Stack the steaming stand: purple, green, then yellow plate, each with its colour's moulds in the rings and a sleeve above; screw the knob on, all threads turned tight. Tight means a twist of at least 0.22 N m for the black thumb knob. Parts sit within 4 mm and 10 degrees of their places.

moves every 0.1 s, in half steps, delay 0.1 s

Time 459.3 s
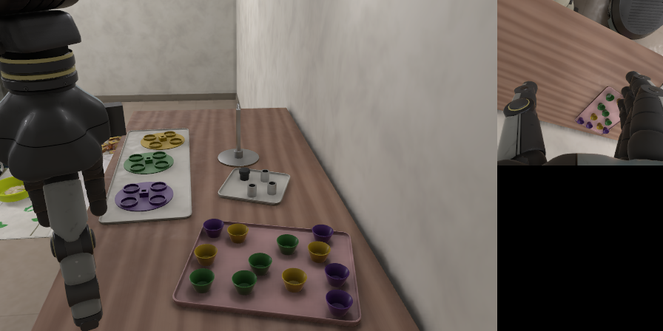C526 R457569338500600500458500591152t500408676i530590678m500590678r470590678e388412368

hold
B505500500
B518500500
B535500501
B546500501
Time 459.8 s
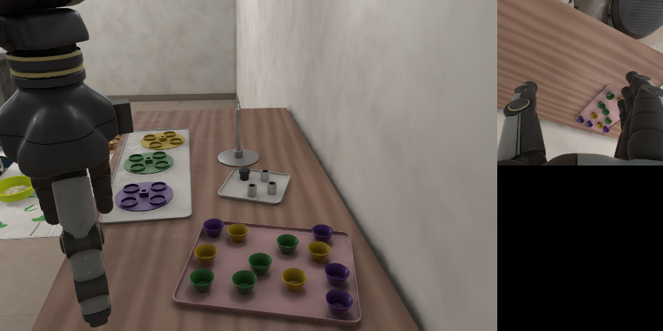C526 R460569339501600500458500591152t500408676i530590678m500590678r470590678e391412369

B548500501
B541500501
B528500501
hold
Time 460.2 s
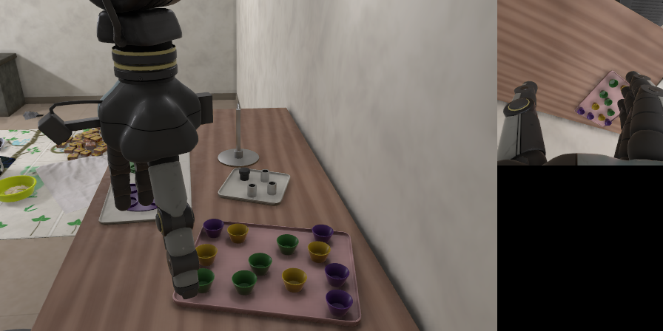C526 R478570348500600500458500591152t500408676i530590678m500590678r470590678e408412378

hold
hold
hold
hold
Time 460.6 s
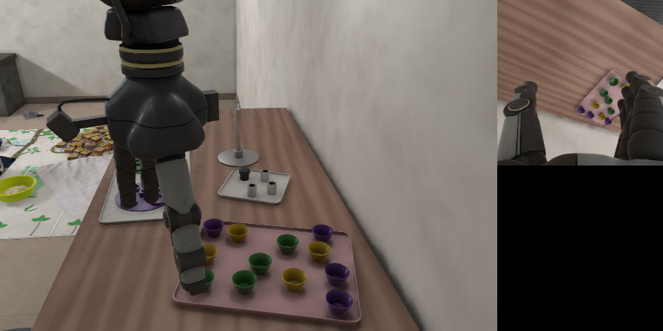C526 R479569348500600500458500591152t500408676i530590678m500590678r470590678e411412379

R500500500i500501500r500501500
Ri500508497r500508497
Ri500517491r500517491
Ri500528483r500528483
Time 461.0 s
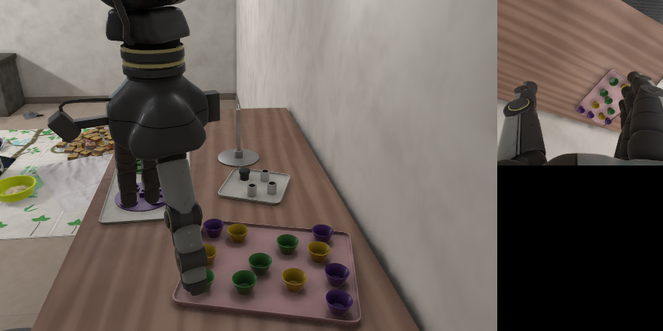C526 R479569348500600500458500591152t500408676i530595677m500590678r470595677e411412379

hold
Ri500517487r500517487
Ri500509493r500509493
hold
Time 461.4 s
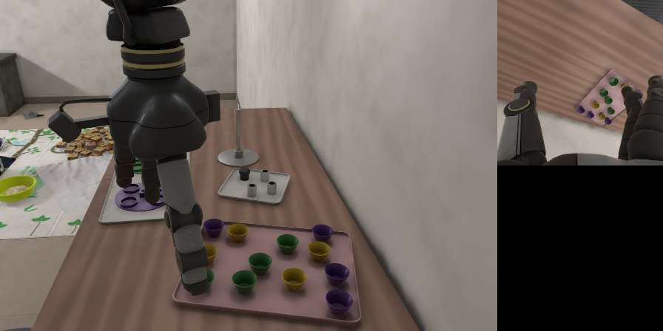C526 R479569349500600500457500591152t500407676i530621660m500590678r470621660e411412379

hold
R496500515500510498500t500503500m500498500
R490502530502522498500t500506500m500494500
R483502549501534496500t500509500m500491500
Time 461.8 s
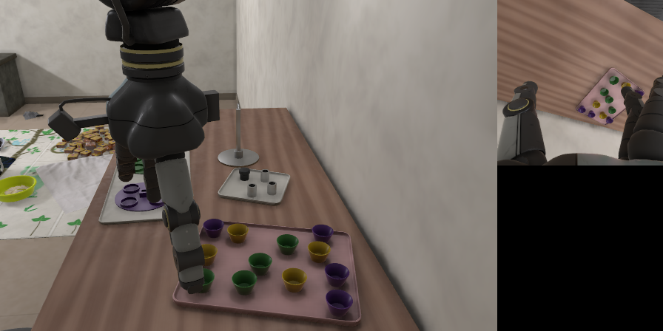C526 R479570350501600500462500593152t500409676i530625657m500589678r470625657e411411379

R479504564501544494500t500510500m500490500
R476504574501552492500t500510499m500490499
R475506576501556492500t500509499m500490499
R475506578499556492500t500507500m500490500
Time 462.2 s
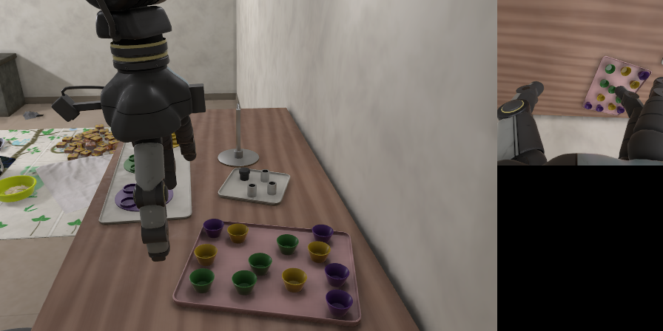C526 R474571364506600500496500600131t500421676i530625657m500575678r470625657e412406388

R475506578499556492500t500506500m500490500
R475504580499556492500t500506500m500489500
R475506580497554492500t500507500m500489500
R477506578495554493500t500508500m500489500
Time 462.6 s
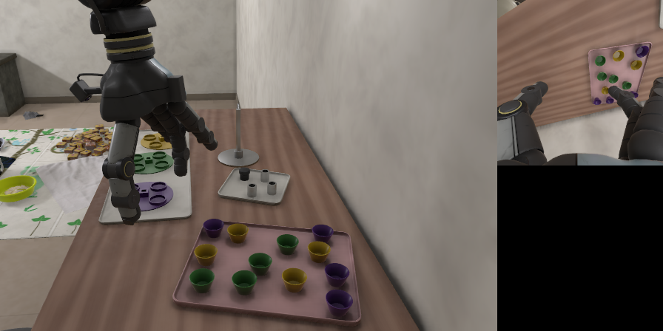C526 R469572381512599495537500593111t500429676i530625657m500563678r470625657e415400403

R477506578495554493500t500508500m500489500e521490602
R478506574495550495500t500509500m500488500e518494598
R479504566495546497500t500509500m500488500e518498600
R482504559493544497500t500509499m500495500e517502605
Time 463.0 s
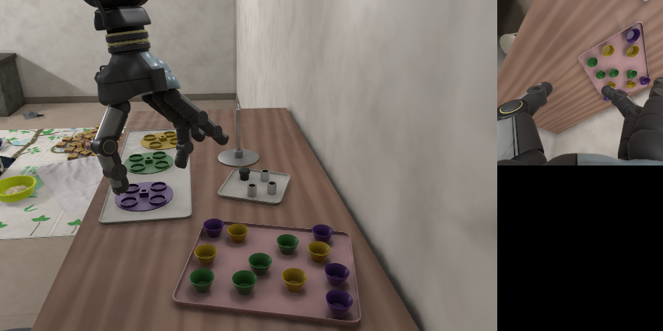C526 R464573396513598487570500572088t500437676i530625657m500549678r470625657e419397424

R484504559493542497500t500509500m500495500
R484504561493542497500t500509500m500497500
R482504561493542497500t500509500
R482506559494540499500t500510500m500498500e501516609
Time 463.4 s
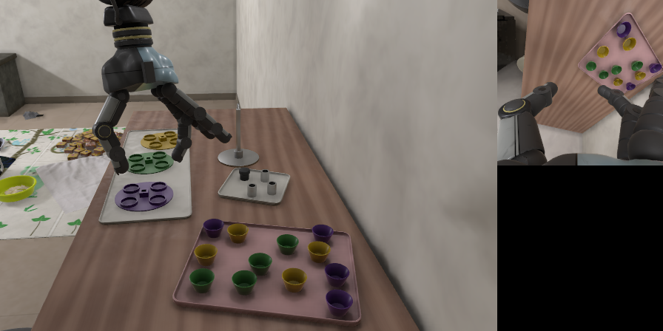C526 R461574409511597480588500547073t500447676i530625657m500543678r470625657e422398446

R484506559494540499500t500502499i500499501m500494499r500499501e497518604
R484506561492544499500t500501500i500499500m500499500r500499500e493520606
R481506567492548499500t500502500i500500499r500500499e489522607
R480506574492550499500i500500499m500498500r500500499e486524601
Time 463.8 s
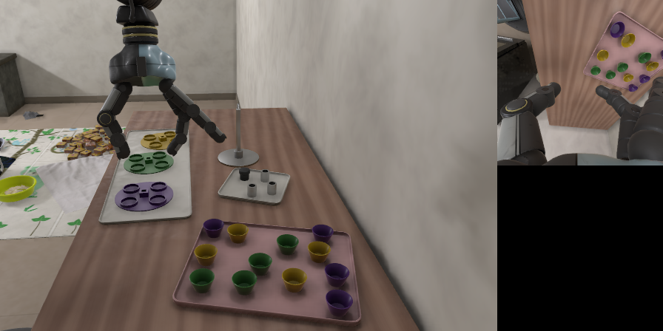C526 R457575421504596473599501517065t500452676i530623658m500540678r470623658e421402468

R481506576492554499500t500508499i500497503m500490498r500497503e482526598
R480506576490556501500t500503500i500501500m500501500r500501500e480532598
R479508578490556503500e479536592
R481506578492556503500e480536584
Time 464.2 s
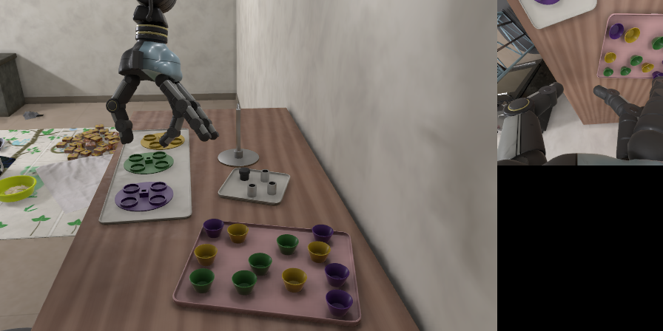C526 R452577437492594467597500477057t500457676i530624658m500537677r470624658e417407489

R479508578493556505500e484536571
R479508576493556505500
R480508574493556507500
R480506574495556507500
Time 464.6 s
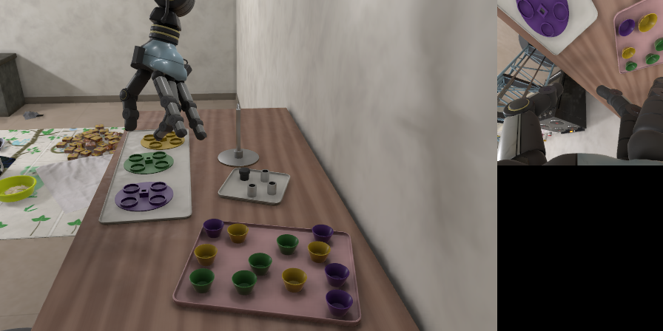C526 R447578454476592469579500439061t500456676i530625657m500541678r470625657e414414505

R480506574495556507500
R480508574497556507500
R480508572497556508500
R481506565499550508500
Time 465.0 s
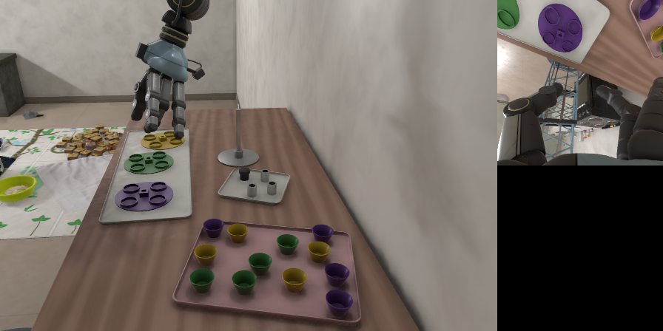C526 R442579470460589479548500412061t500456676i530625657m500541678r470625657e413421512

R484506555501544506500
R486504540501532506500
R490504526501522504500
R496502515502512502500
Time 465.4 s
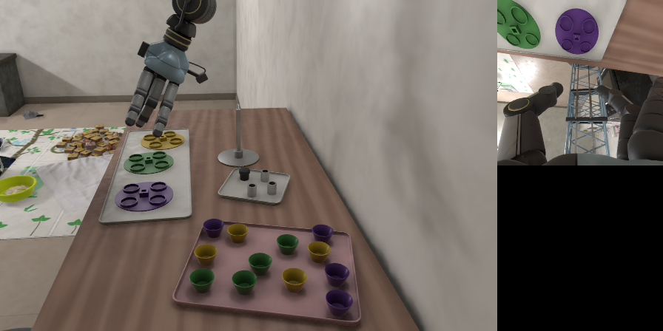C526 R439580481452587490521501402061t500456676i530625657m500541678r470625657e414424513

hold
hold
R502500498500500500500
hold
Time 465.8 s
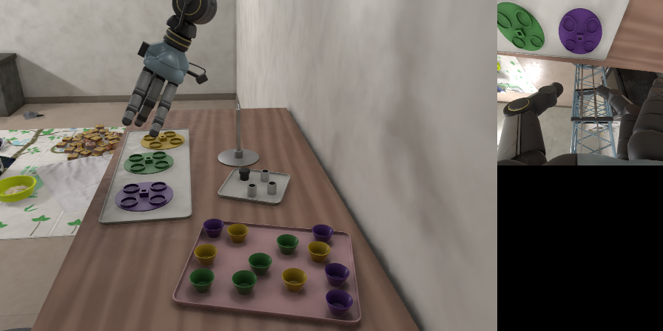C526 R438581482451587493517501401061t500456676i530625657m500541678r470625657e414424512

hold
R500504498
R500512500e499516504
R500526500e497530505
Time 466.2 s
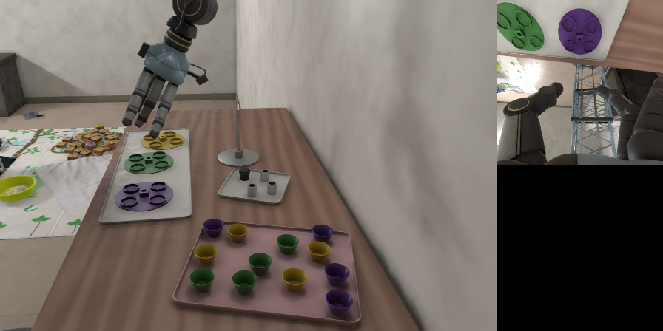C526 R439581482451587493517501401061t500456676i530625657m500541678r470625657e415424512

R500538500e498540502
R500548500e504546499
R500552500e506548499
R500548500e504546499
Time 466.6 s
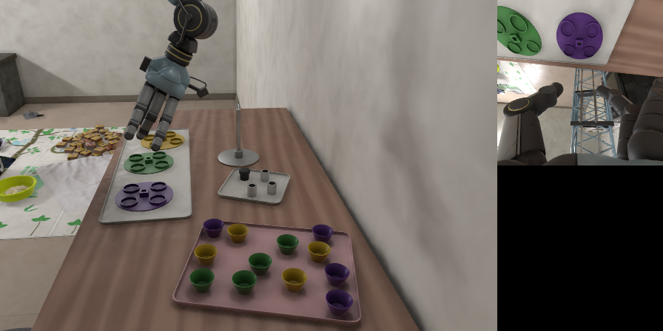C526 R439590482451587493517501401061t500456676i530625657m500541678r470625657e415432513

R500538500e498540500
R498540500e498540500
R498542500e500542500
R500540500e500540500
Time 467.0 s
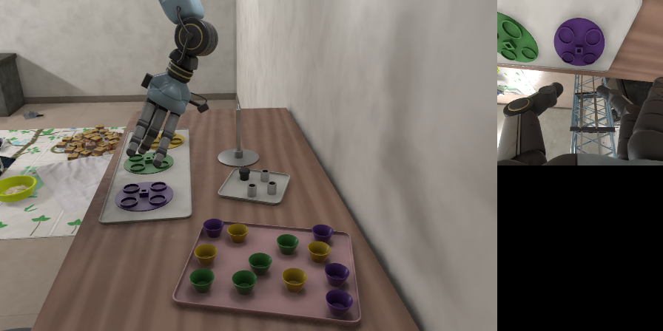C526 R438600482451587493517501401061t500456676i530625657m500541678r470625657e415441513

R502538500e500538500
R500538498e500538500
R500538498e500538500
R500538500e500538500
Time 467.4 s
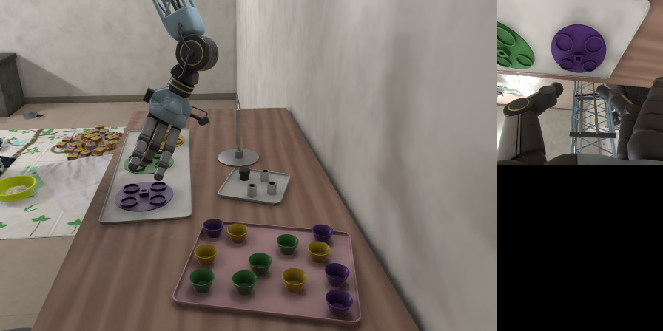C526 R438608482451587493517501401061t500456676i530625657m500541678r470625657e415450513

R500536500e500536500
R500534500e498536500
R500532500e496534499
R500524500e494528499
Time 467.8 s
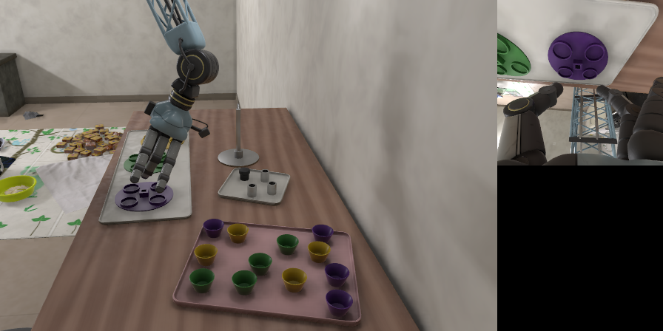C526 R439616482451587493517501401061t500456676i530625657m500541678r470625657e415458513

R500512500
R500502500
hold
hold
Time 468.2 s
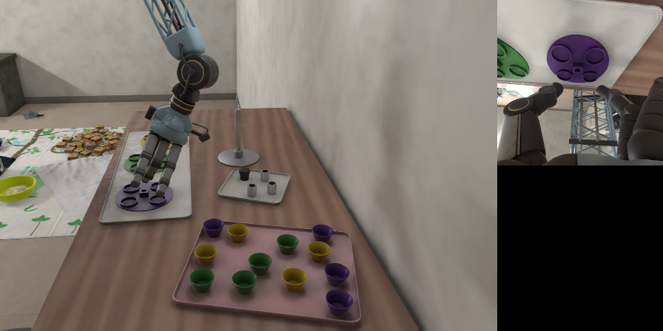C526 R439618482451587493517501401061t500456676i530625657m500541678r470625657e414461513

hold
R494514501t500501500m500499500
R490530503t500504500m500496500
R486540504t500505500m500495500
R487544506t500505500m500495500
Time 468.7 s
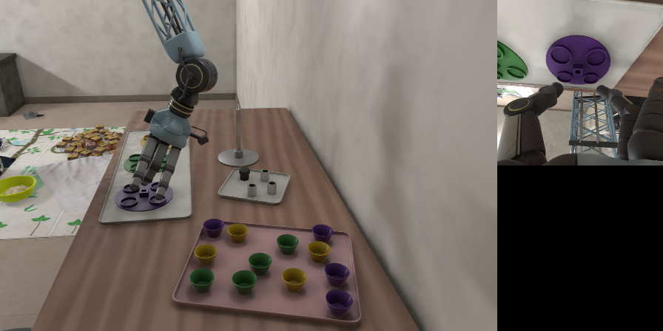C526 R437621483451587493517501401060t500457676i530625657m500540678r470625657e415463513

R484546504t500505500m500495500
R488544504t500505500m500495500
R494534501t500505500m500495500
R498524500t500505500m500495500
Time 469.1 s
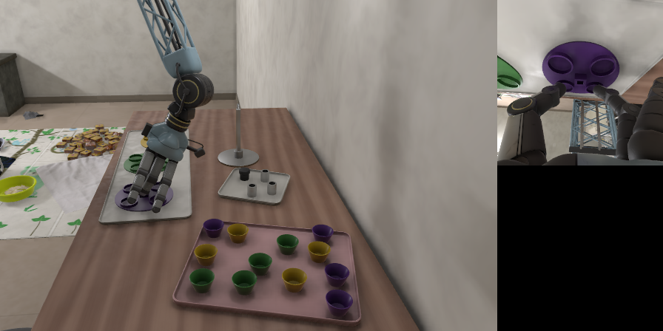C526 R435630484451587493517501401048t500463676i530625657m500534678r470625657e418470515

Rt500505500m500495500
R500504500t500505500m500495500
Rt500505500m500495500
Rt500505500m500495500
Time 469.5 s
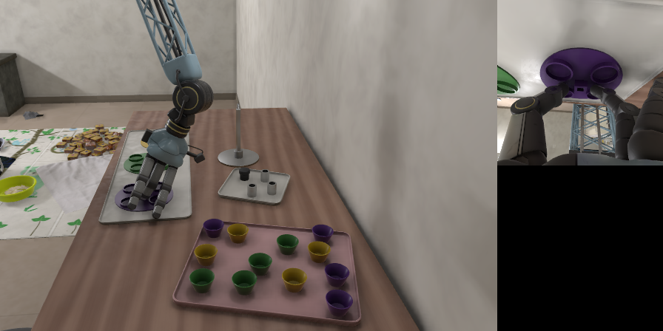C526 R435633484451587493517502401037t500468676i530625657m500528678r470625657e419472515

Rt500505500m500495500
Rt500505500m500495500
Rt500505500m500501500
Rt500505500m500501500
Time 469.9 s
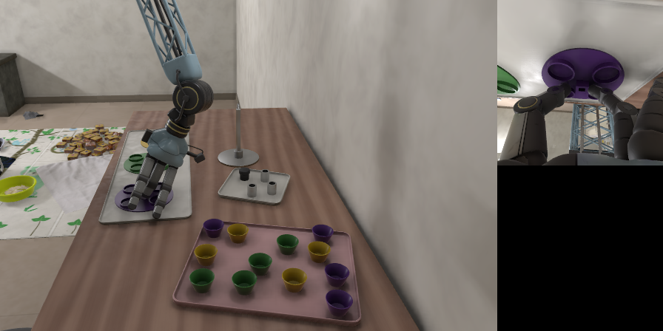C526 R435633484451587493517502401029t500472676i530625657m500524678r470625657e419472514

Rt500505500
Rt500505500
Rt500505500
Rt500505500
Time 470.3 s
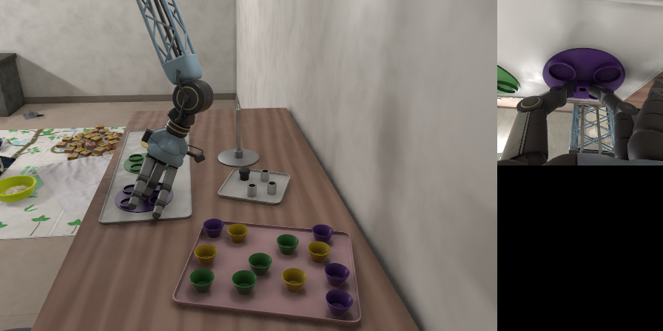C526 R435633484451587493517502401026t500476676i530625657m500526678r470625657e419472514

Rt500505500
Rt500506500
Rt500506500
Rt500506500
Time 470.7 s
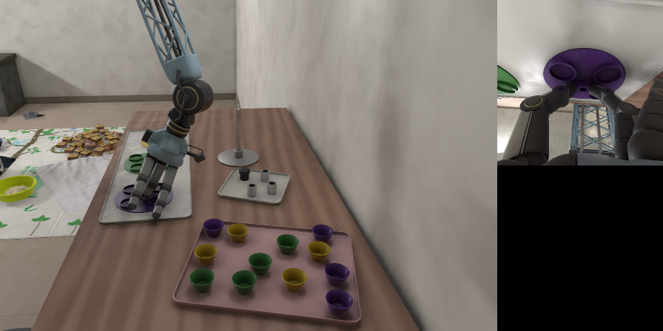C526 R435633484451587493517502401023t500481676i530625657m500527678r470625657e419472514

Rt500506500
Rt500503500
Rt500505497i500499501m500490497r500499501
Rt500510495i500495504m500481494r500495504
Rt500514493i500491508m500475491r500491508
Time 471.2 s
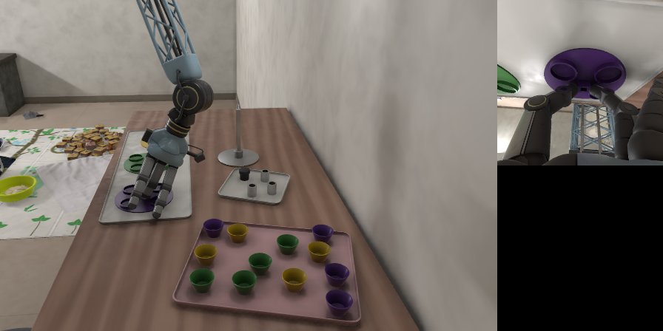C526 R435633484451587493517502401018t500485676i530624657m500527678r470624657e419472514

hold
Ri500492506r500492506
Ri500492506r500492506
R498502500i500492506r500492506
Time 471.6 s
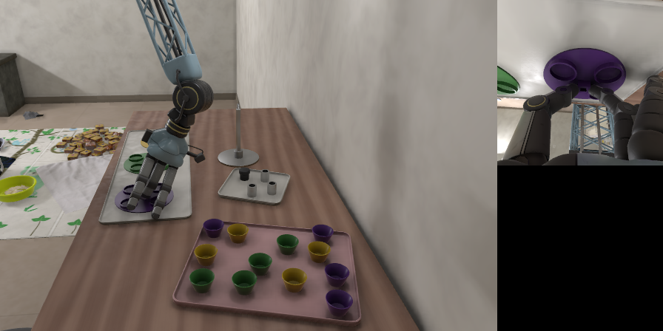C526 R435633484451587493517501401017t500486675i530617663m500526678r470614666e419472515

Ri500492506r500492505
R498500500r500496503
R498482500
R500462502i500493505r500498501
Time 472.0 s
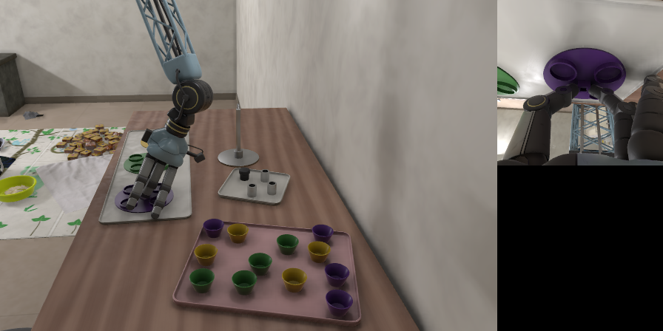C526 R435633484451587492517501401017t500486675i530614666m500526678r470607671e419472515

R508440511502512502500r500500499
R518428524500526502500t500509497i500497502m500483495r500501499
R531426536500540500500t500510496m500481494e484454484
R537432547500552500500t500512495m500479492e486460484
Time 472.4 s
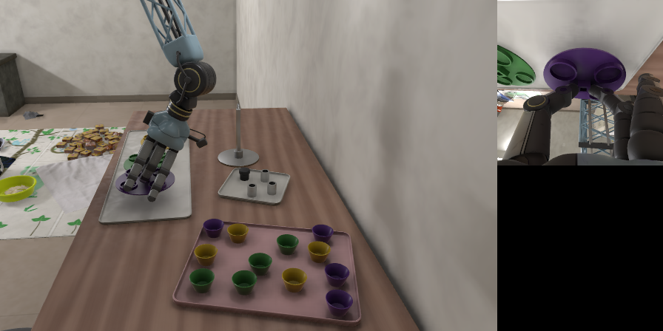C526 R437620487450587499505501400017t500485676i530608670m500526678r470602674e415463513

R540438555500558500500t500514494m500477491
R542442553502558502500
R540444553502558502500
R538444553502558500500
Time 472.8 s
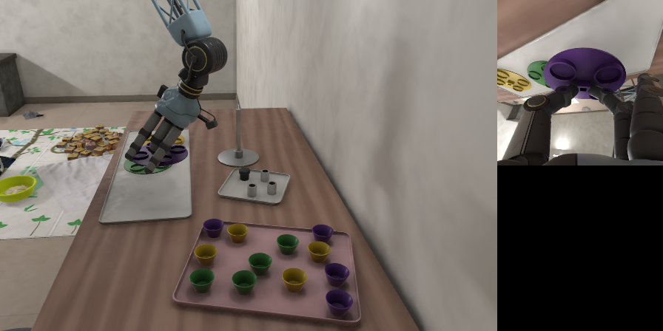C526 R446607499454587519464501407017t500485676i530607671m500525678r470602674e413455509

R536444555500558500500
R538442555500558500500
R538444555502558500500
R536446553502556500500e464462499
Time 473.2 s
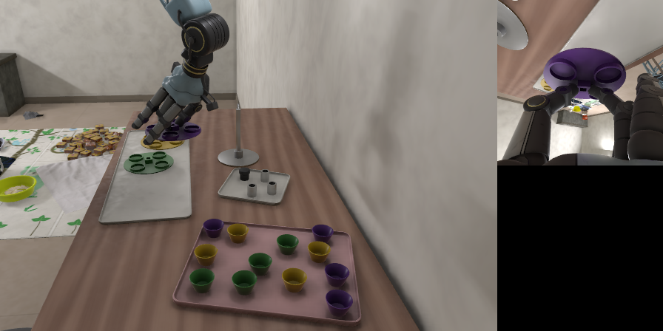C526 R454595511466587536428501431017t500485676i530607671m500525678r470602674e408447506

R531452548502550500500
R524460541500540500500
R518474526500528498500
R512484516502518498500
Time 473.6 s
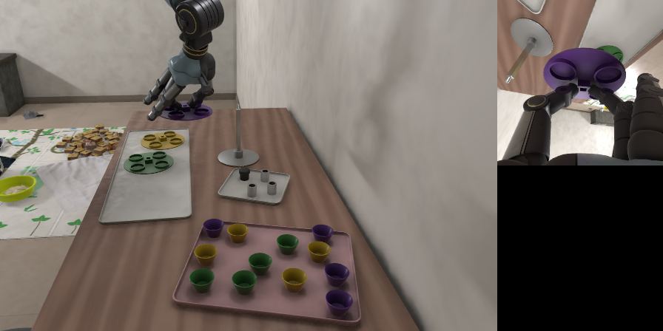C526 R461586521480587545409501459017t500485676i530607671m500525678r470602674e401439506

R505492507
R502496502500502500500
hold
hold
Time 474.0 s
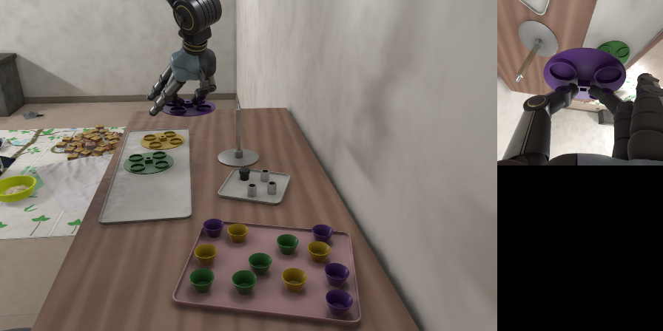C526 R462584523483587547407501464017t500485676i530607671m500525678r470602674e399437506

hold
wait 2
R516500512
R534500523
R556500536
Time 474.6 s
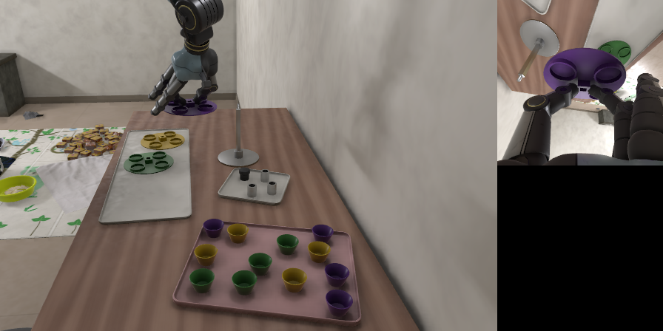C526 R464584524483587547407502464017t500485676i530607671m500525678r470602674e399438506

R571498546e523538519
R578498553502502498500e527544520
R581500555e529546516
R578498553e530546512
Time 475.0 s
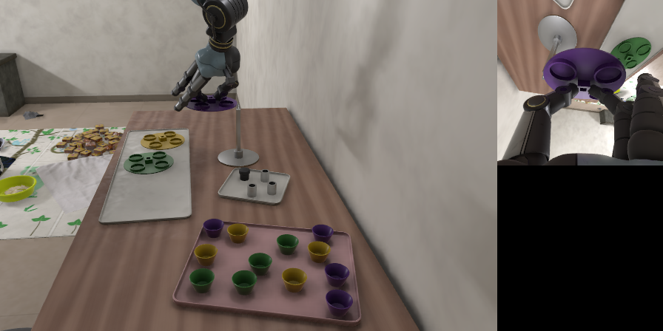C526 R479584534484587547407502464017t500485676i530607671m500525678r470602674e404446510

R572498548502500498500e530544510
R556500538e525536507
R542504528e519528503
R529506518e512522502
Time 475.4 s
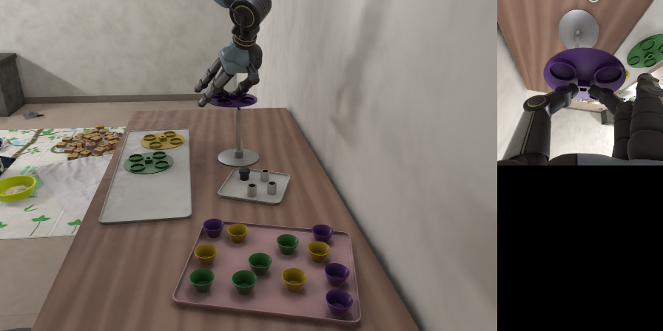C526 R493585544484587547407502464017t500485676i530607671m500525678r470602674e410455513

R518508512
R507512505
R502514502
R500518498
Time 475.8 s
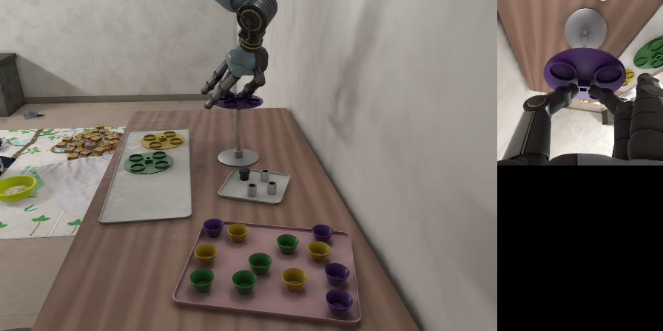C526 R496587546484587547407503464017t500485676i530607671m500525678r470602674e413460513

R500520498
R500520500
R500518500
R500520500
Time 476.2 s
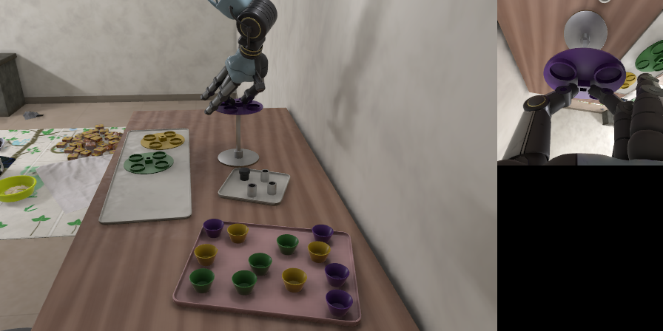C526 R496591546484587548407503464017t500485676i530607671m500525678r470602674e414462513

R500526500
R500538500
R498550500
R498558500e515538508
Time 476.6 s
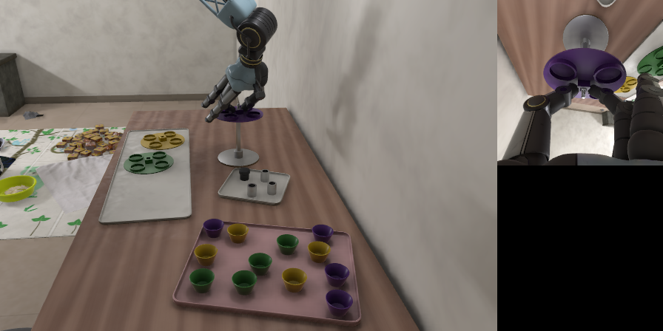C526 R496598546484587547407503464016t500485676i530607671m500525678r470602674e416465513

R500558500e514540510
R498560500
R500558500
R500558500
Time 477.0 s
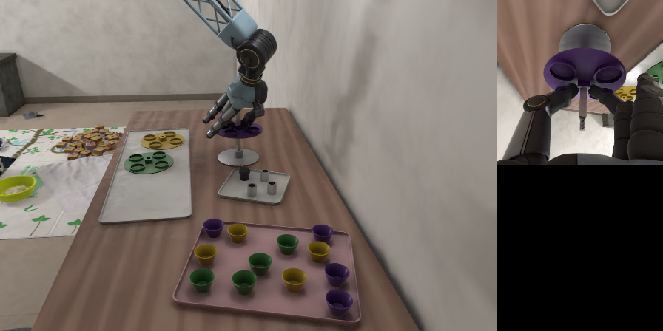C526 R496611546484587547407503464016t500485676i530607671m500525678r470602674e419474515

R500556500
R498552500
R498546500e509534505
R500532500
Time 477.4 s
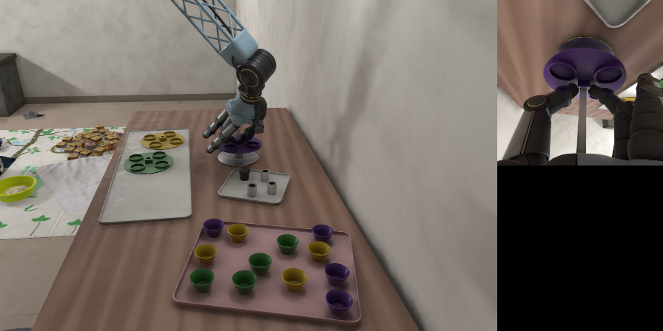C526 R496623546484587548407503464016t500485676i530607671m500525678r470602674e423482515

R500522500
R500508500
hold
hold
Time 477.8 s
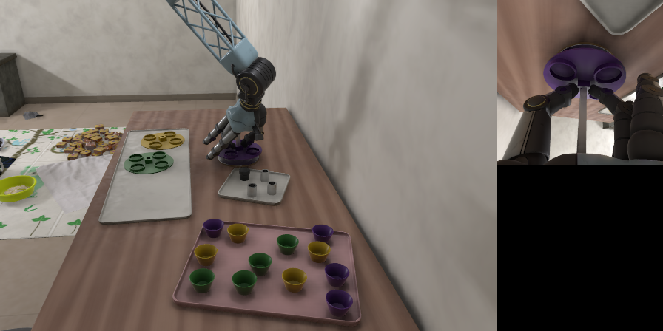C526 R496627546484587548407503464016t500485676i530607671m500525678r470602674e424486515

R500502500t500507497m500488496r500503498
Rt500501500m500499500r500501500
Rt500499500m500501500
Rt500499500
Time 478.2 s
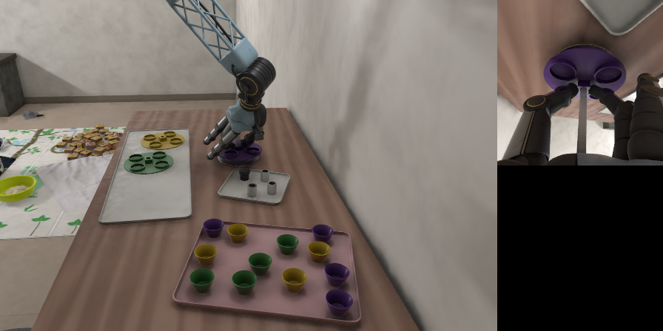C526 R496627546485587548407503464018t500484676i530607671m500526678r470602674e424486515

Rt500499500
R498500500t500498500i500501499m500501500
R498484500t500493500i500504497m500505500r500505497
R500466498t500484499i500510493m500509500r500513491
R500454486500498498500t500482499i500512491m500511500r500516489
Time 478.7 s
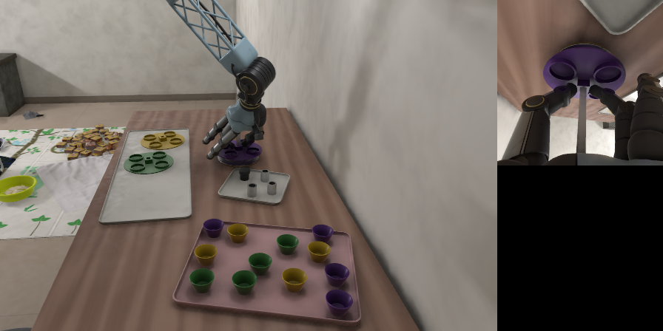C526 R496626546484587548407503464023t500481676i530608670m500528678r470604673e424485515

R497458468498496498500t500484500i500510492m500511500r500513490
R493470438494492501500t500487500m500511500r500508493e495474493
R490484413490488501500t500488500i500505496m500511500r500505496
R487494397490486499500t500489500m500510500r500508493
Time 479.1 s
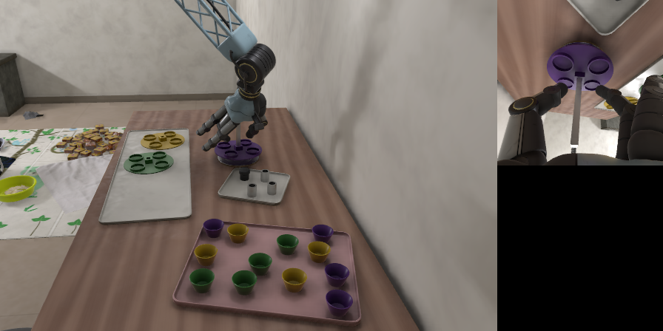C526 R495618539484588545408503462054t500463676i530617664m500541678r470617663e422478514

R486498391490484497500i500505496m500506500
R486500389488484498500i500505495m500502500r500505496
R486502391488484500500m500499500e510494482
R486502391488484500500i500504496m500498500e510498484
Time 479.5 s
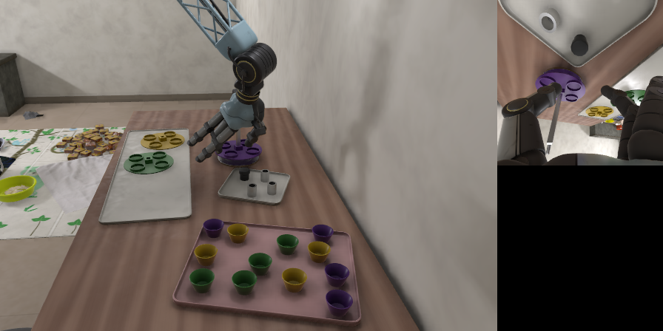C526 R492617516481591537412501452073t500454676i530622660m500550678r470624658e424474509

R486502389488484498500m500497500e510496482
R486502389490484497500m500497500e509494480
R486502391490486497500
R487502393488486498500i500505496m500498500
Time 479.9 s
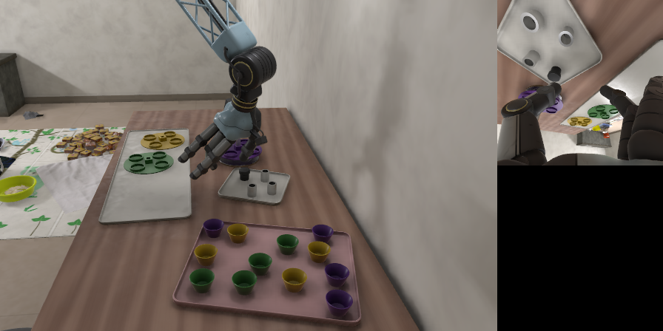C526 R489617493479594527419499442071t500453676i530621660m500547678r470624657e426473504

R486502391487484496500
R484502391489484495500i500503497
R484502391489484495500e511498478
R486504391489484495500e511502480
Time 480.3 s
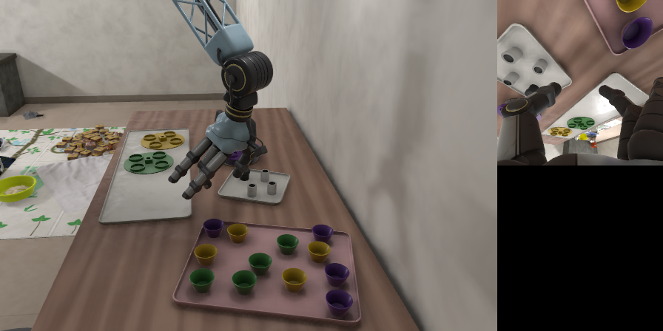C526 R487618469479596518426497433070t500453676i530625657m500546678r470624657e429471498

R487506397489486495500
R487512409489488495500
R490518427492490497500
R494522454494494499500
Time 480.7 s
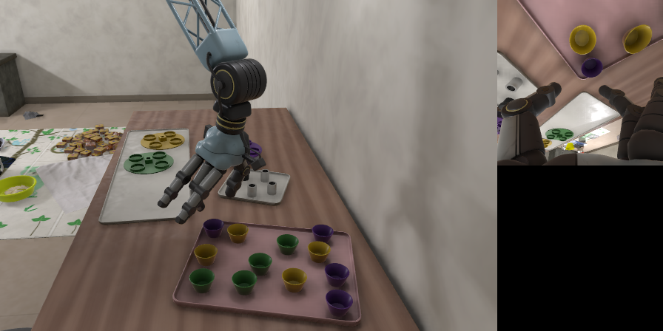C526 R484620447482598509433494426070t500453676i530625656m500546678r470625657e432471493

R497522478496496499500
R499514494
R498504498
hold
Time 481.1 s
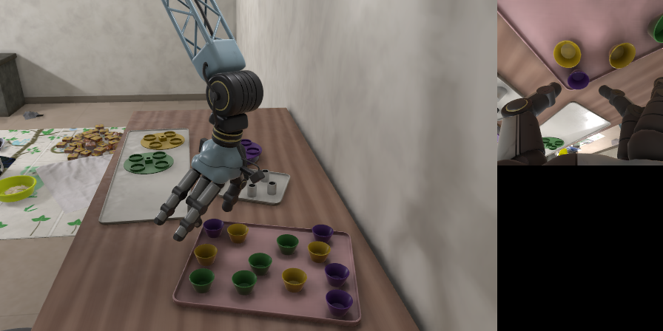C526 R483624441482598506436493424070t500453676i530625656m500546678r470625657e434474491

hold
hold
R500510502t500503500m500496500
R502522502t500505500m500495500
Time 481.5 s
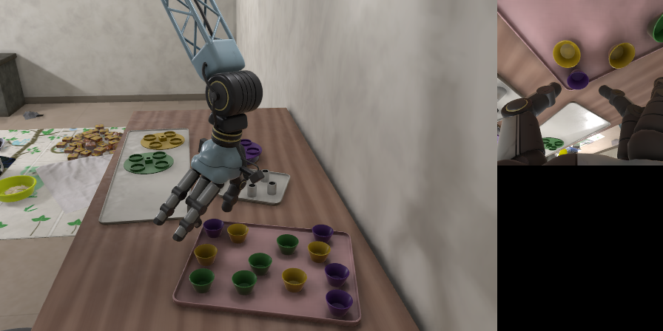C526 R483624441482598506435493424069t500453676i530625656m500546678r470625657e434474491

R502532502m500495500
R500532502t500505500m500495500
R500526502t500505500m500495500
R500518500t500505500m500495500
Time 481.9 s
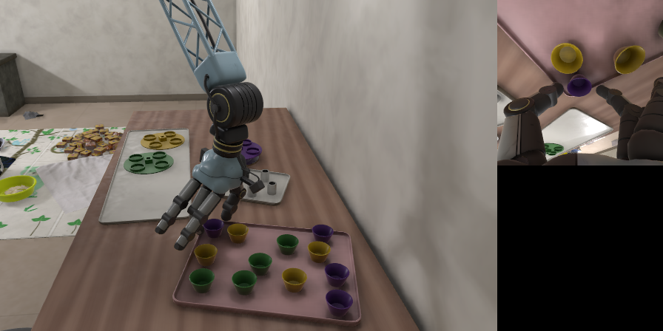C526 R483630441482598506436493424059t500458676i530625656m500540678r470625657e436478490

Rt500505500m500495500
R500502500t500505500m500495500
Rt500505500m500495500
Rt500505500m500494500
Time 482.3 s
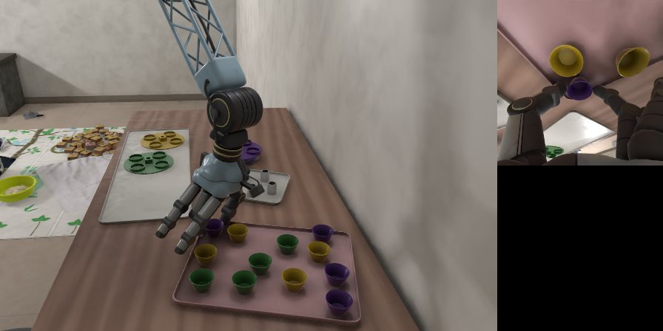C526 R483632441482598506435493424047t500463676i530625656m500534678r470625657e437479490

Rt500505500m500495500
Rt500505500m500494500
Rt500502500i500498502m500496499r500499501
Ri500493506m500495498r500495504
Ri500493506r500494505
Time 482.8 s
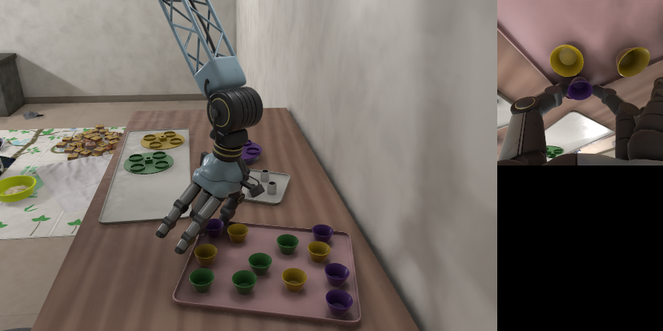C526 R483632441482598506435493424040t500467676i530625657m500531679r470624657e437479490

Rt500502499i500492506r500494505
R500496500i500493505r500493505
R500482500i500494505m500497499r500494505
R500466502i500495503r500495504e489480508
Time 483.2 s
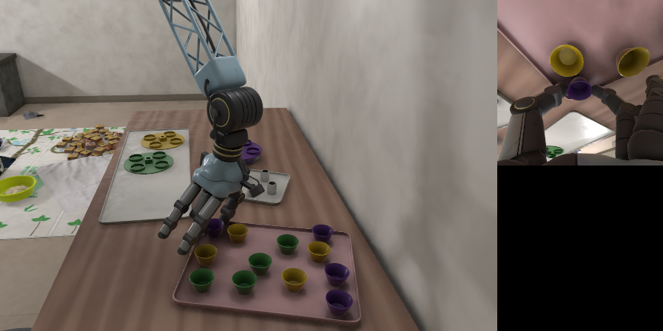C526 R483632441482598506435493424040t500466676i530616664m500530678r470617663e437479490

R502460516500498500500r500496503e484478516
R507464535500494500500r500499500e481480523
R515472564500488500500e477486536
R520480586500484500500r500499500e473494548
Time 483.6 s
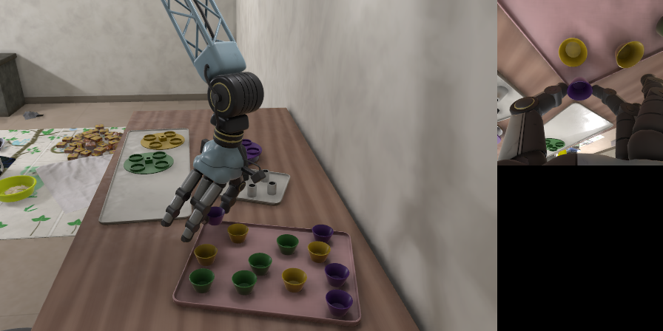C526 R484624445482598506437493423040t500466676i530610667m500530678r470612667e433474493

R525486602500482500500e471502555
R525488604500482500500
R525490604500482500500
R523492606500482500500
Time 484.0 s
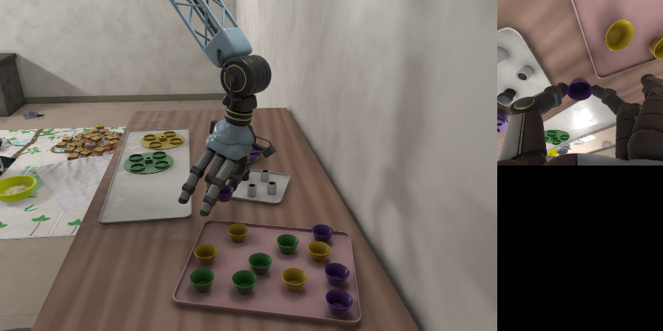C526 R489621465482598503447493415040t500466676i530611667m500530678r470611667e427474504

R523492606500480500500
R526490607502480500500
R525490605502482500500e479520539
R525490605502482500500
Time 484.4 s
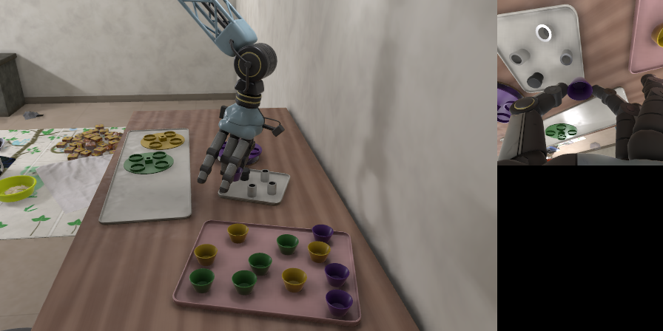C526 R494619487481598500460493409040t500466676i530611667m500530678r470611667e422476513

R523492606500480500500
R525492604500480500500
R525492606502482500500
R525492604502482500500
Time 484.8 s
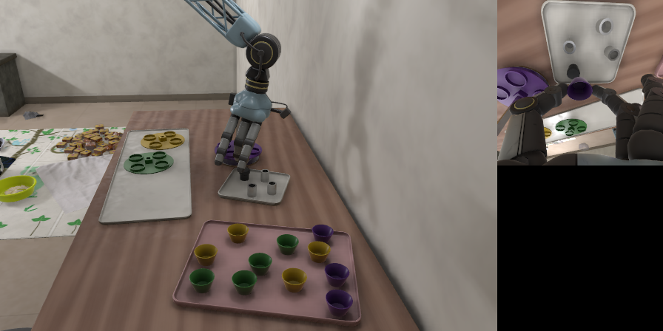C526 R499617510481598497473492404040t500466676i530611667m500530678r470611667e418482520

R523494604502482500500
R524496600502482500500
R520508584500486500500
R515518564500488500500e502548512
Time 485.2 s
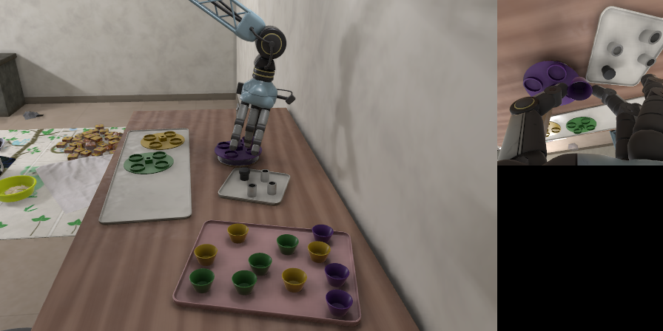C526 R504615532481598495486493401040t500466676i530611667m500530678r470611667e418489524

R508524541e501538508
R505522520e502524502
R503514504502498498500
hold
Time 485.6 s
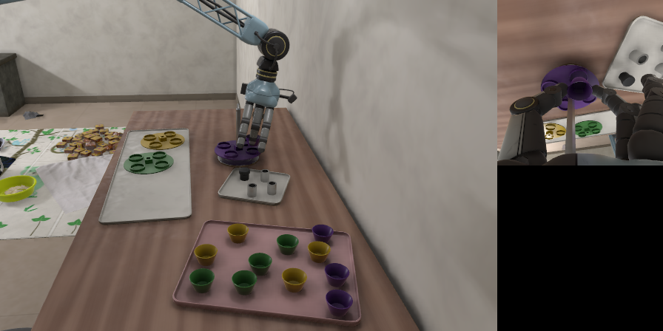C526 R506620542481598494492492401040t500466676i530611667m500530678r470611667e419498526

R500498500502500500500
hold
hold
hold
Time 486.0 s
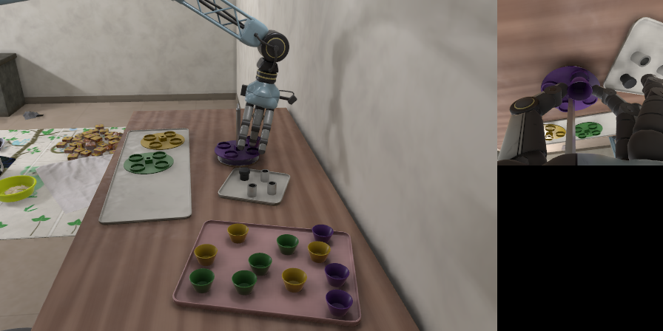C526 R507620542482598495492493401040t500466676i530611667m500530678r470611667e419498526

R498510498502500500500
R498520498504500499500
R498524498
R500518500
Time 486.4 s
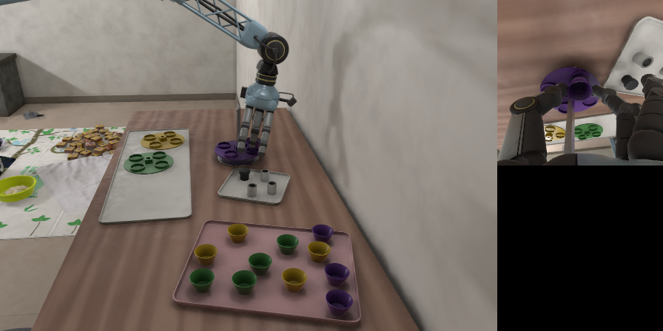C526 R506622541482598496492494400040t500466676i530611667m500530678r470611667e419499525

R500510500
hold
hold
hold
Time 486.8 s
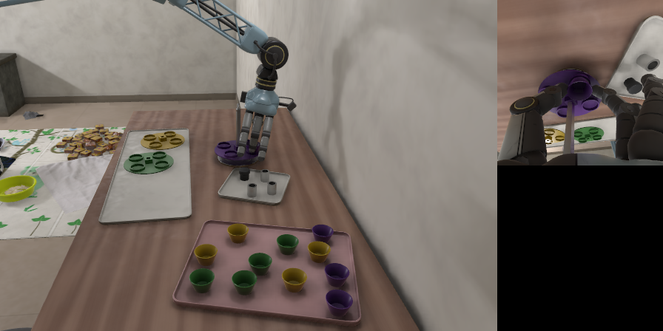C526 R506625541482598496492495400040t500466676i530611667m500530678r470611667e420500525

R500500498i500500501m500498500
R500502498t500501500i500500501m500499500
Rt500499500i500499500m500501500
Ri500499500
Rt500498500m500501500
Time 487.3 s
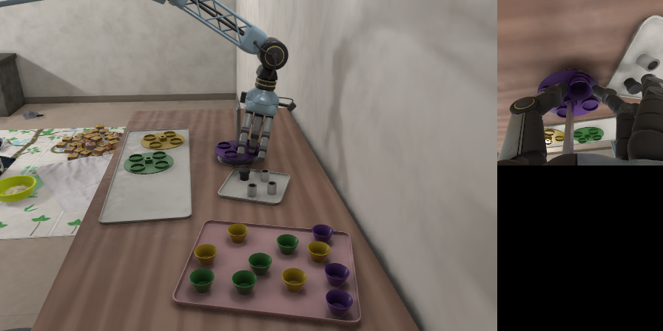C526 R506625541482598496492495400041t500466676i530611668m500531678r470611667e420500525

Rm500501500
Rt500497500m500503500
R500496500t500493500i500505497m500507500r500505497
R500480500t500490500i500510493m500510500r500509494
R500464498t500489500i500510493m500511500r500510492
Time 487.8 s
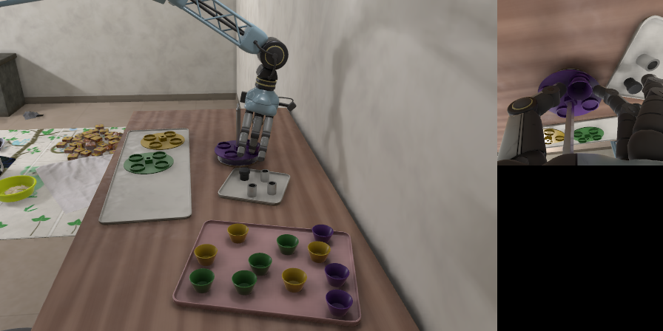C526 R506625541482598496492495400051t500461676i530613666m500536678r470614666e420500525

R502456488500498500500i500509493r500508494
R506460471500496500500t500496500r500506495
R514472443500490502500i500504497
R520482416498486502500
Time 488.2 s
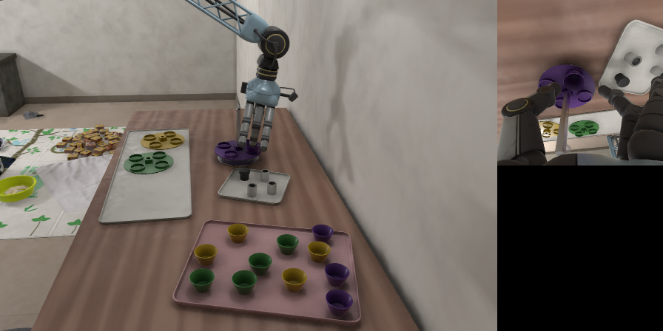C526 R507616537483598496495495400068t500453676i530623658m500545678r470624658e419494524

R522494400498484500500r500502498e520484471
R523498396500482500500e522488469
R523502396500482500500
R525502391498482500500r500503497
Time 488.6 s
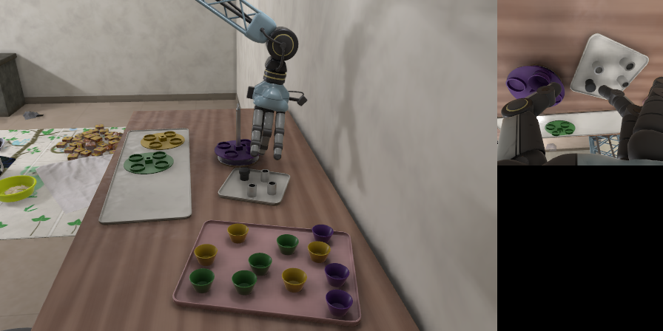C526 R512615516483598494507495400069t500453676i530625657m500545678r470622659e423490518

R523502394498482500500
R521502394498482500500
R523502394500482500500
R523502394500482498500e528496456
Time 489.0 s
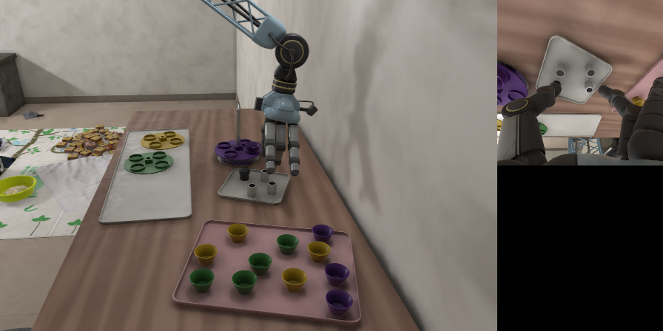C526 R517616494483598491521494402069t500453676i530625657m500545678r470622659e429488509

R523502394500482498500e526500458
R521502394498484500500
R523502394498484500500
R523502394500482498500
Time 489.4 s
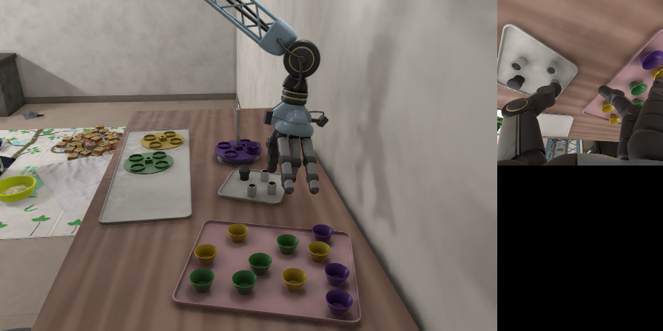C526 R522616471485598489533494406069t500453676i530625657m500545678r470622659e435487498

R521502394500482498500
R521502394498482500500
R523502394498482500500
R523502394500482498500e524510442
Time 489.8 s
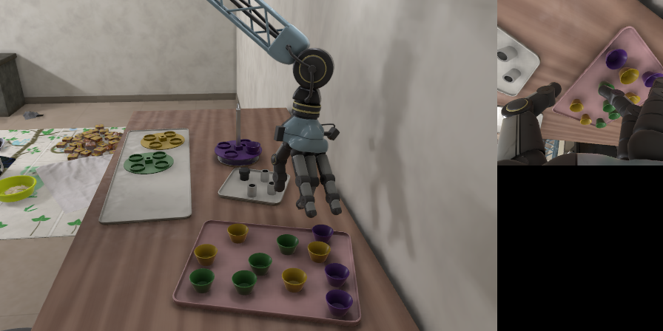C526 R527617448487598486546494411069t500453676i530625657m500545678r470622659e441488486

R523502394500482498500
R523502396500482500500
R525502395498482500500
R523504394498484498500
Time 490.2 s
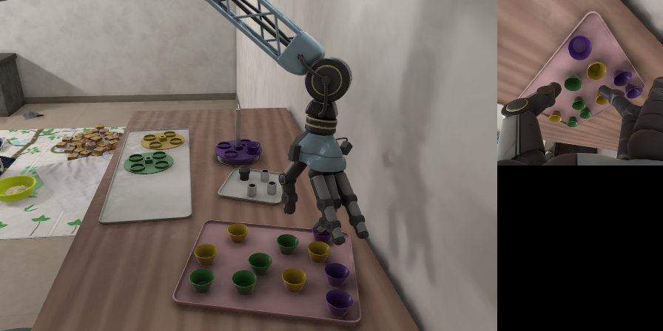C526 R533617425489598485557494418069t500453676i530625657m500545678r470622659e446490472

R523502394500484498500
R525502395500482498500
R527504395500482498500
R526508401500484498500e514538429
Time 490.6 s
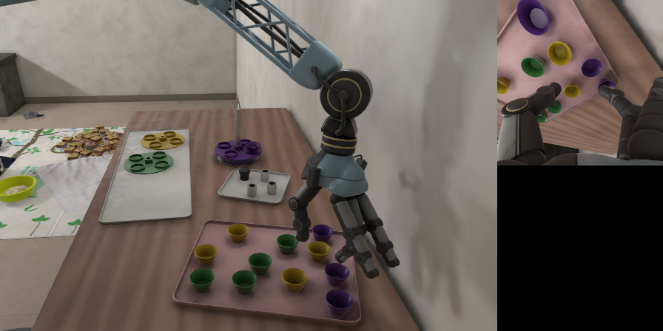C526 R538618403491598483568494427069t500453676i530625657m500545678r470622659e450494456

R524512416500486498500
R519520435500488500500
R514520458500492498500
R507522479
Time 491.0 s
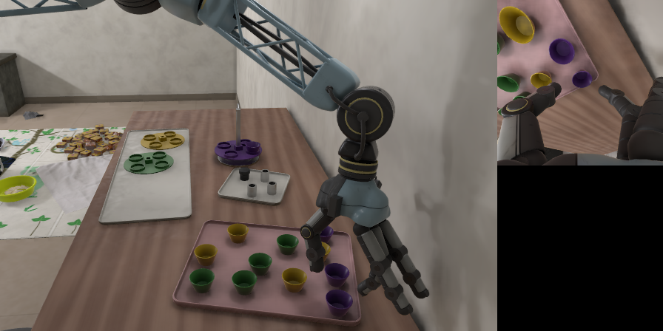C526 R543621386493598483574494433069t500453676i530625657m500545678r470622659e452503442

hold
R500504500
hold
R498500500
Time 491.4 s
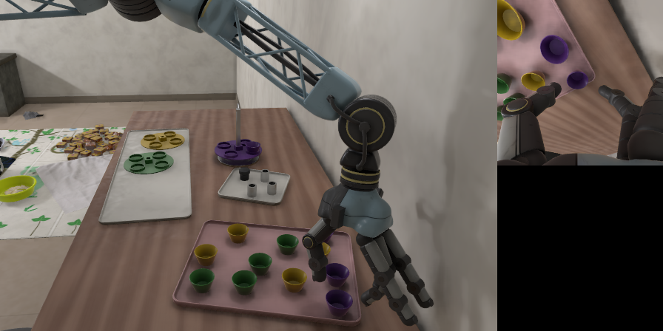C526 R544623384494598483575493434069t500453676i530625657m500545678r470622659e452506439

hold
hold
hold
R498512502t500502500m500498500r500503497
R499524504t500505500m500495500
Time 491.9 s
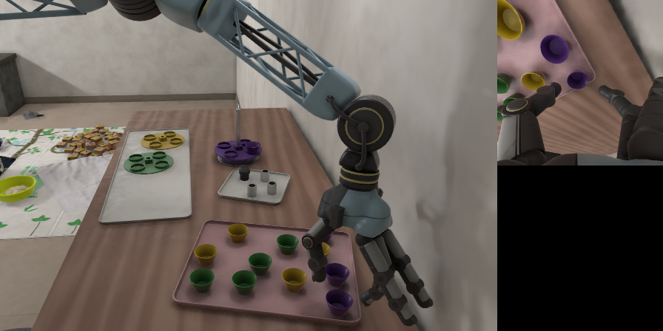C526 R543623384494598483575493434069t500453676i530625657m500545678r470622659e452506439

R499534504
R498534502t500505500m500495500r500503497
R498528502t500505500m500495500
R500520502t500505500m500495500
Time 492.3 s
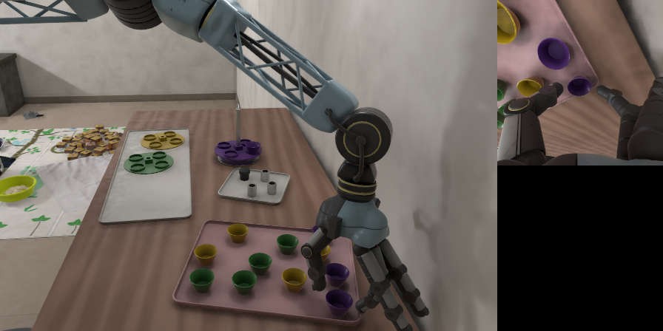C526 R543629385494598483575493434060t500457676i530625657m500540678r470621660e453510439

Rt500505500m500495500
Rt500505500m500495500
Rt500505500m500495500
Rt500505500m500495500
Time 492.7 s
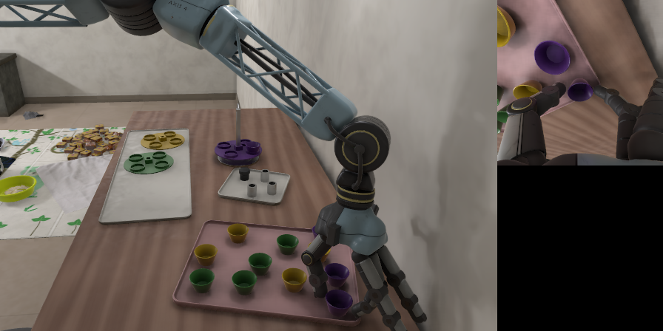C526 R543632385494598483575493434049t500462676i530625657m500535678r470621660e453512439

Rt500505500m500495500
Rt500505500m500495500
Rt500502499m500496499r500503497
Rt500502499i500496503m500495498r500500499
Ri500495505r500499501
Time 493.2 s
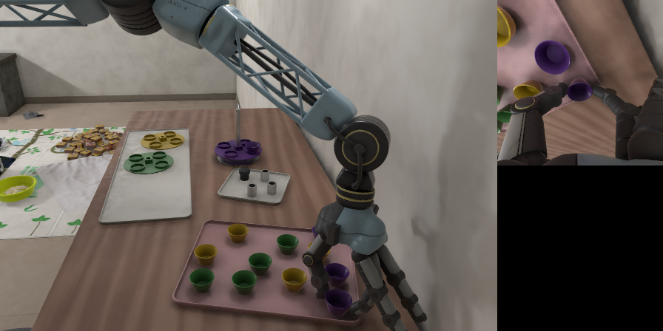C526 R543632385494598483575493434041t500466676i530624657m500531678r470620661e453512439

Ri500494505m500496499r500499501
R498498500i500493506r500499500
R498482500
R498464502498498500500
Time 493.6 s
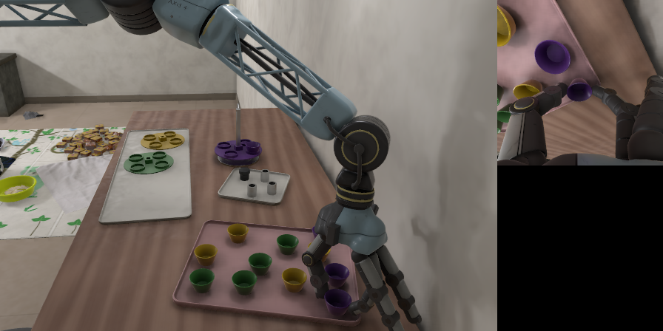C526 R543632385494598483575493434041t500466676i530617664m500530678r470617664e453512439

R492454517i500501499r500495504
R481458537500496502500
R471460563500490502500
R464464584500488500500i500499501r500498501
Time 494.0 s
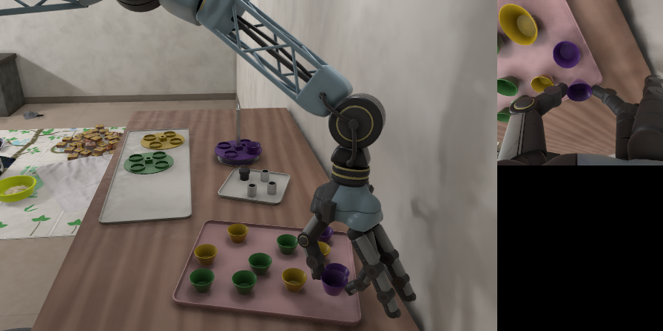C526 R540623390494598482576493436041t500466676i530616664m500530678r470613667e452502444

R464468600500486500500e478430588
R467472606500486502500
R471474605500486502500i500500499r500499500
R473472605500486502500
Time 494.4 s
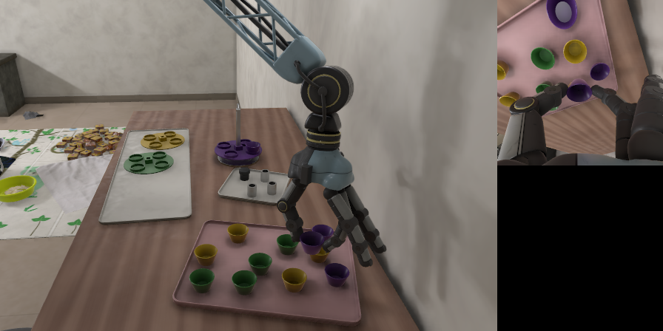C526 R533617411497598482583492444040t500466676i530615665m500530678r470611667e447487461

R473472605500486502500
R473474607500486502500
R473474607500486502500
R475474607500486500500
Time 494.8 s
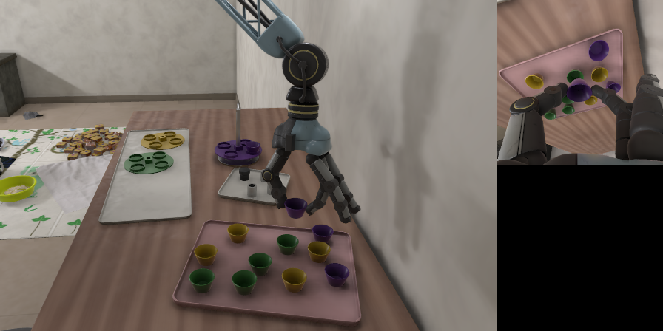C526 R527611434498598482588493453040t500466676i530611668m500530678r470610668e441476475

R475474607500486500500e463470568
R475474607500486502500e461474566
R475472607498486502500e462474558
R477472606500486502500e461476554
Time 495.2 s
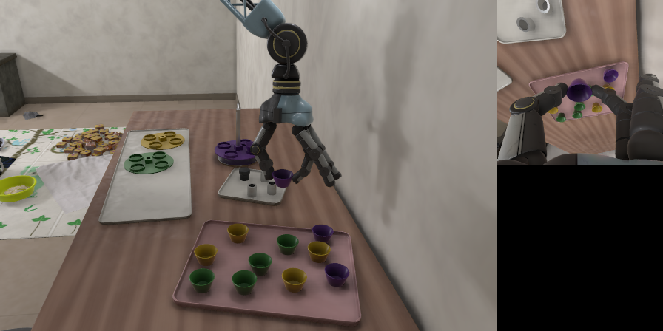C526 R522605457500598481593493463040t500466676i530611668m500530678r470610668e433469489

R477474606500486500500e461478552
R477474606500486500500e461480550
R477474606500486500500
R479474606500486502500
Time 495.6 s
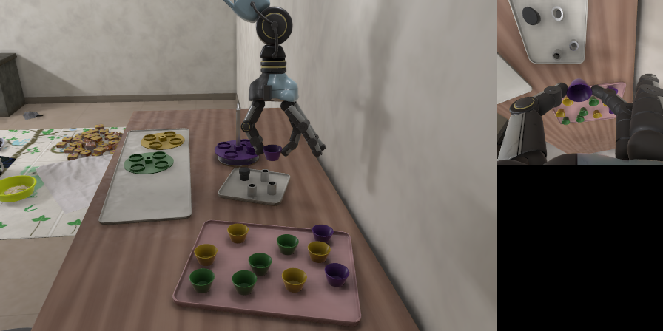C526 R517600480502598481596492473040t500466676i530611668m500530678r470610668e424463501

R479474608500486502500
R481472606500486500500
R479472606500486500500
R479474606500486500500
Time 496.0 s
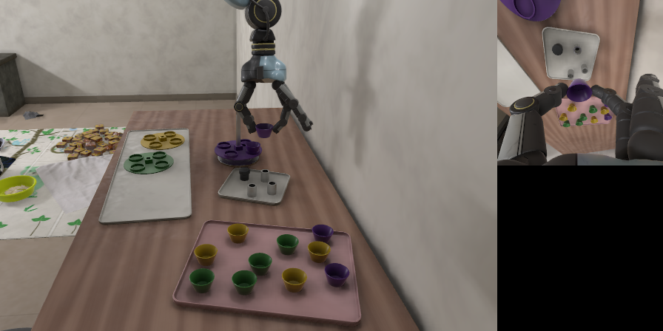C526 R512594502504598481598493483040t500466676i530611668m500530678r470610668e415460510

R479474606500486500500
R479474608500486502500
R477474608502486502500e467504537
R477474606500486500500
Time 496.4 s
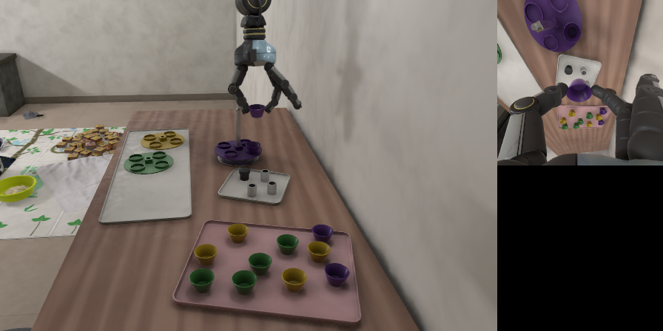C526 R508588525506598482600493493040t500466676i530611668m500530678r470610668e408459518

R475476607500486500500
R475480605500486500500
R477500596500486500500
R482526585500488500500
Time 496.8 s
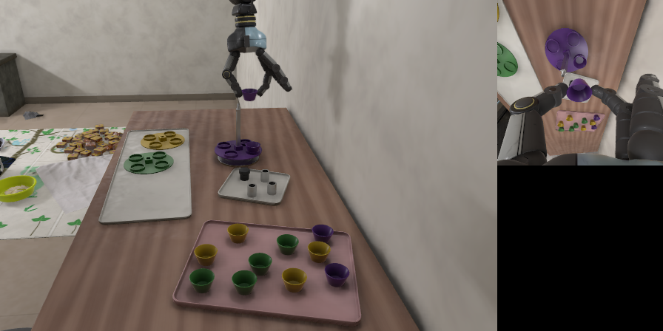C526 R502584548508598482600493504040t500466676i530611668m500530678r470610668e401461526

R486562561502492500500
R493590533502496500500
R497606510
R500608502
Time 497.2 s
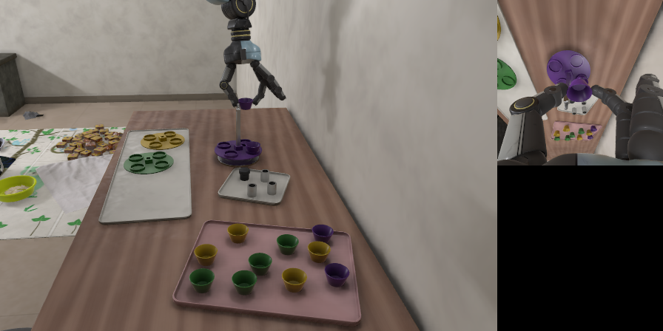C526 R500598559508598483599493509040t500466676i530611668m500530678r470610668e401470531

R502594498
R500576498e512548510
R500554498e505536509
R498536500
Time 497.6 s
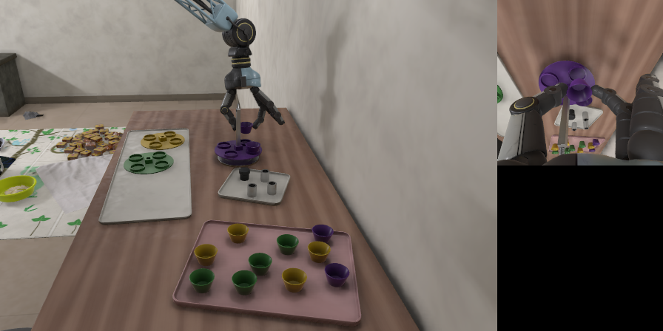C526 R500617559508598483599493509040t500466676i530611668m500530678r470610668e405483534

R500516500
hold
hold
hold
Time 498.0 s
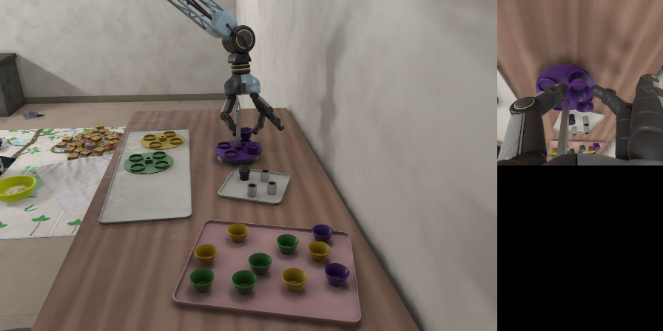C526 R500620559509598483599493509040t500466676i530611668m500530678r470610668e406486535

hold
R498508502496500501500
R497516505494500501500
R497522505494500501500
R500518500
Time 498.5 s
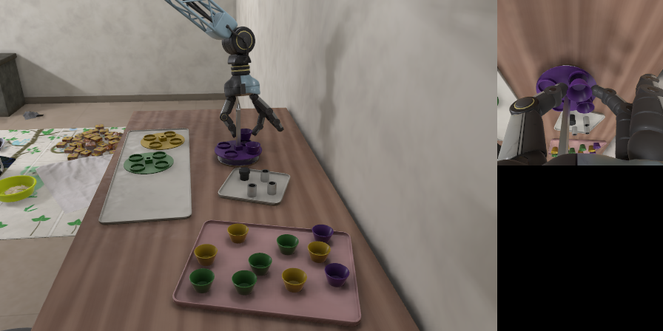C526 R500622560508598481599493509040t500466676i530611668m500530678r470610668e406489536

R500514498
R500512500
hold
hold
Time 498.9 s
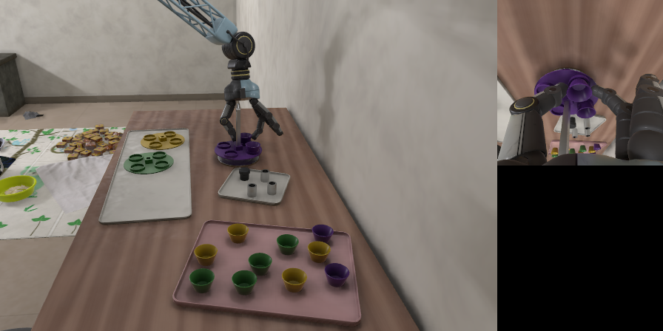C526 R499625560508598480599494509040t500466676i530611668m500530678r470610668e406492536

hold
R500500498
Ri500505496m500498500
R502500498t500501500i500502499m500499500
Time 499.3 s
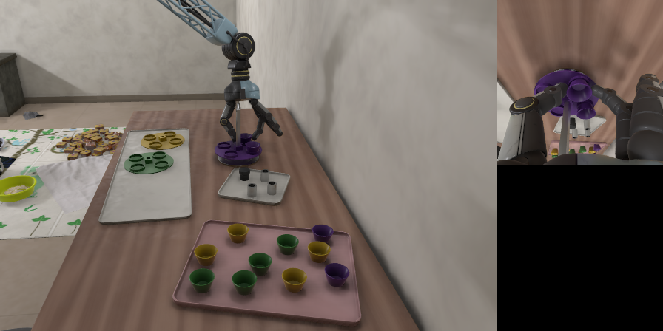C526 R499626560508598480599494509040t500466676i530611668m500530678r470610668e406492536

R502500498t500499500i500501500m500501500
R502502498
Rt500498500m500501500
Rm500501500
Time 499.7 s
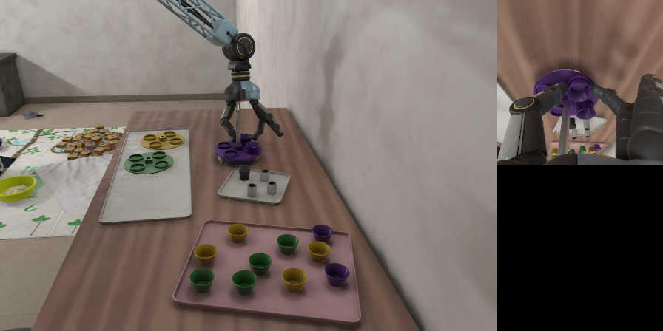C526 R500626559508598480599494509042t500465676i530611668m500531678r470610668e407493536

Rt500496500i500502498m500504500r500502499
Rt500493500i500508494m500508500r500508495
R500496500t500490500i500511492m500510500r500510493
R500478500t500490500i500509493m500511500r500510493
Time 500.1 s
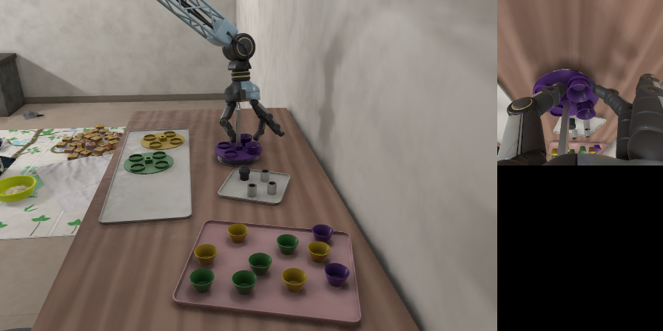C526 R500626559508598480599494509052t500461676i530612668m500536678r470615665e407493536

R500456500i500505496r500507494
R500428500i500505496r500505496
R500406500
R500384500i500505496
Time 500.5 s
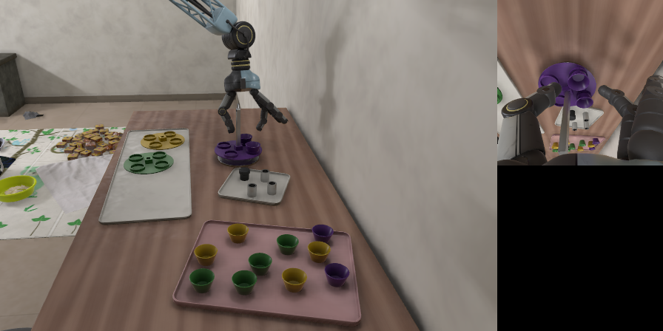C526 R500615560508598480599493509069t500453676i530619662m500545678r470624658e405486535

R500376498i500505496
R501378494498498500500
R502390484498496502500e479438483
R510418460500492502500
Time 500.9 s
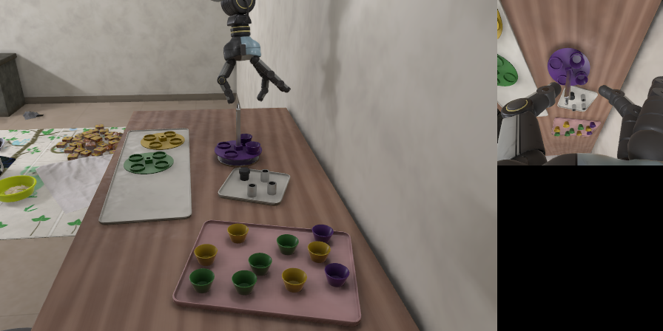C526 R500589559509598480599493510069t500453676i530624658m500545678r470625657e400470532

R520450430500488500500
R528488401500484500500
R530514387500482502500
R531528378500480502500
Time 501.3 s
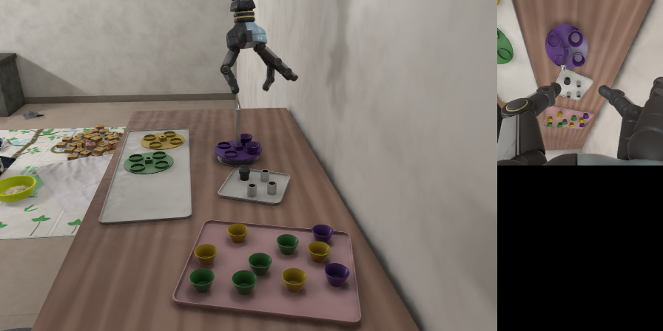C526 R504581542510598482598493520069t500453676i530625657m500545678r470625657e400458525

R531532378500480500500
R529530379500480500500
R525532379500480500500
R527532379500480500500e540490442
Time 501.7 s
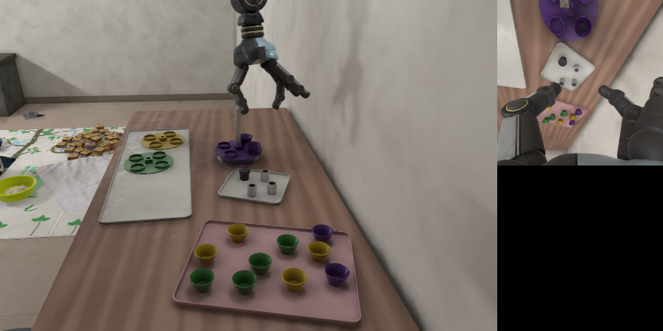C526 R511588517512598483594494535069t500453676i530625657m500545678r470625657e408454513

R527532379500478500500e542492437
R527532379500478500500e544494427
R525532377502480500500e545496421
R525532377502480500500e545500417
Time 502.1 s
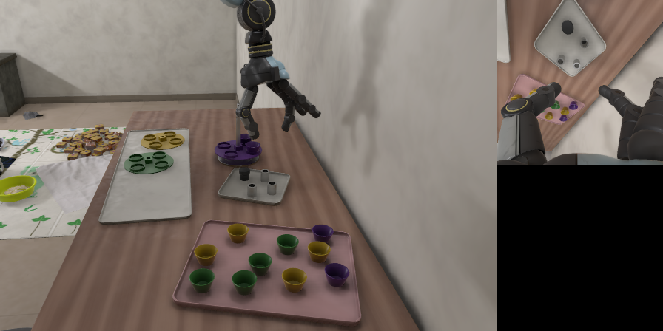C526 R517595491515598486587494549069t500453676i530625657m500545678r470625657e418452499

R527530381502480500500
R529532381500480500500
R531532378500480500500
R531532378502480500500
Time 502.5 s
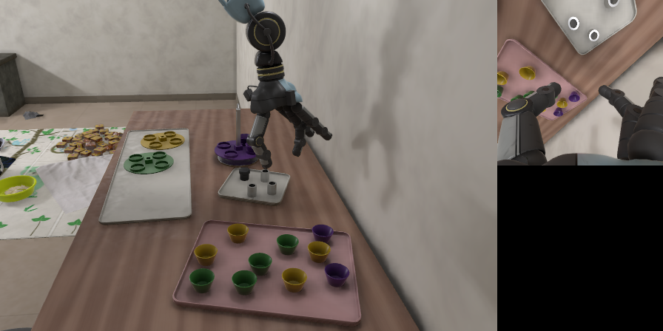C526 R523602466517598489578494562069t500453676i530625657m500545678r470625657e427453480

R531530380502480500500
R533532380502480500500
R534532382502480500500
R536532382500480500500
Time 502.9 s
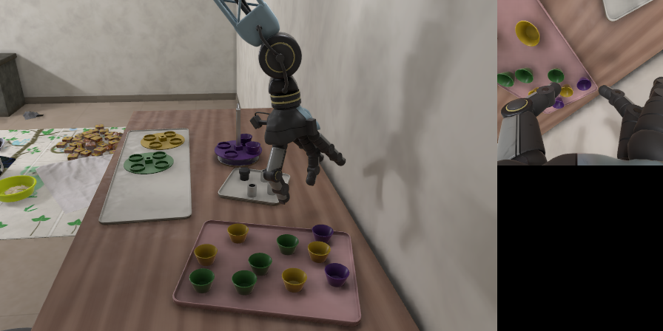C526 R530609440518598492568493573069t500452676i530625657m500545678r470625657e436458458

R538532383500480500500
R543532391502480500500
R544532397502482500500
R540534413500486498500
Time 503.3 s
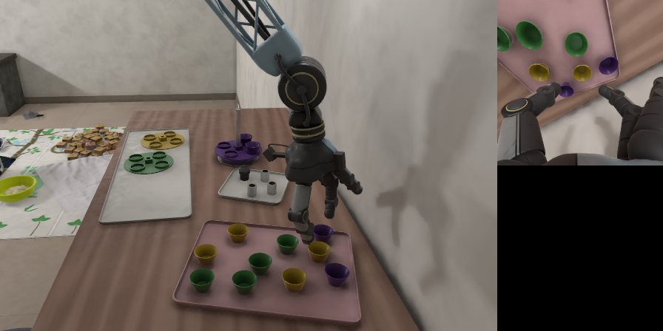C526 R539616416518598496556494582069t500452676i530625657m500545678r470625657e442468436

R532534439500490498500e516554455
R521530467500494498500
R512524484
R503514493
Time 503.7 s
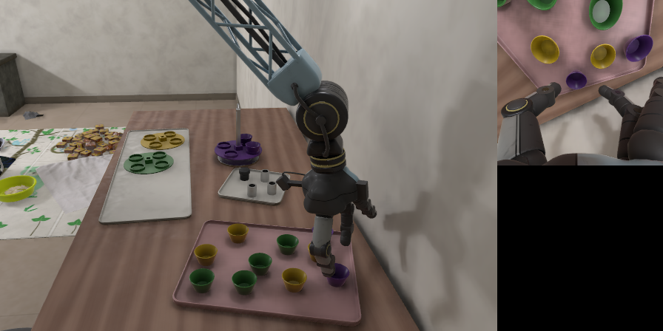C526 R545622404518598497551493586069t500452676i530625657m500545678r470625657e445479424

hold
hold
hold
hold
R500512498500498500500t500504500m500497500
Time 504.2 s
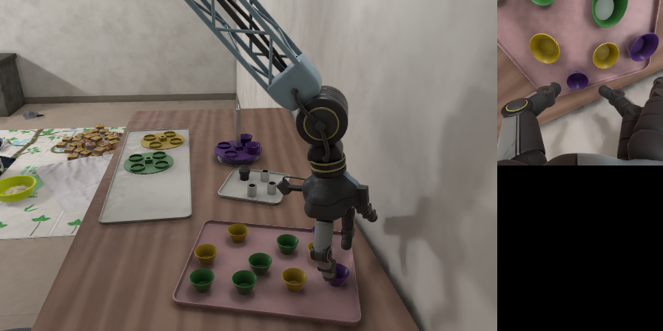C526 R545624404519598497551493586069t500452676i530625657m500545678r470625657e446481424

R499522496t500505500m500495500
R499532496t500505500
R500530498t500505500m500495500
R498524500t500505500m500495500
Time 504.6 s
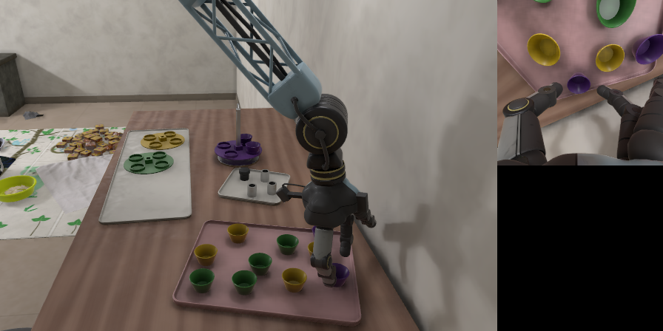C526 R545628403519598497550493586062t500456676i530625657m500542678r470625657e446484423

R500518500t500505500m500495500
Rt500505500m500495500
Rt500505500m500495500
Rt500505500m500495500
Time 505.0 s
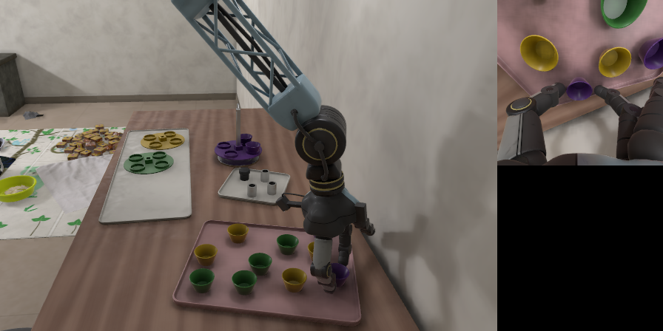C526 R545632403519598497550493586052t500461676i530625657m500536678r470625657e447487423

Rt500505500m500495500
Rt500505500m500495500
Rt500501500m500499500
Rt500503499i500497502m500495499r500499501
Rt500502499i500494505r500496503
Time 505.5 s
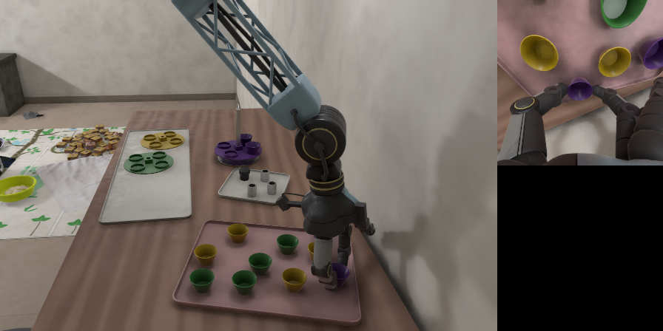C526 R545632403519598497550493586043t500466676i530625657m500532678r470624657e447487423

Rt500503499i500493506m500494498r500495505
Ri500493505r500495504
R498496500i500493506m500495499r500493505
R498482500i500494504r500494505
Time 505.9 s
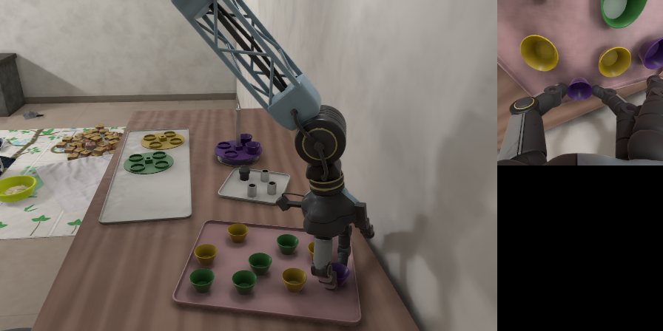C526 R545632403519598497550493586041t500466676i530616664m500531678r470619662e447487423

R498464502i500495503r500494504
R490456518500498500500i500499500r500495503
R477460538500496502500i500499500r500498501
R462466562500492502500r500499501
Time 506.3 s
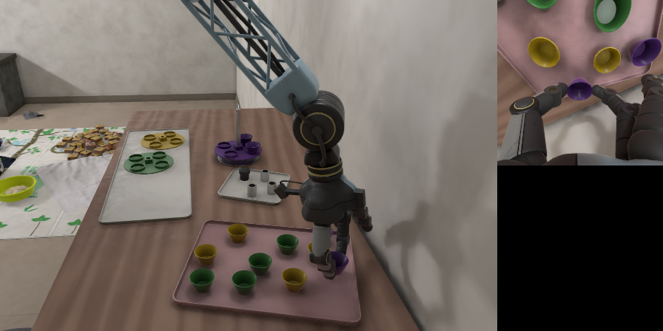C526 R543625406519598497549493587042t500466676i530612667m500531678r470611667e446481423

R451470580500488500500
R443474593500486500500
R441478595500486502500
R441482595500486502500
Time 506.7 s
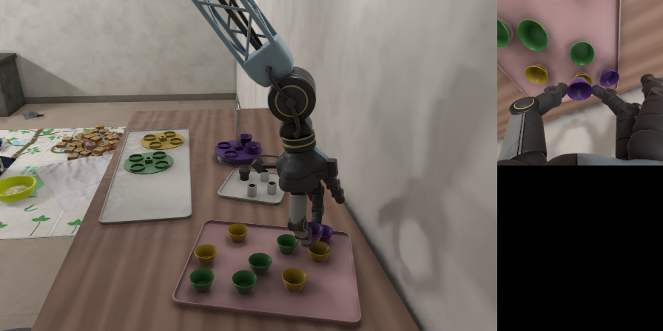C526 R533619423519598499541493591042t500466676i530610667m500531678r470611668e442468431

R441482595500488502500
R441480595500488502500e475452554
R443480595500486500500e475456554
R443482595500486500500e475460552
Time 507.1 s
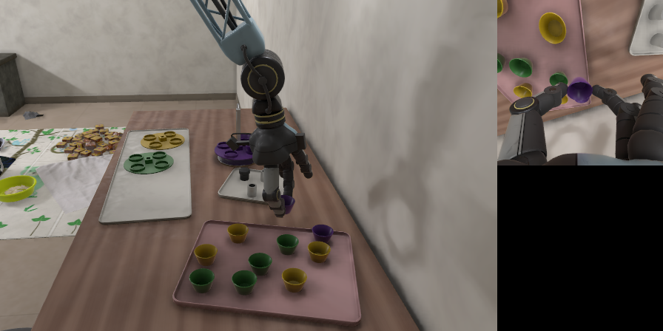C526 R520615443519598500532493594041t500466676i530610667m500531678r470611668e437457441

R441482593500486502500e473462550
R441480593500486502500e471462551
R441480595502486502500e471466553
R441482595502488502500e469468555
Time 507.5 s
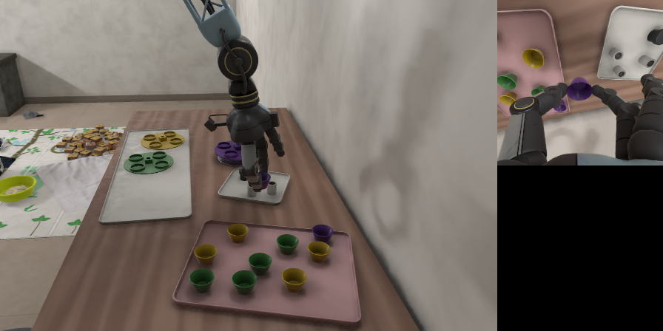C526 R508611463519598503522493597041t500466676i530610667m500531678r470611668e431448453

R443482595500488502500e469470553
R443482595500486500500
R441480595500486500500
R441480595500486502500
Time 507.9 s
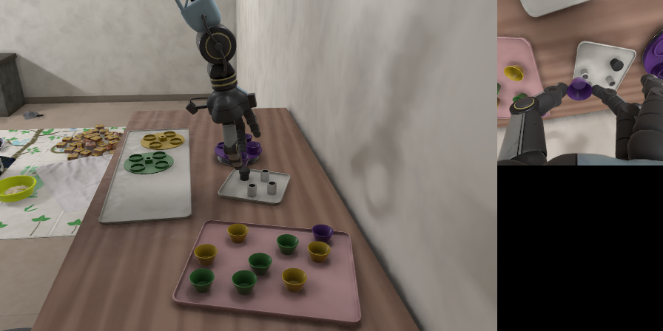C526 R495607484519598505513493599041t500466676i530610667m500531678r470611668e424441464

R443480595500486502500
R441482593500486502500
R443480595500488500500
R443482597500488500500
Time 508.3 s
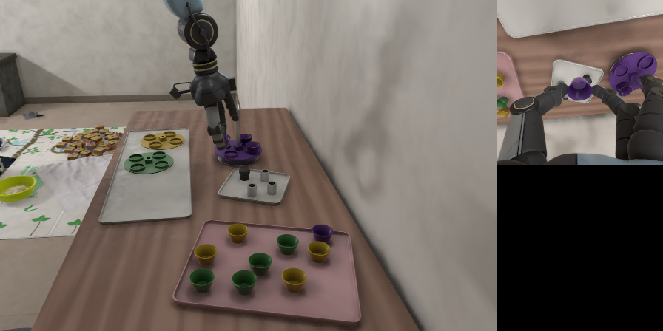C526 R483603504518598506503493600041t500466676i530610667m500531678r470611668e416436476

R448486600500486500500
R460496603500486502500
R472506603500490502500
R493518594500492500500e489528562
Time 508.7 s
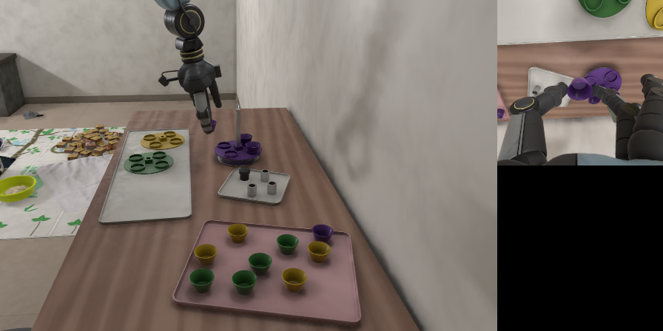C526 R473601525517598508493493600041t500466676i530610667m500531678r470611668e408434488

R509524579
R516526556
R522524537
R526530539502498500500
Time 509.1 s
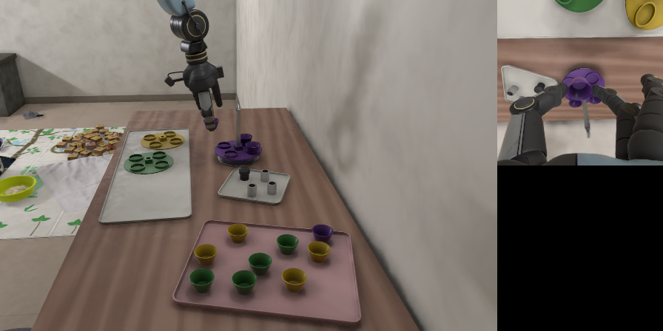C526 R474606541516598508491494599041t500466676i530610667m500531678r470611668e407441500

R533538546
R533550546
R528552538
R518544524
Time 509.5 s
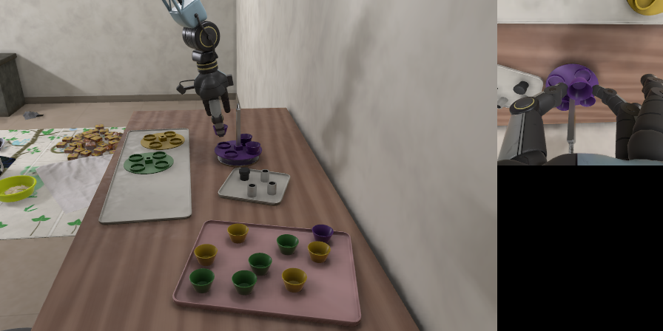C526 R480615550516598508490493599041t500466676i530610667m500531678r470611668e412451505

R508530511
R503516504
hold
hold
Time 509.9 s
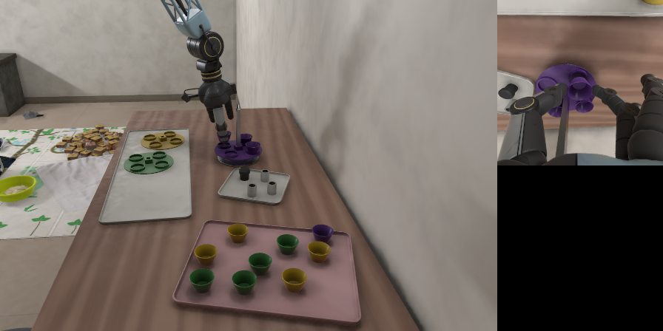C526 R482620552516598509490493599041t500466676i530610667m500531678r470611668e415458509

hold
hold
R498510498500500498500
R497520496499500496500
R498524498
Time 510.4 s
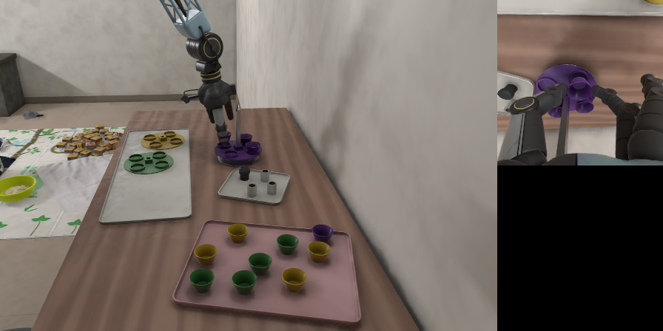C526 R482622552517598509490493599041t500466676i530610667m500531678r470611668e415458509

R500518500
R500510500
hold
hold
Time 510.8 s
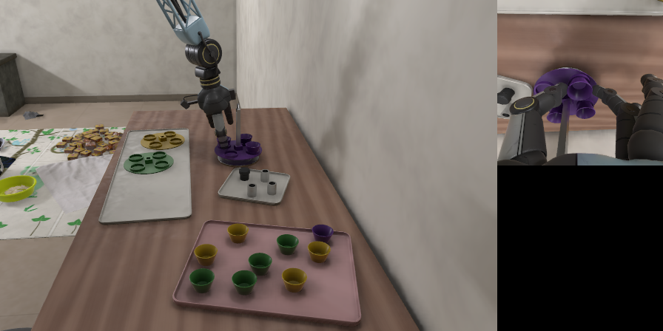C526 R482625552518598509490493599041t500466676i530610667m500531678r470611668e416461511

R500500500m500496499
R502502498t500501500m500499500
Rt500499500m500501500
hold
Rt500499500m500501500
Rt500498500m500501500
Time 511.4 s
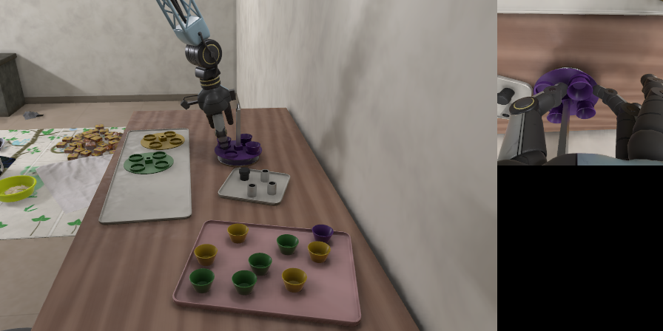C526 R482625552518598509490493599044t500465676i530610667m500532678r470611668e416461510

Rt500496500m500503500
R500496500t500493500i500505497m500507500r500504497
R500480500t500491500i500509494m500510500r500509493
R498462498t500490500i500510493m500510500r500511492
R490450485t500493500i500509493m500507500r500509493
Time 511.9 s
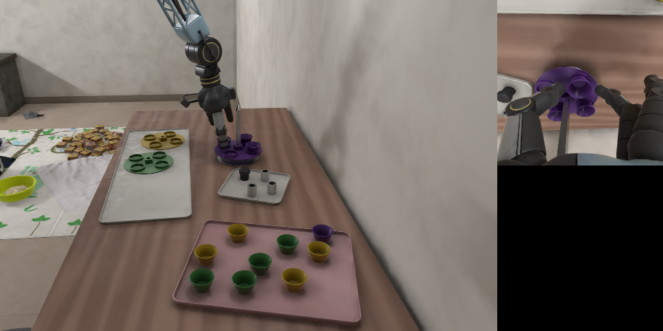C526 R482623552518598509490493599059t500458676i530617663m500540678r470616664e415460510

R480450471r500506495
R470460458i500504497
R464472449
R467484452i500501499r500501499
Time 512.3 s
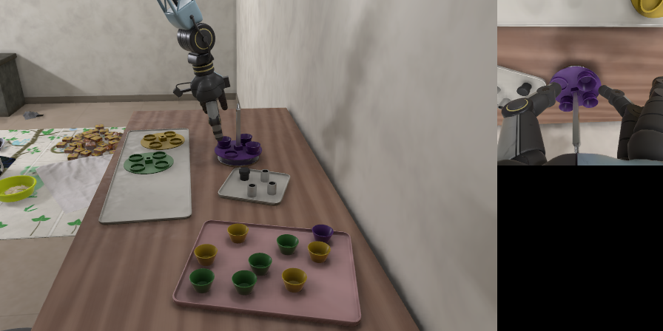C526 R477613545518598509490493599069t500453676i530624657m500545678r470624658e411450505

R475490455
R484492444
R489492423498496502500
R511494406500494502500
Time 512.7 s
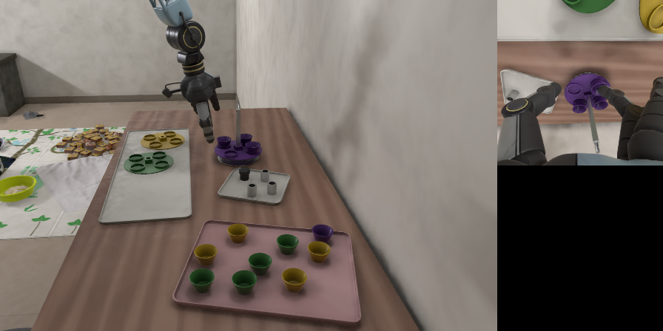C526 R472611534518598509489493599069t500453676i530624657m500545678r470624657e410443499

R532500398500492502500
R554504399500490500500
R563506406500488500500
R570508411500488502500e550520410
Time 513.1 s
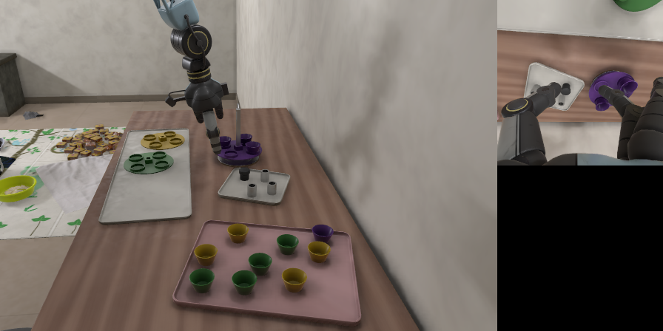C526 R480611513518598510483493598069t500453676i530625657m500545678r470625657e418441482

R572508411500488502500
R572510411500488500500
R572508411500488500500
R572508411500488500500
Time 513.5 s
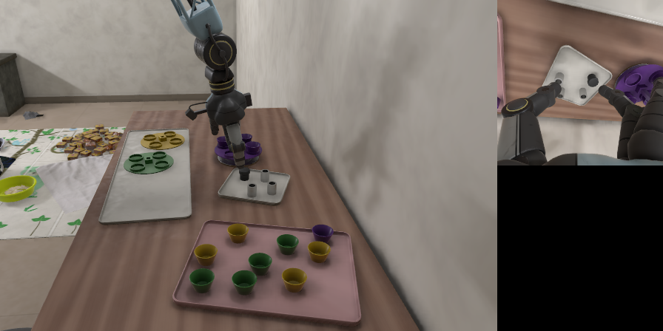C526 R496613494516598511473493596069t500453676i530625657m500545678r470625657e428446463

R572508413500490500500
R570508413500490500500
R572508413500488500500
R572508411500488500500
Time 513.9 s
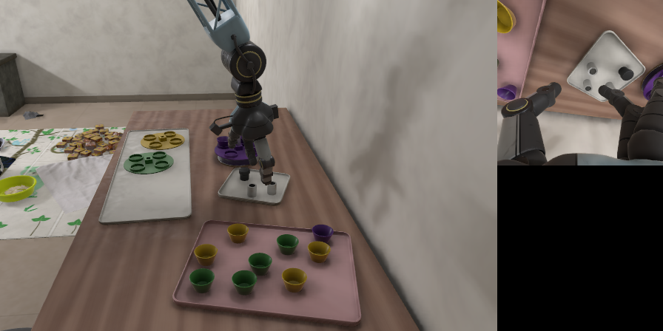C526 R511614475514598512465494594069t500453676i530625657m500545678r470625657e435453444

R572508413502488500500
R570508413502488500500
R570508411500490500500
R570510413500490498500e517556447
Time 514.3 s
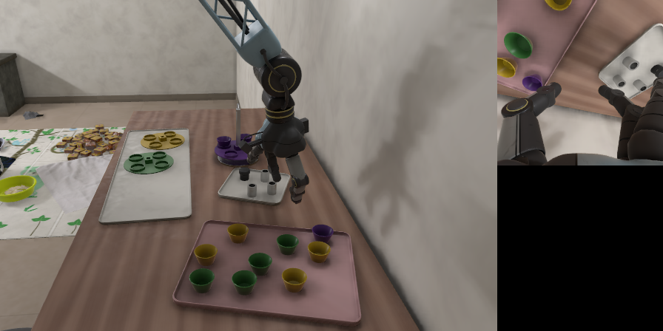C526 R526616457512598514457493590069t500453676i530625657m500545678r470625657e439464426

R569512419500490498500
R560518427500490498500
R548524441500492498500
R529526464
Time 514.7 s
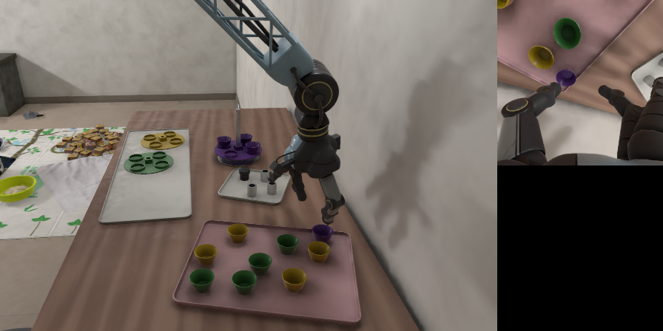C526 R540619440511598515450493586069t500453676i530625657m500545678r470625657e443477415

R514522484500498500500
R505512495
hold
hold
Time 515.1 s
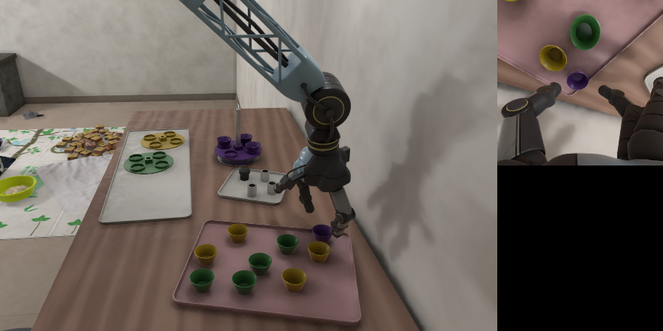C526 R543623436511598515449492585069t500453676i530625657m500545678r470625657e445485413

hold
hold
hold
R500512500t500504500m500496500
R502524500t500505500m500495500
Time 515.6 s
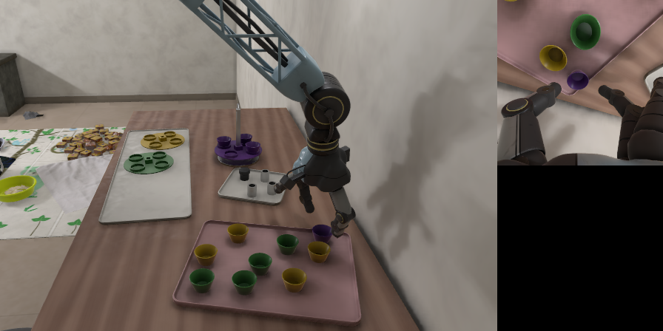C526 R543623436511598515449493586069t500453676i530625657m500545678r470625657e445485413

R502532502t500505500m500495500
R502532502t500505500m500495500
R500528500t500505500m500495500
R500518498t500505500m500495500
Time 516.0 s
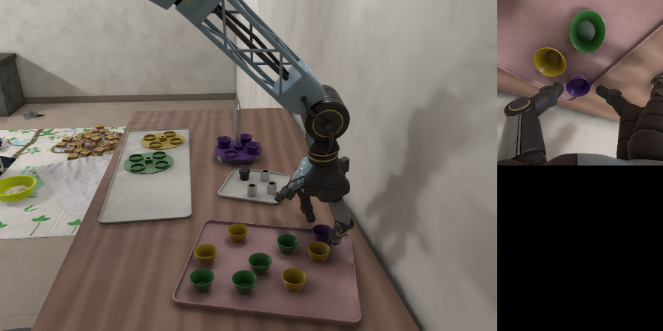C526 R544630437511598515449492586058t500458676i530625657m500539678r470625657e446489413

R500508500t500505500m500495500
Rt500505500m500494500
Rt500505500m500494500
Rt500505500m500494500
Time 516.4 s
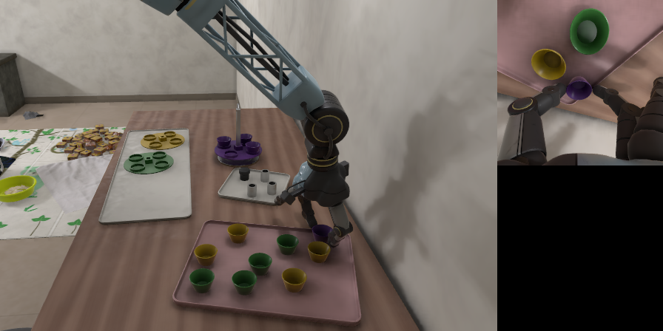C526 R544632436511598515449493586046t500463676i530625657m500533678r470625657e446491413

Rt500505500m500494500
Rt500501499m500498499
Rt500503499i500496504m500495498r500496504
Ri500493506r500493506
Rt500504500i500493506m500494499r500493506
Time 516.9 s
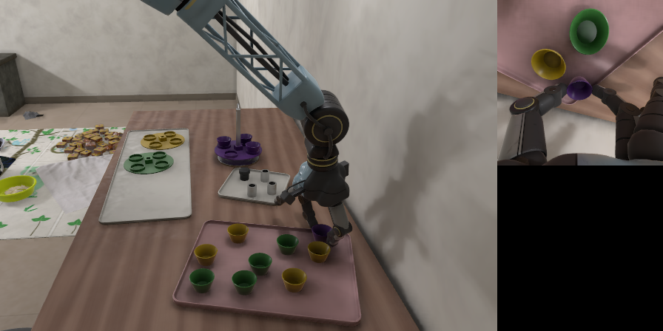C526 R544632436511598515449493586041t500466676i530624657m500530678r470624658e446491413

Rt500504499m500495499
R500498500i500496503r500496503
R500482500
R498466502i500496503r500497502
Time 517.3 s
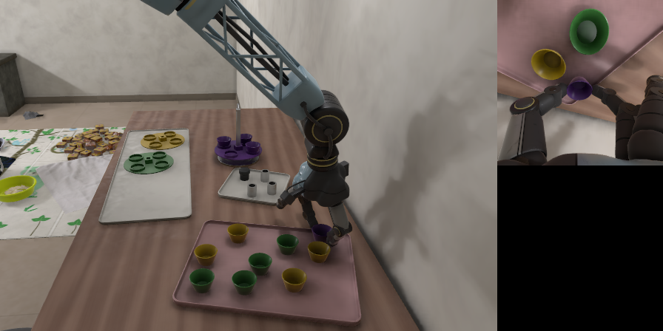C526 R544632436511598515449493586040t500466676i530617663m500530678r470617664e446491413

R492460513i500496502r500497502
R482464529498496500500
R469472555498492500500i500497502r500497502
R458478577500490500500
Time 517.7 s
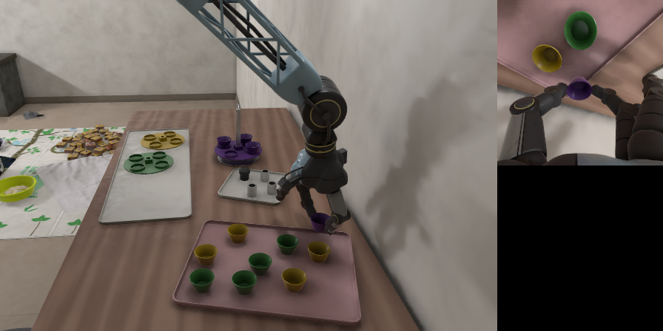C526 R542624439511598515448493585040t500466676i530612667m500530678r470613666e445484414

R450484590500490500500
R449488592500488500500
R449490592500488502500
R449492592500488502500
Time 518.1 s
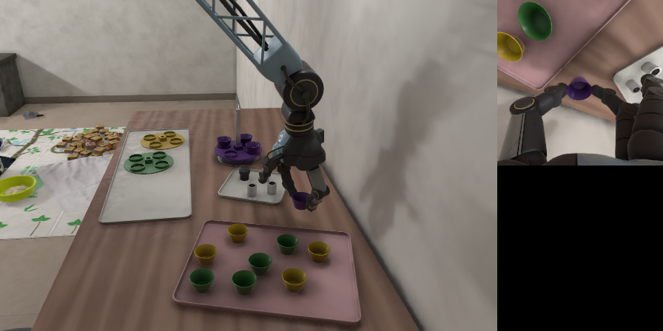C526 R532621457511598515441494581040t500466676i530611668m500530678r470611667e443474422

R449492594500488500500
R447492594500488500500
R447490593500488502500
R449492592502488502500
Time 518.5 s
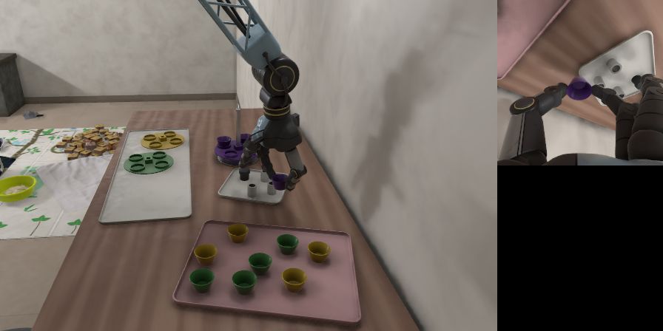C526 R521619477509598516435494575040t500466676i530611668m500530678r470611667e442467433

R449492592502488502500e492478556
R449492592500488500500e491478562
R449490594500488500500
R449490594500488500500
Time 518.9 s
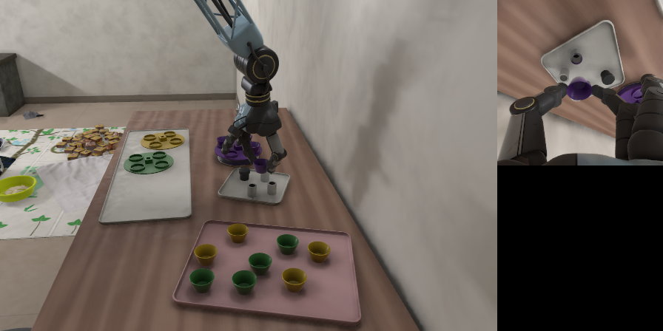C526 R510617497507598517428493569040t500466676i530611668m500530678r470611667e440462444

R449492592500488502500
R447492592500488502500
R449494592500488500500
R452498588500488500500
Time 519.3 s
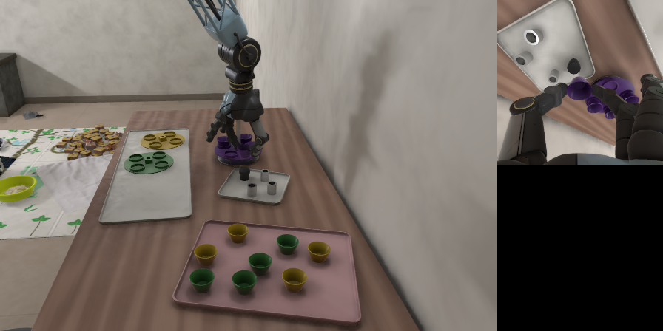C526 R499616517505598518422493563040t500466676i530611668m500530678r470611667e437459456

R458508575500490500500
R468518557502494500500
R480524533502496500500
R490522516
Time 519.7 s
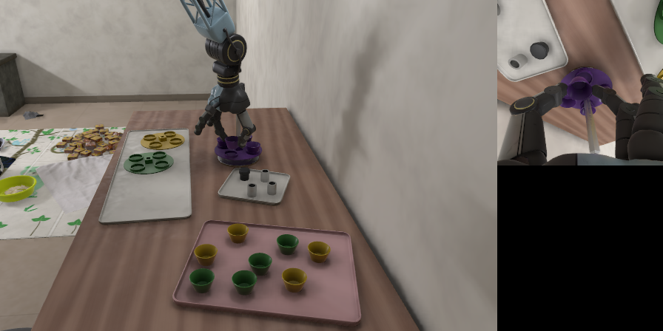C526 R490617533505598518418493557040t500466676i530611668m500530678r470611667e435460467

R497512505
hold
R500500500
hold
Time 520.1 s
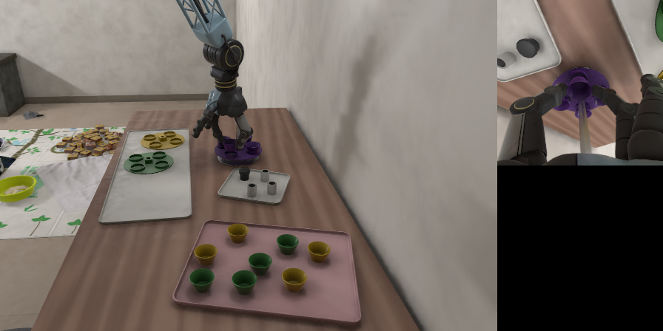C526 R488620535504598518418493556040t500466676i530611668m500530678r470611667e436462469

hold
hold
R502510502
R505520503
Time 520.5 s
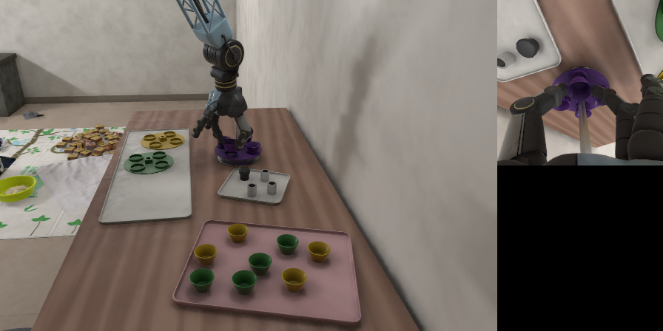C526 R489620535504598519418493556040t500466676i530611668m500530678r470611667e436462469

R502524502
R502518502
R500510500
hold
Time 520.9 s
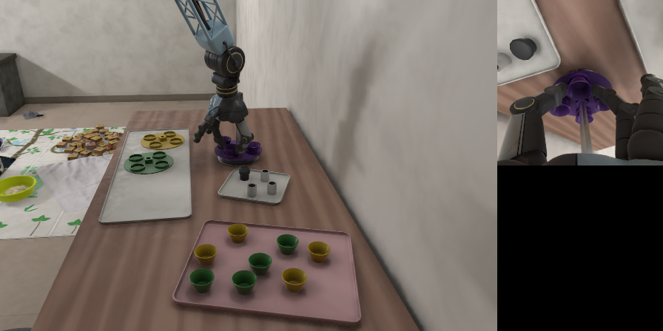C526 R489625535504598519418493556040t500466676i530611668m500530678r470611667e438465470

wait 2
R498500500t500502500m500497500
R498502500t500501500m500499500
Rt500499500m500501500
Rt500499500
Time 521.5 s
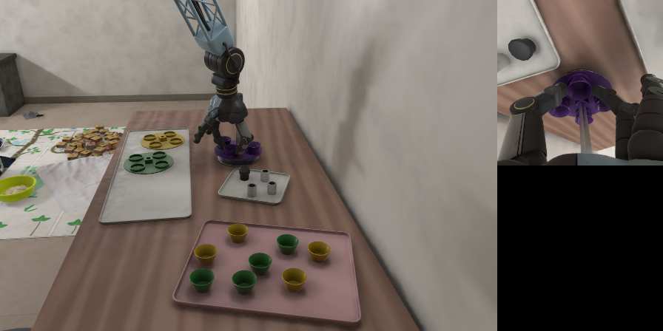C526 R489625535504598519418493556041t500466676i530611668m500530678r470611667e438466470

Rt500498500m500501500
Rm500501500
Rt500495500i500501499m500505500r500501499
R500496500t500492500i500507495m500509500r500507495
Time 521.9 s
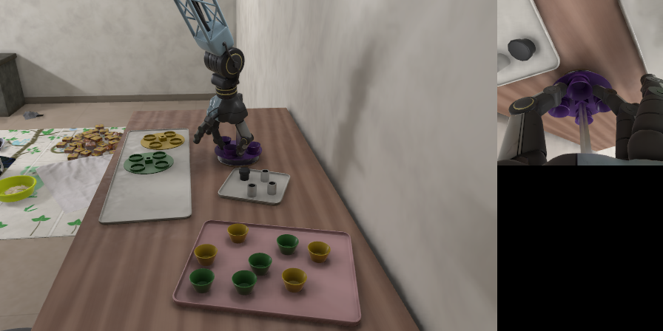C526 R489625535504598519418493556043t500465676i530611668m500531678r470611667e438466470

R500482500t500494500i500510492r500510493
R502466498i500511492r500510492
R503458490502502498500i500508494r500506494
R507460477504504497500r500504496
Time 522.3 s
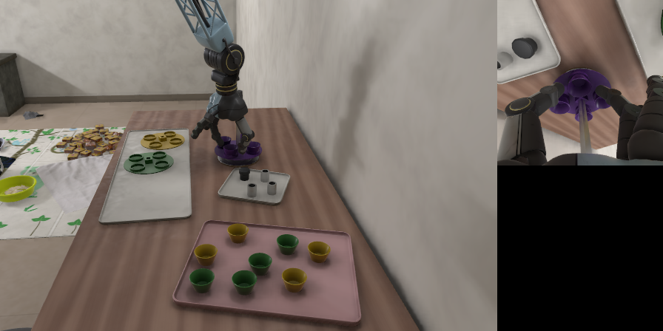C526 R489622535504598519418493556058t500458676i530620661m500540678r470620661e437463469

R513472450507510495500i500501498
R523484424513518490500
R525496406514522488500i500502498
R526502399514522486500i500503497
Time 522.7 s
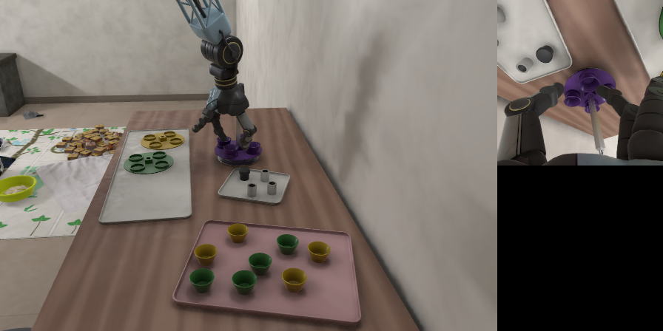C526 R492616526511597523422494562059t500458676i530621660m500540678r470624657e435456460

R526506399514522486500i500503497
R526508401514522484500i500505496
R526510401514522484500i500503497
R523512408512522484500
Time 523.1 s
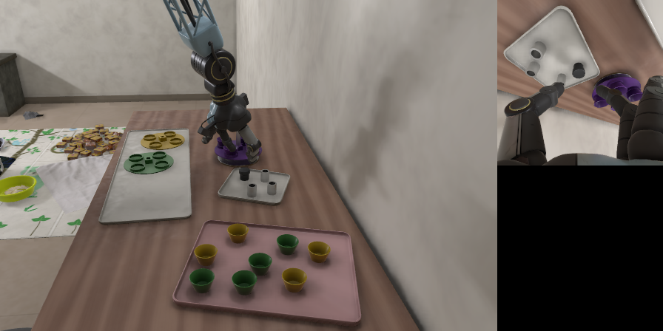C526 R498616504525592530433494574059t500458676i530620661m500540678r470624657e435454445

R519518421510518486500i500505496
R516524439507514489500i500505496e508520458
R511524462503510493500
R505520481501504496500
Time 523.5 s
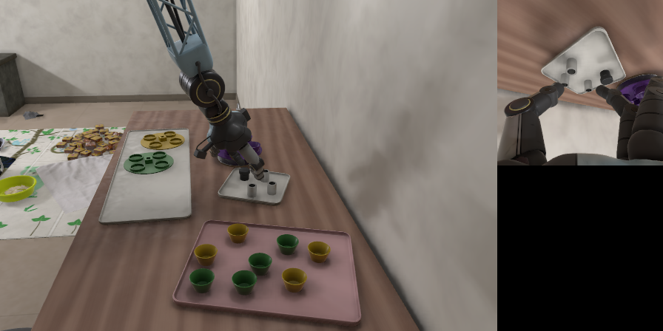C526 R503620488538587533443494582059t500458676i530622659m500540678r470624657e436457433

R499512496
hold
hold
hold
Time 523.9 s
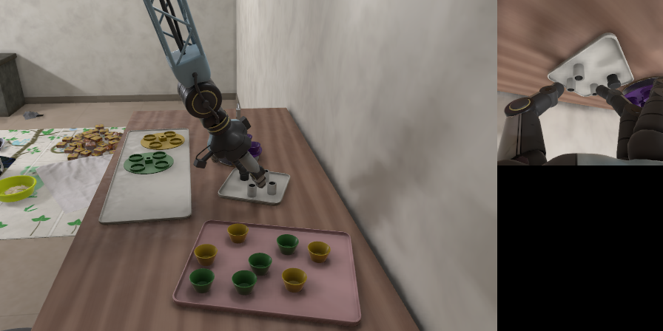C526 R504623485540586532444495583059t500458676i530625657m500540678r470624657e437459431

hold
hold
R502512500t500503500m500496500
R504524501t500505500m500495500
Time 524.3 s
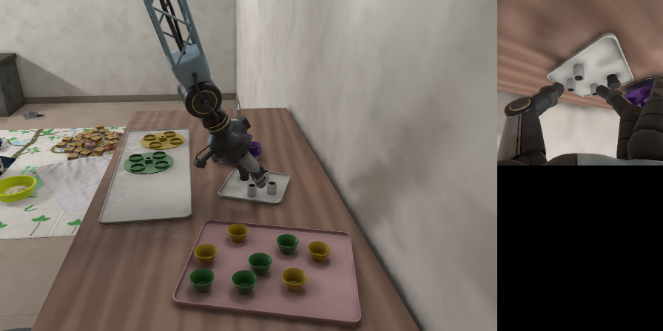C526 R504623485540586532444495583059t500458676i530625657m500540678r470624657e437459431

R504532501m500495500
R504530501t500505500m500494500
R500526500t500505500m500494500
R500518498t500505500m500494500
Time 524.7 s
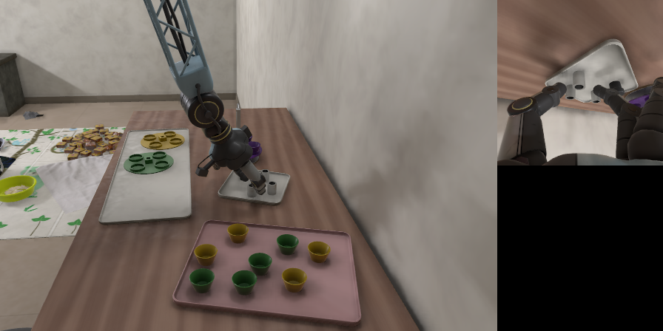C526 R504629486540586532444495583047t500463676i530625657m500534678r470624657e440464432

Rt500505500m500494500
Rt500505500m500494500
R500500500t500505500m500494500
Rt500505500m500494500
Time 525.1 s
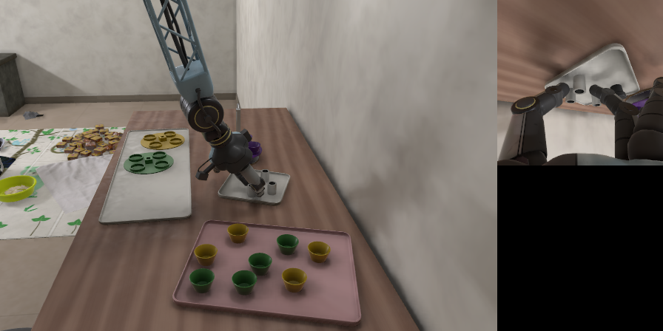C526 R504631485540586532444495583035t500469676i530625657m500527678r470624657e441466432

Rt500505500m500494500
Rt500505500m500494500
Rt500505500m500494500
Rt500505500m500494500
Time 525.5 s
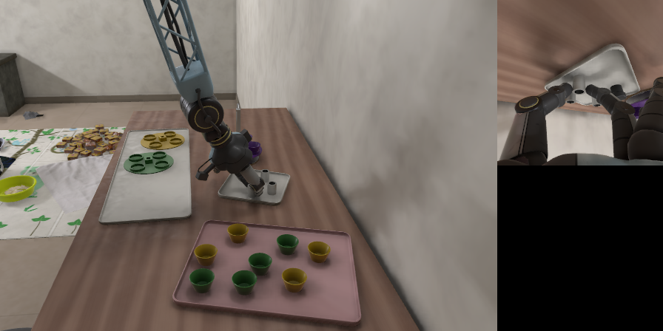C526 R504631485540586532444495583023t500474676i530625657m500520679r470624657e441466433

Rt500501500i500499500m500497499
Rt500504498i500497503m500492496r500497503
Rt500505498i500493506m500490496r500493506
Ri500493506r500492506
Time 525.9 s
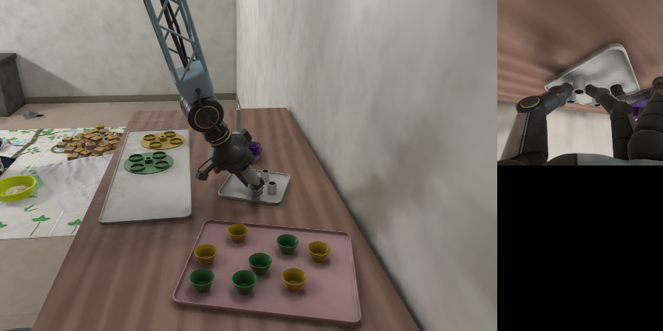C526 R504631485540586532444495583020t500475676i530624658m500518678r470623658e441466433

Rt500507498i500491507r500492506
Ri500492506m500491497r500492506
R500496500t500508498m500489496r500492505
R500482500i500498501m500488496r500492505
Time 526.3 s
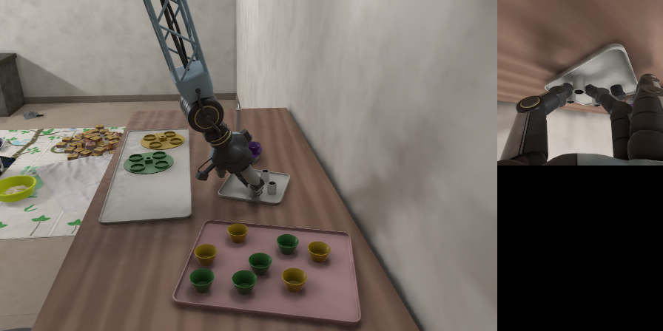C526 R504631485540586532444495583019t500475676i530609670m500518678r470613666e441466433

R498464502500502500500r500492505
R496446513r500492505
R492436527500504500500t500508497i500503498m500487495r500492504
R485428549500506500500r500491504
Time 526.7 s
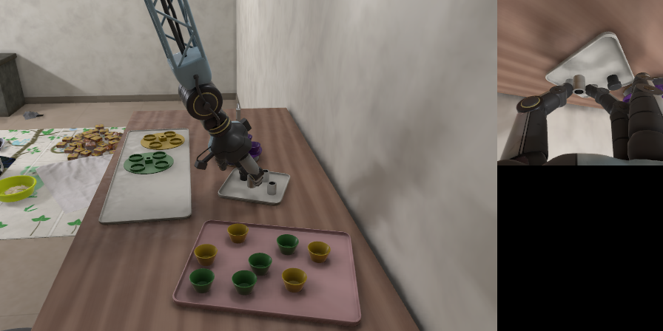C526 R504623487541586532445495583019t500476676i530603673m500518678r470603672e438460434

R479424564500508500500
R478424574500510500500
R476426574498510500500
R478426576498510500500
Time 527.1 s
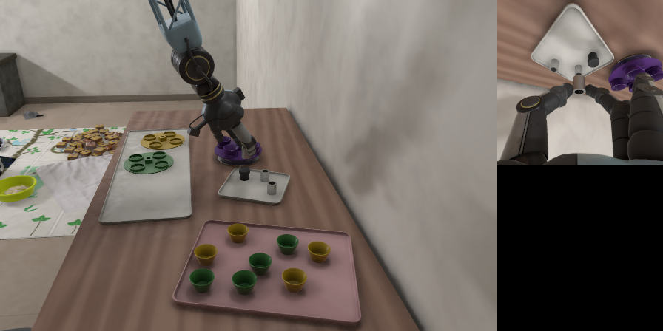C526 R500607500543585530451495587019t500476676i530604673m500518678r470596675e429446448

R479426576500510500500
R478428574500510500500
R478430570500510500500r500499501
R480434570498508500500
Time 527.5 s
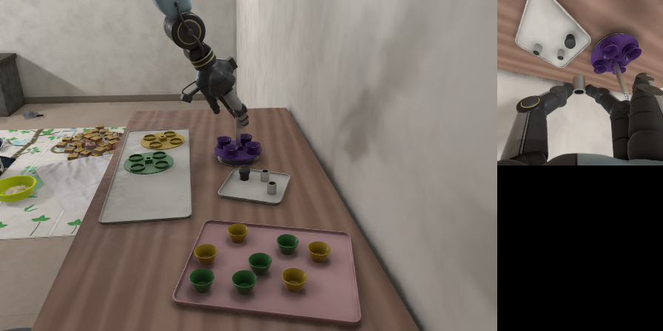C526 R495591516545585527457495590019t500476676i530604673m500518678r470596675e416433466

R483440567498508500500
R486446569500508500500
R488454568500508500500
R493466564500506500500
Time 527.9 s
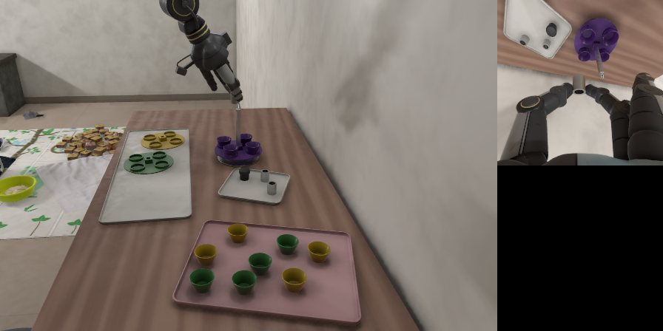C526 R491579531546585524462494592019t500476676i530605673m500518678r470595676e402426481

R500484555
R509500545498502500500
R514514540
R511520537
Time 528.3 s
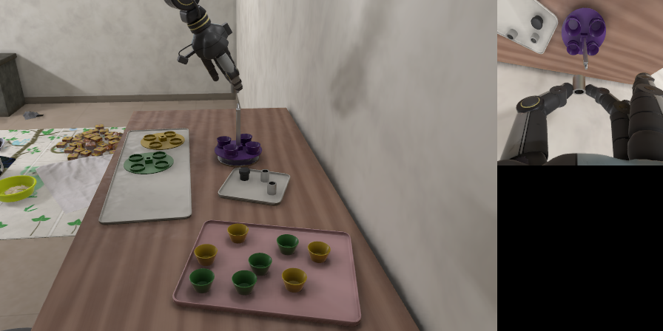C526 R492576542546586522465495593019t500476676i530605672m500518678r470595676e395426493

R509520523
R504516512
hold
hold
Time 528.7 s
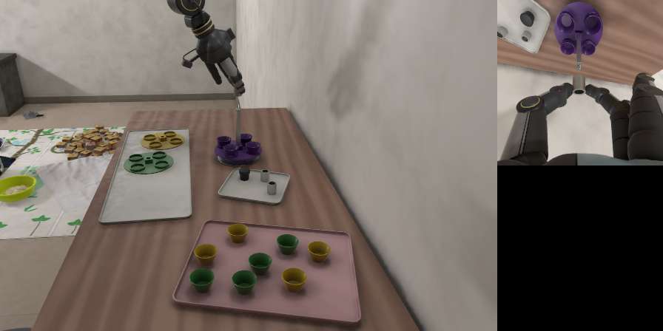C526 R493580546546586522465495593019t500476676i530605672m500518678r470595676e397430498

hold
hold
hold
R500514500
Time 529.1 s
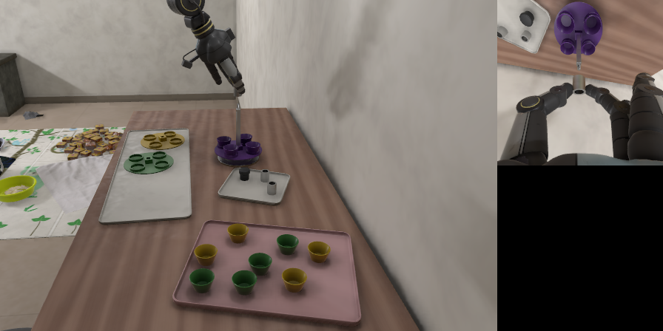C526 R493580546546586522465495593019t500476676i530605672m500518678r470595676e397430498

R502528500
R502532500
R500528500
R498524500
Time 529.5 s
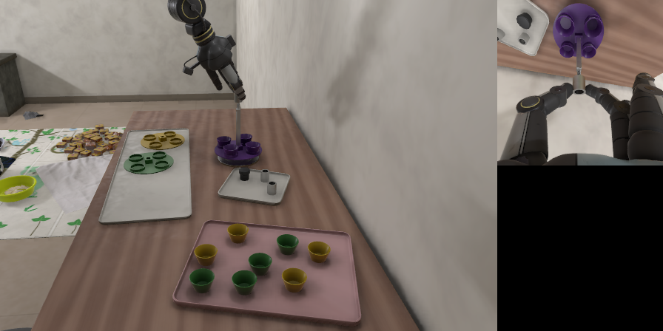C526 R493586547546586522465495593019t500476676i530605672m500518678r470595676e399433500

R500524500
R502526500
R500528498
R498540498
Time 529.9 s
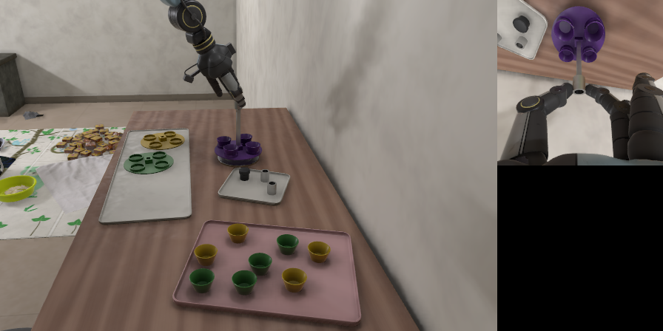C526 R493591547546586522465495593019t500476676i530605672m500518678r470595676e402436501

R500552500
R500562500e534540509
R500566500e537544507
R500568498
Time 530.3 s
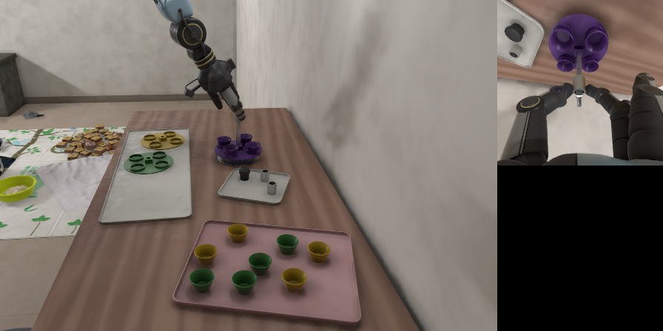C526 R493603547546586522465495593019t500476676i530605672m500518678r470595676e407443503

R500568500
R498562500
R498552500
R500536498
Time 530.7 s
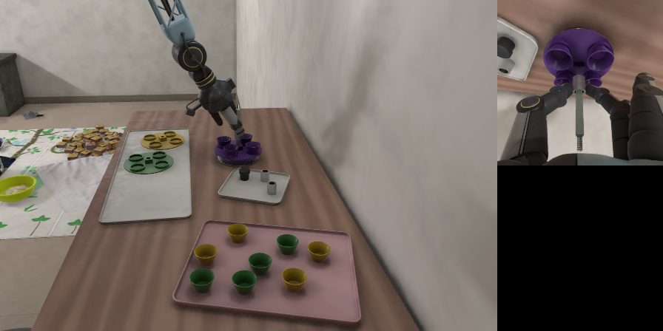C526 R493617547546586522465495594019t500476676i530605672m500518678r470595676e414453506

R500522498
R500510500
hold
hold
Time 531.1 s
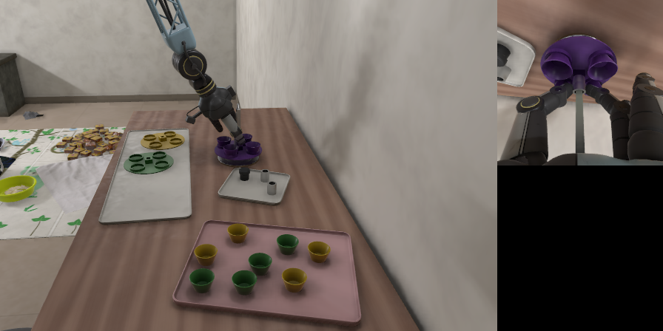C526 R493621547546586522465495593019t500476676i530605672m500518678r470595676e416458507

hold
R500500498t500504499i500502499m500494498
Rt500499500i500501500m500499500
R500502500m500501500
Rt500499500
Rt500499500m500501500
R500496500t500499500i500502499m500501500r500502499
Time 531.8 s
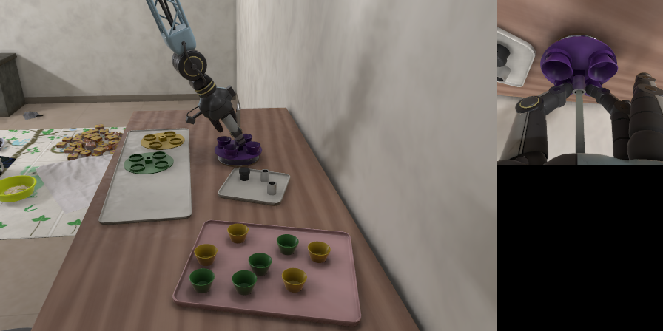C526 R493621547546586522465495593022t500474676i530605672m500520679r470595676e416458507

R500480498t500495500i500503498m500506500r500504498
R498464498t500491500i500509494m500511499r500515492
R488456498498500502500t500489500i500509494m500512499r500520488
R469464494497500507500t500493500i500508494m500508500r500519488
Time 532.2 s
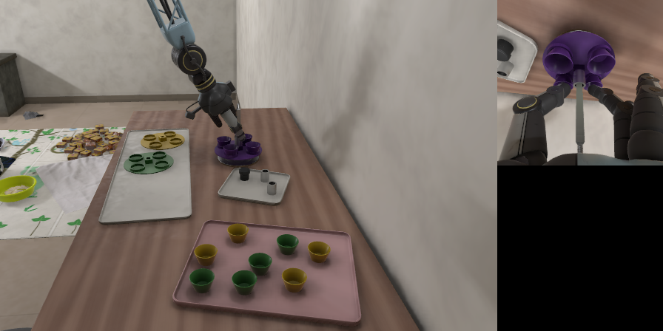C526 R493616546546586522465495593035t500469676i530610669m500527678r470604672e415455506

R440478492494502513500t500497500i500506495r500515489
R413496488490502518500t500501500i500505496r500510493
R399508484489502520500t500501500i500506495r500506495
R393514483489502522500r500503497
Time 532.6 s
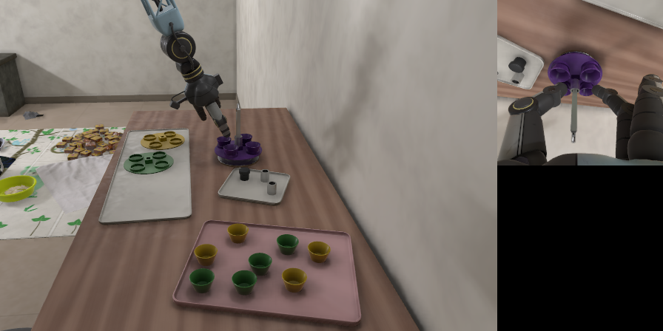C526 R478613544538591517466496594045t500464676i530614666m500533678r470623659e407447508

R393516483489502524500i500505496
R392518481487502524500i500505496
R393518483487502524500i500505496
R391518483489504524500i500505496r500501500
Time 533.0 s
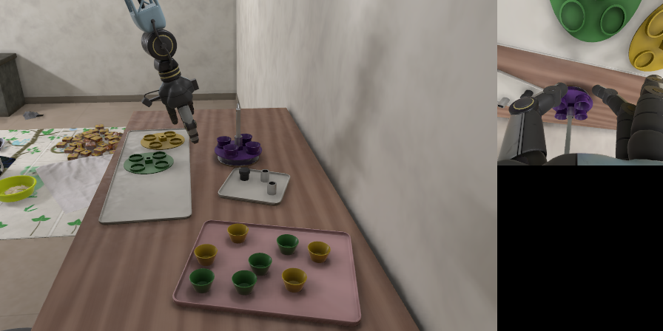C526 R455616540523597509467499595045t500465676i530617664m500533678r470624657e400443512

R393520483489504524500i500505496e473498522
R396522482489502524500i500505496e477504523
R411526486491502521500i500505495
R430530490492502517500
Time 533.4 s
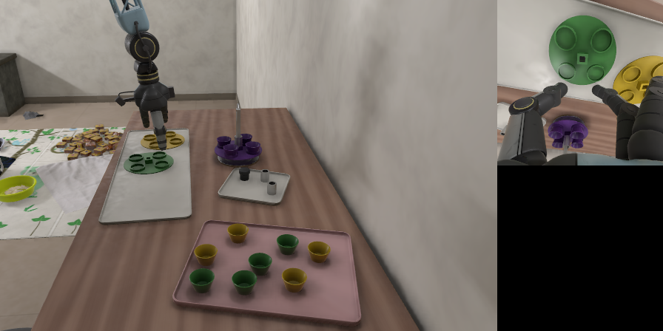C526 R433620536507600502469500595045t500465676i530622660m500533678r470625657e394442516

R456530490493502511500
R479526497i500501499
R492514499
R498504498500500502500
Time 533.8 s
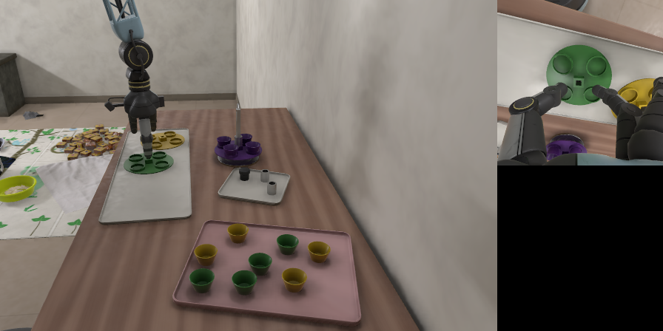C526 R424626535501600498471502596045t500465676i530625657m500533678r470625657e394446520

hold
hold
hold
R502516500t500504500m500496500
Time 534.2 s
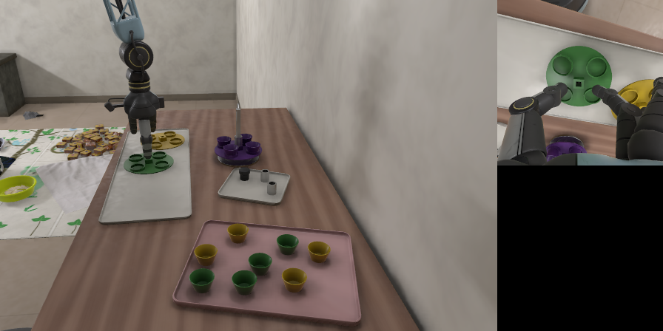C526 R424626535501600498470502596045t500465676i530625657m500533678r470625657e395446519

R504532497t500505500m500495500
R504536497t500505500m500494500
R502528498t500505500m500495500
Rt500505500m500495500
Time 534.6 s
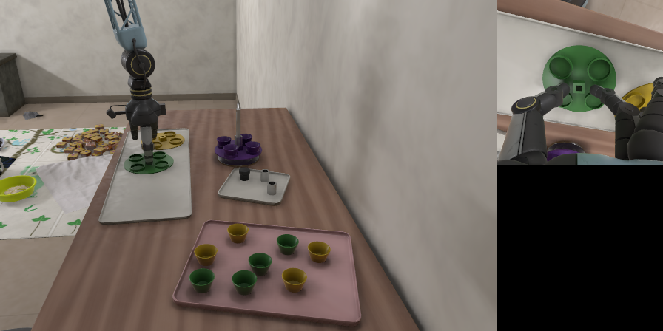C526 R425632535500600498470502596035t500469676i530624657m500527678r470625657e398451521

R500504500t500505500m500495500
Rt500505500m500495500
Rt500505500m500495500
Rt500505500m500495500
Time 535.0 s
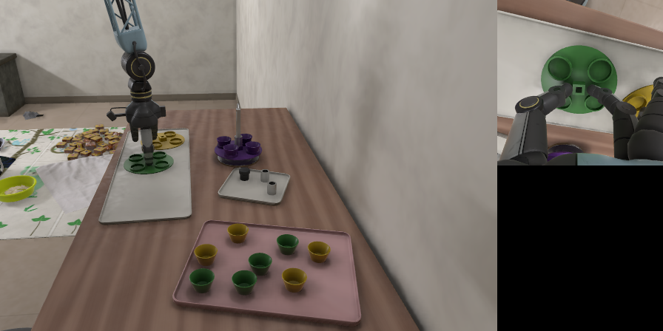C526 R425633535500600499470501596024t500474676i530624657m500522678r470625657e399452521

Rt500499500m500495500
Rt500499500m500495500
Rt500504499m500496499
Rt500511496i500495504m500489495r500497503
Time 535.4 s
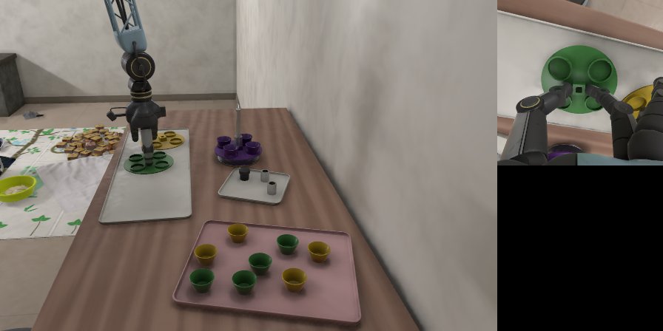C526 R425633535500600499470501596021t500474676i530624657m500518678r470625657e399452521

Rt500516494i500493506m500482491r500493506
Rt500516494i500492506m500480491r500491507
Ri500492506r500492506
R500496500i500492506r500492506
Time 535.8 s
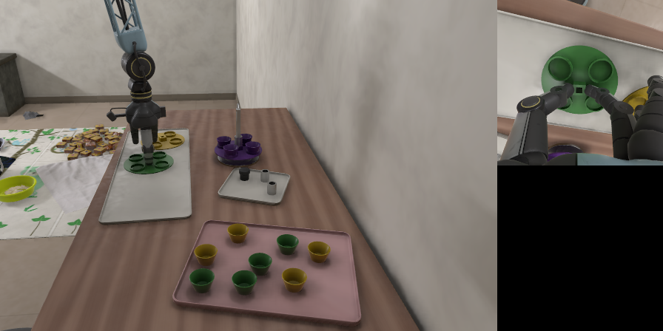C526 R425633535500600499470502596017t500477675i530617663m500517677r470617663e399452521

R500482498i500492505r500492505
R502464500i500492505r500492505
R508440499i500492505r500492505
R518420499500498500500i500492505r500492505
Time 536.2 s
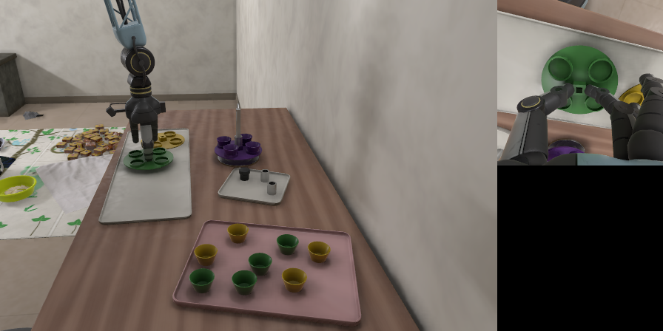C526 R425628535501600499470501596017t500477675i530608669m500518677r470608670e397449520

R532410499500496500500i500492504r500492505
R542410500i500492504r500493503e467444468
R551410501500496500500i500493504r500496502e471450470
R553412501e475456467
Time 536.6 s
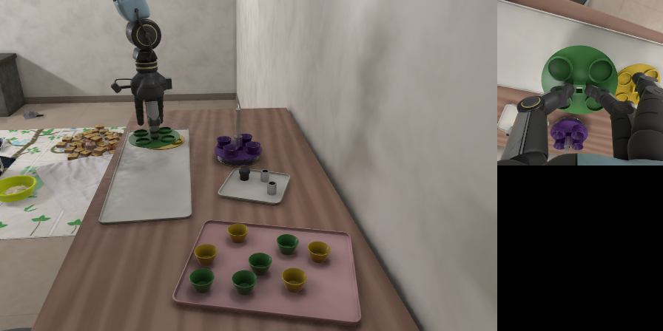C526 R432610535501600499468501595017t500477675i530598674m500518677r470598675e391437513

R555414500498496500500t500514495r500497501e479460469
R550418499e482466470
R544428500500498500500e484472474
R535444501500498500500
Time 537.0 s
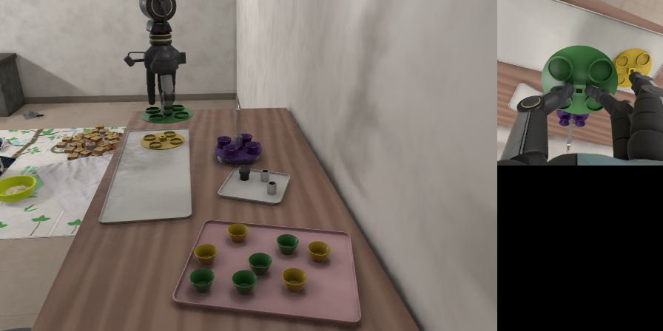C526 R443592535501600499466502594017t500477675i530595677m500518677r470595676e386428506

R524460501500498500500
R516474500
R508488499
hold
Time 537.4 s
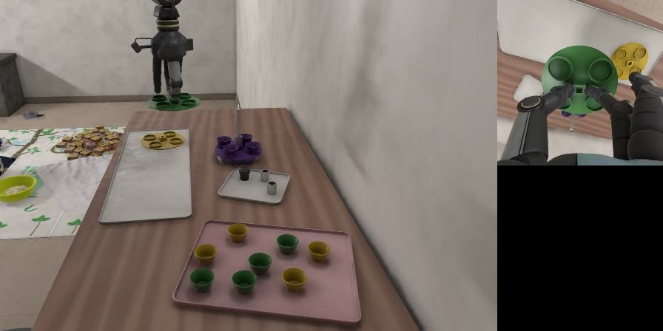C526 R448584535500600499465501594017t500477675i530595677m500518677r470595676e384424502

hold
hold
hold
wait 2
R519498505
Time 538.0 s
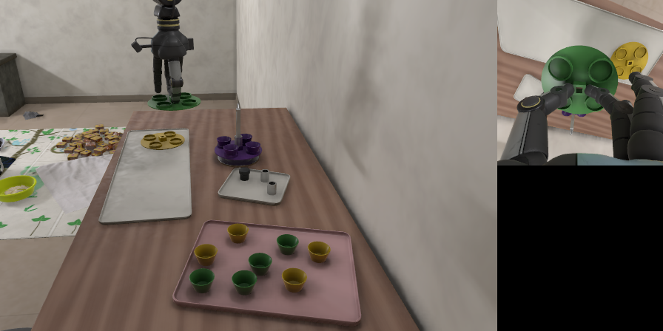C526 R448584535501600499465501594017t500477675i530595677m500518677r470595676e384424502

R540498510
R563500517
R580502521
R590500521
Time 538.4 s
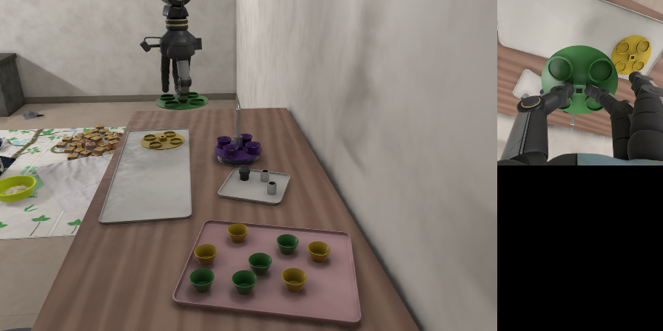C526 R456584537500600499465501594017t500477675i530595677m500518677r470595676e388427503

R592500523e543544516
R594498525
R591500525
R582500523
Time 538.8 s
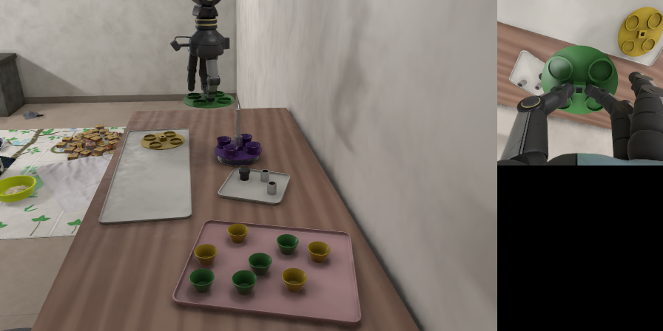C526 R475584542500600498465501594017t500477675i530595677m500518677r470595676e398437506

R571500516
R552500513
R536504509
R521508507500498498500
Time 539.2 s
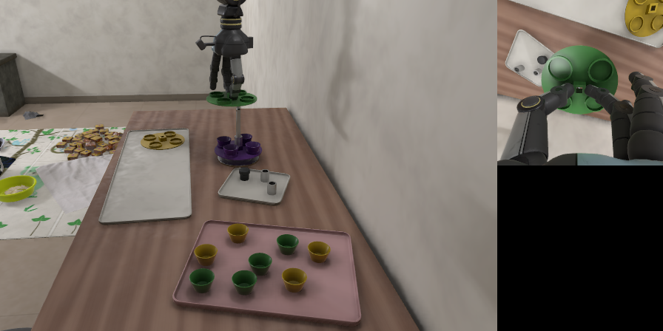C526 R490585546500600498465501594017t500477675i530595677m500517677r470595676e407446507

R513512504
R506516501
R502518498
R500516498502500498500
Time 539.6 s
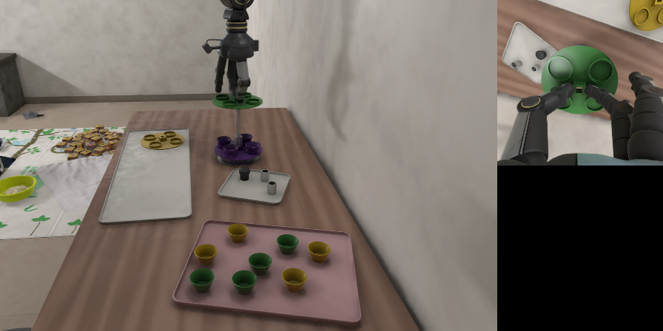C526 R494588547500600498464502593017t500477675i530595677m500518677r470595676e409450508

R500518500
R500518500
R500520500e501512510
R498524498
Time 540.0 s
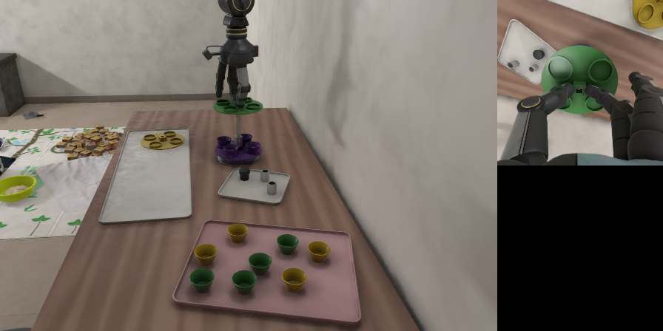C526 R494592547501600499464502593017t500477675i530595677m500518677r470595676e410452509

R498530500
R500540500
R500550500
R498556500
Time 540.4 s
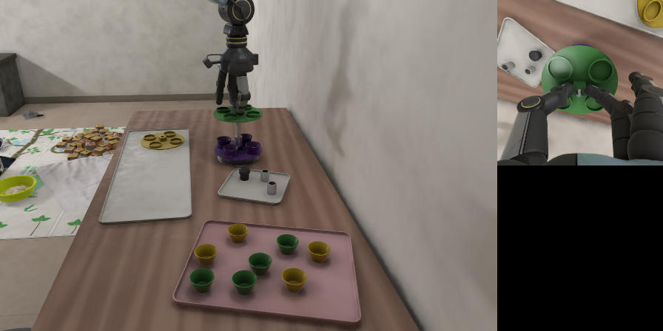C526 R494598547501600499464502593017t500477675i530595677m500518677r470595676e412456511

R500554500
R500550500
R500544500
R500532500
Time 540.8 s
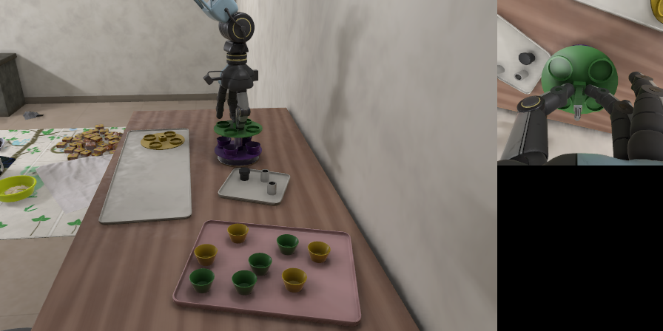C526 R494610547501600499464502593017t500477675i530595677m500517677r470595676e415463512

R500520500
R498508498
hold
hold
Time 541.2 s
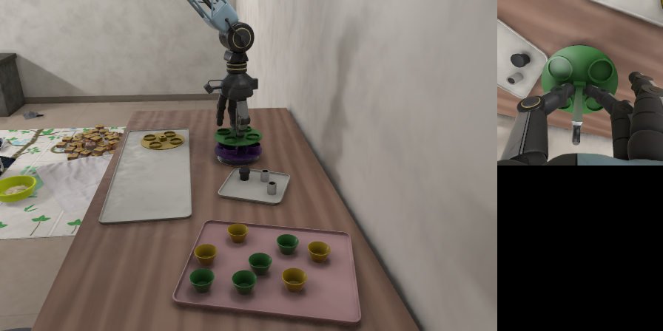C526 R494615547501600499464502593017t500477675i530595677m500517677r470595676e417466513

R500502500t500511496m500485494
Rt500504499m500495498
Rt500499500m500501500
hold
Rt500499500
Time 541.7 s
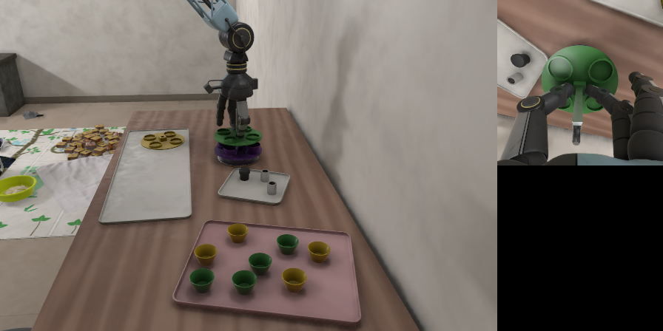C526 R494615547501600499464502593020t500476676i530595677m500519677r470595676e417466513

R500500500t500499500m500501500
R500482500t500497500m500503500
R496462499t500492500i500510495m500509500r500510495e484474500
R483448492t500489500i500517491m500512500r500519489
R466448487t500488500i500518489m500513500r500520488
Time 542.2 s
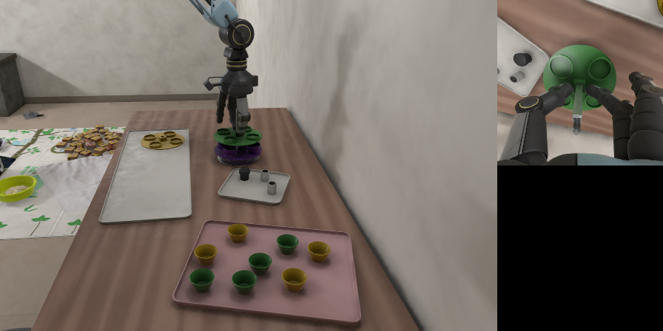C526 R494612547501600499464501593026t500473676i530596676m500522677r470597675e416464513

R451460481t500488500i500515490m500512500r500518488
R442474478t500488500i500512491m500512500r500513491
R447484479t500488500i500511491m500511500r500508494
R454490478498502502500t500493500r500504496
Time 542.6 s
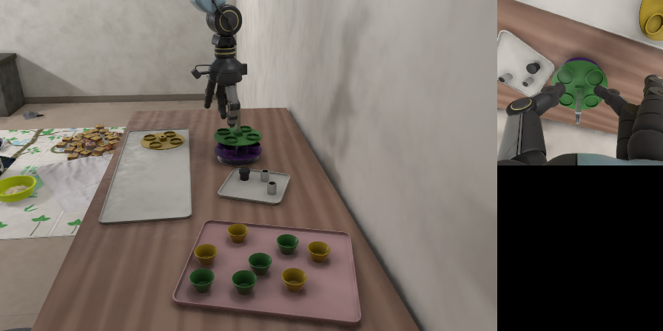C526 R484603543502600499464501593055t500459676i530617663m500538678r470620661e409452510

R458494460500504502500
R460496435500506500500
R483500409502512498500i500501499e501468464
R509506396504516497500e518482455
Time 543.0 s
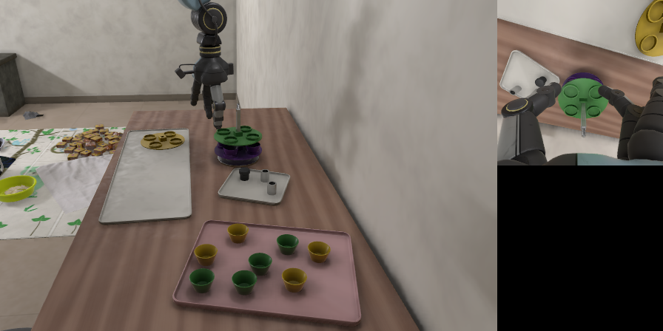C526 R475602535502600499467501594068t500453676i530624657m500545678r470624657e405444506

R535514392504518497500r500501500e534494445
R545516394502516498500e542504441
R550516396502516498500e542508443
R550516398503516495500e542510443
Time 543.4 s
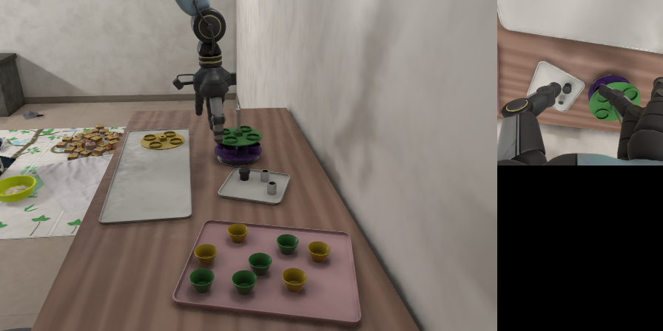C526 R481604513504600501478500598069t500453676i530625657m500545677r470626656e411441495

R550518398503518495500
R550518398503518495500
R550516398501518496500
R550516398501516496500
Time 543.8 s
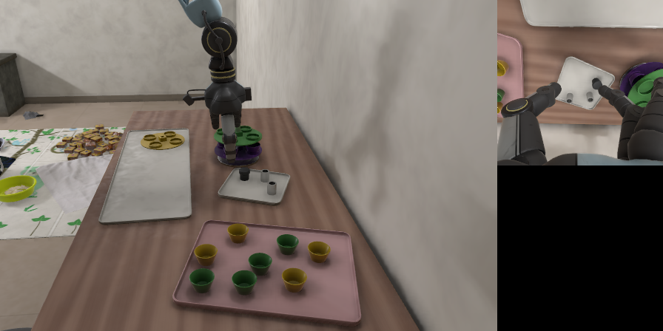C526 R491608491507600503491498600069t500453676i530625657m500545677r470625657e420444482

R548516400501516494500
R550516398503518493500e532520441
R550516398503518493500e530522441
R550516400501516496500
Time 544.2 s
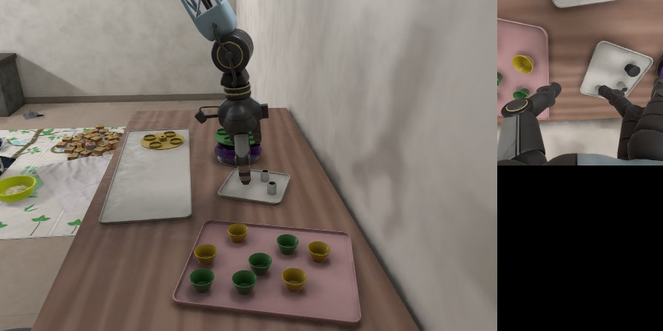C526 R502611469511599503504496600069t500453676i530625657m500545677r470625657e428448469

R548516400501516496500
R550516398501518494500
R548520398501518494500
R547520404501516494500
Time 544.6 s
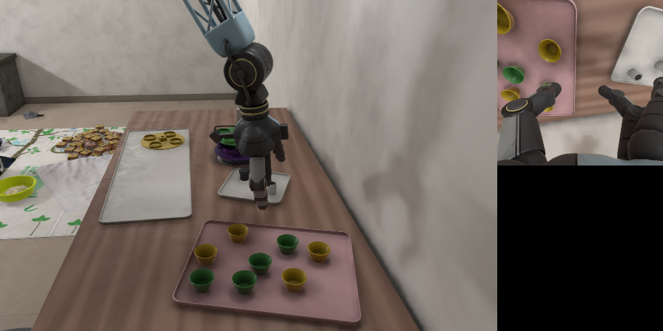C526 R513615448514599503516495599069t500453676i530625657m500545677r470625657e434454456

R541524417501514494500
R533526433499512496500e519534465
R520528457500508498500e516532482
R511524480e511522490
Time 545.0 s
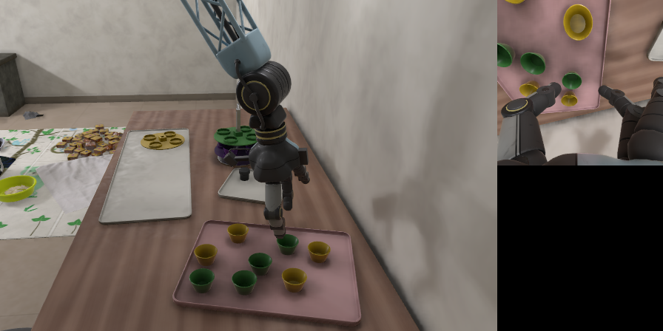C526 R522620430517598502526493596069t500453676i530625657m500545677r470625657e439462445

R501514494e505510495
R500504500500500498500
hold
hold
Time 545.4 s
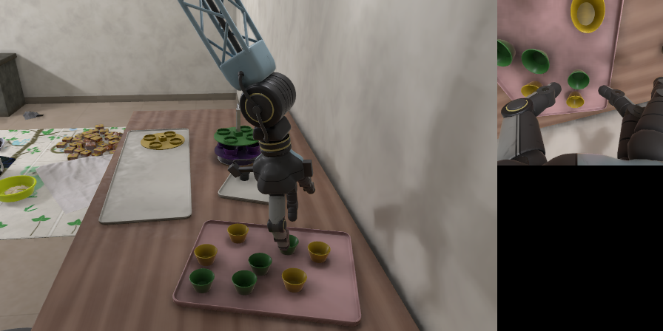C526 R523623427518598502528493596069t500453676i530625657m500545677r470625657e441465443

hold
R500510500t500502500m500499500
R500524500t500505500m500495500
R500534500
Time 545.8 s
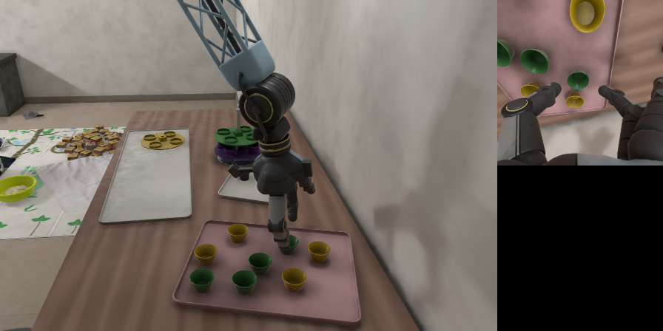C526 R523624427519598502528493596069t500453676i530625657m500545677r470625657e441465443

R500534500t500505500
R500524500t500505500m500496500
R498518500t500505500m500496500
Rt500505500m500496500
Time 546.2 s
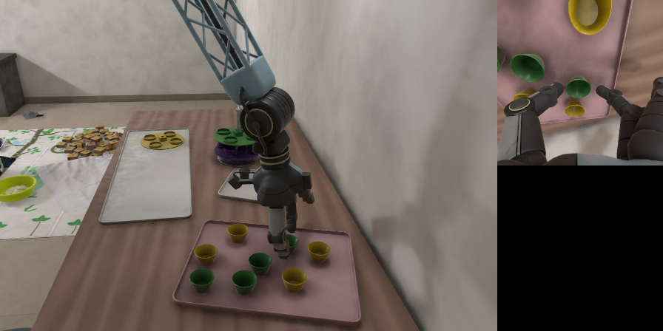C526 R523631427518598502528493596058t500458676i530625657m500540678r470625657e443470442

Rt500505500m500496500
Rt500505500m500496500
R500500500t500505500m500496500
Rt500505500m500496501
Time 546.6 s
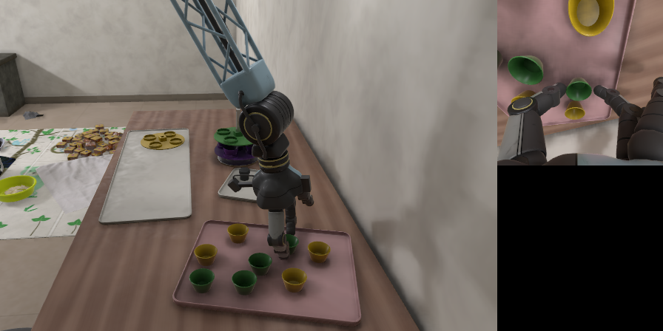C526 R523632427518598502528493596048t500463676i530625657m500535678r470625657e444471442

Rt500505500m500496501
Rt500501500m500495500
Rt500502500i500499501m500496499r500499501
Rt500503499i500494505m500496498r500496503
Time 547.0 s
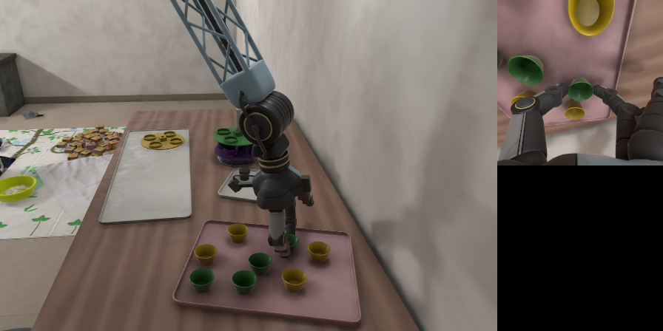C526 R523632427518598502528493596042t500467676i530625657m500532679r470625657e444471442

Rt500505499i500493506m500495499r500495505
R500496500i500492506m500495499r500495504
R500480500t500504499i500493506r500493506
R498464502i500493505
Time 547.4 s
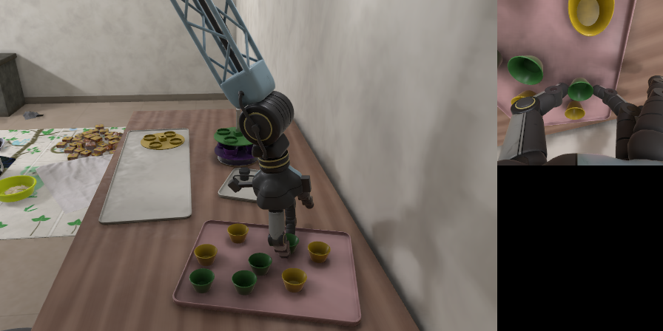C526 R523632427518598502528493596041t500468676i530618662m500532678r470620661e444471442

R490456516500498500500
R481458535500494500500i500498501r500500499
R469462563500490500500i500499501e475454540
R458466585500486500500
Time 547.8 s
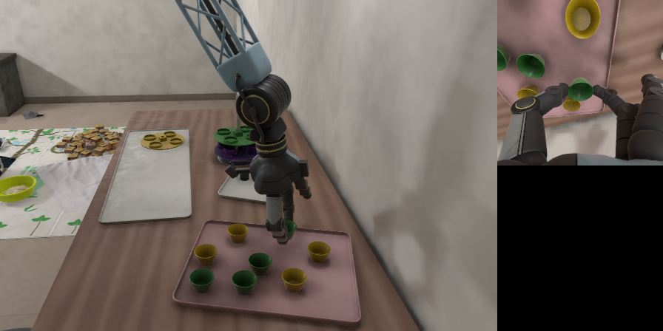C526 R521624431519598502526493596041t500468676i530611667m500532678r470615666e440463444

R451470596500486500500
R449472594498484500500
R449474596500484502500
R449476598500484502500
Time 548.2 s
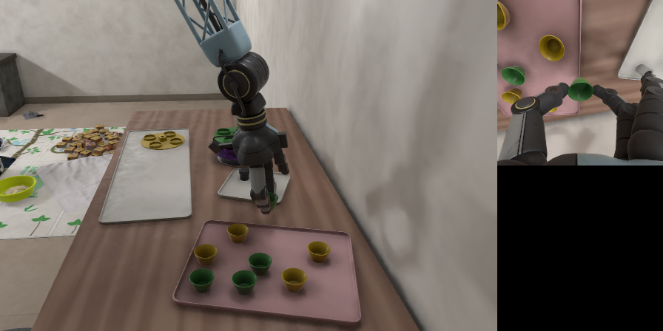C526 R511617449519598504515493599041t500468676i530611668m500532678r470611668e434453454

R449476596500484502500
R449476596500484500500e465466555
R449474596500486500500
R449474598500486502500
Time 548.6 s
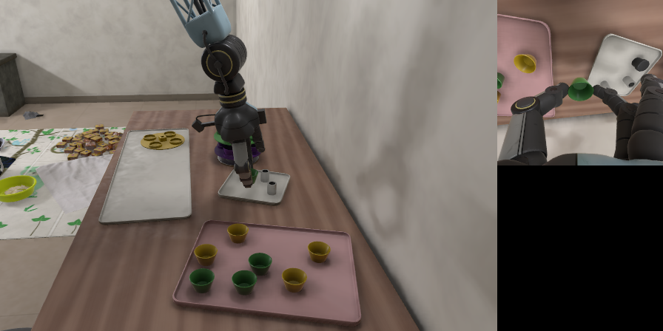C526 R501612470518598506504493600041t500468676i530611668m500532678r470611668e427445464

R449474598500484502500
R449476596500484502500
R451476596500484500500
R449476596500484500500
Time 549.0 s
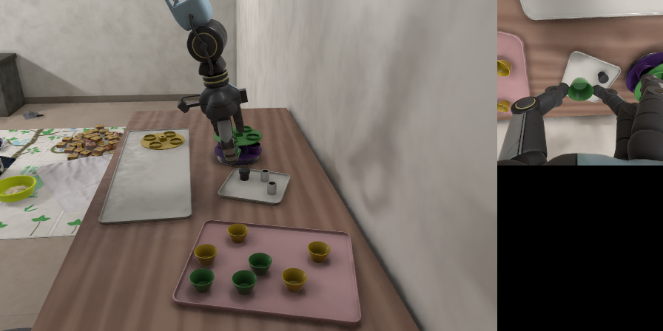C526 R490606491517598508492493599041t500468676i530611668m500532678r470611668e419439476

R451476598500484500500e455480555
R453476598500486502500e456484557
R458480601500486502500e460490556
R468482604500486500500e464496556
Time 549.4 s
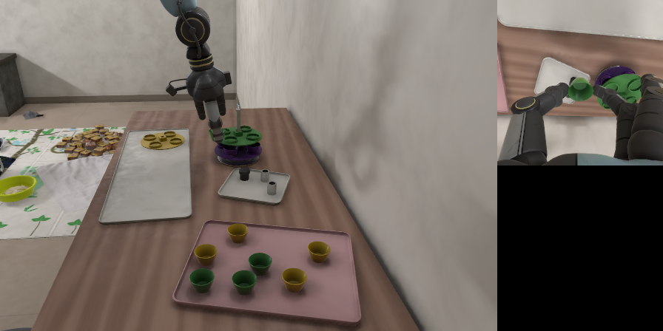C526 R479601512516598510481493598041t500468676i530611668m500532678r470611668e410435487

R484490599500490500500e472508557
R497498591500492500500e481518553
R509502574e492522542
R514506555e499522533
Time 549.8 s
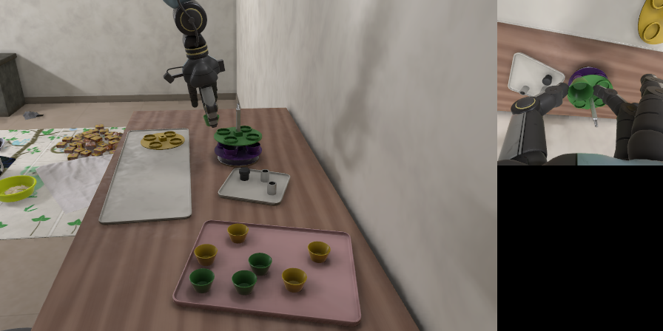C526 R475599533515598511473494596041t500468676i530611668m500532678r470611668e403436499

R519508548502500500500e504526530
R523516549
R524526553
R523534551
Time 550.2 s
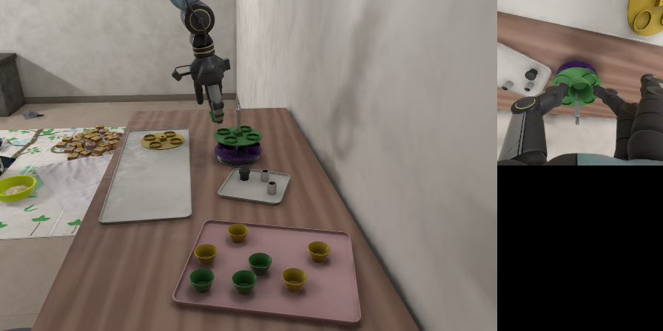C526 R479601544515598511473493596041t500468676i530611668m500532678r470611668e403442507

R515534534
R506528515
R501514504
hold
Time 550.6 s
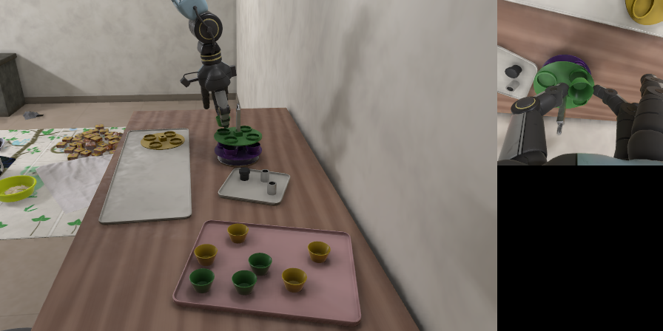C526 R482608552515598511473493596041t500468676i530611668m500532678r470611668e406450512

hold
hold
hold
R501512496
R501522496502500498500
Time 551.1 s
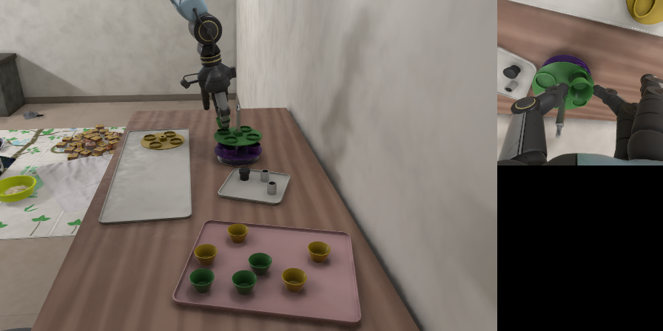C526 R482608552515598511473493596041t500468676i530611668m500532678r470611668e406450512

R501526496
R500520498
R500510498
hold
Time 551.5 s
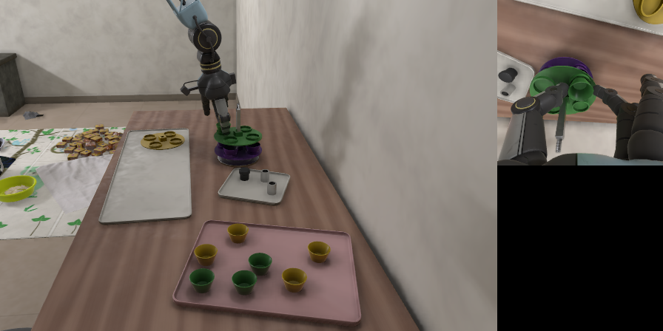C526 R482613552516598512473493596041t500468676i530611668m500532678r470611668e409453512

hold
hold
R500502500t500502500m500496499r500505497
Rt500501500m500499500r500502499
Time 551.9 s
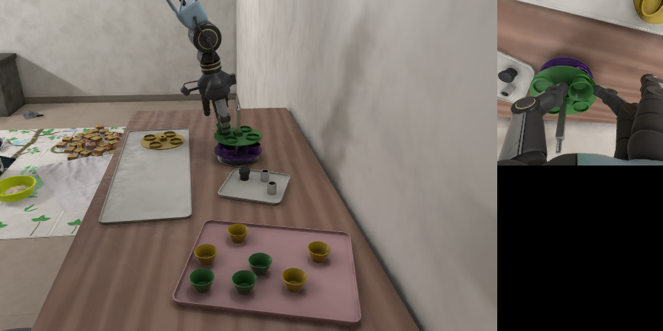C526 R482613552516598512473493596041t500468676i530611668m500532678r470611668e409453512

Rt500499500m500501500r500499500
R500500498
Rt500499500m500501500r500497502
Rt500499500m500501500r500497502
Rt500497500m500503500r500498502
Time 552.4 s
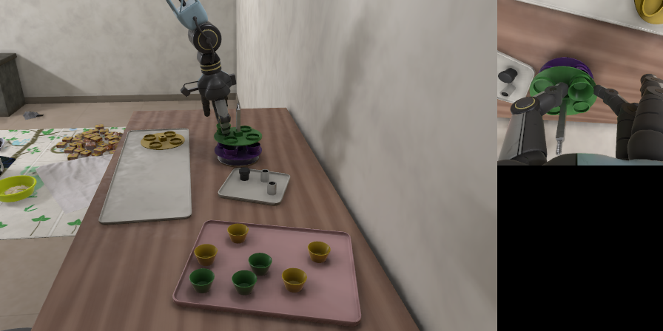C526 R482614551516598512473493596044t500467676i530611668m500534678r470610668e409453512

R500496500t500492500i500504497m500506500r500503498
R500480500t500489500i500509493m500509500r500511492
R500464498t500488500i500511492m500510500r500507494
R502456486i500509493m500507500r500506496
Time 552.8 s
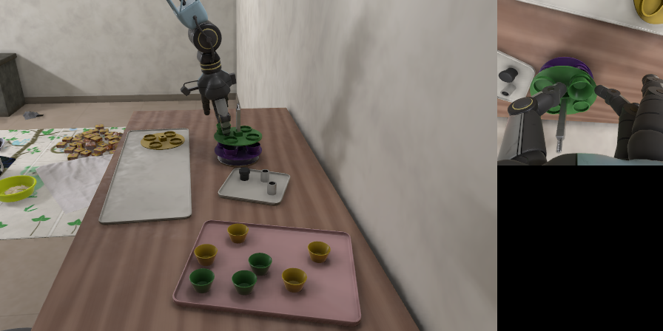C526 R482612551516598512473493596055t500461676i530614665m500539678r470612668e409452511

R505462467498498502500i500506495r500507494
R513476437r500508493e508474460
R518492411500496500500i500501499e524478444
R519504394500494500500i500502498e536484428
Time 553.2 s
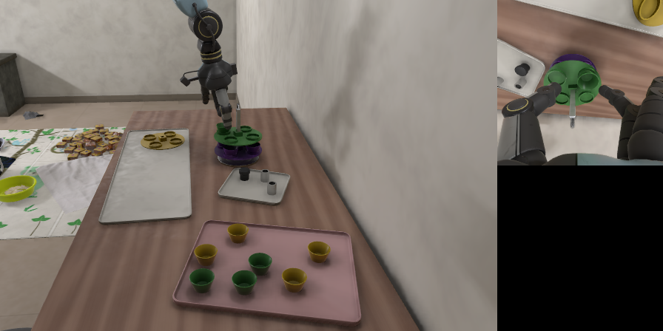C526 R483605545515598512472493596069t500453676i530623658m500546678r470621660e408446506

R520510388500494500500e541490421
R520512388500494500500e541492419
R521512390500494502500e541494417
R520512388500496502500i500503497
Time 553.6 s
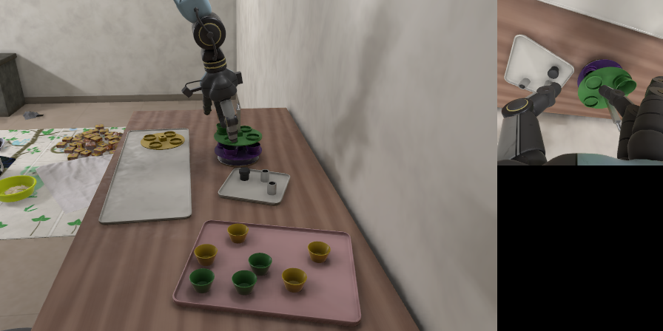C526 R488606522515598512467493594070t500453676i530623659m500546678r470624657e416443490

R522512388500496500500
R521512390500494500500
R518512388
R520512388500496500500
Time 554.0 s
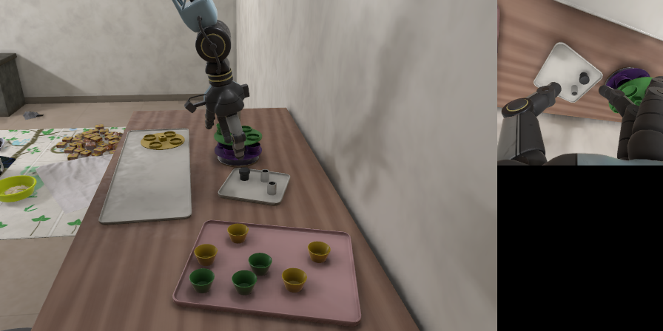C526 R492609498514598513464493593070t500452676i530622659m500546678r470624657e423443471

R521512390500494500500e522508416
R520512388500494500500e519512419
R521512390500494500500
R520512388500494500500
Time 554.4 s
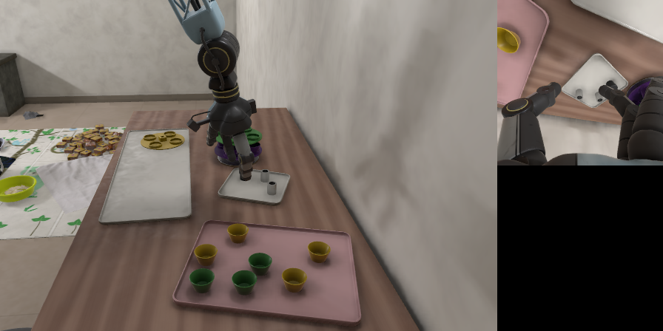C526 R497611474514598514460493591070t500452676i530622659m500546678r470624657e428444453

R520512388500496502500
R519512390500496502500
R521512390500496500500
R520512388500494500500e506520426
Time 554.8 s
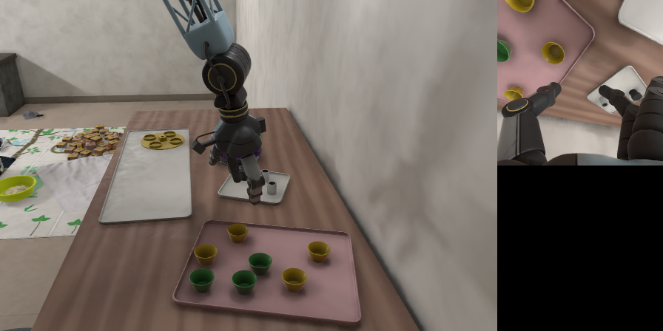C526 R501614451512598514456492590070t500452676i530622659m500546678r470624657e431448434

R520512388500494500500e504524431
R521514392498494500500e502526429
R519516394e502530429
R517520407500496498500e503530439
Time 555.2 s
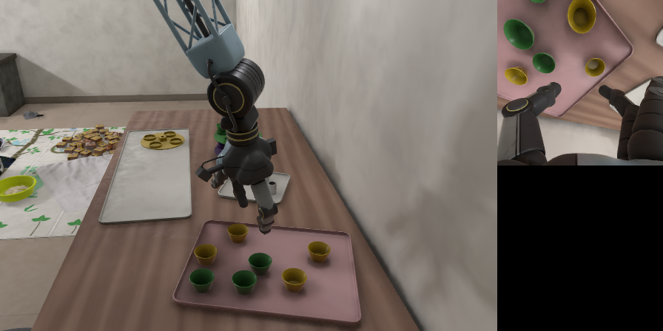C526 R505617427511598515452493588070t500452676i530622659m500546678r470624657e432453418

R512524428e505532453
R508526456500498500500e506528471
R505522479
R501514494
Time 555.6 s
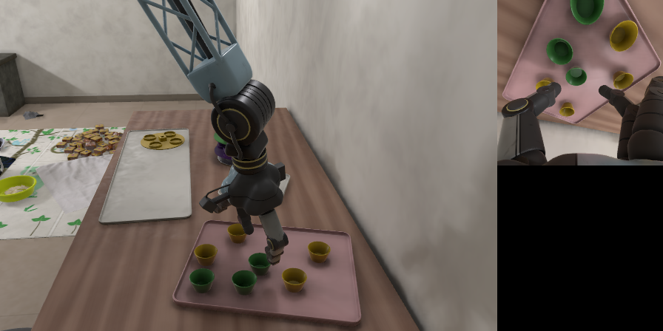C526 R508621411511598515450492587070t500452676i530622659m500546678r470624657e433460407

hold
hold
hold
hold
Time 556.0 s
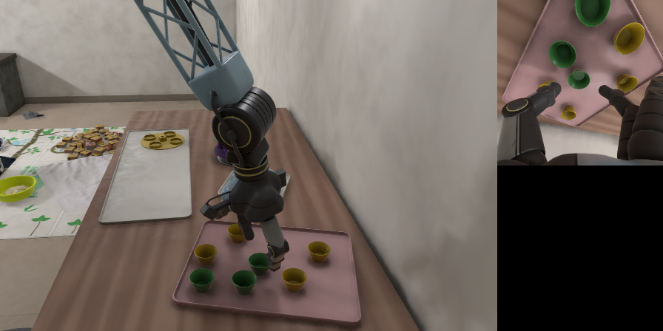C526 R509623410511598515450493587070t500452676i530622659m500546678r470624657e433461407

R500512500t500504500i500502498m500496500
R498524500t500505500m500495500
R498532502t500505500m500495500
R498532502t500505500m500495500
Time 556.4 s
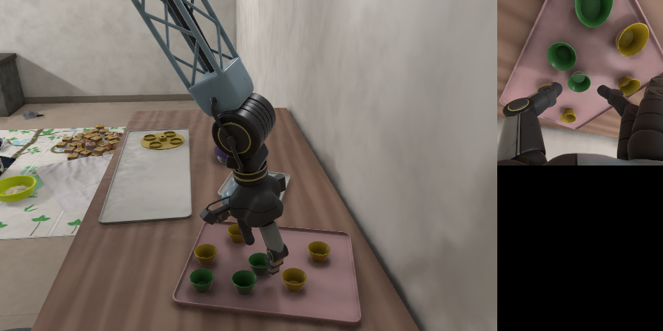C526 R508627410511598515450493587063t500455676i530622660m500542678r470624657e434463406

R498526500t500505500m500495500
R498518500t500505500m500494500
R500510500t500505500m500494500
Rt500506500m500494500
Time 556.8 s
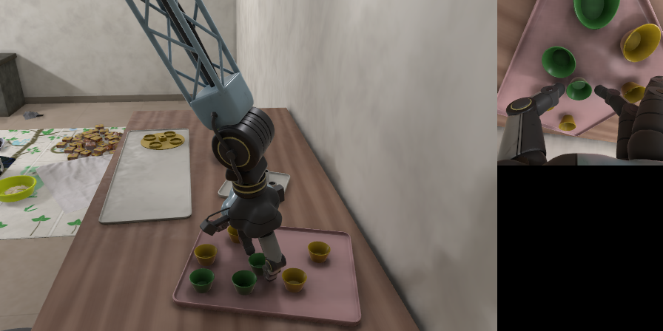C526 R508632410511598515450493587053t500460676i530621660m500536678r470624657e436467405

Rt500506500m500494500
Rt500506500m500494500
Rt500506500m500494500
Rt500502500m500498500
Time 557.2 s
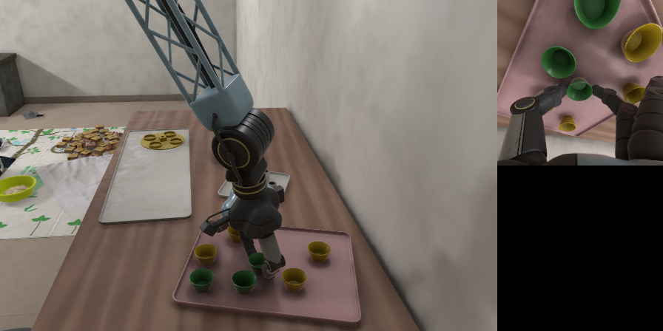C526 R508632410511598515450493587040t500466676i530621660m500530679r470624657e436468405

Rt500503499i500502498m500495498r500498502
Ri500499500m500494498r500494505
Rt500504499i500498502m500493498r500493506
Rt500505499i500498501r500492506
R500496500r500493506
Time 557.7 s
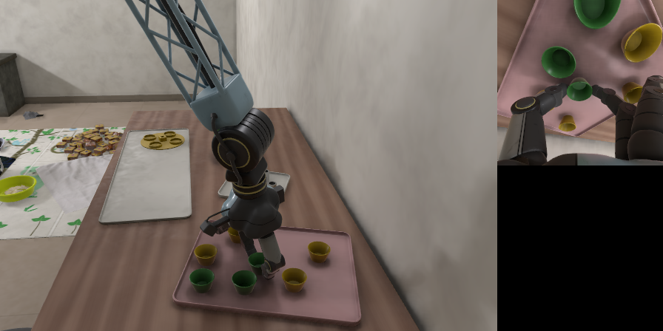C526 R508632410511598515450493587039t500467676i530617663m500529678r470620661e436468405

R500482500i500500499r500494505
R500466502
R496458517500498500500t500504499i500504497r500500499
R493460537500496500500
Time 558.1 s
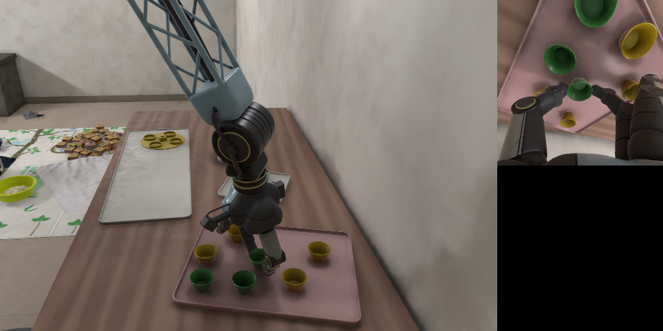C526 R508628410512598515450493587038t500467676i530612668m500529678r470613667e435465406

R489466566500494500500r500500499
R486472589500490500500r500498502
R484478601498488500500e499470567
R483480606498488500500e502474570
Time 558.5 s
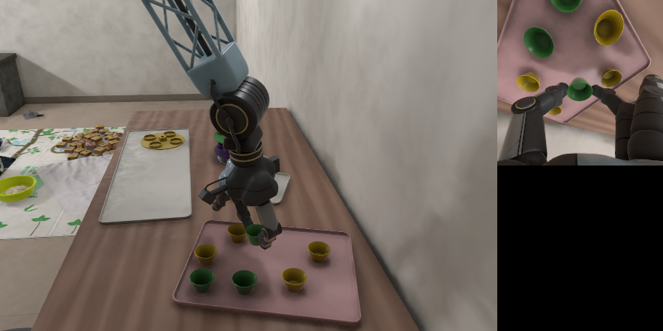C526 R506621423511598515446493584038t500467676i530614666m500529678r470613666e433457413

R483482607500490502500e499476567
R485482605500490502500r500501499e499480565
R485482605500488500500e497480565
R485482607502488500500e495482563
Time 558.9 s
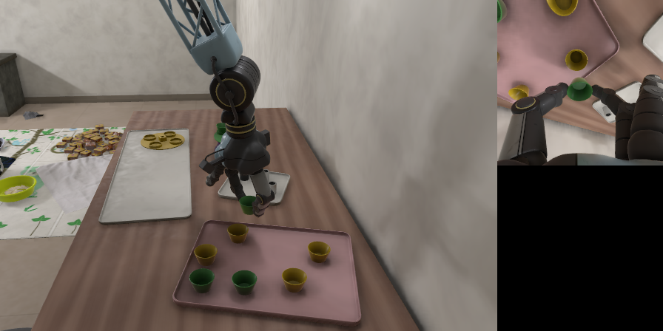C526 R503617445510598515440493580038t500467676i530614666m500529678r470611668e433452427

R483482607502488500500r500499500e493484564
R483482606500488500500e493486564
R483482606500488500500e491486564
R485482607500490502500e491490564
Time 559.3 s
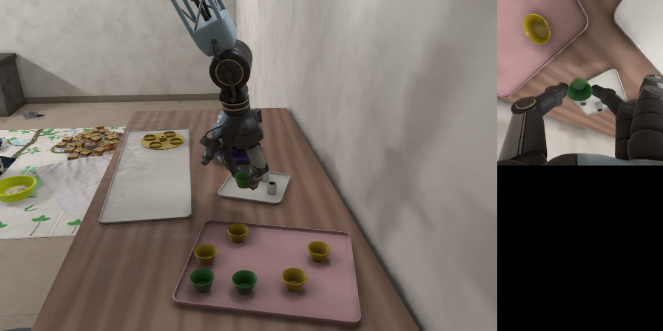C526 R499613468509598517433493574038t500467676i530614666m500529678r470611668e432448441

R485482607500490502500e489492564
R485482605500488500500e487492564
R483482606500488500500
R483482606502490500500
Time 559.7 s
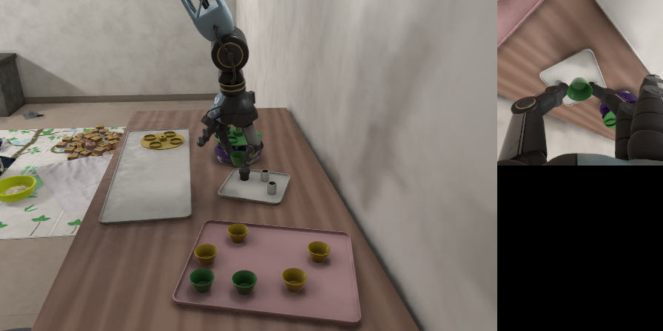C526 R496610491507598517427493568038t500467676i530614666m500529678r470610668e429446456

R483482606502490500500
R485484605500488500500
R485484605500488500500
R484490601500490500500e485506565
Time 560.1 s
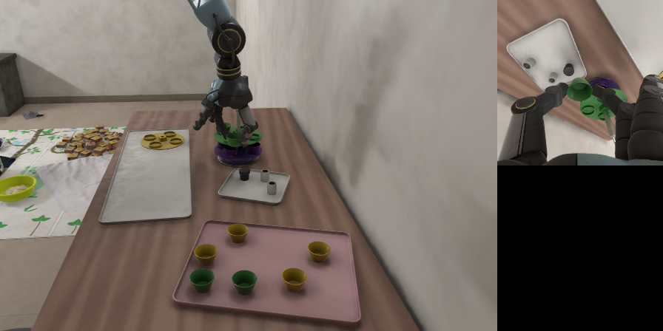C526 R492606513505598518422493562038t500467676i530614666m500529678r470610668e426446468

R488500587500492500500
R488512568500492500500
R494520541
R499520518
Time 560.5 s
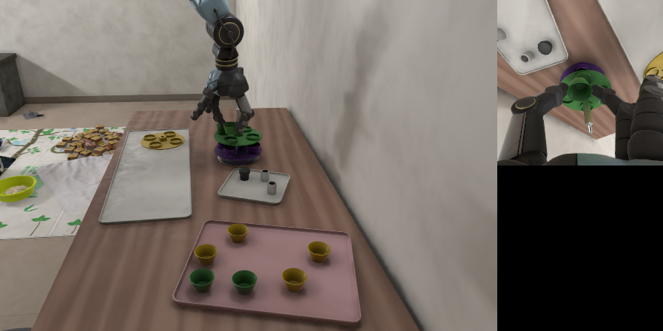C526 R489606532504598518418493557038t500467676i530614666m500529678r470610667e424448480

R499512506
hold
hold
hold
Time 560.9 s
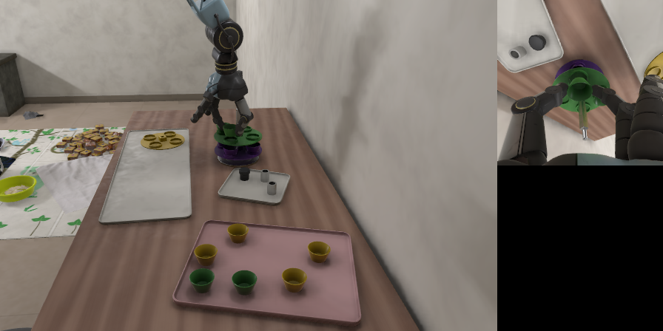C526 R489609535504598518418493556038t500467676i530614666m500529678r470610667e425451482

hold
hold
R500510498502500498500
R502520498
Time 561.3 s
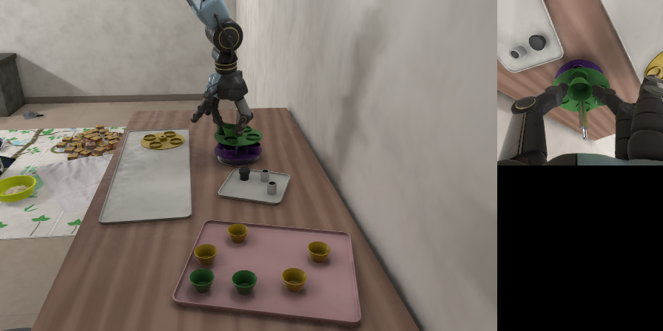C526 R489609535504598518418493556038t500467676i530614666m500529678r470610667e425451482

R502524498
R500520500
hold
R500502500
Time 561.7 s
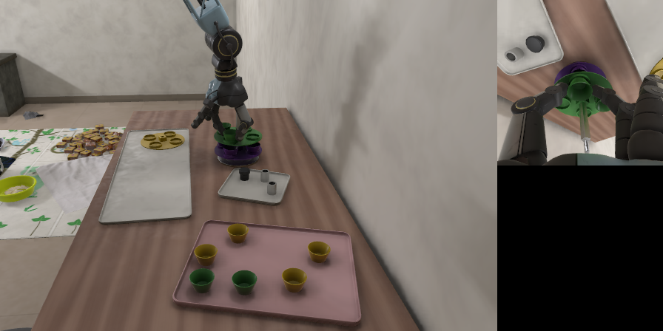C526 R489613535505598519418493556038t500467676i530614666m500529678r470610667e427453482

hold
hold
R500500502t500503499i500502499m500496499
R500502502t500501500i500501500m500499500
Rt500499500m500501500
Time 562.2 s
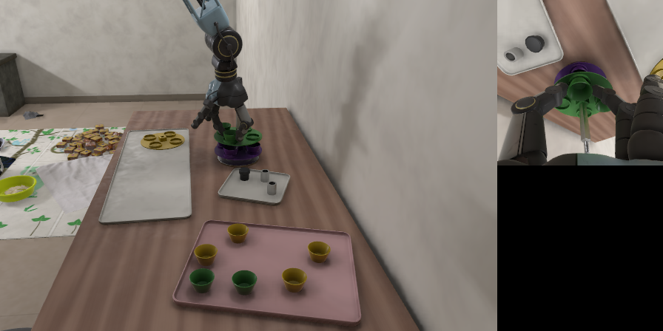C526 R489613535505598519418493556039t500467676i530615665m500529678r470610667e427454482

hold
Rt500499500i500499501m500501500
Rt500498500
Rt500496500m500503500
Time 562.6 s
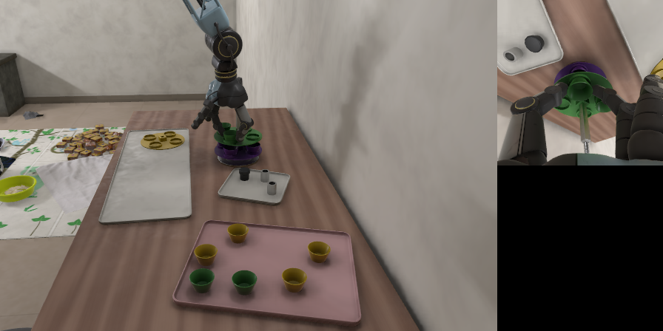C526 R489613535505598519418493556041t500466676i530614666m500531678r470610667e427454482

R500496500t500494500i500503497m500506500r500505497
R500480500t500491500i500507494m500509500r500509494
R500464498t500490500i500508493m500511500r500511492
R500458486500502500500t500491500i500507494m500509500r500508493
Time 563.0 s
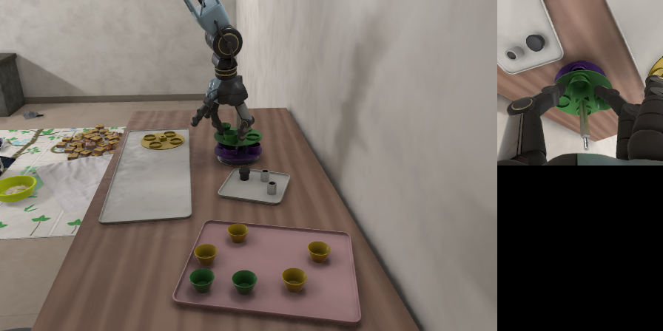C526 R489611535505598519418494556055t500460676i530618662m500538679r470617664e427453482

R502464469500504500500i500505496r500506495
R506476441500510500500
R506492414500516500500e498476456
R508502398500518500500e503482449
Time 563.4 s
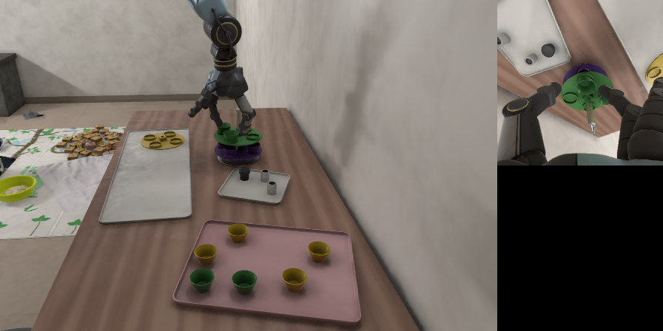C526 R490604526507598518421494561069t500453676i530625657m500545678r470625657e424446477

R509510392500520502500e508488444
R508512390500520502500e510492442
R508512390500520500500e508494442
R508512390500520500500e508496442
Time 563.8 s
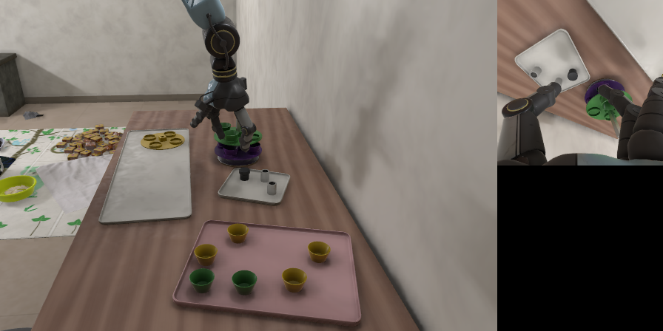C526 R492606503509598518430493571069t500452676i530625657m500545678r470625657e425443465

R507512392500520500500
R509512392498520500500
R508512390498520500500
R509512392500520500500
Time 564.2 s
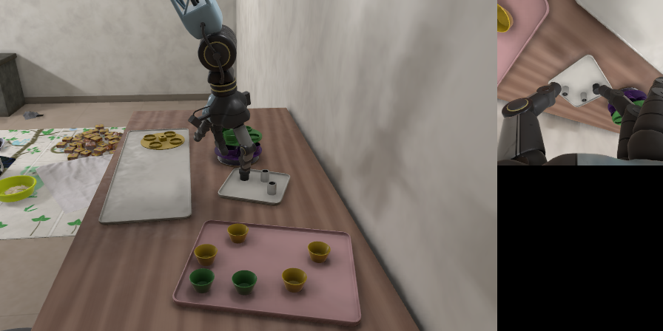C526 R493609480511598516442493581069t500452676i530625657m500545678r470625657e427443453

R509512392500520500500
R509512392500520502500
R507512392498518502500
R507512392498518500500e503508449
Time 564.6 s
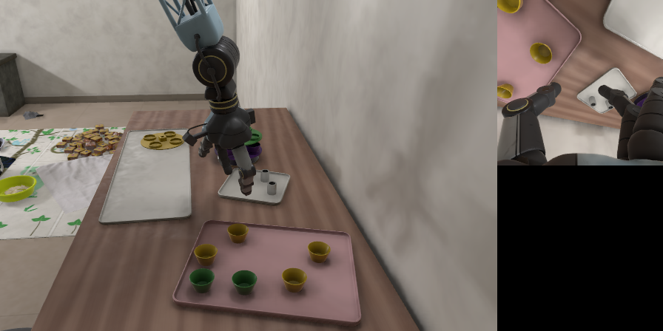C526 R495612457513598515454493589069t500452676i530625657m500545678r470625657e428444438

R509512392500520500500e503510447
R509512392500520500500
R509514392500520500500
R509512392500520500500
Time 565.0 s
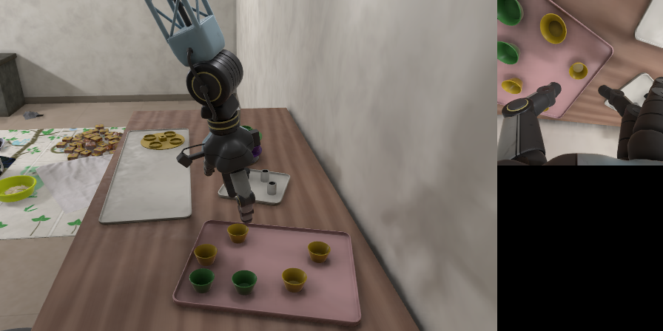C526 R497614433514598512467493594069t500452676i530625657m500545678r470625657e429446426

R509512392498520500500
R507514394498520500500
R508516398500520500500
R506520412500516498500e502524457
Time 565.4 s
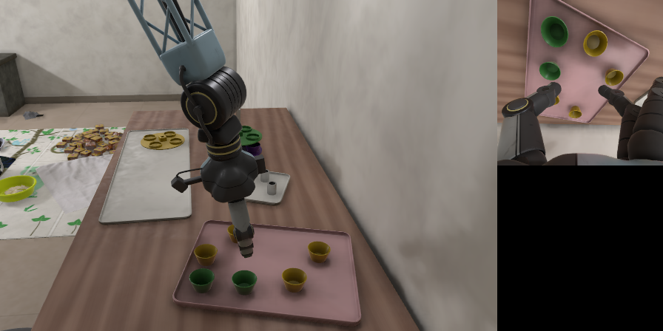C526 R499617411515598510482493598069t500452676i530625657m500545678r470625657e429450414

R506524430500512498500
R503526461498508500500
R501522480
R499514494
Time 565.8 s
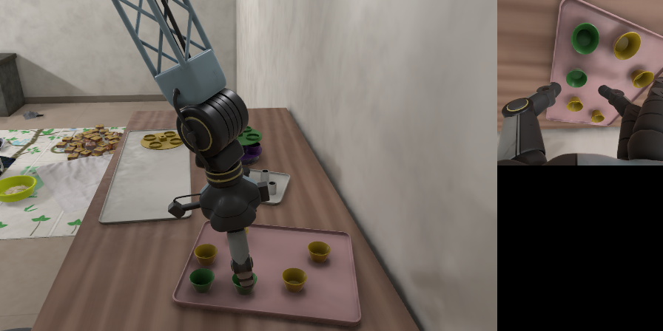C526 R500622398516598509490493599069t500452676i530625657m500545678r470624657e430455406

hold
hold
hold
hold
R502512500t500504500m500496500
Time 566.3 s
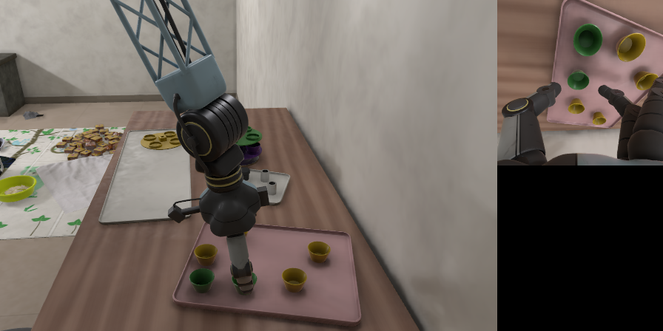C526 R500623397516598508490493599069t500452676i530625657m500545678r470624657e430457406

R502524500t500505500m500495500
R502532500m500495500
R502530500t500505500m500494500
R500526500t500506500m500494500
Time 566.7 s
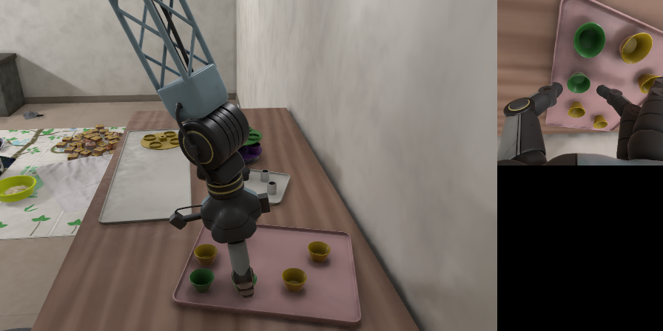C526 R501628397516598508490493599062t500456676i530625657m500541679r470624657e432460405

R498518500t500506500m500494500
R498510500t500506499m500494499
Rt500506499m500494499
Rt500506500m500494500
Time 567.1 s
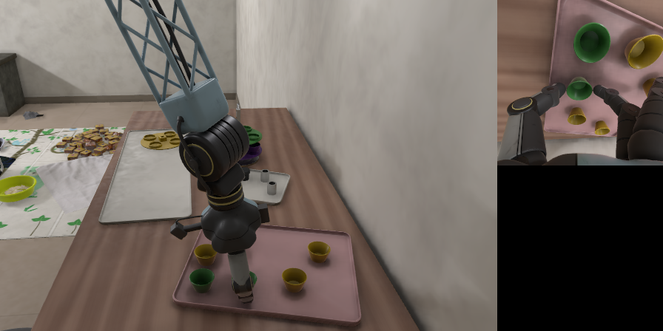C526 R501632397516598508490493599049t500462676i530625657m500534678r470624657e433463404

Rt500505500m500495500
Rt500505500m500495500
Rt500502499i500499501m500496499r500499501
Ri500496503r500496503
Ri500495505m500496498r500495505
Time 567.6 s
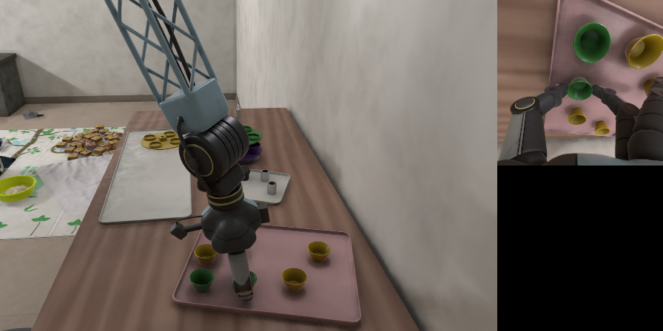C526 R501632397516598508490493599040t500466676i530624658m500530678r470624658e433463404

Rt500504499i500495504m500495498r500495504
Ri500493505m500495499r500493505
R500496500
R500482500i500494504r500494505
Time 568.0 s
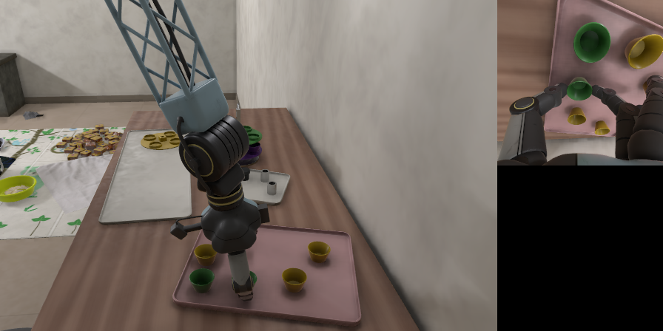C526 R501632397516598508490493599040t500466676i530616664m500529678r470616664e433463404

R501466504i500495503r500495503
R499456518502498500500
R499456538500496500500r500499501
R499460565500492500500r500501500
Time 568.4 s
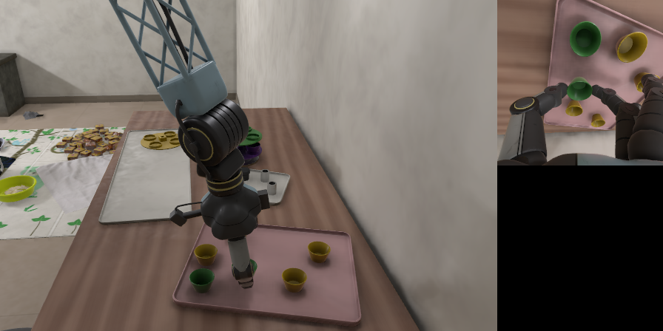C526 R501625400517598509489493599040t500466676i530611667m500529678r470610668e431458405

R501462591500488500500
R498466601500488500500e500468569
R499470605500488500500r500501499
R499472607500486502500
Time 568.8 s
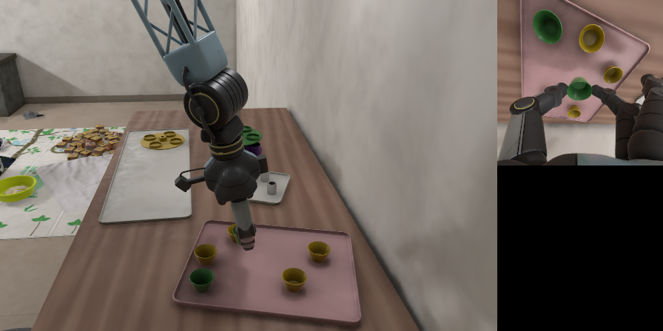C526 R500617418516598510481493598040t500466676i530610667m500529678r470612668e430451416

R499472605500486502500
R499472603500488500500r500498501
R501472605500488500500
R501472607500486500500
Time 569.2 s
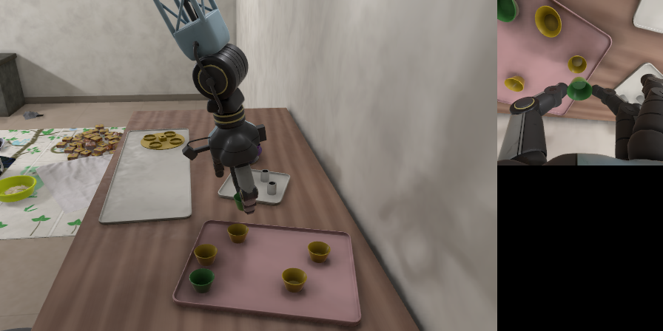C526 R500611441515598511472493596040t500466676i530610667m500529678r470611667e429445430

R499472605500486500500e490484568
R499472605502486502500e488484568
R499472605502486502500e487486564
R501472607500488500500e486488561
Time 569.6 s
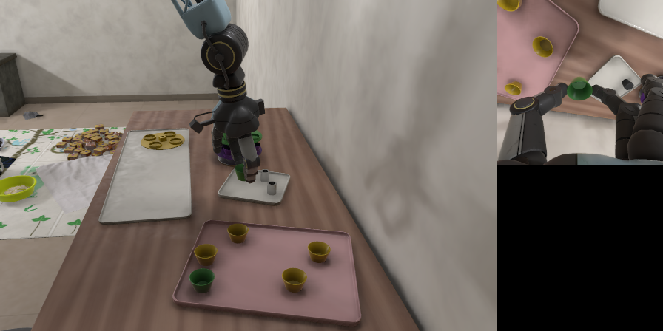C526 R500605464513598513462493592040t500466676i530610667m500529678r470610668e427442445

R499470605500488500500e484488561
R499470605500486500500e484490559
R499472605500486500500
R499474605500486500500
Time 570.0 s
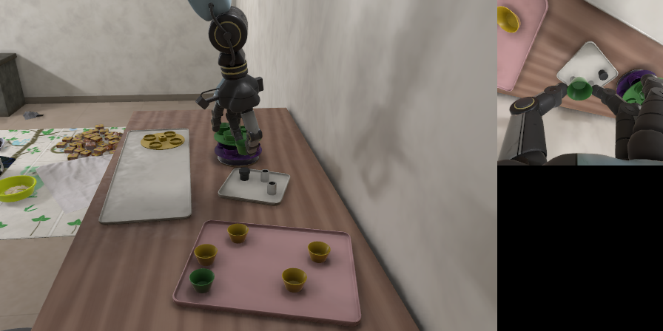C526 R500599486512598514453493588040t500466676i530610667m500529678r470610668e423439458

R501472607500486500500
R499472605500488500500
R499472605502488500500
R499472605502486500500e486504555
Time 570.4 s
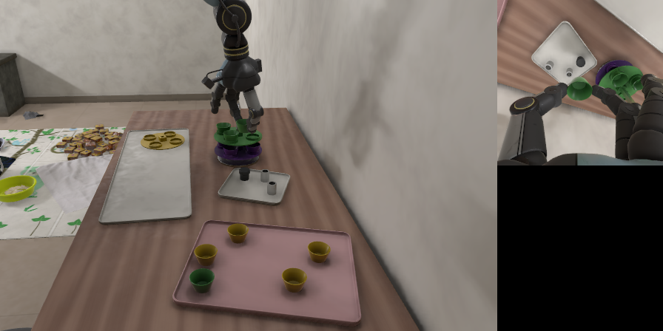C526 R499593509511598515445493583040t500466676i530610667m500529678r470610668e420439470

R499472605500486500500e484506557
R501472607500486500500e485510553
R501472607500488500500e489512548
R501474605502488498500e490514546
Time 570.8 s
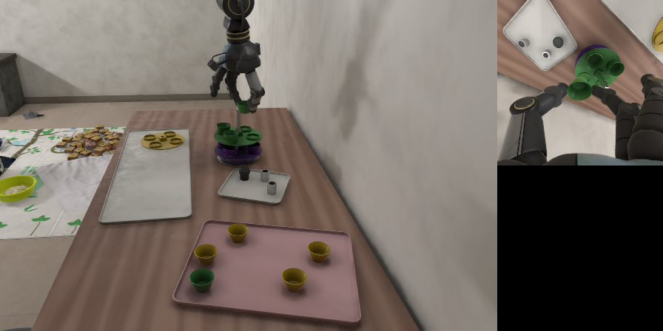C526 R499587531509598516437493577040t500466676i530610667m500529678r470610668e417440482

R499480605502486498500
R497502595500488500500
R499528581500490500500
R502564554502492500500
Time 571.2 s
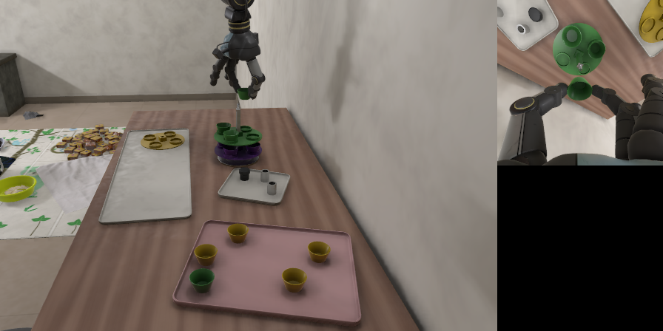C526 R499585553507598517430493571040t500466676i530610667m500529678r470610668e416445492

R502586528
R499586510
R498574502
R498552498
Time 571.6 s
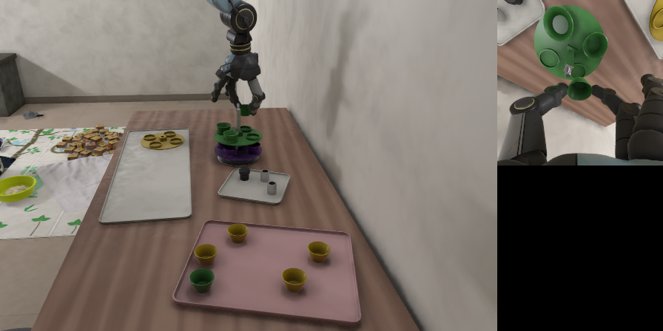C526 R499602559507598517428493569040t500466676i530610667m500529678r470610668e422457497

R500532498500500498500
R500514498
R500504500500500500500
hold
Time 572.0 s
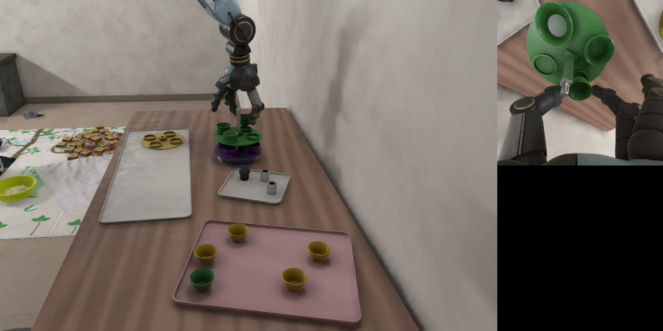C526 R499608559507598517428493569040t500466676i530610667m500529678r470610668e424461499

hold
hold
hold
R502510498500500498500
R502520498e499510510
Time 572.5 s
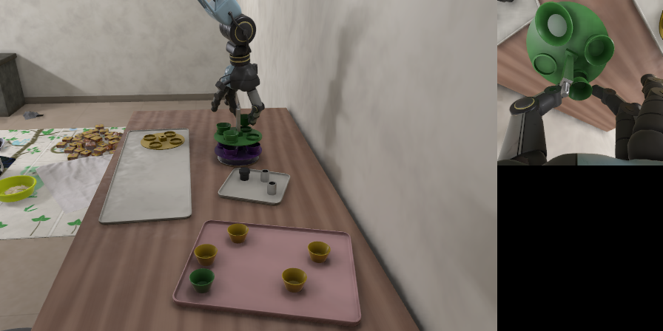C526 R499608558507598517428493569040t500466676i530610667m500529678r470610668e424462498

R500524498
R500518500
R500510498
hold
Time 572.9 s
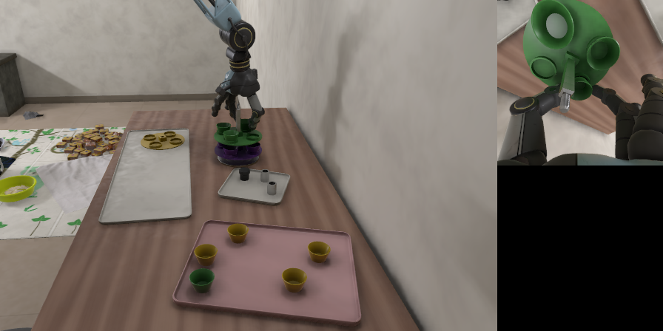C526 R499613558508598517428494569040t500466676i530610667m500529678r470610668e425464500

hold
hold
R500500500t500502500m500496499
R498502500t500501500m500499500
Rt500499500m500501500
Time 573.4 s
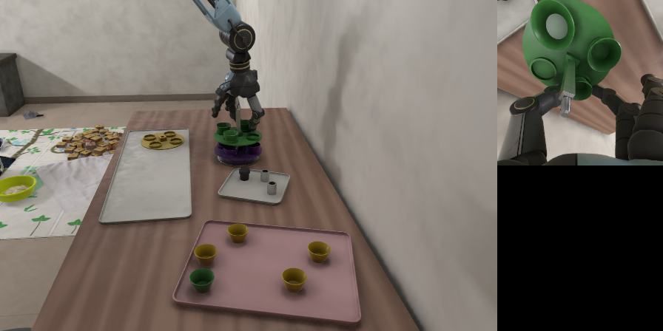C526 R499613558508598517428494569040t500466676i530610667m500529678r470610668e425464500

hold
Rt500499500m500501500
Rt500499500m500501500
Rt500497500m500503500
R500496500t500493500i500505497m500508500r500505497
R500480500t500490500i500509494m500510500r500509493
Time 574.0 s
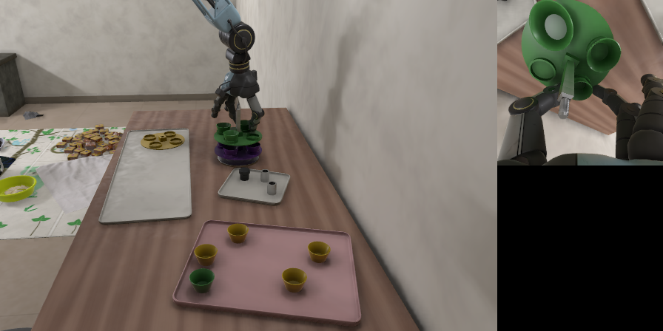C526 R499613558508598517428494569045t500464676i530611667m500533678r470610668e425464500

R500458500t500488500i500510493m500512500r500511492
R500430500t500492500i500509493m500508500r500509493
R500410498r500506495
R501394496500502500500i500504497
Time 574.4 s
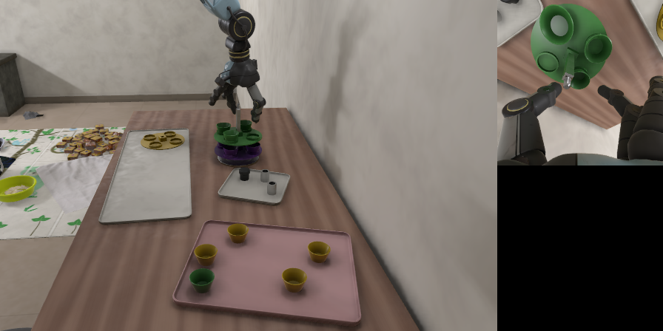C526 R499602558508598517428494569068t500453676i530622659m500544678r470623659e422459498

R499392490500506500500r500502498e462434485
R495410468500516500500r500504496e460436486
R492438443500530500500
R491476410498546502500
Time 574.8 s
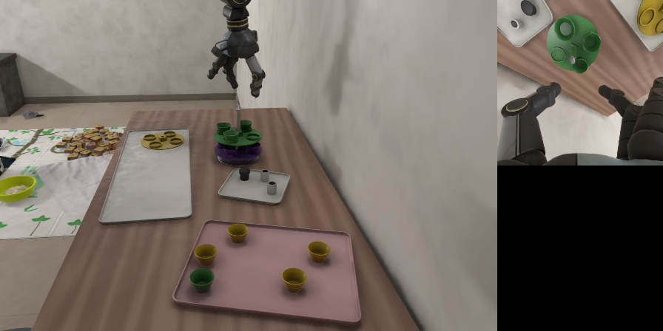C526 R498582554510598517434494575069t500452676i530625657m500545678r470622660e415445495

R489504394498556502500
R486524389500558500500
R484528389500558500500
R486528385498558500500
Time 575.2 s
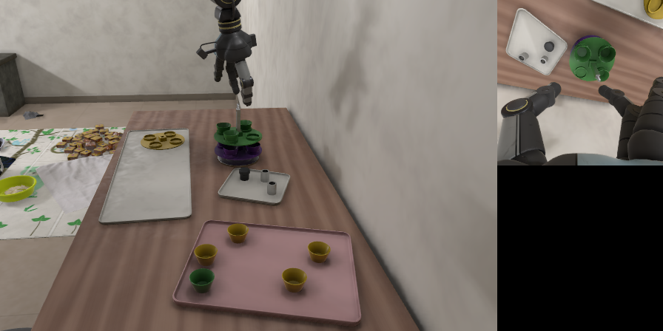C526 R496583532516598512469493595069t500452676i530625657m500545678r470622660e409436491

R486530387498558500500e487492506
R486530389498558500500e491498507
R486530389500558500500e497502507
R488528387500560500500e503504506
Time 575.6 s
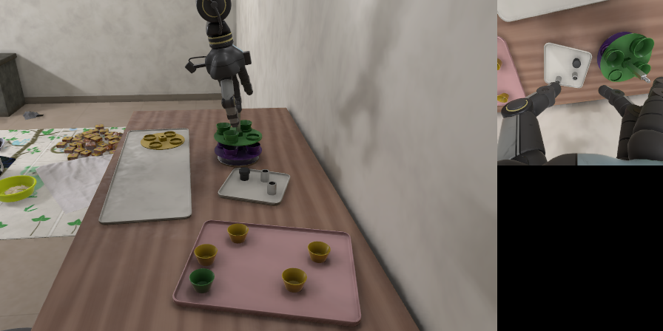C526 R493590507519598504513493599069t500452676i530625657m500545678r470622660e406434490

R486530387498560500500
R486530389498558502500
R488530391498558500500
R488528387498558500500
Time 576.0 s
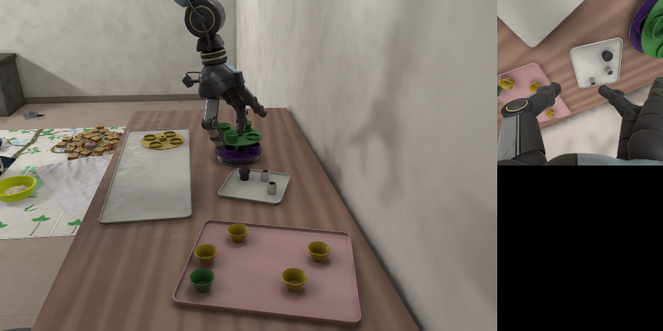C526 R491596483518598496554493584069t500452676i530625657m500545678r470622660e408435490

R486530389500558500500
R488530389500558500500
R488530389498558500500e528532498
R488530387498558500500e532536497
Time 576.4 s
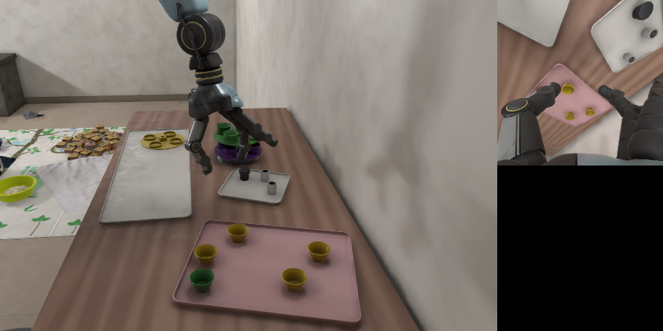C526 R488602459515598489584493553069t500452676i530625657m500545678r470622660e413439487

R486528389500558500500e535536491
R488528387500558500500e538538484
R488530387498558500500
R488530391498556500500
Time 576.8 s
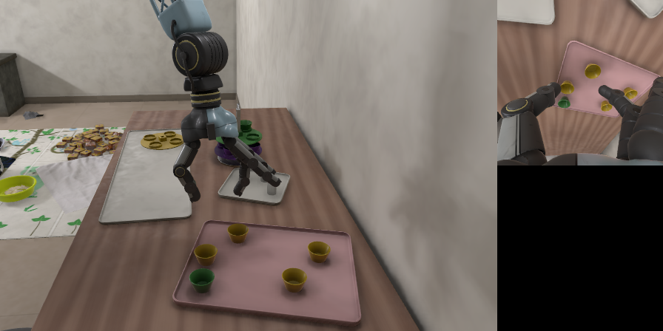C526 R485609435509598484599493512069t500452676i530625657m500545678r470622660e421447485

R488530389500556500500
R488530389500556500500
R489532394500554500500
R492532414498544500500e539552474
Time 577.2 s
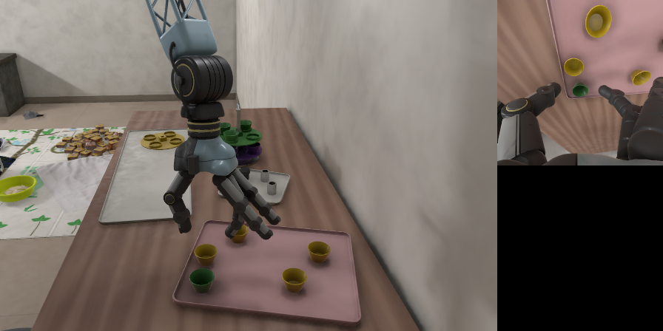C526 R483615411501598482595494471069t500452676i530625657m500545678r470622660e430456478

R493534434498534498500e532548481
R494530460500520498500
R495526480500510500500
R499512494
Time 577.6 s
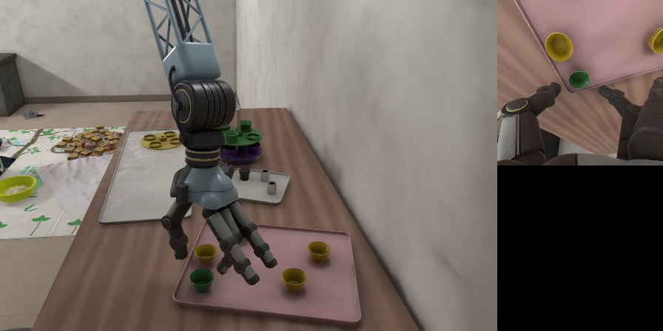C526 R481622399497598482587493450069t500452676i530625657m500545678r470622660e437466472

hold
R500500500
hold
hold
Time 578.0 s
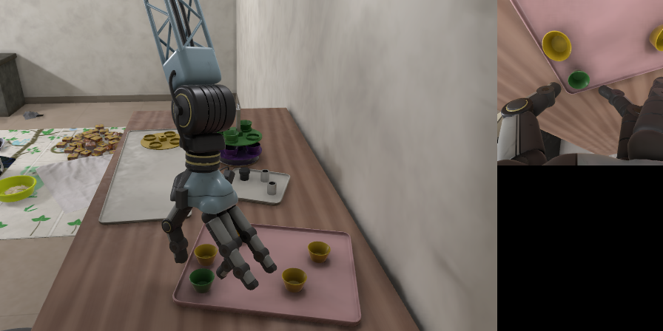C526 R481623398497598482586493450069t500452676i530625657m500545678r470622660e438468472

hold
hold
R500512500t500504500m500496500r500503497
R500524502t500505500m500495500
R500534502t500505500m500495500
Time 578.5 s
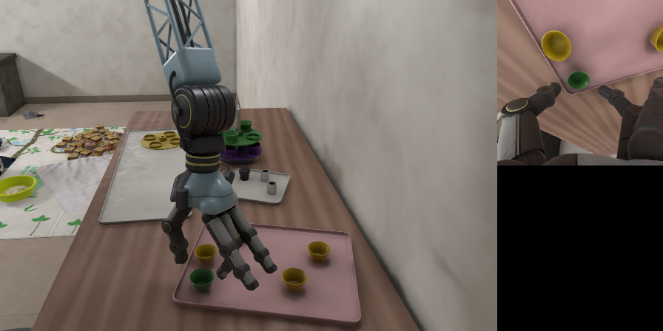C526 R481624398497598482586493450069t500453676i530625657m500545678r470622660e439468472

R500534502t500505500m500495500
R498528500t500505500m500495500
R500518500t500505500m500495500
R500508500t500505500m500494500
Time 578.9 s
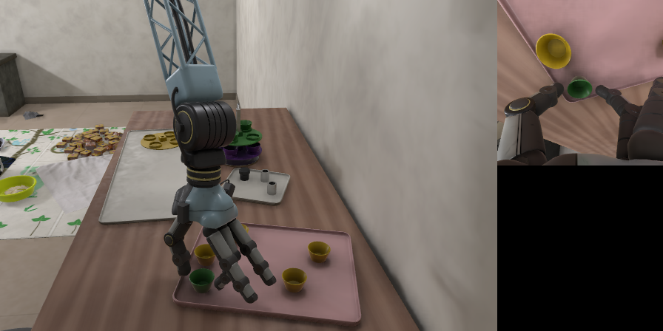C526 R481631399497598481586494450057t500458676i530625657m500539678r470621660e441473470

R500504500t500505500m500494500
Rt500505500m500494500
Rt500505500m500494500
Rt500505500m500494500
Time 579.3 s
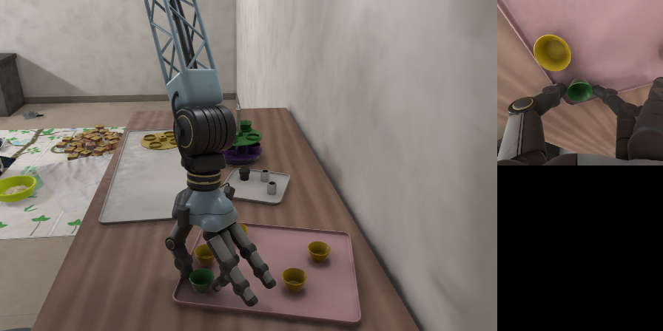C526 R481632399497598482586493450045t500464676i530625657m500532678r470621660e441474470

Rt500501500m500498500
Rt500503499i500498502m500495498r500501499
Ri500495504r500499501
Rt500504499i500494505m500494498r500498502
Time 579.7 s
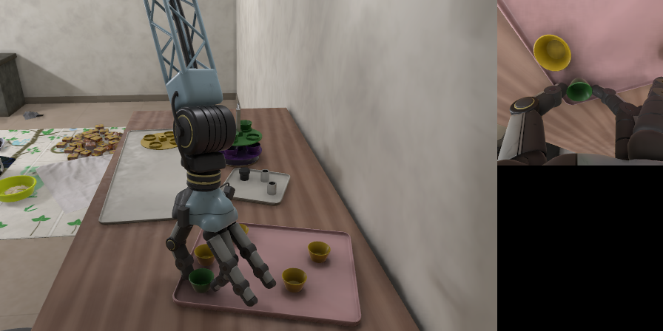C526 R481632399497598482586493450041t500466676i530624658m500530678r470620661e441474470

Ri500495504r500498501
R500496500i500494505r500498501
R500480500
R501464504i500496503r500495504
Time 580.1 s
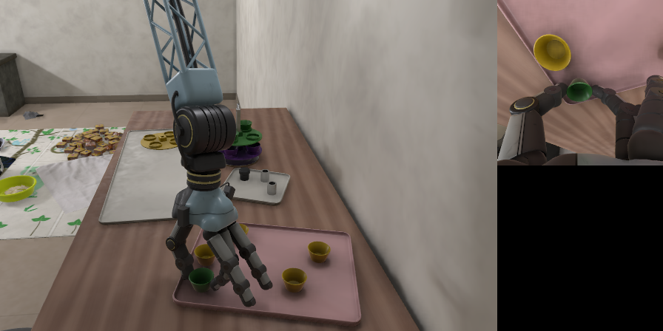C526 R481632399497598482586493450040t500466676i530617664m500529678r470617663e441473470

R503458520500506500500i500499500r500494504
R506462542500512500500e479488553
R514468571500518500500i500498501e475500580
R518474596500524500500i500497502
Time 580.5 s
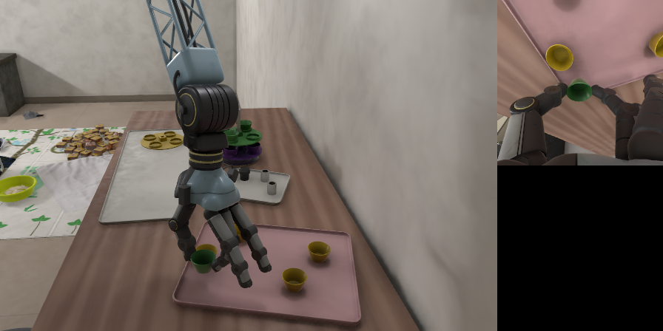C526 R482623405496598482583493445040t500466676i530614665m500529678r470611667e438469475

R520478608500528500500
R520482610498528500500
R520484608500528500500
R520486610500528502500e465522578
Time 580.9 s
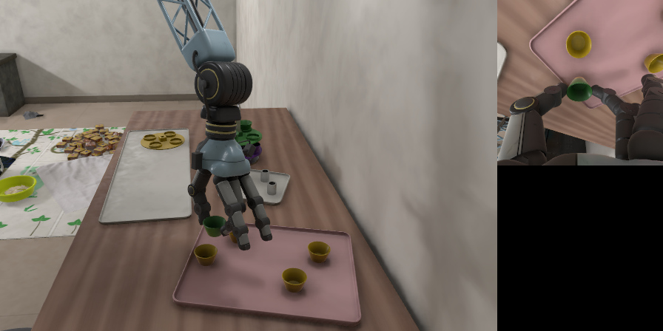C526 R486619427493598483570493429040t500466676i530611667m500529678r470611667e431471495

R522484608500528502500e466526574
R522484610500528500500
R520484610500528500500
R520484608502528500500
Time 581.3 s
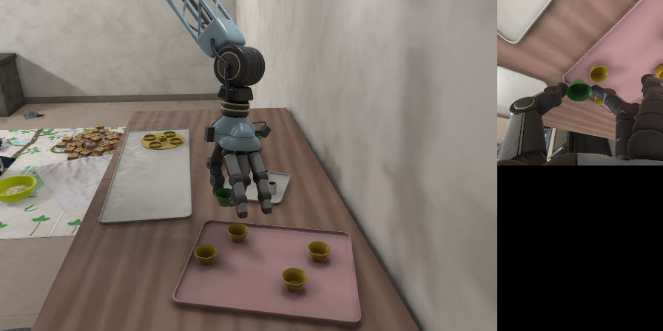C526 R490615451489598484554493416040t500466676i530611667m500529678r470611667e424475510

R522484610502528500500e470518547
R520486610500528500500e472522544
R520486610500528500500e475524540
R522484608502528500500e477518534
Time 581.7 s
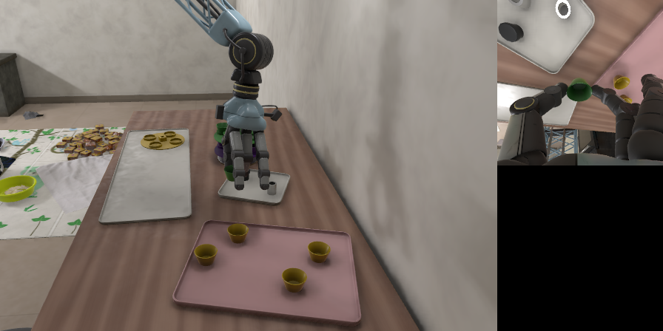C526 R495612475486598487535492407040t500466676i530611667m500529678r470611667e417479521

R521484608502528500500
R520484608502528500500
R520484610502528500500
R520484608502528500500e489524520
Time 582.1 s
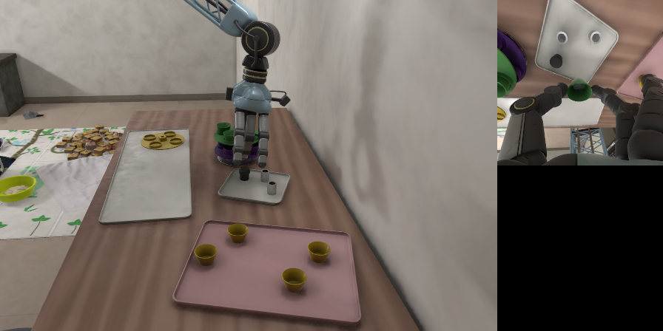C526 R499608498484598490514493401040t500466676i530611667m500529678r470611667e412483528

R520484608500528500500e491528520
R520484610502528500500e494526515
R520484608502528500500
R519490604502528500500
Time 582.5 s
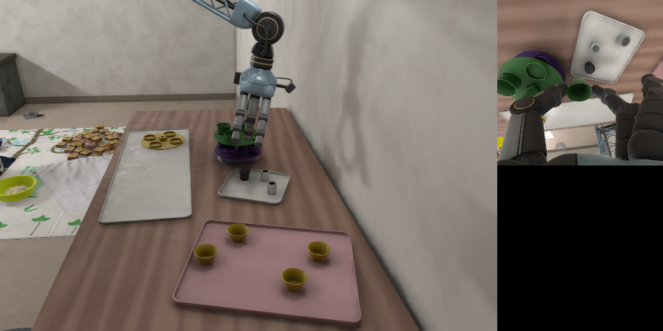C526 R503605521482598494493492401040t500466676i530611667m500529678r470611667e410489532

R517500592502524500500
R514514573502520500500
R508522545502512500500
R505522520502506500500
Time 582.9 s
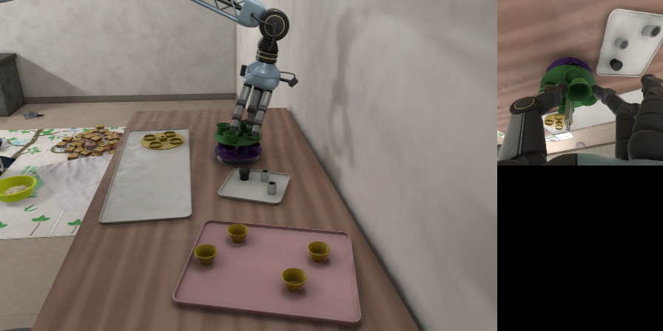C526 R506606540481598497477492403040t500466676i530611667m500529678r470611667e411495532

R501514504
R500504500
hold
hold
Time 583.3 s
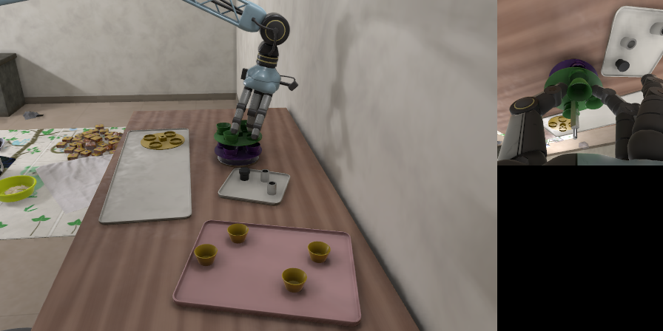C526 R506608541481598497476493403040t500466676i530611667m500529678r470611667e412498532

hold
R502508500502500500500
R502516500504500501500
R502520498
R502518498e502518502
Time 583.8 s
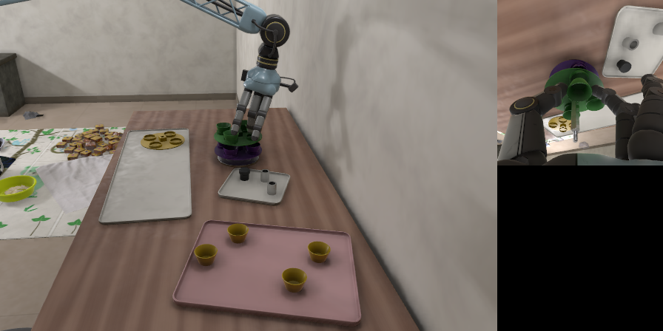C526 R506610541481598499476494403040t500466676i530611667m500529678r470611667e413499532

R500514500e503518504
R498512502
hold
R500502500
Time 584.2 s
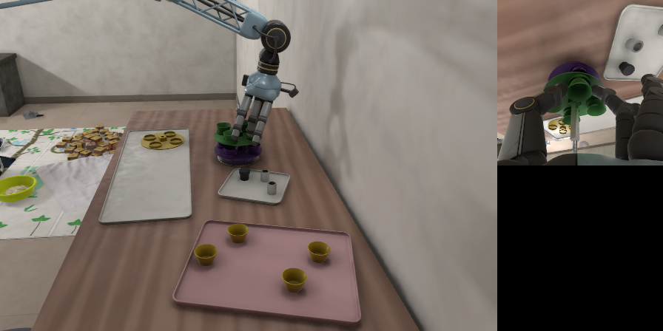C526 R507613541480598499476494403040t500466676i530611667m500529678r470611667e414501532

hold
hold
R500500498m500496499
R498502498t500501500m500499500
Rt500499500m500501500
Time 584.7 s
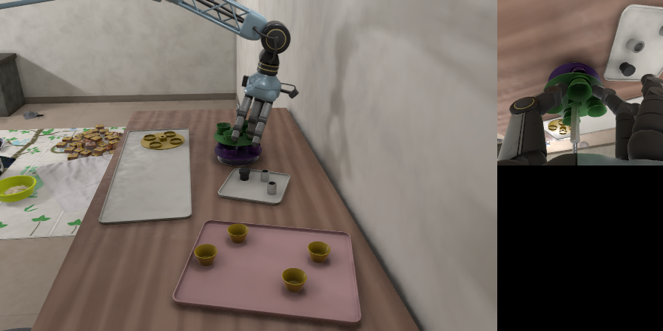C526 R507614541481598499476495403040t500466676i530611667m500529678r470611667e414502532

hold
Rt500499500m500501500
Rt500498500m500501500
Rt500496500m500503500
R500496500t500493500i500504497m500507500r500505497
R500480500t500493500i500509494m500508500r500509494
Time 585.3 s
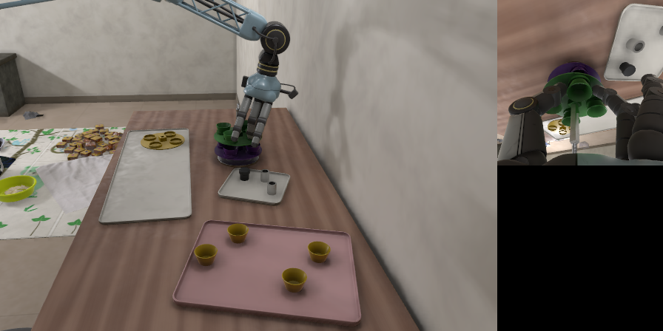C526 R506614541481598499476495403045t500464676i530611667m500532678r470611667e414502532

R502464498t500496500i500510492r500510492
R503460490t500498500i500508493r500508494
R504468473500498498500i500504496m500502500r500505495
R512484446497496496500i500503497r500504497
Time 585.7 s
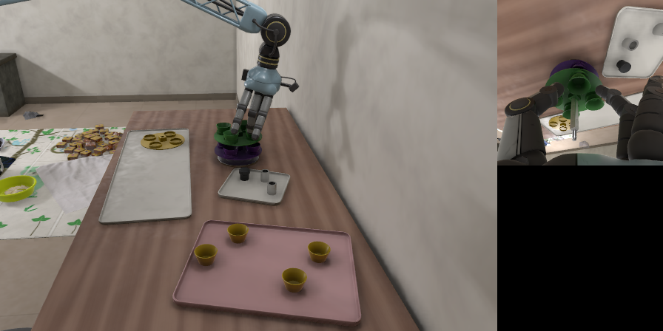C526 R507608541481598499476495403058t500458676i530619662m500539678r470621660e413498532

R519500422497494492500i500506495e503488493
R521516404499492490500e509496493
R522524400499492490500i500505496
R523526396496492488500i500503497
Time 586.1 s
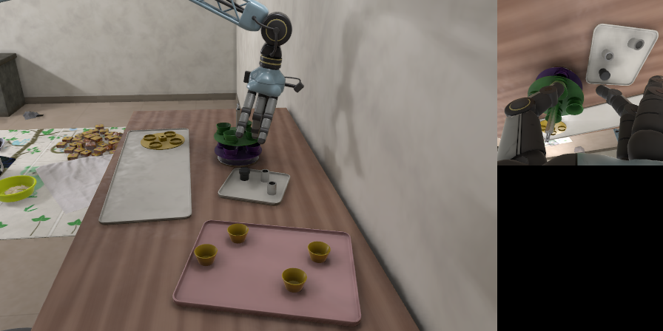C526 R510608526486599498480495402059t500458676i530621660m500540678r470625657e414494530

R523528396496492488500
R522528400498492488500
R521530404499492490500e521502477
R519532419499494490500e521512481
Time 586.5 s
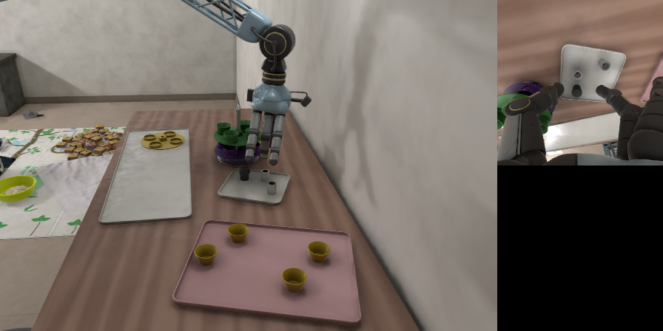C526 R516614504494600496485495401059t500458676i530624657m500540678r470625657e418493525

R513536437497496492500e516514486
R507530463497496496500e513516490
R503524481500498498500e507514495
R501514494500500498500
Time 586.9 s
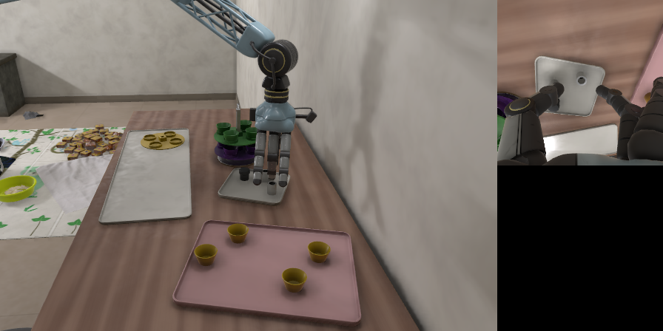C526 R519620490499600495489495401059t500458676i530624657m500540678r470625657e422495521

R500504498
R500498500
hold
hold
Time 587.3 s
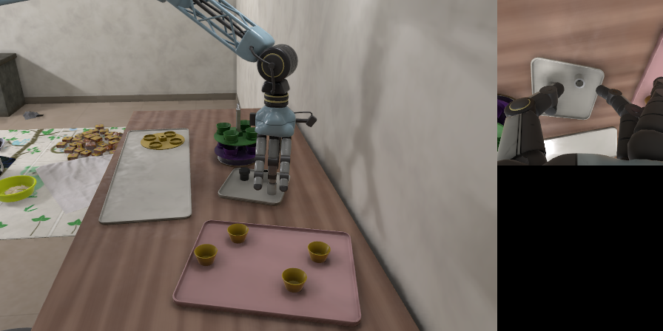C526 R519622489499600495489495401059t500458676i530624657m500540678r470625657e423497521

R498512500t500504500m500496500
R496524499t500505500m500495500
R498532498t500505500m500495500
R500532500t500505500m500495500
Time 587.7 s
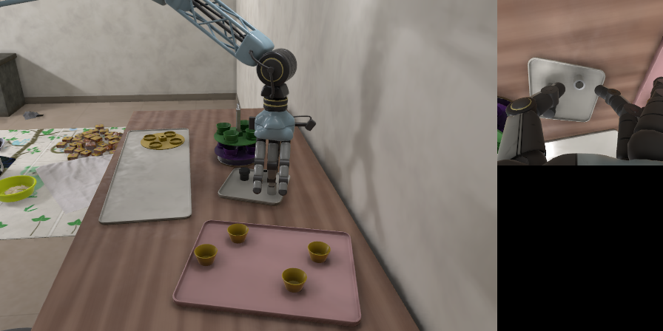C526 R518626489499600495489495401053t500461676i530624657m500537678r470625657e423498521

R498528500t500505500m500495500
R498520500t500505500m500495500
Rt500505500m500495500
R500502500t500505500m500495500
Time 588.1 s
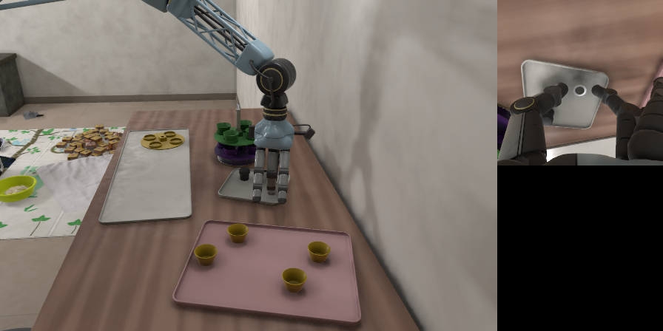C526 R518631489499600495489495401042t500466676i530624657m500531678r470625657e424501520

Rt500505500m500495500
Rt500505500m500495500
Rt500505500m500495500
Rt500505500m500495500
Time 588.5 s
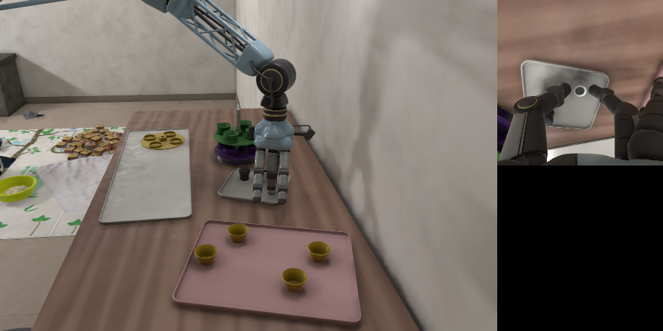C526 R518631489499600495489495401030t500472676i530624657m500526678r470625657e424501520

Rt500505500m500495500
Rt500505500m500495500
Rt500505500m500495500
Rt500502499m500496498
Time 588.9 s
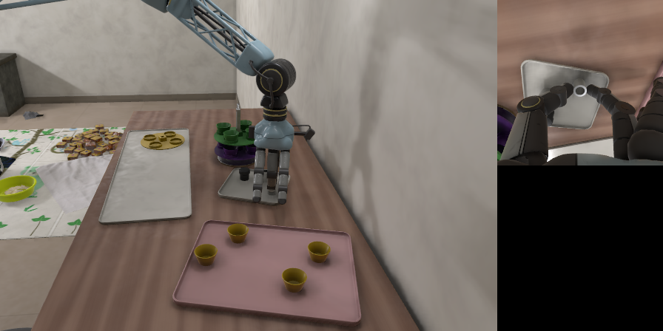C526 R518631489499600495489495401021t500476676i530624657m500521679r470625657e424501520

Rt500504498i500495504m500492497r500497503
Rt500505498i500493506m500490496r500492507
Rt500506498i500492506r500491508
Ri500492506r500491507
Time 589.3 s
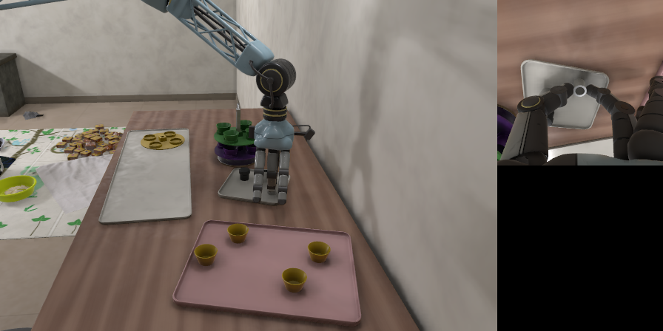C526 R518631489499600495489495401020t500477676i530620661m500520678r470620661e424501520

R500496500t500507498i500492506m500490497r500491506
R500480500t500508497i500492505m500489496r500493505
R498462502i500492505m500488496r500492505e489478508
R492446515500496500500i500492505r500492505e480466515
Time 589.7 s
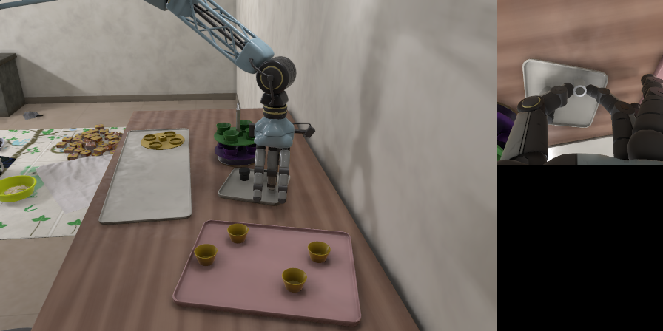C526 R518628489499600495489495401019t500477676i530610668m500520678r470610669e424500520

R484438533500492500500i500492505e469460525
R475432554500486500500t500507498i500492505r500495503
R466432572498482500500i500492504r500496502
R461432582498480500500
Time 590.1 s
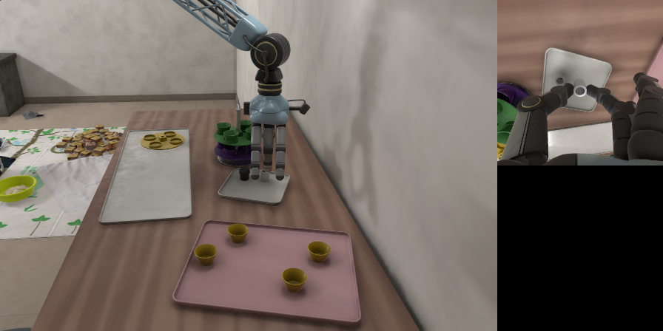C526 R514615498500600495497495400019t500477675i530600674m500520678r470602673e418492525

R460434585500480502500
R461436582500480502500i500497501r500498501e442458535
R461436582500480502500
R462438584498482500500
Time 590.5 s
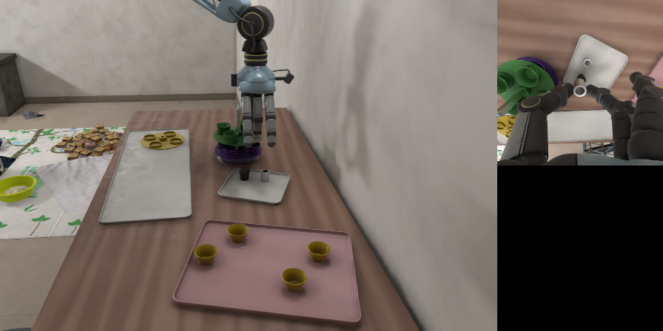C526 R506601515501600495512495401019t500477676i530595676m500520678r470599675e405480533

R462436584500480500500
R461438582500480502500e447464522
R463438580500480502500e448468520
R466448572500484502500e458474514
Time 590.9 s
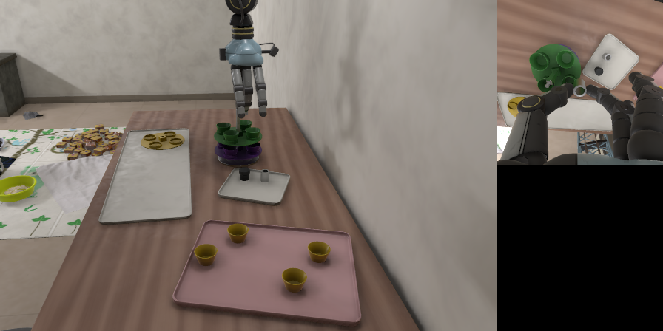C526 R498588533502600495526495404019t500477676i530594676m500520678r470599675e393471538

R472458561500486500500e465480511
R482476541500490500500
R488490526500494500500
R494498513
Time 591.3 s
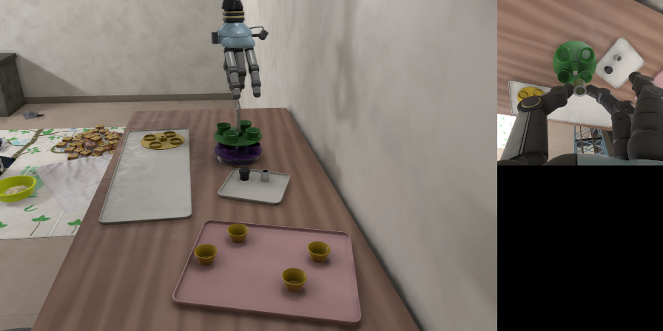C526 R492580545502600495535494406019t500477676i530594676m500520678r470599675e384467541

R499500504500498502500
hold
hold
hold
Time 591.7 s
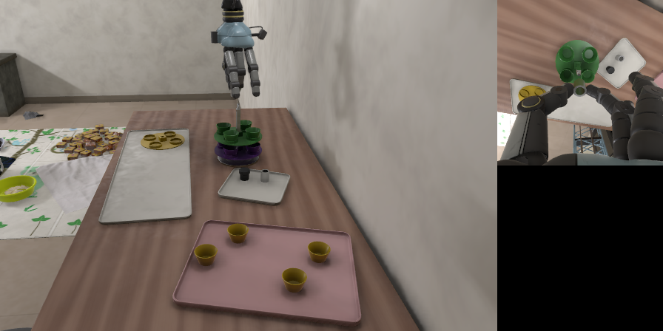C526 R492580546502600495536495407019t500477676i530594676m500520678r470599675e384467542

hold
R508510503
R517520506
R515526506502500500500
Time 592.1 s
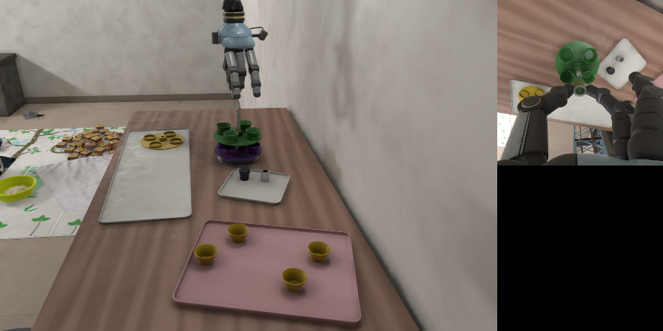C526 R493581546502600495536495407019t500477676i530594676m500520678r470599675e385468542

R508526503
R502524500
R500524500
R500524500
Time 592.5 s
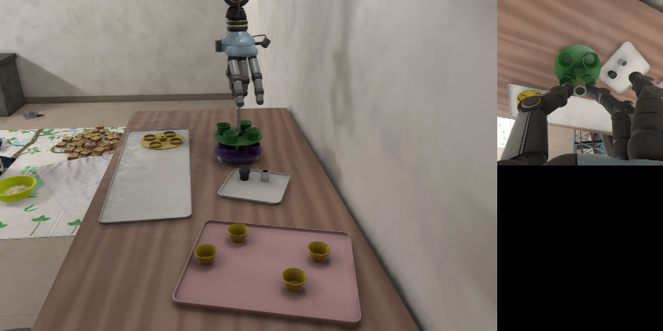C526 R494587547502600496536495407019t500477676i530594676m500520678r470599675e388471541

R500524500
R500528500
R500538500e505524507
R500550500e507532509
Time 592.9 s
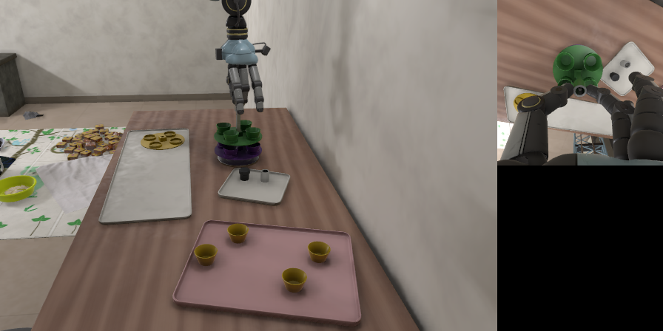C526 R495593547502600496536495407019t500477676i530594676m500520678r470599675e389474542

R500558500e511536508
R500556500
R500546500
R500532500
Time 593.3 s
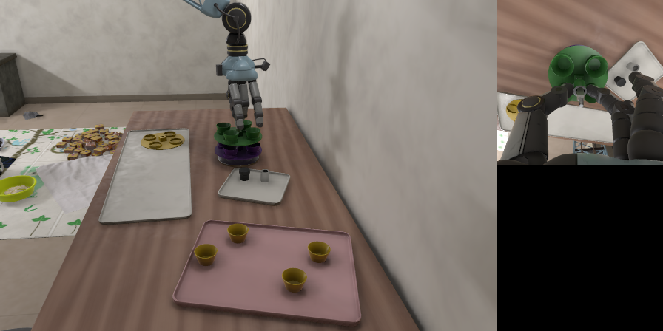C526 R495604547501600496536495407019t500477676i530594676m500520678r470599675e391481544

R500520500
R500510500
hold
hold
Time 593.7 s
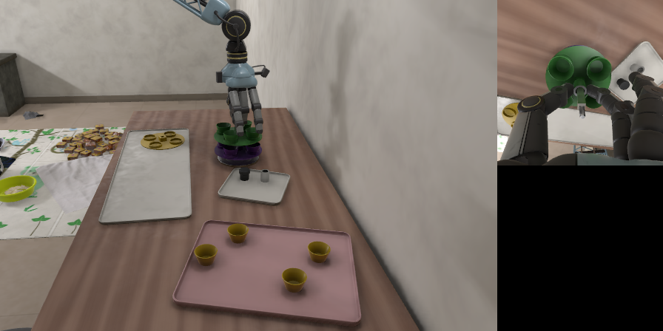C526 R494608547502600496536495407019t500477676i530594676m500520678r470599675e392483544

hold
R500500500t500504499m500494498
R500502500t500501500m500499500
Rt500499500m500501500
hold
Rt500499500m500500499
R500496498t500498500m500501500
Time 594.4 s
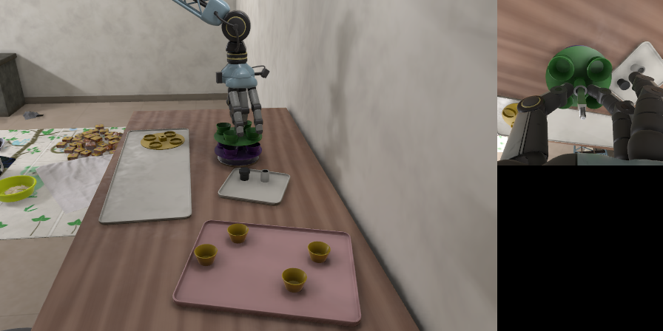C526 R494609547502600496536495407022t500476676i530594676m500522678r470599675e392484544

R500482498t500494500i500502499m500505500r500502499
R500460500t500491500i500515492m500509500r500513492
R500432500t500490500i500520489m500510500r500519488e484468498
R500414500t500493500i500517490r500519487
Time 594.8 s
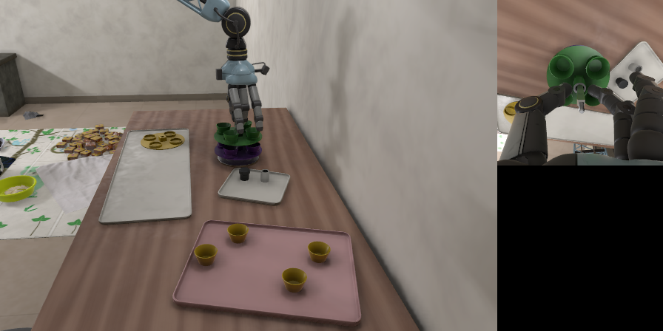C526 R494605547502600496536495407031t500472676i530598674m500526678r470602673e391481543

R494408503i500514490r500514490
R485412508i500512491r500508493
R466440515500498502500
R447476526i500505496r500503497
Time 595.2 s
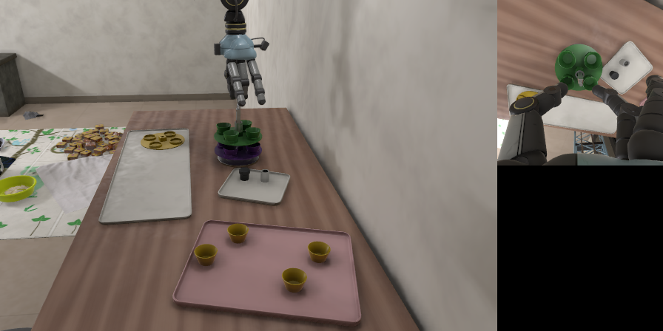C526 R493586548502600496536496407045t500465676i530619661m500533678r470622660e386470542

R428514535500496502500r500503497e447488522
R419538540502496502500i500501499r500503497e441496527
R415552538502496502500r500503497
R417556538r500503497
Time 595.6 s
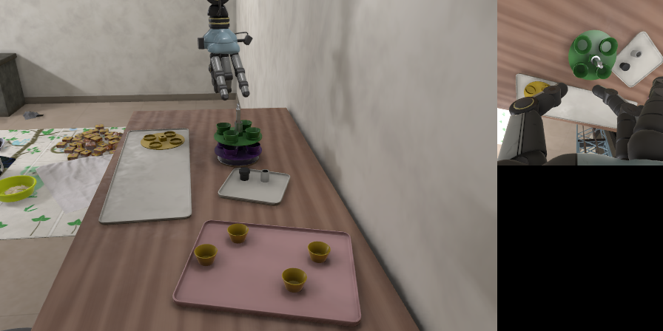C526 R479587554501600497538497408045t500465676i530624657m500533678r470619662e375466546

R417556538500496502500r500503497
R415556540502494502500r500503497
R417556540r500503497e449510522
R417556538502496500500r500504496e449516523
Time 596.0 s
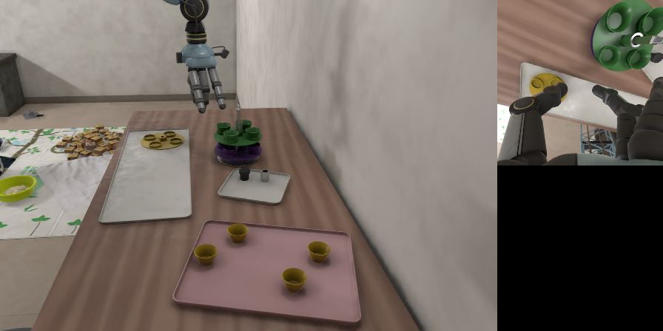C526 R461599563500600499541499409045t500465676i530625657m500533678r470617664e365466550

R417556538502496502500r500505496e452516521
R417556538502496502500r500506495
R419558538502496502500
R422558535502496500500r500505496
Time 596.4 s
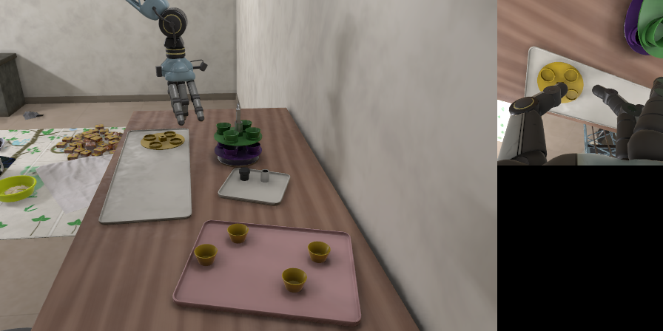C526 R443611571500600500544500410045t500465676i530625657m500533678r470618663e354470555

R437554529502496500500r500505496
R453548523r500505496
R471538512r500503497
R487528506e497516507
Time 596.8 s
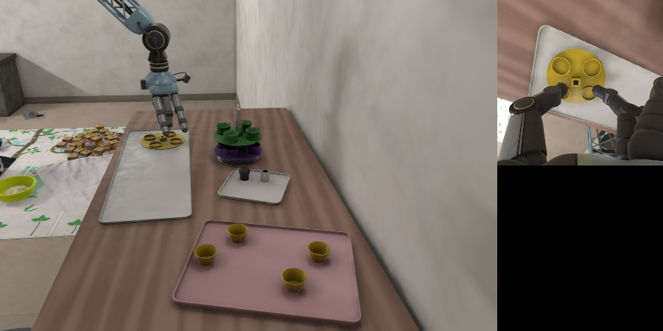C526 R429623577500600501546501411045t500465676i530625657m500533678r470622659e348474557

R494514501r500502498e499512504
Re500504502
R500498500
hold
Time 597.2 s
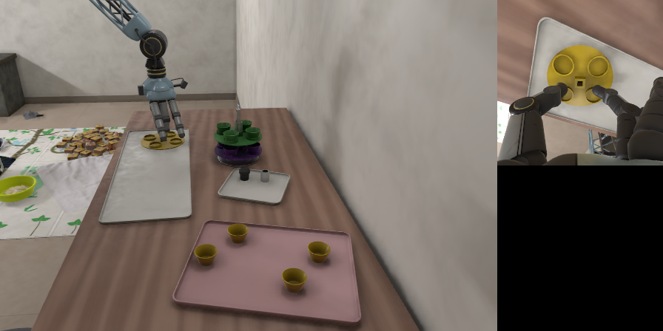C526 R427626578500600501546501411045t500465676i530625657m500533678r470624657e347476558

hold
hold
R500516500t500502500m500498500
R500532500t500505500m500495500
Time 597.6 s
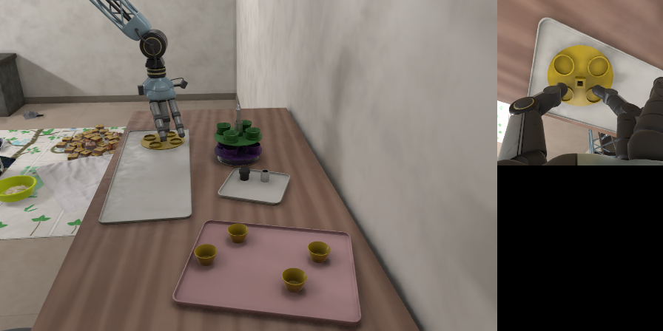C526 R428626578500600501546501411045t500465676i530625657m500533678r470625657e347476559

R500538500500498502500m500495500
R502528498t500505500m500495500
R502514498t500505500m500495500
Rt500505500m500495500
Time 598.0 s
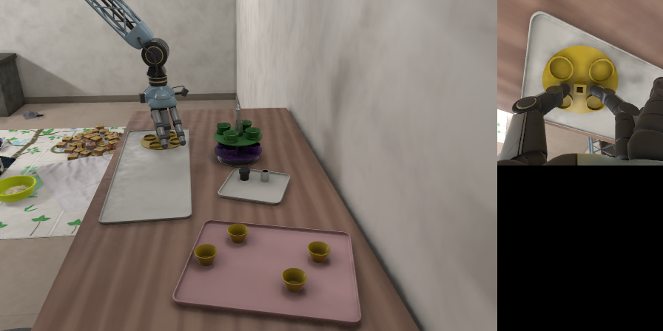C526 R428633578499600501547502411034t500470676i530625657m500527678r470625657e350480559

Rt500505500m500495500
Rt500505500m500495500
Rt500505500m500495500
Rt500500499m500495500
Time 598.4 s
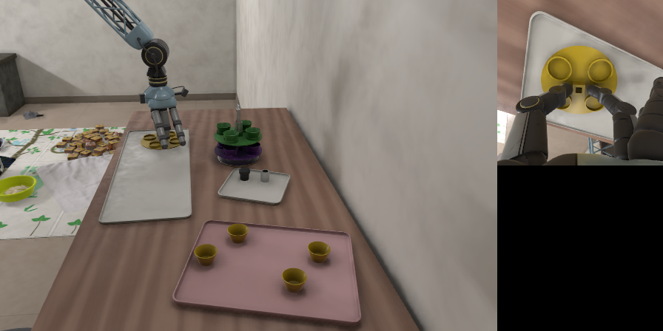C526 R428633578499600501547502411024t500475676i530625657m500522678r470625657e350481560

Rt500499500m500495500
Rt500503499m500497499
Rt500510497i500496504m500490496r500495504
Rt500515495i500493506m500483493r500493506
Rt500516495i500493506m500480492r500493506
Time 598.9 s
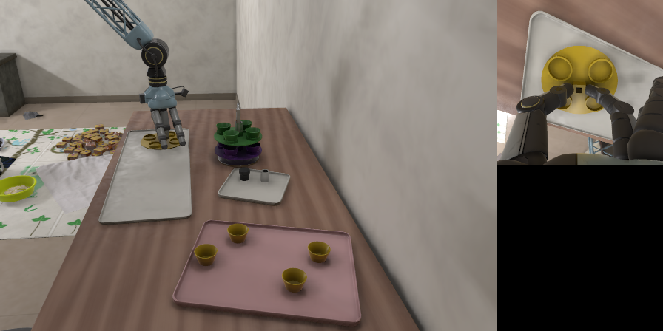C526 R427633578499600501547502411018t500477676i530623659m500518678r470622659e351481560

Rt500515495i500492506r500492506
R500496500i500492506r500492506e492502501
R500480500i500492506m500480491r500492506
R502460498i500492505m500479491r500492505
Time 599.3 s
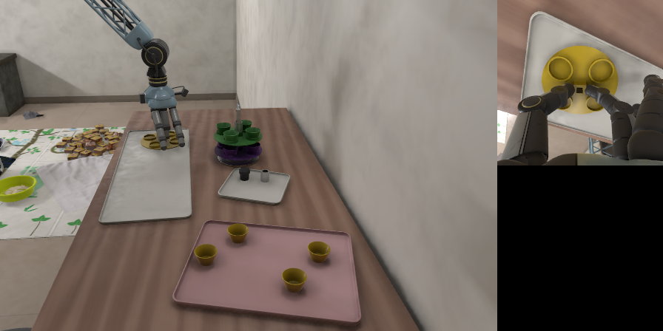C526 R428633578499600501547502411017t500478675i530613666m500518678r470613666e350481560

R516440496500502500500i500492505r500492505
R531428492500504500500i500493504r500492505
R553424486500504500500i500493504r500492505e514464484
R570424480500504500500e526474484
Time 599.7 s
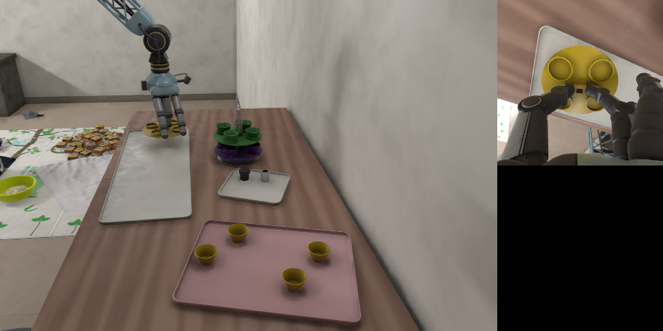C526 R432620577499600502545502411017t500478675i530604672m500518678r470604672e349474557

R582426478500506500500i500495502r500497501e538478482
R586428478500506500500e544482482
R587430475500506500500i500496501r500499500e546484481
R586432478500506500500i500496502r500497501e548488481
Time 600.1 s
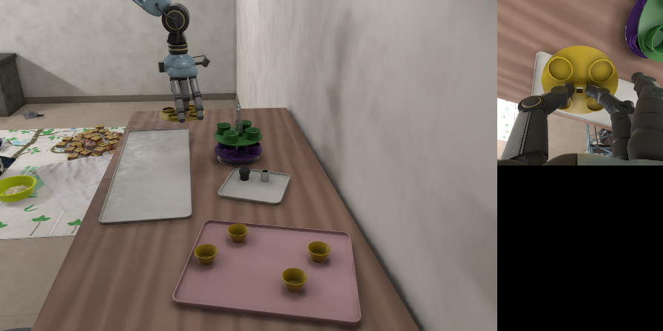C526 R449605573499600502541502409017t500478675i530598675m500518678r470599675e356469553

R586432478500506500500e548490481
R582434478500506500500r500496501
R572440482500506500500
R558452484
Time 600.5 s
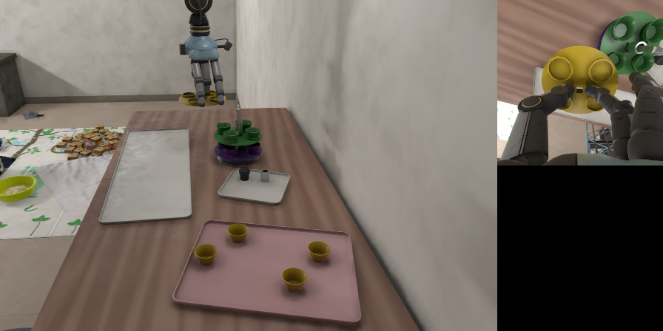C526 R467591568499600502537502407017t500478675i530595676m500518678r470595676e366466549

R543468488500502500500
R527480492
R512490496
hold
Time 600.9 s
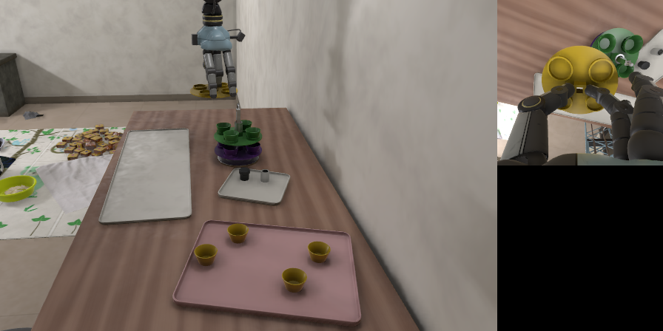C526 R475584566499600501536502407017t500478675i530595677m500518678r470594676e373465546

hold
hold
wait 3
R514498486
R528498472
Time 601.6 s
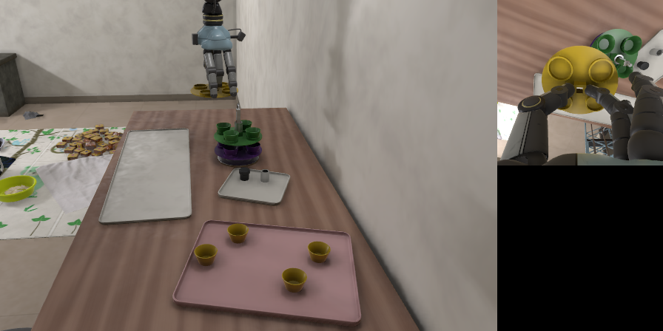C526 R475584566499600501536502407017t500478675i530595677m500518678r470594676e373465546

R548500453e536510487
R558500441
R560500439
R553498446
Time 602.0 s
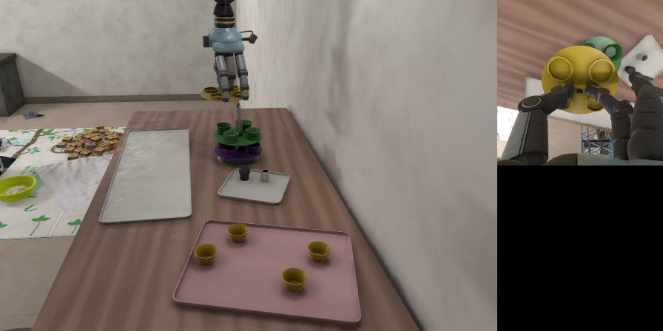C526 R486585556499600501536501407017t500478675i530595677m500518678r470594676e381467543

R539500460
R527502474500498498500
R518508483
R510512488
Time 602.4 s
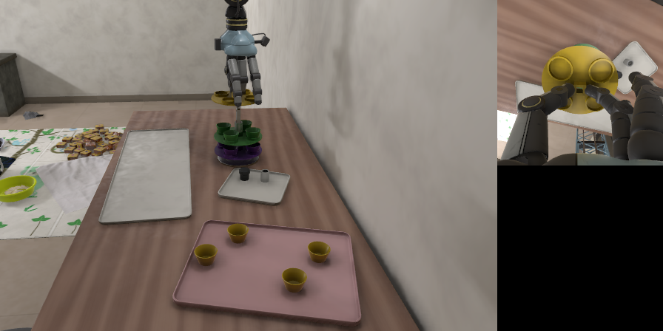C526 R494585548499600501537501407017t500478675i530595677m500518678r470594676e389468539

R505516493e507516505
R502516498
R500518500
R500518498
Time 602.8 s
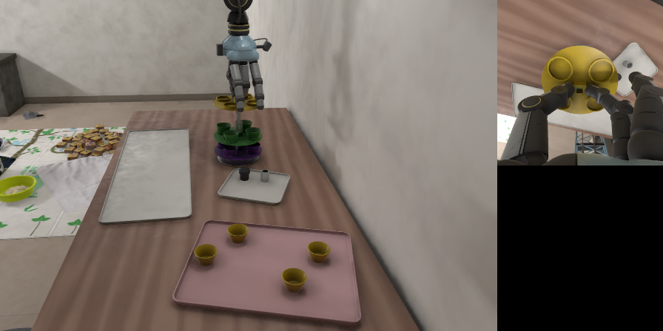C526 R495589547500600501537501407017t500478675i530595677m500518678r470594676e390471540

R500518498
R500520500
R498524500
R500530500
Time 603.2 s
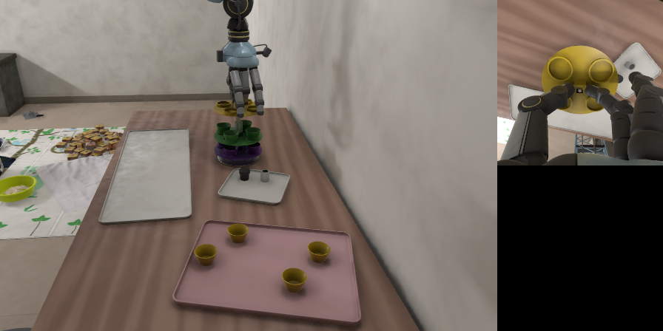C526 R495593547500600501537501407017t500478675i530595677m500518678r470594676e391473540

R500538500
R500540500
R500532500500500500500
R500520500
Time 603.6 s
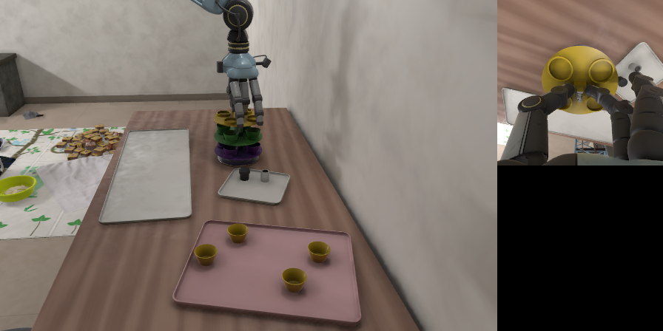C526 R495601547500600501537501407017t500478675i530595677m500518678r470594676e393476540

R500510500
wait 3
R500500500t500507498m500489496
Rt500499500m500499500
R500500500m500501500
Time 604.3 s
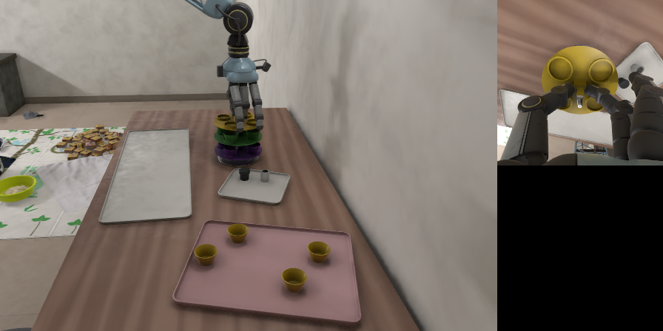C526 R495604547500600501537501407017t500478676i530595677m500519678r470594676e394478541

hold
Rt500499500m500500499
R500498500i500502499m500501500r500502499
R500480500t500495500i500506497m500506500r500506498e494496503
R500458500t500491500i500517491m500510500r500518491
R500428498t500489500i500517490m500512500r500520489
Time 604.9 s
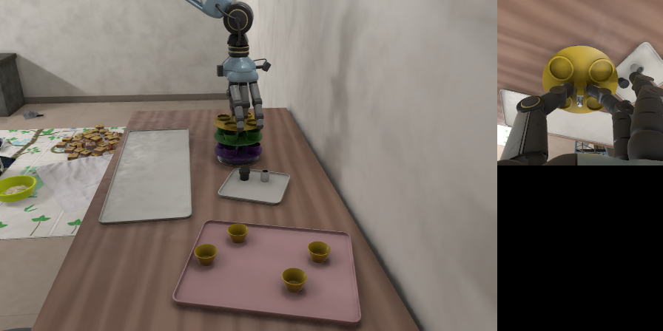C526 R495602547500600501537501407024t500475676i530596676m500522678r470596675e393478541

R499410492t500488500i500516490m500511500r500518488
R496412474498504502500t500488500i500514490m500511500r500514490e484452488
R493434451499510504500t500487500i500511491m500511500r500509492e488460488
R493470422497514505500t500489500i500507494m500510500r500506495
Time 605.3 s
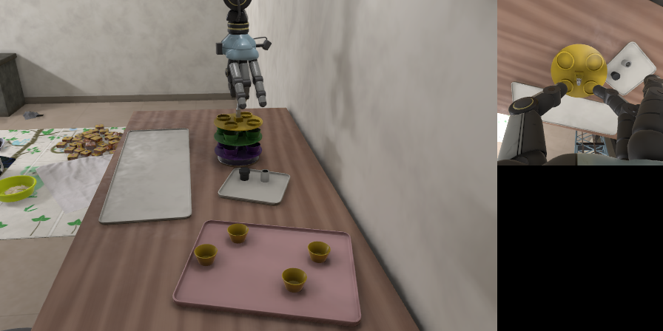C526 R494585545500600501536501407050t500462676i530617664m500536678r470618662e390468539

R491500398496516503500t500493500i500504496
R490524390497518505500
R489532393497518505500e524500482
R489536393497518505500e526510486
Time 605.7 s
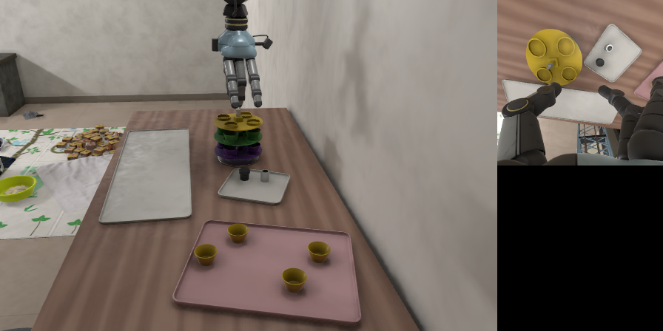C526 R492583525497600499525500403069t500453676i530624658m500545678r470624657e391463535

R488534391497518505500
R488534391497518505500
R488534391497518505500
R489536393496518503500e539514476
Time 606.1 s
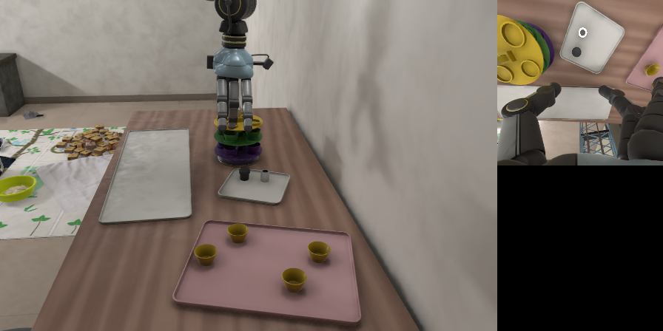C526 R490591502494600498511499401069t500452676i530624657m500545678r470624657e398464530

R489534395496516503500e541520476
R489534393497518505500e544522471
R490534390497518505500e549522465
R490536390499518504500e551522462
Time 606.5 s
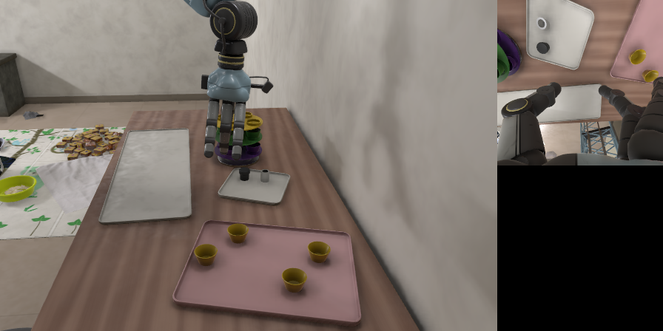C526 R487598479491600497498497400069t500452676i530624657m500545678r470624657e407467524

R489534393499518504500
R487536393497518505500
R489534393497518505500
R491534392499518504500e553532448
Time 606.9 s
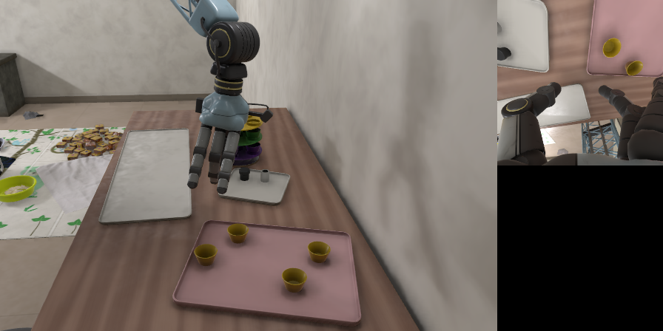C526 R485606456487599498485496401069t500452676i530624657m500545678r470624657e418472515

R490534390499518504500e553536446
R489536393499518504500e550534442
R489538396499516504500e550536438
R490538413498514502500e543538445
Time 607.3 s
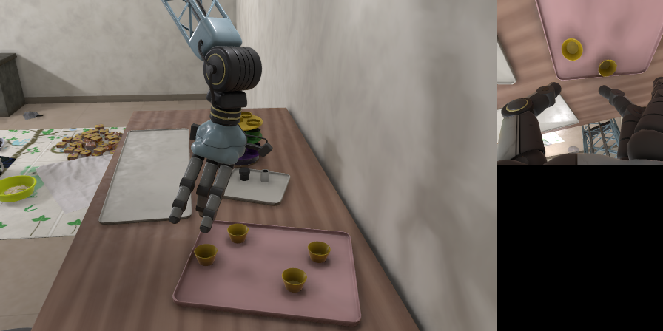C526 R483614433483599499472494404069t500452676i530624657m500545678r470624657e430479503

R492538432498512502500e534536457
R496534460e522528473
R497526480500504500500e514522484
R499514492
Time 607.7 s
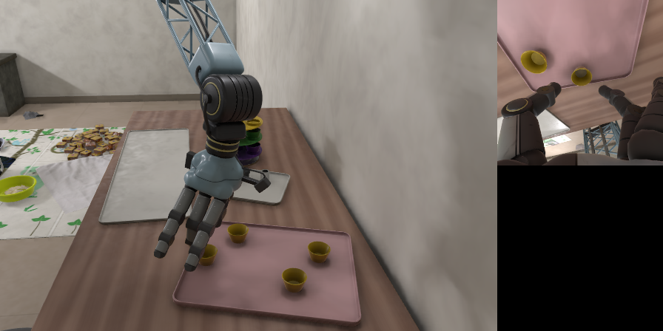C526 R481622418481598500464493407069t500452676i530624657m500545678r470624657e438486493

hold
hold
hold
hold
R498512500t500504500m500497500
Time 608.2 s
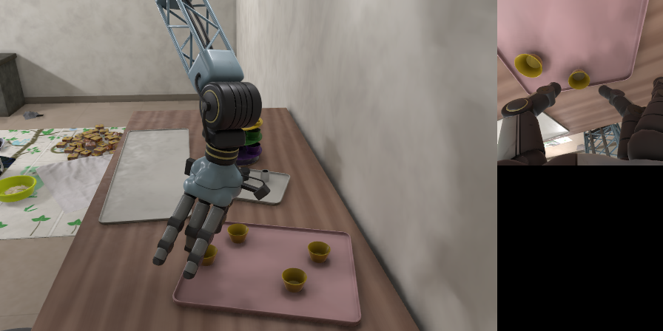C526 R481624417481598500463493407070t500452676i530624657m500545678r470624657e438488492

R498524502t500505500m500495500
R498534502t500505500
R500532500t500505500m500495500
R500526500t500505500m500495500
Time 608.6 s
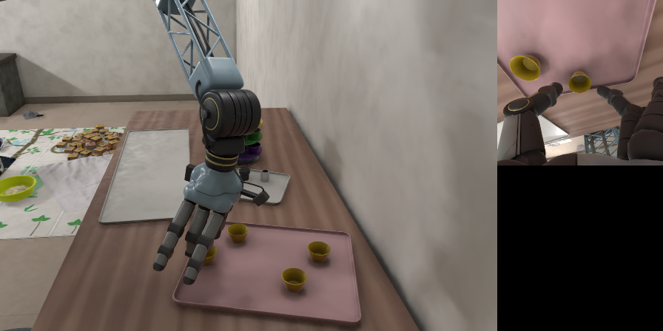C526 R481628418481598500464493407062t500456676i530624657m500542678r470624657e439490491

R500518500t500505500m500495500
R500510500t500505500m500495500
Rt500505500m500495500
Rt500505500m500495500
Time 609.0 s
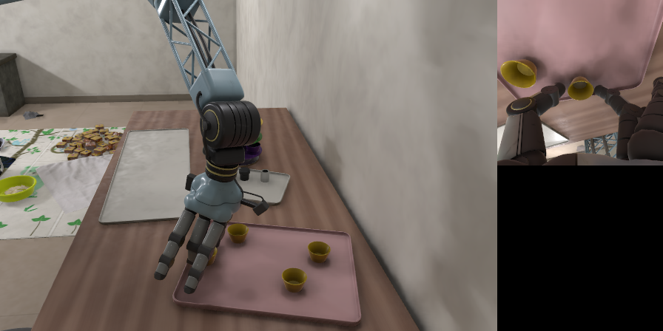C526 R481632418481598500463493407052t500461676i530624657m500536678r470624657e440493491

Rt500505500m500495500
Rt500506500m500495500
Rt500506500m500495500
Rt500501499m500498499
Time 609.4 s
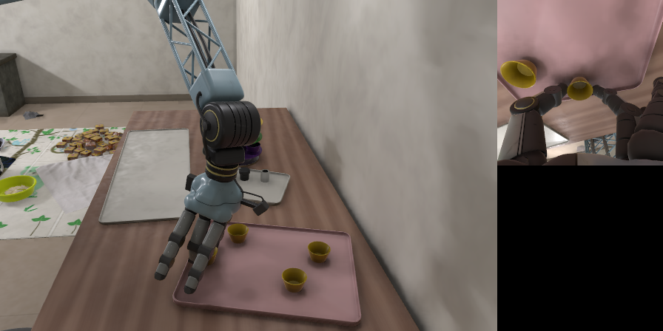C526 R481632418481598500463493407041t500466676i530624657m500531678r470624657e440493491

Rt500502499i500496504m500495499r500496503
Ri500495505r500493505
Rt500504499i500493506m500494499r500492506
R500498500i500494505r500494505
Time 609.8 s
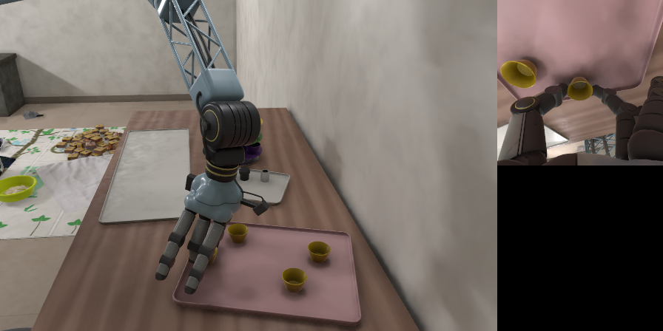C526 R481632418481598500463493407040t500467676i530621660m500530678r470619661e440493491

R500482500
R500464502500498500500i500496503r500495504e490480514
R503456518500496500500
R508458539500494500500
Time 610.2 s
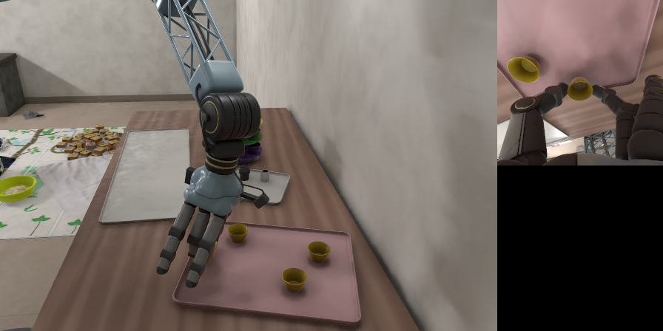C526 R481627418482598500464493407039t500467676i530615665m500530678r470613666e439490492

R514460567498490500500
R517462589498488500500i500498501r500498501
R521468604500486500500e458480563
R523472606500484500500e460486558
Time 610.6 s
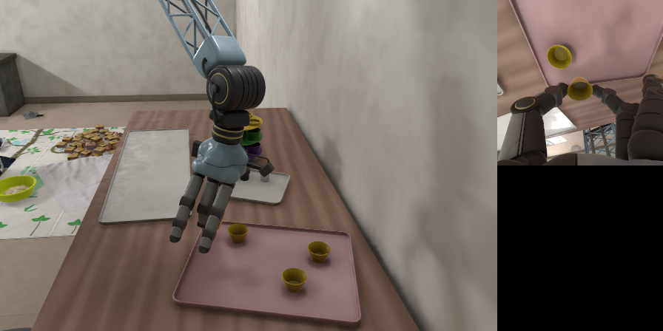C526 R484619433482598498471493404039t500467676i530613667m500530678r470611668e433484501

R523474604500484502500i500498501e459488554
R521472604502484502500e461488550
R521472604502484500500
R523472606500484500500
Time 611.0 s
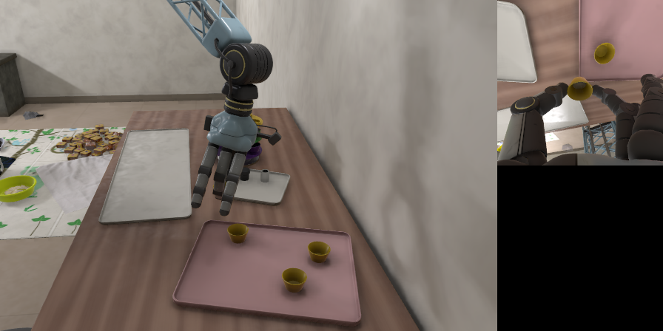C526 R489613456482598496483493402039t500467676i530610668m500530678r470610668e424481513

R521472606500484500500
R521472604500484500500e463496540
R521472604502486500500e467500535
R521472604502486500500e470502533
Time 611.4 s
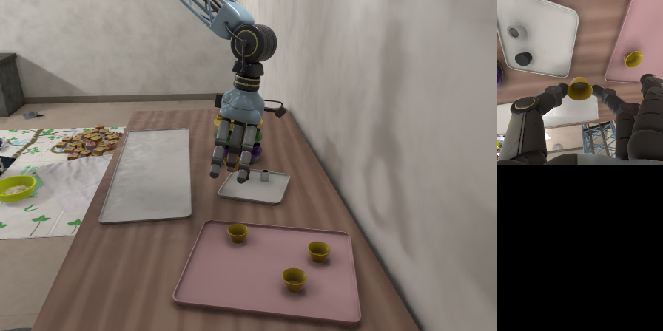C526 R493607478483598493495492400039t500467676i530610668m500530678r470610668e416479522

R523472604500484500500
R521474606500484500500
R521474606502484500500
R523472604502484500500
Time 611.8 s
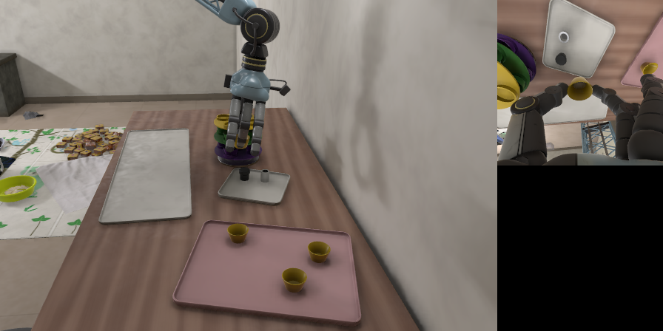C526 R498601501483598492506492400039t500467676i530610668m500530678r470610668e410480529

R521472602500484500500e486514518
R521474606500484500500e488520518
R521476606502486500500e496524515
R522478600502486500500
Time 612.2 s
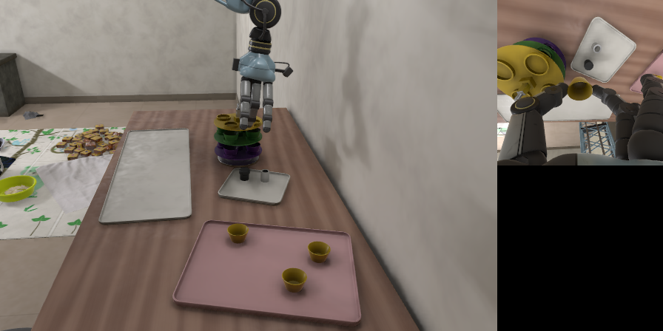C526 R502595523484598489518492402039t500467676i530610668m500530678r470610668e407483533

R518492586502488500500
R514504571502490500500
R508514543502494500500
R505520520502496500500
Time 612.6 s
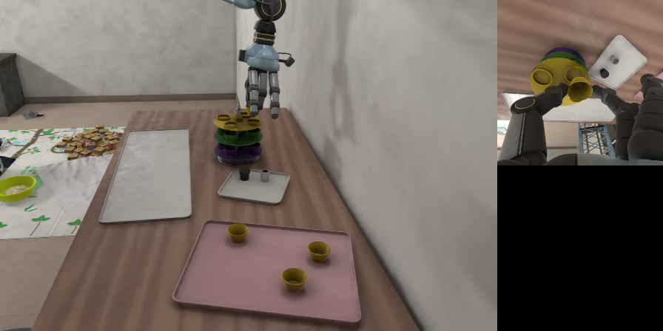C526 R506594540485598488526492404039t500467676i530610668m500530678r470610668e407488534

R501514506
hold
hold
hold
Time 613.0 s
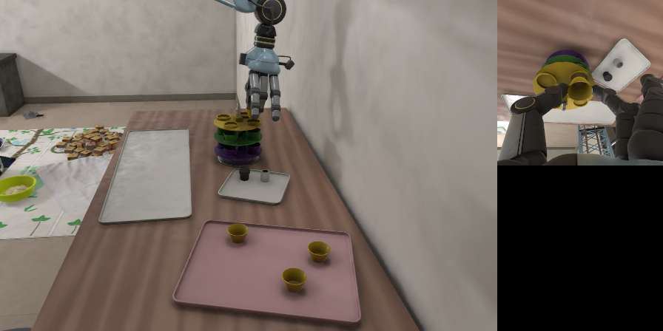C526 R506597542486598489527493404039t500467676i530610668m500530678r470610668e408491534

hold
R500512500500500502500
R500522500
R500526498
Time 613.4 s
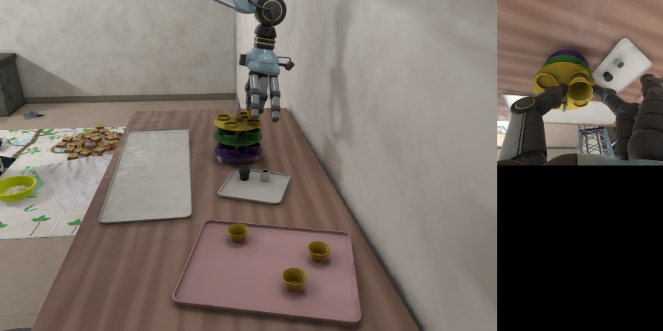C526 R506598542485598489527493404039t500467676i530610668m500530678r470610668e409491534

R500518500
R500510500
hold
R500500500
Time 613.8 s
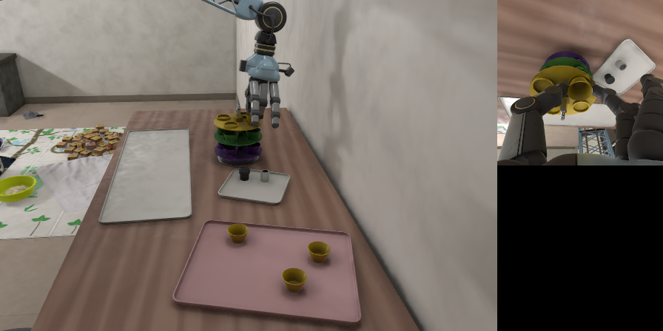C526 R506602542485598489527493404039t500467676i530610668m500530678r470610668e410493534

hold
hold
R500500500498500500500
Rt500502500m500497500
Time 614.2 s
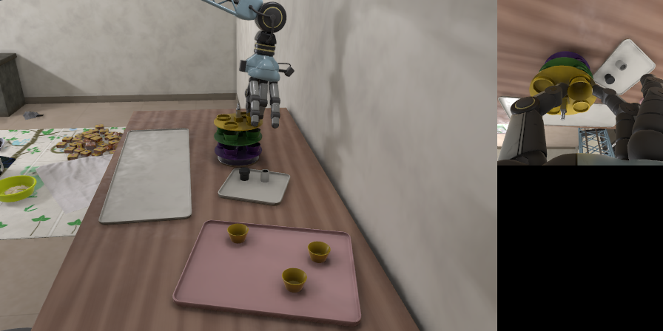C526 R506602542485598489527493404039t500467676i530610668m500530678r470610668e410493534

R498500498t500499500m500499500
Rm500501500
R500500498t500499500
Rt500499500m500501500
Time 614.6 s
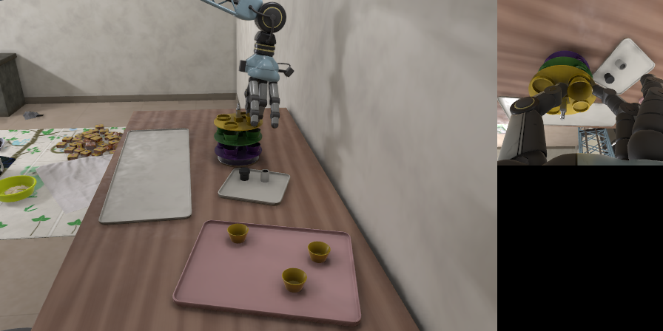C526 R506602542485598488527493404042t500466676i530610668m500531678r470610668e409494534

Rt500498500m500501500
Rt500495500i500501499m500505500r500501499
Rt500492500i500507495m500509500r500507495
R500490500t500490500i500511492m500511500r500511492
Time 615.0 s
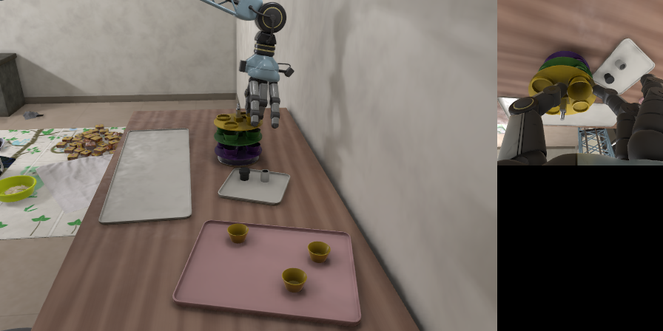C526 R506602542485598488527493404047t500463676i530611667m500534679r470610667e409494534

R500470500t500490500i500510493m500510500r500510493
R501458492i500508494r500508494
R503460477500502500500r500505496e497478496
R507474452500506500500i500502498e503480492
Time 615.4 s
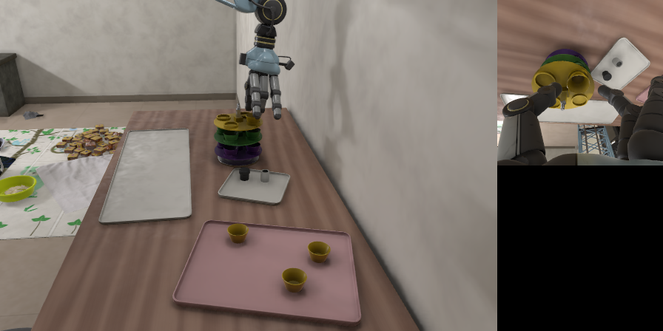C526 R506596541485598488527493404068t500454676i530623658m500545679r470623659e409490533

R511492422500510500500i500501499e512482484
R514506399500512502500e519486475
R514516389500512502500e528492470
R516520389500512500500e528496470
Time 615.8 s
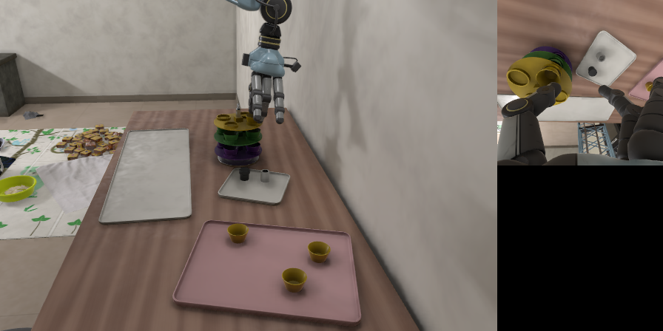C526 R509595524484598490520493402069t500453676i530624657m500545679r470624658e411487530

R514522387500512500500e530498467
R514522387500512500500e533502465
R514522387500512500500e535504463
R514522389498512498500
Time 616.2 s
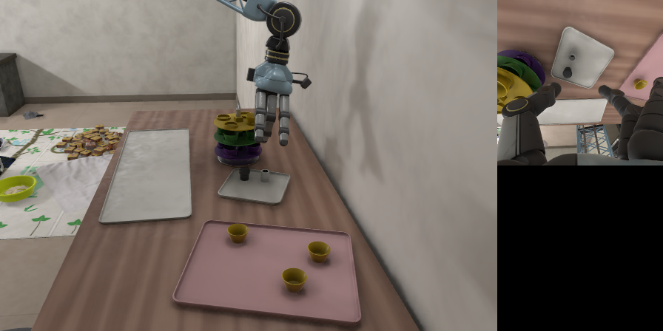C526 R512599500483598492511494401069t500453676i530625657m500545679r470624658e418486523

R514520387498512498500
R514520387500514500500
R514522387500514500500e539514450
R514522387500512500500e536520452
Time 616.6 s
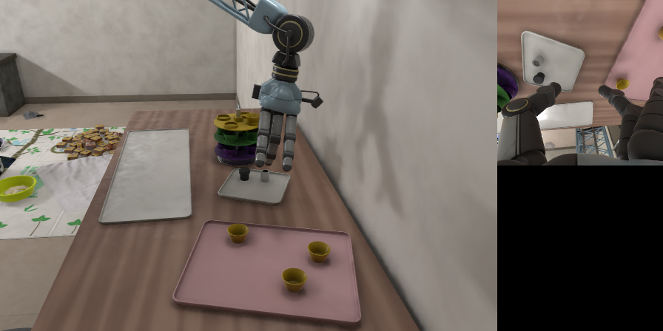C526 R515604476482598493501493400069t500452676i530625657m500545679r470624658e426487513

R514522389498512498500
R514520389500512498500
R514520389500512500500
R514522387500512500500e539526434
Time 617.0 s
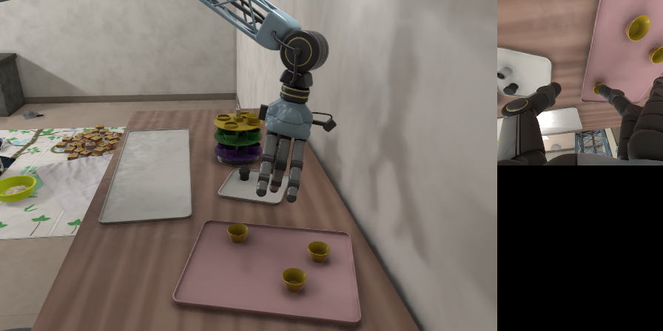C526 R518609452482598495492493401069t500452676i530625657m500545679r470624658e435491501

R514522389500512500500e537528432
R514522389500512498500e536530430
R514520387500514498500
R512522389498514498500
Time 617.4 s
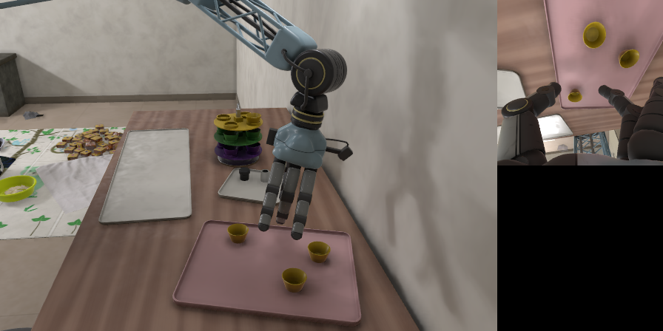C526 R521613428481598497483493402069t500452676i530625657m500545679r470624658e443497486

R515522391498512498500
R512528399500510500500
R510530414500510500500e518536431
R506532441e514538454
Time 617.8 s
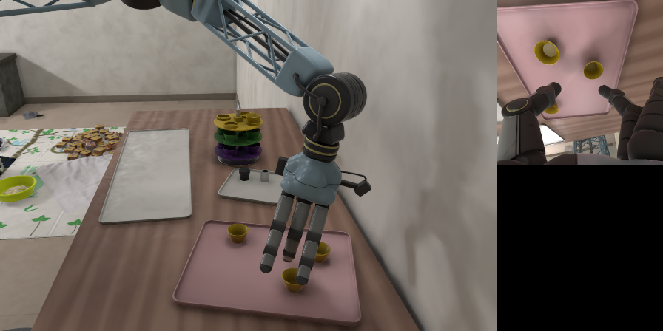C526 R524619406481598498475493404069t500452676i530625657m500545679r470624658e449503468

R504528469500504498500
R503520490
R501508494
hold
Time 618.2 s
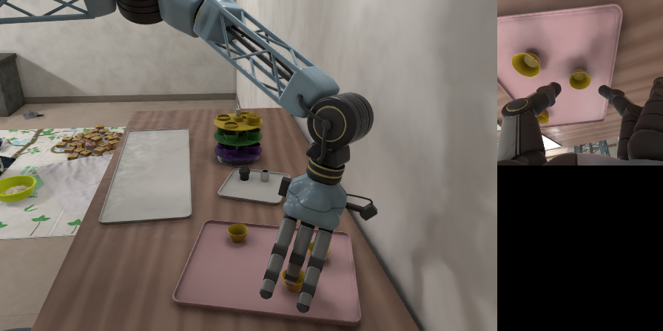C526 R525624399481598499472493404069t500452676i530625657m500545679r470624657e451509461

hold
hold
hold
R498510500t500502500m500498500
R496522501t500505500m500495500
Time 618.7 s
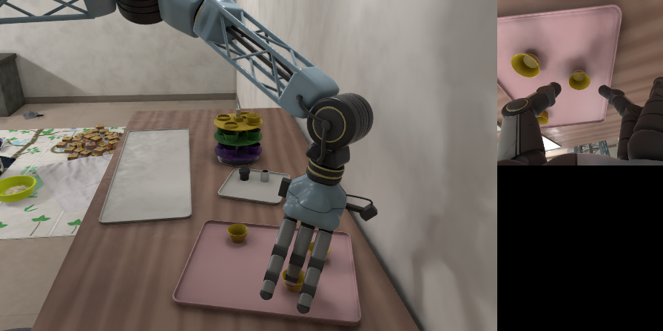C526 R525624399481598498472493404069t500452676i530625657m500545679r470624657e451509461

R498532500
R500532500t500505500m500495500
R500526500t500505500m500494500
R500516500t500505500m500494500
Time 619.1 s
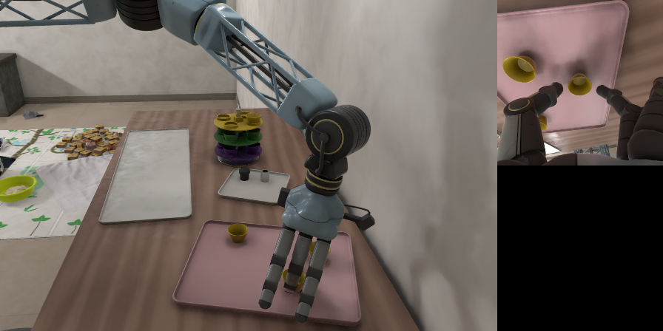C526 R525630399481598498472493404061t500457676i530625657m500541679r470624657e452513460

R498508500t500505500m500494500
Rt500505500m500494500
Rt500505500m500494500
Rt500506500m500494500
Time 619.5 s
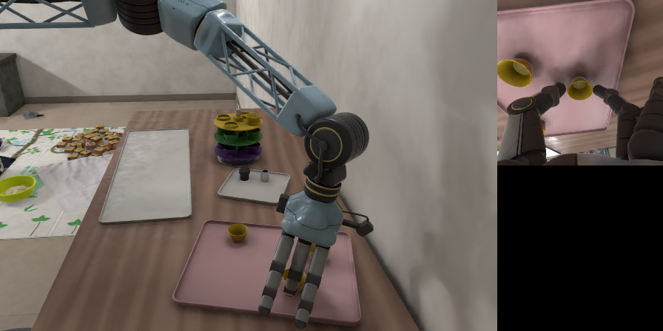C526 R525632399481598498472493404049t500462676i530625657m500534679r470624657e452514459

Rt500506500m500494500
Rt500501499m500498499
Rt500503499i500497503m500494498r500498501
Ri500494505r500496504
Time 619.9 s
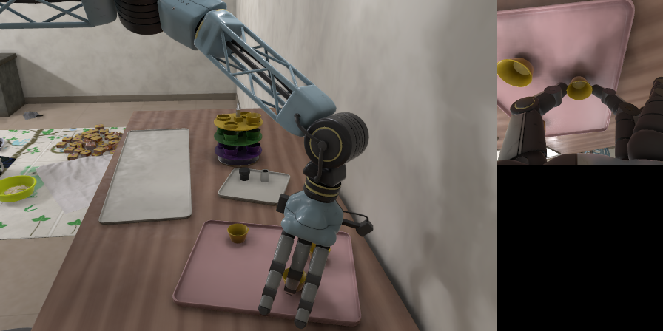C526 R525632399481598498472493404041t500466676i530625657m500530679r470624657e452514459

Rt500504499i500494505m500494498r500493506
Ri500495504m500494499r500492506
R500496500i500495504r500494504
R500482500i500494504r500496503
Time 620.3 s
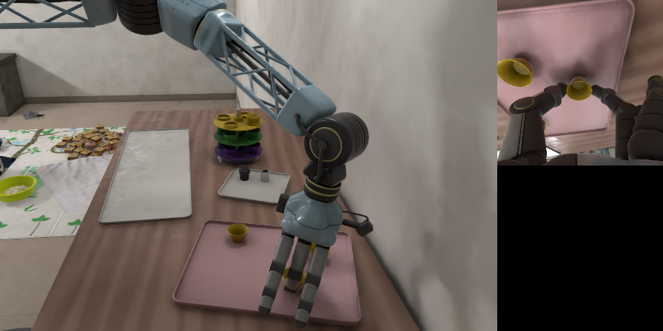C526 R525632399481598498472493404040t500466676i530619662m500529678r470618663e452514459

R501466504r500496503
R499456518500496500500e493470525
R495456537500490500500i500497502e490468544
R489460564500486500500
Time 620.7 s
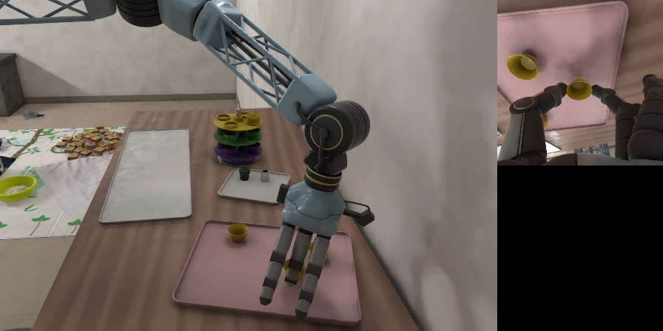C526 R525626400482598498473493404040t500466676i530613666m500529678r470612667e451510462

R486462587500480500500
R484468601498478502500
R485468605498476502500e468464585
R485472605500476500500e465468584
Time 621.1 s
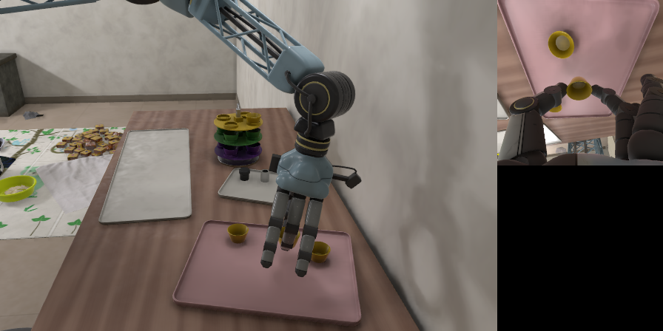C526 R522618417482598496486493401040t500466676i530610668m500529678r470611668e447500477

R482472604500476500500e463468580
R484470603500478502500e462468572
R485472605500478502500e461468566
R485472605500476502500e459470565
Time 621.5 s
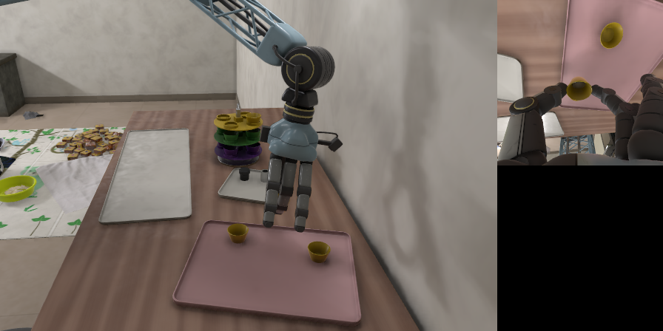C526 R518612439483598492504493400040t500466676i530610668m500529678r470611668e439493494

R483472606500476502500e457476565
R483472606500476500500
R484472603500476500500
R484472603500478502500
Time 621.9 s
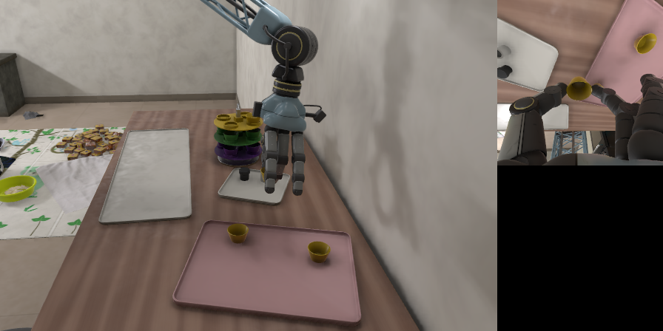C526 R515606462485598489521493403040t500466676i530610668m500529678r470611668e429487508

R484472603500478502500e456482549
R485472605500476502500e454484549
R483472606500476500500e456484547
R485472605502478500500e455482541
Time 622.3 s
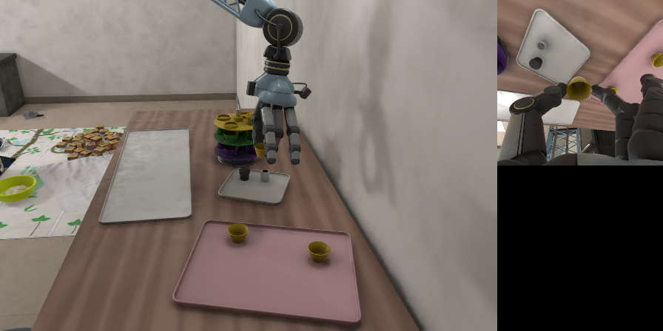C526 R511600484486598487538493408040t500466676i530610668m500529678r470611668e420482519

R482474604502478500500e459486538
R484472603500476502500e458488534
R485472605500476502500e462492532
R485472605500476500500
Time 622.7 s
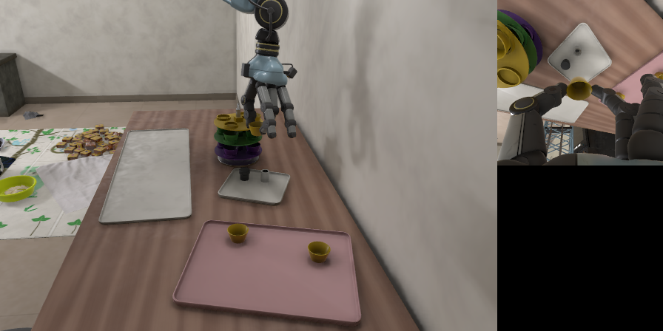C526 R508594506489598485553493416040t500466676i530610668m500529678r470611668e411479528

R482472604500476500500
R482472604500478500500
R484472603500478500500e469500525
R484474603502476502500e473506524
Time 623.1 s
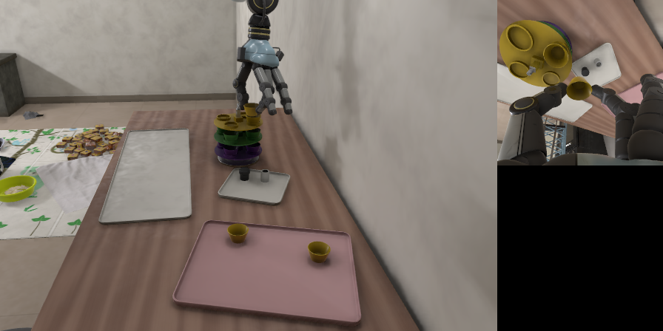C526 R504588529492598483567492426040t500466676i530610668m500529678r470611668e403477534

R484480603502476502500
R485498595500478500500
R486522585500482500500
R490546560500488500500
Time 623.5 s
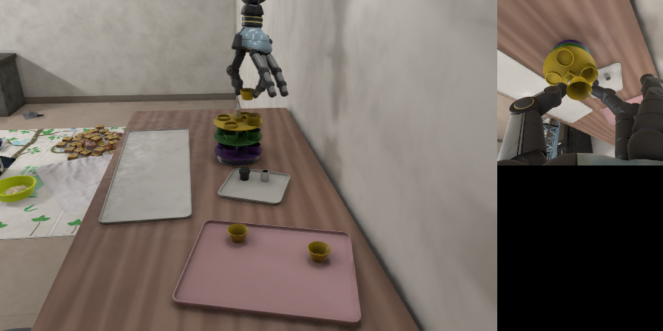C526 R501585550495598482579493439040t500466676i530610668m500529678r470611668e398480538

R496556531502492500500
R499548510
R500532502
R500514500
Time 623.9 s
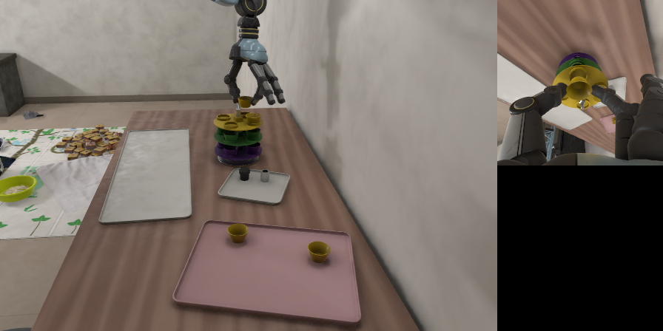C526 R500595559496598481583493444040t500466676i530610668m500529678r470611668e399487541

hold
R500500498
hold
hold
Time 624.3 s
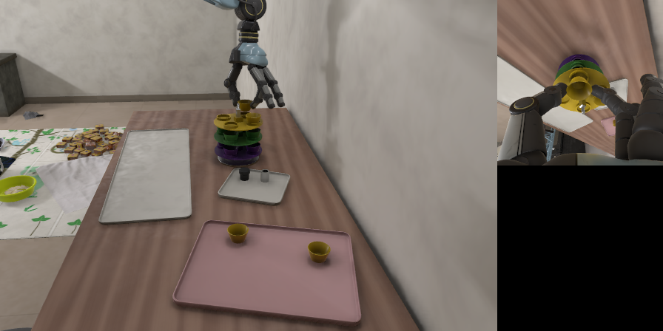C526 R500597559496598482583493444040t500466676i530610668m500529678r470611668e399488541

hold
R500510498498500500500
R499522496e499518504
R499526496e499520506
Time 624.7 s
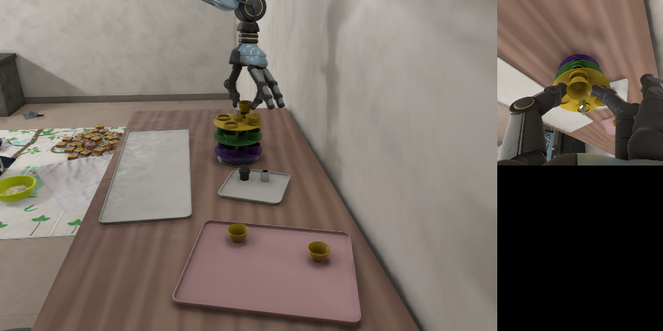C526 R500598559496598481583493444040t500466676i530610668m500529678r470611668e399488541

R500520498
hold
hold
R500500500
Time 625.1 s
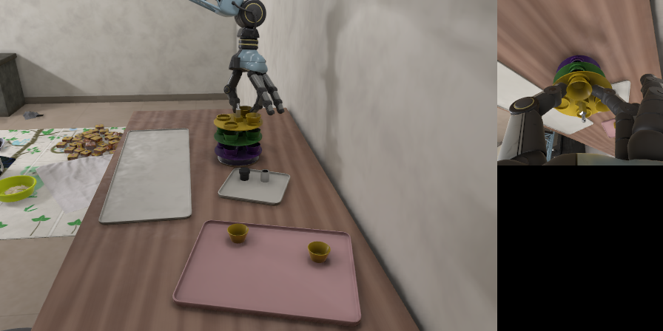C526 R500602558496598481583493444040t500466676i530610668m500529678r470611668e399492542

hold
Rt500503500m500496499
Rt500501500m500499500
R500502500t500499500m500501500
hold
Rt500499500m500501500
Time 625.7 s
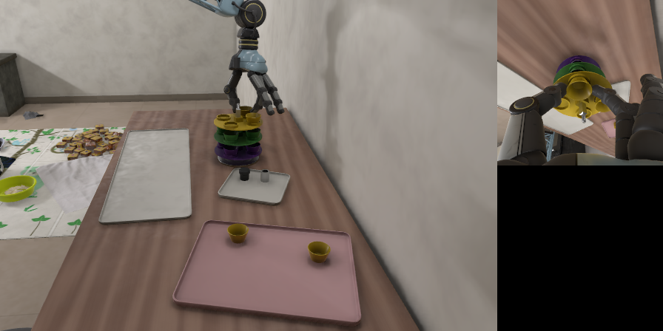C526 R500602558496598481583493444042t500465676i530610668m500530679r470611668e399492542

Rt500498500m500501500
Rt500497500m500503500
Rt500493500i500505497m500508500r500504497
R500496498t500491500i500509493m500511500r500509494
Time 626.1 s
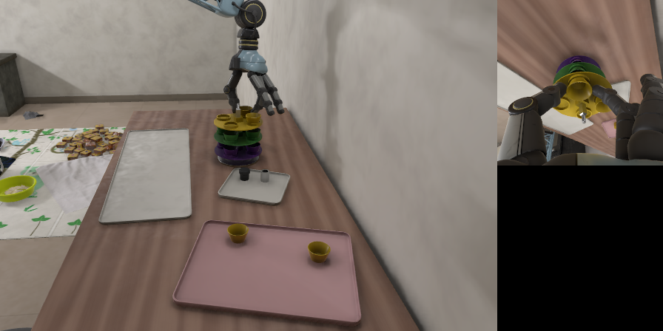C526 R500602558496598481583493444046t500463676i530610668m500532679r470611668e399492542

R500480498t500489500i500511492m500512500r500510492
R500458500i500509493r500509493
R500430498t500496500i500506495
R503412490r500503497
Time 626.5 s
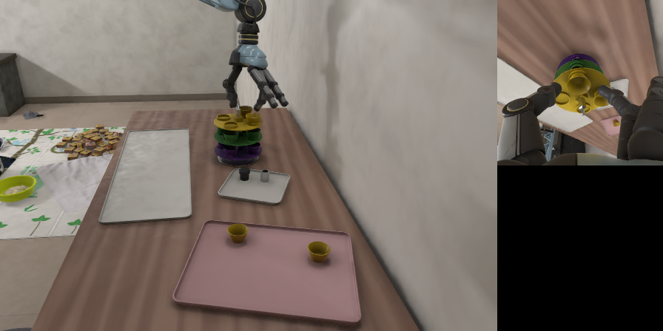C526 R500596558496598481583493444068t500453676i530623659m500544679r470622659e399489541

R508418469500504500500i500501499r500501499
R516440443500506500500i500503497r500501499e502462484
R525476418500506500500r500505496e514478482
R528504401498508502500r500504496
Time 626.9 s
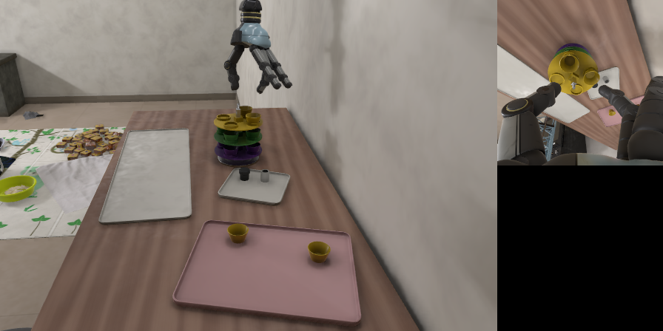C526 R502581550496598482581493442070t500452676i530622659m500545679r470622660e397479538

R529522393498508502500i500504496r500502498
R529530393500508500500
R527532395500508500500e535506473
R527532395500508500500e536512473
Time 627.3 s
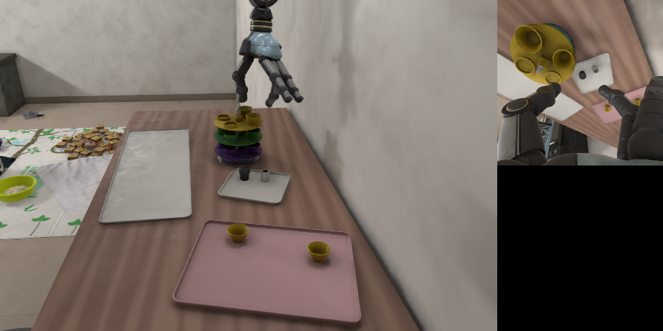C526 R508586528494598482577493437070t500452676i530622659m500545679r470625657e404477532

R530532397500508498500
R529530395500508498500
R527530393500510500500
R527532395500510500500e543516462
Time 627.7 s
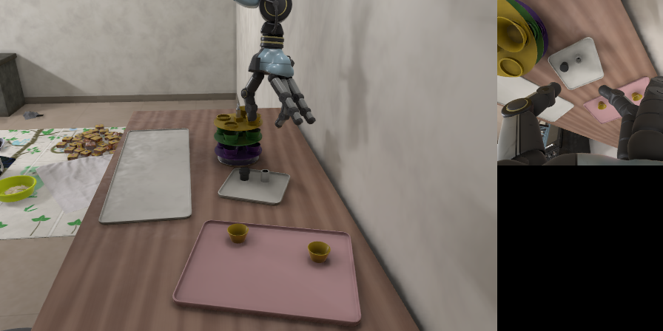C526 R514593505493598483574493433070t500452676i530622659m500545679r470625657e412478526

R530532397500508500500e543522462
R528530397500508498500
R527532395500508498500
R529530395500508500500
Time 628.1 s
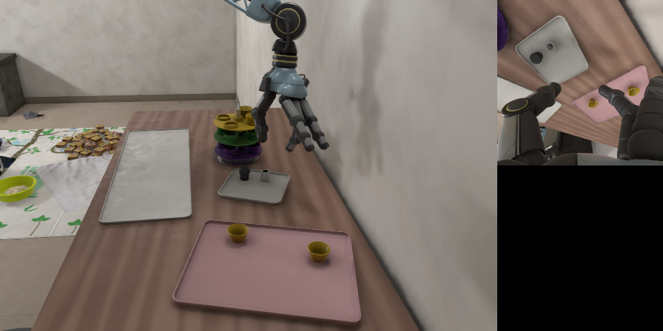C526 R520600483492598483569493428070t500452676i530622659m500545679r470625657e422482516

R529532395498508500500e547530447
R529532395498508498500e543534449
R530532397500508498500e542530441
R529530395502508498500e544534437
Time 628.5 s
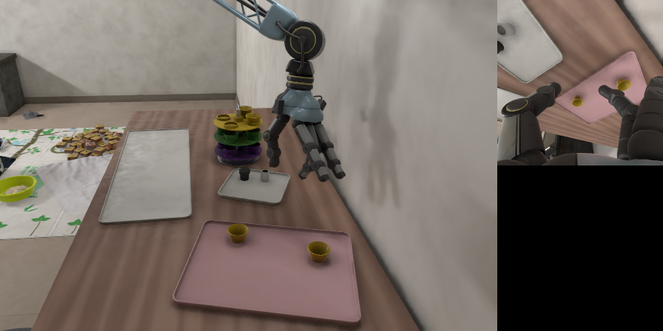C526 R527606461491598483565493424070t500452676i530622659m500545679r470625657e432488505

R529530395500508498500e545536433
R530532397500508500500e540538428
R530532399500508498500e540540426
R530534401500508498500e536542424
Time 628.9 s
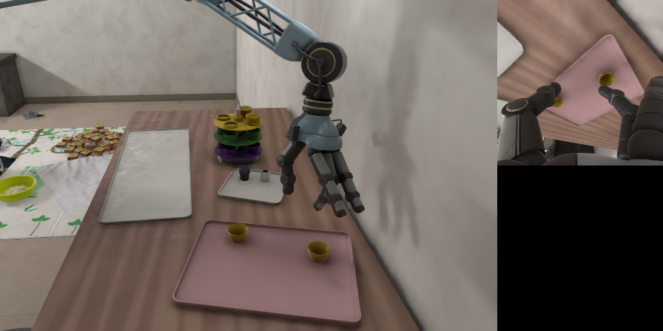C526 R533613439490598484560493420070t500452676i530622659m500545679r470625657e441496490

R529536417500508498500e531546431
R521538436
R515534462500502498500
R507524481
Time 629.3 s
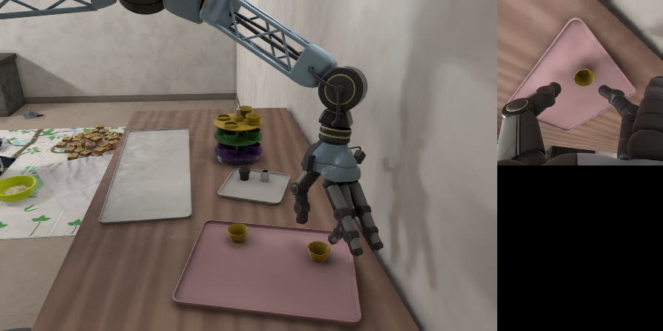C526 R539621422489598484556493417070t500452676i530622659m500545679r470625657e448506475

R501514494
hold
hold
R500498500
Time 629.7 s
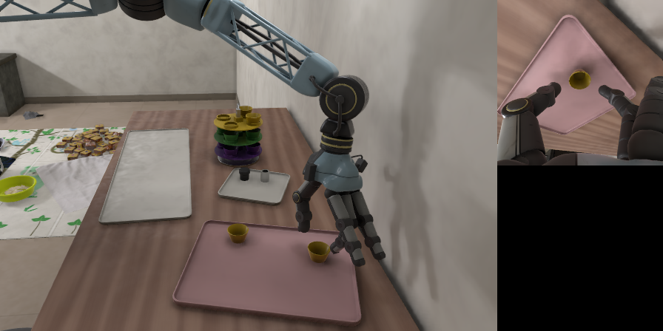C526 R539624421490598484556493417070t500452676i530622659m500545679r470625657e449509472

hold
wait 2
R500510500t500502500i500503497m500498500
R502524500t500505500m500495500
R502534498
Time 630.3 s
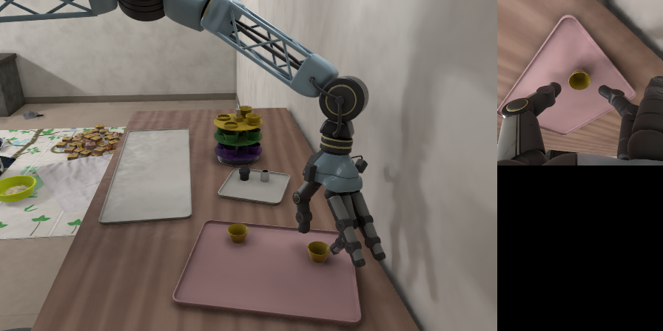C526 R539625421490598484556493417068t500453676i530622660m500545679r470625657e449509472

R502534500t500505500i500503497m500494500
R500526500500502500500t500505500m500494500
R500518500t500505500m500494500
Rt500505500m500494500
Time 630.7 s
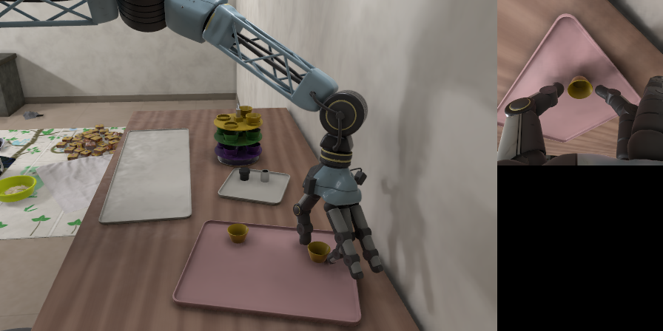C526 R540631421489598484555493417056t500458676i530621661m500538679r470625657e450514470

R500504500t500505500m500494500
R500500500t500506500m500494500
Rt500506500m500494500
Rt500506500m500494500
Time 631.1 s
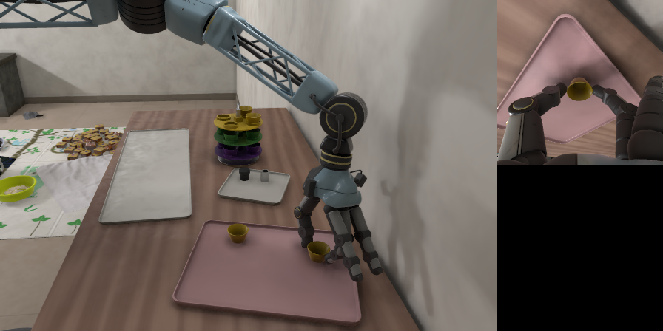C526 R540632421489598484555493417043t500464676i530621661m500531679r470625657e450515470

Rt500501499m500498499
Rt500503499i500502498m500494498r500497503
Ri500499500r500493506
Rt500504499i500499501
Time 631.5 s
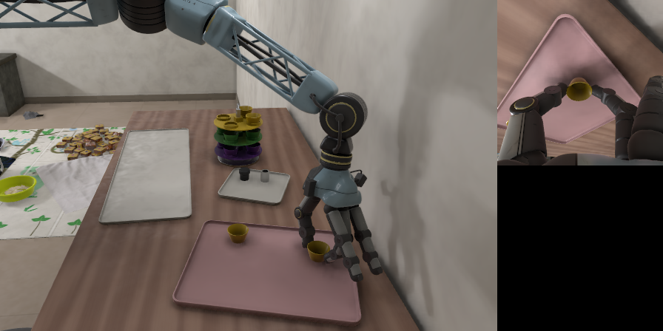C526 R540632421489598484555493417040t500466676i530620661m500529678r470624658e450515470

Ri500499501
R500496500r500495504
R500482500r500495504
R498464502500498500500
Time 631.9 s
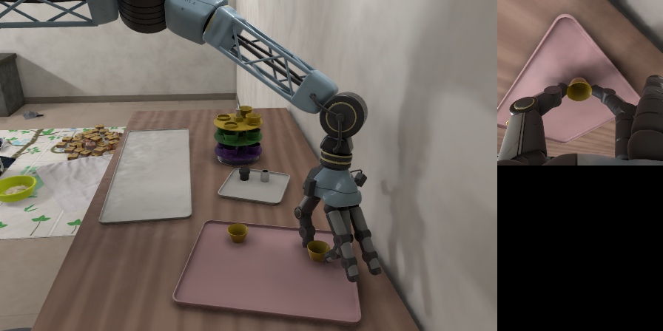C526 R540632421489598484555493417039t500466676i530617663m500529678r470617664e450515470

R492454517500492500500
R483452539500484500500e483452551
R471456567500472500500e474442574
R462460586500464502500i500499501e462432584
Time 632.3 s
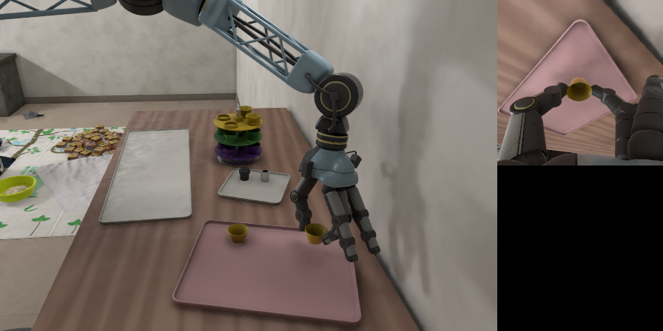C526 R538622426491598484562493422039t500466676i530618663m500529678r470614666e448507476

R457462597498460502500e456432587
R458466599498458502500e450438586
R456468601500458500500
R456468599500458500500
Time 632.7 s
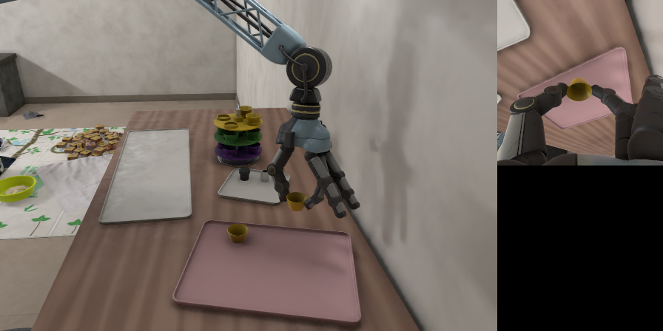C526 R529615446496598482583493444039t500466676i530617664m500529678r470614666e439492494

R458466599500458502500
R458466599498460502500e444446559
R458468599498460502500e441450557
R456468599500458502500e442448549
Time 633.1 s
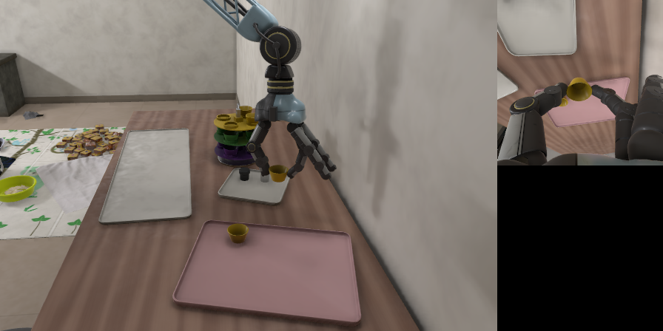C526 R519608468502598481596492472039t500466676i530617664m500529678r470614666e427478507

R457466597500458502500
R457468597500458500500
R456468599500460500500
R456468599500460502500e442456531
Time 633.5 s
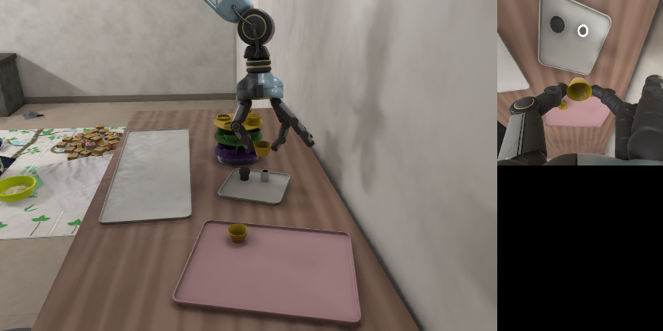C526 R510601489508598483600492503039t500466676i530617664m500529678r470614666e414467517

R458468599500460502500
R457468597500458502500
R457468597500458502500
R457468597500458502500
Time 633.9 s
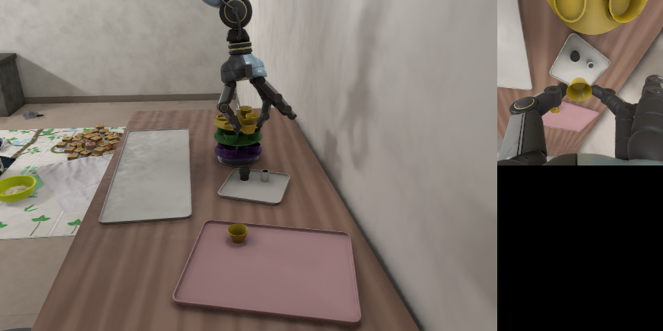C526 R501594510512598486594493533039t500466676i530617664m500529678r470614666e402457522

R457468597500458500500e448466518
R457468597500460500500e448470518
R456468599500460500500e453472511
R457474597500458502500e460474506
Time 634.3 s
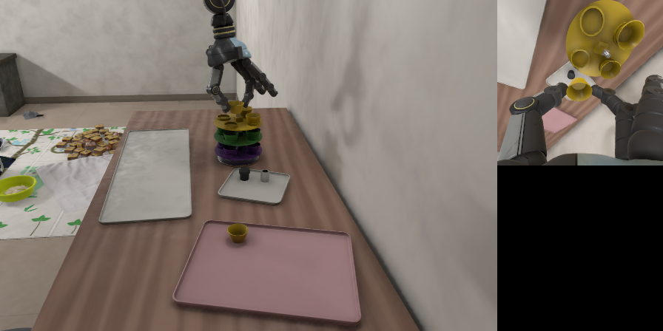C526 R492587531516598490579493560039t500466676i530617664m500529678r470614666e391449525

R461490592500460502500e471486508
R463514582500466500500e482500513
R474540560502476500500e496516515
R487556534502486500500
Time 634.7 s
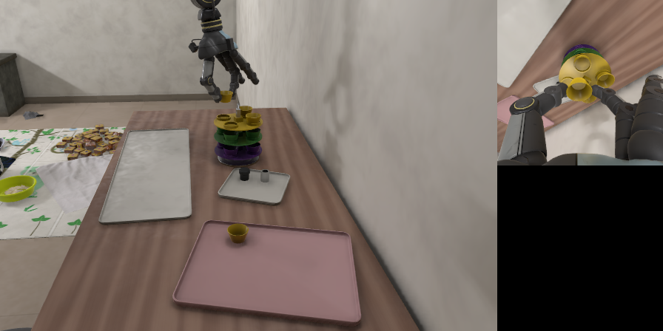C526 R483587550518598495560493580039t500466676i530617664m500529678r470614666e385447528

R495552511
R498534502500498500500
R500516498
hold
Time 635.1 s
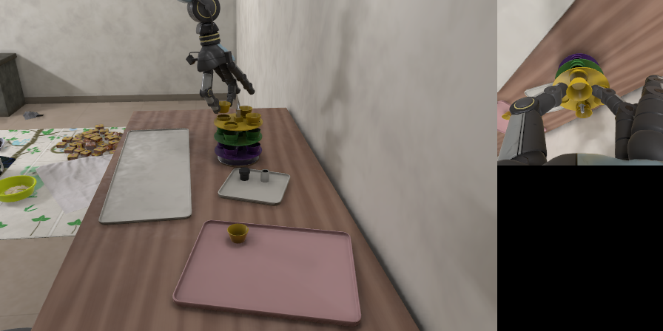C526 R482597553518598495556494582039t500466676i530617664m500529678r470614666e386452531

R502500498502500500500
hold
R498498500
hold
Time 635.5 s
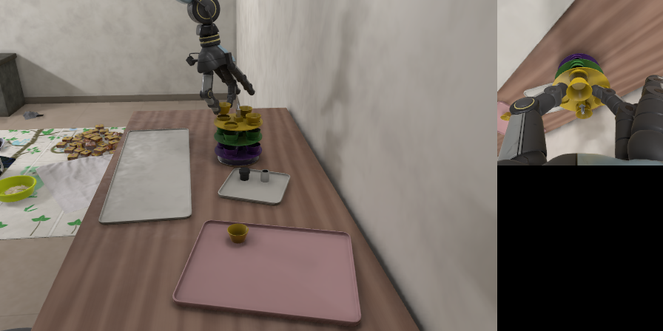C526 R482597552518598496556493582039t500466676i530617664m500529678r470614666e387452530

hold
hold
R500512500
R500522500500500498500
R500526500
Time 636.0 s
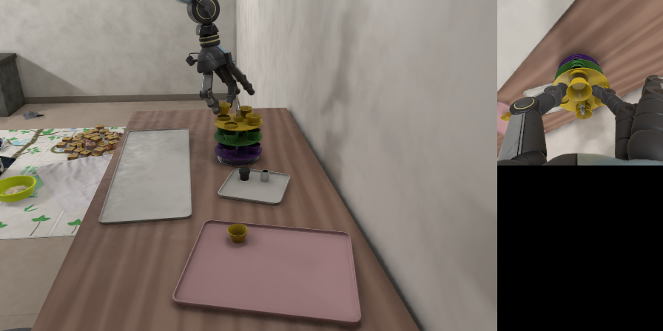C526 R482598553518598496556493582039t500466676i530617664m500529678r470614666e387452530

R500520500
R500510500
hold
hold
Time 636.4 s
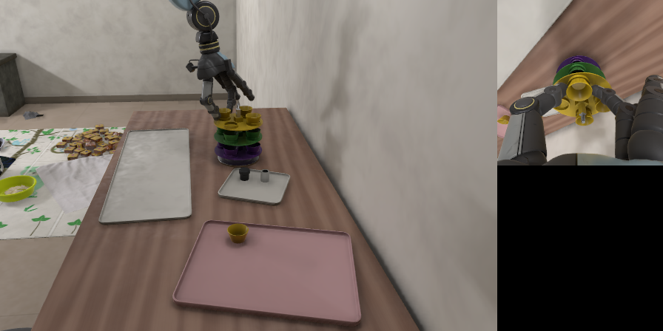C526 R482602553519598496556493582039t500466676i530617664m500529678r470614666e388455531

hold
R502502498t500502500m500497500
Rt500501500m500499500
Rt500499500m500501500
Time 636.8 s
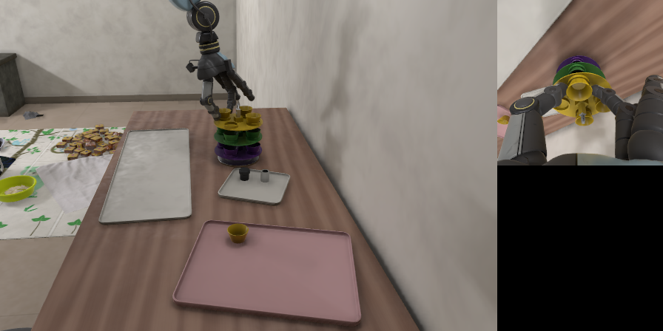C526 R482602553519598496556492582040t500466676i530617664m500529678r470614666e388455531

Rt500499500
Rt500498500m500501500
Rt500498500m500501500
Rt500495500i500501500m500505500r500501499
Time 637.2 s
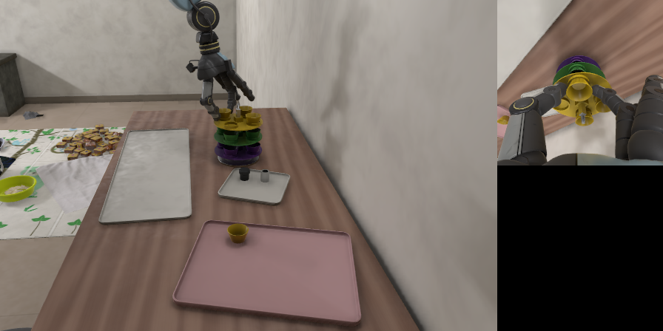C526 R482602553519598496556492582042t500465676i530617664m500530678r470614666e388455531

R500496498t500492500i500504497m500510500r500506496
R500480498t500489500i500506495m500512500r500508493
R500460500t500490500i500505496m500511500r500508493
R500432498t500494500i500505496r500506495
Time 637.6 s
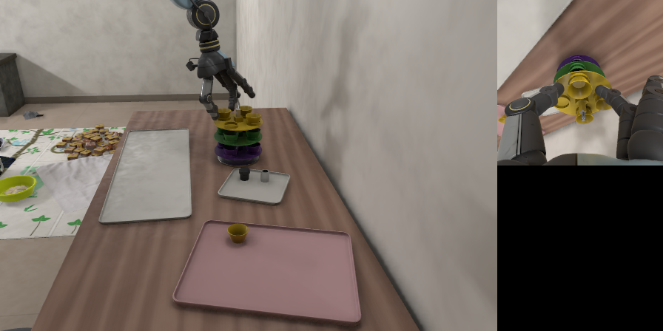C526 R482599552519598496556492582061t500456676i530620662m500540679r470619662e388454531

R501414492500498500500i500504496r500504497
R502420471500494500500e480448471
R506442445498490500500i500504496
R508478418498486502500
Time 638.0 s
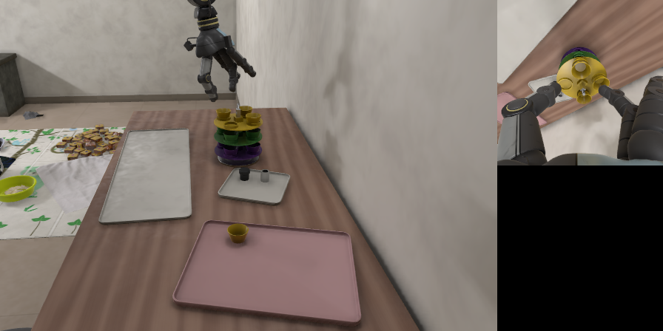C526 R483583548520598497554492584069t500453676i530621660m500545679r470625657e383444526

R512508401500482502500
R515530393500480502500
R513536393500480500500
R511538395500480500500r500500499
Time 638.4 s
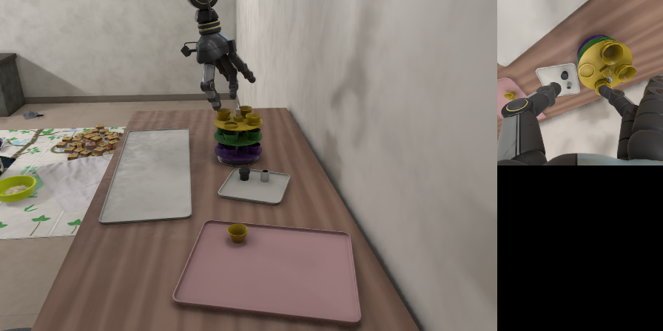C526 R485586528519598499542493591070t500452676i530621660m500545679r470624657e390437513

R511538393500480500500e557492429
R513538393500480500500i500505496r500501499
R514536397500482500500e556500425
R512534401500482502500i500503497e554504424
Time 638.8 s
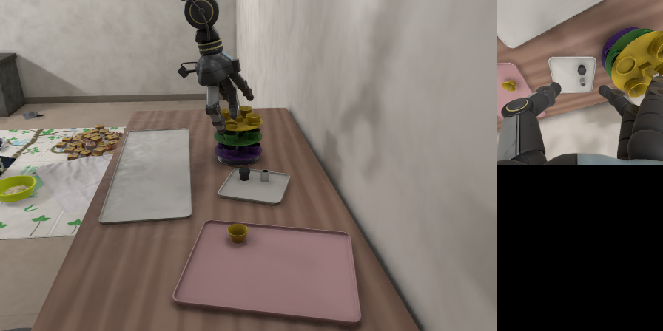C526 R488594505520598502528493596070t500452676i530623658m500545679r470625656e403435498

R510534404500482502500
R510534404500482500500
R510534404500482500500
R510534404500482500500
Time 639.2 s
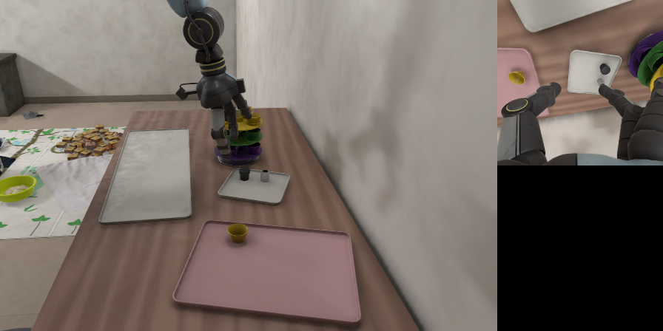C526 R491601485519598504514493599070t500452676i530625657m500545679r470625657e414436480

R510536404500484500500
R510534402500484500500
R512534401500482502500
R512536399502480502500
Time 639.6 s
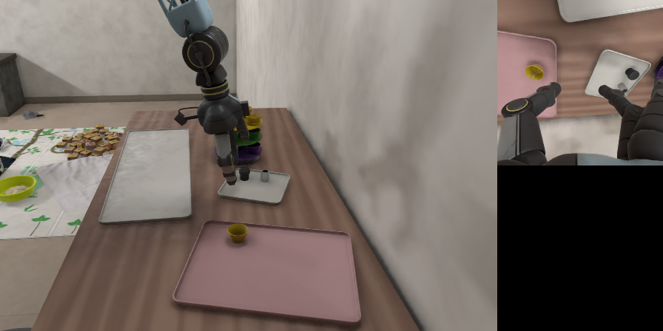C526 R493609464518598506501494600070t500452676i530625656m500545679r470625657e423439460

R512540399502480500500e530532397
R510540404500482500500e525534408
R509540422500486500500e523536420
R507540438500490500500
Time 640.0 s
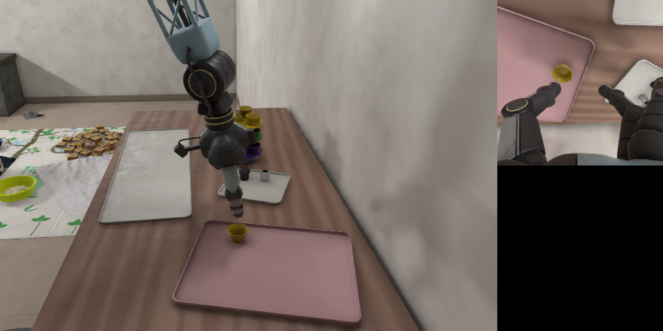C526 R495617444516598509487493599070t500452676i530625656m500545679r470625657e430446438

R505534463500494500500
R500524484
R499510496500500498500
R500504500
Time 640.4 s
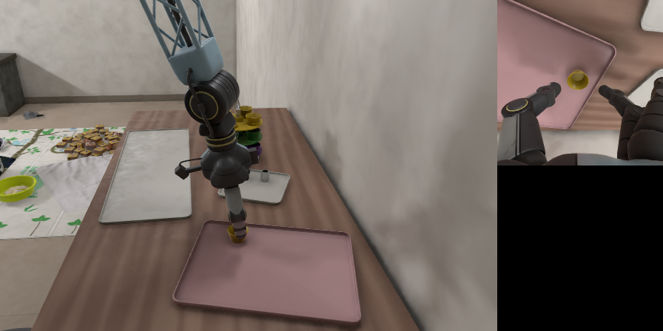C526 R496624437515598510483493598070t500452676i530625656m500545679r470625657e433452429

hold
hold
hold
hold
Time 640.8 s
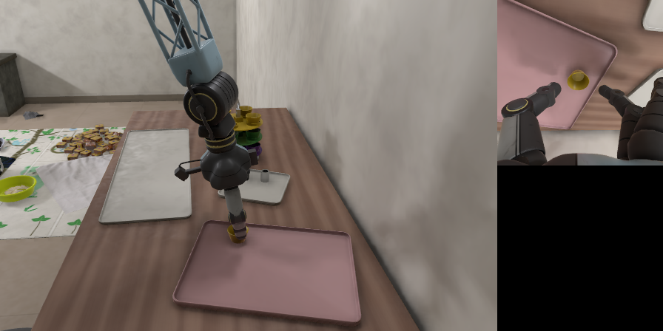C526 R496624437516598510483493598070t500452676i530625656m500545679r470625657e433452428

R500510500t500501500m500499500
R502522500t500504500m500496500
R502530500t500505500m500495500
R502530500t500505500m500494500
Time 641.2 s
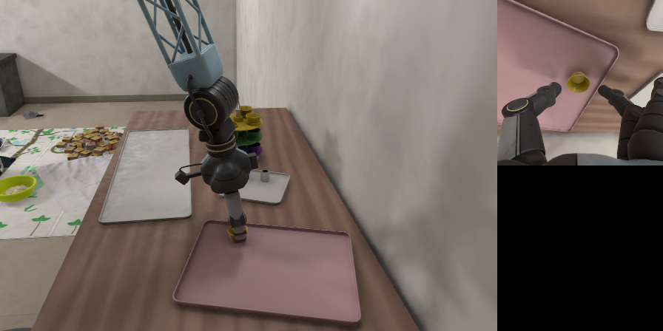C526 R497627437516598510483493598066t500454676i530625656m500544679r470625657e434454428

R500526500t500505500m500494500
R500518500t500505500m500494500
Rt500505500m500494500
R498502500t500505500m500494500
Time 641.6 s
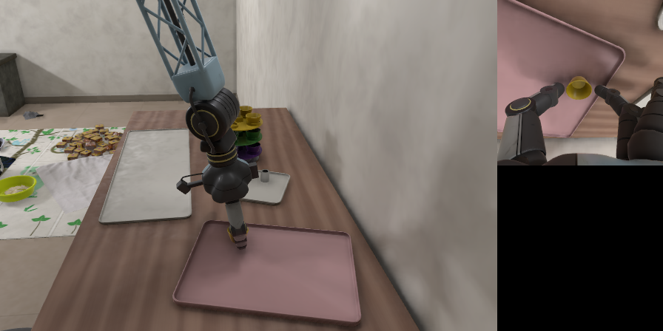C526 R497632437516598510483493598054t500459676i530625656m500537679r470625657e437459427

Rt500505500m500494500
Rt500505500m500494500
Rt500506500m500494500
Rt500506500m500494500
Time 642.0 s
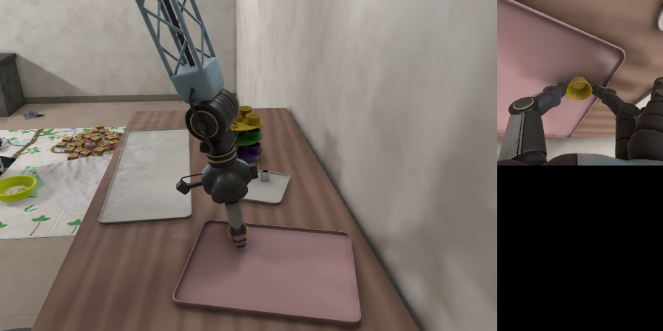C526 R497632437516598510483493598042t500465676i530625656m500530679r470625657e437459427

R500500500t500502500i500499501m500496499
Rt500502499i500495505m500494498r500495504
Ri500493506r500493506
Rt500503499i500493506r500493506
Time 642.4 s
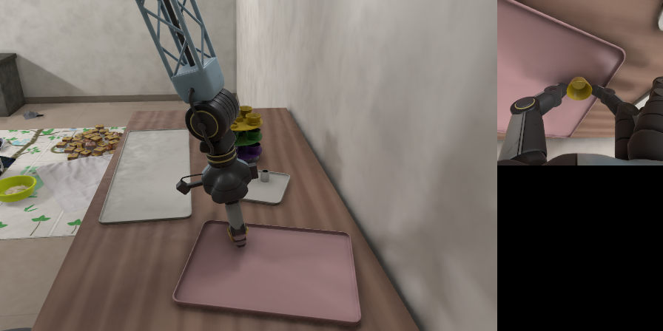C526 R497632437516598510483493598039t500465676i530623659m500528679r470623659e437459427

R500498500i500495504r500492506
R500482500i500495504
R500466502500498500500r500495504
R498456516500496500500i500497502r500496503
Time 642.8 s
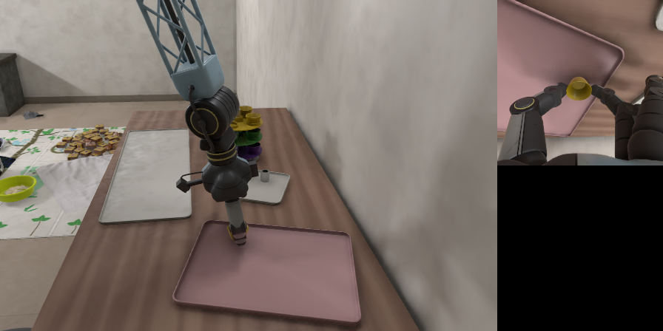C526 R497630437516598510483493598039t500465676i530616664m500528678r470614665e436458427

R497454535500492500500
R495456563500486500500
R494458586500480500500i500498501m500496499
R492462596500476502500i500497502
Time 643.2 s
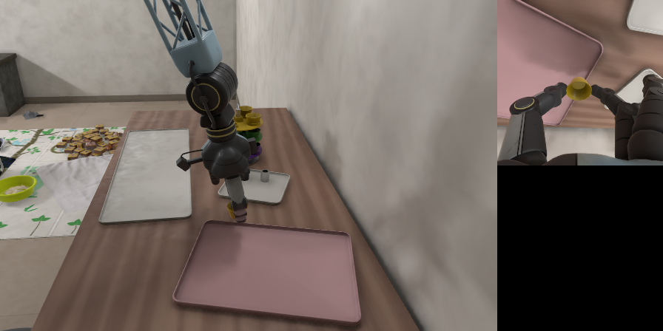C526 R496620446516598511475493597039t500465676i530613666m500528678r470611668e432450432

R492464600500476502500e485476565
R492466602500476500500e483478567
R493466604500476500500e482480561
R492466602500476500500e483482553
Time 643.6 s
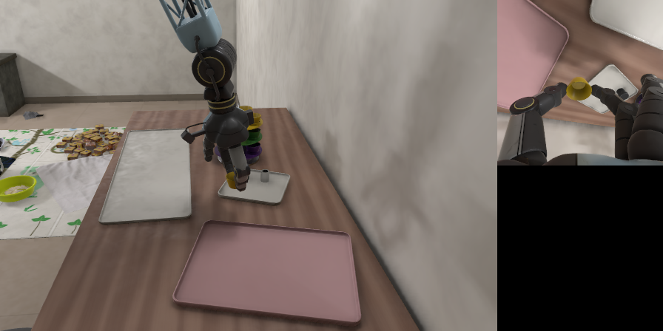C526 R494613468513598513459493591039t500465676i530611668m500528678r470611668e429445445

R494466600500476500500
R492468600500476500500
R492468602500478500500
R493466604500476502500
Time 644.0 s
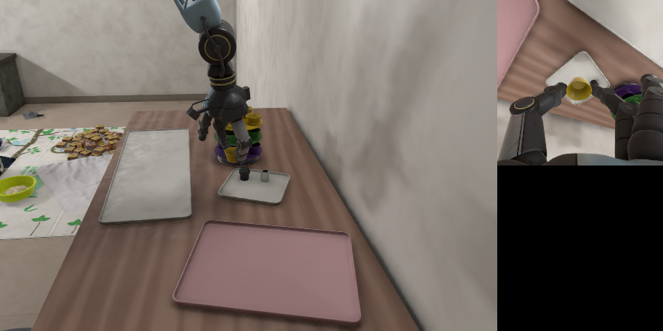C526 R492606489511598515443493582039t500465676i530610668m500528678r470611668e425441456

R492464602502476502500
R492466600502476500500
R494468600500476500500e483496551
R492470602500476500500
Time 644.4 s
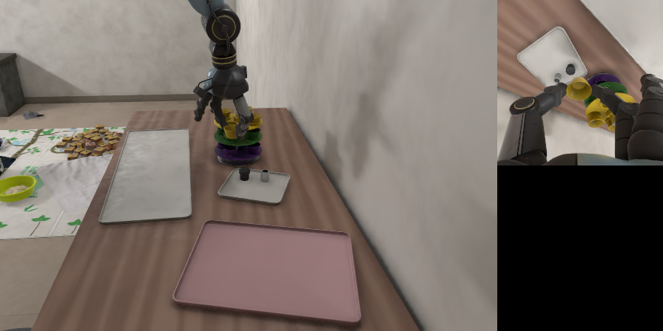C526 R490598511507598517430493571039t500465676i530610668m500528678r470611668e422439465

R492474600500478500500
R494486584502480500500
R495500567502484500500
R498512543500490500500
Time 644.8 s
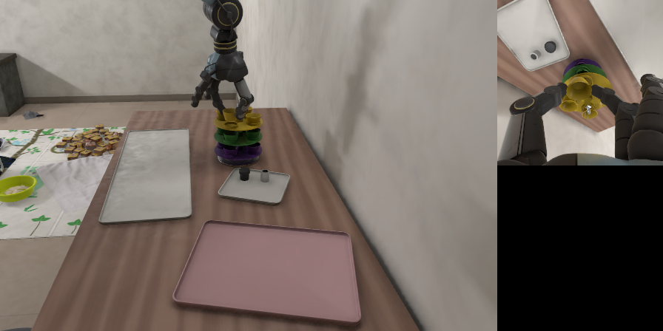C526 R489594531504598518419493559039t500465676i530610668m500528678r470611668e420440475

R499518522
hold
R500504498
hold
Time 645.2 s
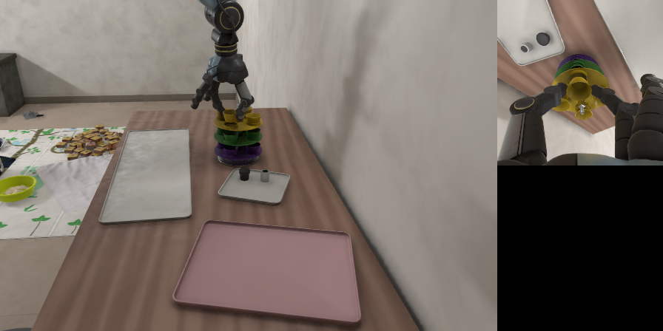C526 R489597535504598518418493556039t500465676i530610668m500528678r470611668e421444478

R498500500
hold
R500500500
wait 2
R500510500500500498500
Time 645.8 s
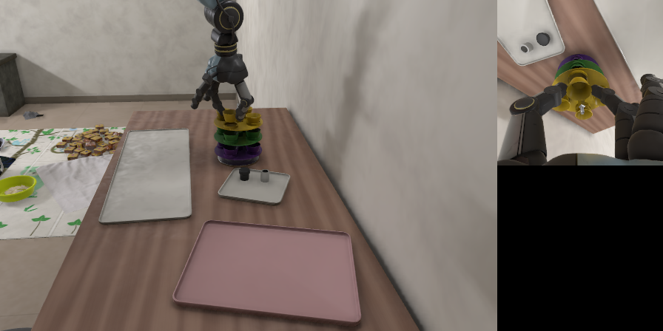C526 R489597535504598518418493556039t500465676i530610668m500528678r470611668e421444478

R502518502499500496500
R502522502
R500518500
R500510498
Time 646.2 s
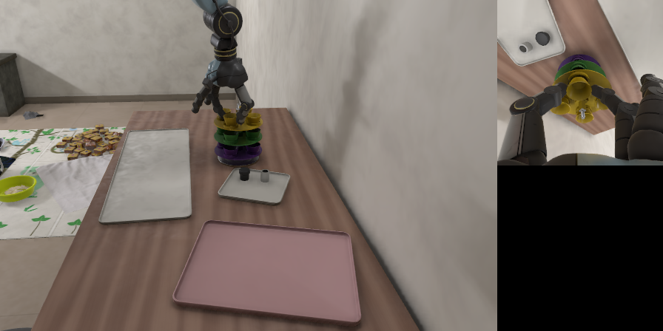C526 R489600535505598518418494556039t500465676i530610668m500528678r470611668e422445479

hold
R500500500
hold
Rt500503499m500497499
R500500500t500501500m500499500
R500502500t500499500m500501500
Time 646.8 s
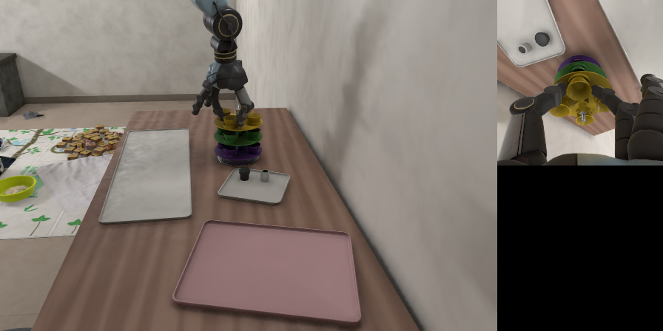C526 R489601535506598518418494556039t500465676i530610668m500528678r470611668e423446479

hold
Rt500498500m500501500
Rm500501500
Rt500496500m500503500
Rt500494500i500505497m500508500r500504497
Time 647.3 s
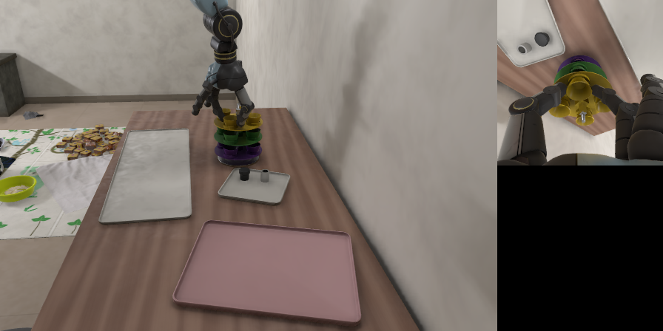C526 R489601535506598518418494556043t500464676i530610668m500530679r470611668e423446479

R500496500t500492500i500509493m500510500r500509493
R500480500t500495500i500510492r500511492
R500462498t500498500i500508493r500509493
R505452491500510500500i500506495r500506495
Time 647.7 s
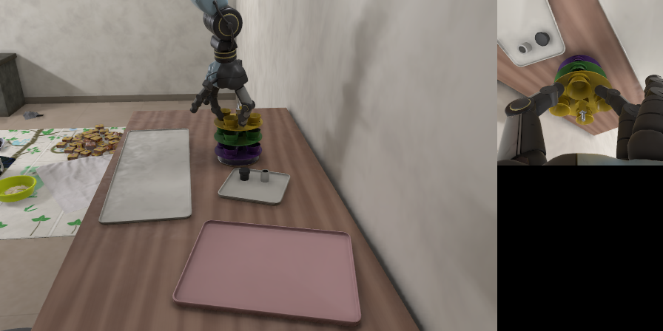C526 R489600535506598518418494556058t500457676i530618663m500539679r470618662e422445479

R514450484498522502500i500504497
R525460476497538505500e475480522
R534470467495548505500e478488529
R535478463493554505500
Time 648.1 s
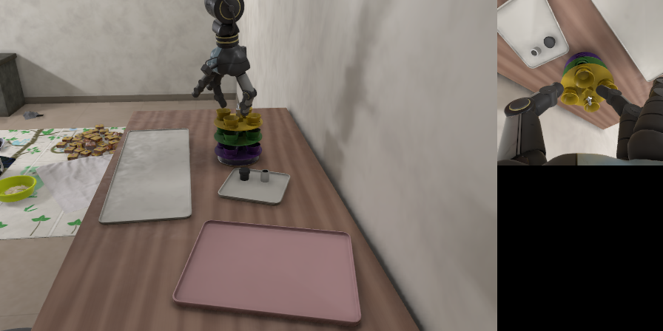C526 R492590532507598516428494569060t500457676i530625657m500540679r470624657e417439480

R539482460495556507500
R538484458495558507500
R538484458495558507500
R537484460497556507500
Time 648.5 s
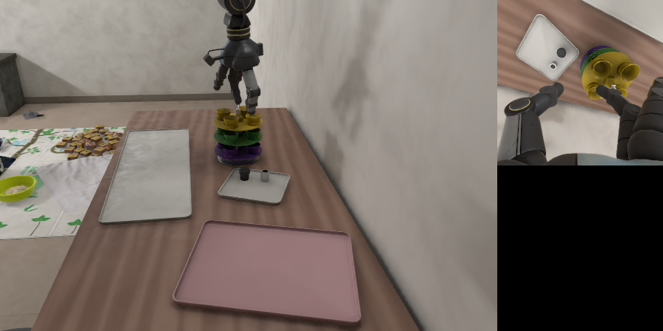C526 R500586523507599509462494592060t500457676i530625657m500540679r470624657e415440485

R539484460499556506500
R540490458499556508500
R538500458499556508500
R533520463499550506500
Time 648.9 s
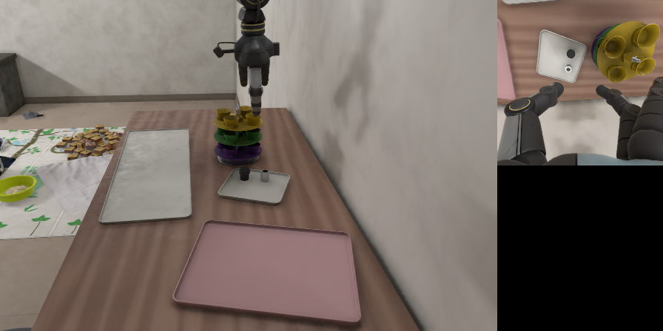C526 R508583515505600506503494600060t500457676i530625657m500540679r470624657e417443487

R528542468501542504500e526540512
R519572479500526502500e532552512
R510596488500514502500e536560509
R503608495e538564509
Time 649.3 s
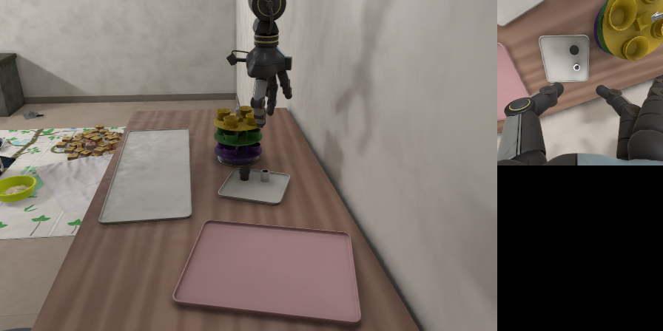C526 R514592508502600505534495594060t500457676i530625657m500540679r470624657e423451489

R500608498e535564507
R498594500e529558506
R500578502e523550505
R500554502e514534502
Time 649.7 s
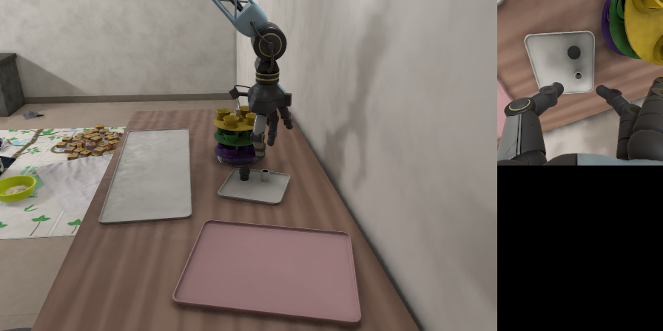C526 R514614507501600504536495593060t500457676i530625657m500540679r470624657e430466491

R498534500e510522501
R498516498e504508499
hold
hold
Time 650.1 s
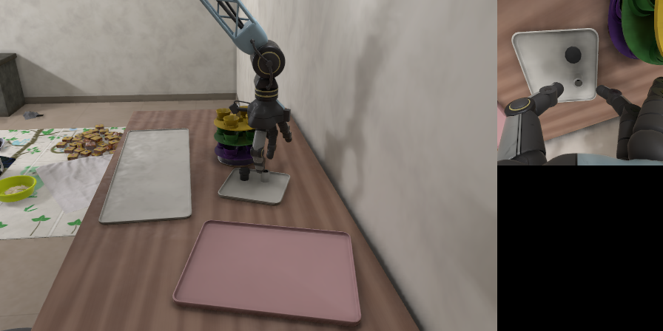C526 R514622508501600505536495593060t500457676i530625657m500540679r470624657e433471491

hold
hold
R500510500t500504500m500496500
R502524500t500505500m500494500
R502534498t500505500
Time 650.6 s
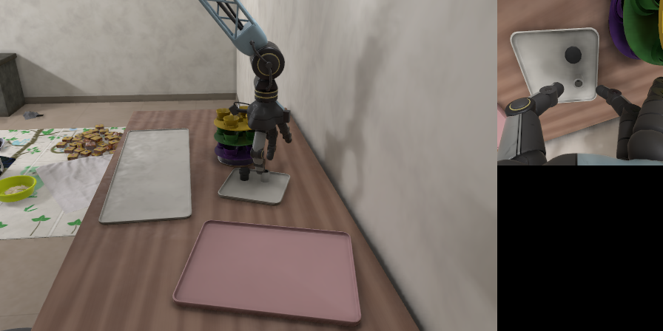C526 R514624508502600505536495593057t500458676i530625657m500539679r470624657e433471491

R500534498t500506500m500494500
R498526500t500506500m500494500
R500518500t500506500m500494500
Rt500506500m500494500
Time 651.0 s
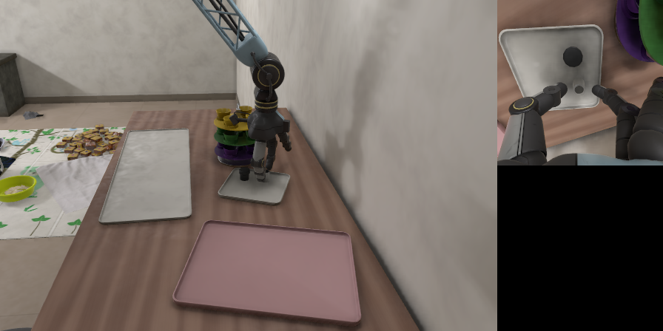C526 R515630508502600505536495593043t500465676i530625657m500532679r470624657e435476491

Rt500506500m500494500
Rt500506500m500494500
Rt500506500m500494500
Rt500506500m500494500
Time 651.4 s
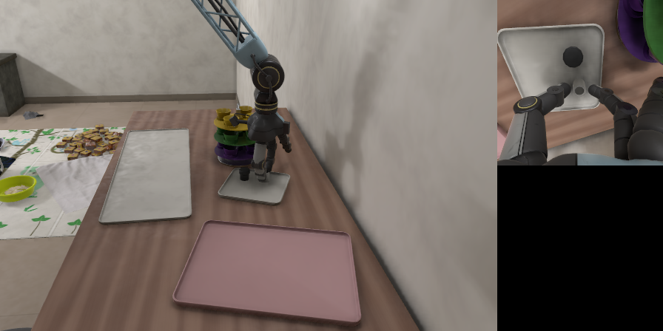C526 R515631507502600505536495593030t500471676i530625657m500525679r470624657e436477491

Rt500506500m500494500
Rt500506500m500493500
Rt500501500m500497499
Rt500504498i500499501m500493497r500498502
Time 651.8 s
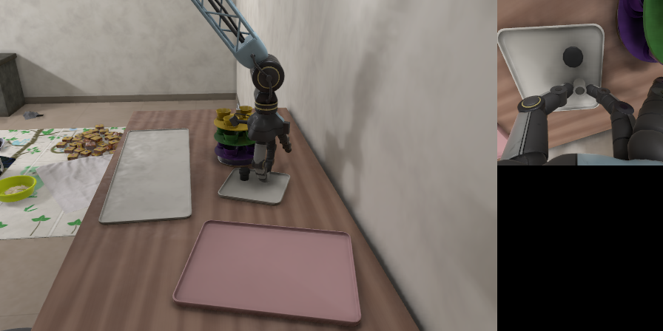C526 R515631507502600505536495593020t500476677i530625657m500520679r470624657e436477491

Rt500506497i500494505m500489495r500493506
Ri500491508m500490496
R500500500t500507498i500492507m500490497r500492506
Ri500492506r500492506
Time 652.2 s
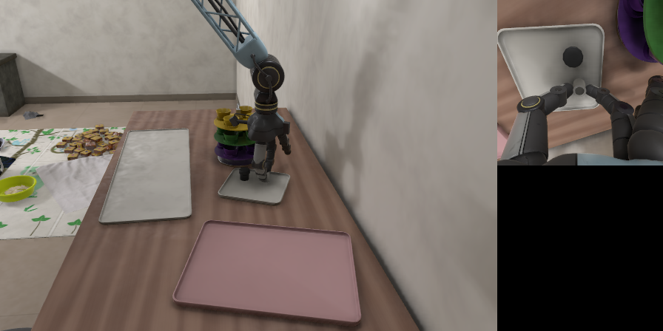C526 R515631507502600505536495593019t500476676i530618663m500519678r470618662e436477491

Ri500492506r500492506
R500496500t500508498i500494504m500488496r500492505
R500482500i500498501m500487495r500492505
R500464500t500508497r500493504
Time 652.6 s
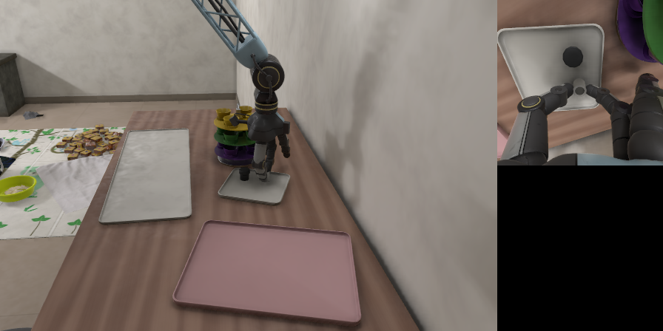C526 R515630507502600505536495593019t500477676i530607671m500519679r470608669e435477491

R500438500r500492504
R500416500
R500402500i500504497r500494503e467434499
R498398500r500494503e465434499
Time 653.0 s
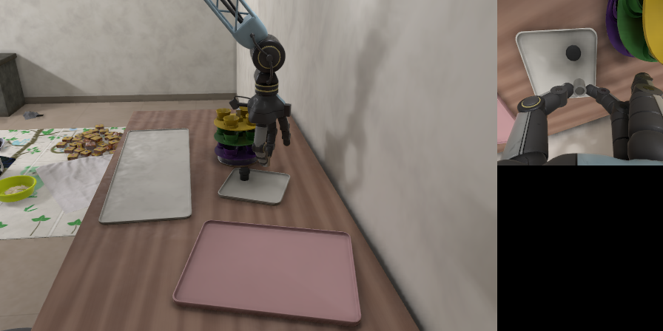C526 R515616507502600505536495593019t500477676i530603673m500519678r470600674e432468490

R500396502e463436497
R498396502e465440495
R494400513500494500500e463442495
R488406528500486500500e464448499
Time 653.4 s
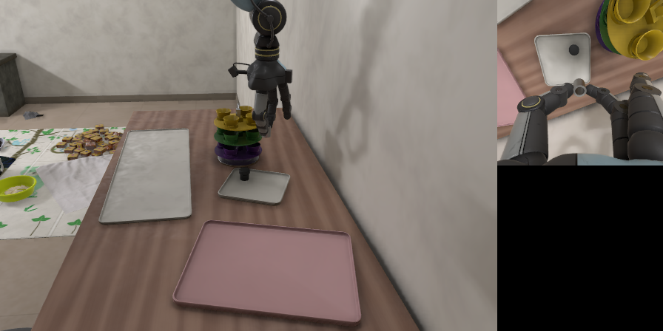C526 R514594508502600505535495593019t500477676i530601674m500519678r470595676e425454489

R477426554500472502500e467462509
R469448577500460502500
R463472592498454500500
R461488592498452500500
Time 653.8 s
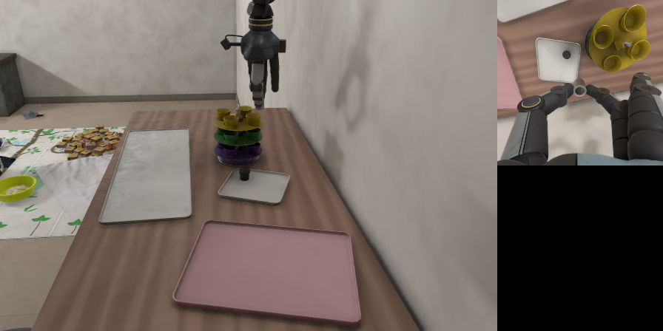C526 R509580521501600506513494599019t500477676i530601674m500519678r470595676e417445490

R461496594500452502500
R464498588500454502500
R467500577500460500500
R471502565502468500500
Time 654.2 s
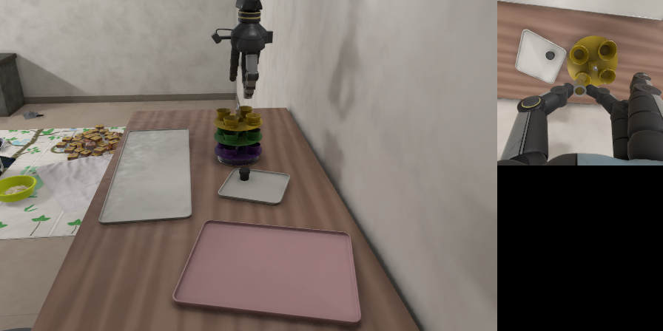C526 R501579540499600505479495598019t500477676i530601674m500519678r470595676e414445495

R482506543502480500500
R491508523500488500500
R495506511500494500500
hold
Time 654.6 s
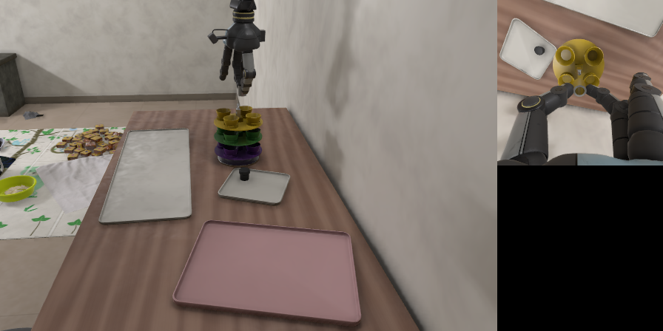C526 R497580548498600505465495594019t500477676i530601674m500519678r470595676e414447499

hold
hold
hold
hold
R491510495
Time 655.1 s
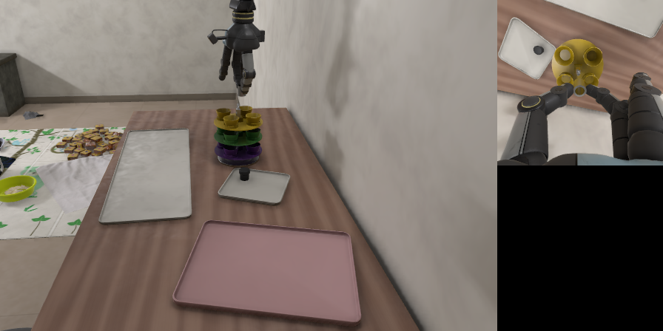C526 R497580548498600505465495593019t500477676i530601674m500519678r470595676e414447499

R485522492e497500505
R485528492e499502504
R491526495e503506504
R497524496e507510503
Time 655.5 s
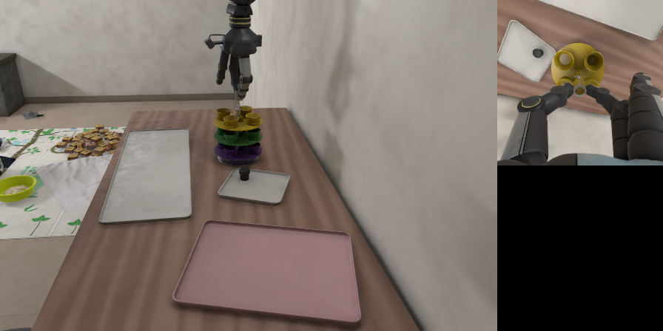C526 R495584547498600505465495593019t500477676i530601674m500519678r470595676e413447499

R500524498e507512503
R500524500e509514505
R498526500e509514505
R500528500e509516505
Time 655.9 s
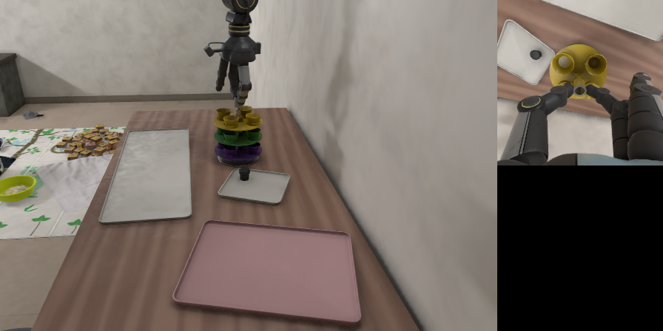C526 R494589547498600505465495593019t500477676i530601674m500519678r470595676e415449500

R500530498e509516505
R500528500e509514505
R500520500e507512503
R500510500e502506502
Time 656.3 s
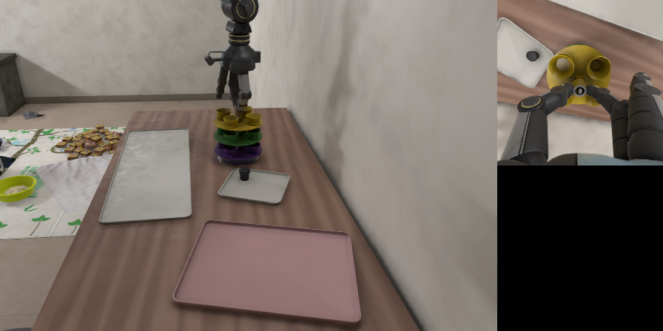C526 R494595547498600505465495594019t500477676i530601674m500519678r470595676e417453501

hold
hold
hold
R500502500t500506498i500505497m500490496
Rt500502499i500502499m500496499
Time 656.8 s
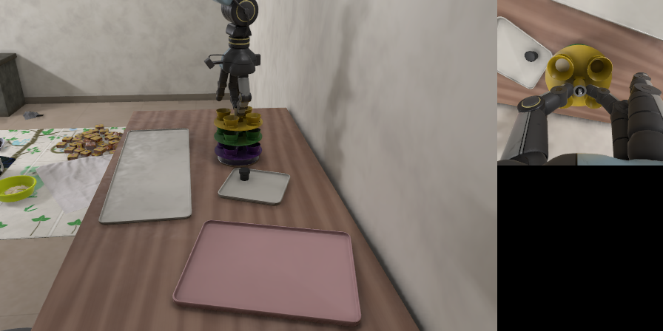C526 R494597547498600505465495593019t500477676i530601674m500519678r470595676e417454501

Rt500499500i500501500m500501500
Ri500499500
Rt500499500m500501500
R500498500t500499500m500501500
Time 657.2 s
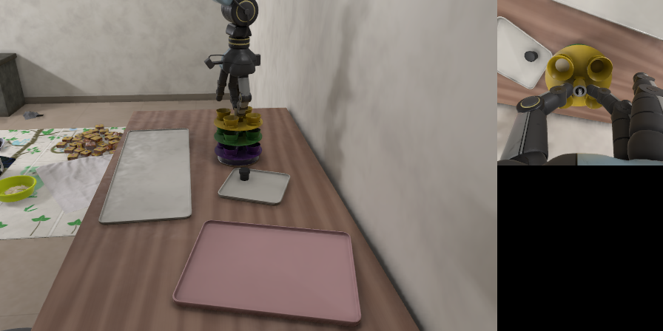C526 R494597547498600505465495593022t500476676i530601674m500521679r470595676e417454501

R500484500t500497500i500505497m500504500r500505497
R500466498500498500500t500492500i500511493m500508500r500513493
R500454488500492500500t500490500i500515490m500510500r500519489
R502454473500484500500t500489500i500515489m500511500r500520488
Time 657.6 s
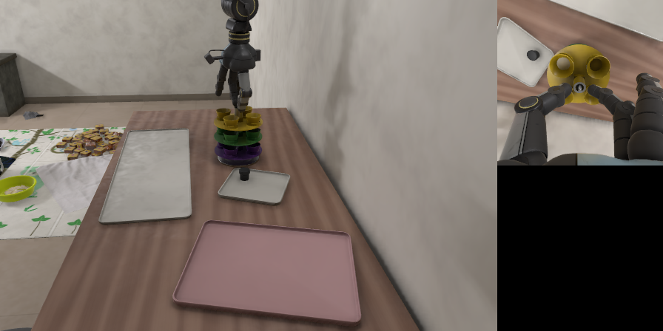C526 R494592546498600505464495593032t500471676i530608670m500526679r470603672e416452501

R509460448498470500500t500489500i500512490m500510499r500515490
R512468426498458500500t500493500i500509493r500510492
R512476415498450498500t500497500r500506495e506470445
R512484411496446499500r500504496e506474447
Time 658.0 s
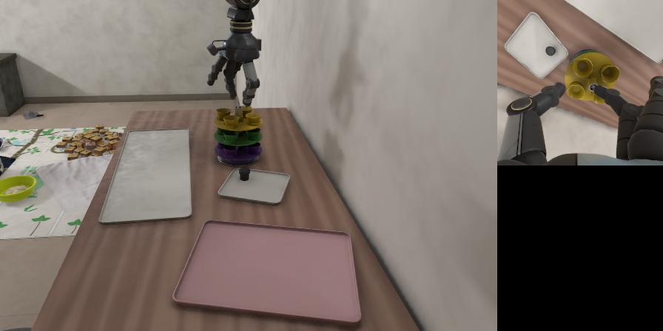C526 R496584534498600504442496581053t500460676i530623659m500537678r470621661e416445492

R510494412496446499500i500501499r500505496e510480444
R512508413498448498500
R511532424498456498500
R508558440498464498500r500501499
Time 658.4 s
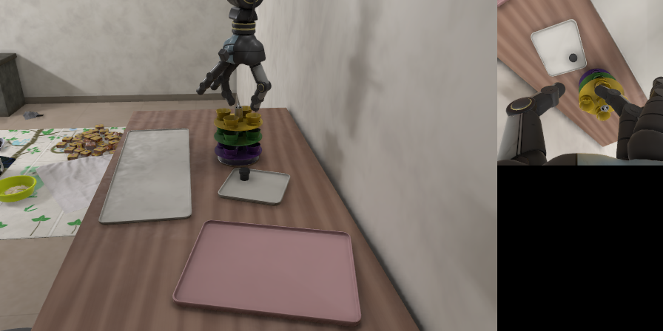C526 R499584516499600501415499553054t500460676i530624657m500538678r470624657e418440480

R504584469498478498500
R502600486
R499604496
R500600500e533562520
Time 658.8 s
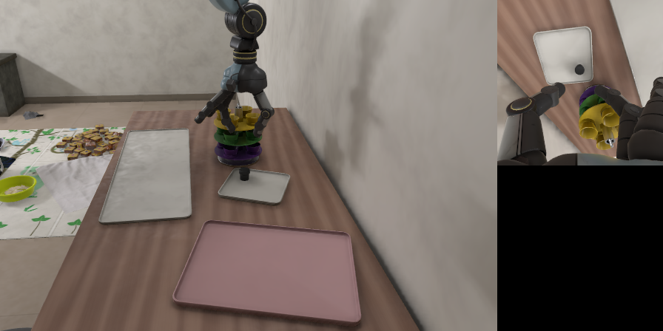C526 R499603510500600500409500541054t500460676i530625657m500538678r470625657e426448476

R500586500e527556518
R500570500e522546513
R498548500e515532508
R498530500e509520505
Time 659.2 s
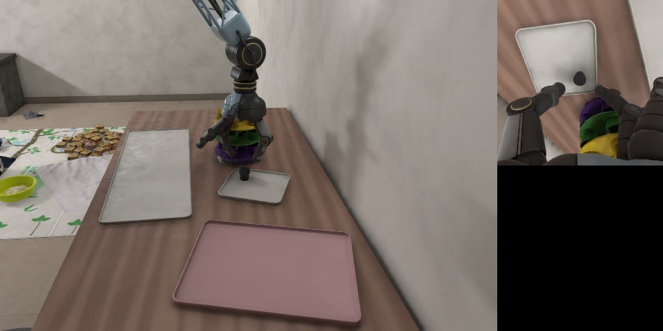C526 R499620509499600500409500541054t500460676i530625657m500538678r470625657e432460479

R500514500e504508501
R500504500e502502500
Re500498500
hold
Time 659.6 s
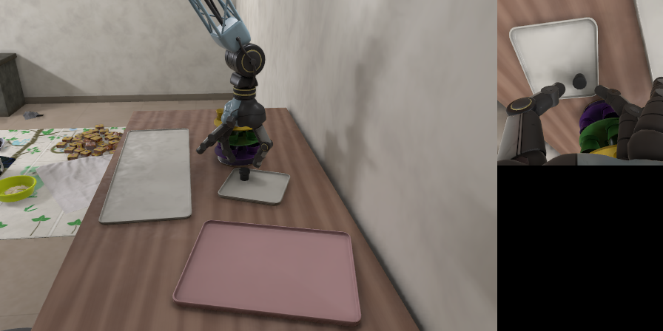C526 R499623510500600500409500541054t500460676i530625657m500538678r470625657e434463480

hold
hold
R500512500t500504500m500497500
R500524502t500505500m500496500
R500532502t500505500m500496500
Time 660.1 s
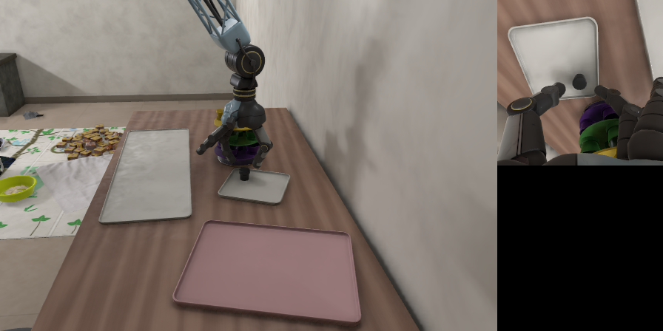C526 R499625510500600500409500541052t500462676i530625657m500537678r470625657e434464480

R500530502t500505500m500496500
R498526500t500505500m500496500
R500518500t500505500m500496500
R500510498t500505500m500496500
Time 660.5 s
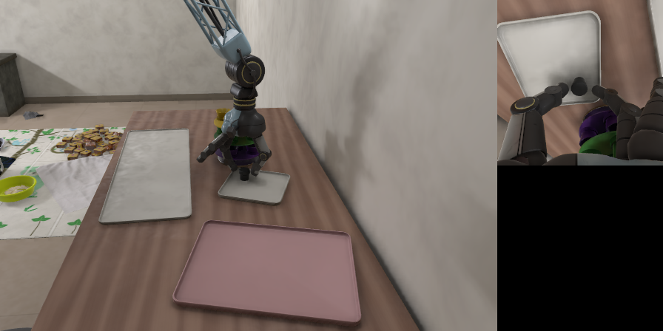C526 R499630510500600500409500541041t500467676i530625657m500532678r470625657e436469481

Rt500505500m500496500
Rt500505500m500496500
Rt500505500m500496500
Rt500505500m500496500
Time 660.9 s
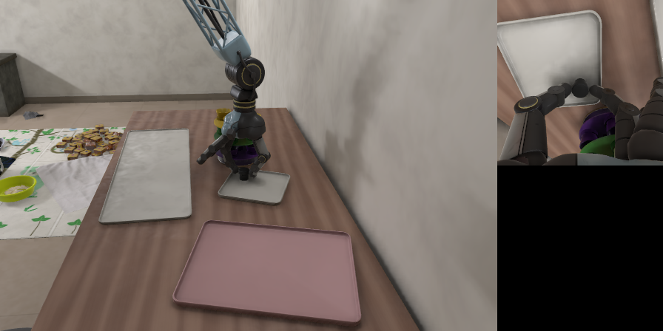C526 R499631510500600500409500541031t500473676i530625657m500527678r470625657e436469481

Rt500502500m500500501
Rt500502499i500499501m500496499r500498501
Rt500505498i500493506m500491497r500494505
Rr500493506
Rt500506498i500492506m500491497r500492506
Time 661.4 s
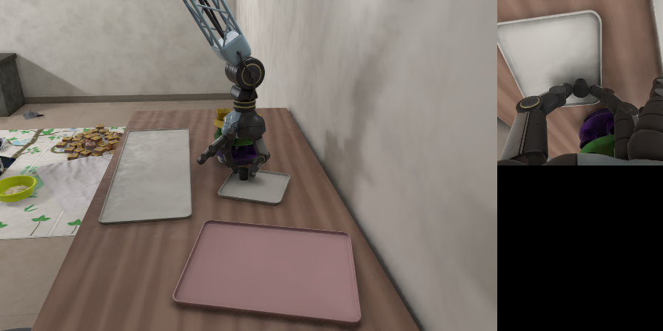C526 R499631510500600500409500541028t500475676i530623658m500526678r470622659e436469481

R500496500t500507498i500492506m500490497r500492506
R500480500i500492506m500489497r500492506
R500460502500496500500t500508498i500492505m500488497r500492505
R503432508500486500500i500492505r500492505
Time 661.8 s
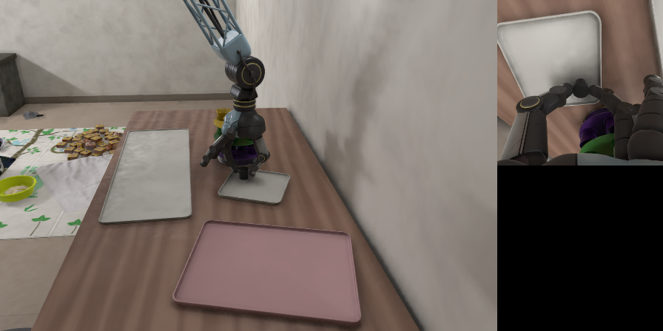C526 R499630510500600500409500541027t500475676i530613666m500525678r470613666e436468481

R507412517500472500500i500492505r500492505e476446487
R510400525500458500500i500492505r500492505e475446483
R510398531500450502500i500492504r500492505e477450479
R515398532500446502500
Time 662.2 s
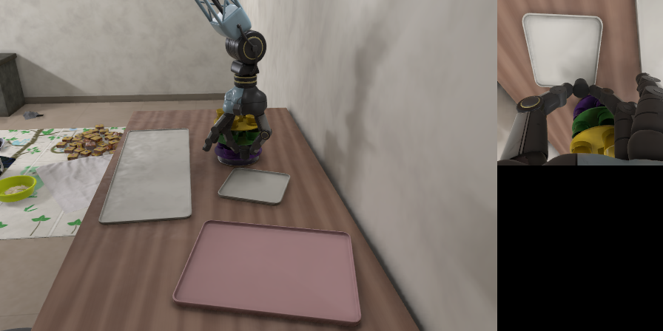C526 R500613513500600500403500523026t500476676i530603672m500525678r470603672e431458478

R513400535500444500500
R510404541500444500500i500496502m500488496r500498501
R505408548500444502500e489474477
R496420559500450502500e497486478
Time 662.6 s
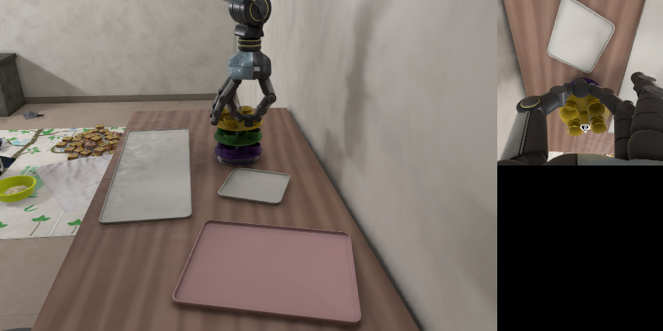C526 R503591521500600500402500482026t500476676i530597675m500525678r470598675e427449473

R487436566500460500500e503496479
R481462563500474500500e503502493
R478486556500486500500
R477504548
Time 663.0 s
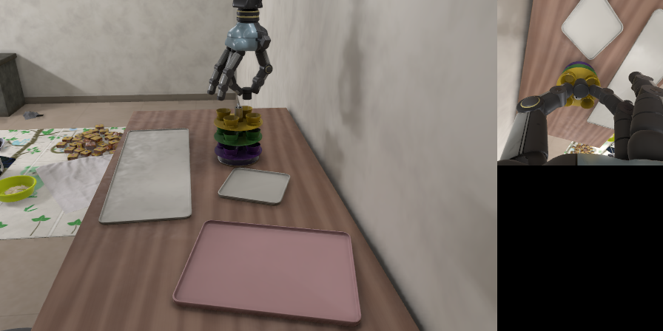C526 R501577534500600500412500453026t500476676i530595677m500525678r470597676e427447470

R476510544
R473512548
R471516551
R476518542
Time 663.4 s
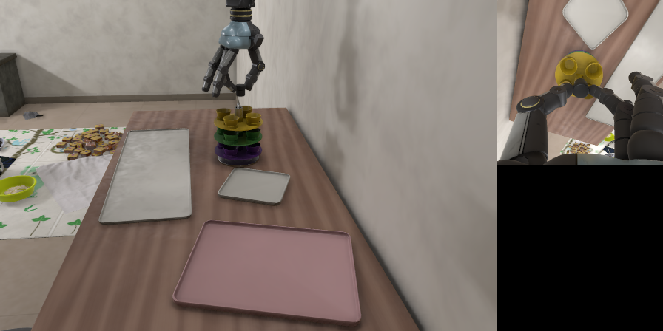C526 R496579544500600500413500451026t500476676i530594677m500525678r470597676e426448475

R485516524
R495508511
hold
hold
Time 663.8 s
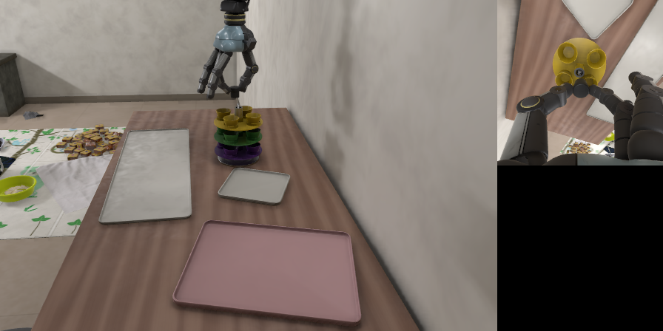C526 R492582550500600500413500451026t500476676i530594677m500525678r470597676e426450480

hold
hold
R507504491
R514508484
R514510482
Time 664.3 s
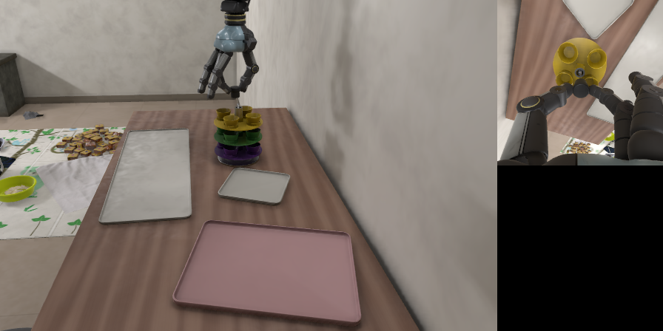C526 R493582550500600500413500451026t500476676i530594677m500525678r470597676e426450479

R508510489
R503512495
R502514500
R500514500
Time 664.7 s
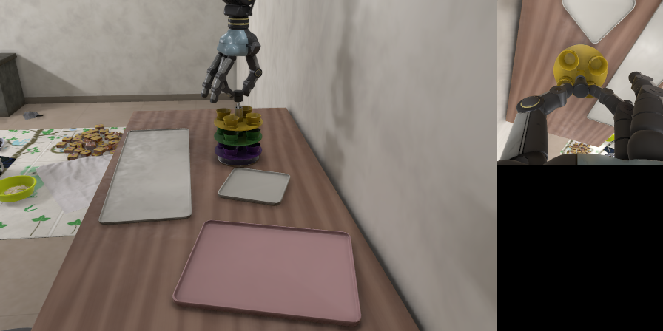C526 R495585547500600500413500451026t500476676i530594677m500525678r470597676e427452478

R500510500
R500506500
R500502500
hold
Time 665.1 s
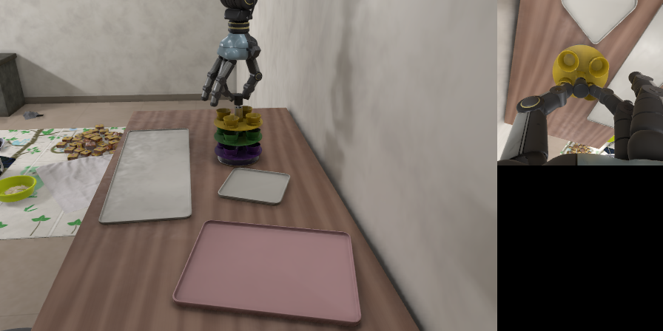C526 R495587547500600500413500451026t500476676i530594677m500525678r470597676e428453478

hold
R500500500
R500502500
hold
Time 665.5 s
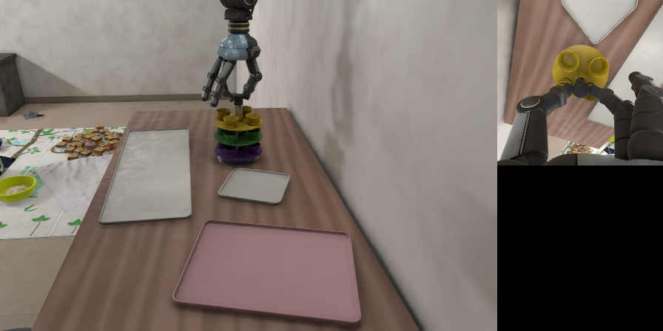C526 R495587547500600500413500451026t500476676i530594677m500525678r470597676e428453478

R500504500
hold
R500504500
hold
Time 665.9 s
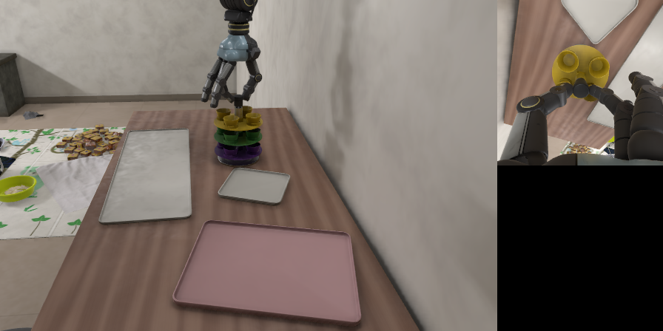C526 R495588547500600500413500451026t500476676i530594677m500525678r470597676e428453479

R500504500
hold
R500504500
R500500500
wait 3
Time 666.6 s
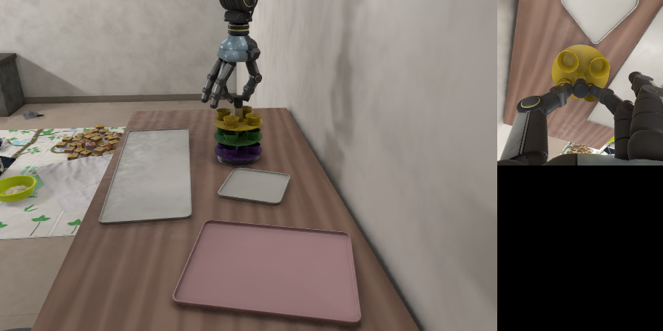C526 R495588547500600500413500451026t500476676i530594677m500525678r470597676e428453479

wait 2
R500502500t500514495i500504498m500477492r500502498
R502504500500502500500t500523490i500505497m500464483
R502506500500514500500t500528487i500503498m500458478r500501499
R500508500500532500500i500499500m500457478r500498501
R500508500500556500500
R500508500500576500500i500498501r500497501
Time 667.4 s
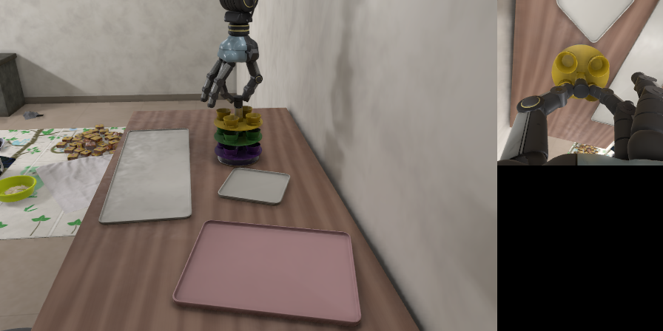C526 R495589547500600500408500461024t500477675i530598675m500525677r470598674e428453480

R500508500500590500500i500498501r500498501
R500508500500598500500
R500508500500600500500
R500508500500600498500
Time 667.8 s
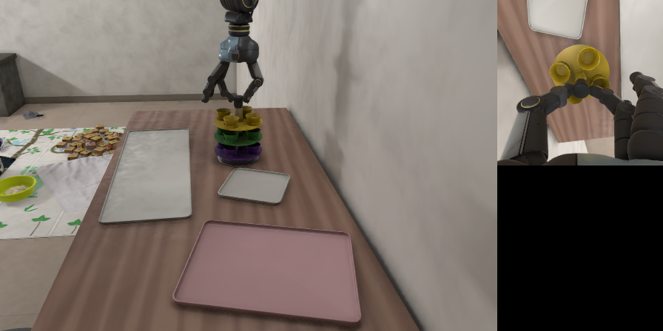C526 R495589547499600500403499523024t500477675i530596676m500525677r470595676e424452486

R500508502500598498500
R500508502500598500500e474498546
R500508502500600500500
R501508504500600500500
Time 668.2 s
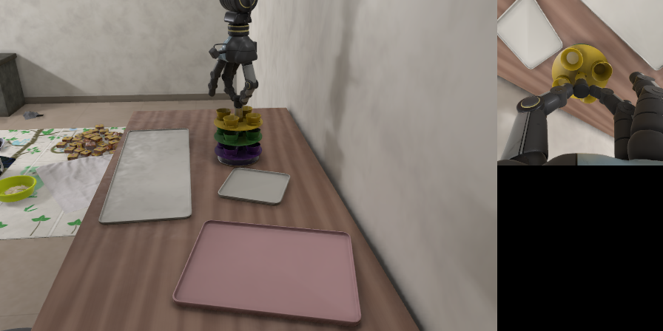C526 R495589546500600501442499581024t500477675i530595676m500525677r470595676e419450493

R501508504500600500500
R501508504500600500500
R503508504498600500500
R503508504498600500500
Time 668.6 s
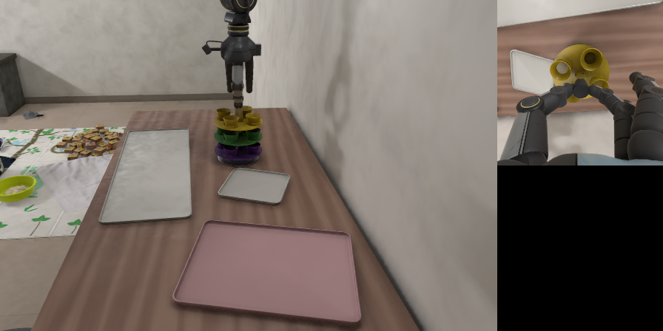C526 R494589546500600501511499599024t500477675i530595676m500524677r470595676e414450501

R503508504500598498500
R502508502500598498500
R502508502500600500500e474516546
R502508502500600500500
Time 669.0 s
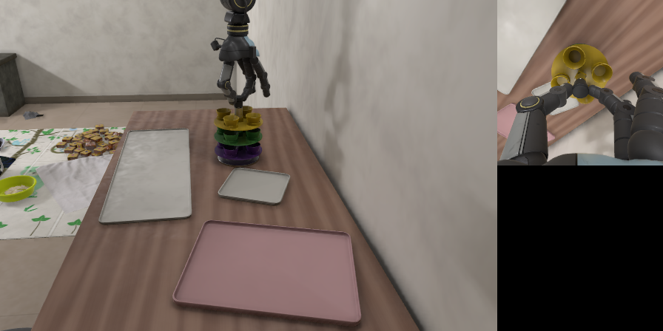C526 R494589547500600500574500567024t500476675i530595676m500523677r470595676e409451509

R502508502500600500500
R504508501500598498500
R504508501500596498500
R504508501500596500500
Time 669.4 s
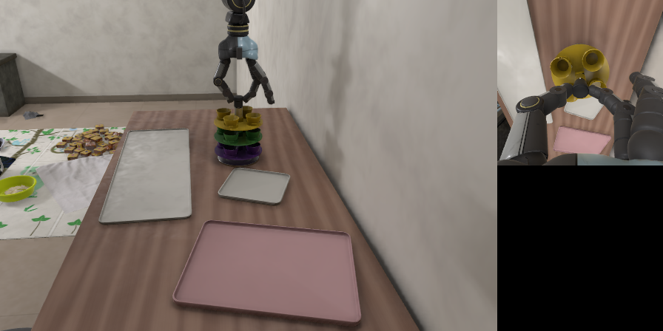C526 R494589547500600500600500500024t500476675i530595676m500523677r470595676e404454518

R504508501500596500500
R504506499500596500500
R502508500500594500500e481528537
R504508499498594500500
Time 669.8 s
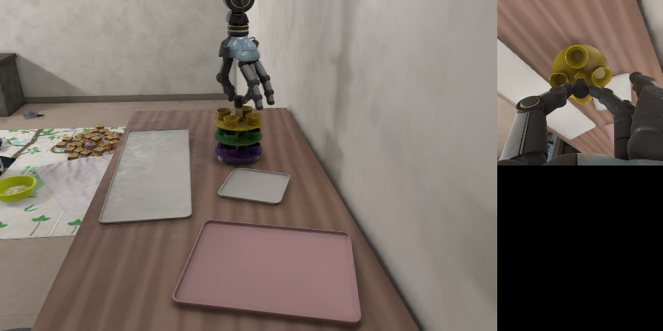C526 R494589547500600500577500436024t500476675i530595676m500523677r470595676e400457524

R504506499498596500500
R502506500500596498500
R502506498500594498500
R502506500500592500500
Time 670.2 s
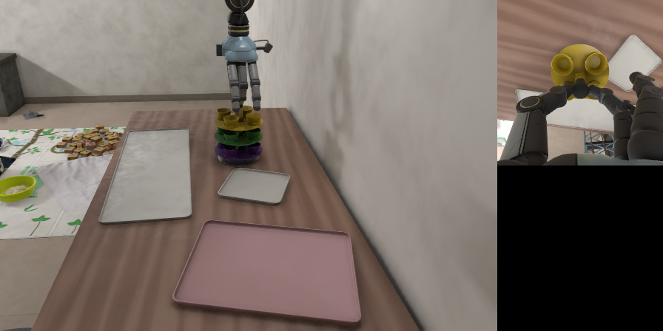C526 R494589547500600500518500402024t500476675i530595676m500523677r470595676e396462531

R502506500500592500500e486532530
R502506498500592500500
R502508498500592500500e477548540
R502508498500590500500e466578557
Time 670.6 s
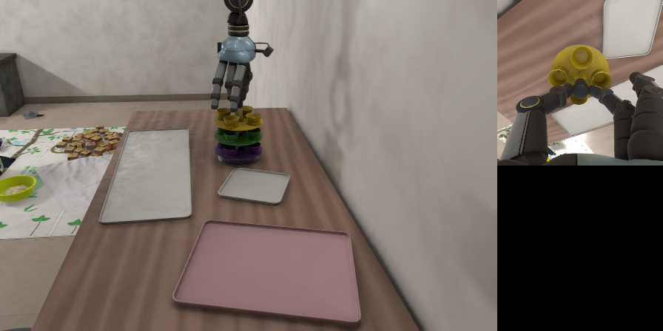C526 R495589547500600500452500412024t500476675i530595676m500523677r470595676e392467537

R502506498498588500500e459602566
R502506500498586500500e466598555
R502506500500576500500
R500506498500560500500e492530513
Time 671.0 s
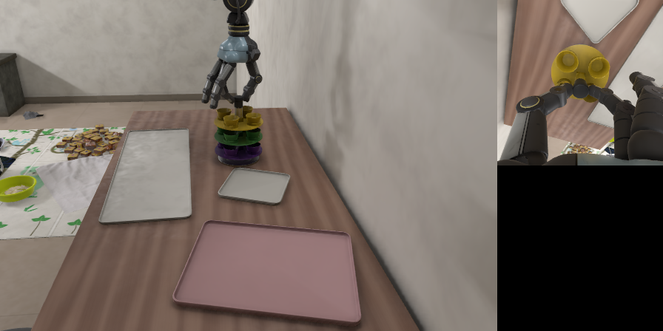C526 R495589547499600500409499459024t500476675i530595676m500524677r470595676e385485548

R500506498500536500500
R500506500500514500500
hold
hold
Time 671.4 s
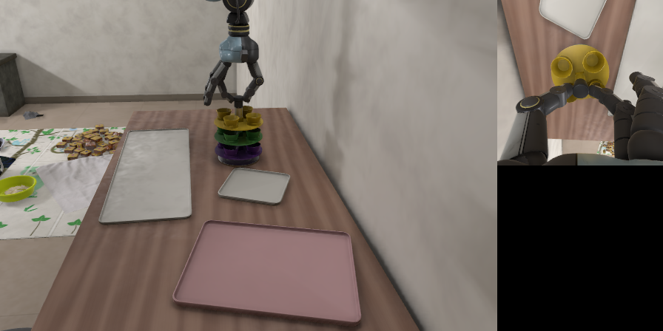C526 R495589547500600500401500487024t500476675i530595676m500524677r470595676e384488550

R500504500500504500500t500516494m500476490
R500502500500506500500t500502500m500497500
R500502500500504500500t500499500m500500501
R500500500m500499500
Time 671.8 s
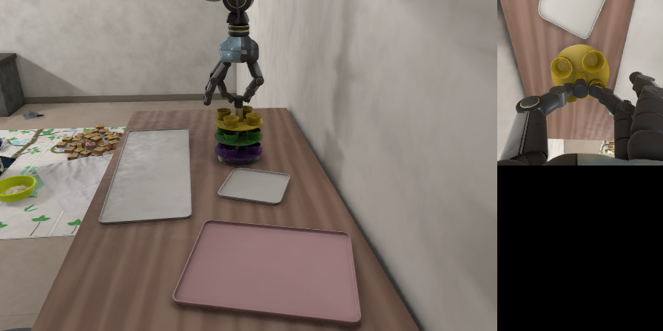C526 R495589547500600500401500489025t500476675i530595676m500525677r470595676e384488550

R500492498t500499499m500500499
R500484498500498500500m500500499
R500486500500478500500t500496499m500504499e498492498
R500494500500454500500t500492500i500514493m500507500r500514492e502494498
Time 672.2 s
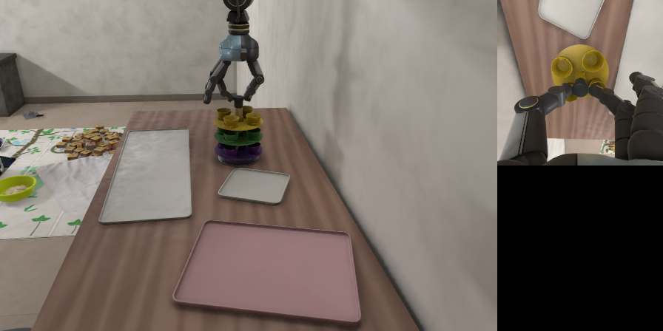C526 R495588547500600500401500489029t500474675i530595676m500526677r470595676e384487550

R502500500500434500500t500493501i500517491m500506501r500517491e507478489
R502500498500422500500t500495501i500517490m500503501r500517490e520440469
R499500496500416500500i500516489r500515490e533412449
R500498498500412500500i500513490r500513490e543400431
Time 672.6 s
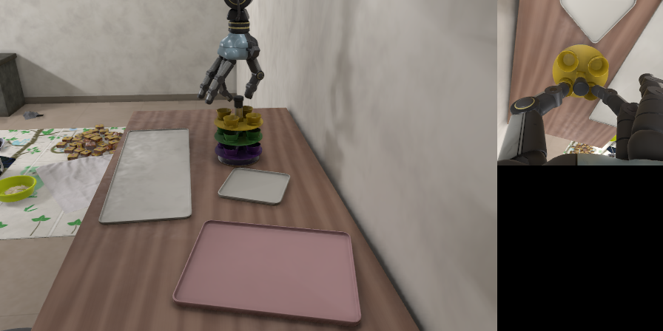C526 R495587547500600500415500447041t500467676i530611668m500532678r470611668e386481547

R500500500500410500500e546410425
R500498502500408500500i500504497r500505495
R498496502500408500500i500504496
R498498502500408500500i500503497
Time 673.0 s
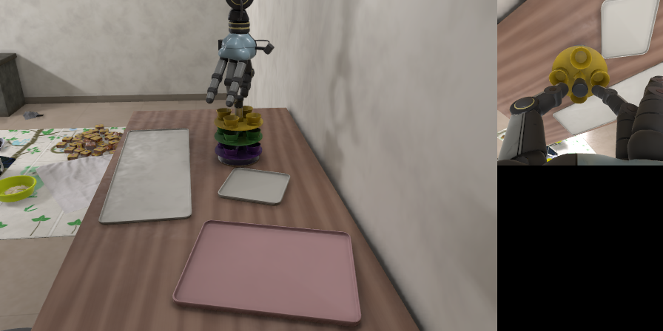C526 R495587547500600500466500406042t500466676i530621660m500532678r470623658e394463533

R500500500500410500500r500501499
R501500496500410500500
R498500498500408502500r500501500
R498500500500406500500
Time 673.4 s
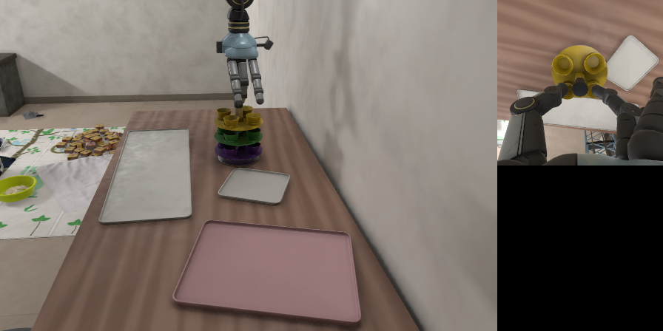C526 R495587547500600500533500406042t500466676i530624657m500532678r470624657e398458527

R500500500500404500500
R500500500500404500500
R502498498500406500500
R500500498500406502500
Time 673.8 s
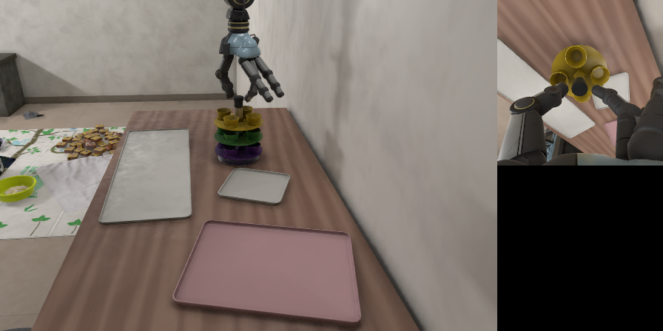C526 R495587547500600500587499450042t500466676i530624657m500532678r470625657e402454519

R500500500500404502500
R500500500500404500500e518488471
R500500500500404500500
R498500498500404500500
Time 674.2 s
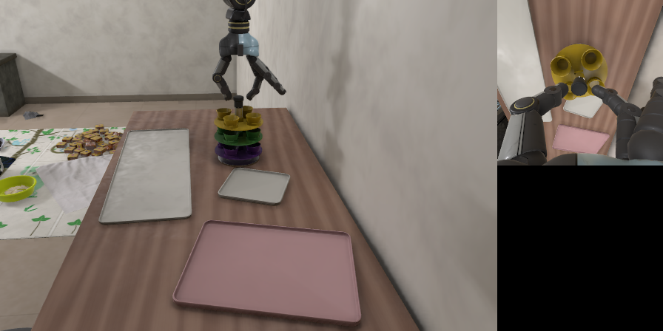C526 R495587547500600500598500519042t500466676i530624657m500532678r470625657e407451512

R500500498500402500500
R500498498500402500500
R500500500500400502500
R500500500500400502500
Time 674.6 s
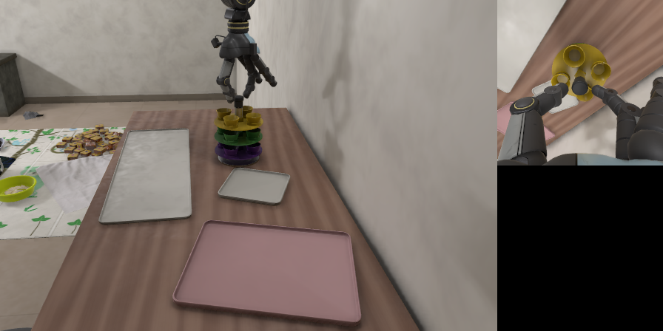C526 R495587547501600500561500579042t500466676i530624657m500532678r470625657e411449504

R502502498500400500500
R500500498500402500500
R498500500500402500500e521504467
R500500500500400502500
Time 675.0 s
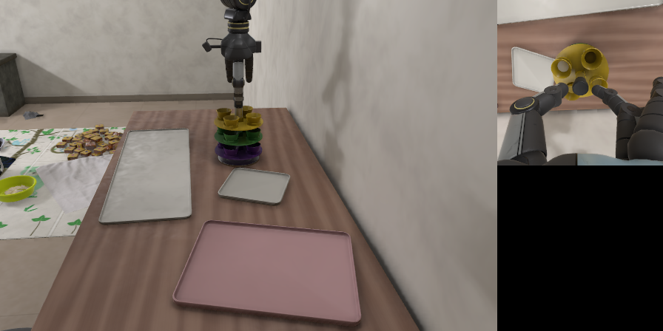C526 R495587547501600500491500600042t500466676i530624657m500532678r470625657e417448496

R500500500500400502500
R502500500500402500500
R500500500500402500500
R500500500500404500500
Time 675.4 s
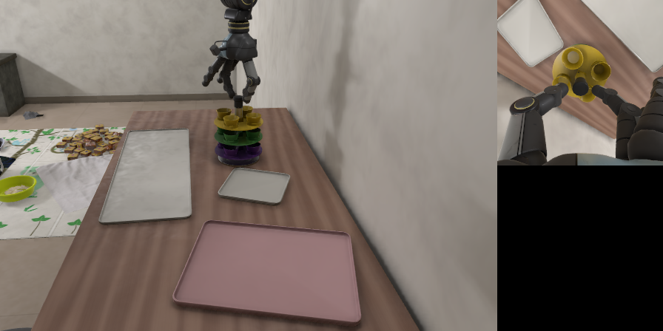C526 R495587547500600500426500567042t500466676i530624657m500532678r470625657e422450488

R500500500500406500500
R500500498500406502500
R500500500500412502500e518510471
R500500500500428500500
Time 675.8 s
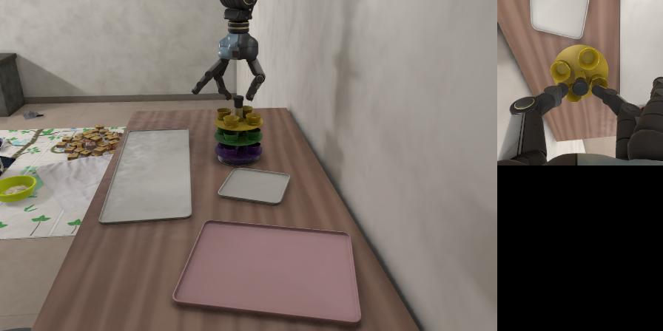C526 R495587547500600500400500502042t500466676i530624657m500532678r470625657e427452480

R500500502500450500500
hold
R502500498502496500500
hold
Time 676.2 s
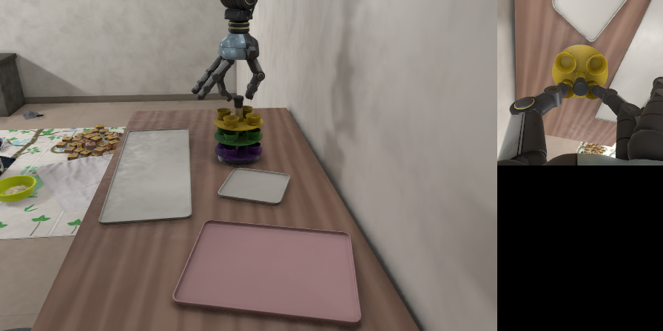C526 R495587547500600500407500464042t500466676i530624657m500532678r470625657e429454477

R498498498500500500500
hold
R500500502
hold
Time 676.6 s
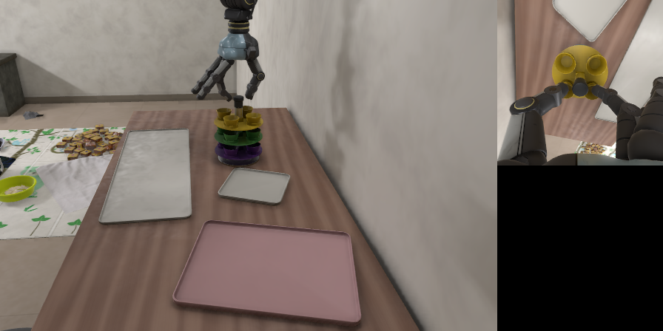C526 R495587547500600500407500464042t500466676i530624657m500532678r470625657e429453477

hold
R500498500500502500500t500503500m500497500
R498498502500504500500t500505500m500495500
R498498502500504500500
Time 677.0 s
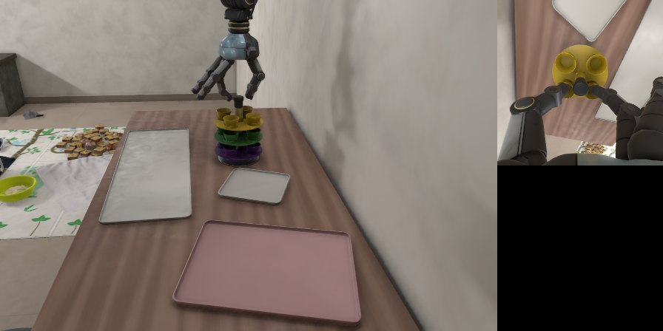C526 R495587547500600500406500465040t500467676i530624657m500531678r470625657e429453477

Rt500505500m500495500
Rt500505500m500495500
Rt500505500m500495500
Rt500505500m500495500
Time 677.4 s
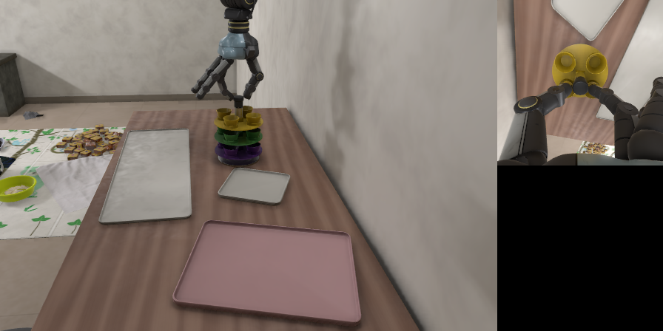C526 R495587547500600500406500466029t500473676i530624657m500525678r470625657e429453477

Rt500505500m500501500
Rt500505498i500499501m500491497r500499501
R500504498t500515494i500494505m500474489r500496503
R500506498t500525489i500493506m500460480r500492506
R500508500500502500500t500527488i500492506m500458478r500492506
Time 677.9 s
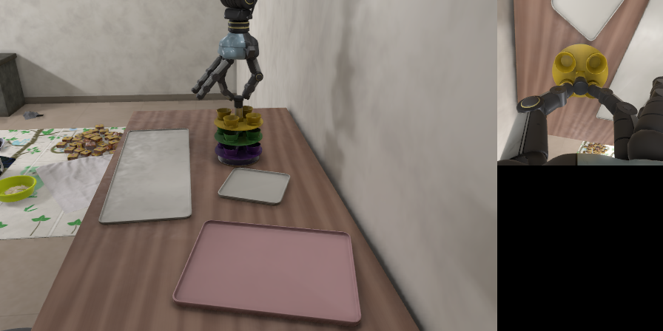C526 R495587547500600500406500466024t500476676i530623658m500523678r470623658e429453477

R500512500500514500500t500527487i500492506m500458478r500492506
R500514498500532500500t500527488i500492506r500492506
R500514498500554500500i500492505r500492505
R500514498500574500500t500526488i500492505m500458479r500492505
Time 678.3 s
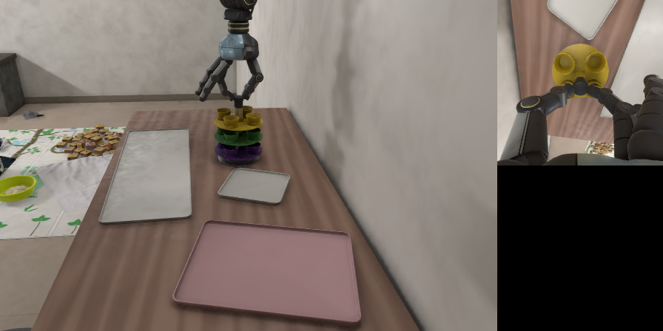C526 R495587547500600500403500477022t500477675i530613666m500523677r470613666e428453478

R500514498500588502500i500492505r500492505
R500514498500594502500i500492505r500492505
R498514498498598500500i500492505r500492505
R498514500498600500500i500494503r500492504
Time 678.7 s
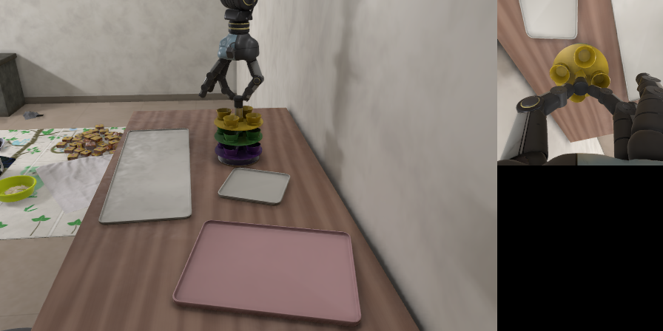C526 R495587547500600501407499536022t500477675i530603672m500523677r470604672e425451484

R498514500500602500500
R498514500500602500500
R498514500500602500500i500498501r500498501
R498514502500602500500e475504548
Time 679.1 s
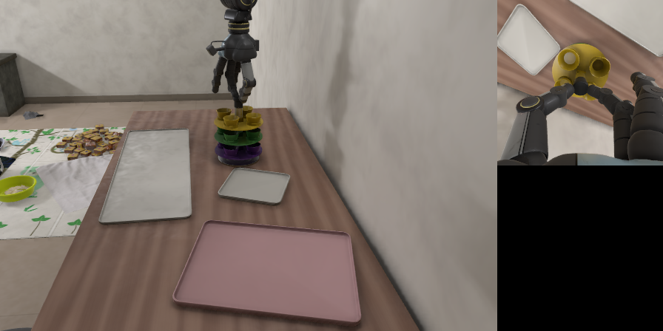C526 R495587547500600501456499590022t500477675i530597675m500523677r470596676e420449492

R498514502500602500500e473506550
R498514502500602500500
R498514502500602500500
R498514502500600500500
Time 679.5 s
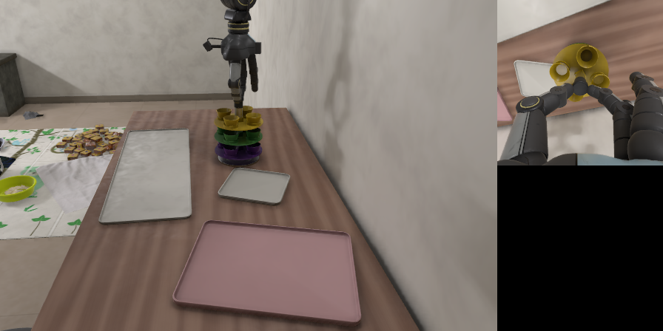C526 R495587547501600501529499596022t500477675i530596676m500522677r470595676e414449500

R499514504500600500500
R499514504500602500500
R499514504500602500500
R501514504500600500500
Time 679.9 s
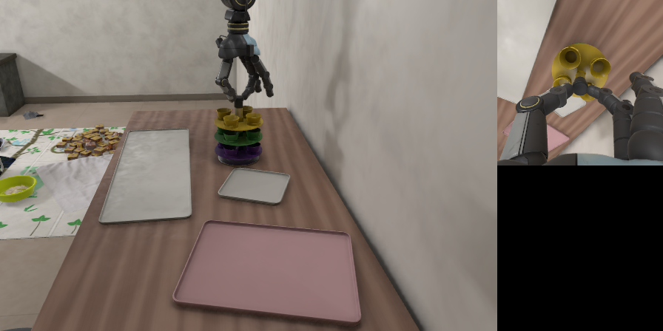C526 R495587547501600500586499551022t500477675i530596676m500522677r470595676e409450508

R501514506500598500500
R501514506500596500500e478522546
R501514506500596500500e476524546
R501514506500596500500
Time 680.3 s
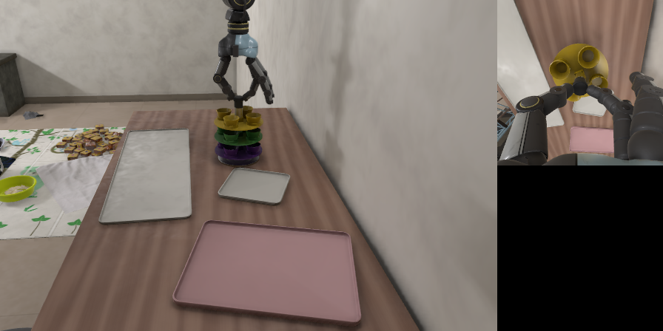C526 R494587547500600500598500482022t500476675i530596676m500522677r470595676e405453516

R503514504500598500500
R503514504500598500500
R503514504498596498500
R503514504498596498500
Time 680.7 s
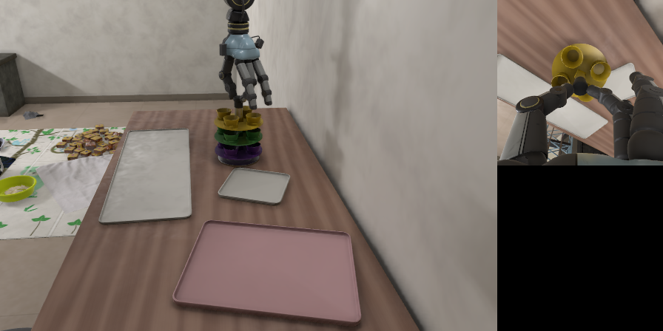C526 R494588547499600500562500422022t500477675i530596676m500522677r470595676e400456523

R505514503500594500500
R505512503500594500500
R504512501500592500500e483532535
R504512501500592500500
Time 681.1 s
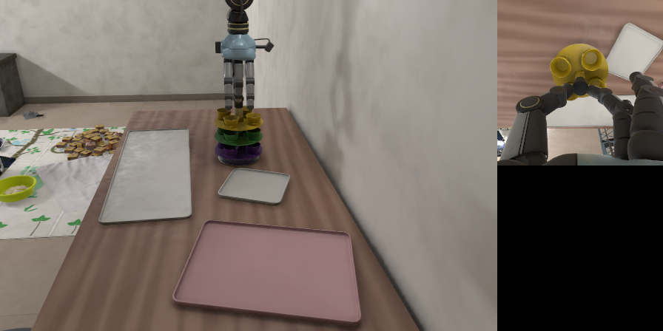C526 R494588547499600500498500400022t500477675i530596676m500522677r470595676e396461530

R504512501500592500500
R504512501500594500500
R504512499500594498500
R502514500498592500500e474556544
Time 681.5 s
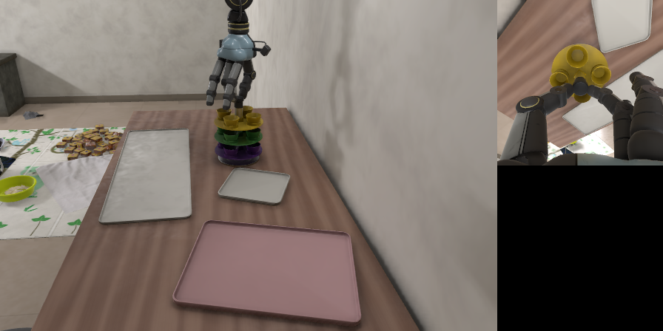C526 R494588547499600500436500423022t500477675i530596676m500522677r470595676e393466535

R502512500500588500500e468578557
R502512500500574500500e474566544
R502512500500554500500
R502512498500528500500
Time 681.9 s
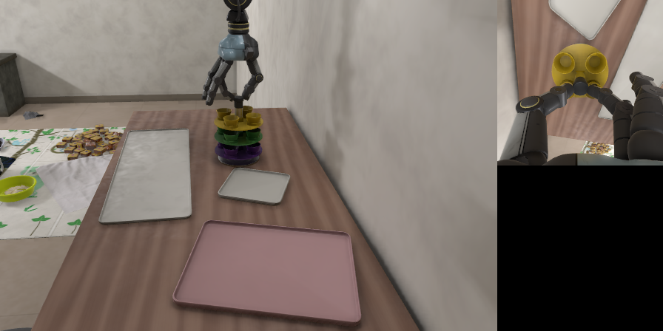C526 R495588547500600500403500475022t500477675i530596676m500522677r470595676e387477544

hold
hold
R502508500500504500500t500518493i500499500m500471488
R500502500500506500500t500504499i500499500m500493498
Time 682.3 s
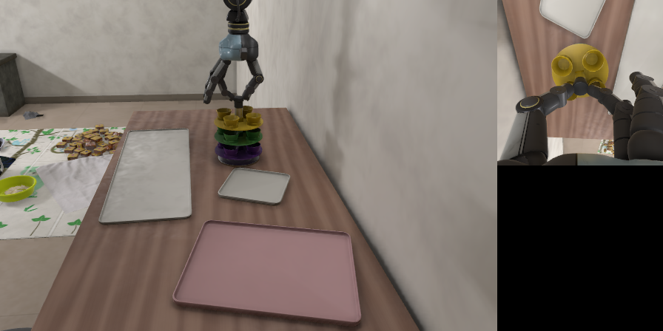C526 R495588547500600501401500487022t500477675i530596676m500522677r470595676e387478545

Rt500499500i500501500m500500501
Ri500501500m500501500
R500500500t500499500
R500498500500498500500
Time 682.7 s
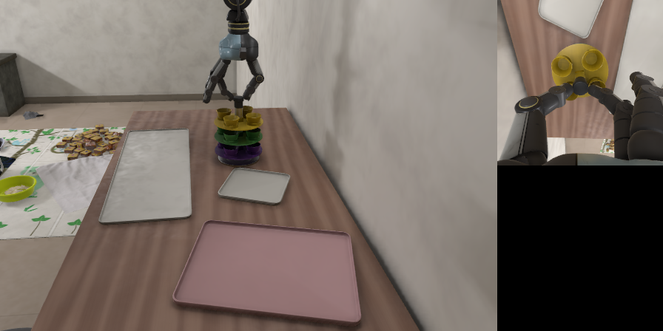C526 R495588547500600501400500490026t500475675i530596676m500524678r470595676e387478545

R500498498500478500500t500497500m500503500
R500498498500456500500t500492500i500512493m500507500r500512494
R502500498500434500500t500490500i500520488m500508500r500518490e520456469
R500500500498418500500t500494500i500520487m500505500r500518489e532438453
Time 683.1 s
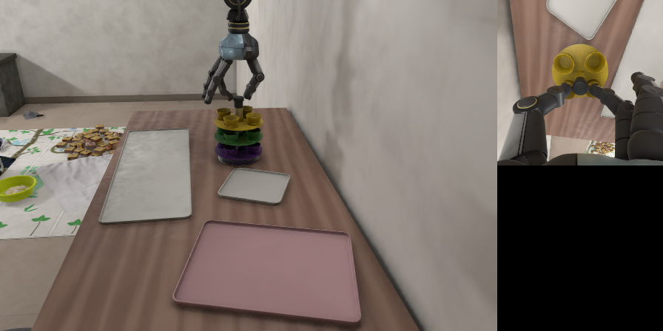C526 R495587547500600500405500469035t500470675i530601673m500529678r470601674e387476544

R502498500500410500500i500516489r500515490
R500498500500410500500i500511492r500513490
R498500502500410500500t500500501i500507494r500509492
R500500500500410500500r500505496
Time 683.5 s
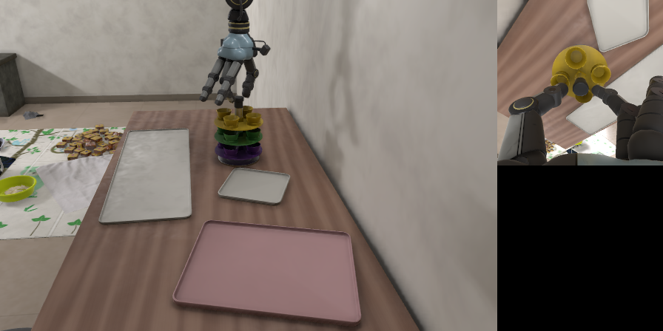C526 R495587547500600500444500417043t500466675i530622660m500532678r470621661e393466536

R500498498500408500500i500502498r500505496
R500500498500408500500
R498500502500408502500r500503497
R500500500500406502500e516482473
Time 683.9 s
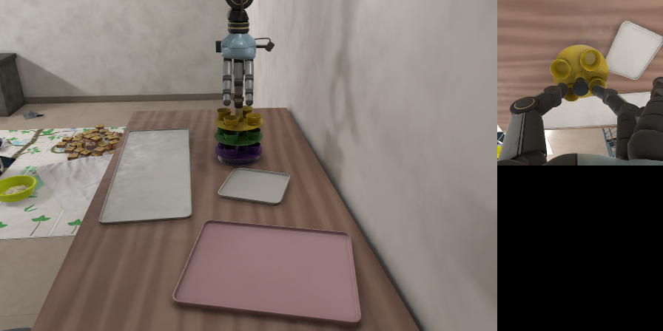C526 R495587547500600500509500400043t500466676i530624657m500532678r470624657e396460530

R500500498500406500500
R500500500500408500500
R500498500500408500500
R500500498500406500500
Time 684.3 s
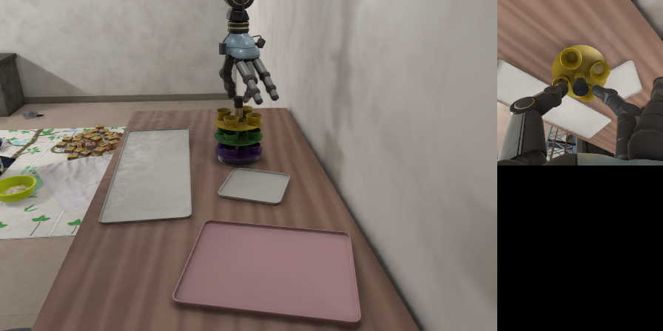C526 R495587547500600499571499430043t500466676i530624657m500532678r470624657e400456524

R500500498500406500500
R498500500500404502500
R500500500500402502500e520488467
R502498498500404500500
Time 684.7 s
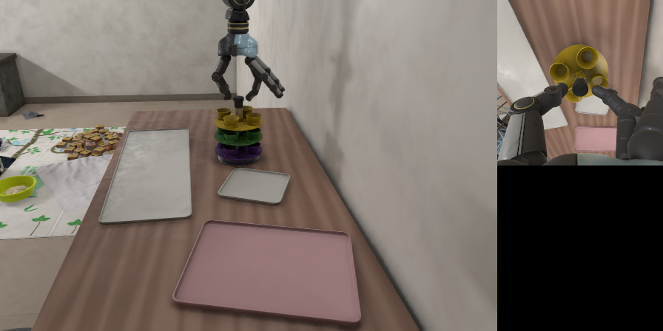C526 R495587547500600499600500493043t500466676i530624657m500532678r470625657e404452516

R500500498500404500500
R500500500500402502500
R500500500500402502500
R500500500500404500500
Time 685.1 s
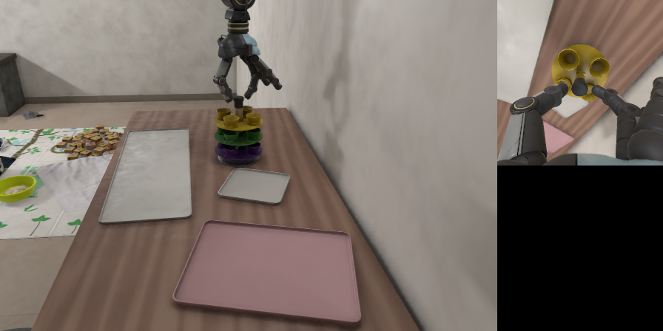C526 R495587547500600500579500562043t500466676i530624657m500532678r470625657e409450509

R500500500500404500500
R500500498500404502500
R502500498500402502500e521498465
R500500500500402500500
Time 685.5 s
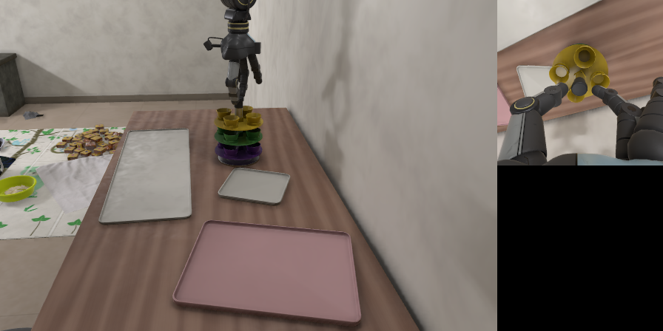C526 R495587547500600500519500598043t500466676i530624657m500532678r470625657e414449500

R498500500500404500500
R500500500500404500500
R502500498500402502500
R500500500500402502500
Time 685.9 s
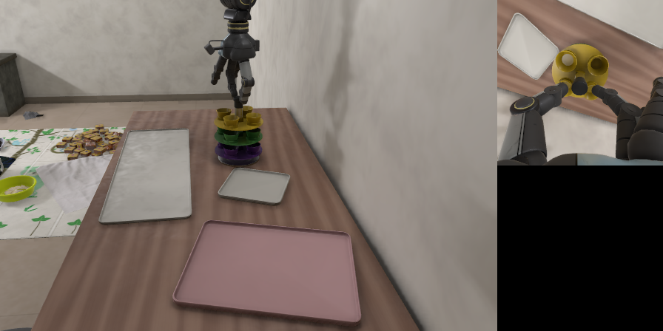C526 R495587547501600500448500586043t500466676i530624657m500532678r470625657e419449493

R500500500500404500500
R500500500500404500500
R500500500500404502500
R500500500500402502500
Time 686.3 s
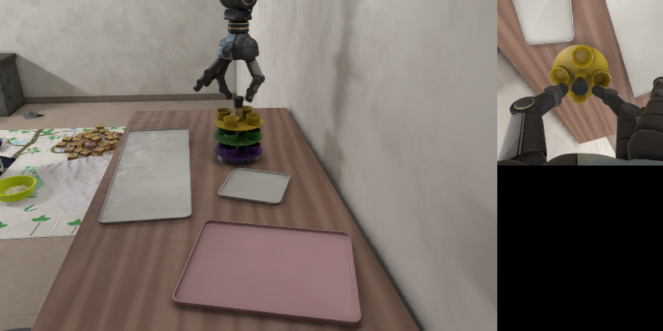C526 R495587547500600500405500530043t500466676i530624657m500532678r470625657e424451485

R500500500500402500500
R498500500502406500500e518510469
R500500500502422500500
R500500500500442500500
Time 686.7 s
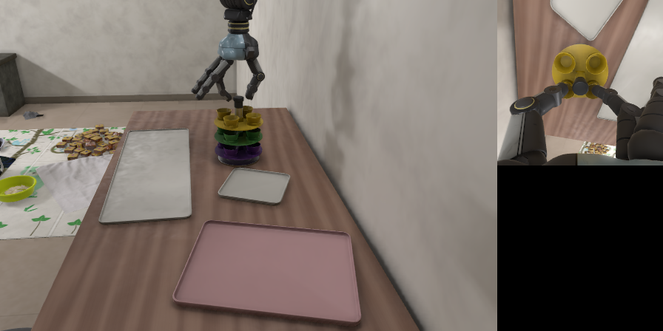C526 R495587547500600500408500461043t500466676i530624657m500532678r470625657e429453477

R500500500500468500500
hold
hold
hold
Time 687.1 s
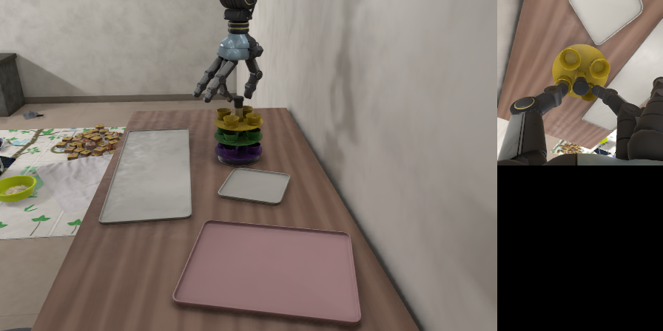C526 R495587547500600500418500443043t500466676i530624657m500532678r470625657e430454475

hold
R500500498500502500500t500504500m500497501
R500498498500504500500t500505500m500496501
Rt500505500m500495500
Rt500505500m500494500
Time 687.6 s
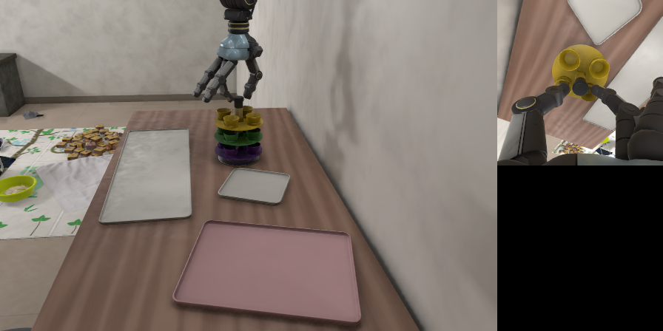C526 R495587547500600500417500445037t500469676i530624657m500529679r470625657e430454475

Rt500505500m500494500
Rt500505500m500495500
Rt500505500m500498500
Rt500505500m500499500
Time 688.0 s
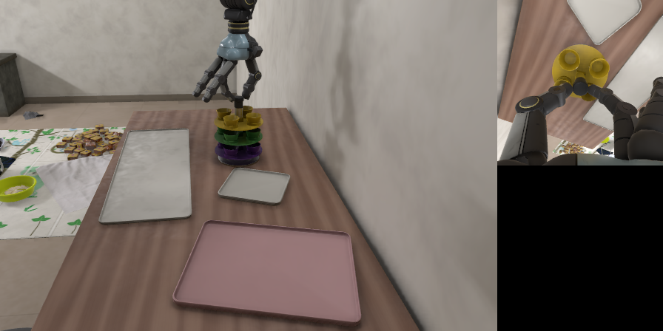C526 R495587547500600500417500445027t500475676i530624657m500525679r470625657e430454475

R500502500t500506498i500499501m500489497r500499501
Rt500516494i500494505m500473489r500494505
R498506500t500525488i500493506m500459479r500493506
R500510500500502500500t500528486i500492506m500456476r500492506
R500512500500516502500t500528487i500492506r500492506
R500514500500532502500i500492506r500492506
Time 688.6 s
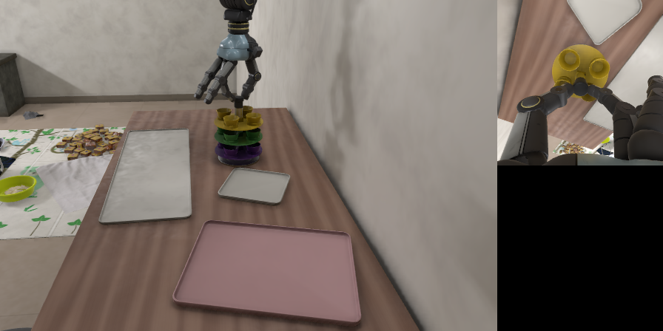C526 R495587547500600500416500445022t500477675i530618663m500523678r470618662e430454475

R498514500500556500500i500492505r500492505
R498514498498578500500i500492505r500492505
R498514500498592500500i500492505r500492505
R498514500500598500500i500492505m500457478r500492505
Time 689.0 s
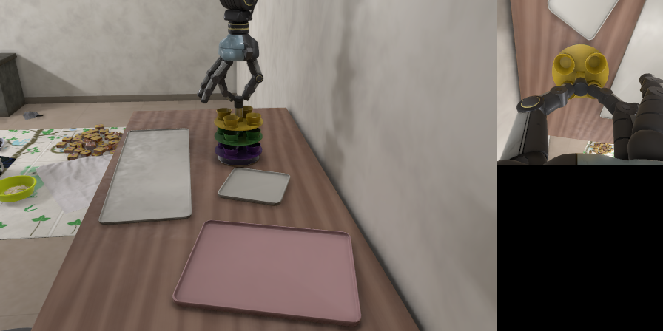C526 R495587547500600500402500481022t500477675i530608669m500523677r470608669e428453479

R498514500500600500500i500492505r500492505
R498514500500600500500i500493503r500493504
R498514500500600500500
R498514500500600500500
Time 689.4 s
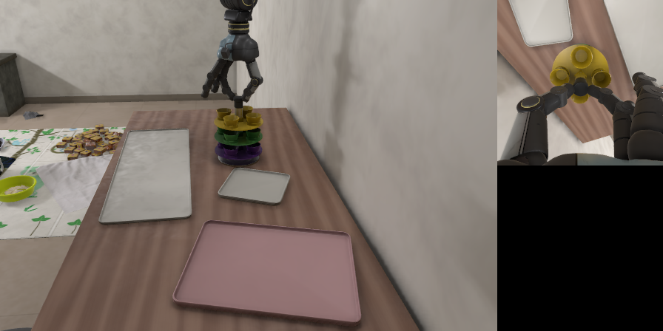C526 R495588547500600501414500551022t500477675i530599675m500523677r470599675e424451486

R498514500500600500500i500498501r500499500e477500548
R498514502500600500500e475502550
R498514502500600500500
R498514502500602502500r500498501
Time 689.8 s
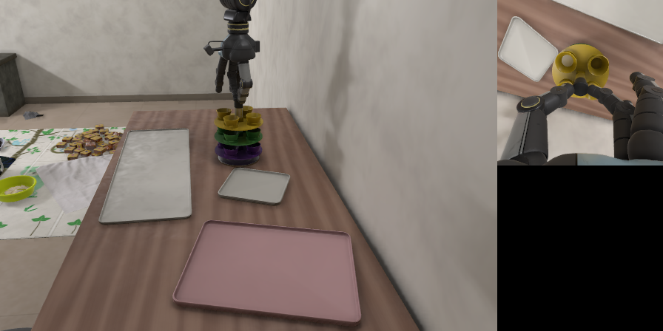C526 R495588547501600501470499595022t500477675i530595676m500523677r470596676e418449494

R500514502500602502500
R500514502498600500500
R500514502498600500500
R500514502500600500500
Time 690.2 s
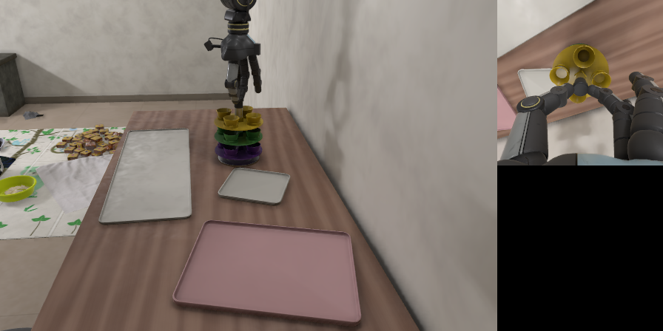C526 R495588547500600500542500591022t500477675i530595676m500523677r470595677e413449502

R500514502500600500500
R500514502500600500500
R500514502500600500500e475518548
R500514502500600500500e475520548
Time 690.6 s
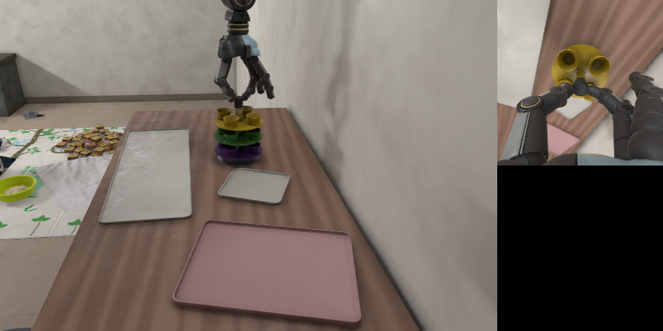C526 R494588547500600500592500539022t500477675i530595676m500523677r470595677e409451510

R502514502498598500500
R502514502498598500500
R502514502500596500500
R502512502500596498500
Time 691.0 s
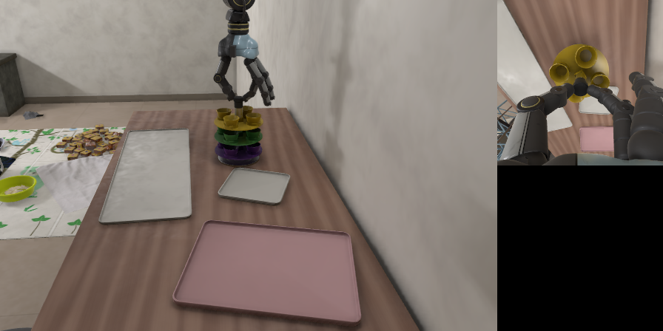C526 R494588547500600500595500469022t500477675i530595676m500523677r470595677e403454519

R502512500500596500500
R502514500500596500500
R502514500498596500500
R502512500498596500500e479532539
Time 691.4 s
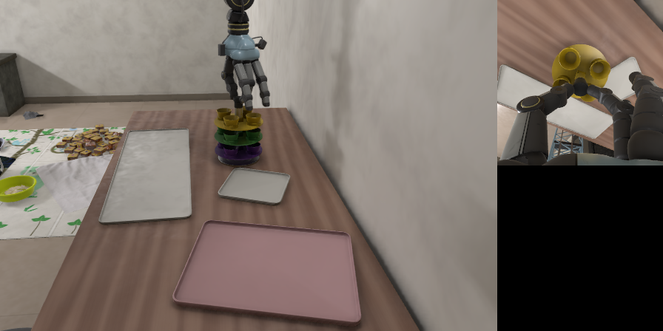C526 R494588547500600500552500415022t500477675i530595676m500523677r470595677e399457525

R502512500500596500500e481532537
R500512500500594500500
R502512500500592500500
R500512500498592500500
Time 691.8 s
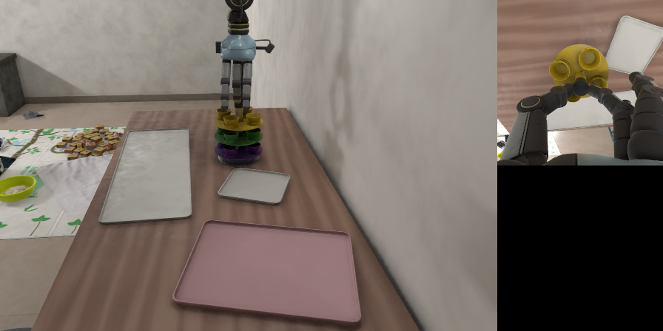C526 R495588547500600500485500401022t500477675i530595676m500523678r470595677e395463532

R500512500498592500500
R500514498500592500500e474554546
R500514498500594500500e459586566
R500512500498590500500e460608570
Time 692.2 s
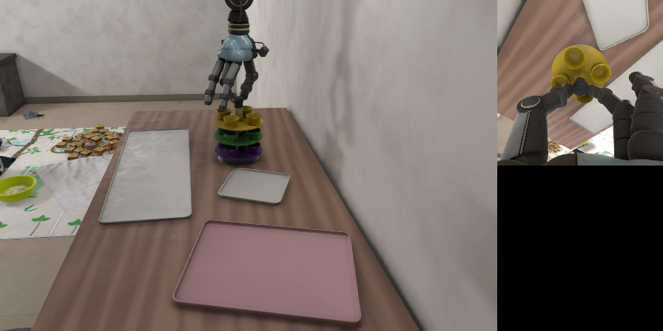C526 R495588547499600500427500432022t500477675i530595676m500523677r470595677e391469538

R500512500500576500500e467592553
R500512500500560500500e480556529
R498512500500534500500e493524511
hold
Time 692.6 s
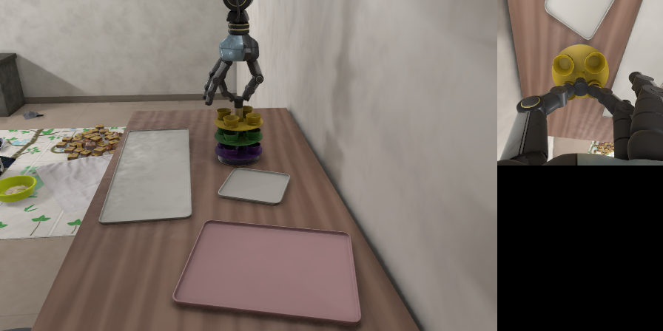C526 R495588547500600501402500482022t500477675i530595676m500523678r470595677e385485549

R500512500500502500500
hold
Rt500521492m500466485
R498506500500502500500t500507497m500488496
R498502500500506500500t500499500m500499500
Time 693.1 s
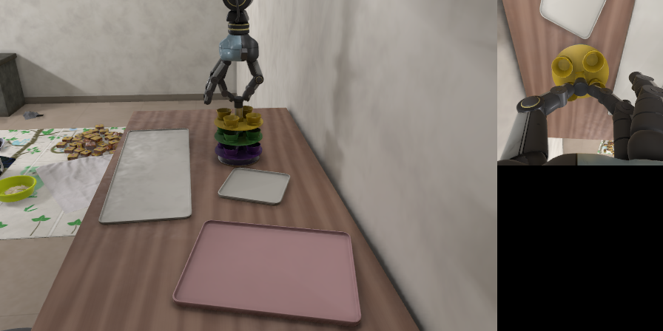C526 R495588547500600500401500487022t500477675i530595676m500523678r470595677e384486549

Rm500501500
R500502500
R500498500t500500499m500501500
R500496500500496500500t500498500m500502500
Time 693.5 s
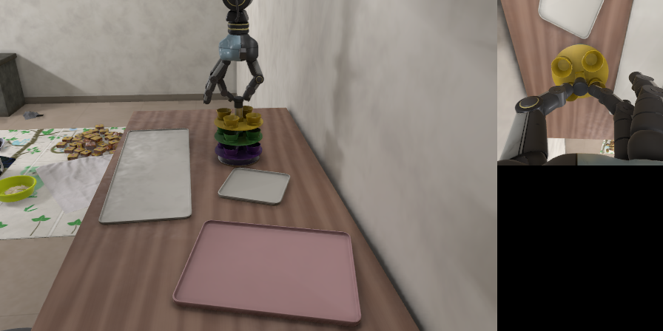C526 R495588547500600500401500490026t500475675i530595676m500525678r470595677e384486549

R500496500500478500500t500493500i500510495m500507500r500510495
R500498500500454500500t500490500i500519490m500508500r500517491
R500500498500432500500t500493500i500520488m500505500r500518489e518446471
R500500498500416500500i500515490r500515490e535412447
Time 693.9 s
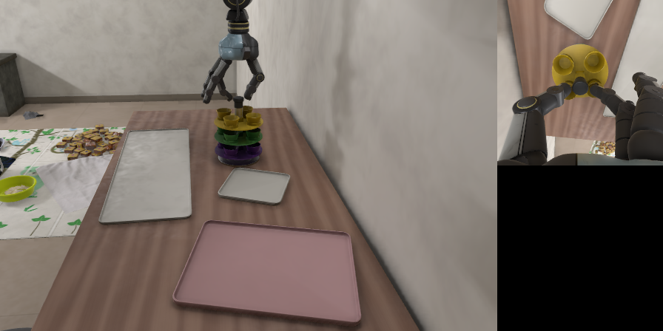C526 R495587547500600500404500473037t500469675i530604672m500530678r470603673e384484548

R500498498500408500500i500510491r500512491e544400429
R500498500500408500500i500511491r500511491e538428440
R501498504500408500500i500509492
R501498504500408500500
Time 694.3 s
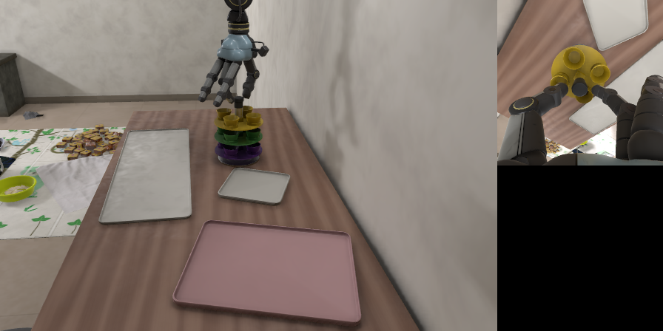C526 R495588547500600500440500420043t500466675i530618663m500532678r470620661e392466536

R498498500500408500500r500502498
R499500496500408500500
R500500498500408500500
R500500500500408500500
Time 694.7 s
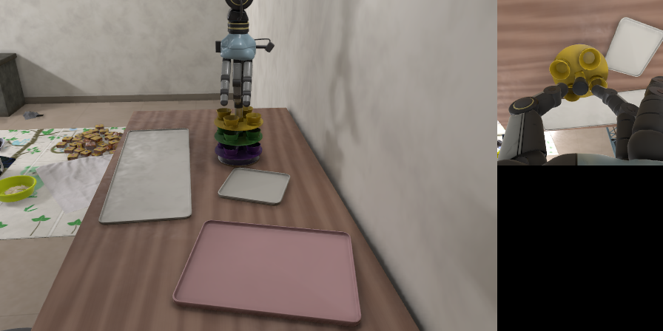C526 R494587547500600500504500400043t500466675i530622659m500532678r470624657e396460530

R500500500500408500500
R500500500500408500500e517486475
R500500498500408500500
R500500500500406500500
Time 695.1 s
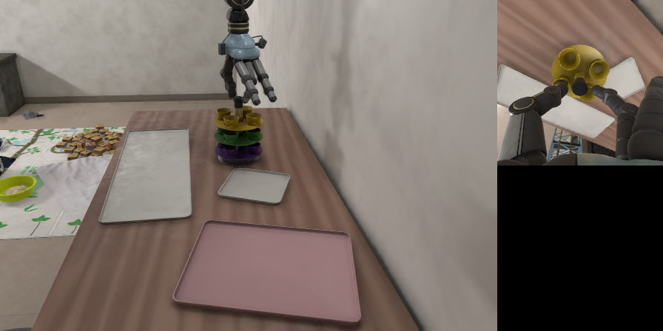C526 R495587547500600500567500426043t500466675i530622659m500532678r470624657e400456524

R500498498500404500500
R500500498500404502500
R500500500500404500500
R500500500500404500500
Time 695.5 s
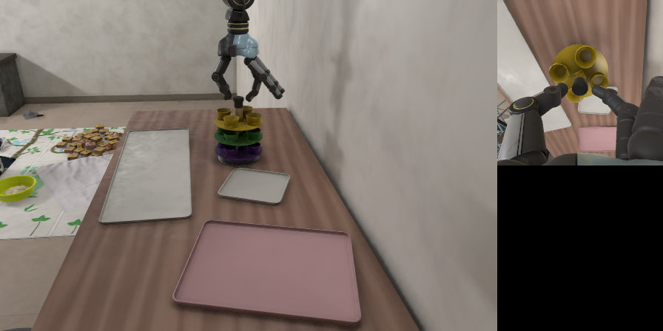C526 R495587547500600500599500487043t500466675i530622659m500532678r470624657e404453516

R498500498500404500500
R500500500500404500500e520492471
R500500500500406500500
R500500500500406500500
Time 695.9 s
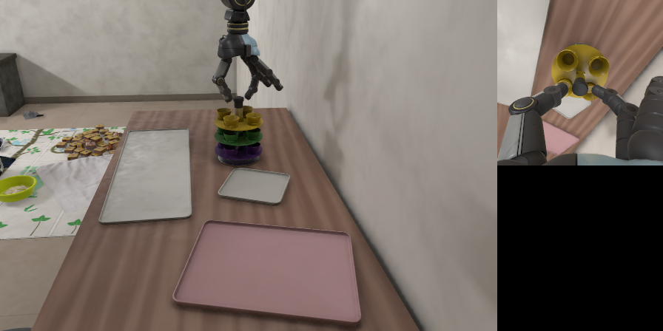C526 R495587547501600500583499556043t500466675i530622659m500532678r470624657e409450509

R500500498500404500500
R502500498500402502500
R500500500498402502500
R500500500500400500500
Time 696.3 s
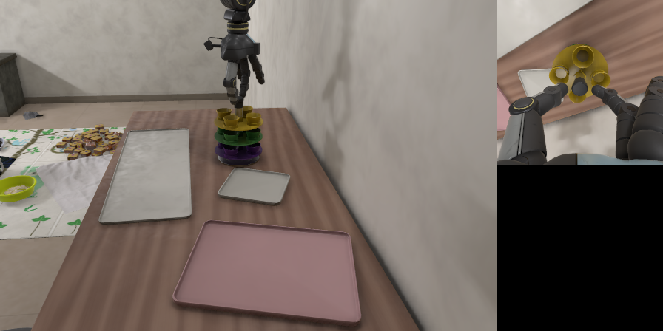C526 R495587547500600500526499597043t500466675i530622659m500532678r470624657e414449501

R500500500500400500500
R500500498500400500500
R500500500500402500500e522504467
R500500500500404502500
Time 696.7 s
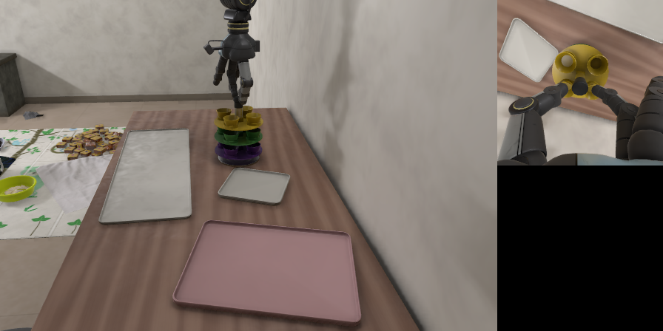C526 R495587547500600500454500589043t500466675i530622659m500532678r470624657e419449493

R500500500500404502500
R500500500500404500500
R500500500500404500500
R498500500500406500500
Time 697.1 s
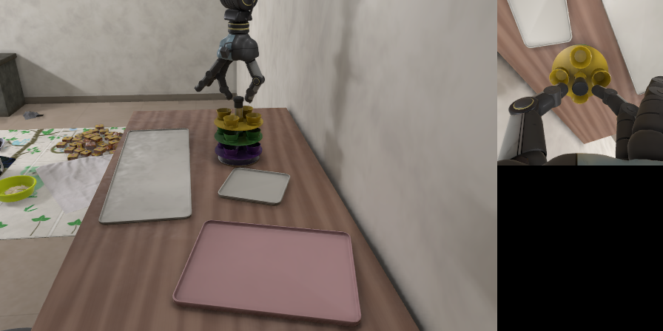C526 R495587547500600500407500536043t500466675i530622659m500532678r470624657e424451485

R500500500500410502500
R500500498500424502500
R500500500502446500500
R500500502502472500500
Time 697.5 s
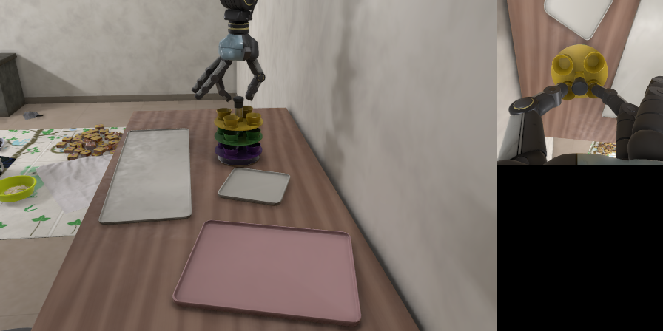C526 R495587547499600500404499472043t500466675i530622659m500532678r470624657e429453478

R500500500
hold
hold
hold
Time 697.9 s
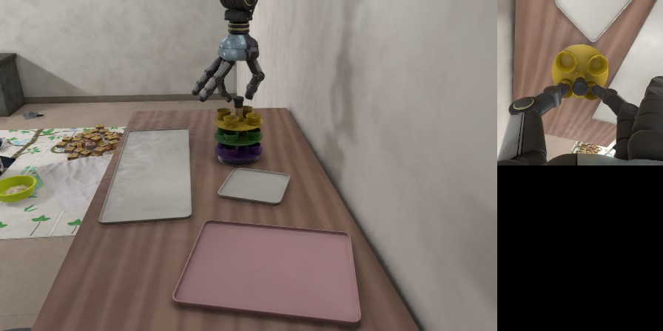C526 R495587547500600500408500460043t500466675i530622659m500532678r470624657e430454476

R500498500500502500500t500501500i500502498m500498500
R500498500500504500500t500504500m500495500
hold
R500500500500502500500t500504500i500503497m500495500
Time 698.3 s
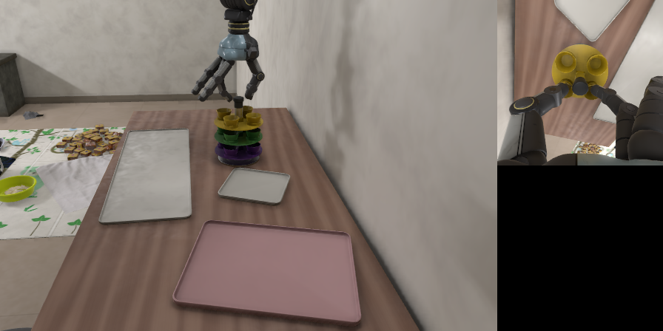C526 R495587547500600500408500462038t500467675i530621660m500529678r470624657e429454476

Rt500504501m500495500
Rt500504501m500495500
Rt500504500m500495500
Rt500505500m500501500
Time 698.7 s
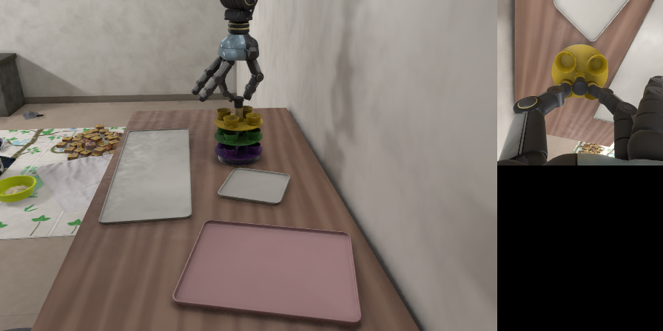C526 R495587547500600500407500462029t500472676i530621660m500525678r470624657e429454477

R500502500t500505500m500501500
R500504500t500505500
R500508500t500509497i500502498m500482494r500497503
R498512498500502500500t500519492i500499501m500466485r500494505e499504510
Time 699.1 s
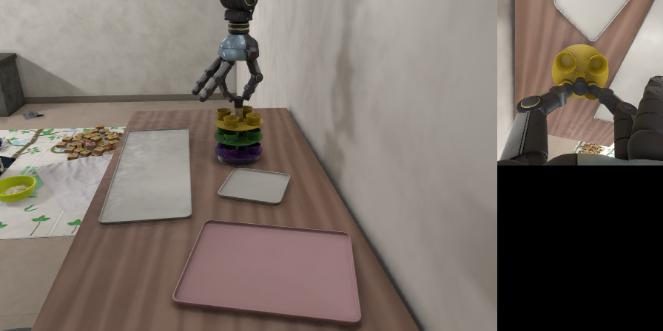C526 R495587547500600500407500462026t500476676i530621660m500525678r470624657e429454477

R498518498500516500500t500527487i500495504m500455476r500493506
R500520500500534500500i500493505m500457478r500492506
R500520498498558500500i500492506r500492506
R498520498498578502500i500492506r500492506
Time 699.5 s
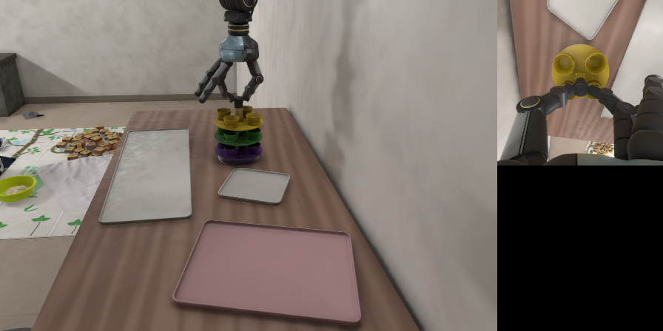C526 R495588547500600501402500478022t500477675i530614666m500523677r470616664e428453479

R498520498500592500500i500492505r500492505
R498518500500596500500i500495503r500492505
R498518500500598500500r500492505
R498520500498600502500i500496502r500492505
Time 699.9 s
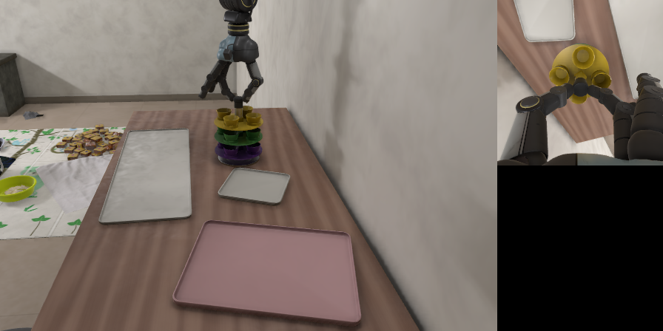C526 R495588547500600501410500543022t500477675i530606671m500523677r470607670e424451485

R498518500498600502500i500495503r500492504
R498518500498598500500
R498518500500598500500i500496502r500495502e475502548
R498518500500600500500e475504548
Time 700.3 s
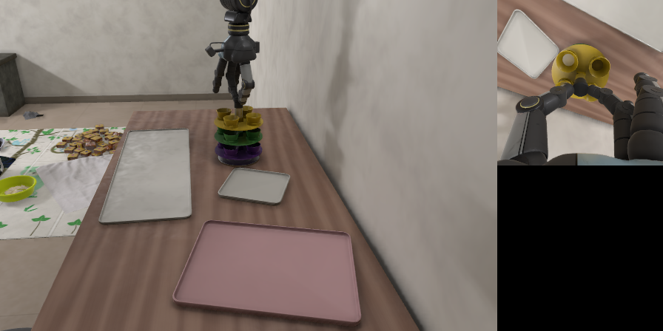C526 R495588547500600501461500592022t500477675i530602674m500523677r470598675e420450493

R498518502498602500500
R498518502498602500500i500498501r500498501
R498518502500600500500
R498518502500588500500
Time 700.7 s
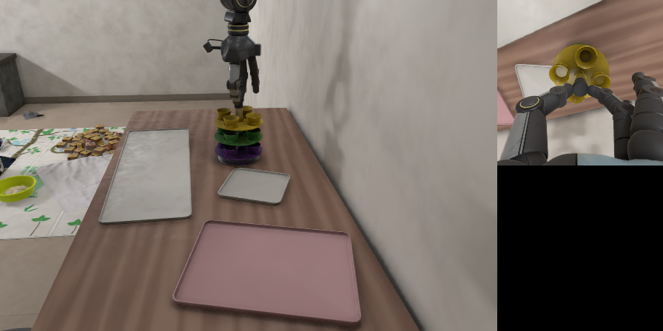C526 R495588547501600500534500594022t500476675i530599675m500522677r470596676e414450502

R500518502500574500500
R500518502500564500500
R500518502500560500500
R500518502500560500500
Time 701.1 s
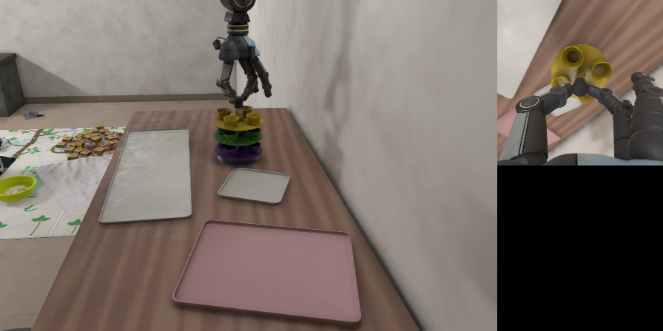C526 R495589547501600500577499564022t500476675i530598675m500522677r470595676e410451507

R500518502500560500500
R500518502500560500500
R500518502500560502500
R500518502498560502500
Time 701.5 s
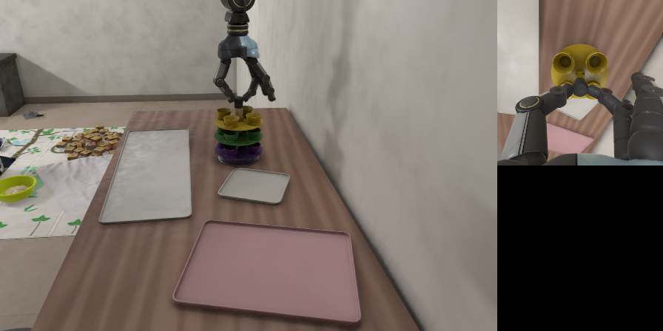C526 R495589547501600500597499525022t500476675i530598675m500522677r470595676e407452512

R500518502498560500500e485520535
R500518502500560500500e484518533
R500518502500560500500
R500518502500560500500
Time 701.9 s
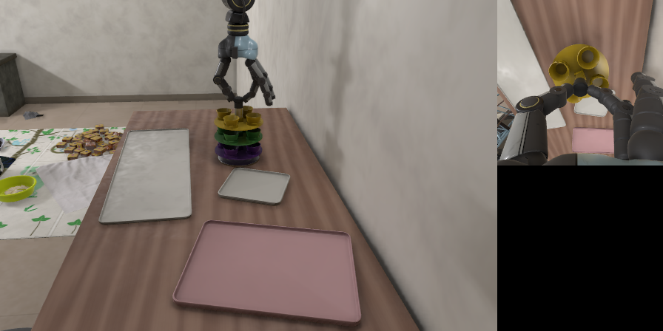C526 R494589547500600500598500482022t500476675i530598675m500522677r470595676e404454517

R500516502500562500500
R500516502500560500500
R502516502498560500500
R502516502498560500500
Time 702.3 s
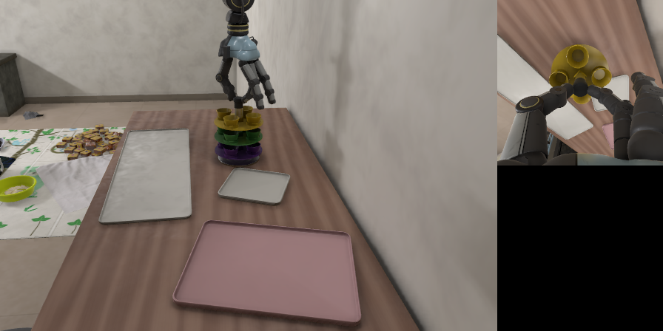C526 R494589547500600500581500442022t500476675i530598675m500522677r470595676e402456522

R502516502500560500500
R502516500500560500500
R502516500500560500500
R502516502500554500500
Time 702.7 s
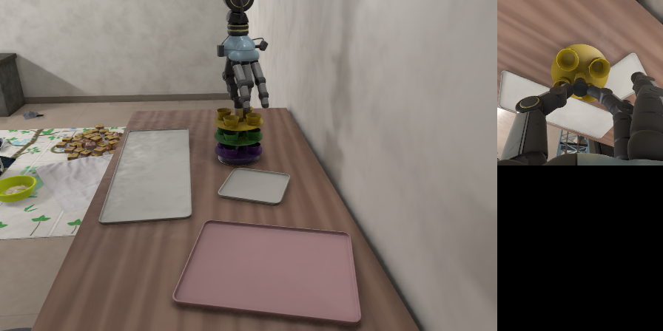C526 R494589547500600500549500413022t500476675i530598675m500522677r470595676e399458526

R502516502500542500500
R502516500500526500500
hold
hold
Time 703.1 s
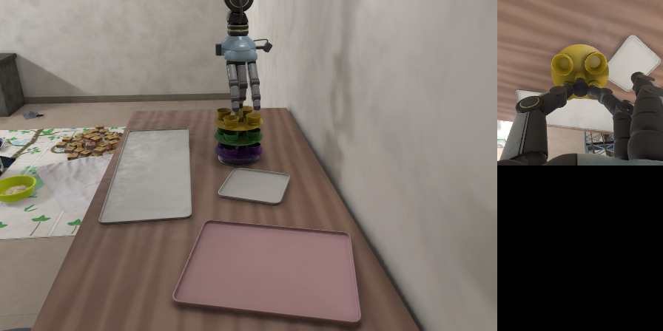C526 R494589547500600500525500403022t500477674i530598675m500522677r470595676e397460528

hold
R502518500
R502522500500502502500
R502524500500516502500e500522512
R502526500498530500500e497526519
R502528500498542500500e495526519
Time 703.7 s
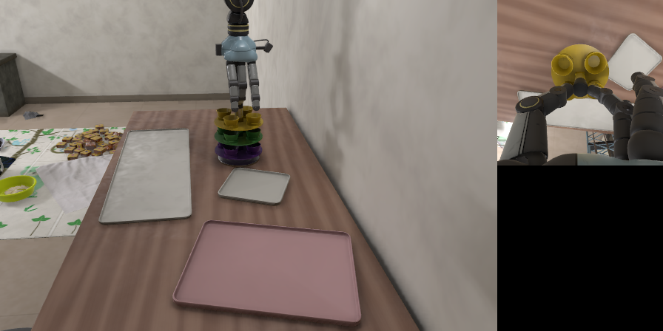C526 R494589547500600500520500402022t500477674i530598675m500522677r470595676e397461529

R502526500500552500500
R502526500500556502500
R502526500500558502500
R502526500500558500500
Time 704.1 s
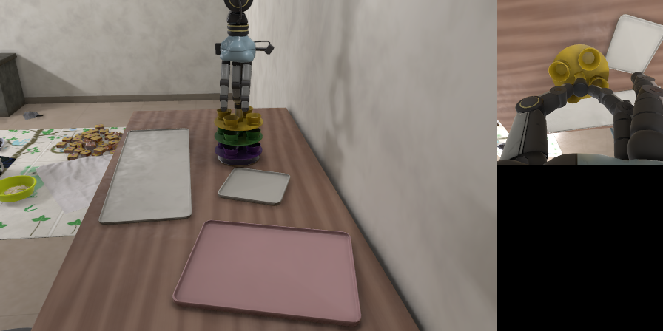C526 R494589547500600500486500401022t500477674i530598675m500523677r470595676e395464532

R500526500500556500500
R500526500500556500500
R502526500500558502500
R500526500500558502500e495532521
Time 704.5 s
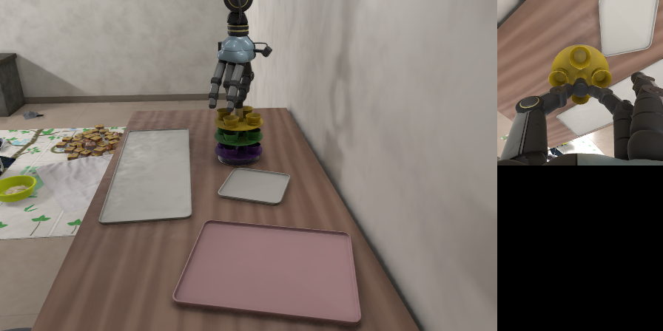C526 R495589547500600500447500415022t500477674i530598675m500523677r470595676e393466535

R500526498500556500500
R500526500500556500500
R500526500500558500500
R500526500500558502500
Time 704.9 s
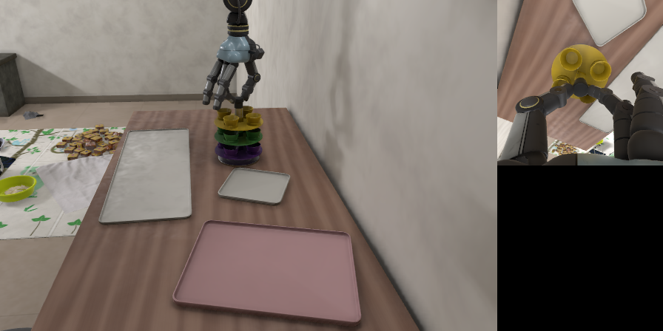C526 R495589547500600501418500443022t500477674i530598675m500523677r470595676e391470538

R500526500500554502500
R502502502500488500500
hold
hold
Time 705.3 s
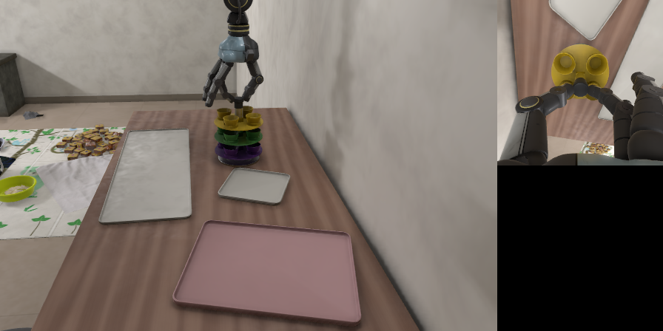C526 R495589547500600500407500462022t500477674i530598675m500522677r470595676e391471539

hold
hold
R500510500
R500516500500500500500
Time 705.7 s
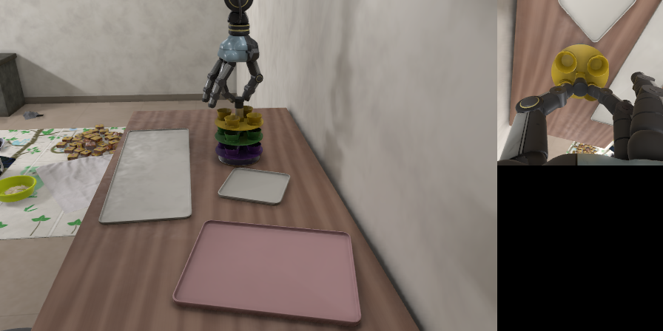C526 R495589547500600501410500456023t500476675i530598675m500522677r470595676e391470539

R500522500500508500500
R500528500500518500500
R500528500500522500500
R498528500500522500500
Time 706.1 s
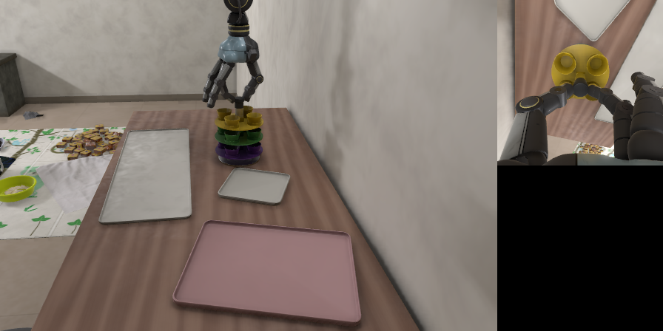C526 R495589547500600501407501464022t500477674i530598675m500523677r470595676e391471539

R498528500500522500500e496522513
R500526500498522500500
R500526500498518500500
R500528500500512502500
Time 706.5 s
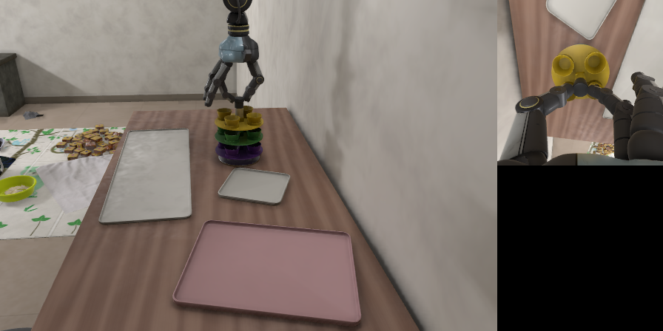C526 R495589547501600500403501477023t500477674i530598675m500523676r470595676e390473541

R500528500500508502500
R500526500500506500500
R498526500500506500500
R500526500500508500500
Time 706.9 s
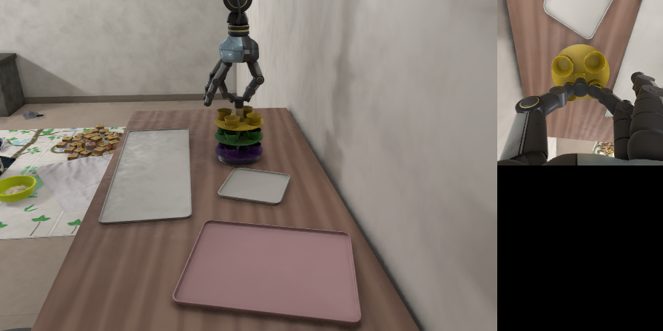C526 R495589547501600501402501481023t500477674i530598675m500523676r470595676e390473541

hold
hold
R500516500500500502500t500520492i500499500m500467486
R500506500500498502500t500507498m500488497
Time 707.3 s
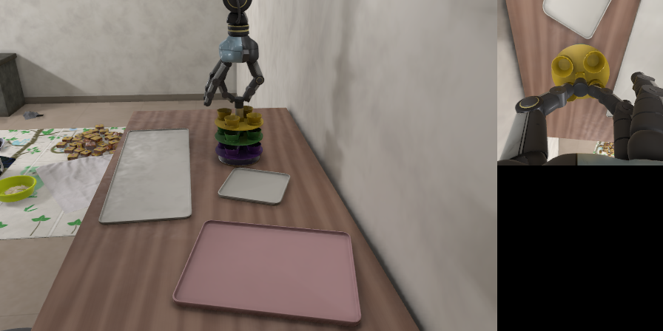C526 R495589547501600501402501482023t500477674i530598675m500523677r470595676e390473541

R500506500500498500500t500499500i500501500m500500501
Ri500501500
Rm500500499
R500506500t500500499m500500499
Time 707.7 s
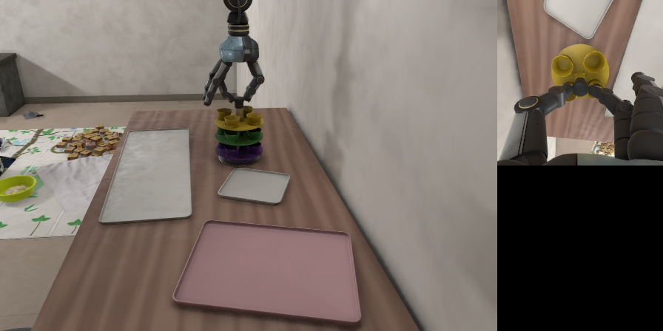C526 R495589547500600501402500480026t500474675i530598675m500524677r470595676e390472541

Rt500497500m500502500
R500500500t500492501i500509495m500507501r500510495
R500484500t500486501i500514491m500512501r500517491
R502462498t500485501i500519487m500514501r500517490
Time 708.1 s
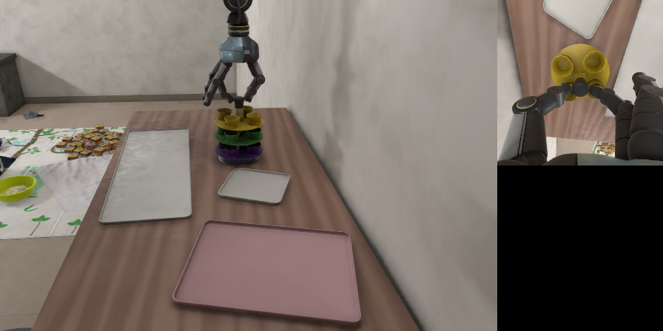C526 R495589548500600501402500480035t500470675i530602673m500529677r470600674e390472541

R506436487t500486501i500517488m500513501r500516489
R514420474500496500500t500488500i500513490m500511500r500514489
R529424451500490500500t500488500m500511500r500511492e512466474
R541434434500488500500t500491500r500507495
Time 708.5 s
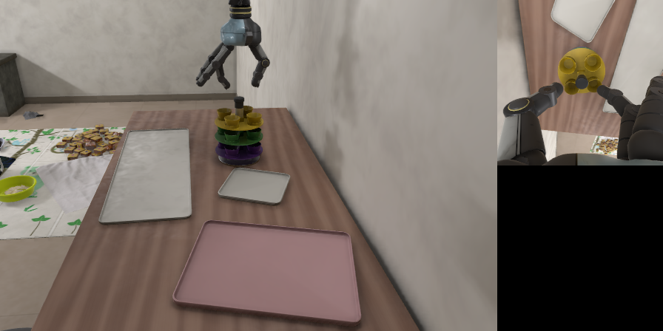C526 R497575544501600501402501478066t500455676i530622659m500544678r470620661e389466538

R549446420498488502500i500504496
R549454420498486502500
R544464427500486500500
R536470442500490500500r500501499
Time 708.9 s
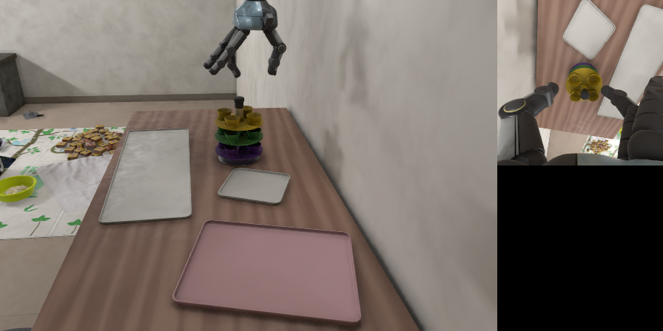C526 R507564528500600500405500469078t500448676i530621660m500550678r470623658e396460530

R525478460500494500500
R516486473500496500500r500502498
hold
R501498496
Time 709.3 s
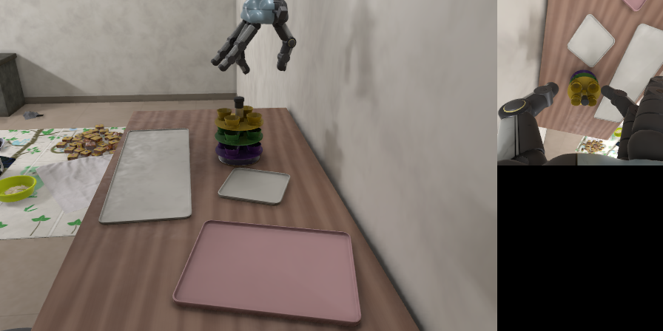C526 R512559520500600501407500464079t500448676i530621660m500550678r470623659e401458524

hold
Rr500503497
hold
hold
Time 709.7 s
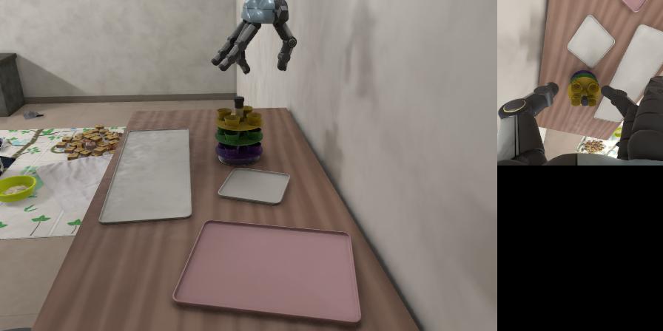C526 R512559520500600501407500464079t500448676i530621660m500550678r470623659e401458524

hold
hold
hold
hold
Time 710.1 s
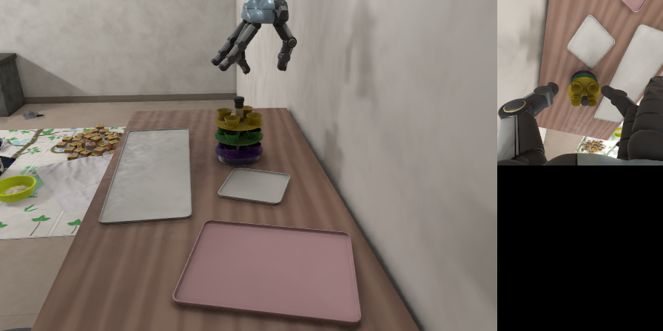C526 R512560520500600501407500464079t500448676i530621660m500550678r470622659e401458524

done
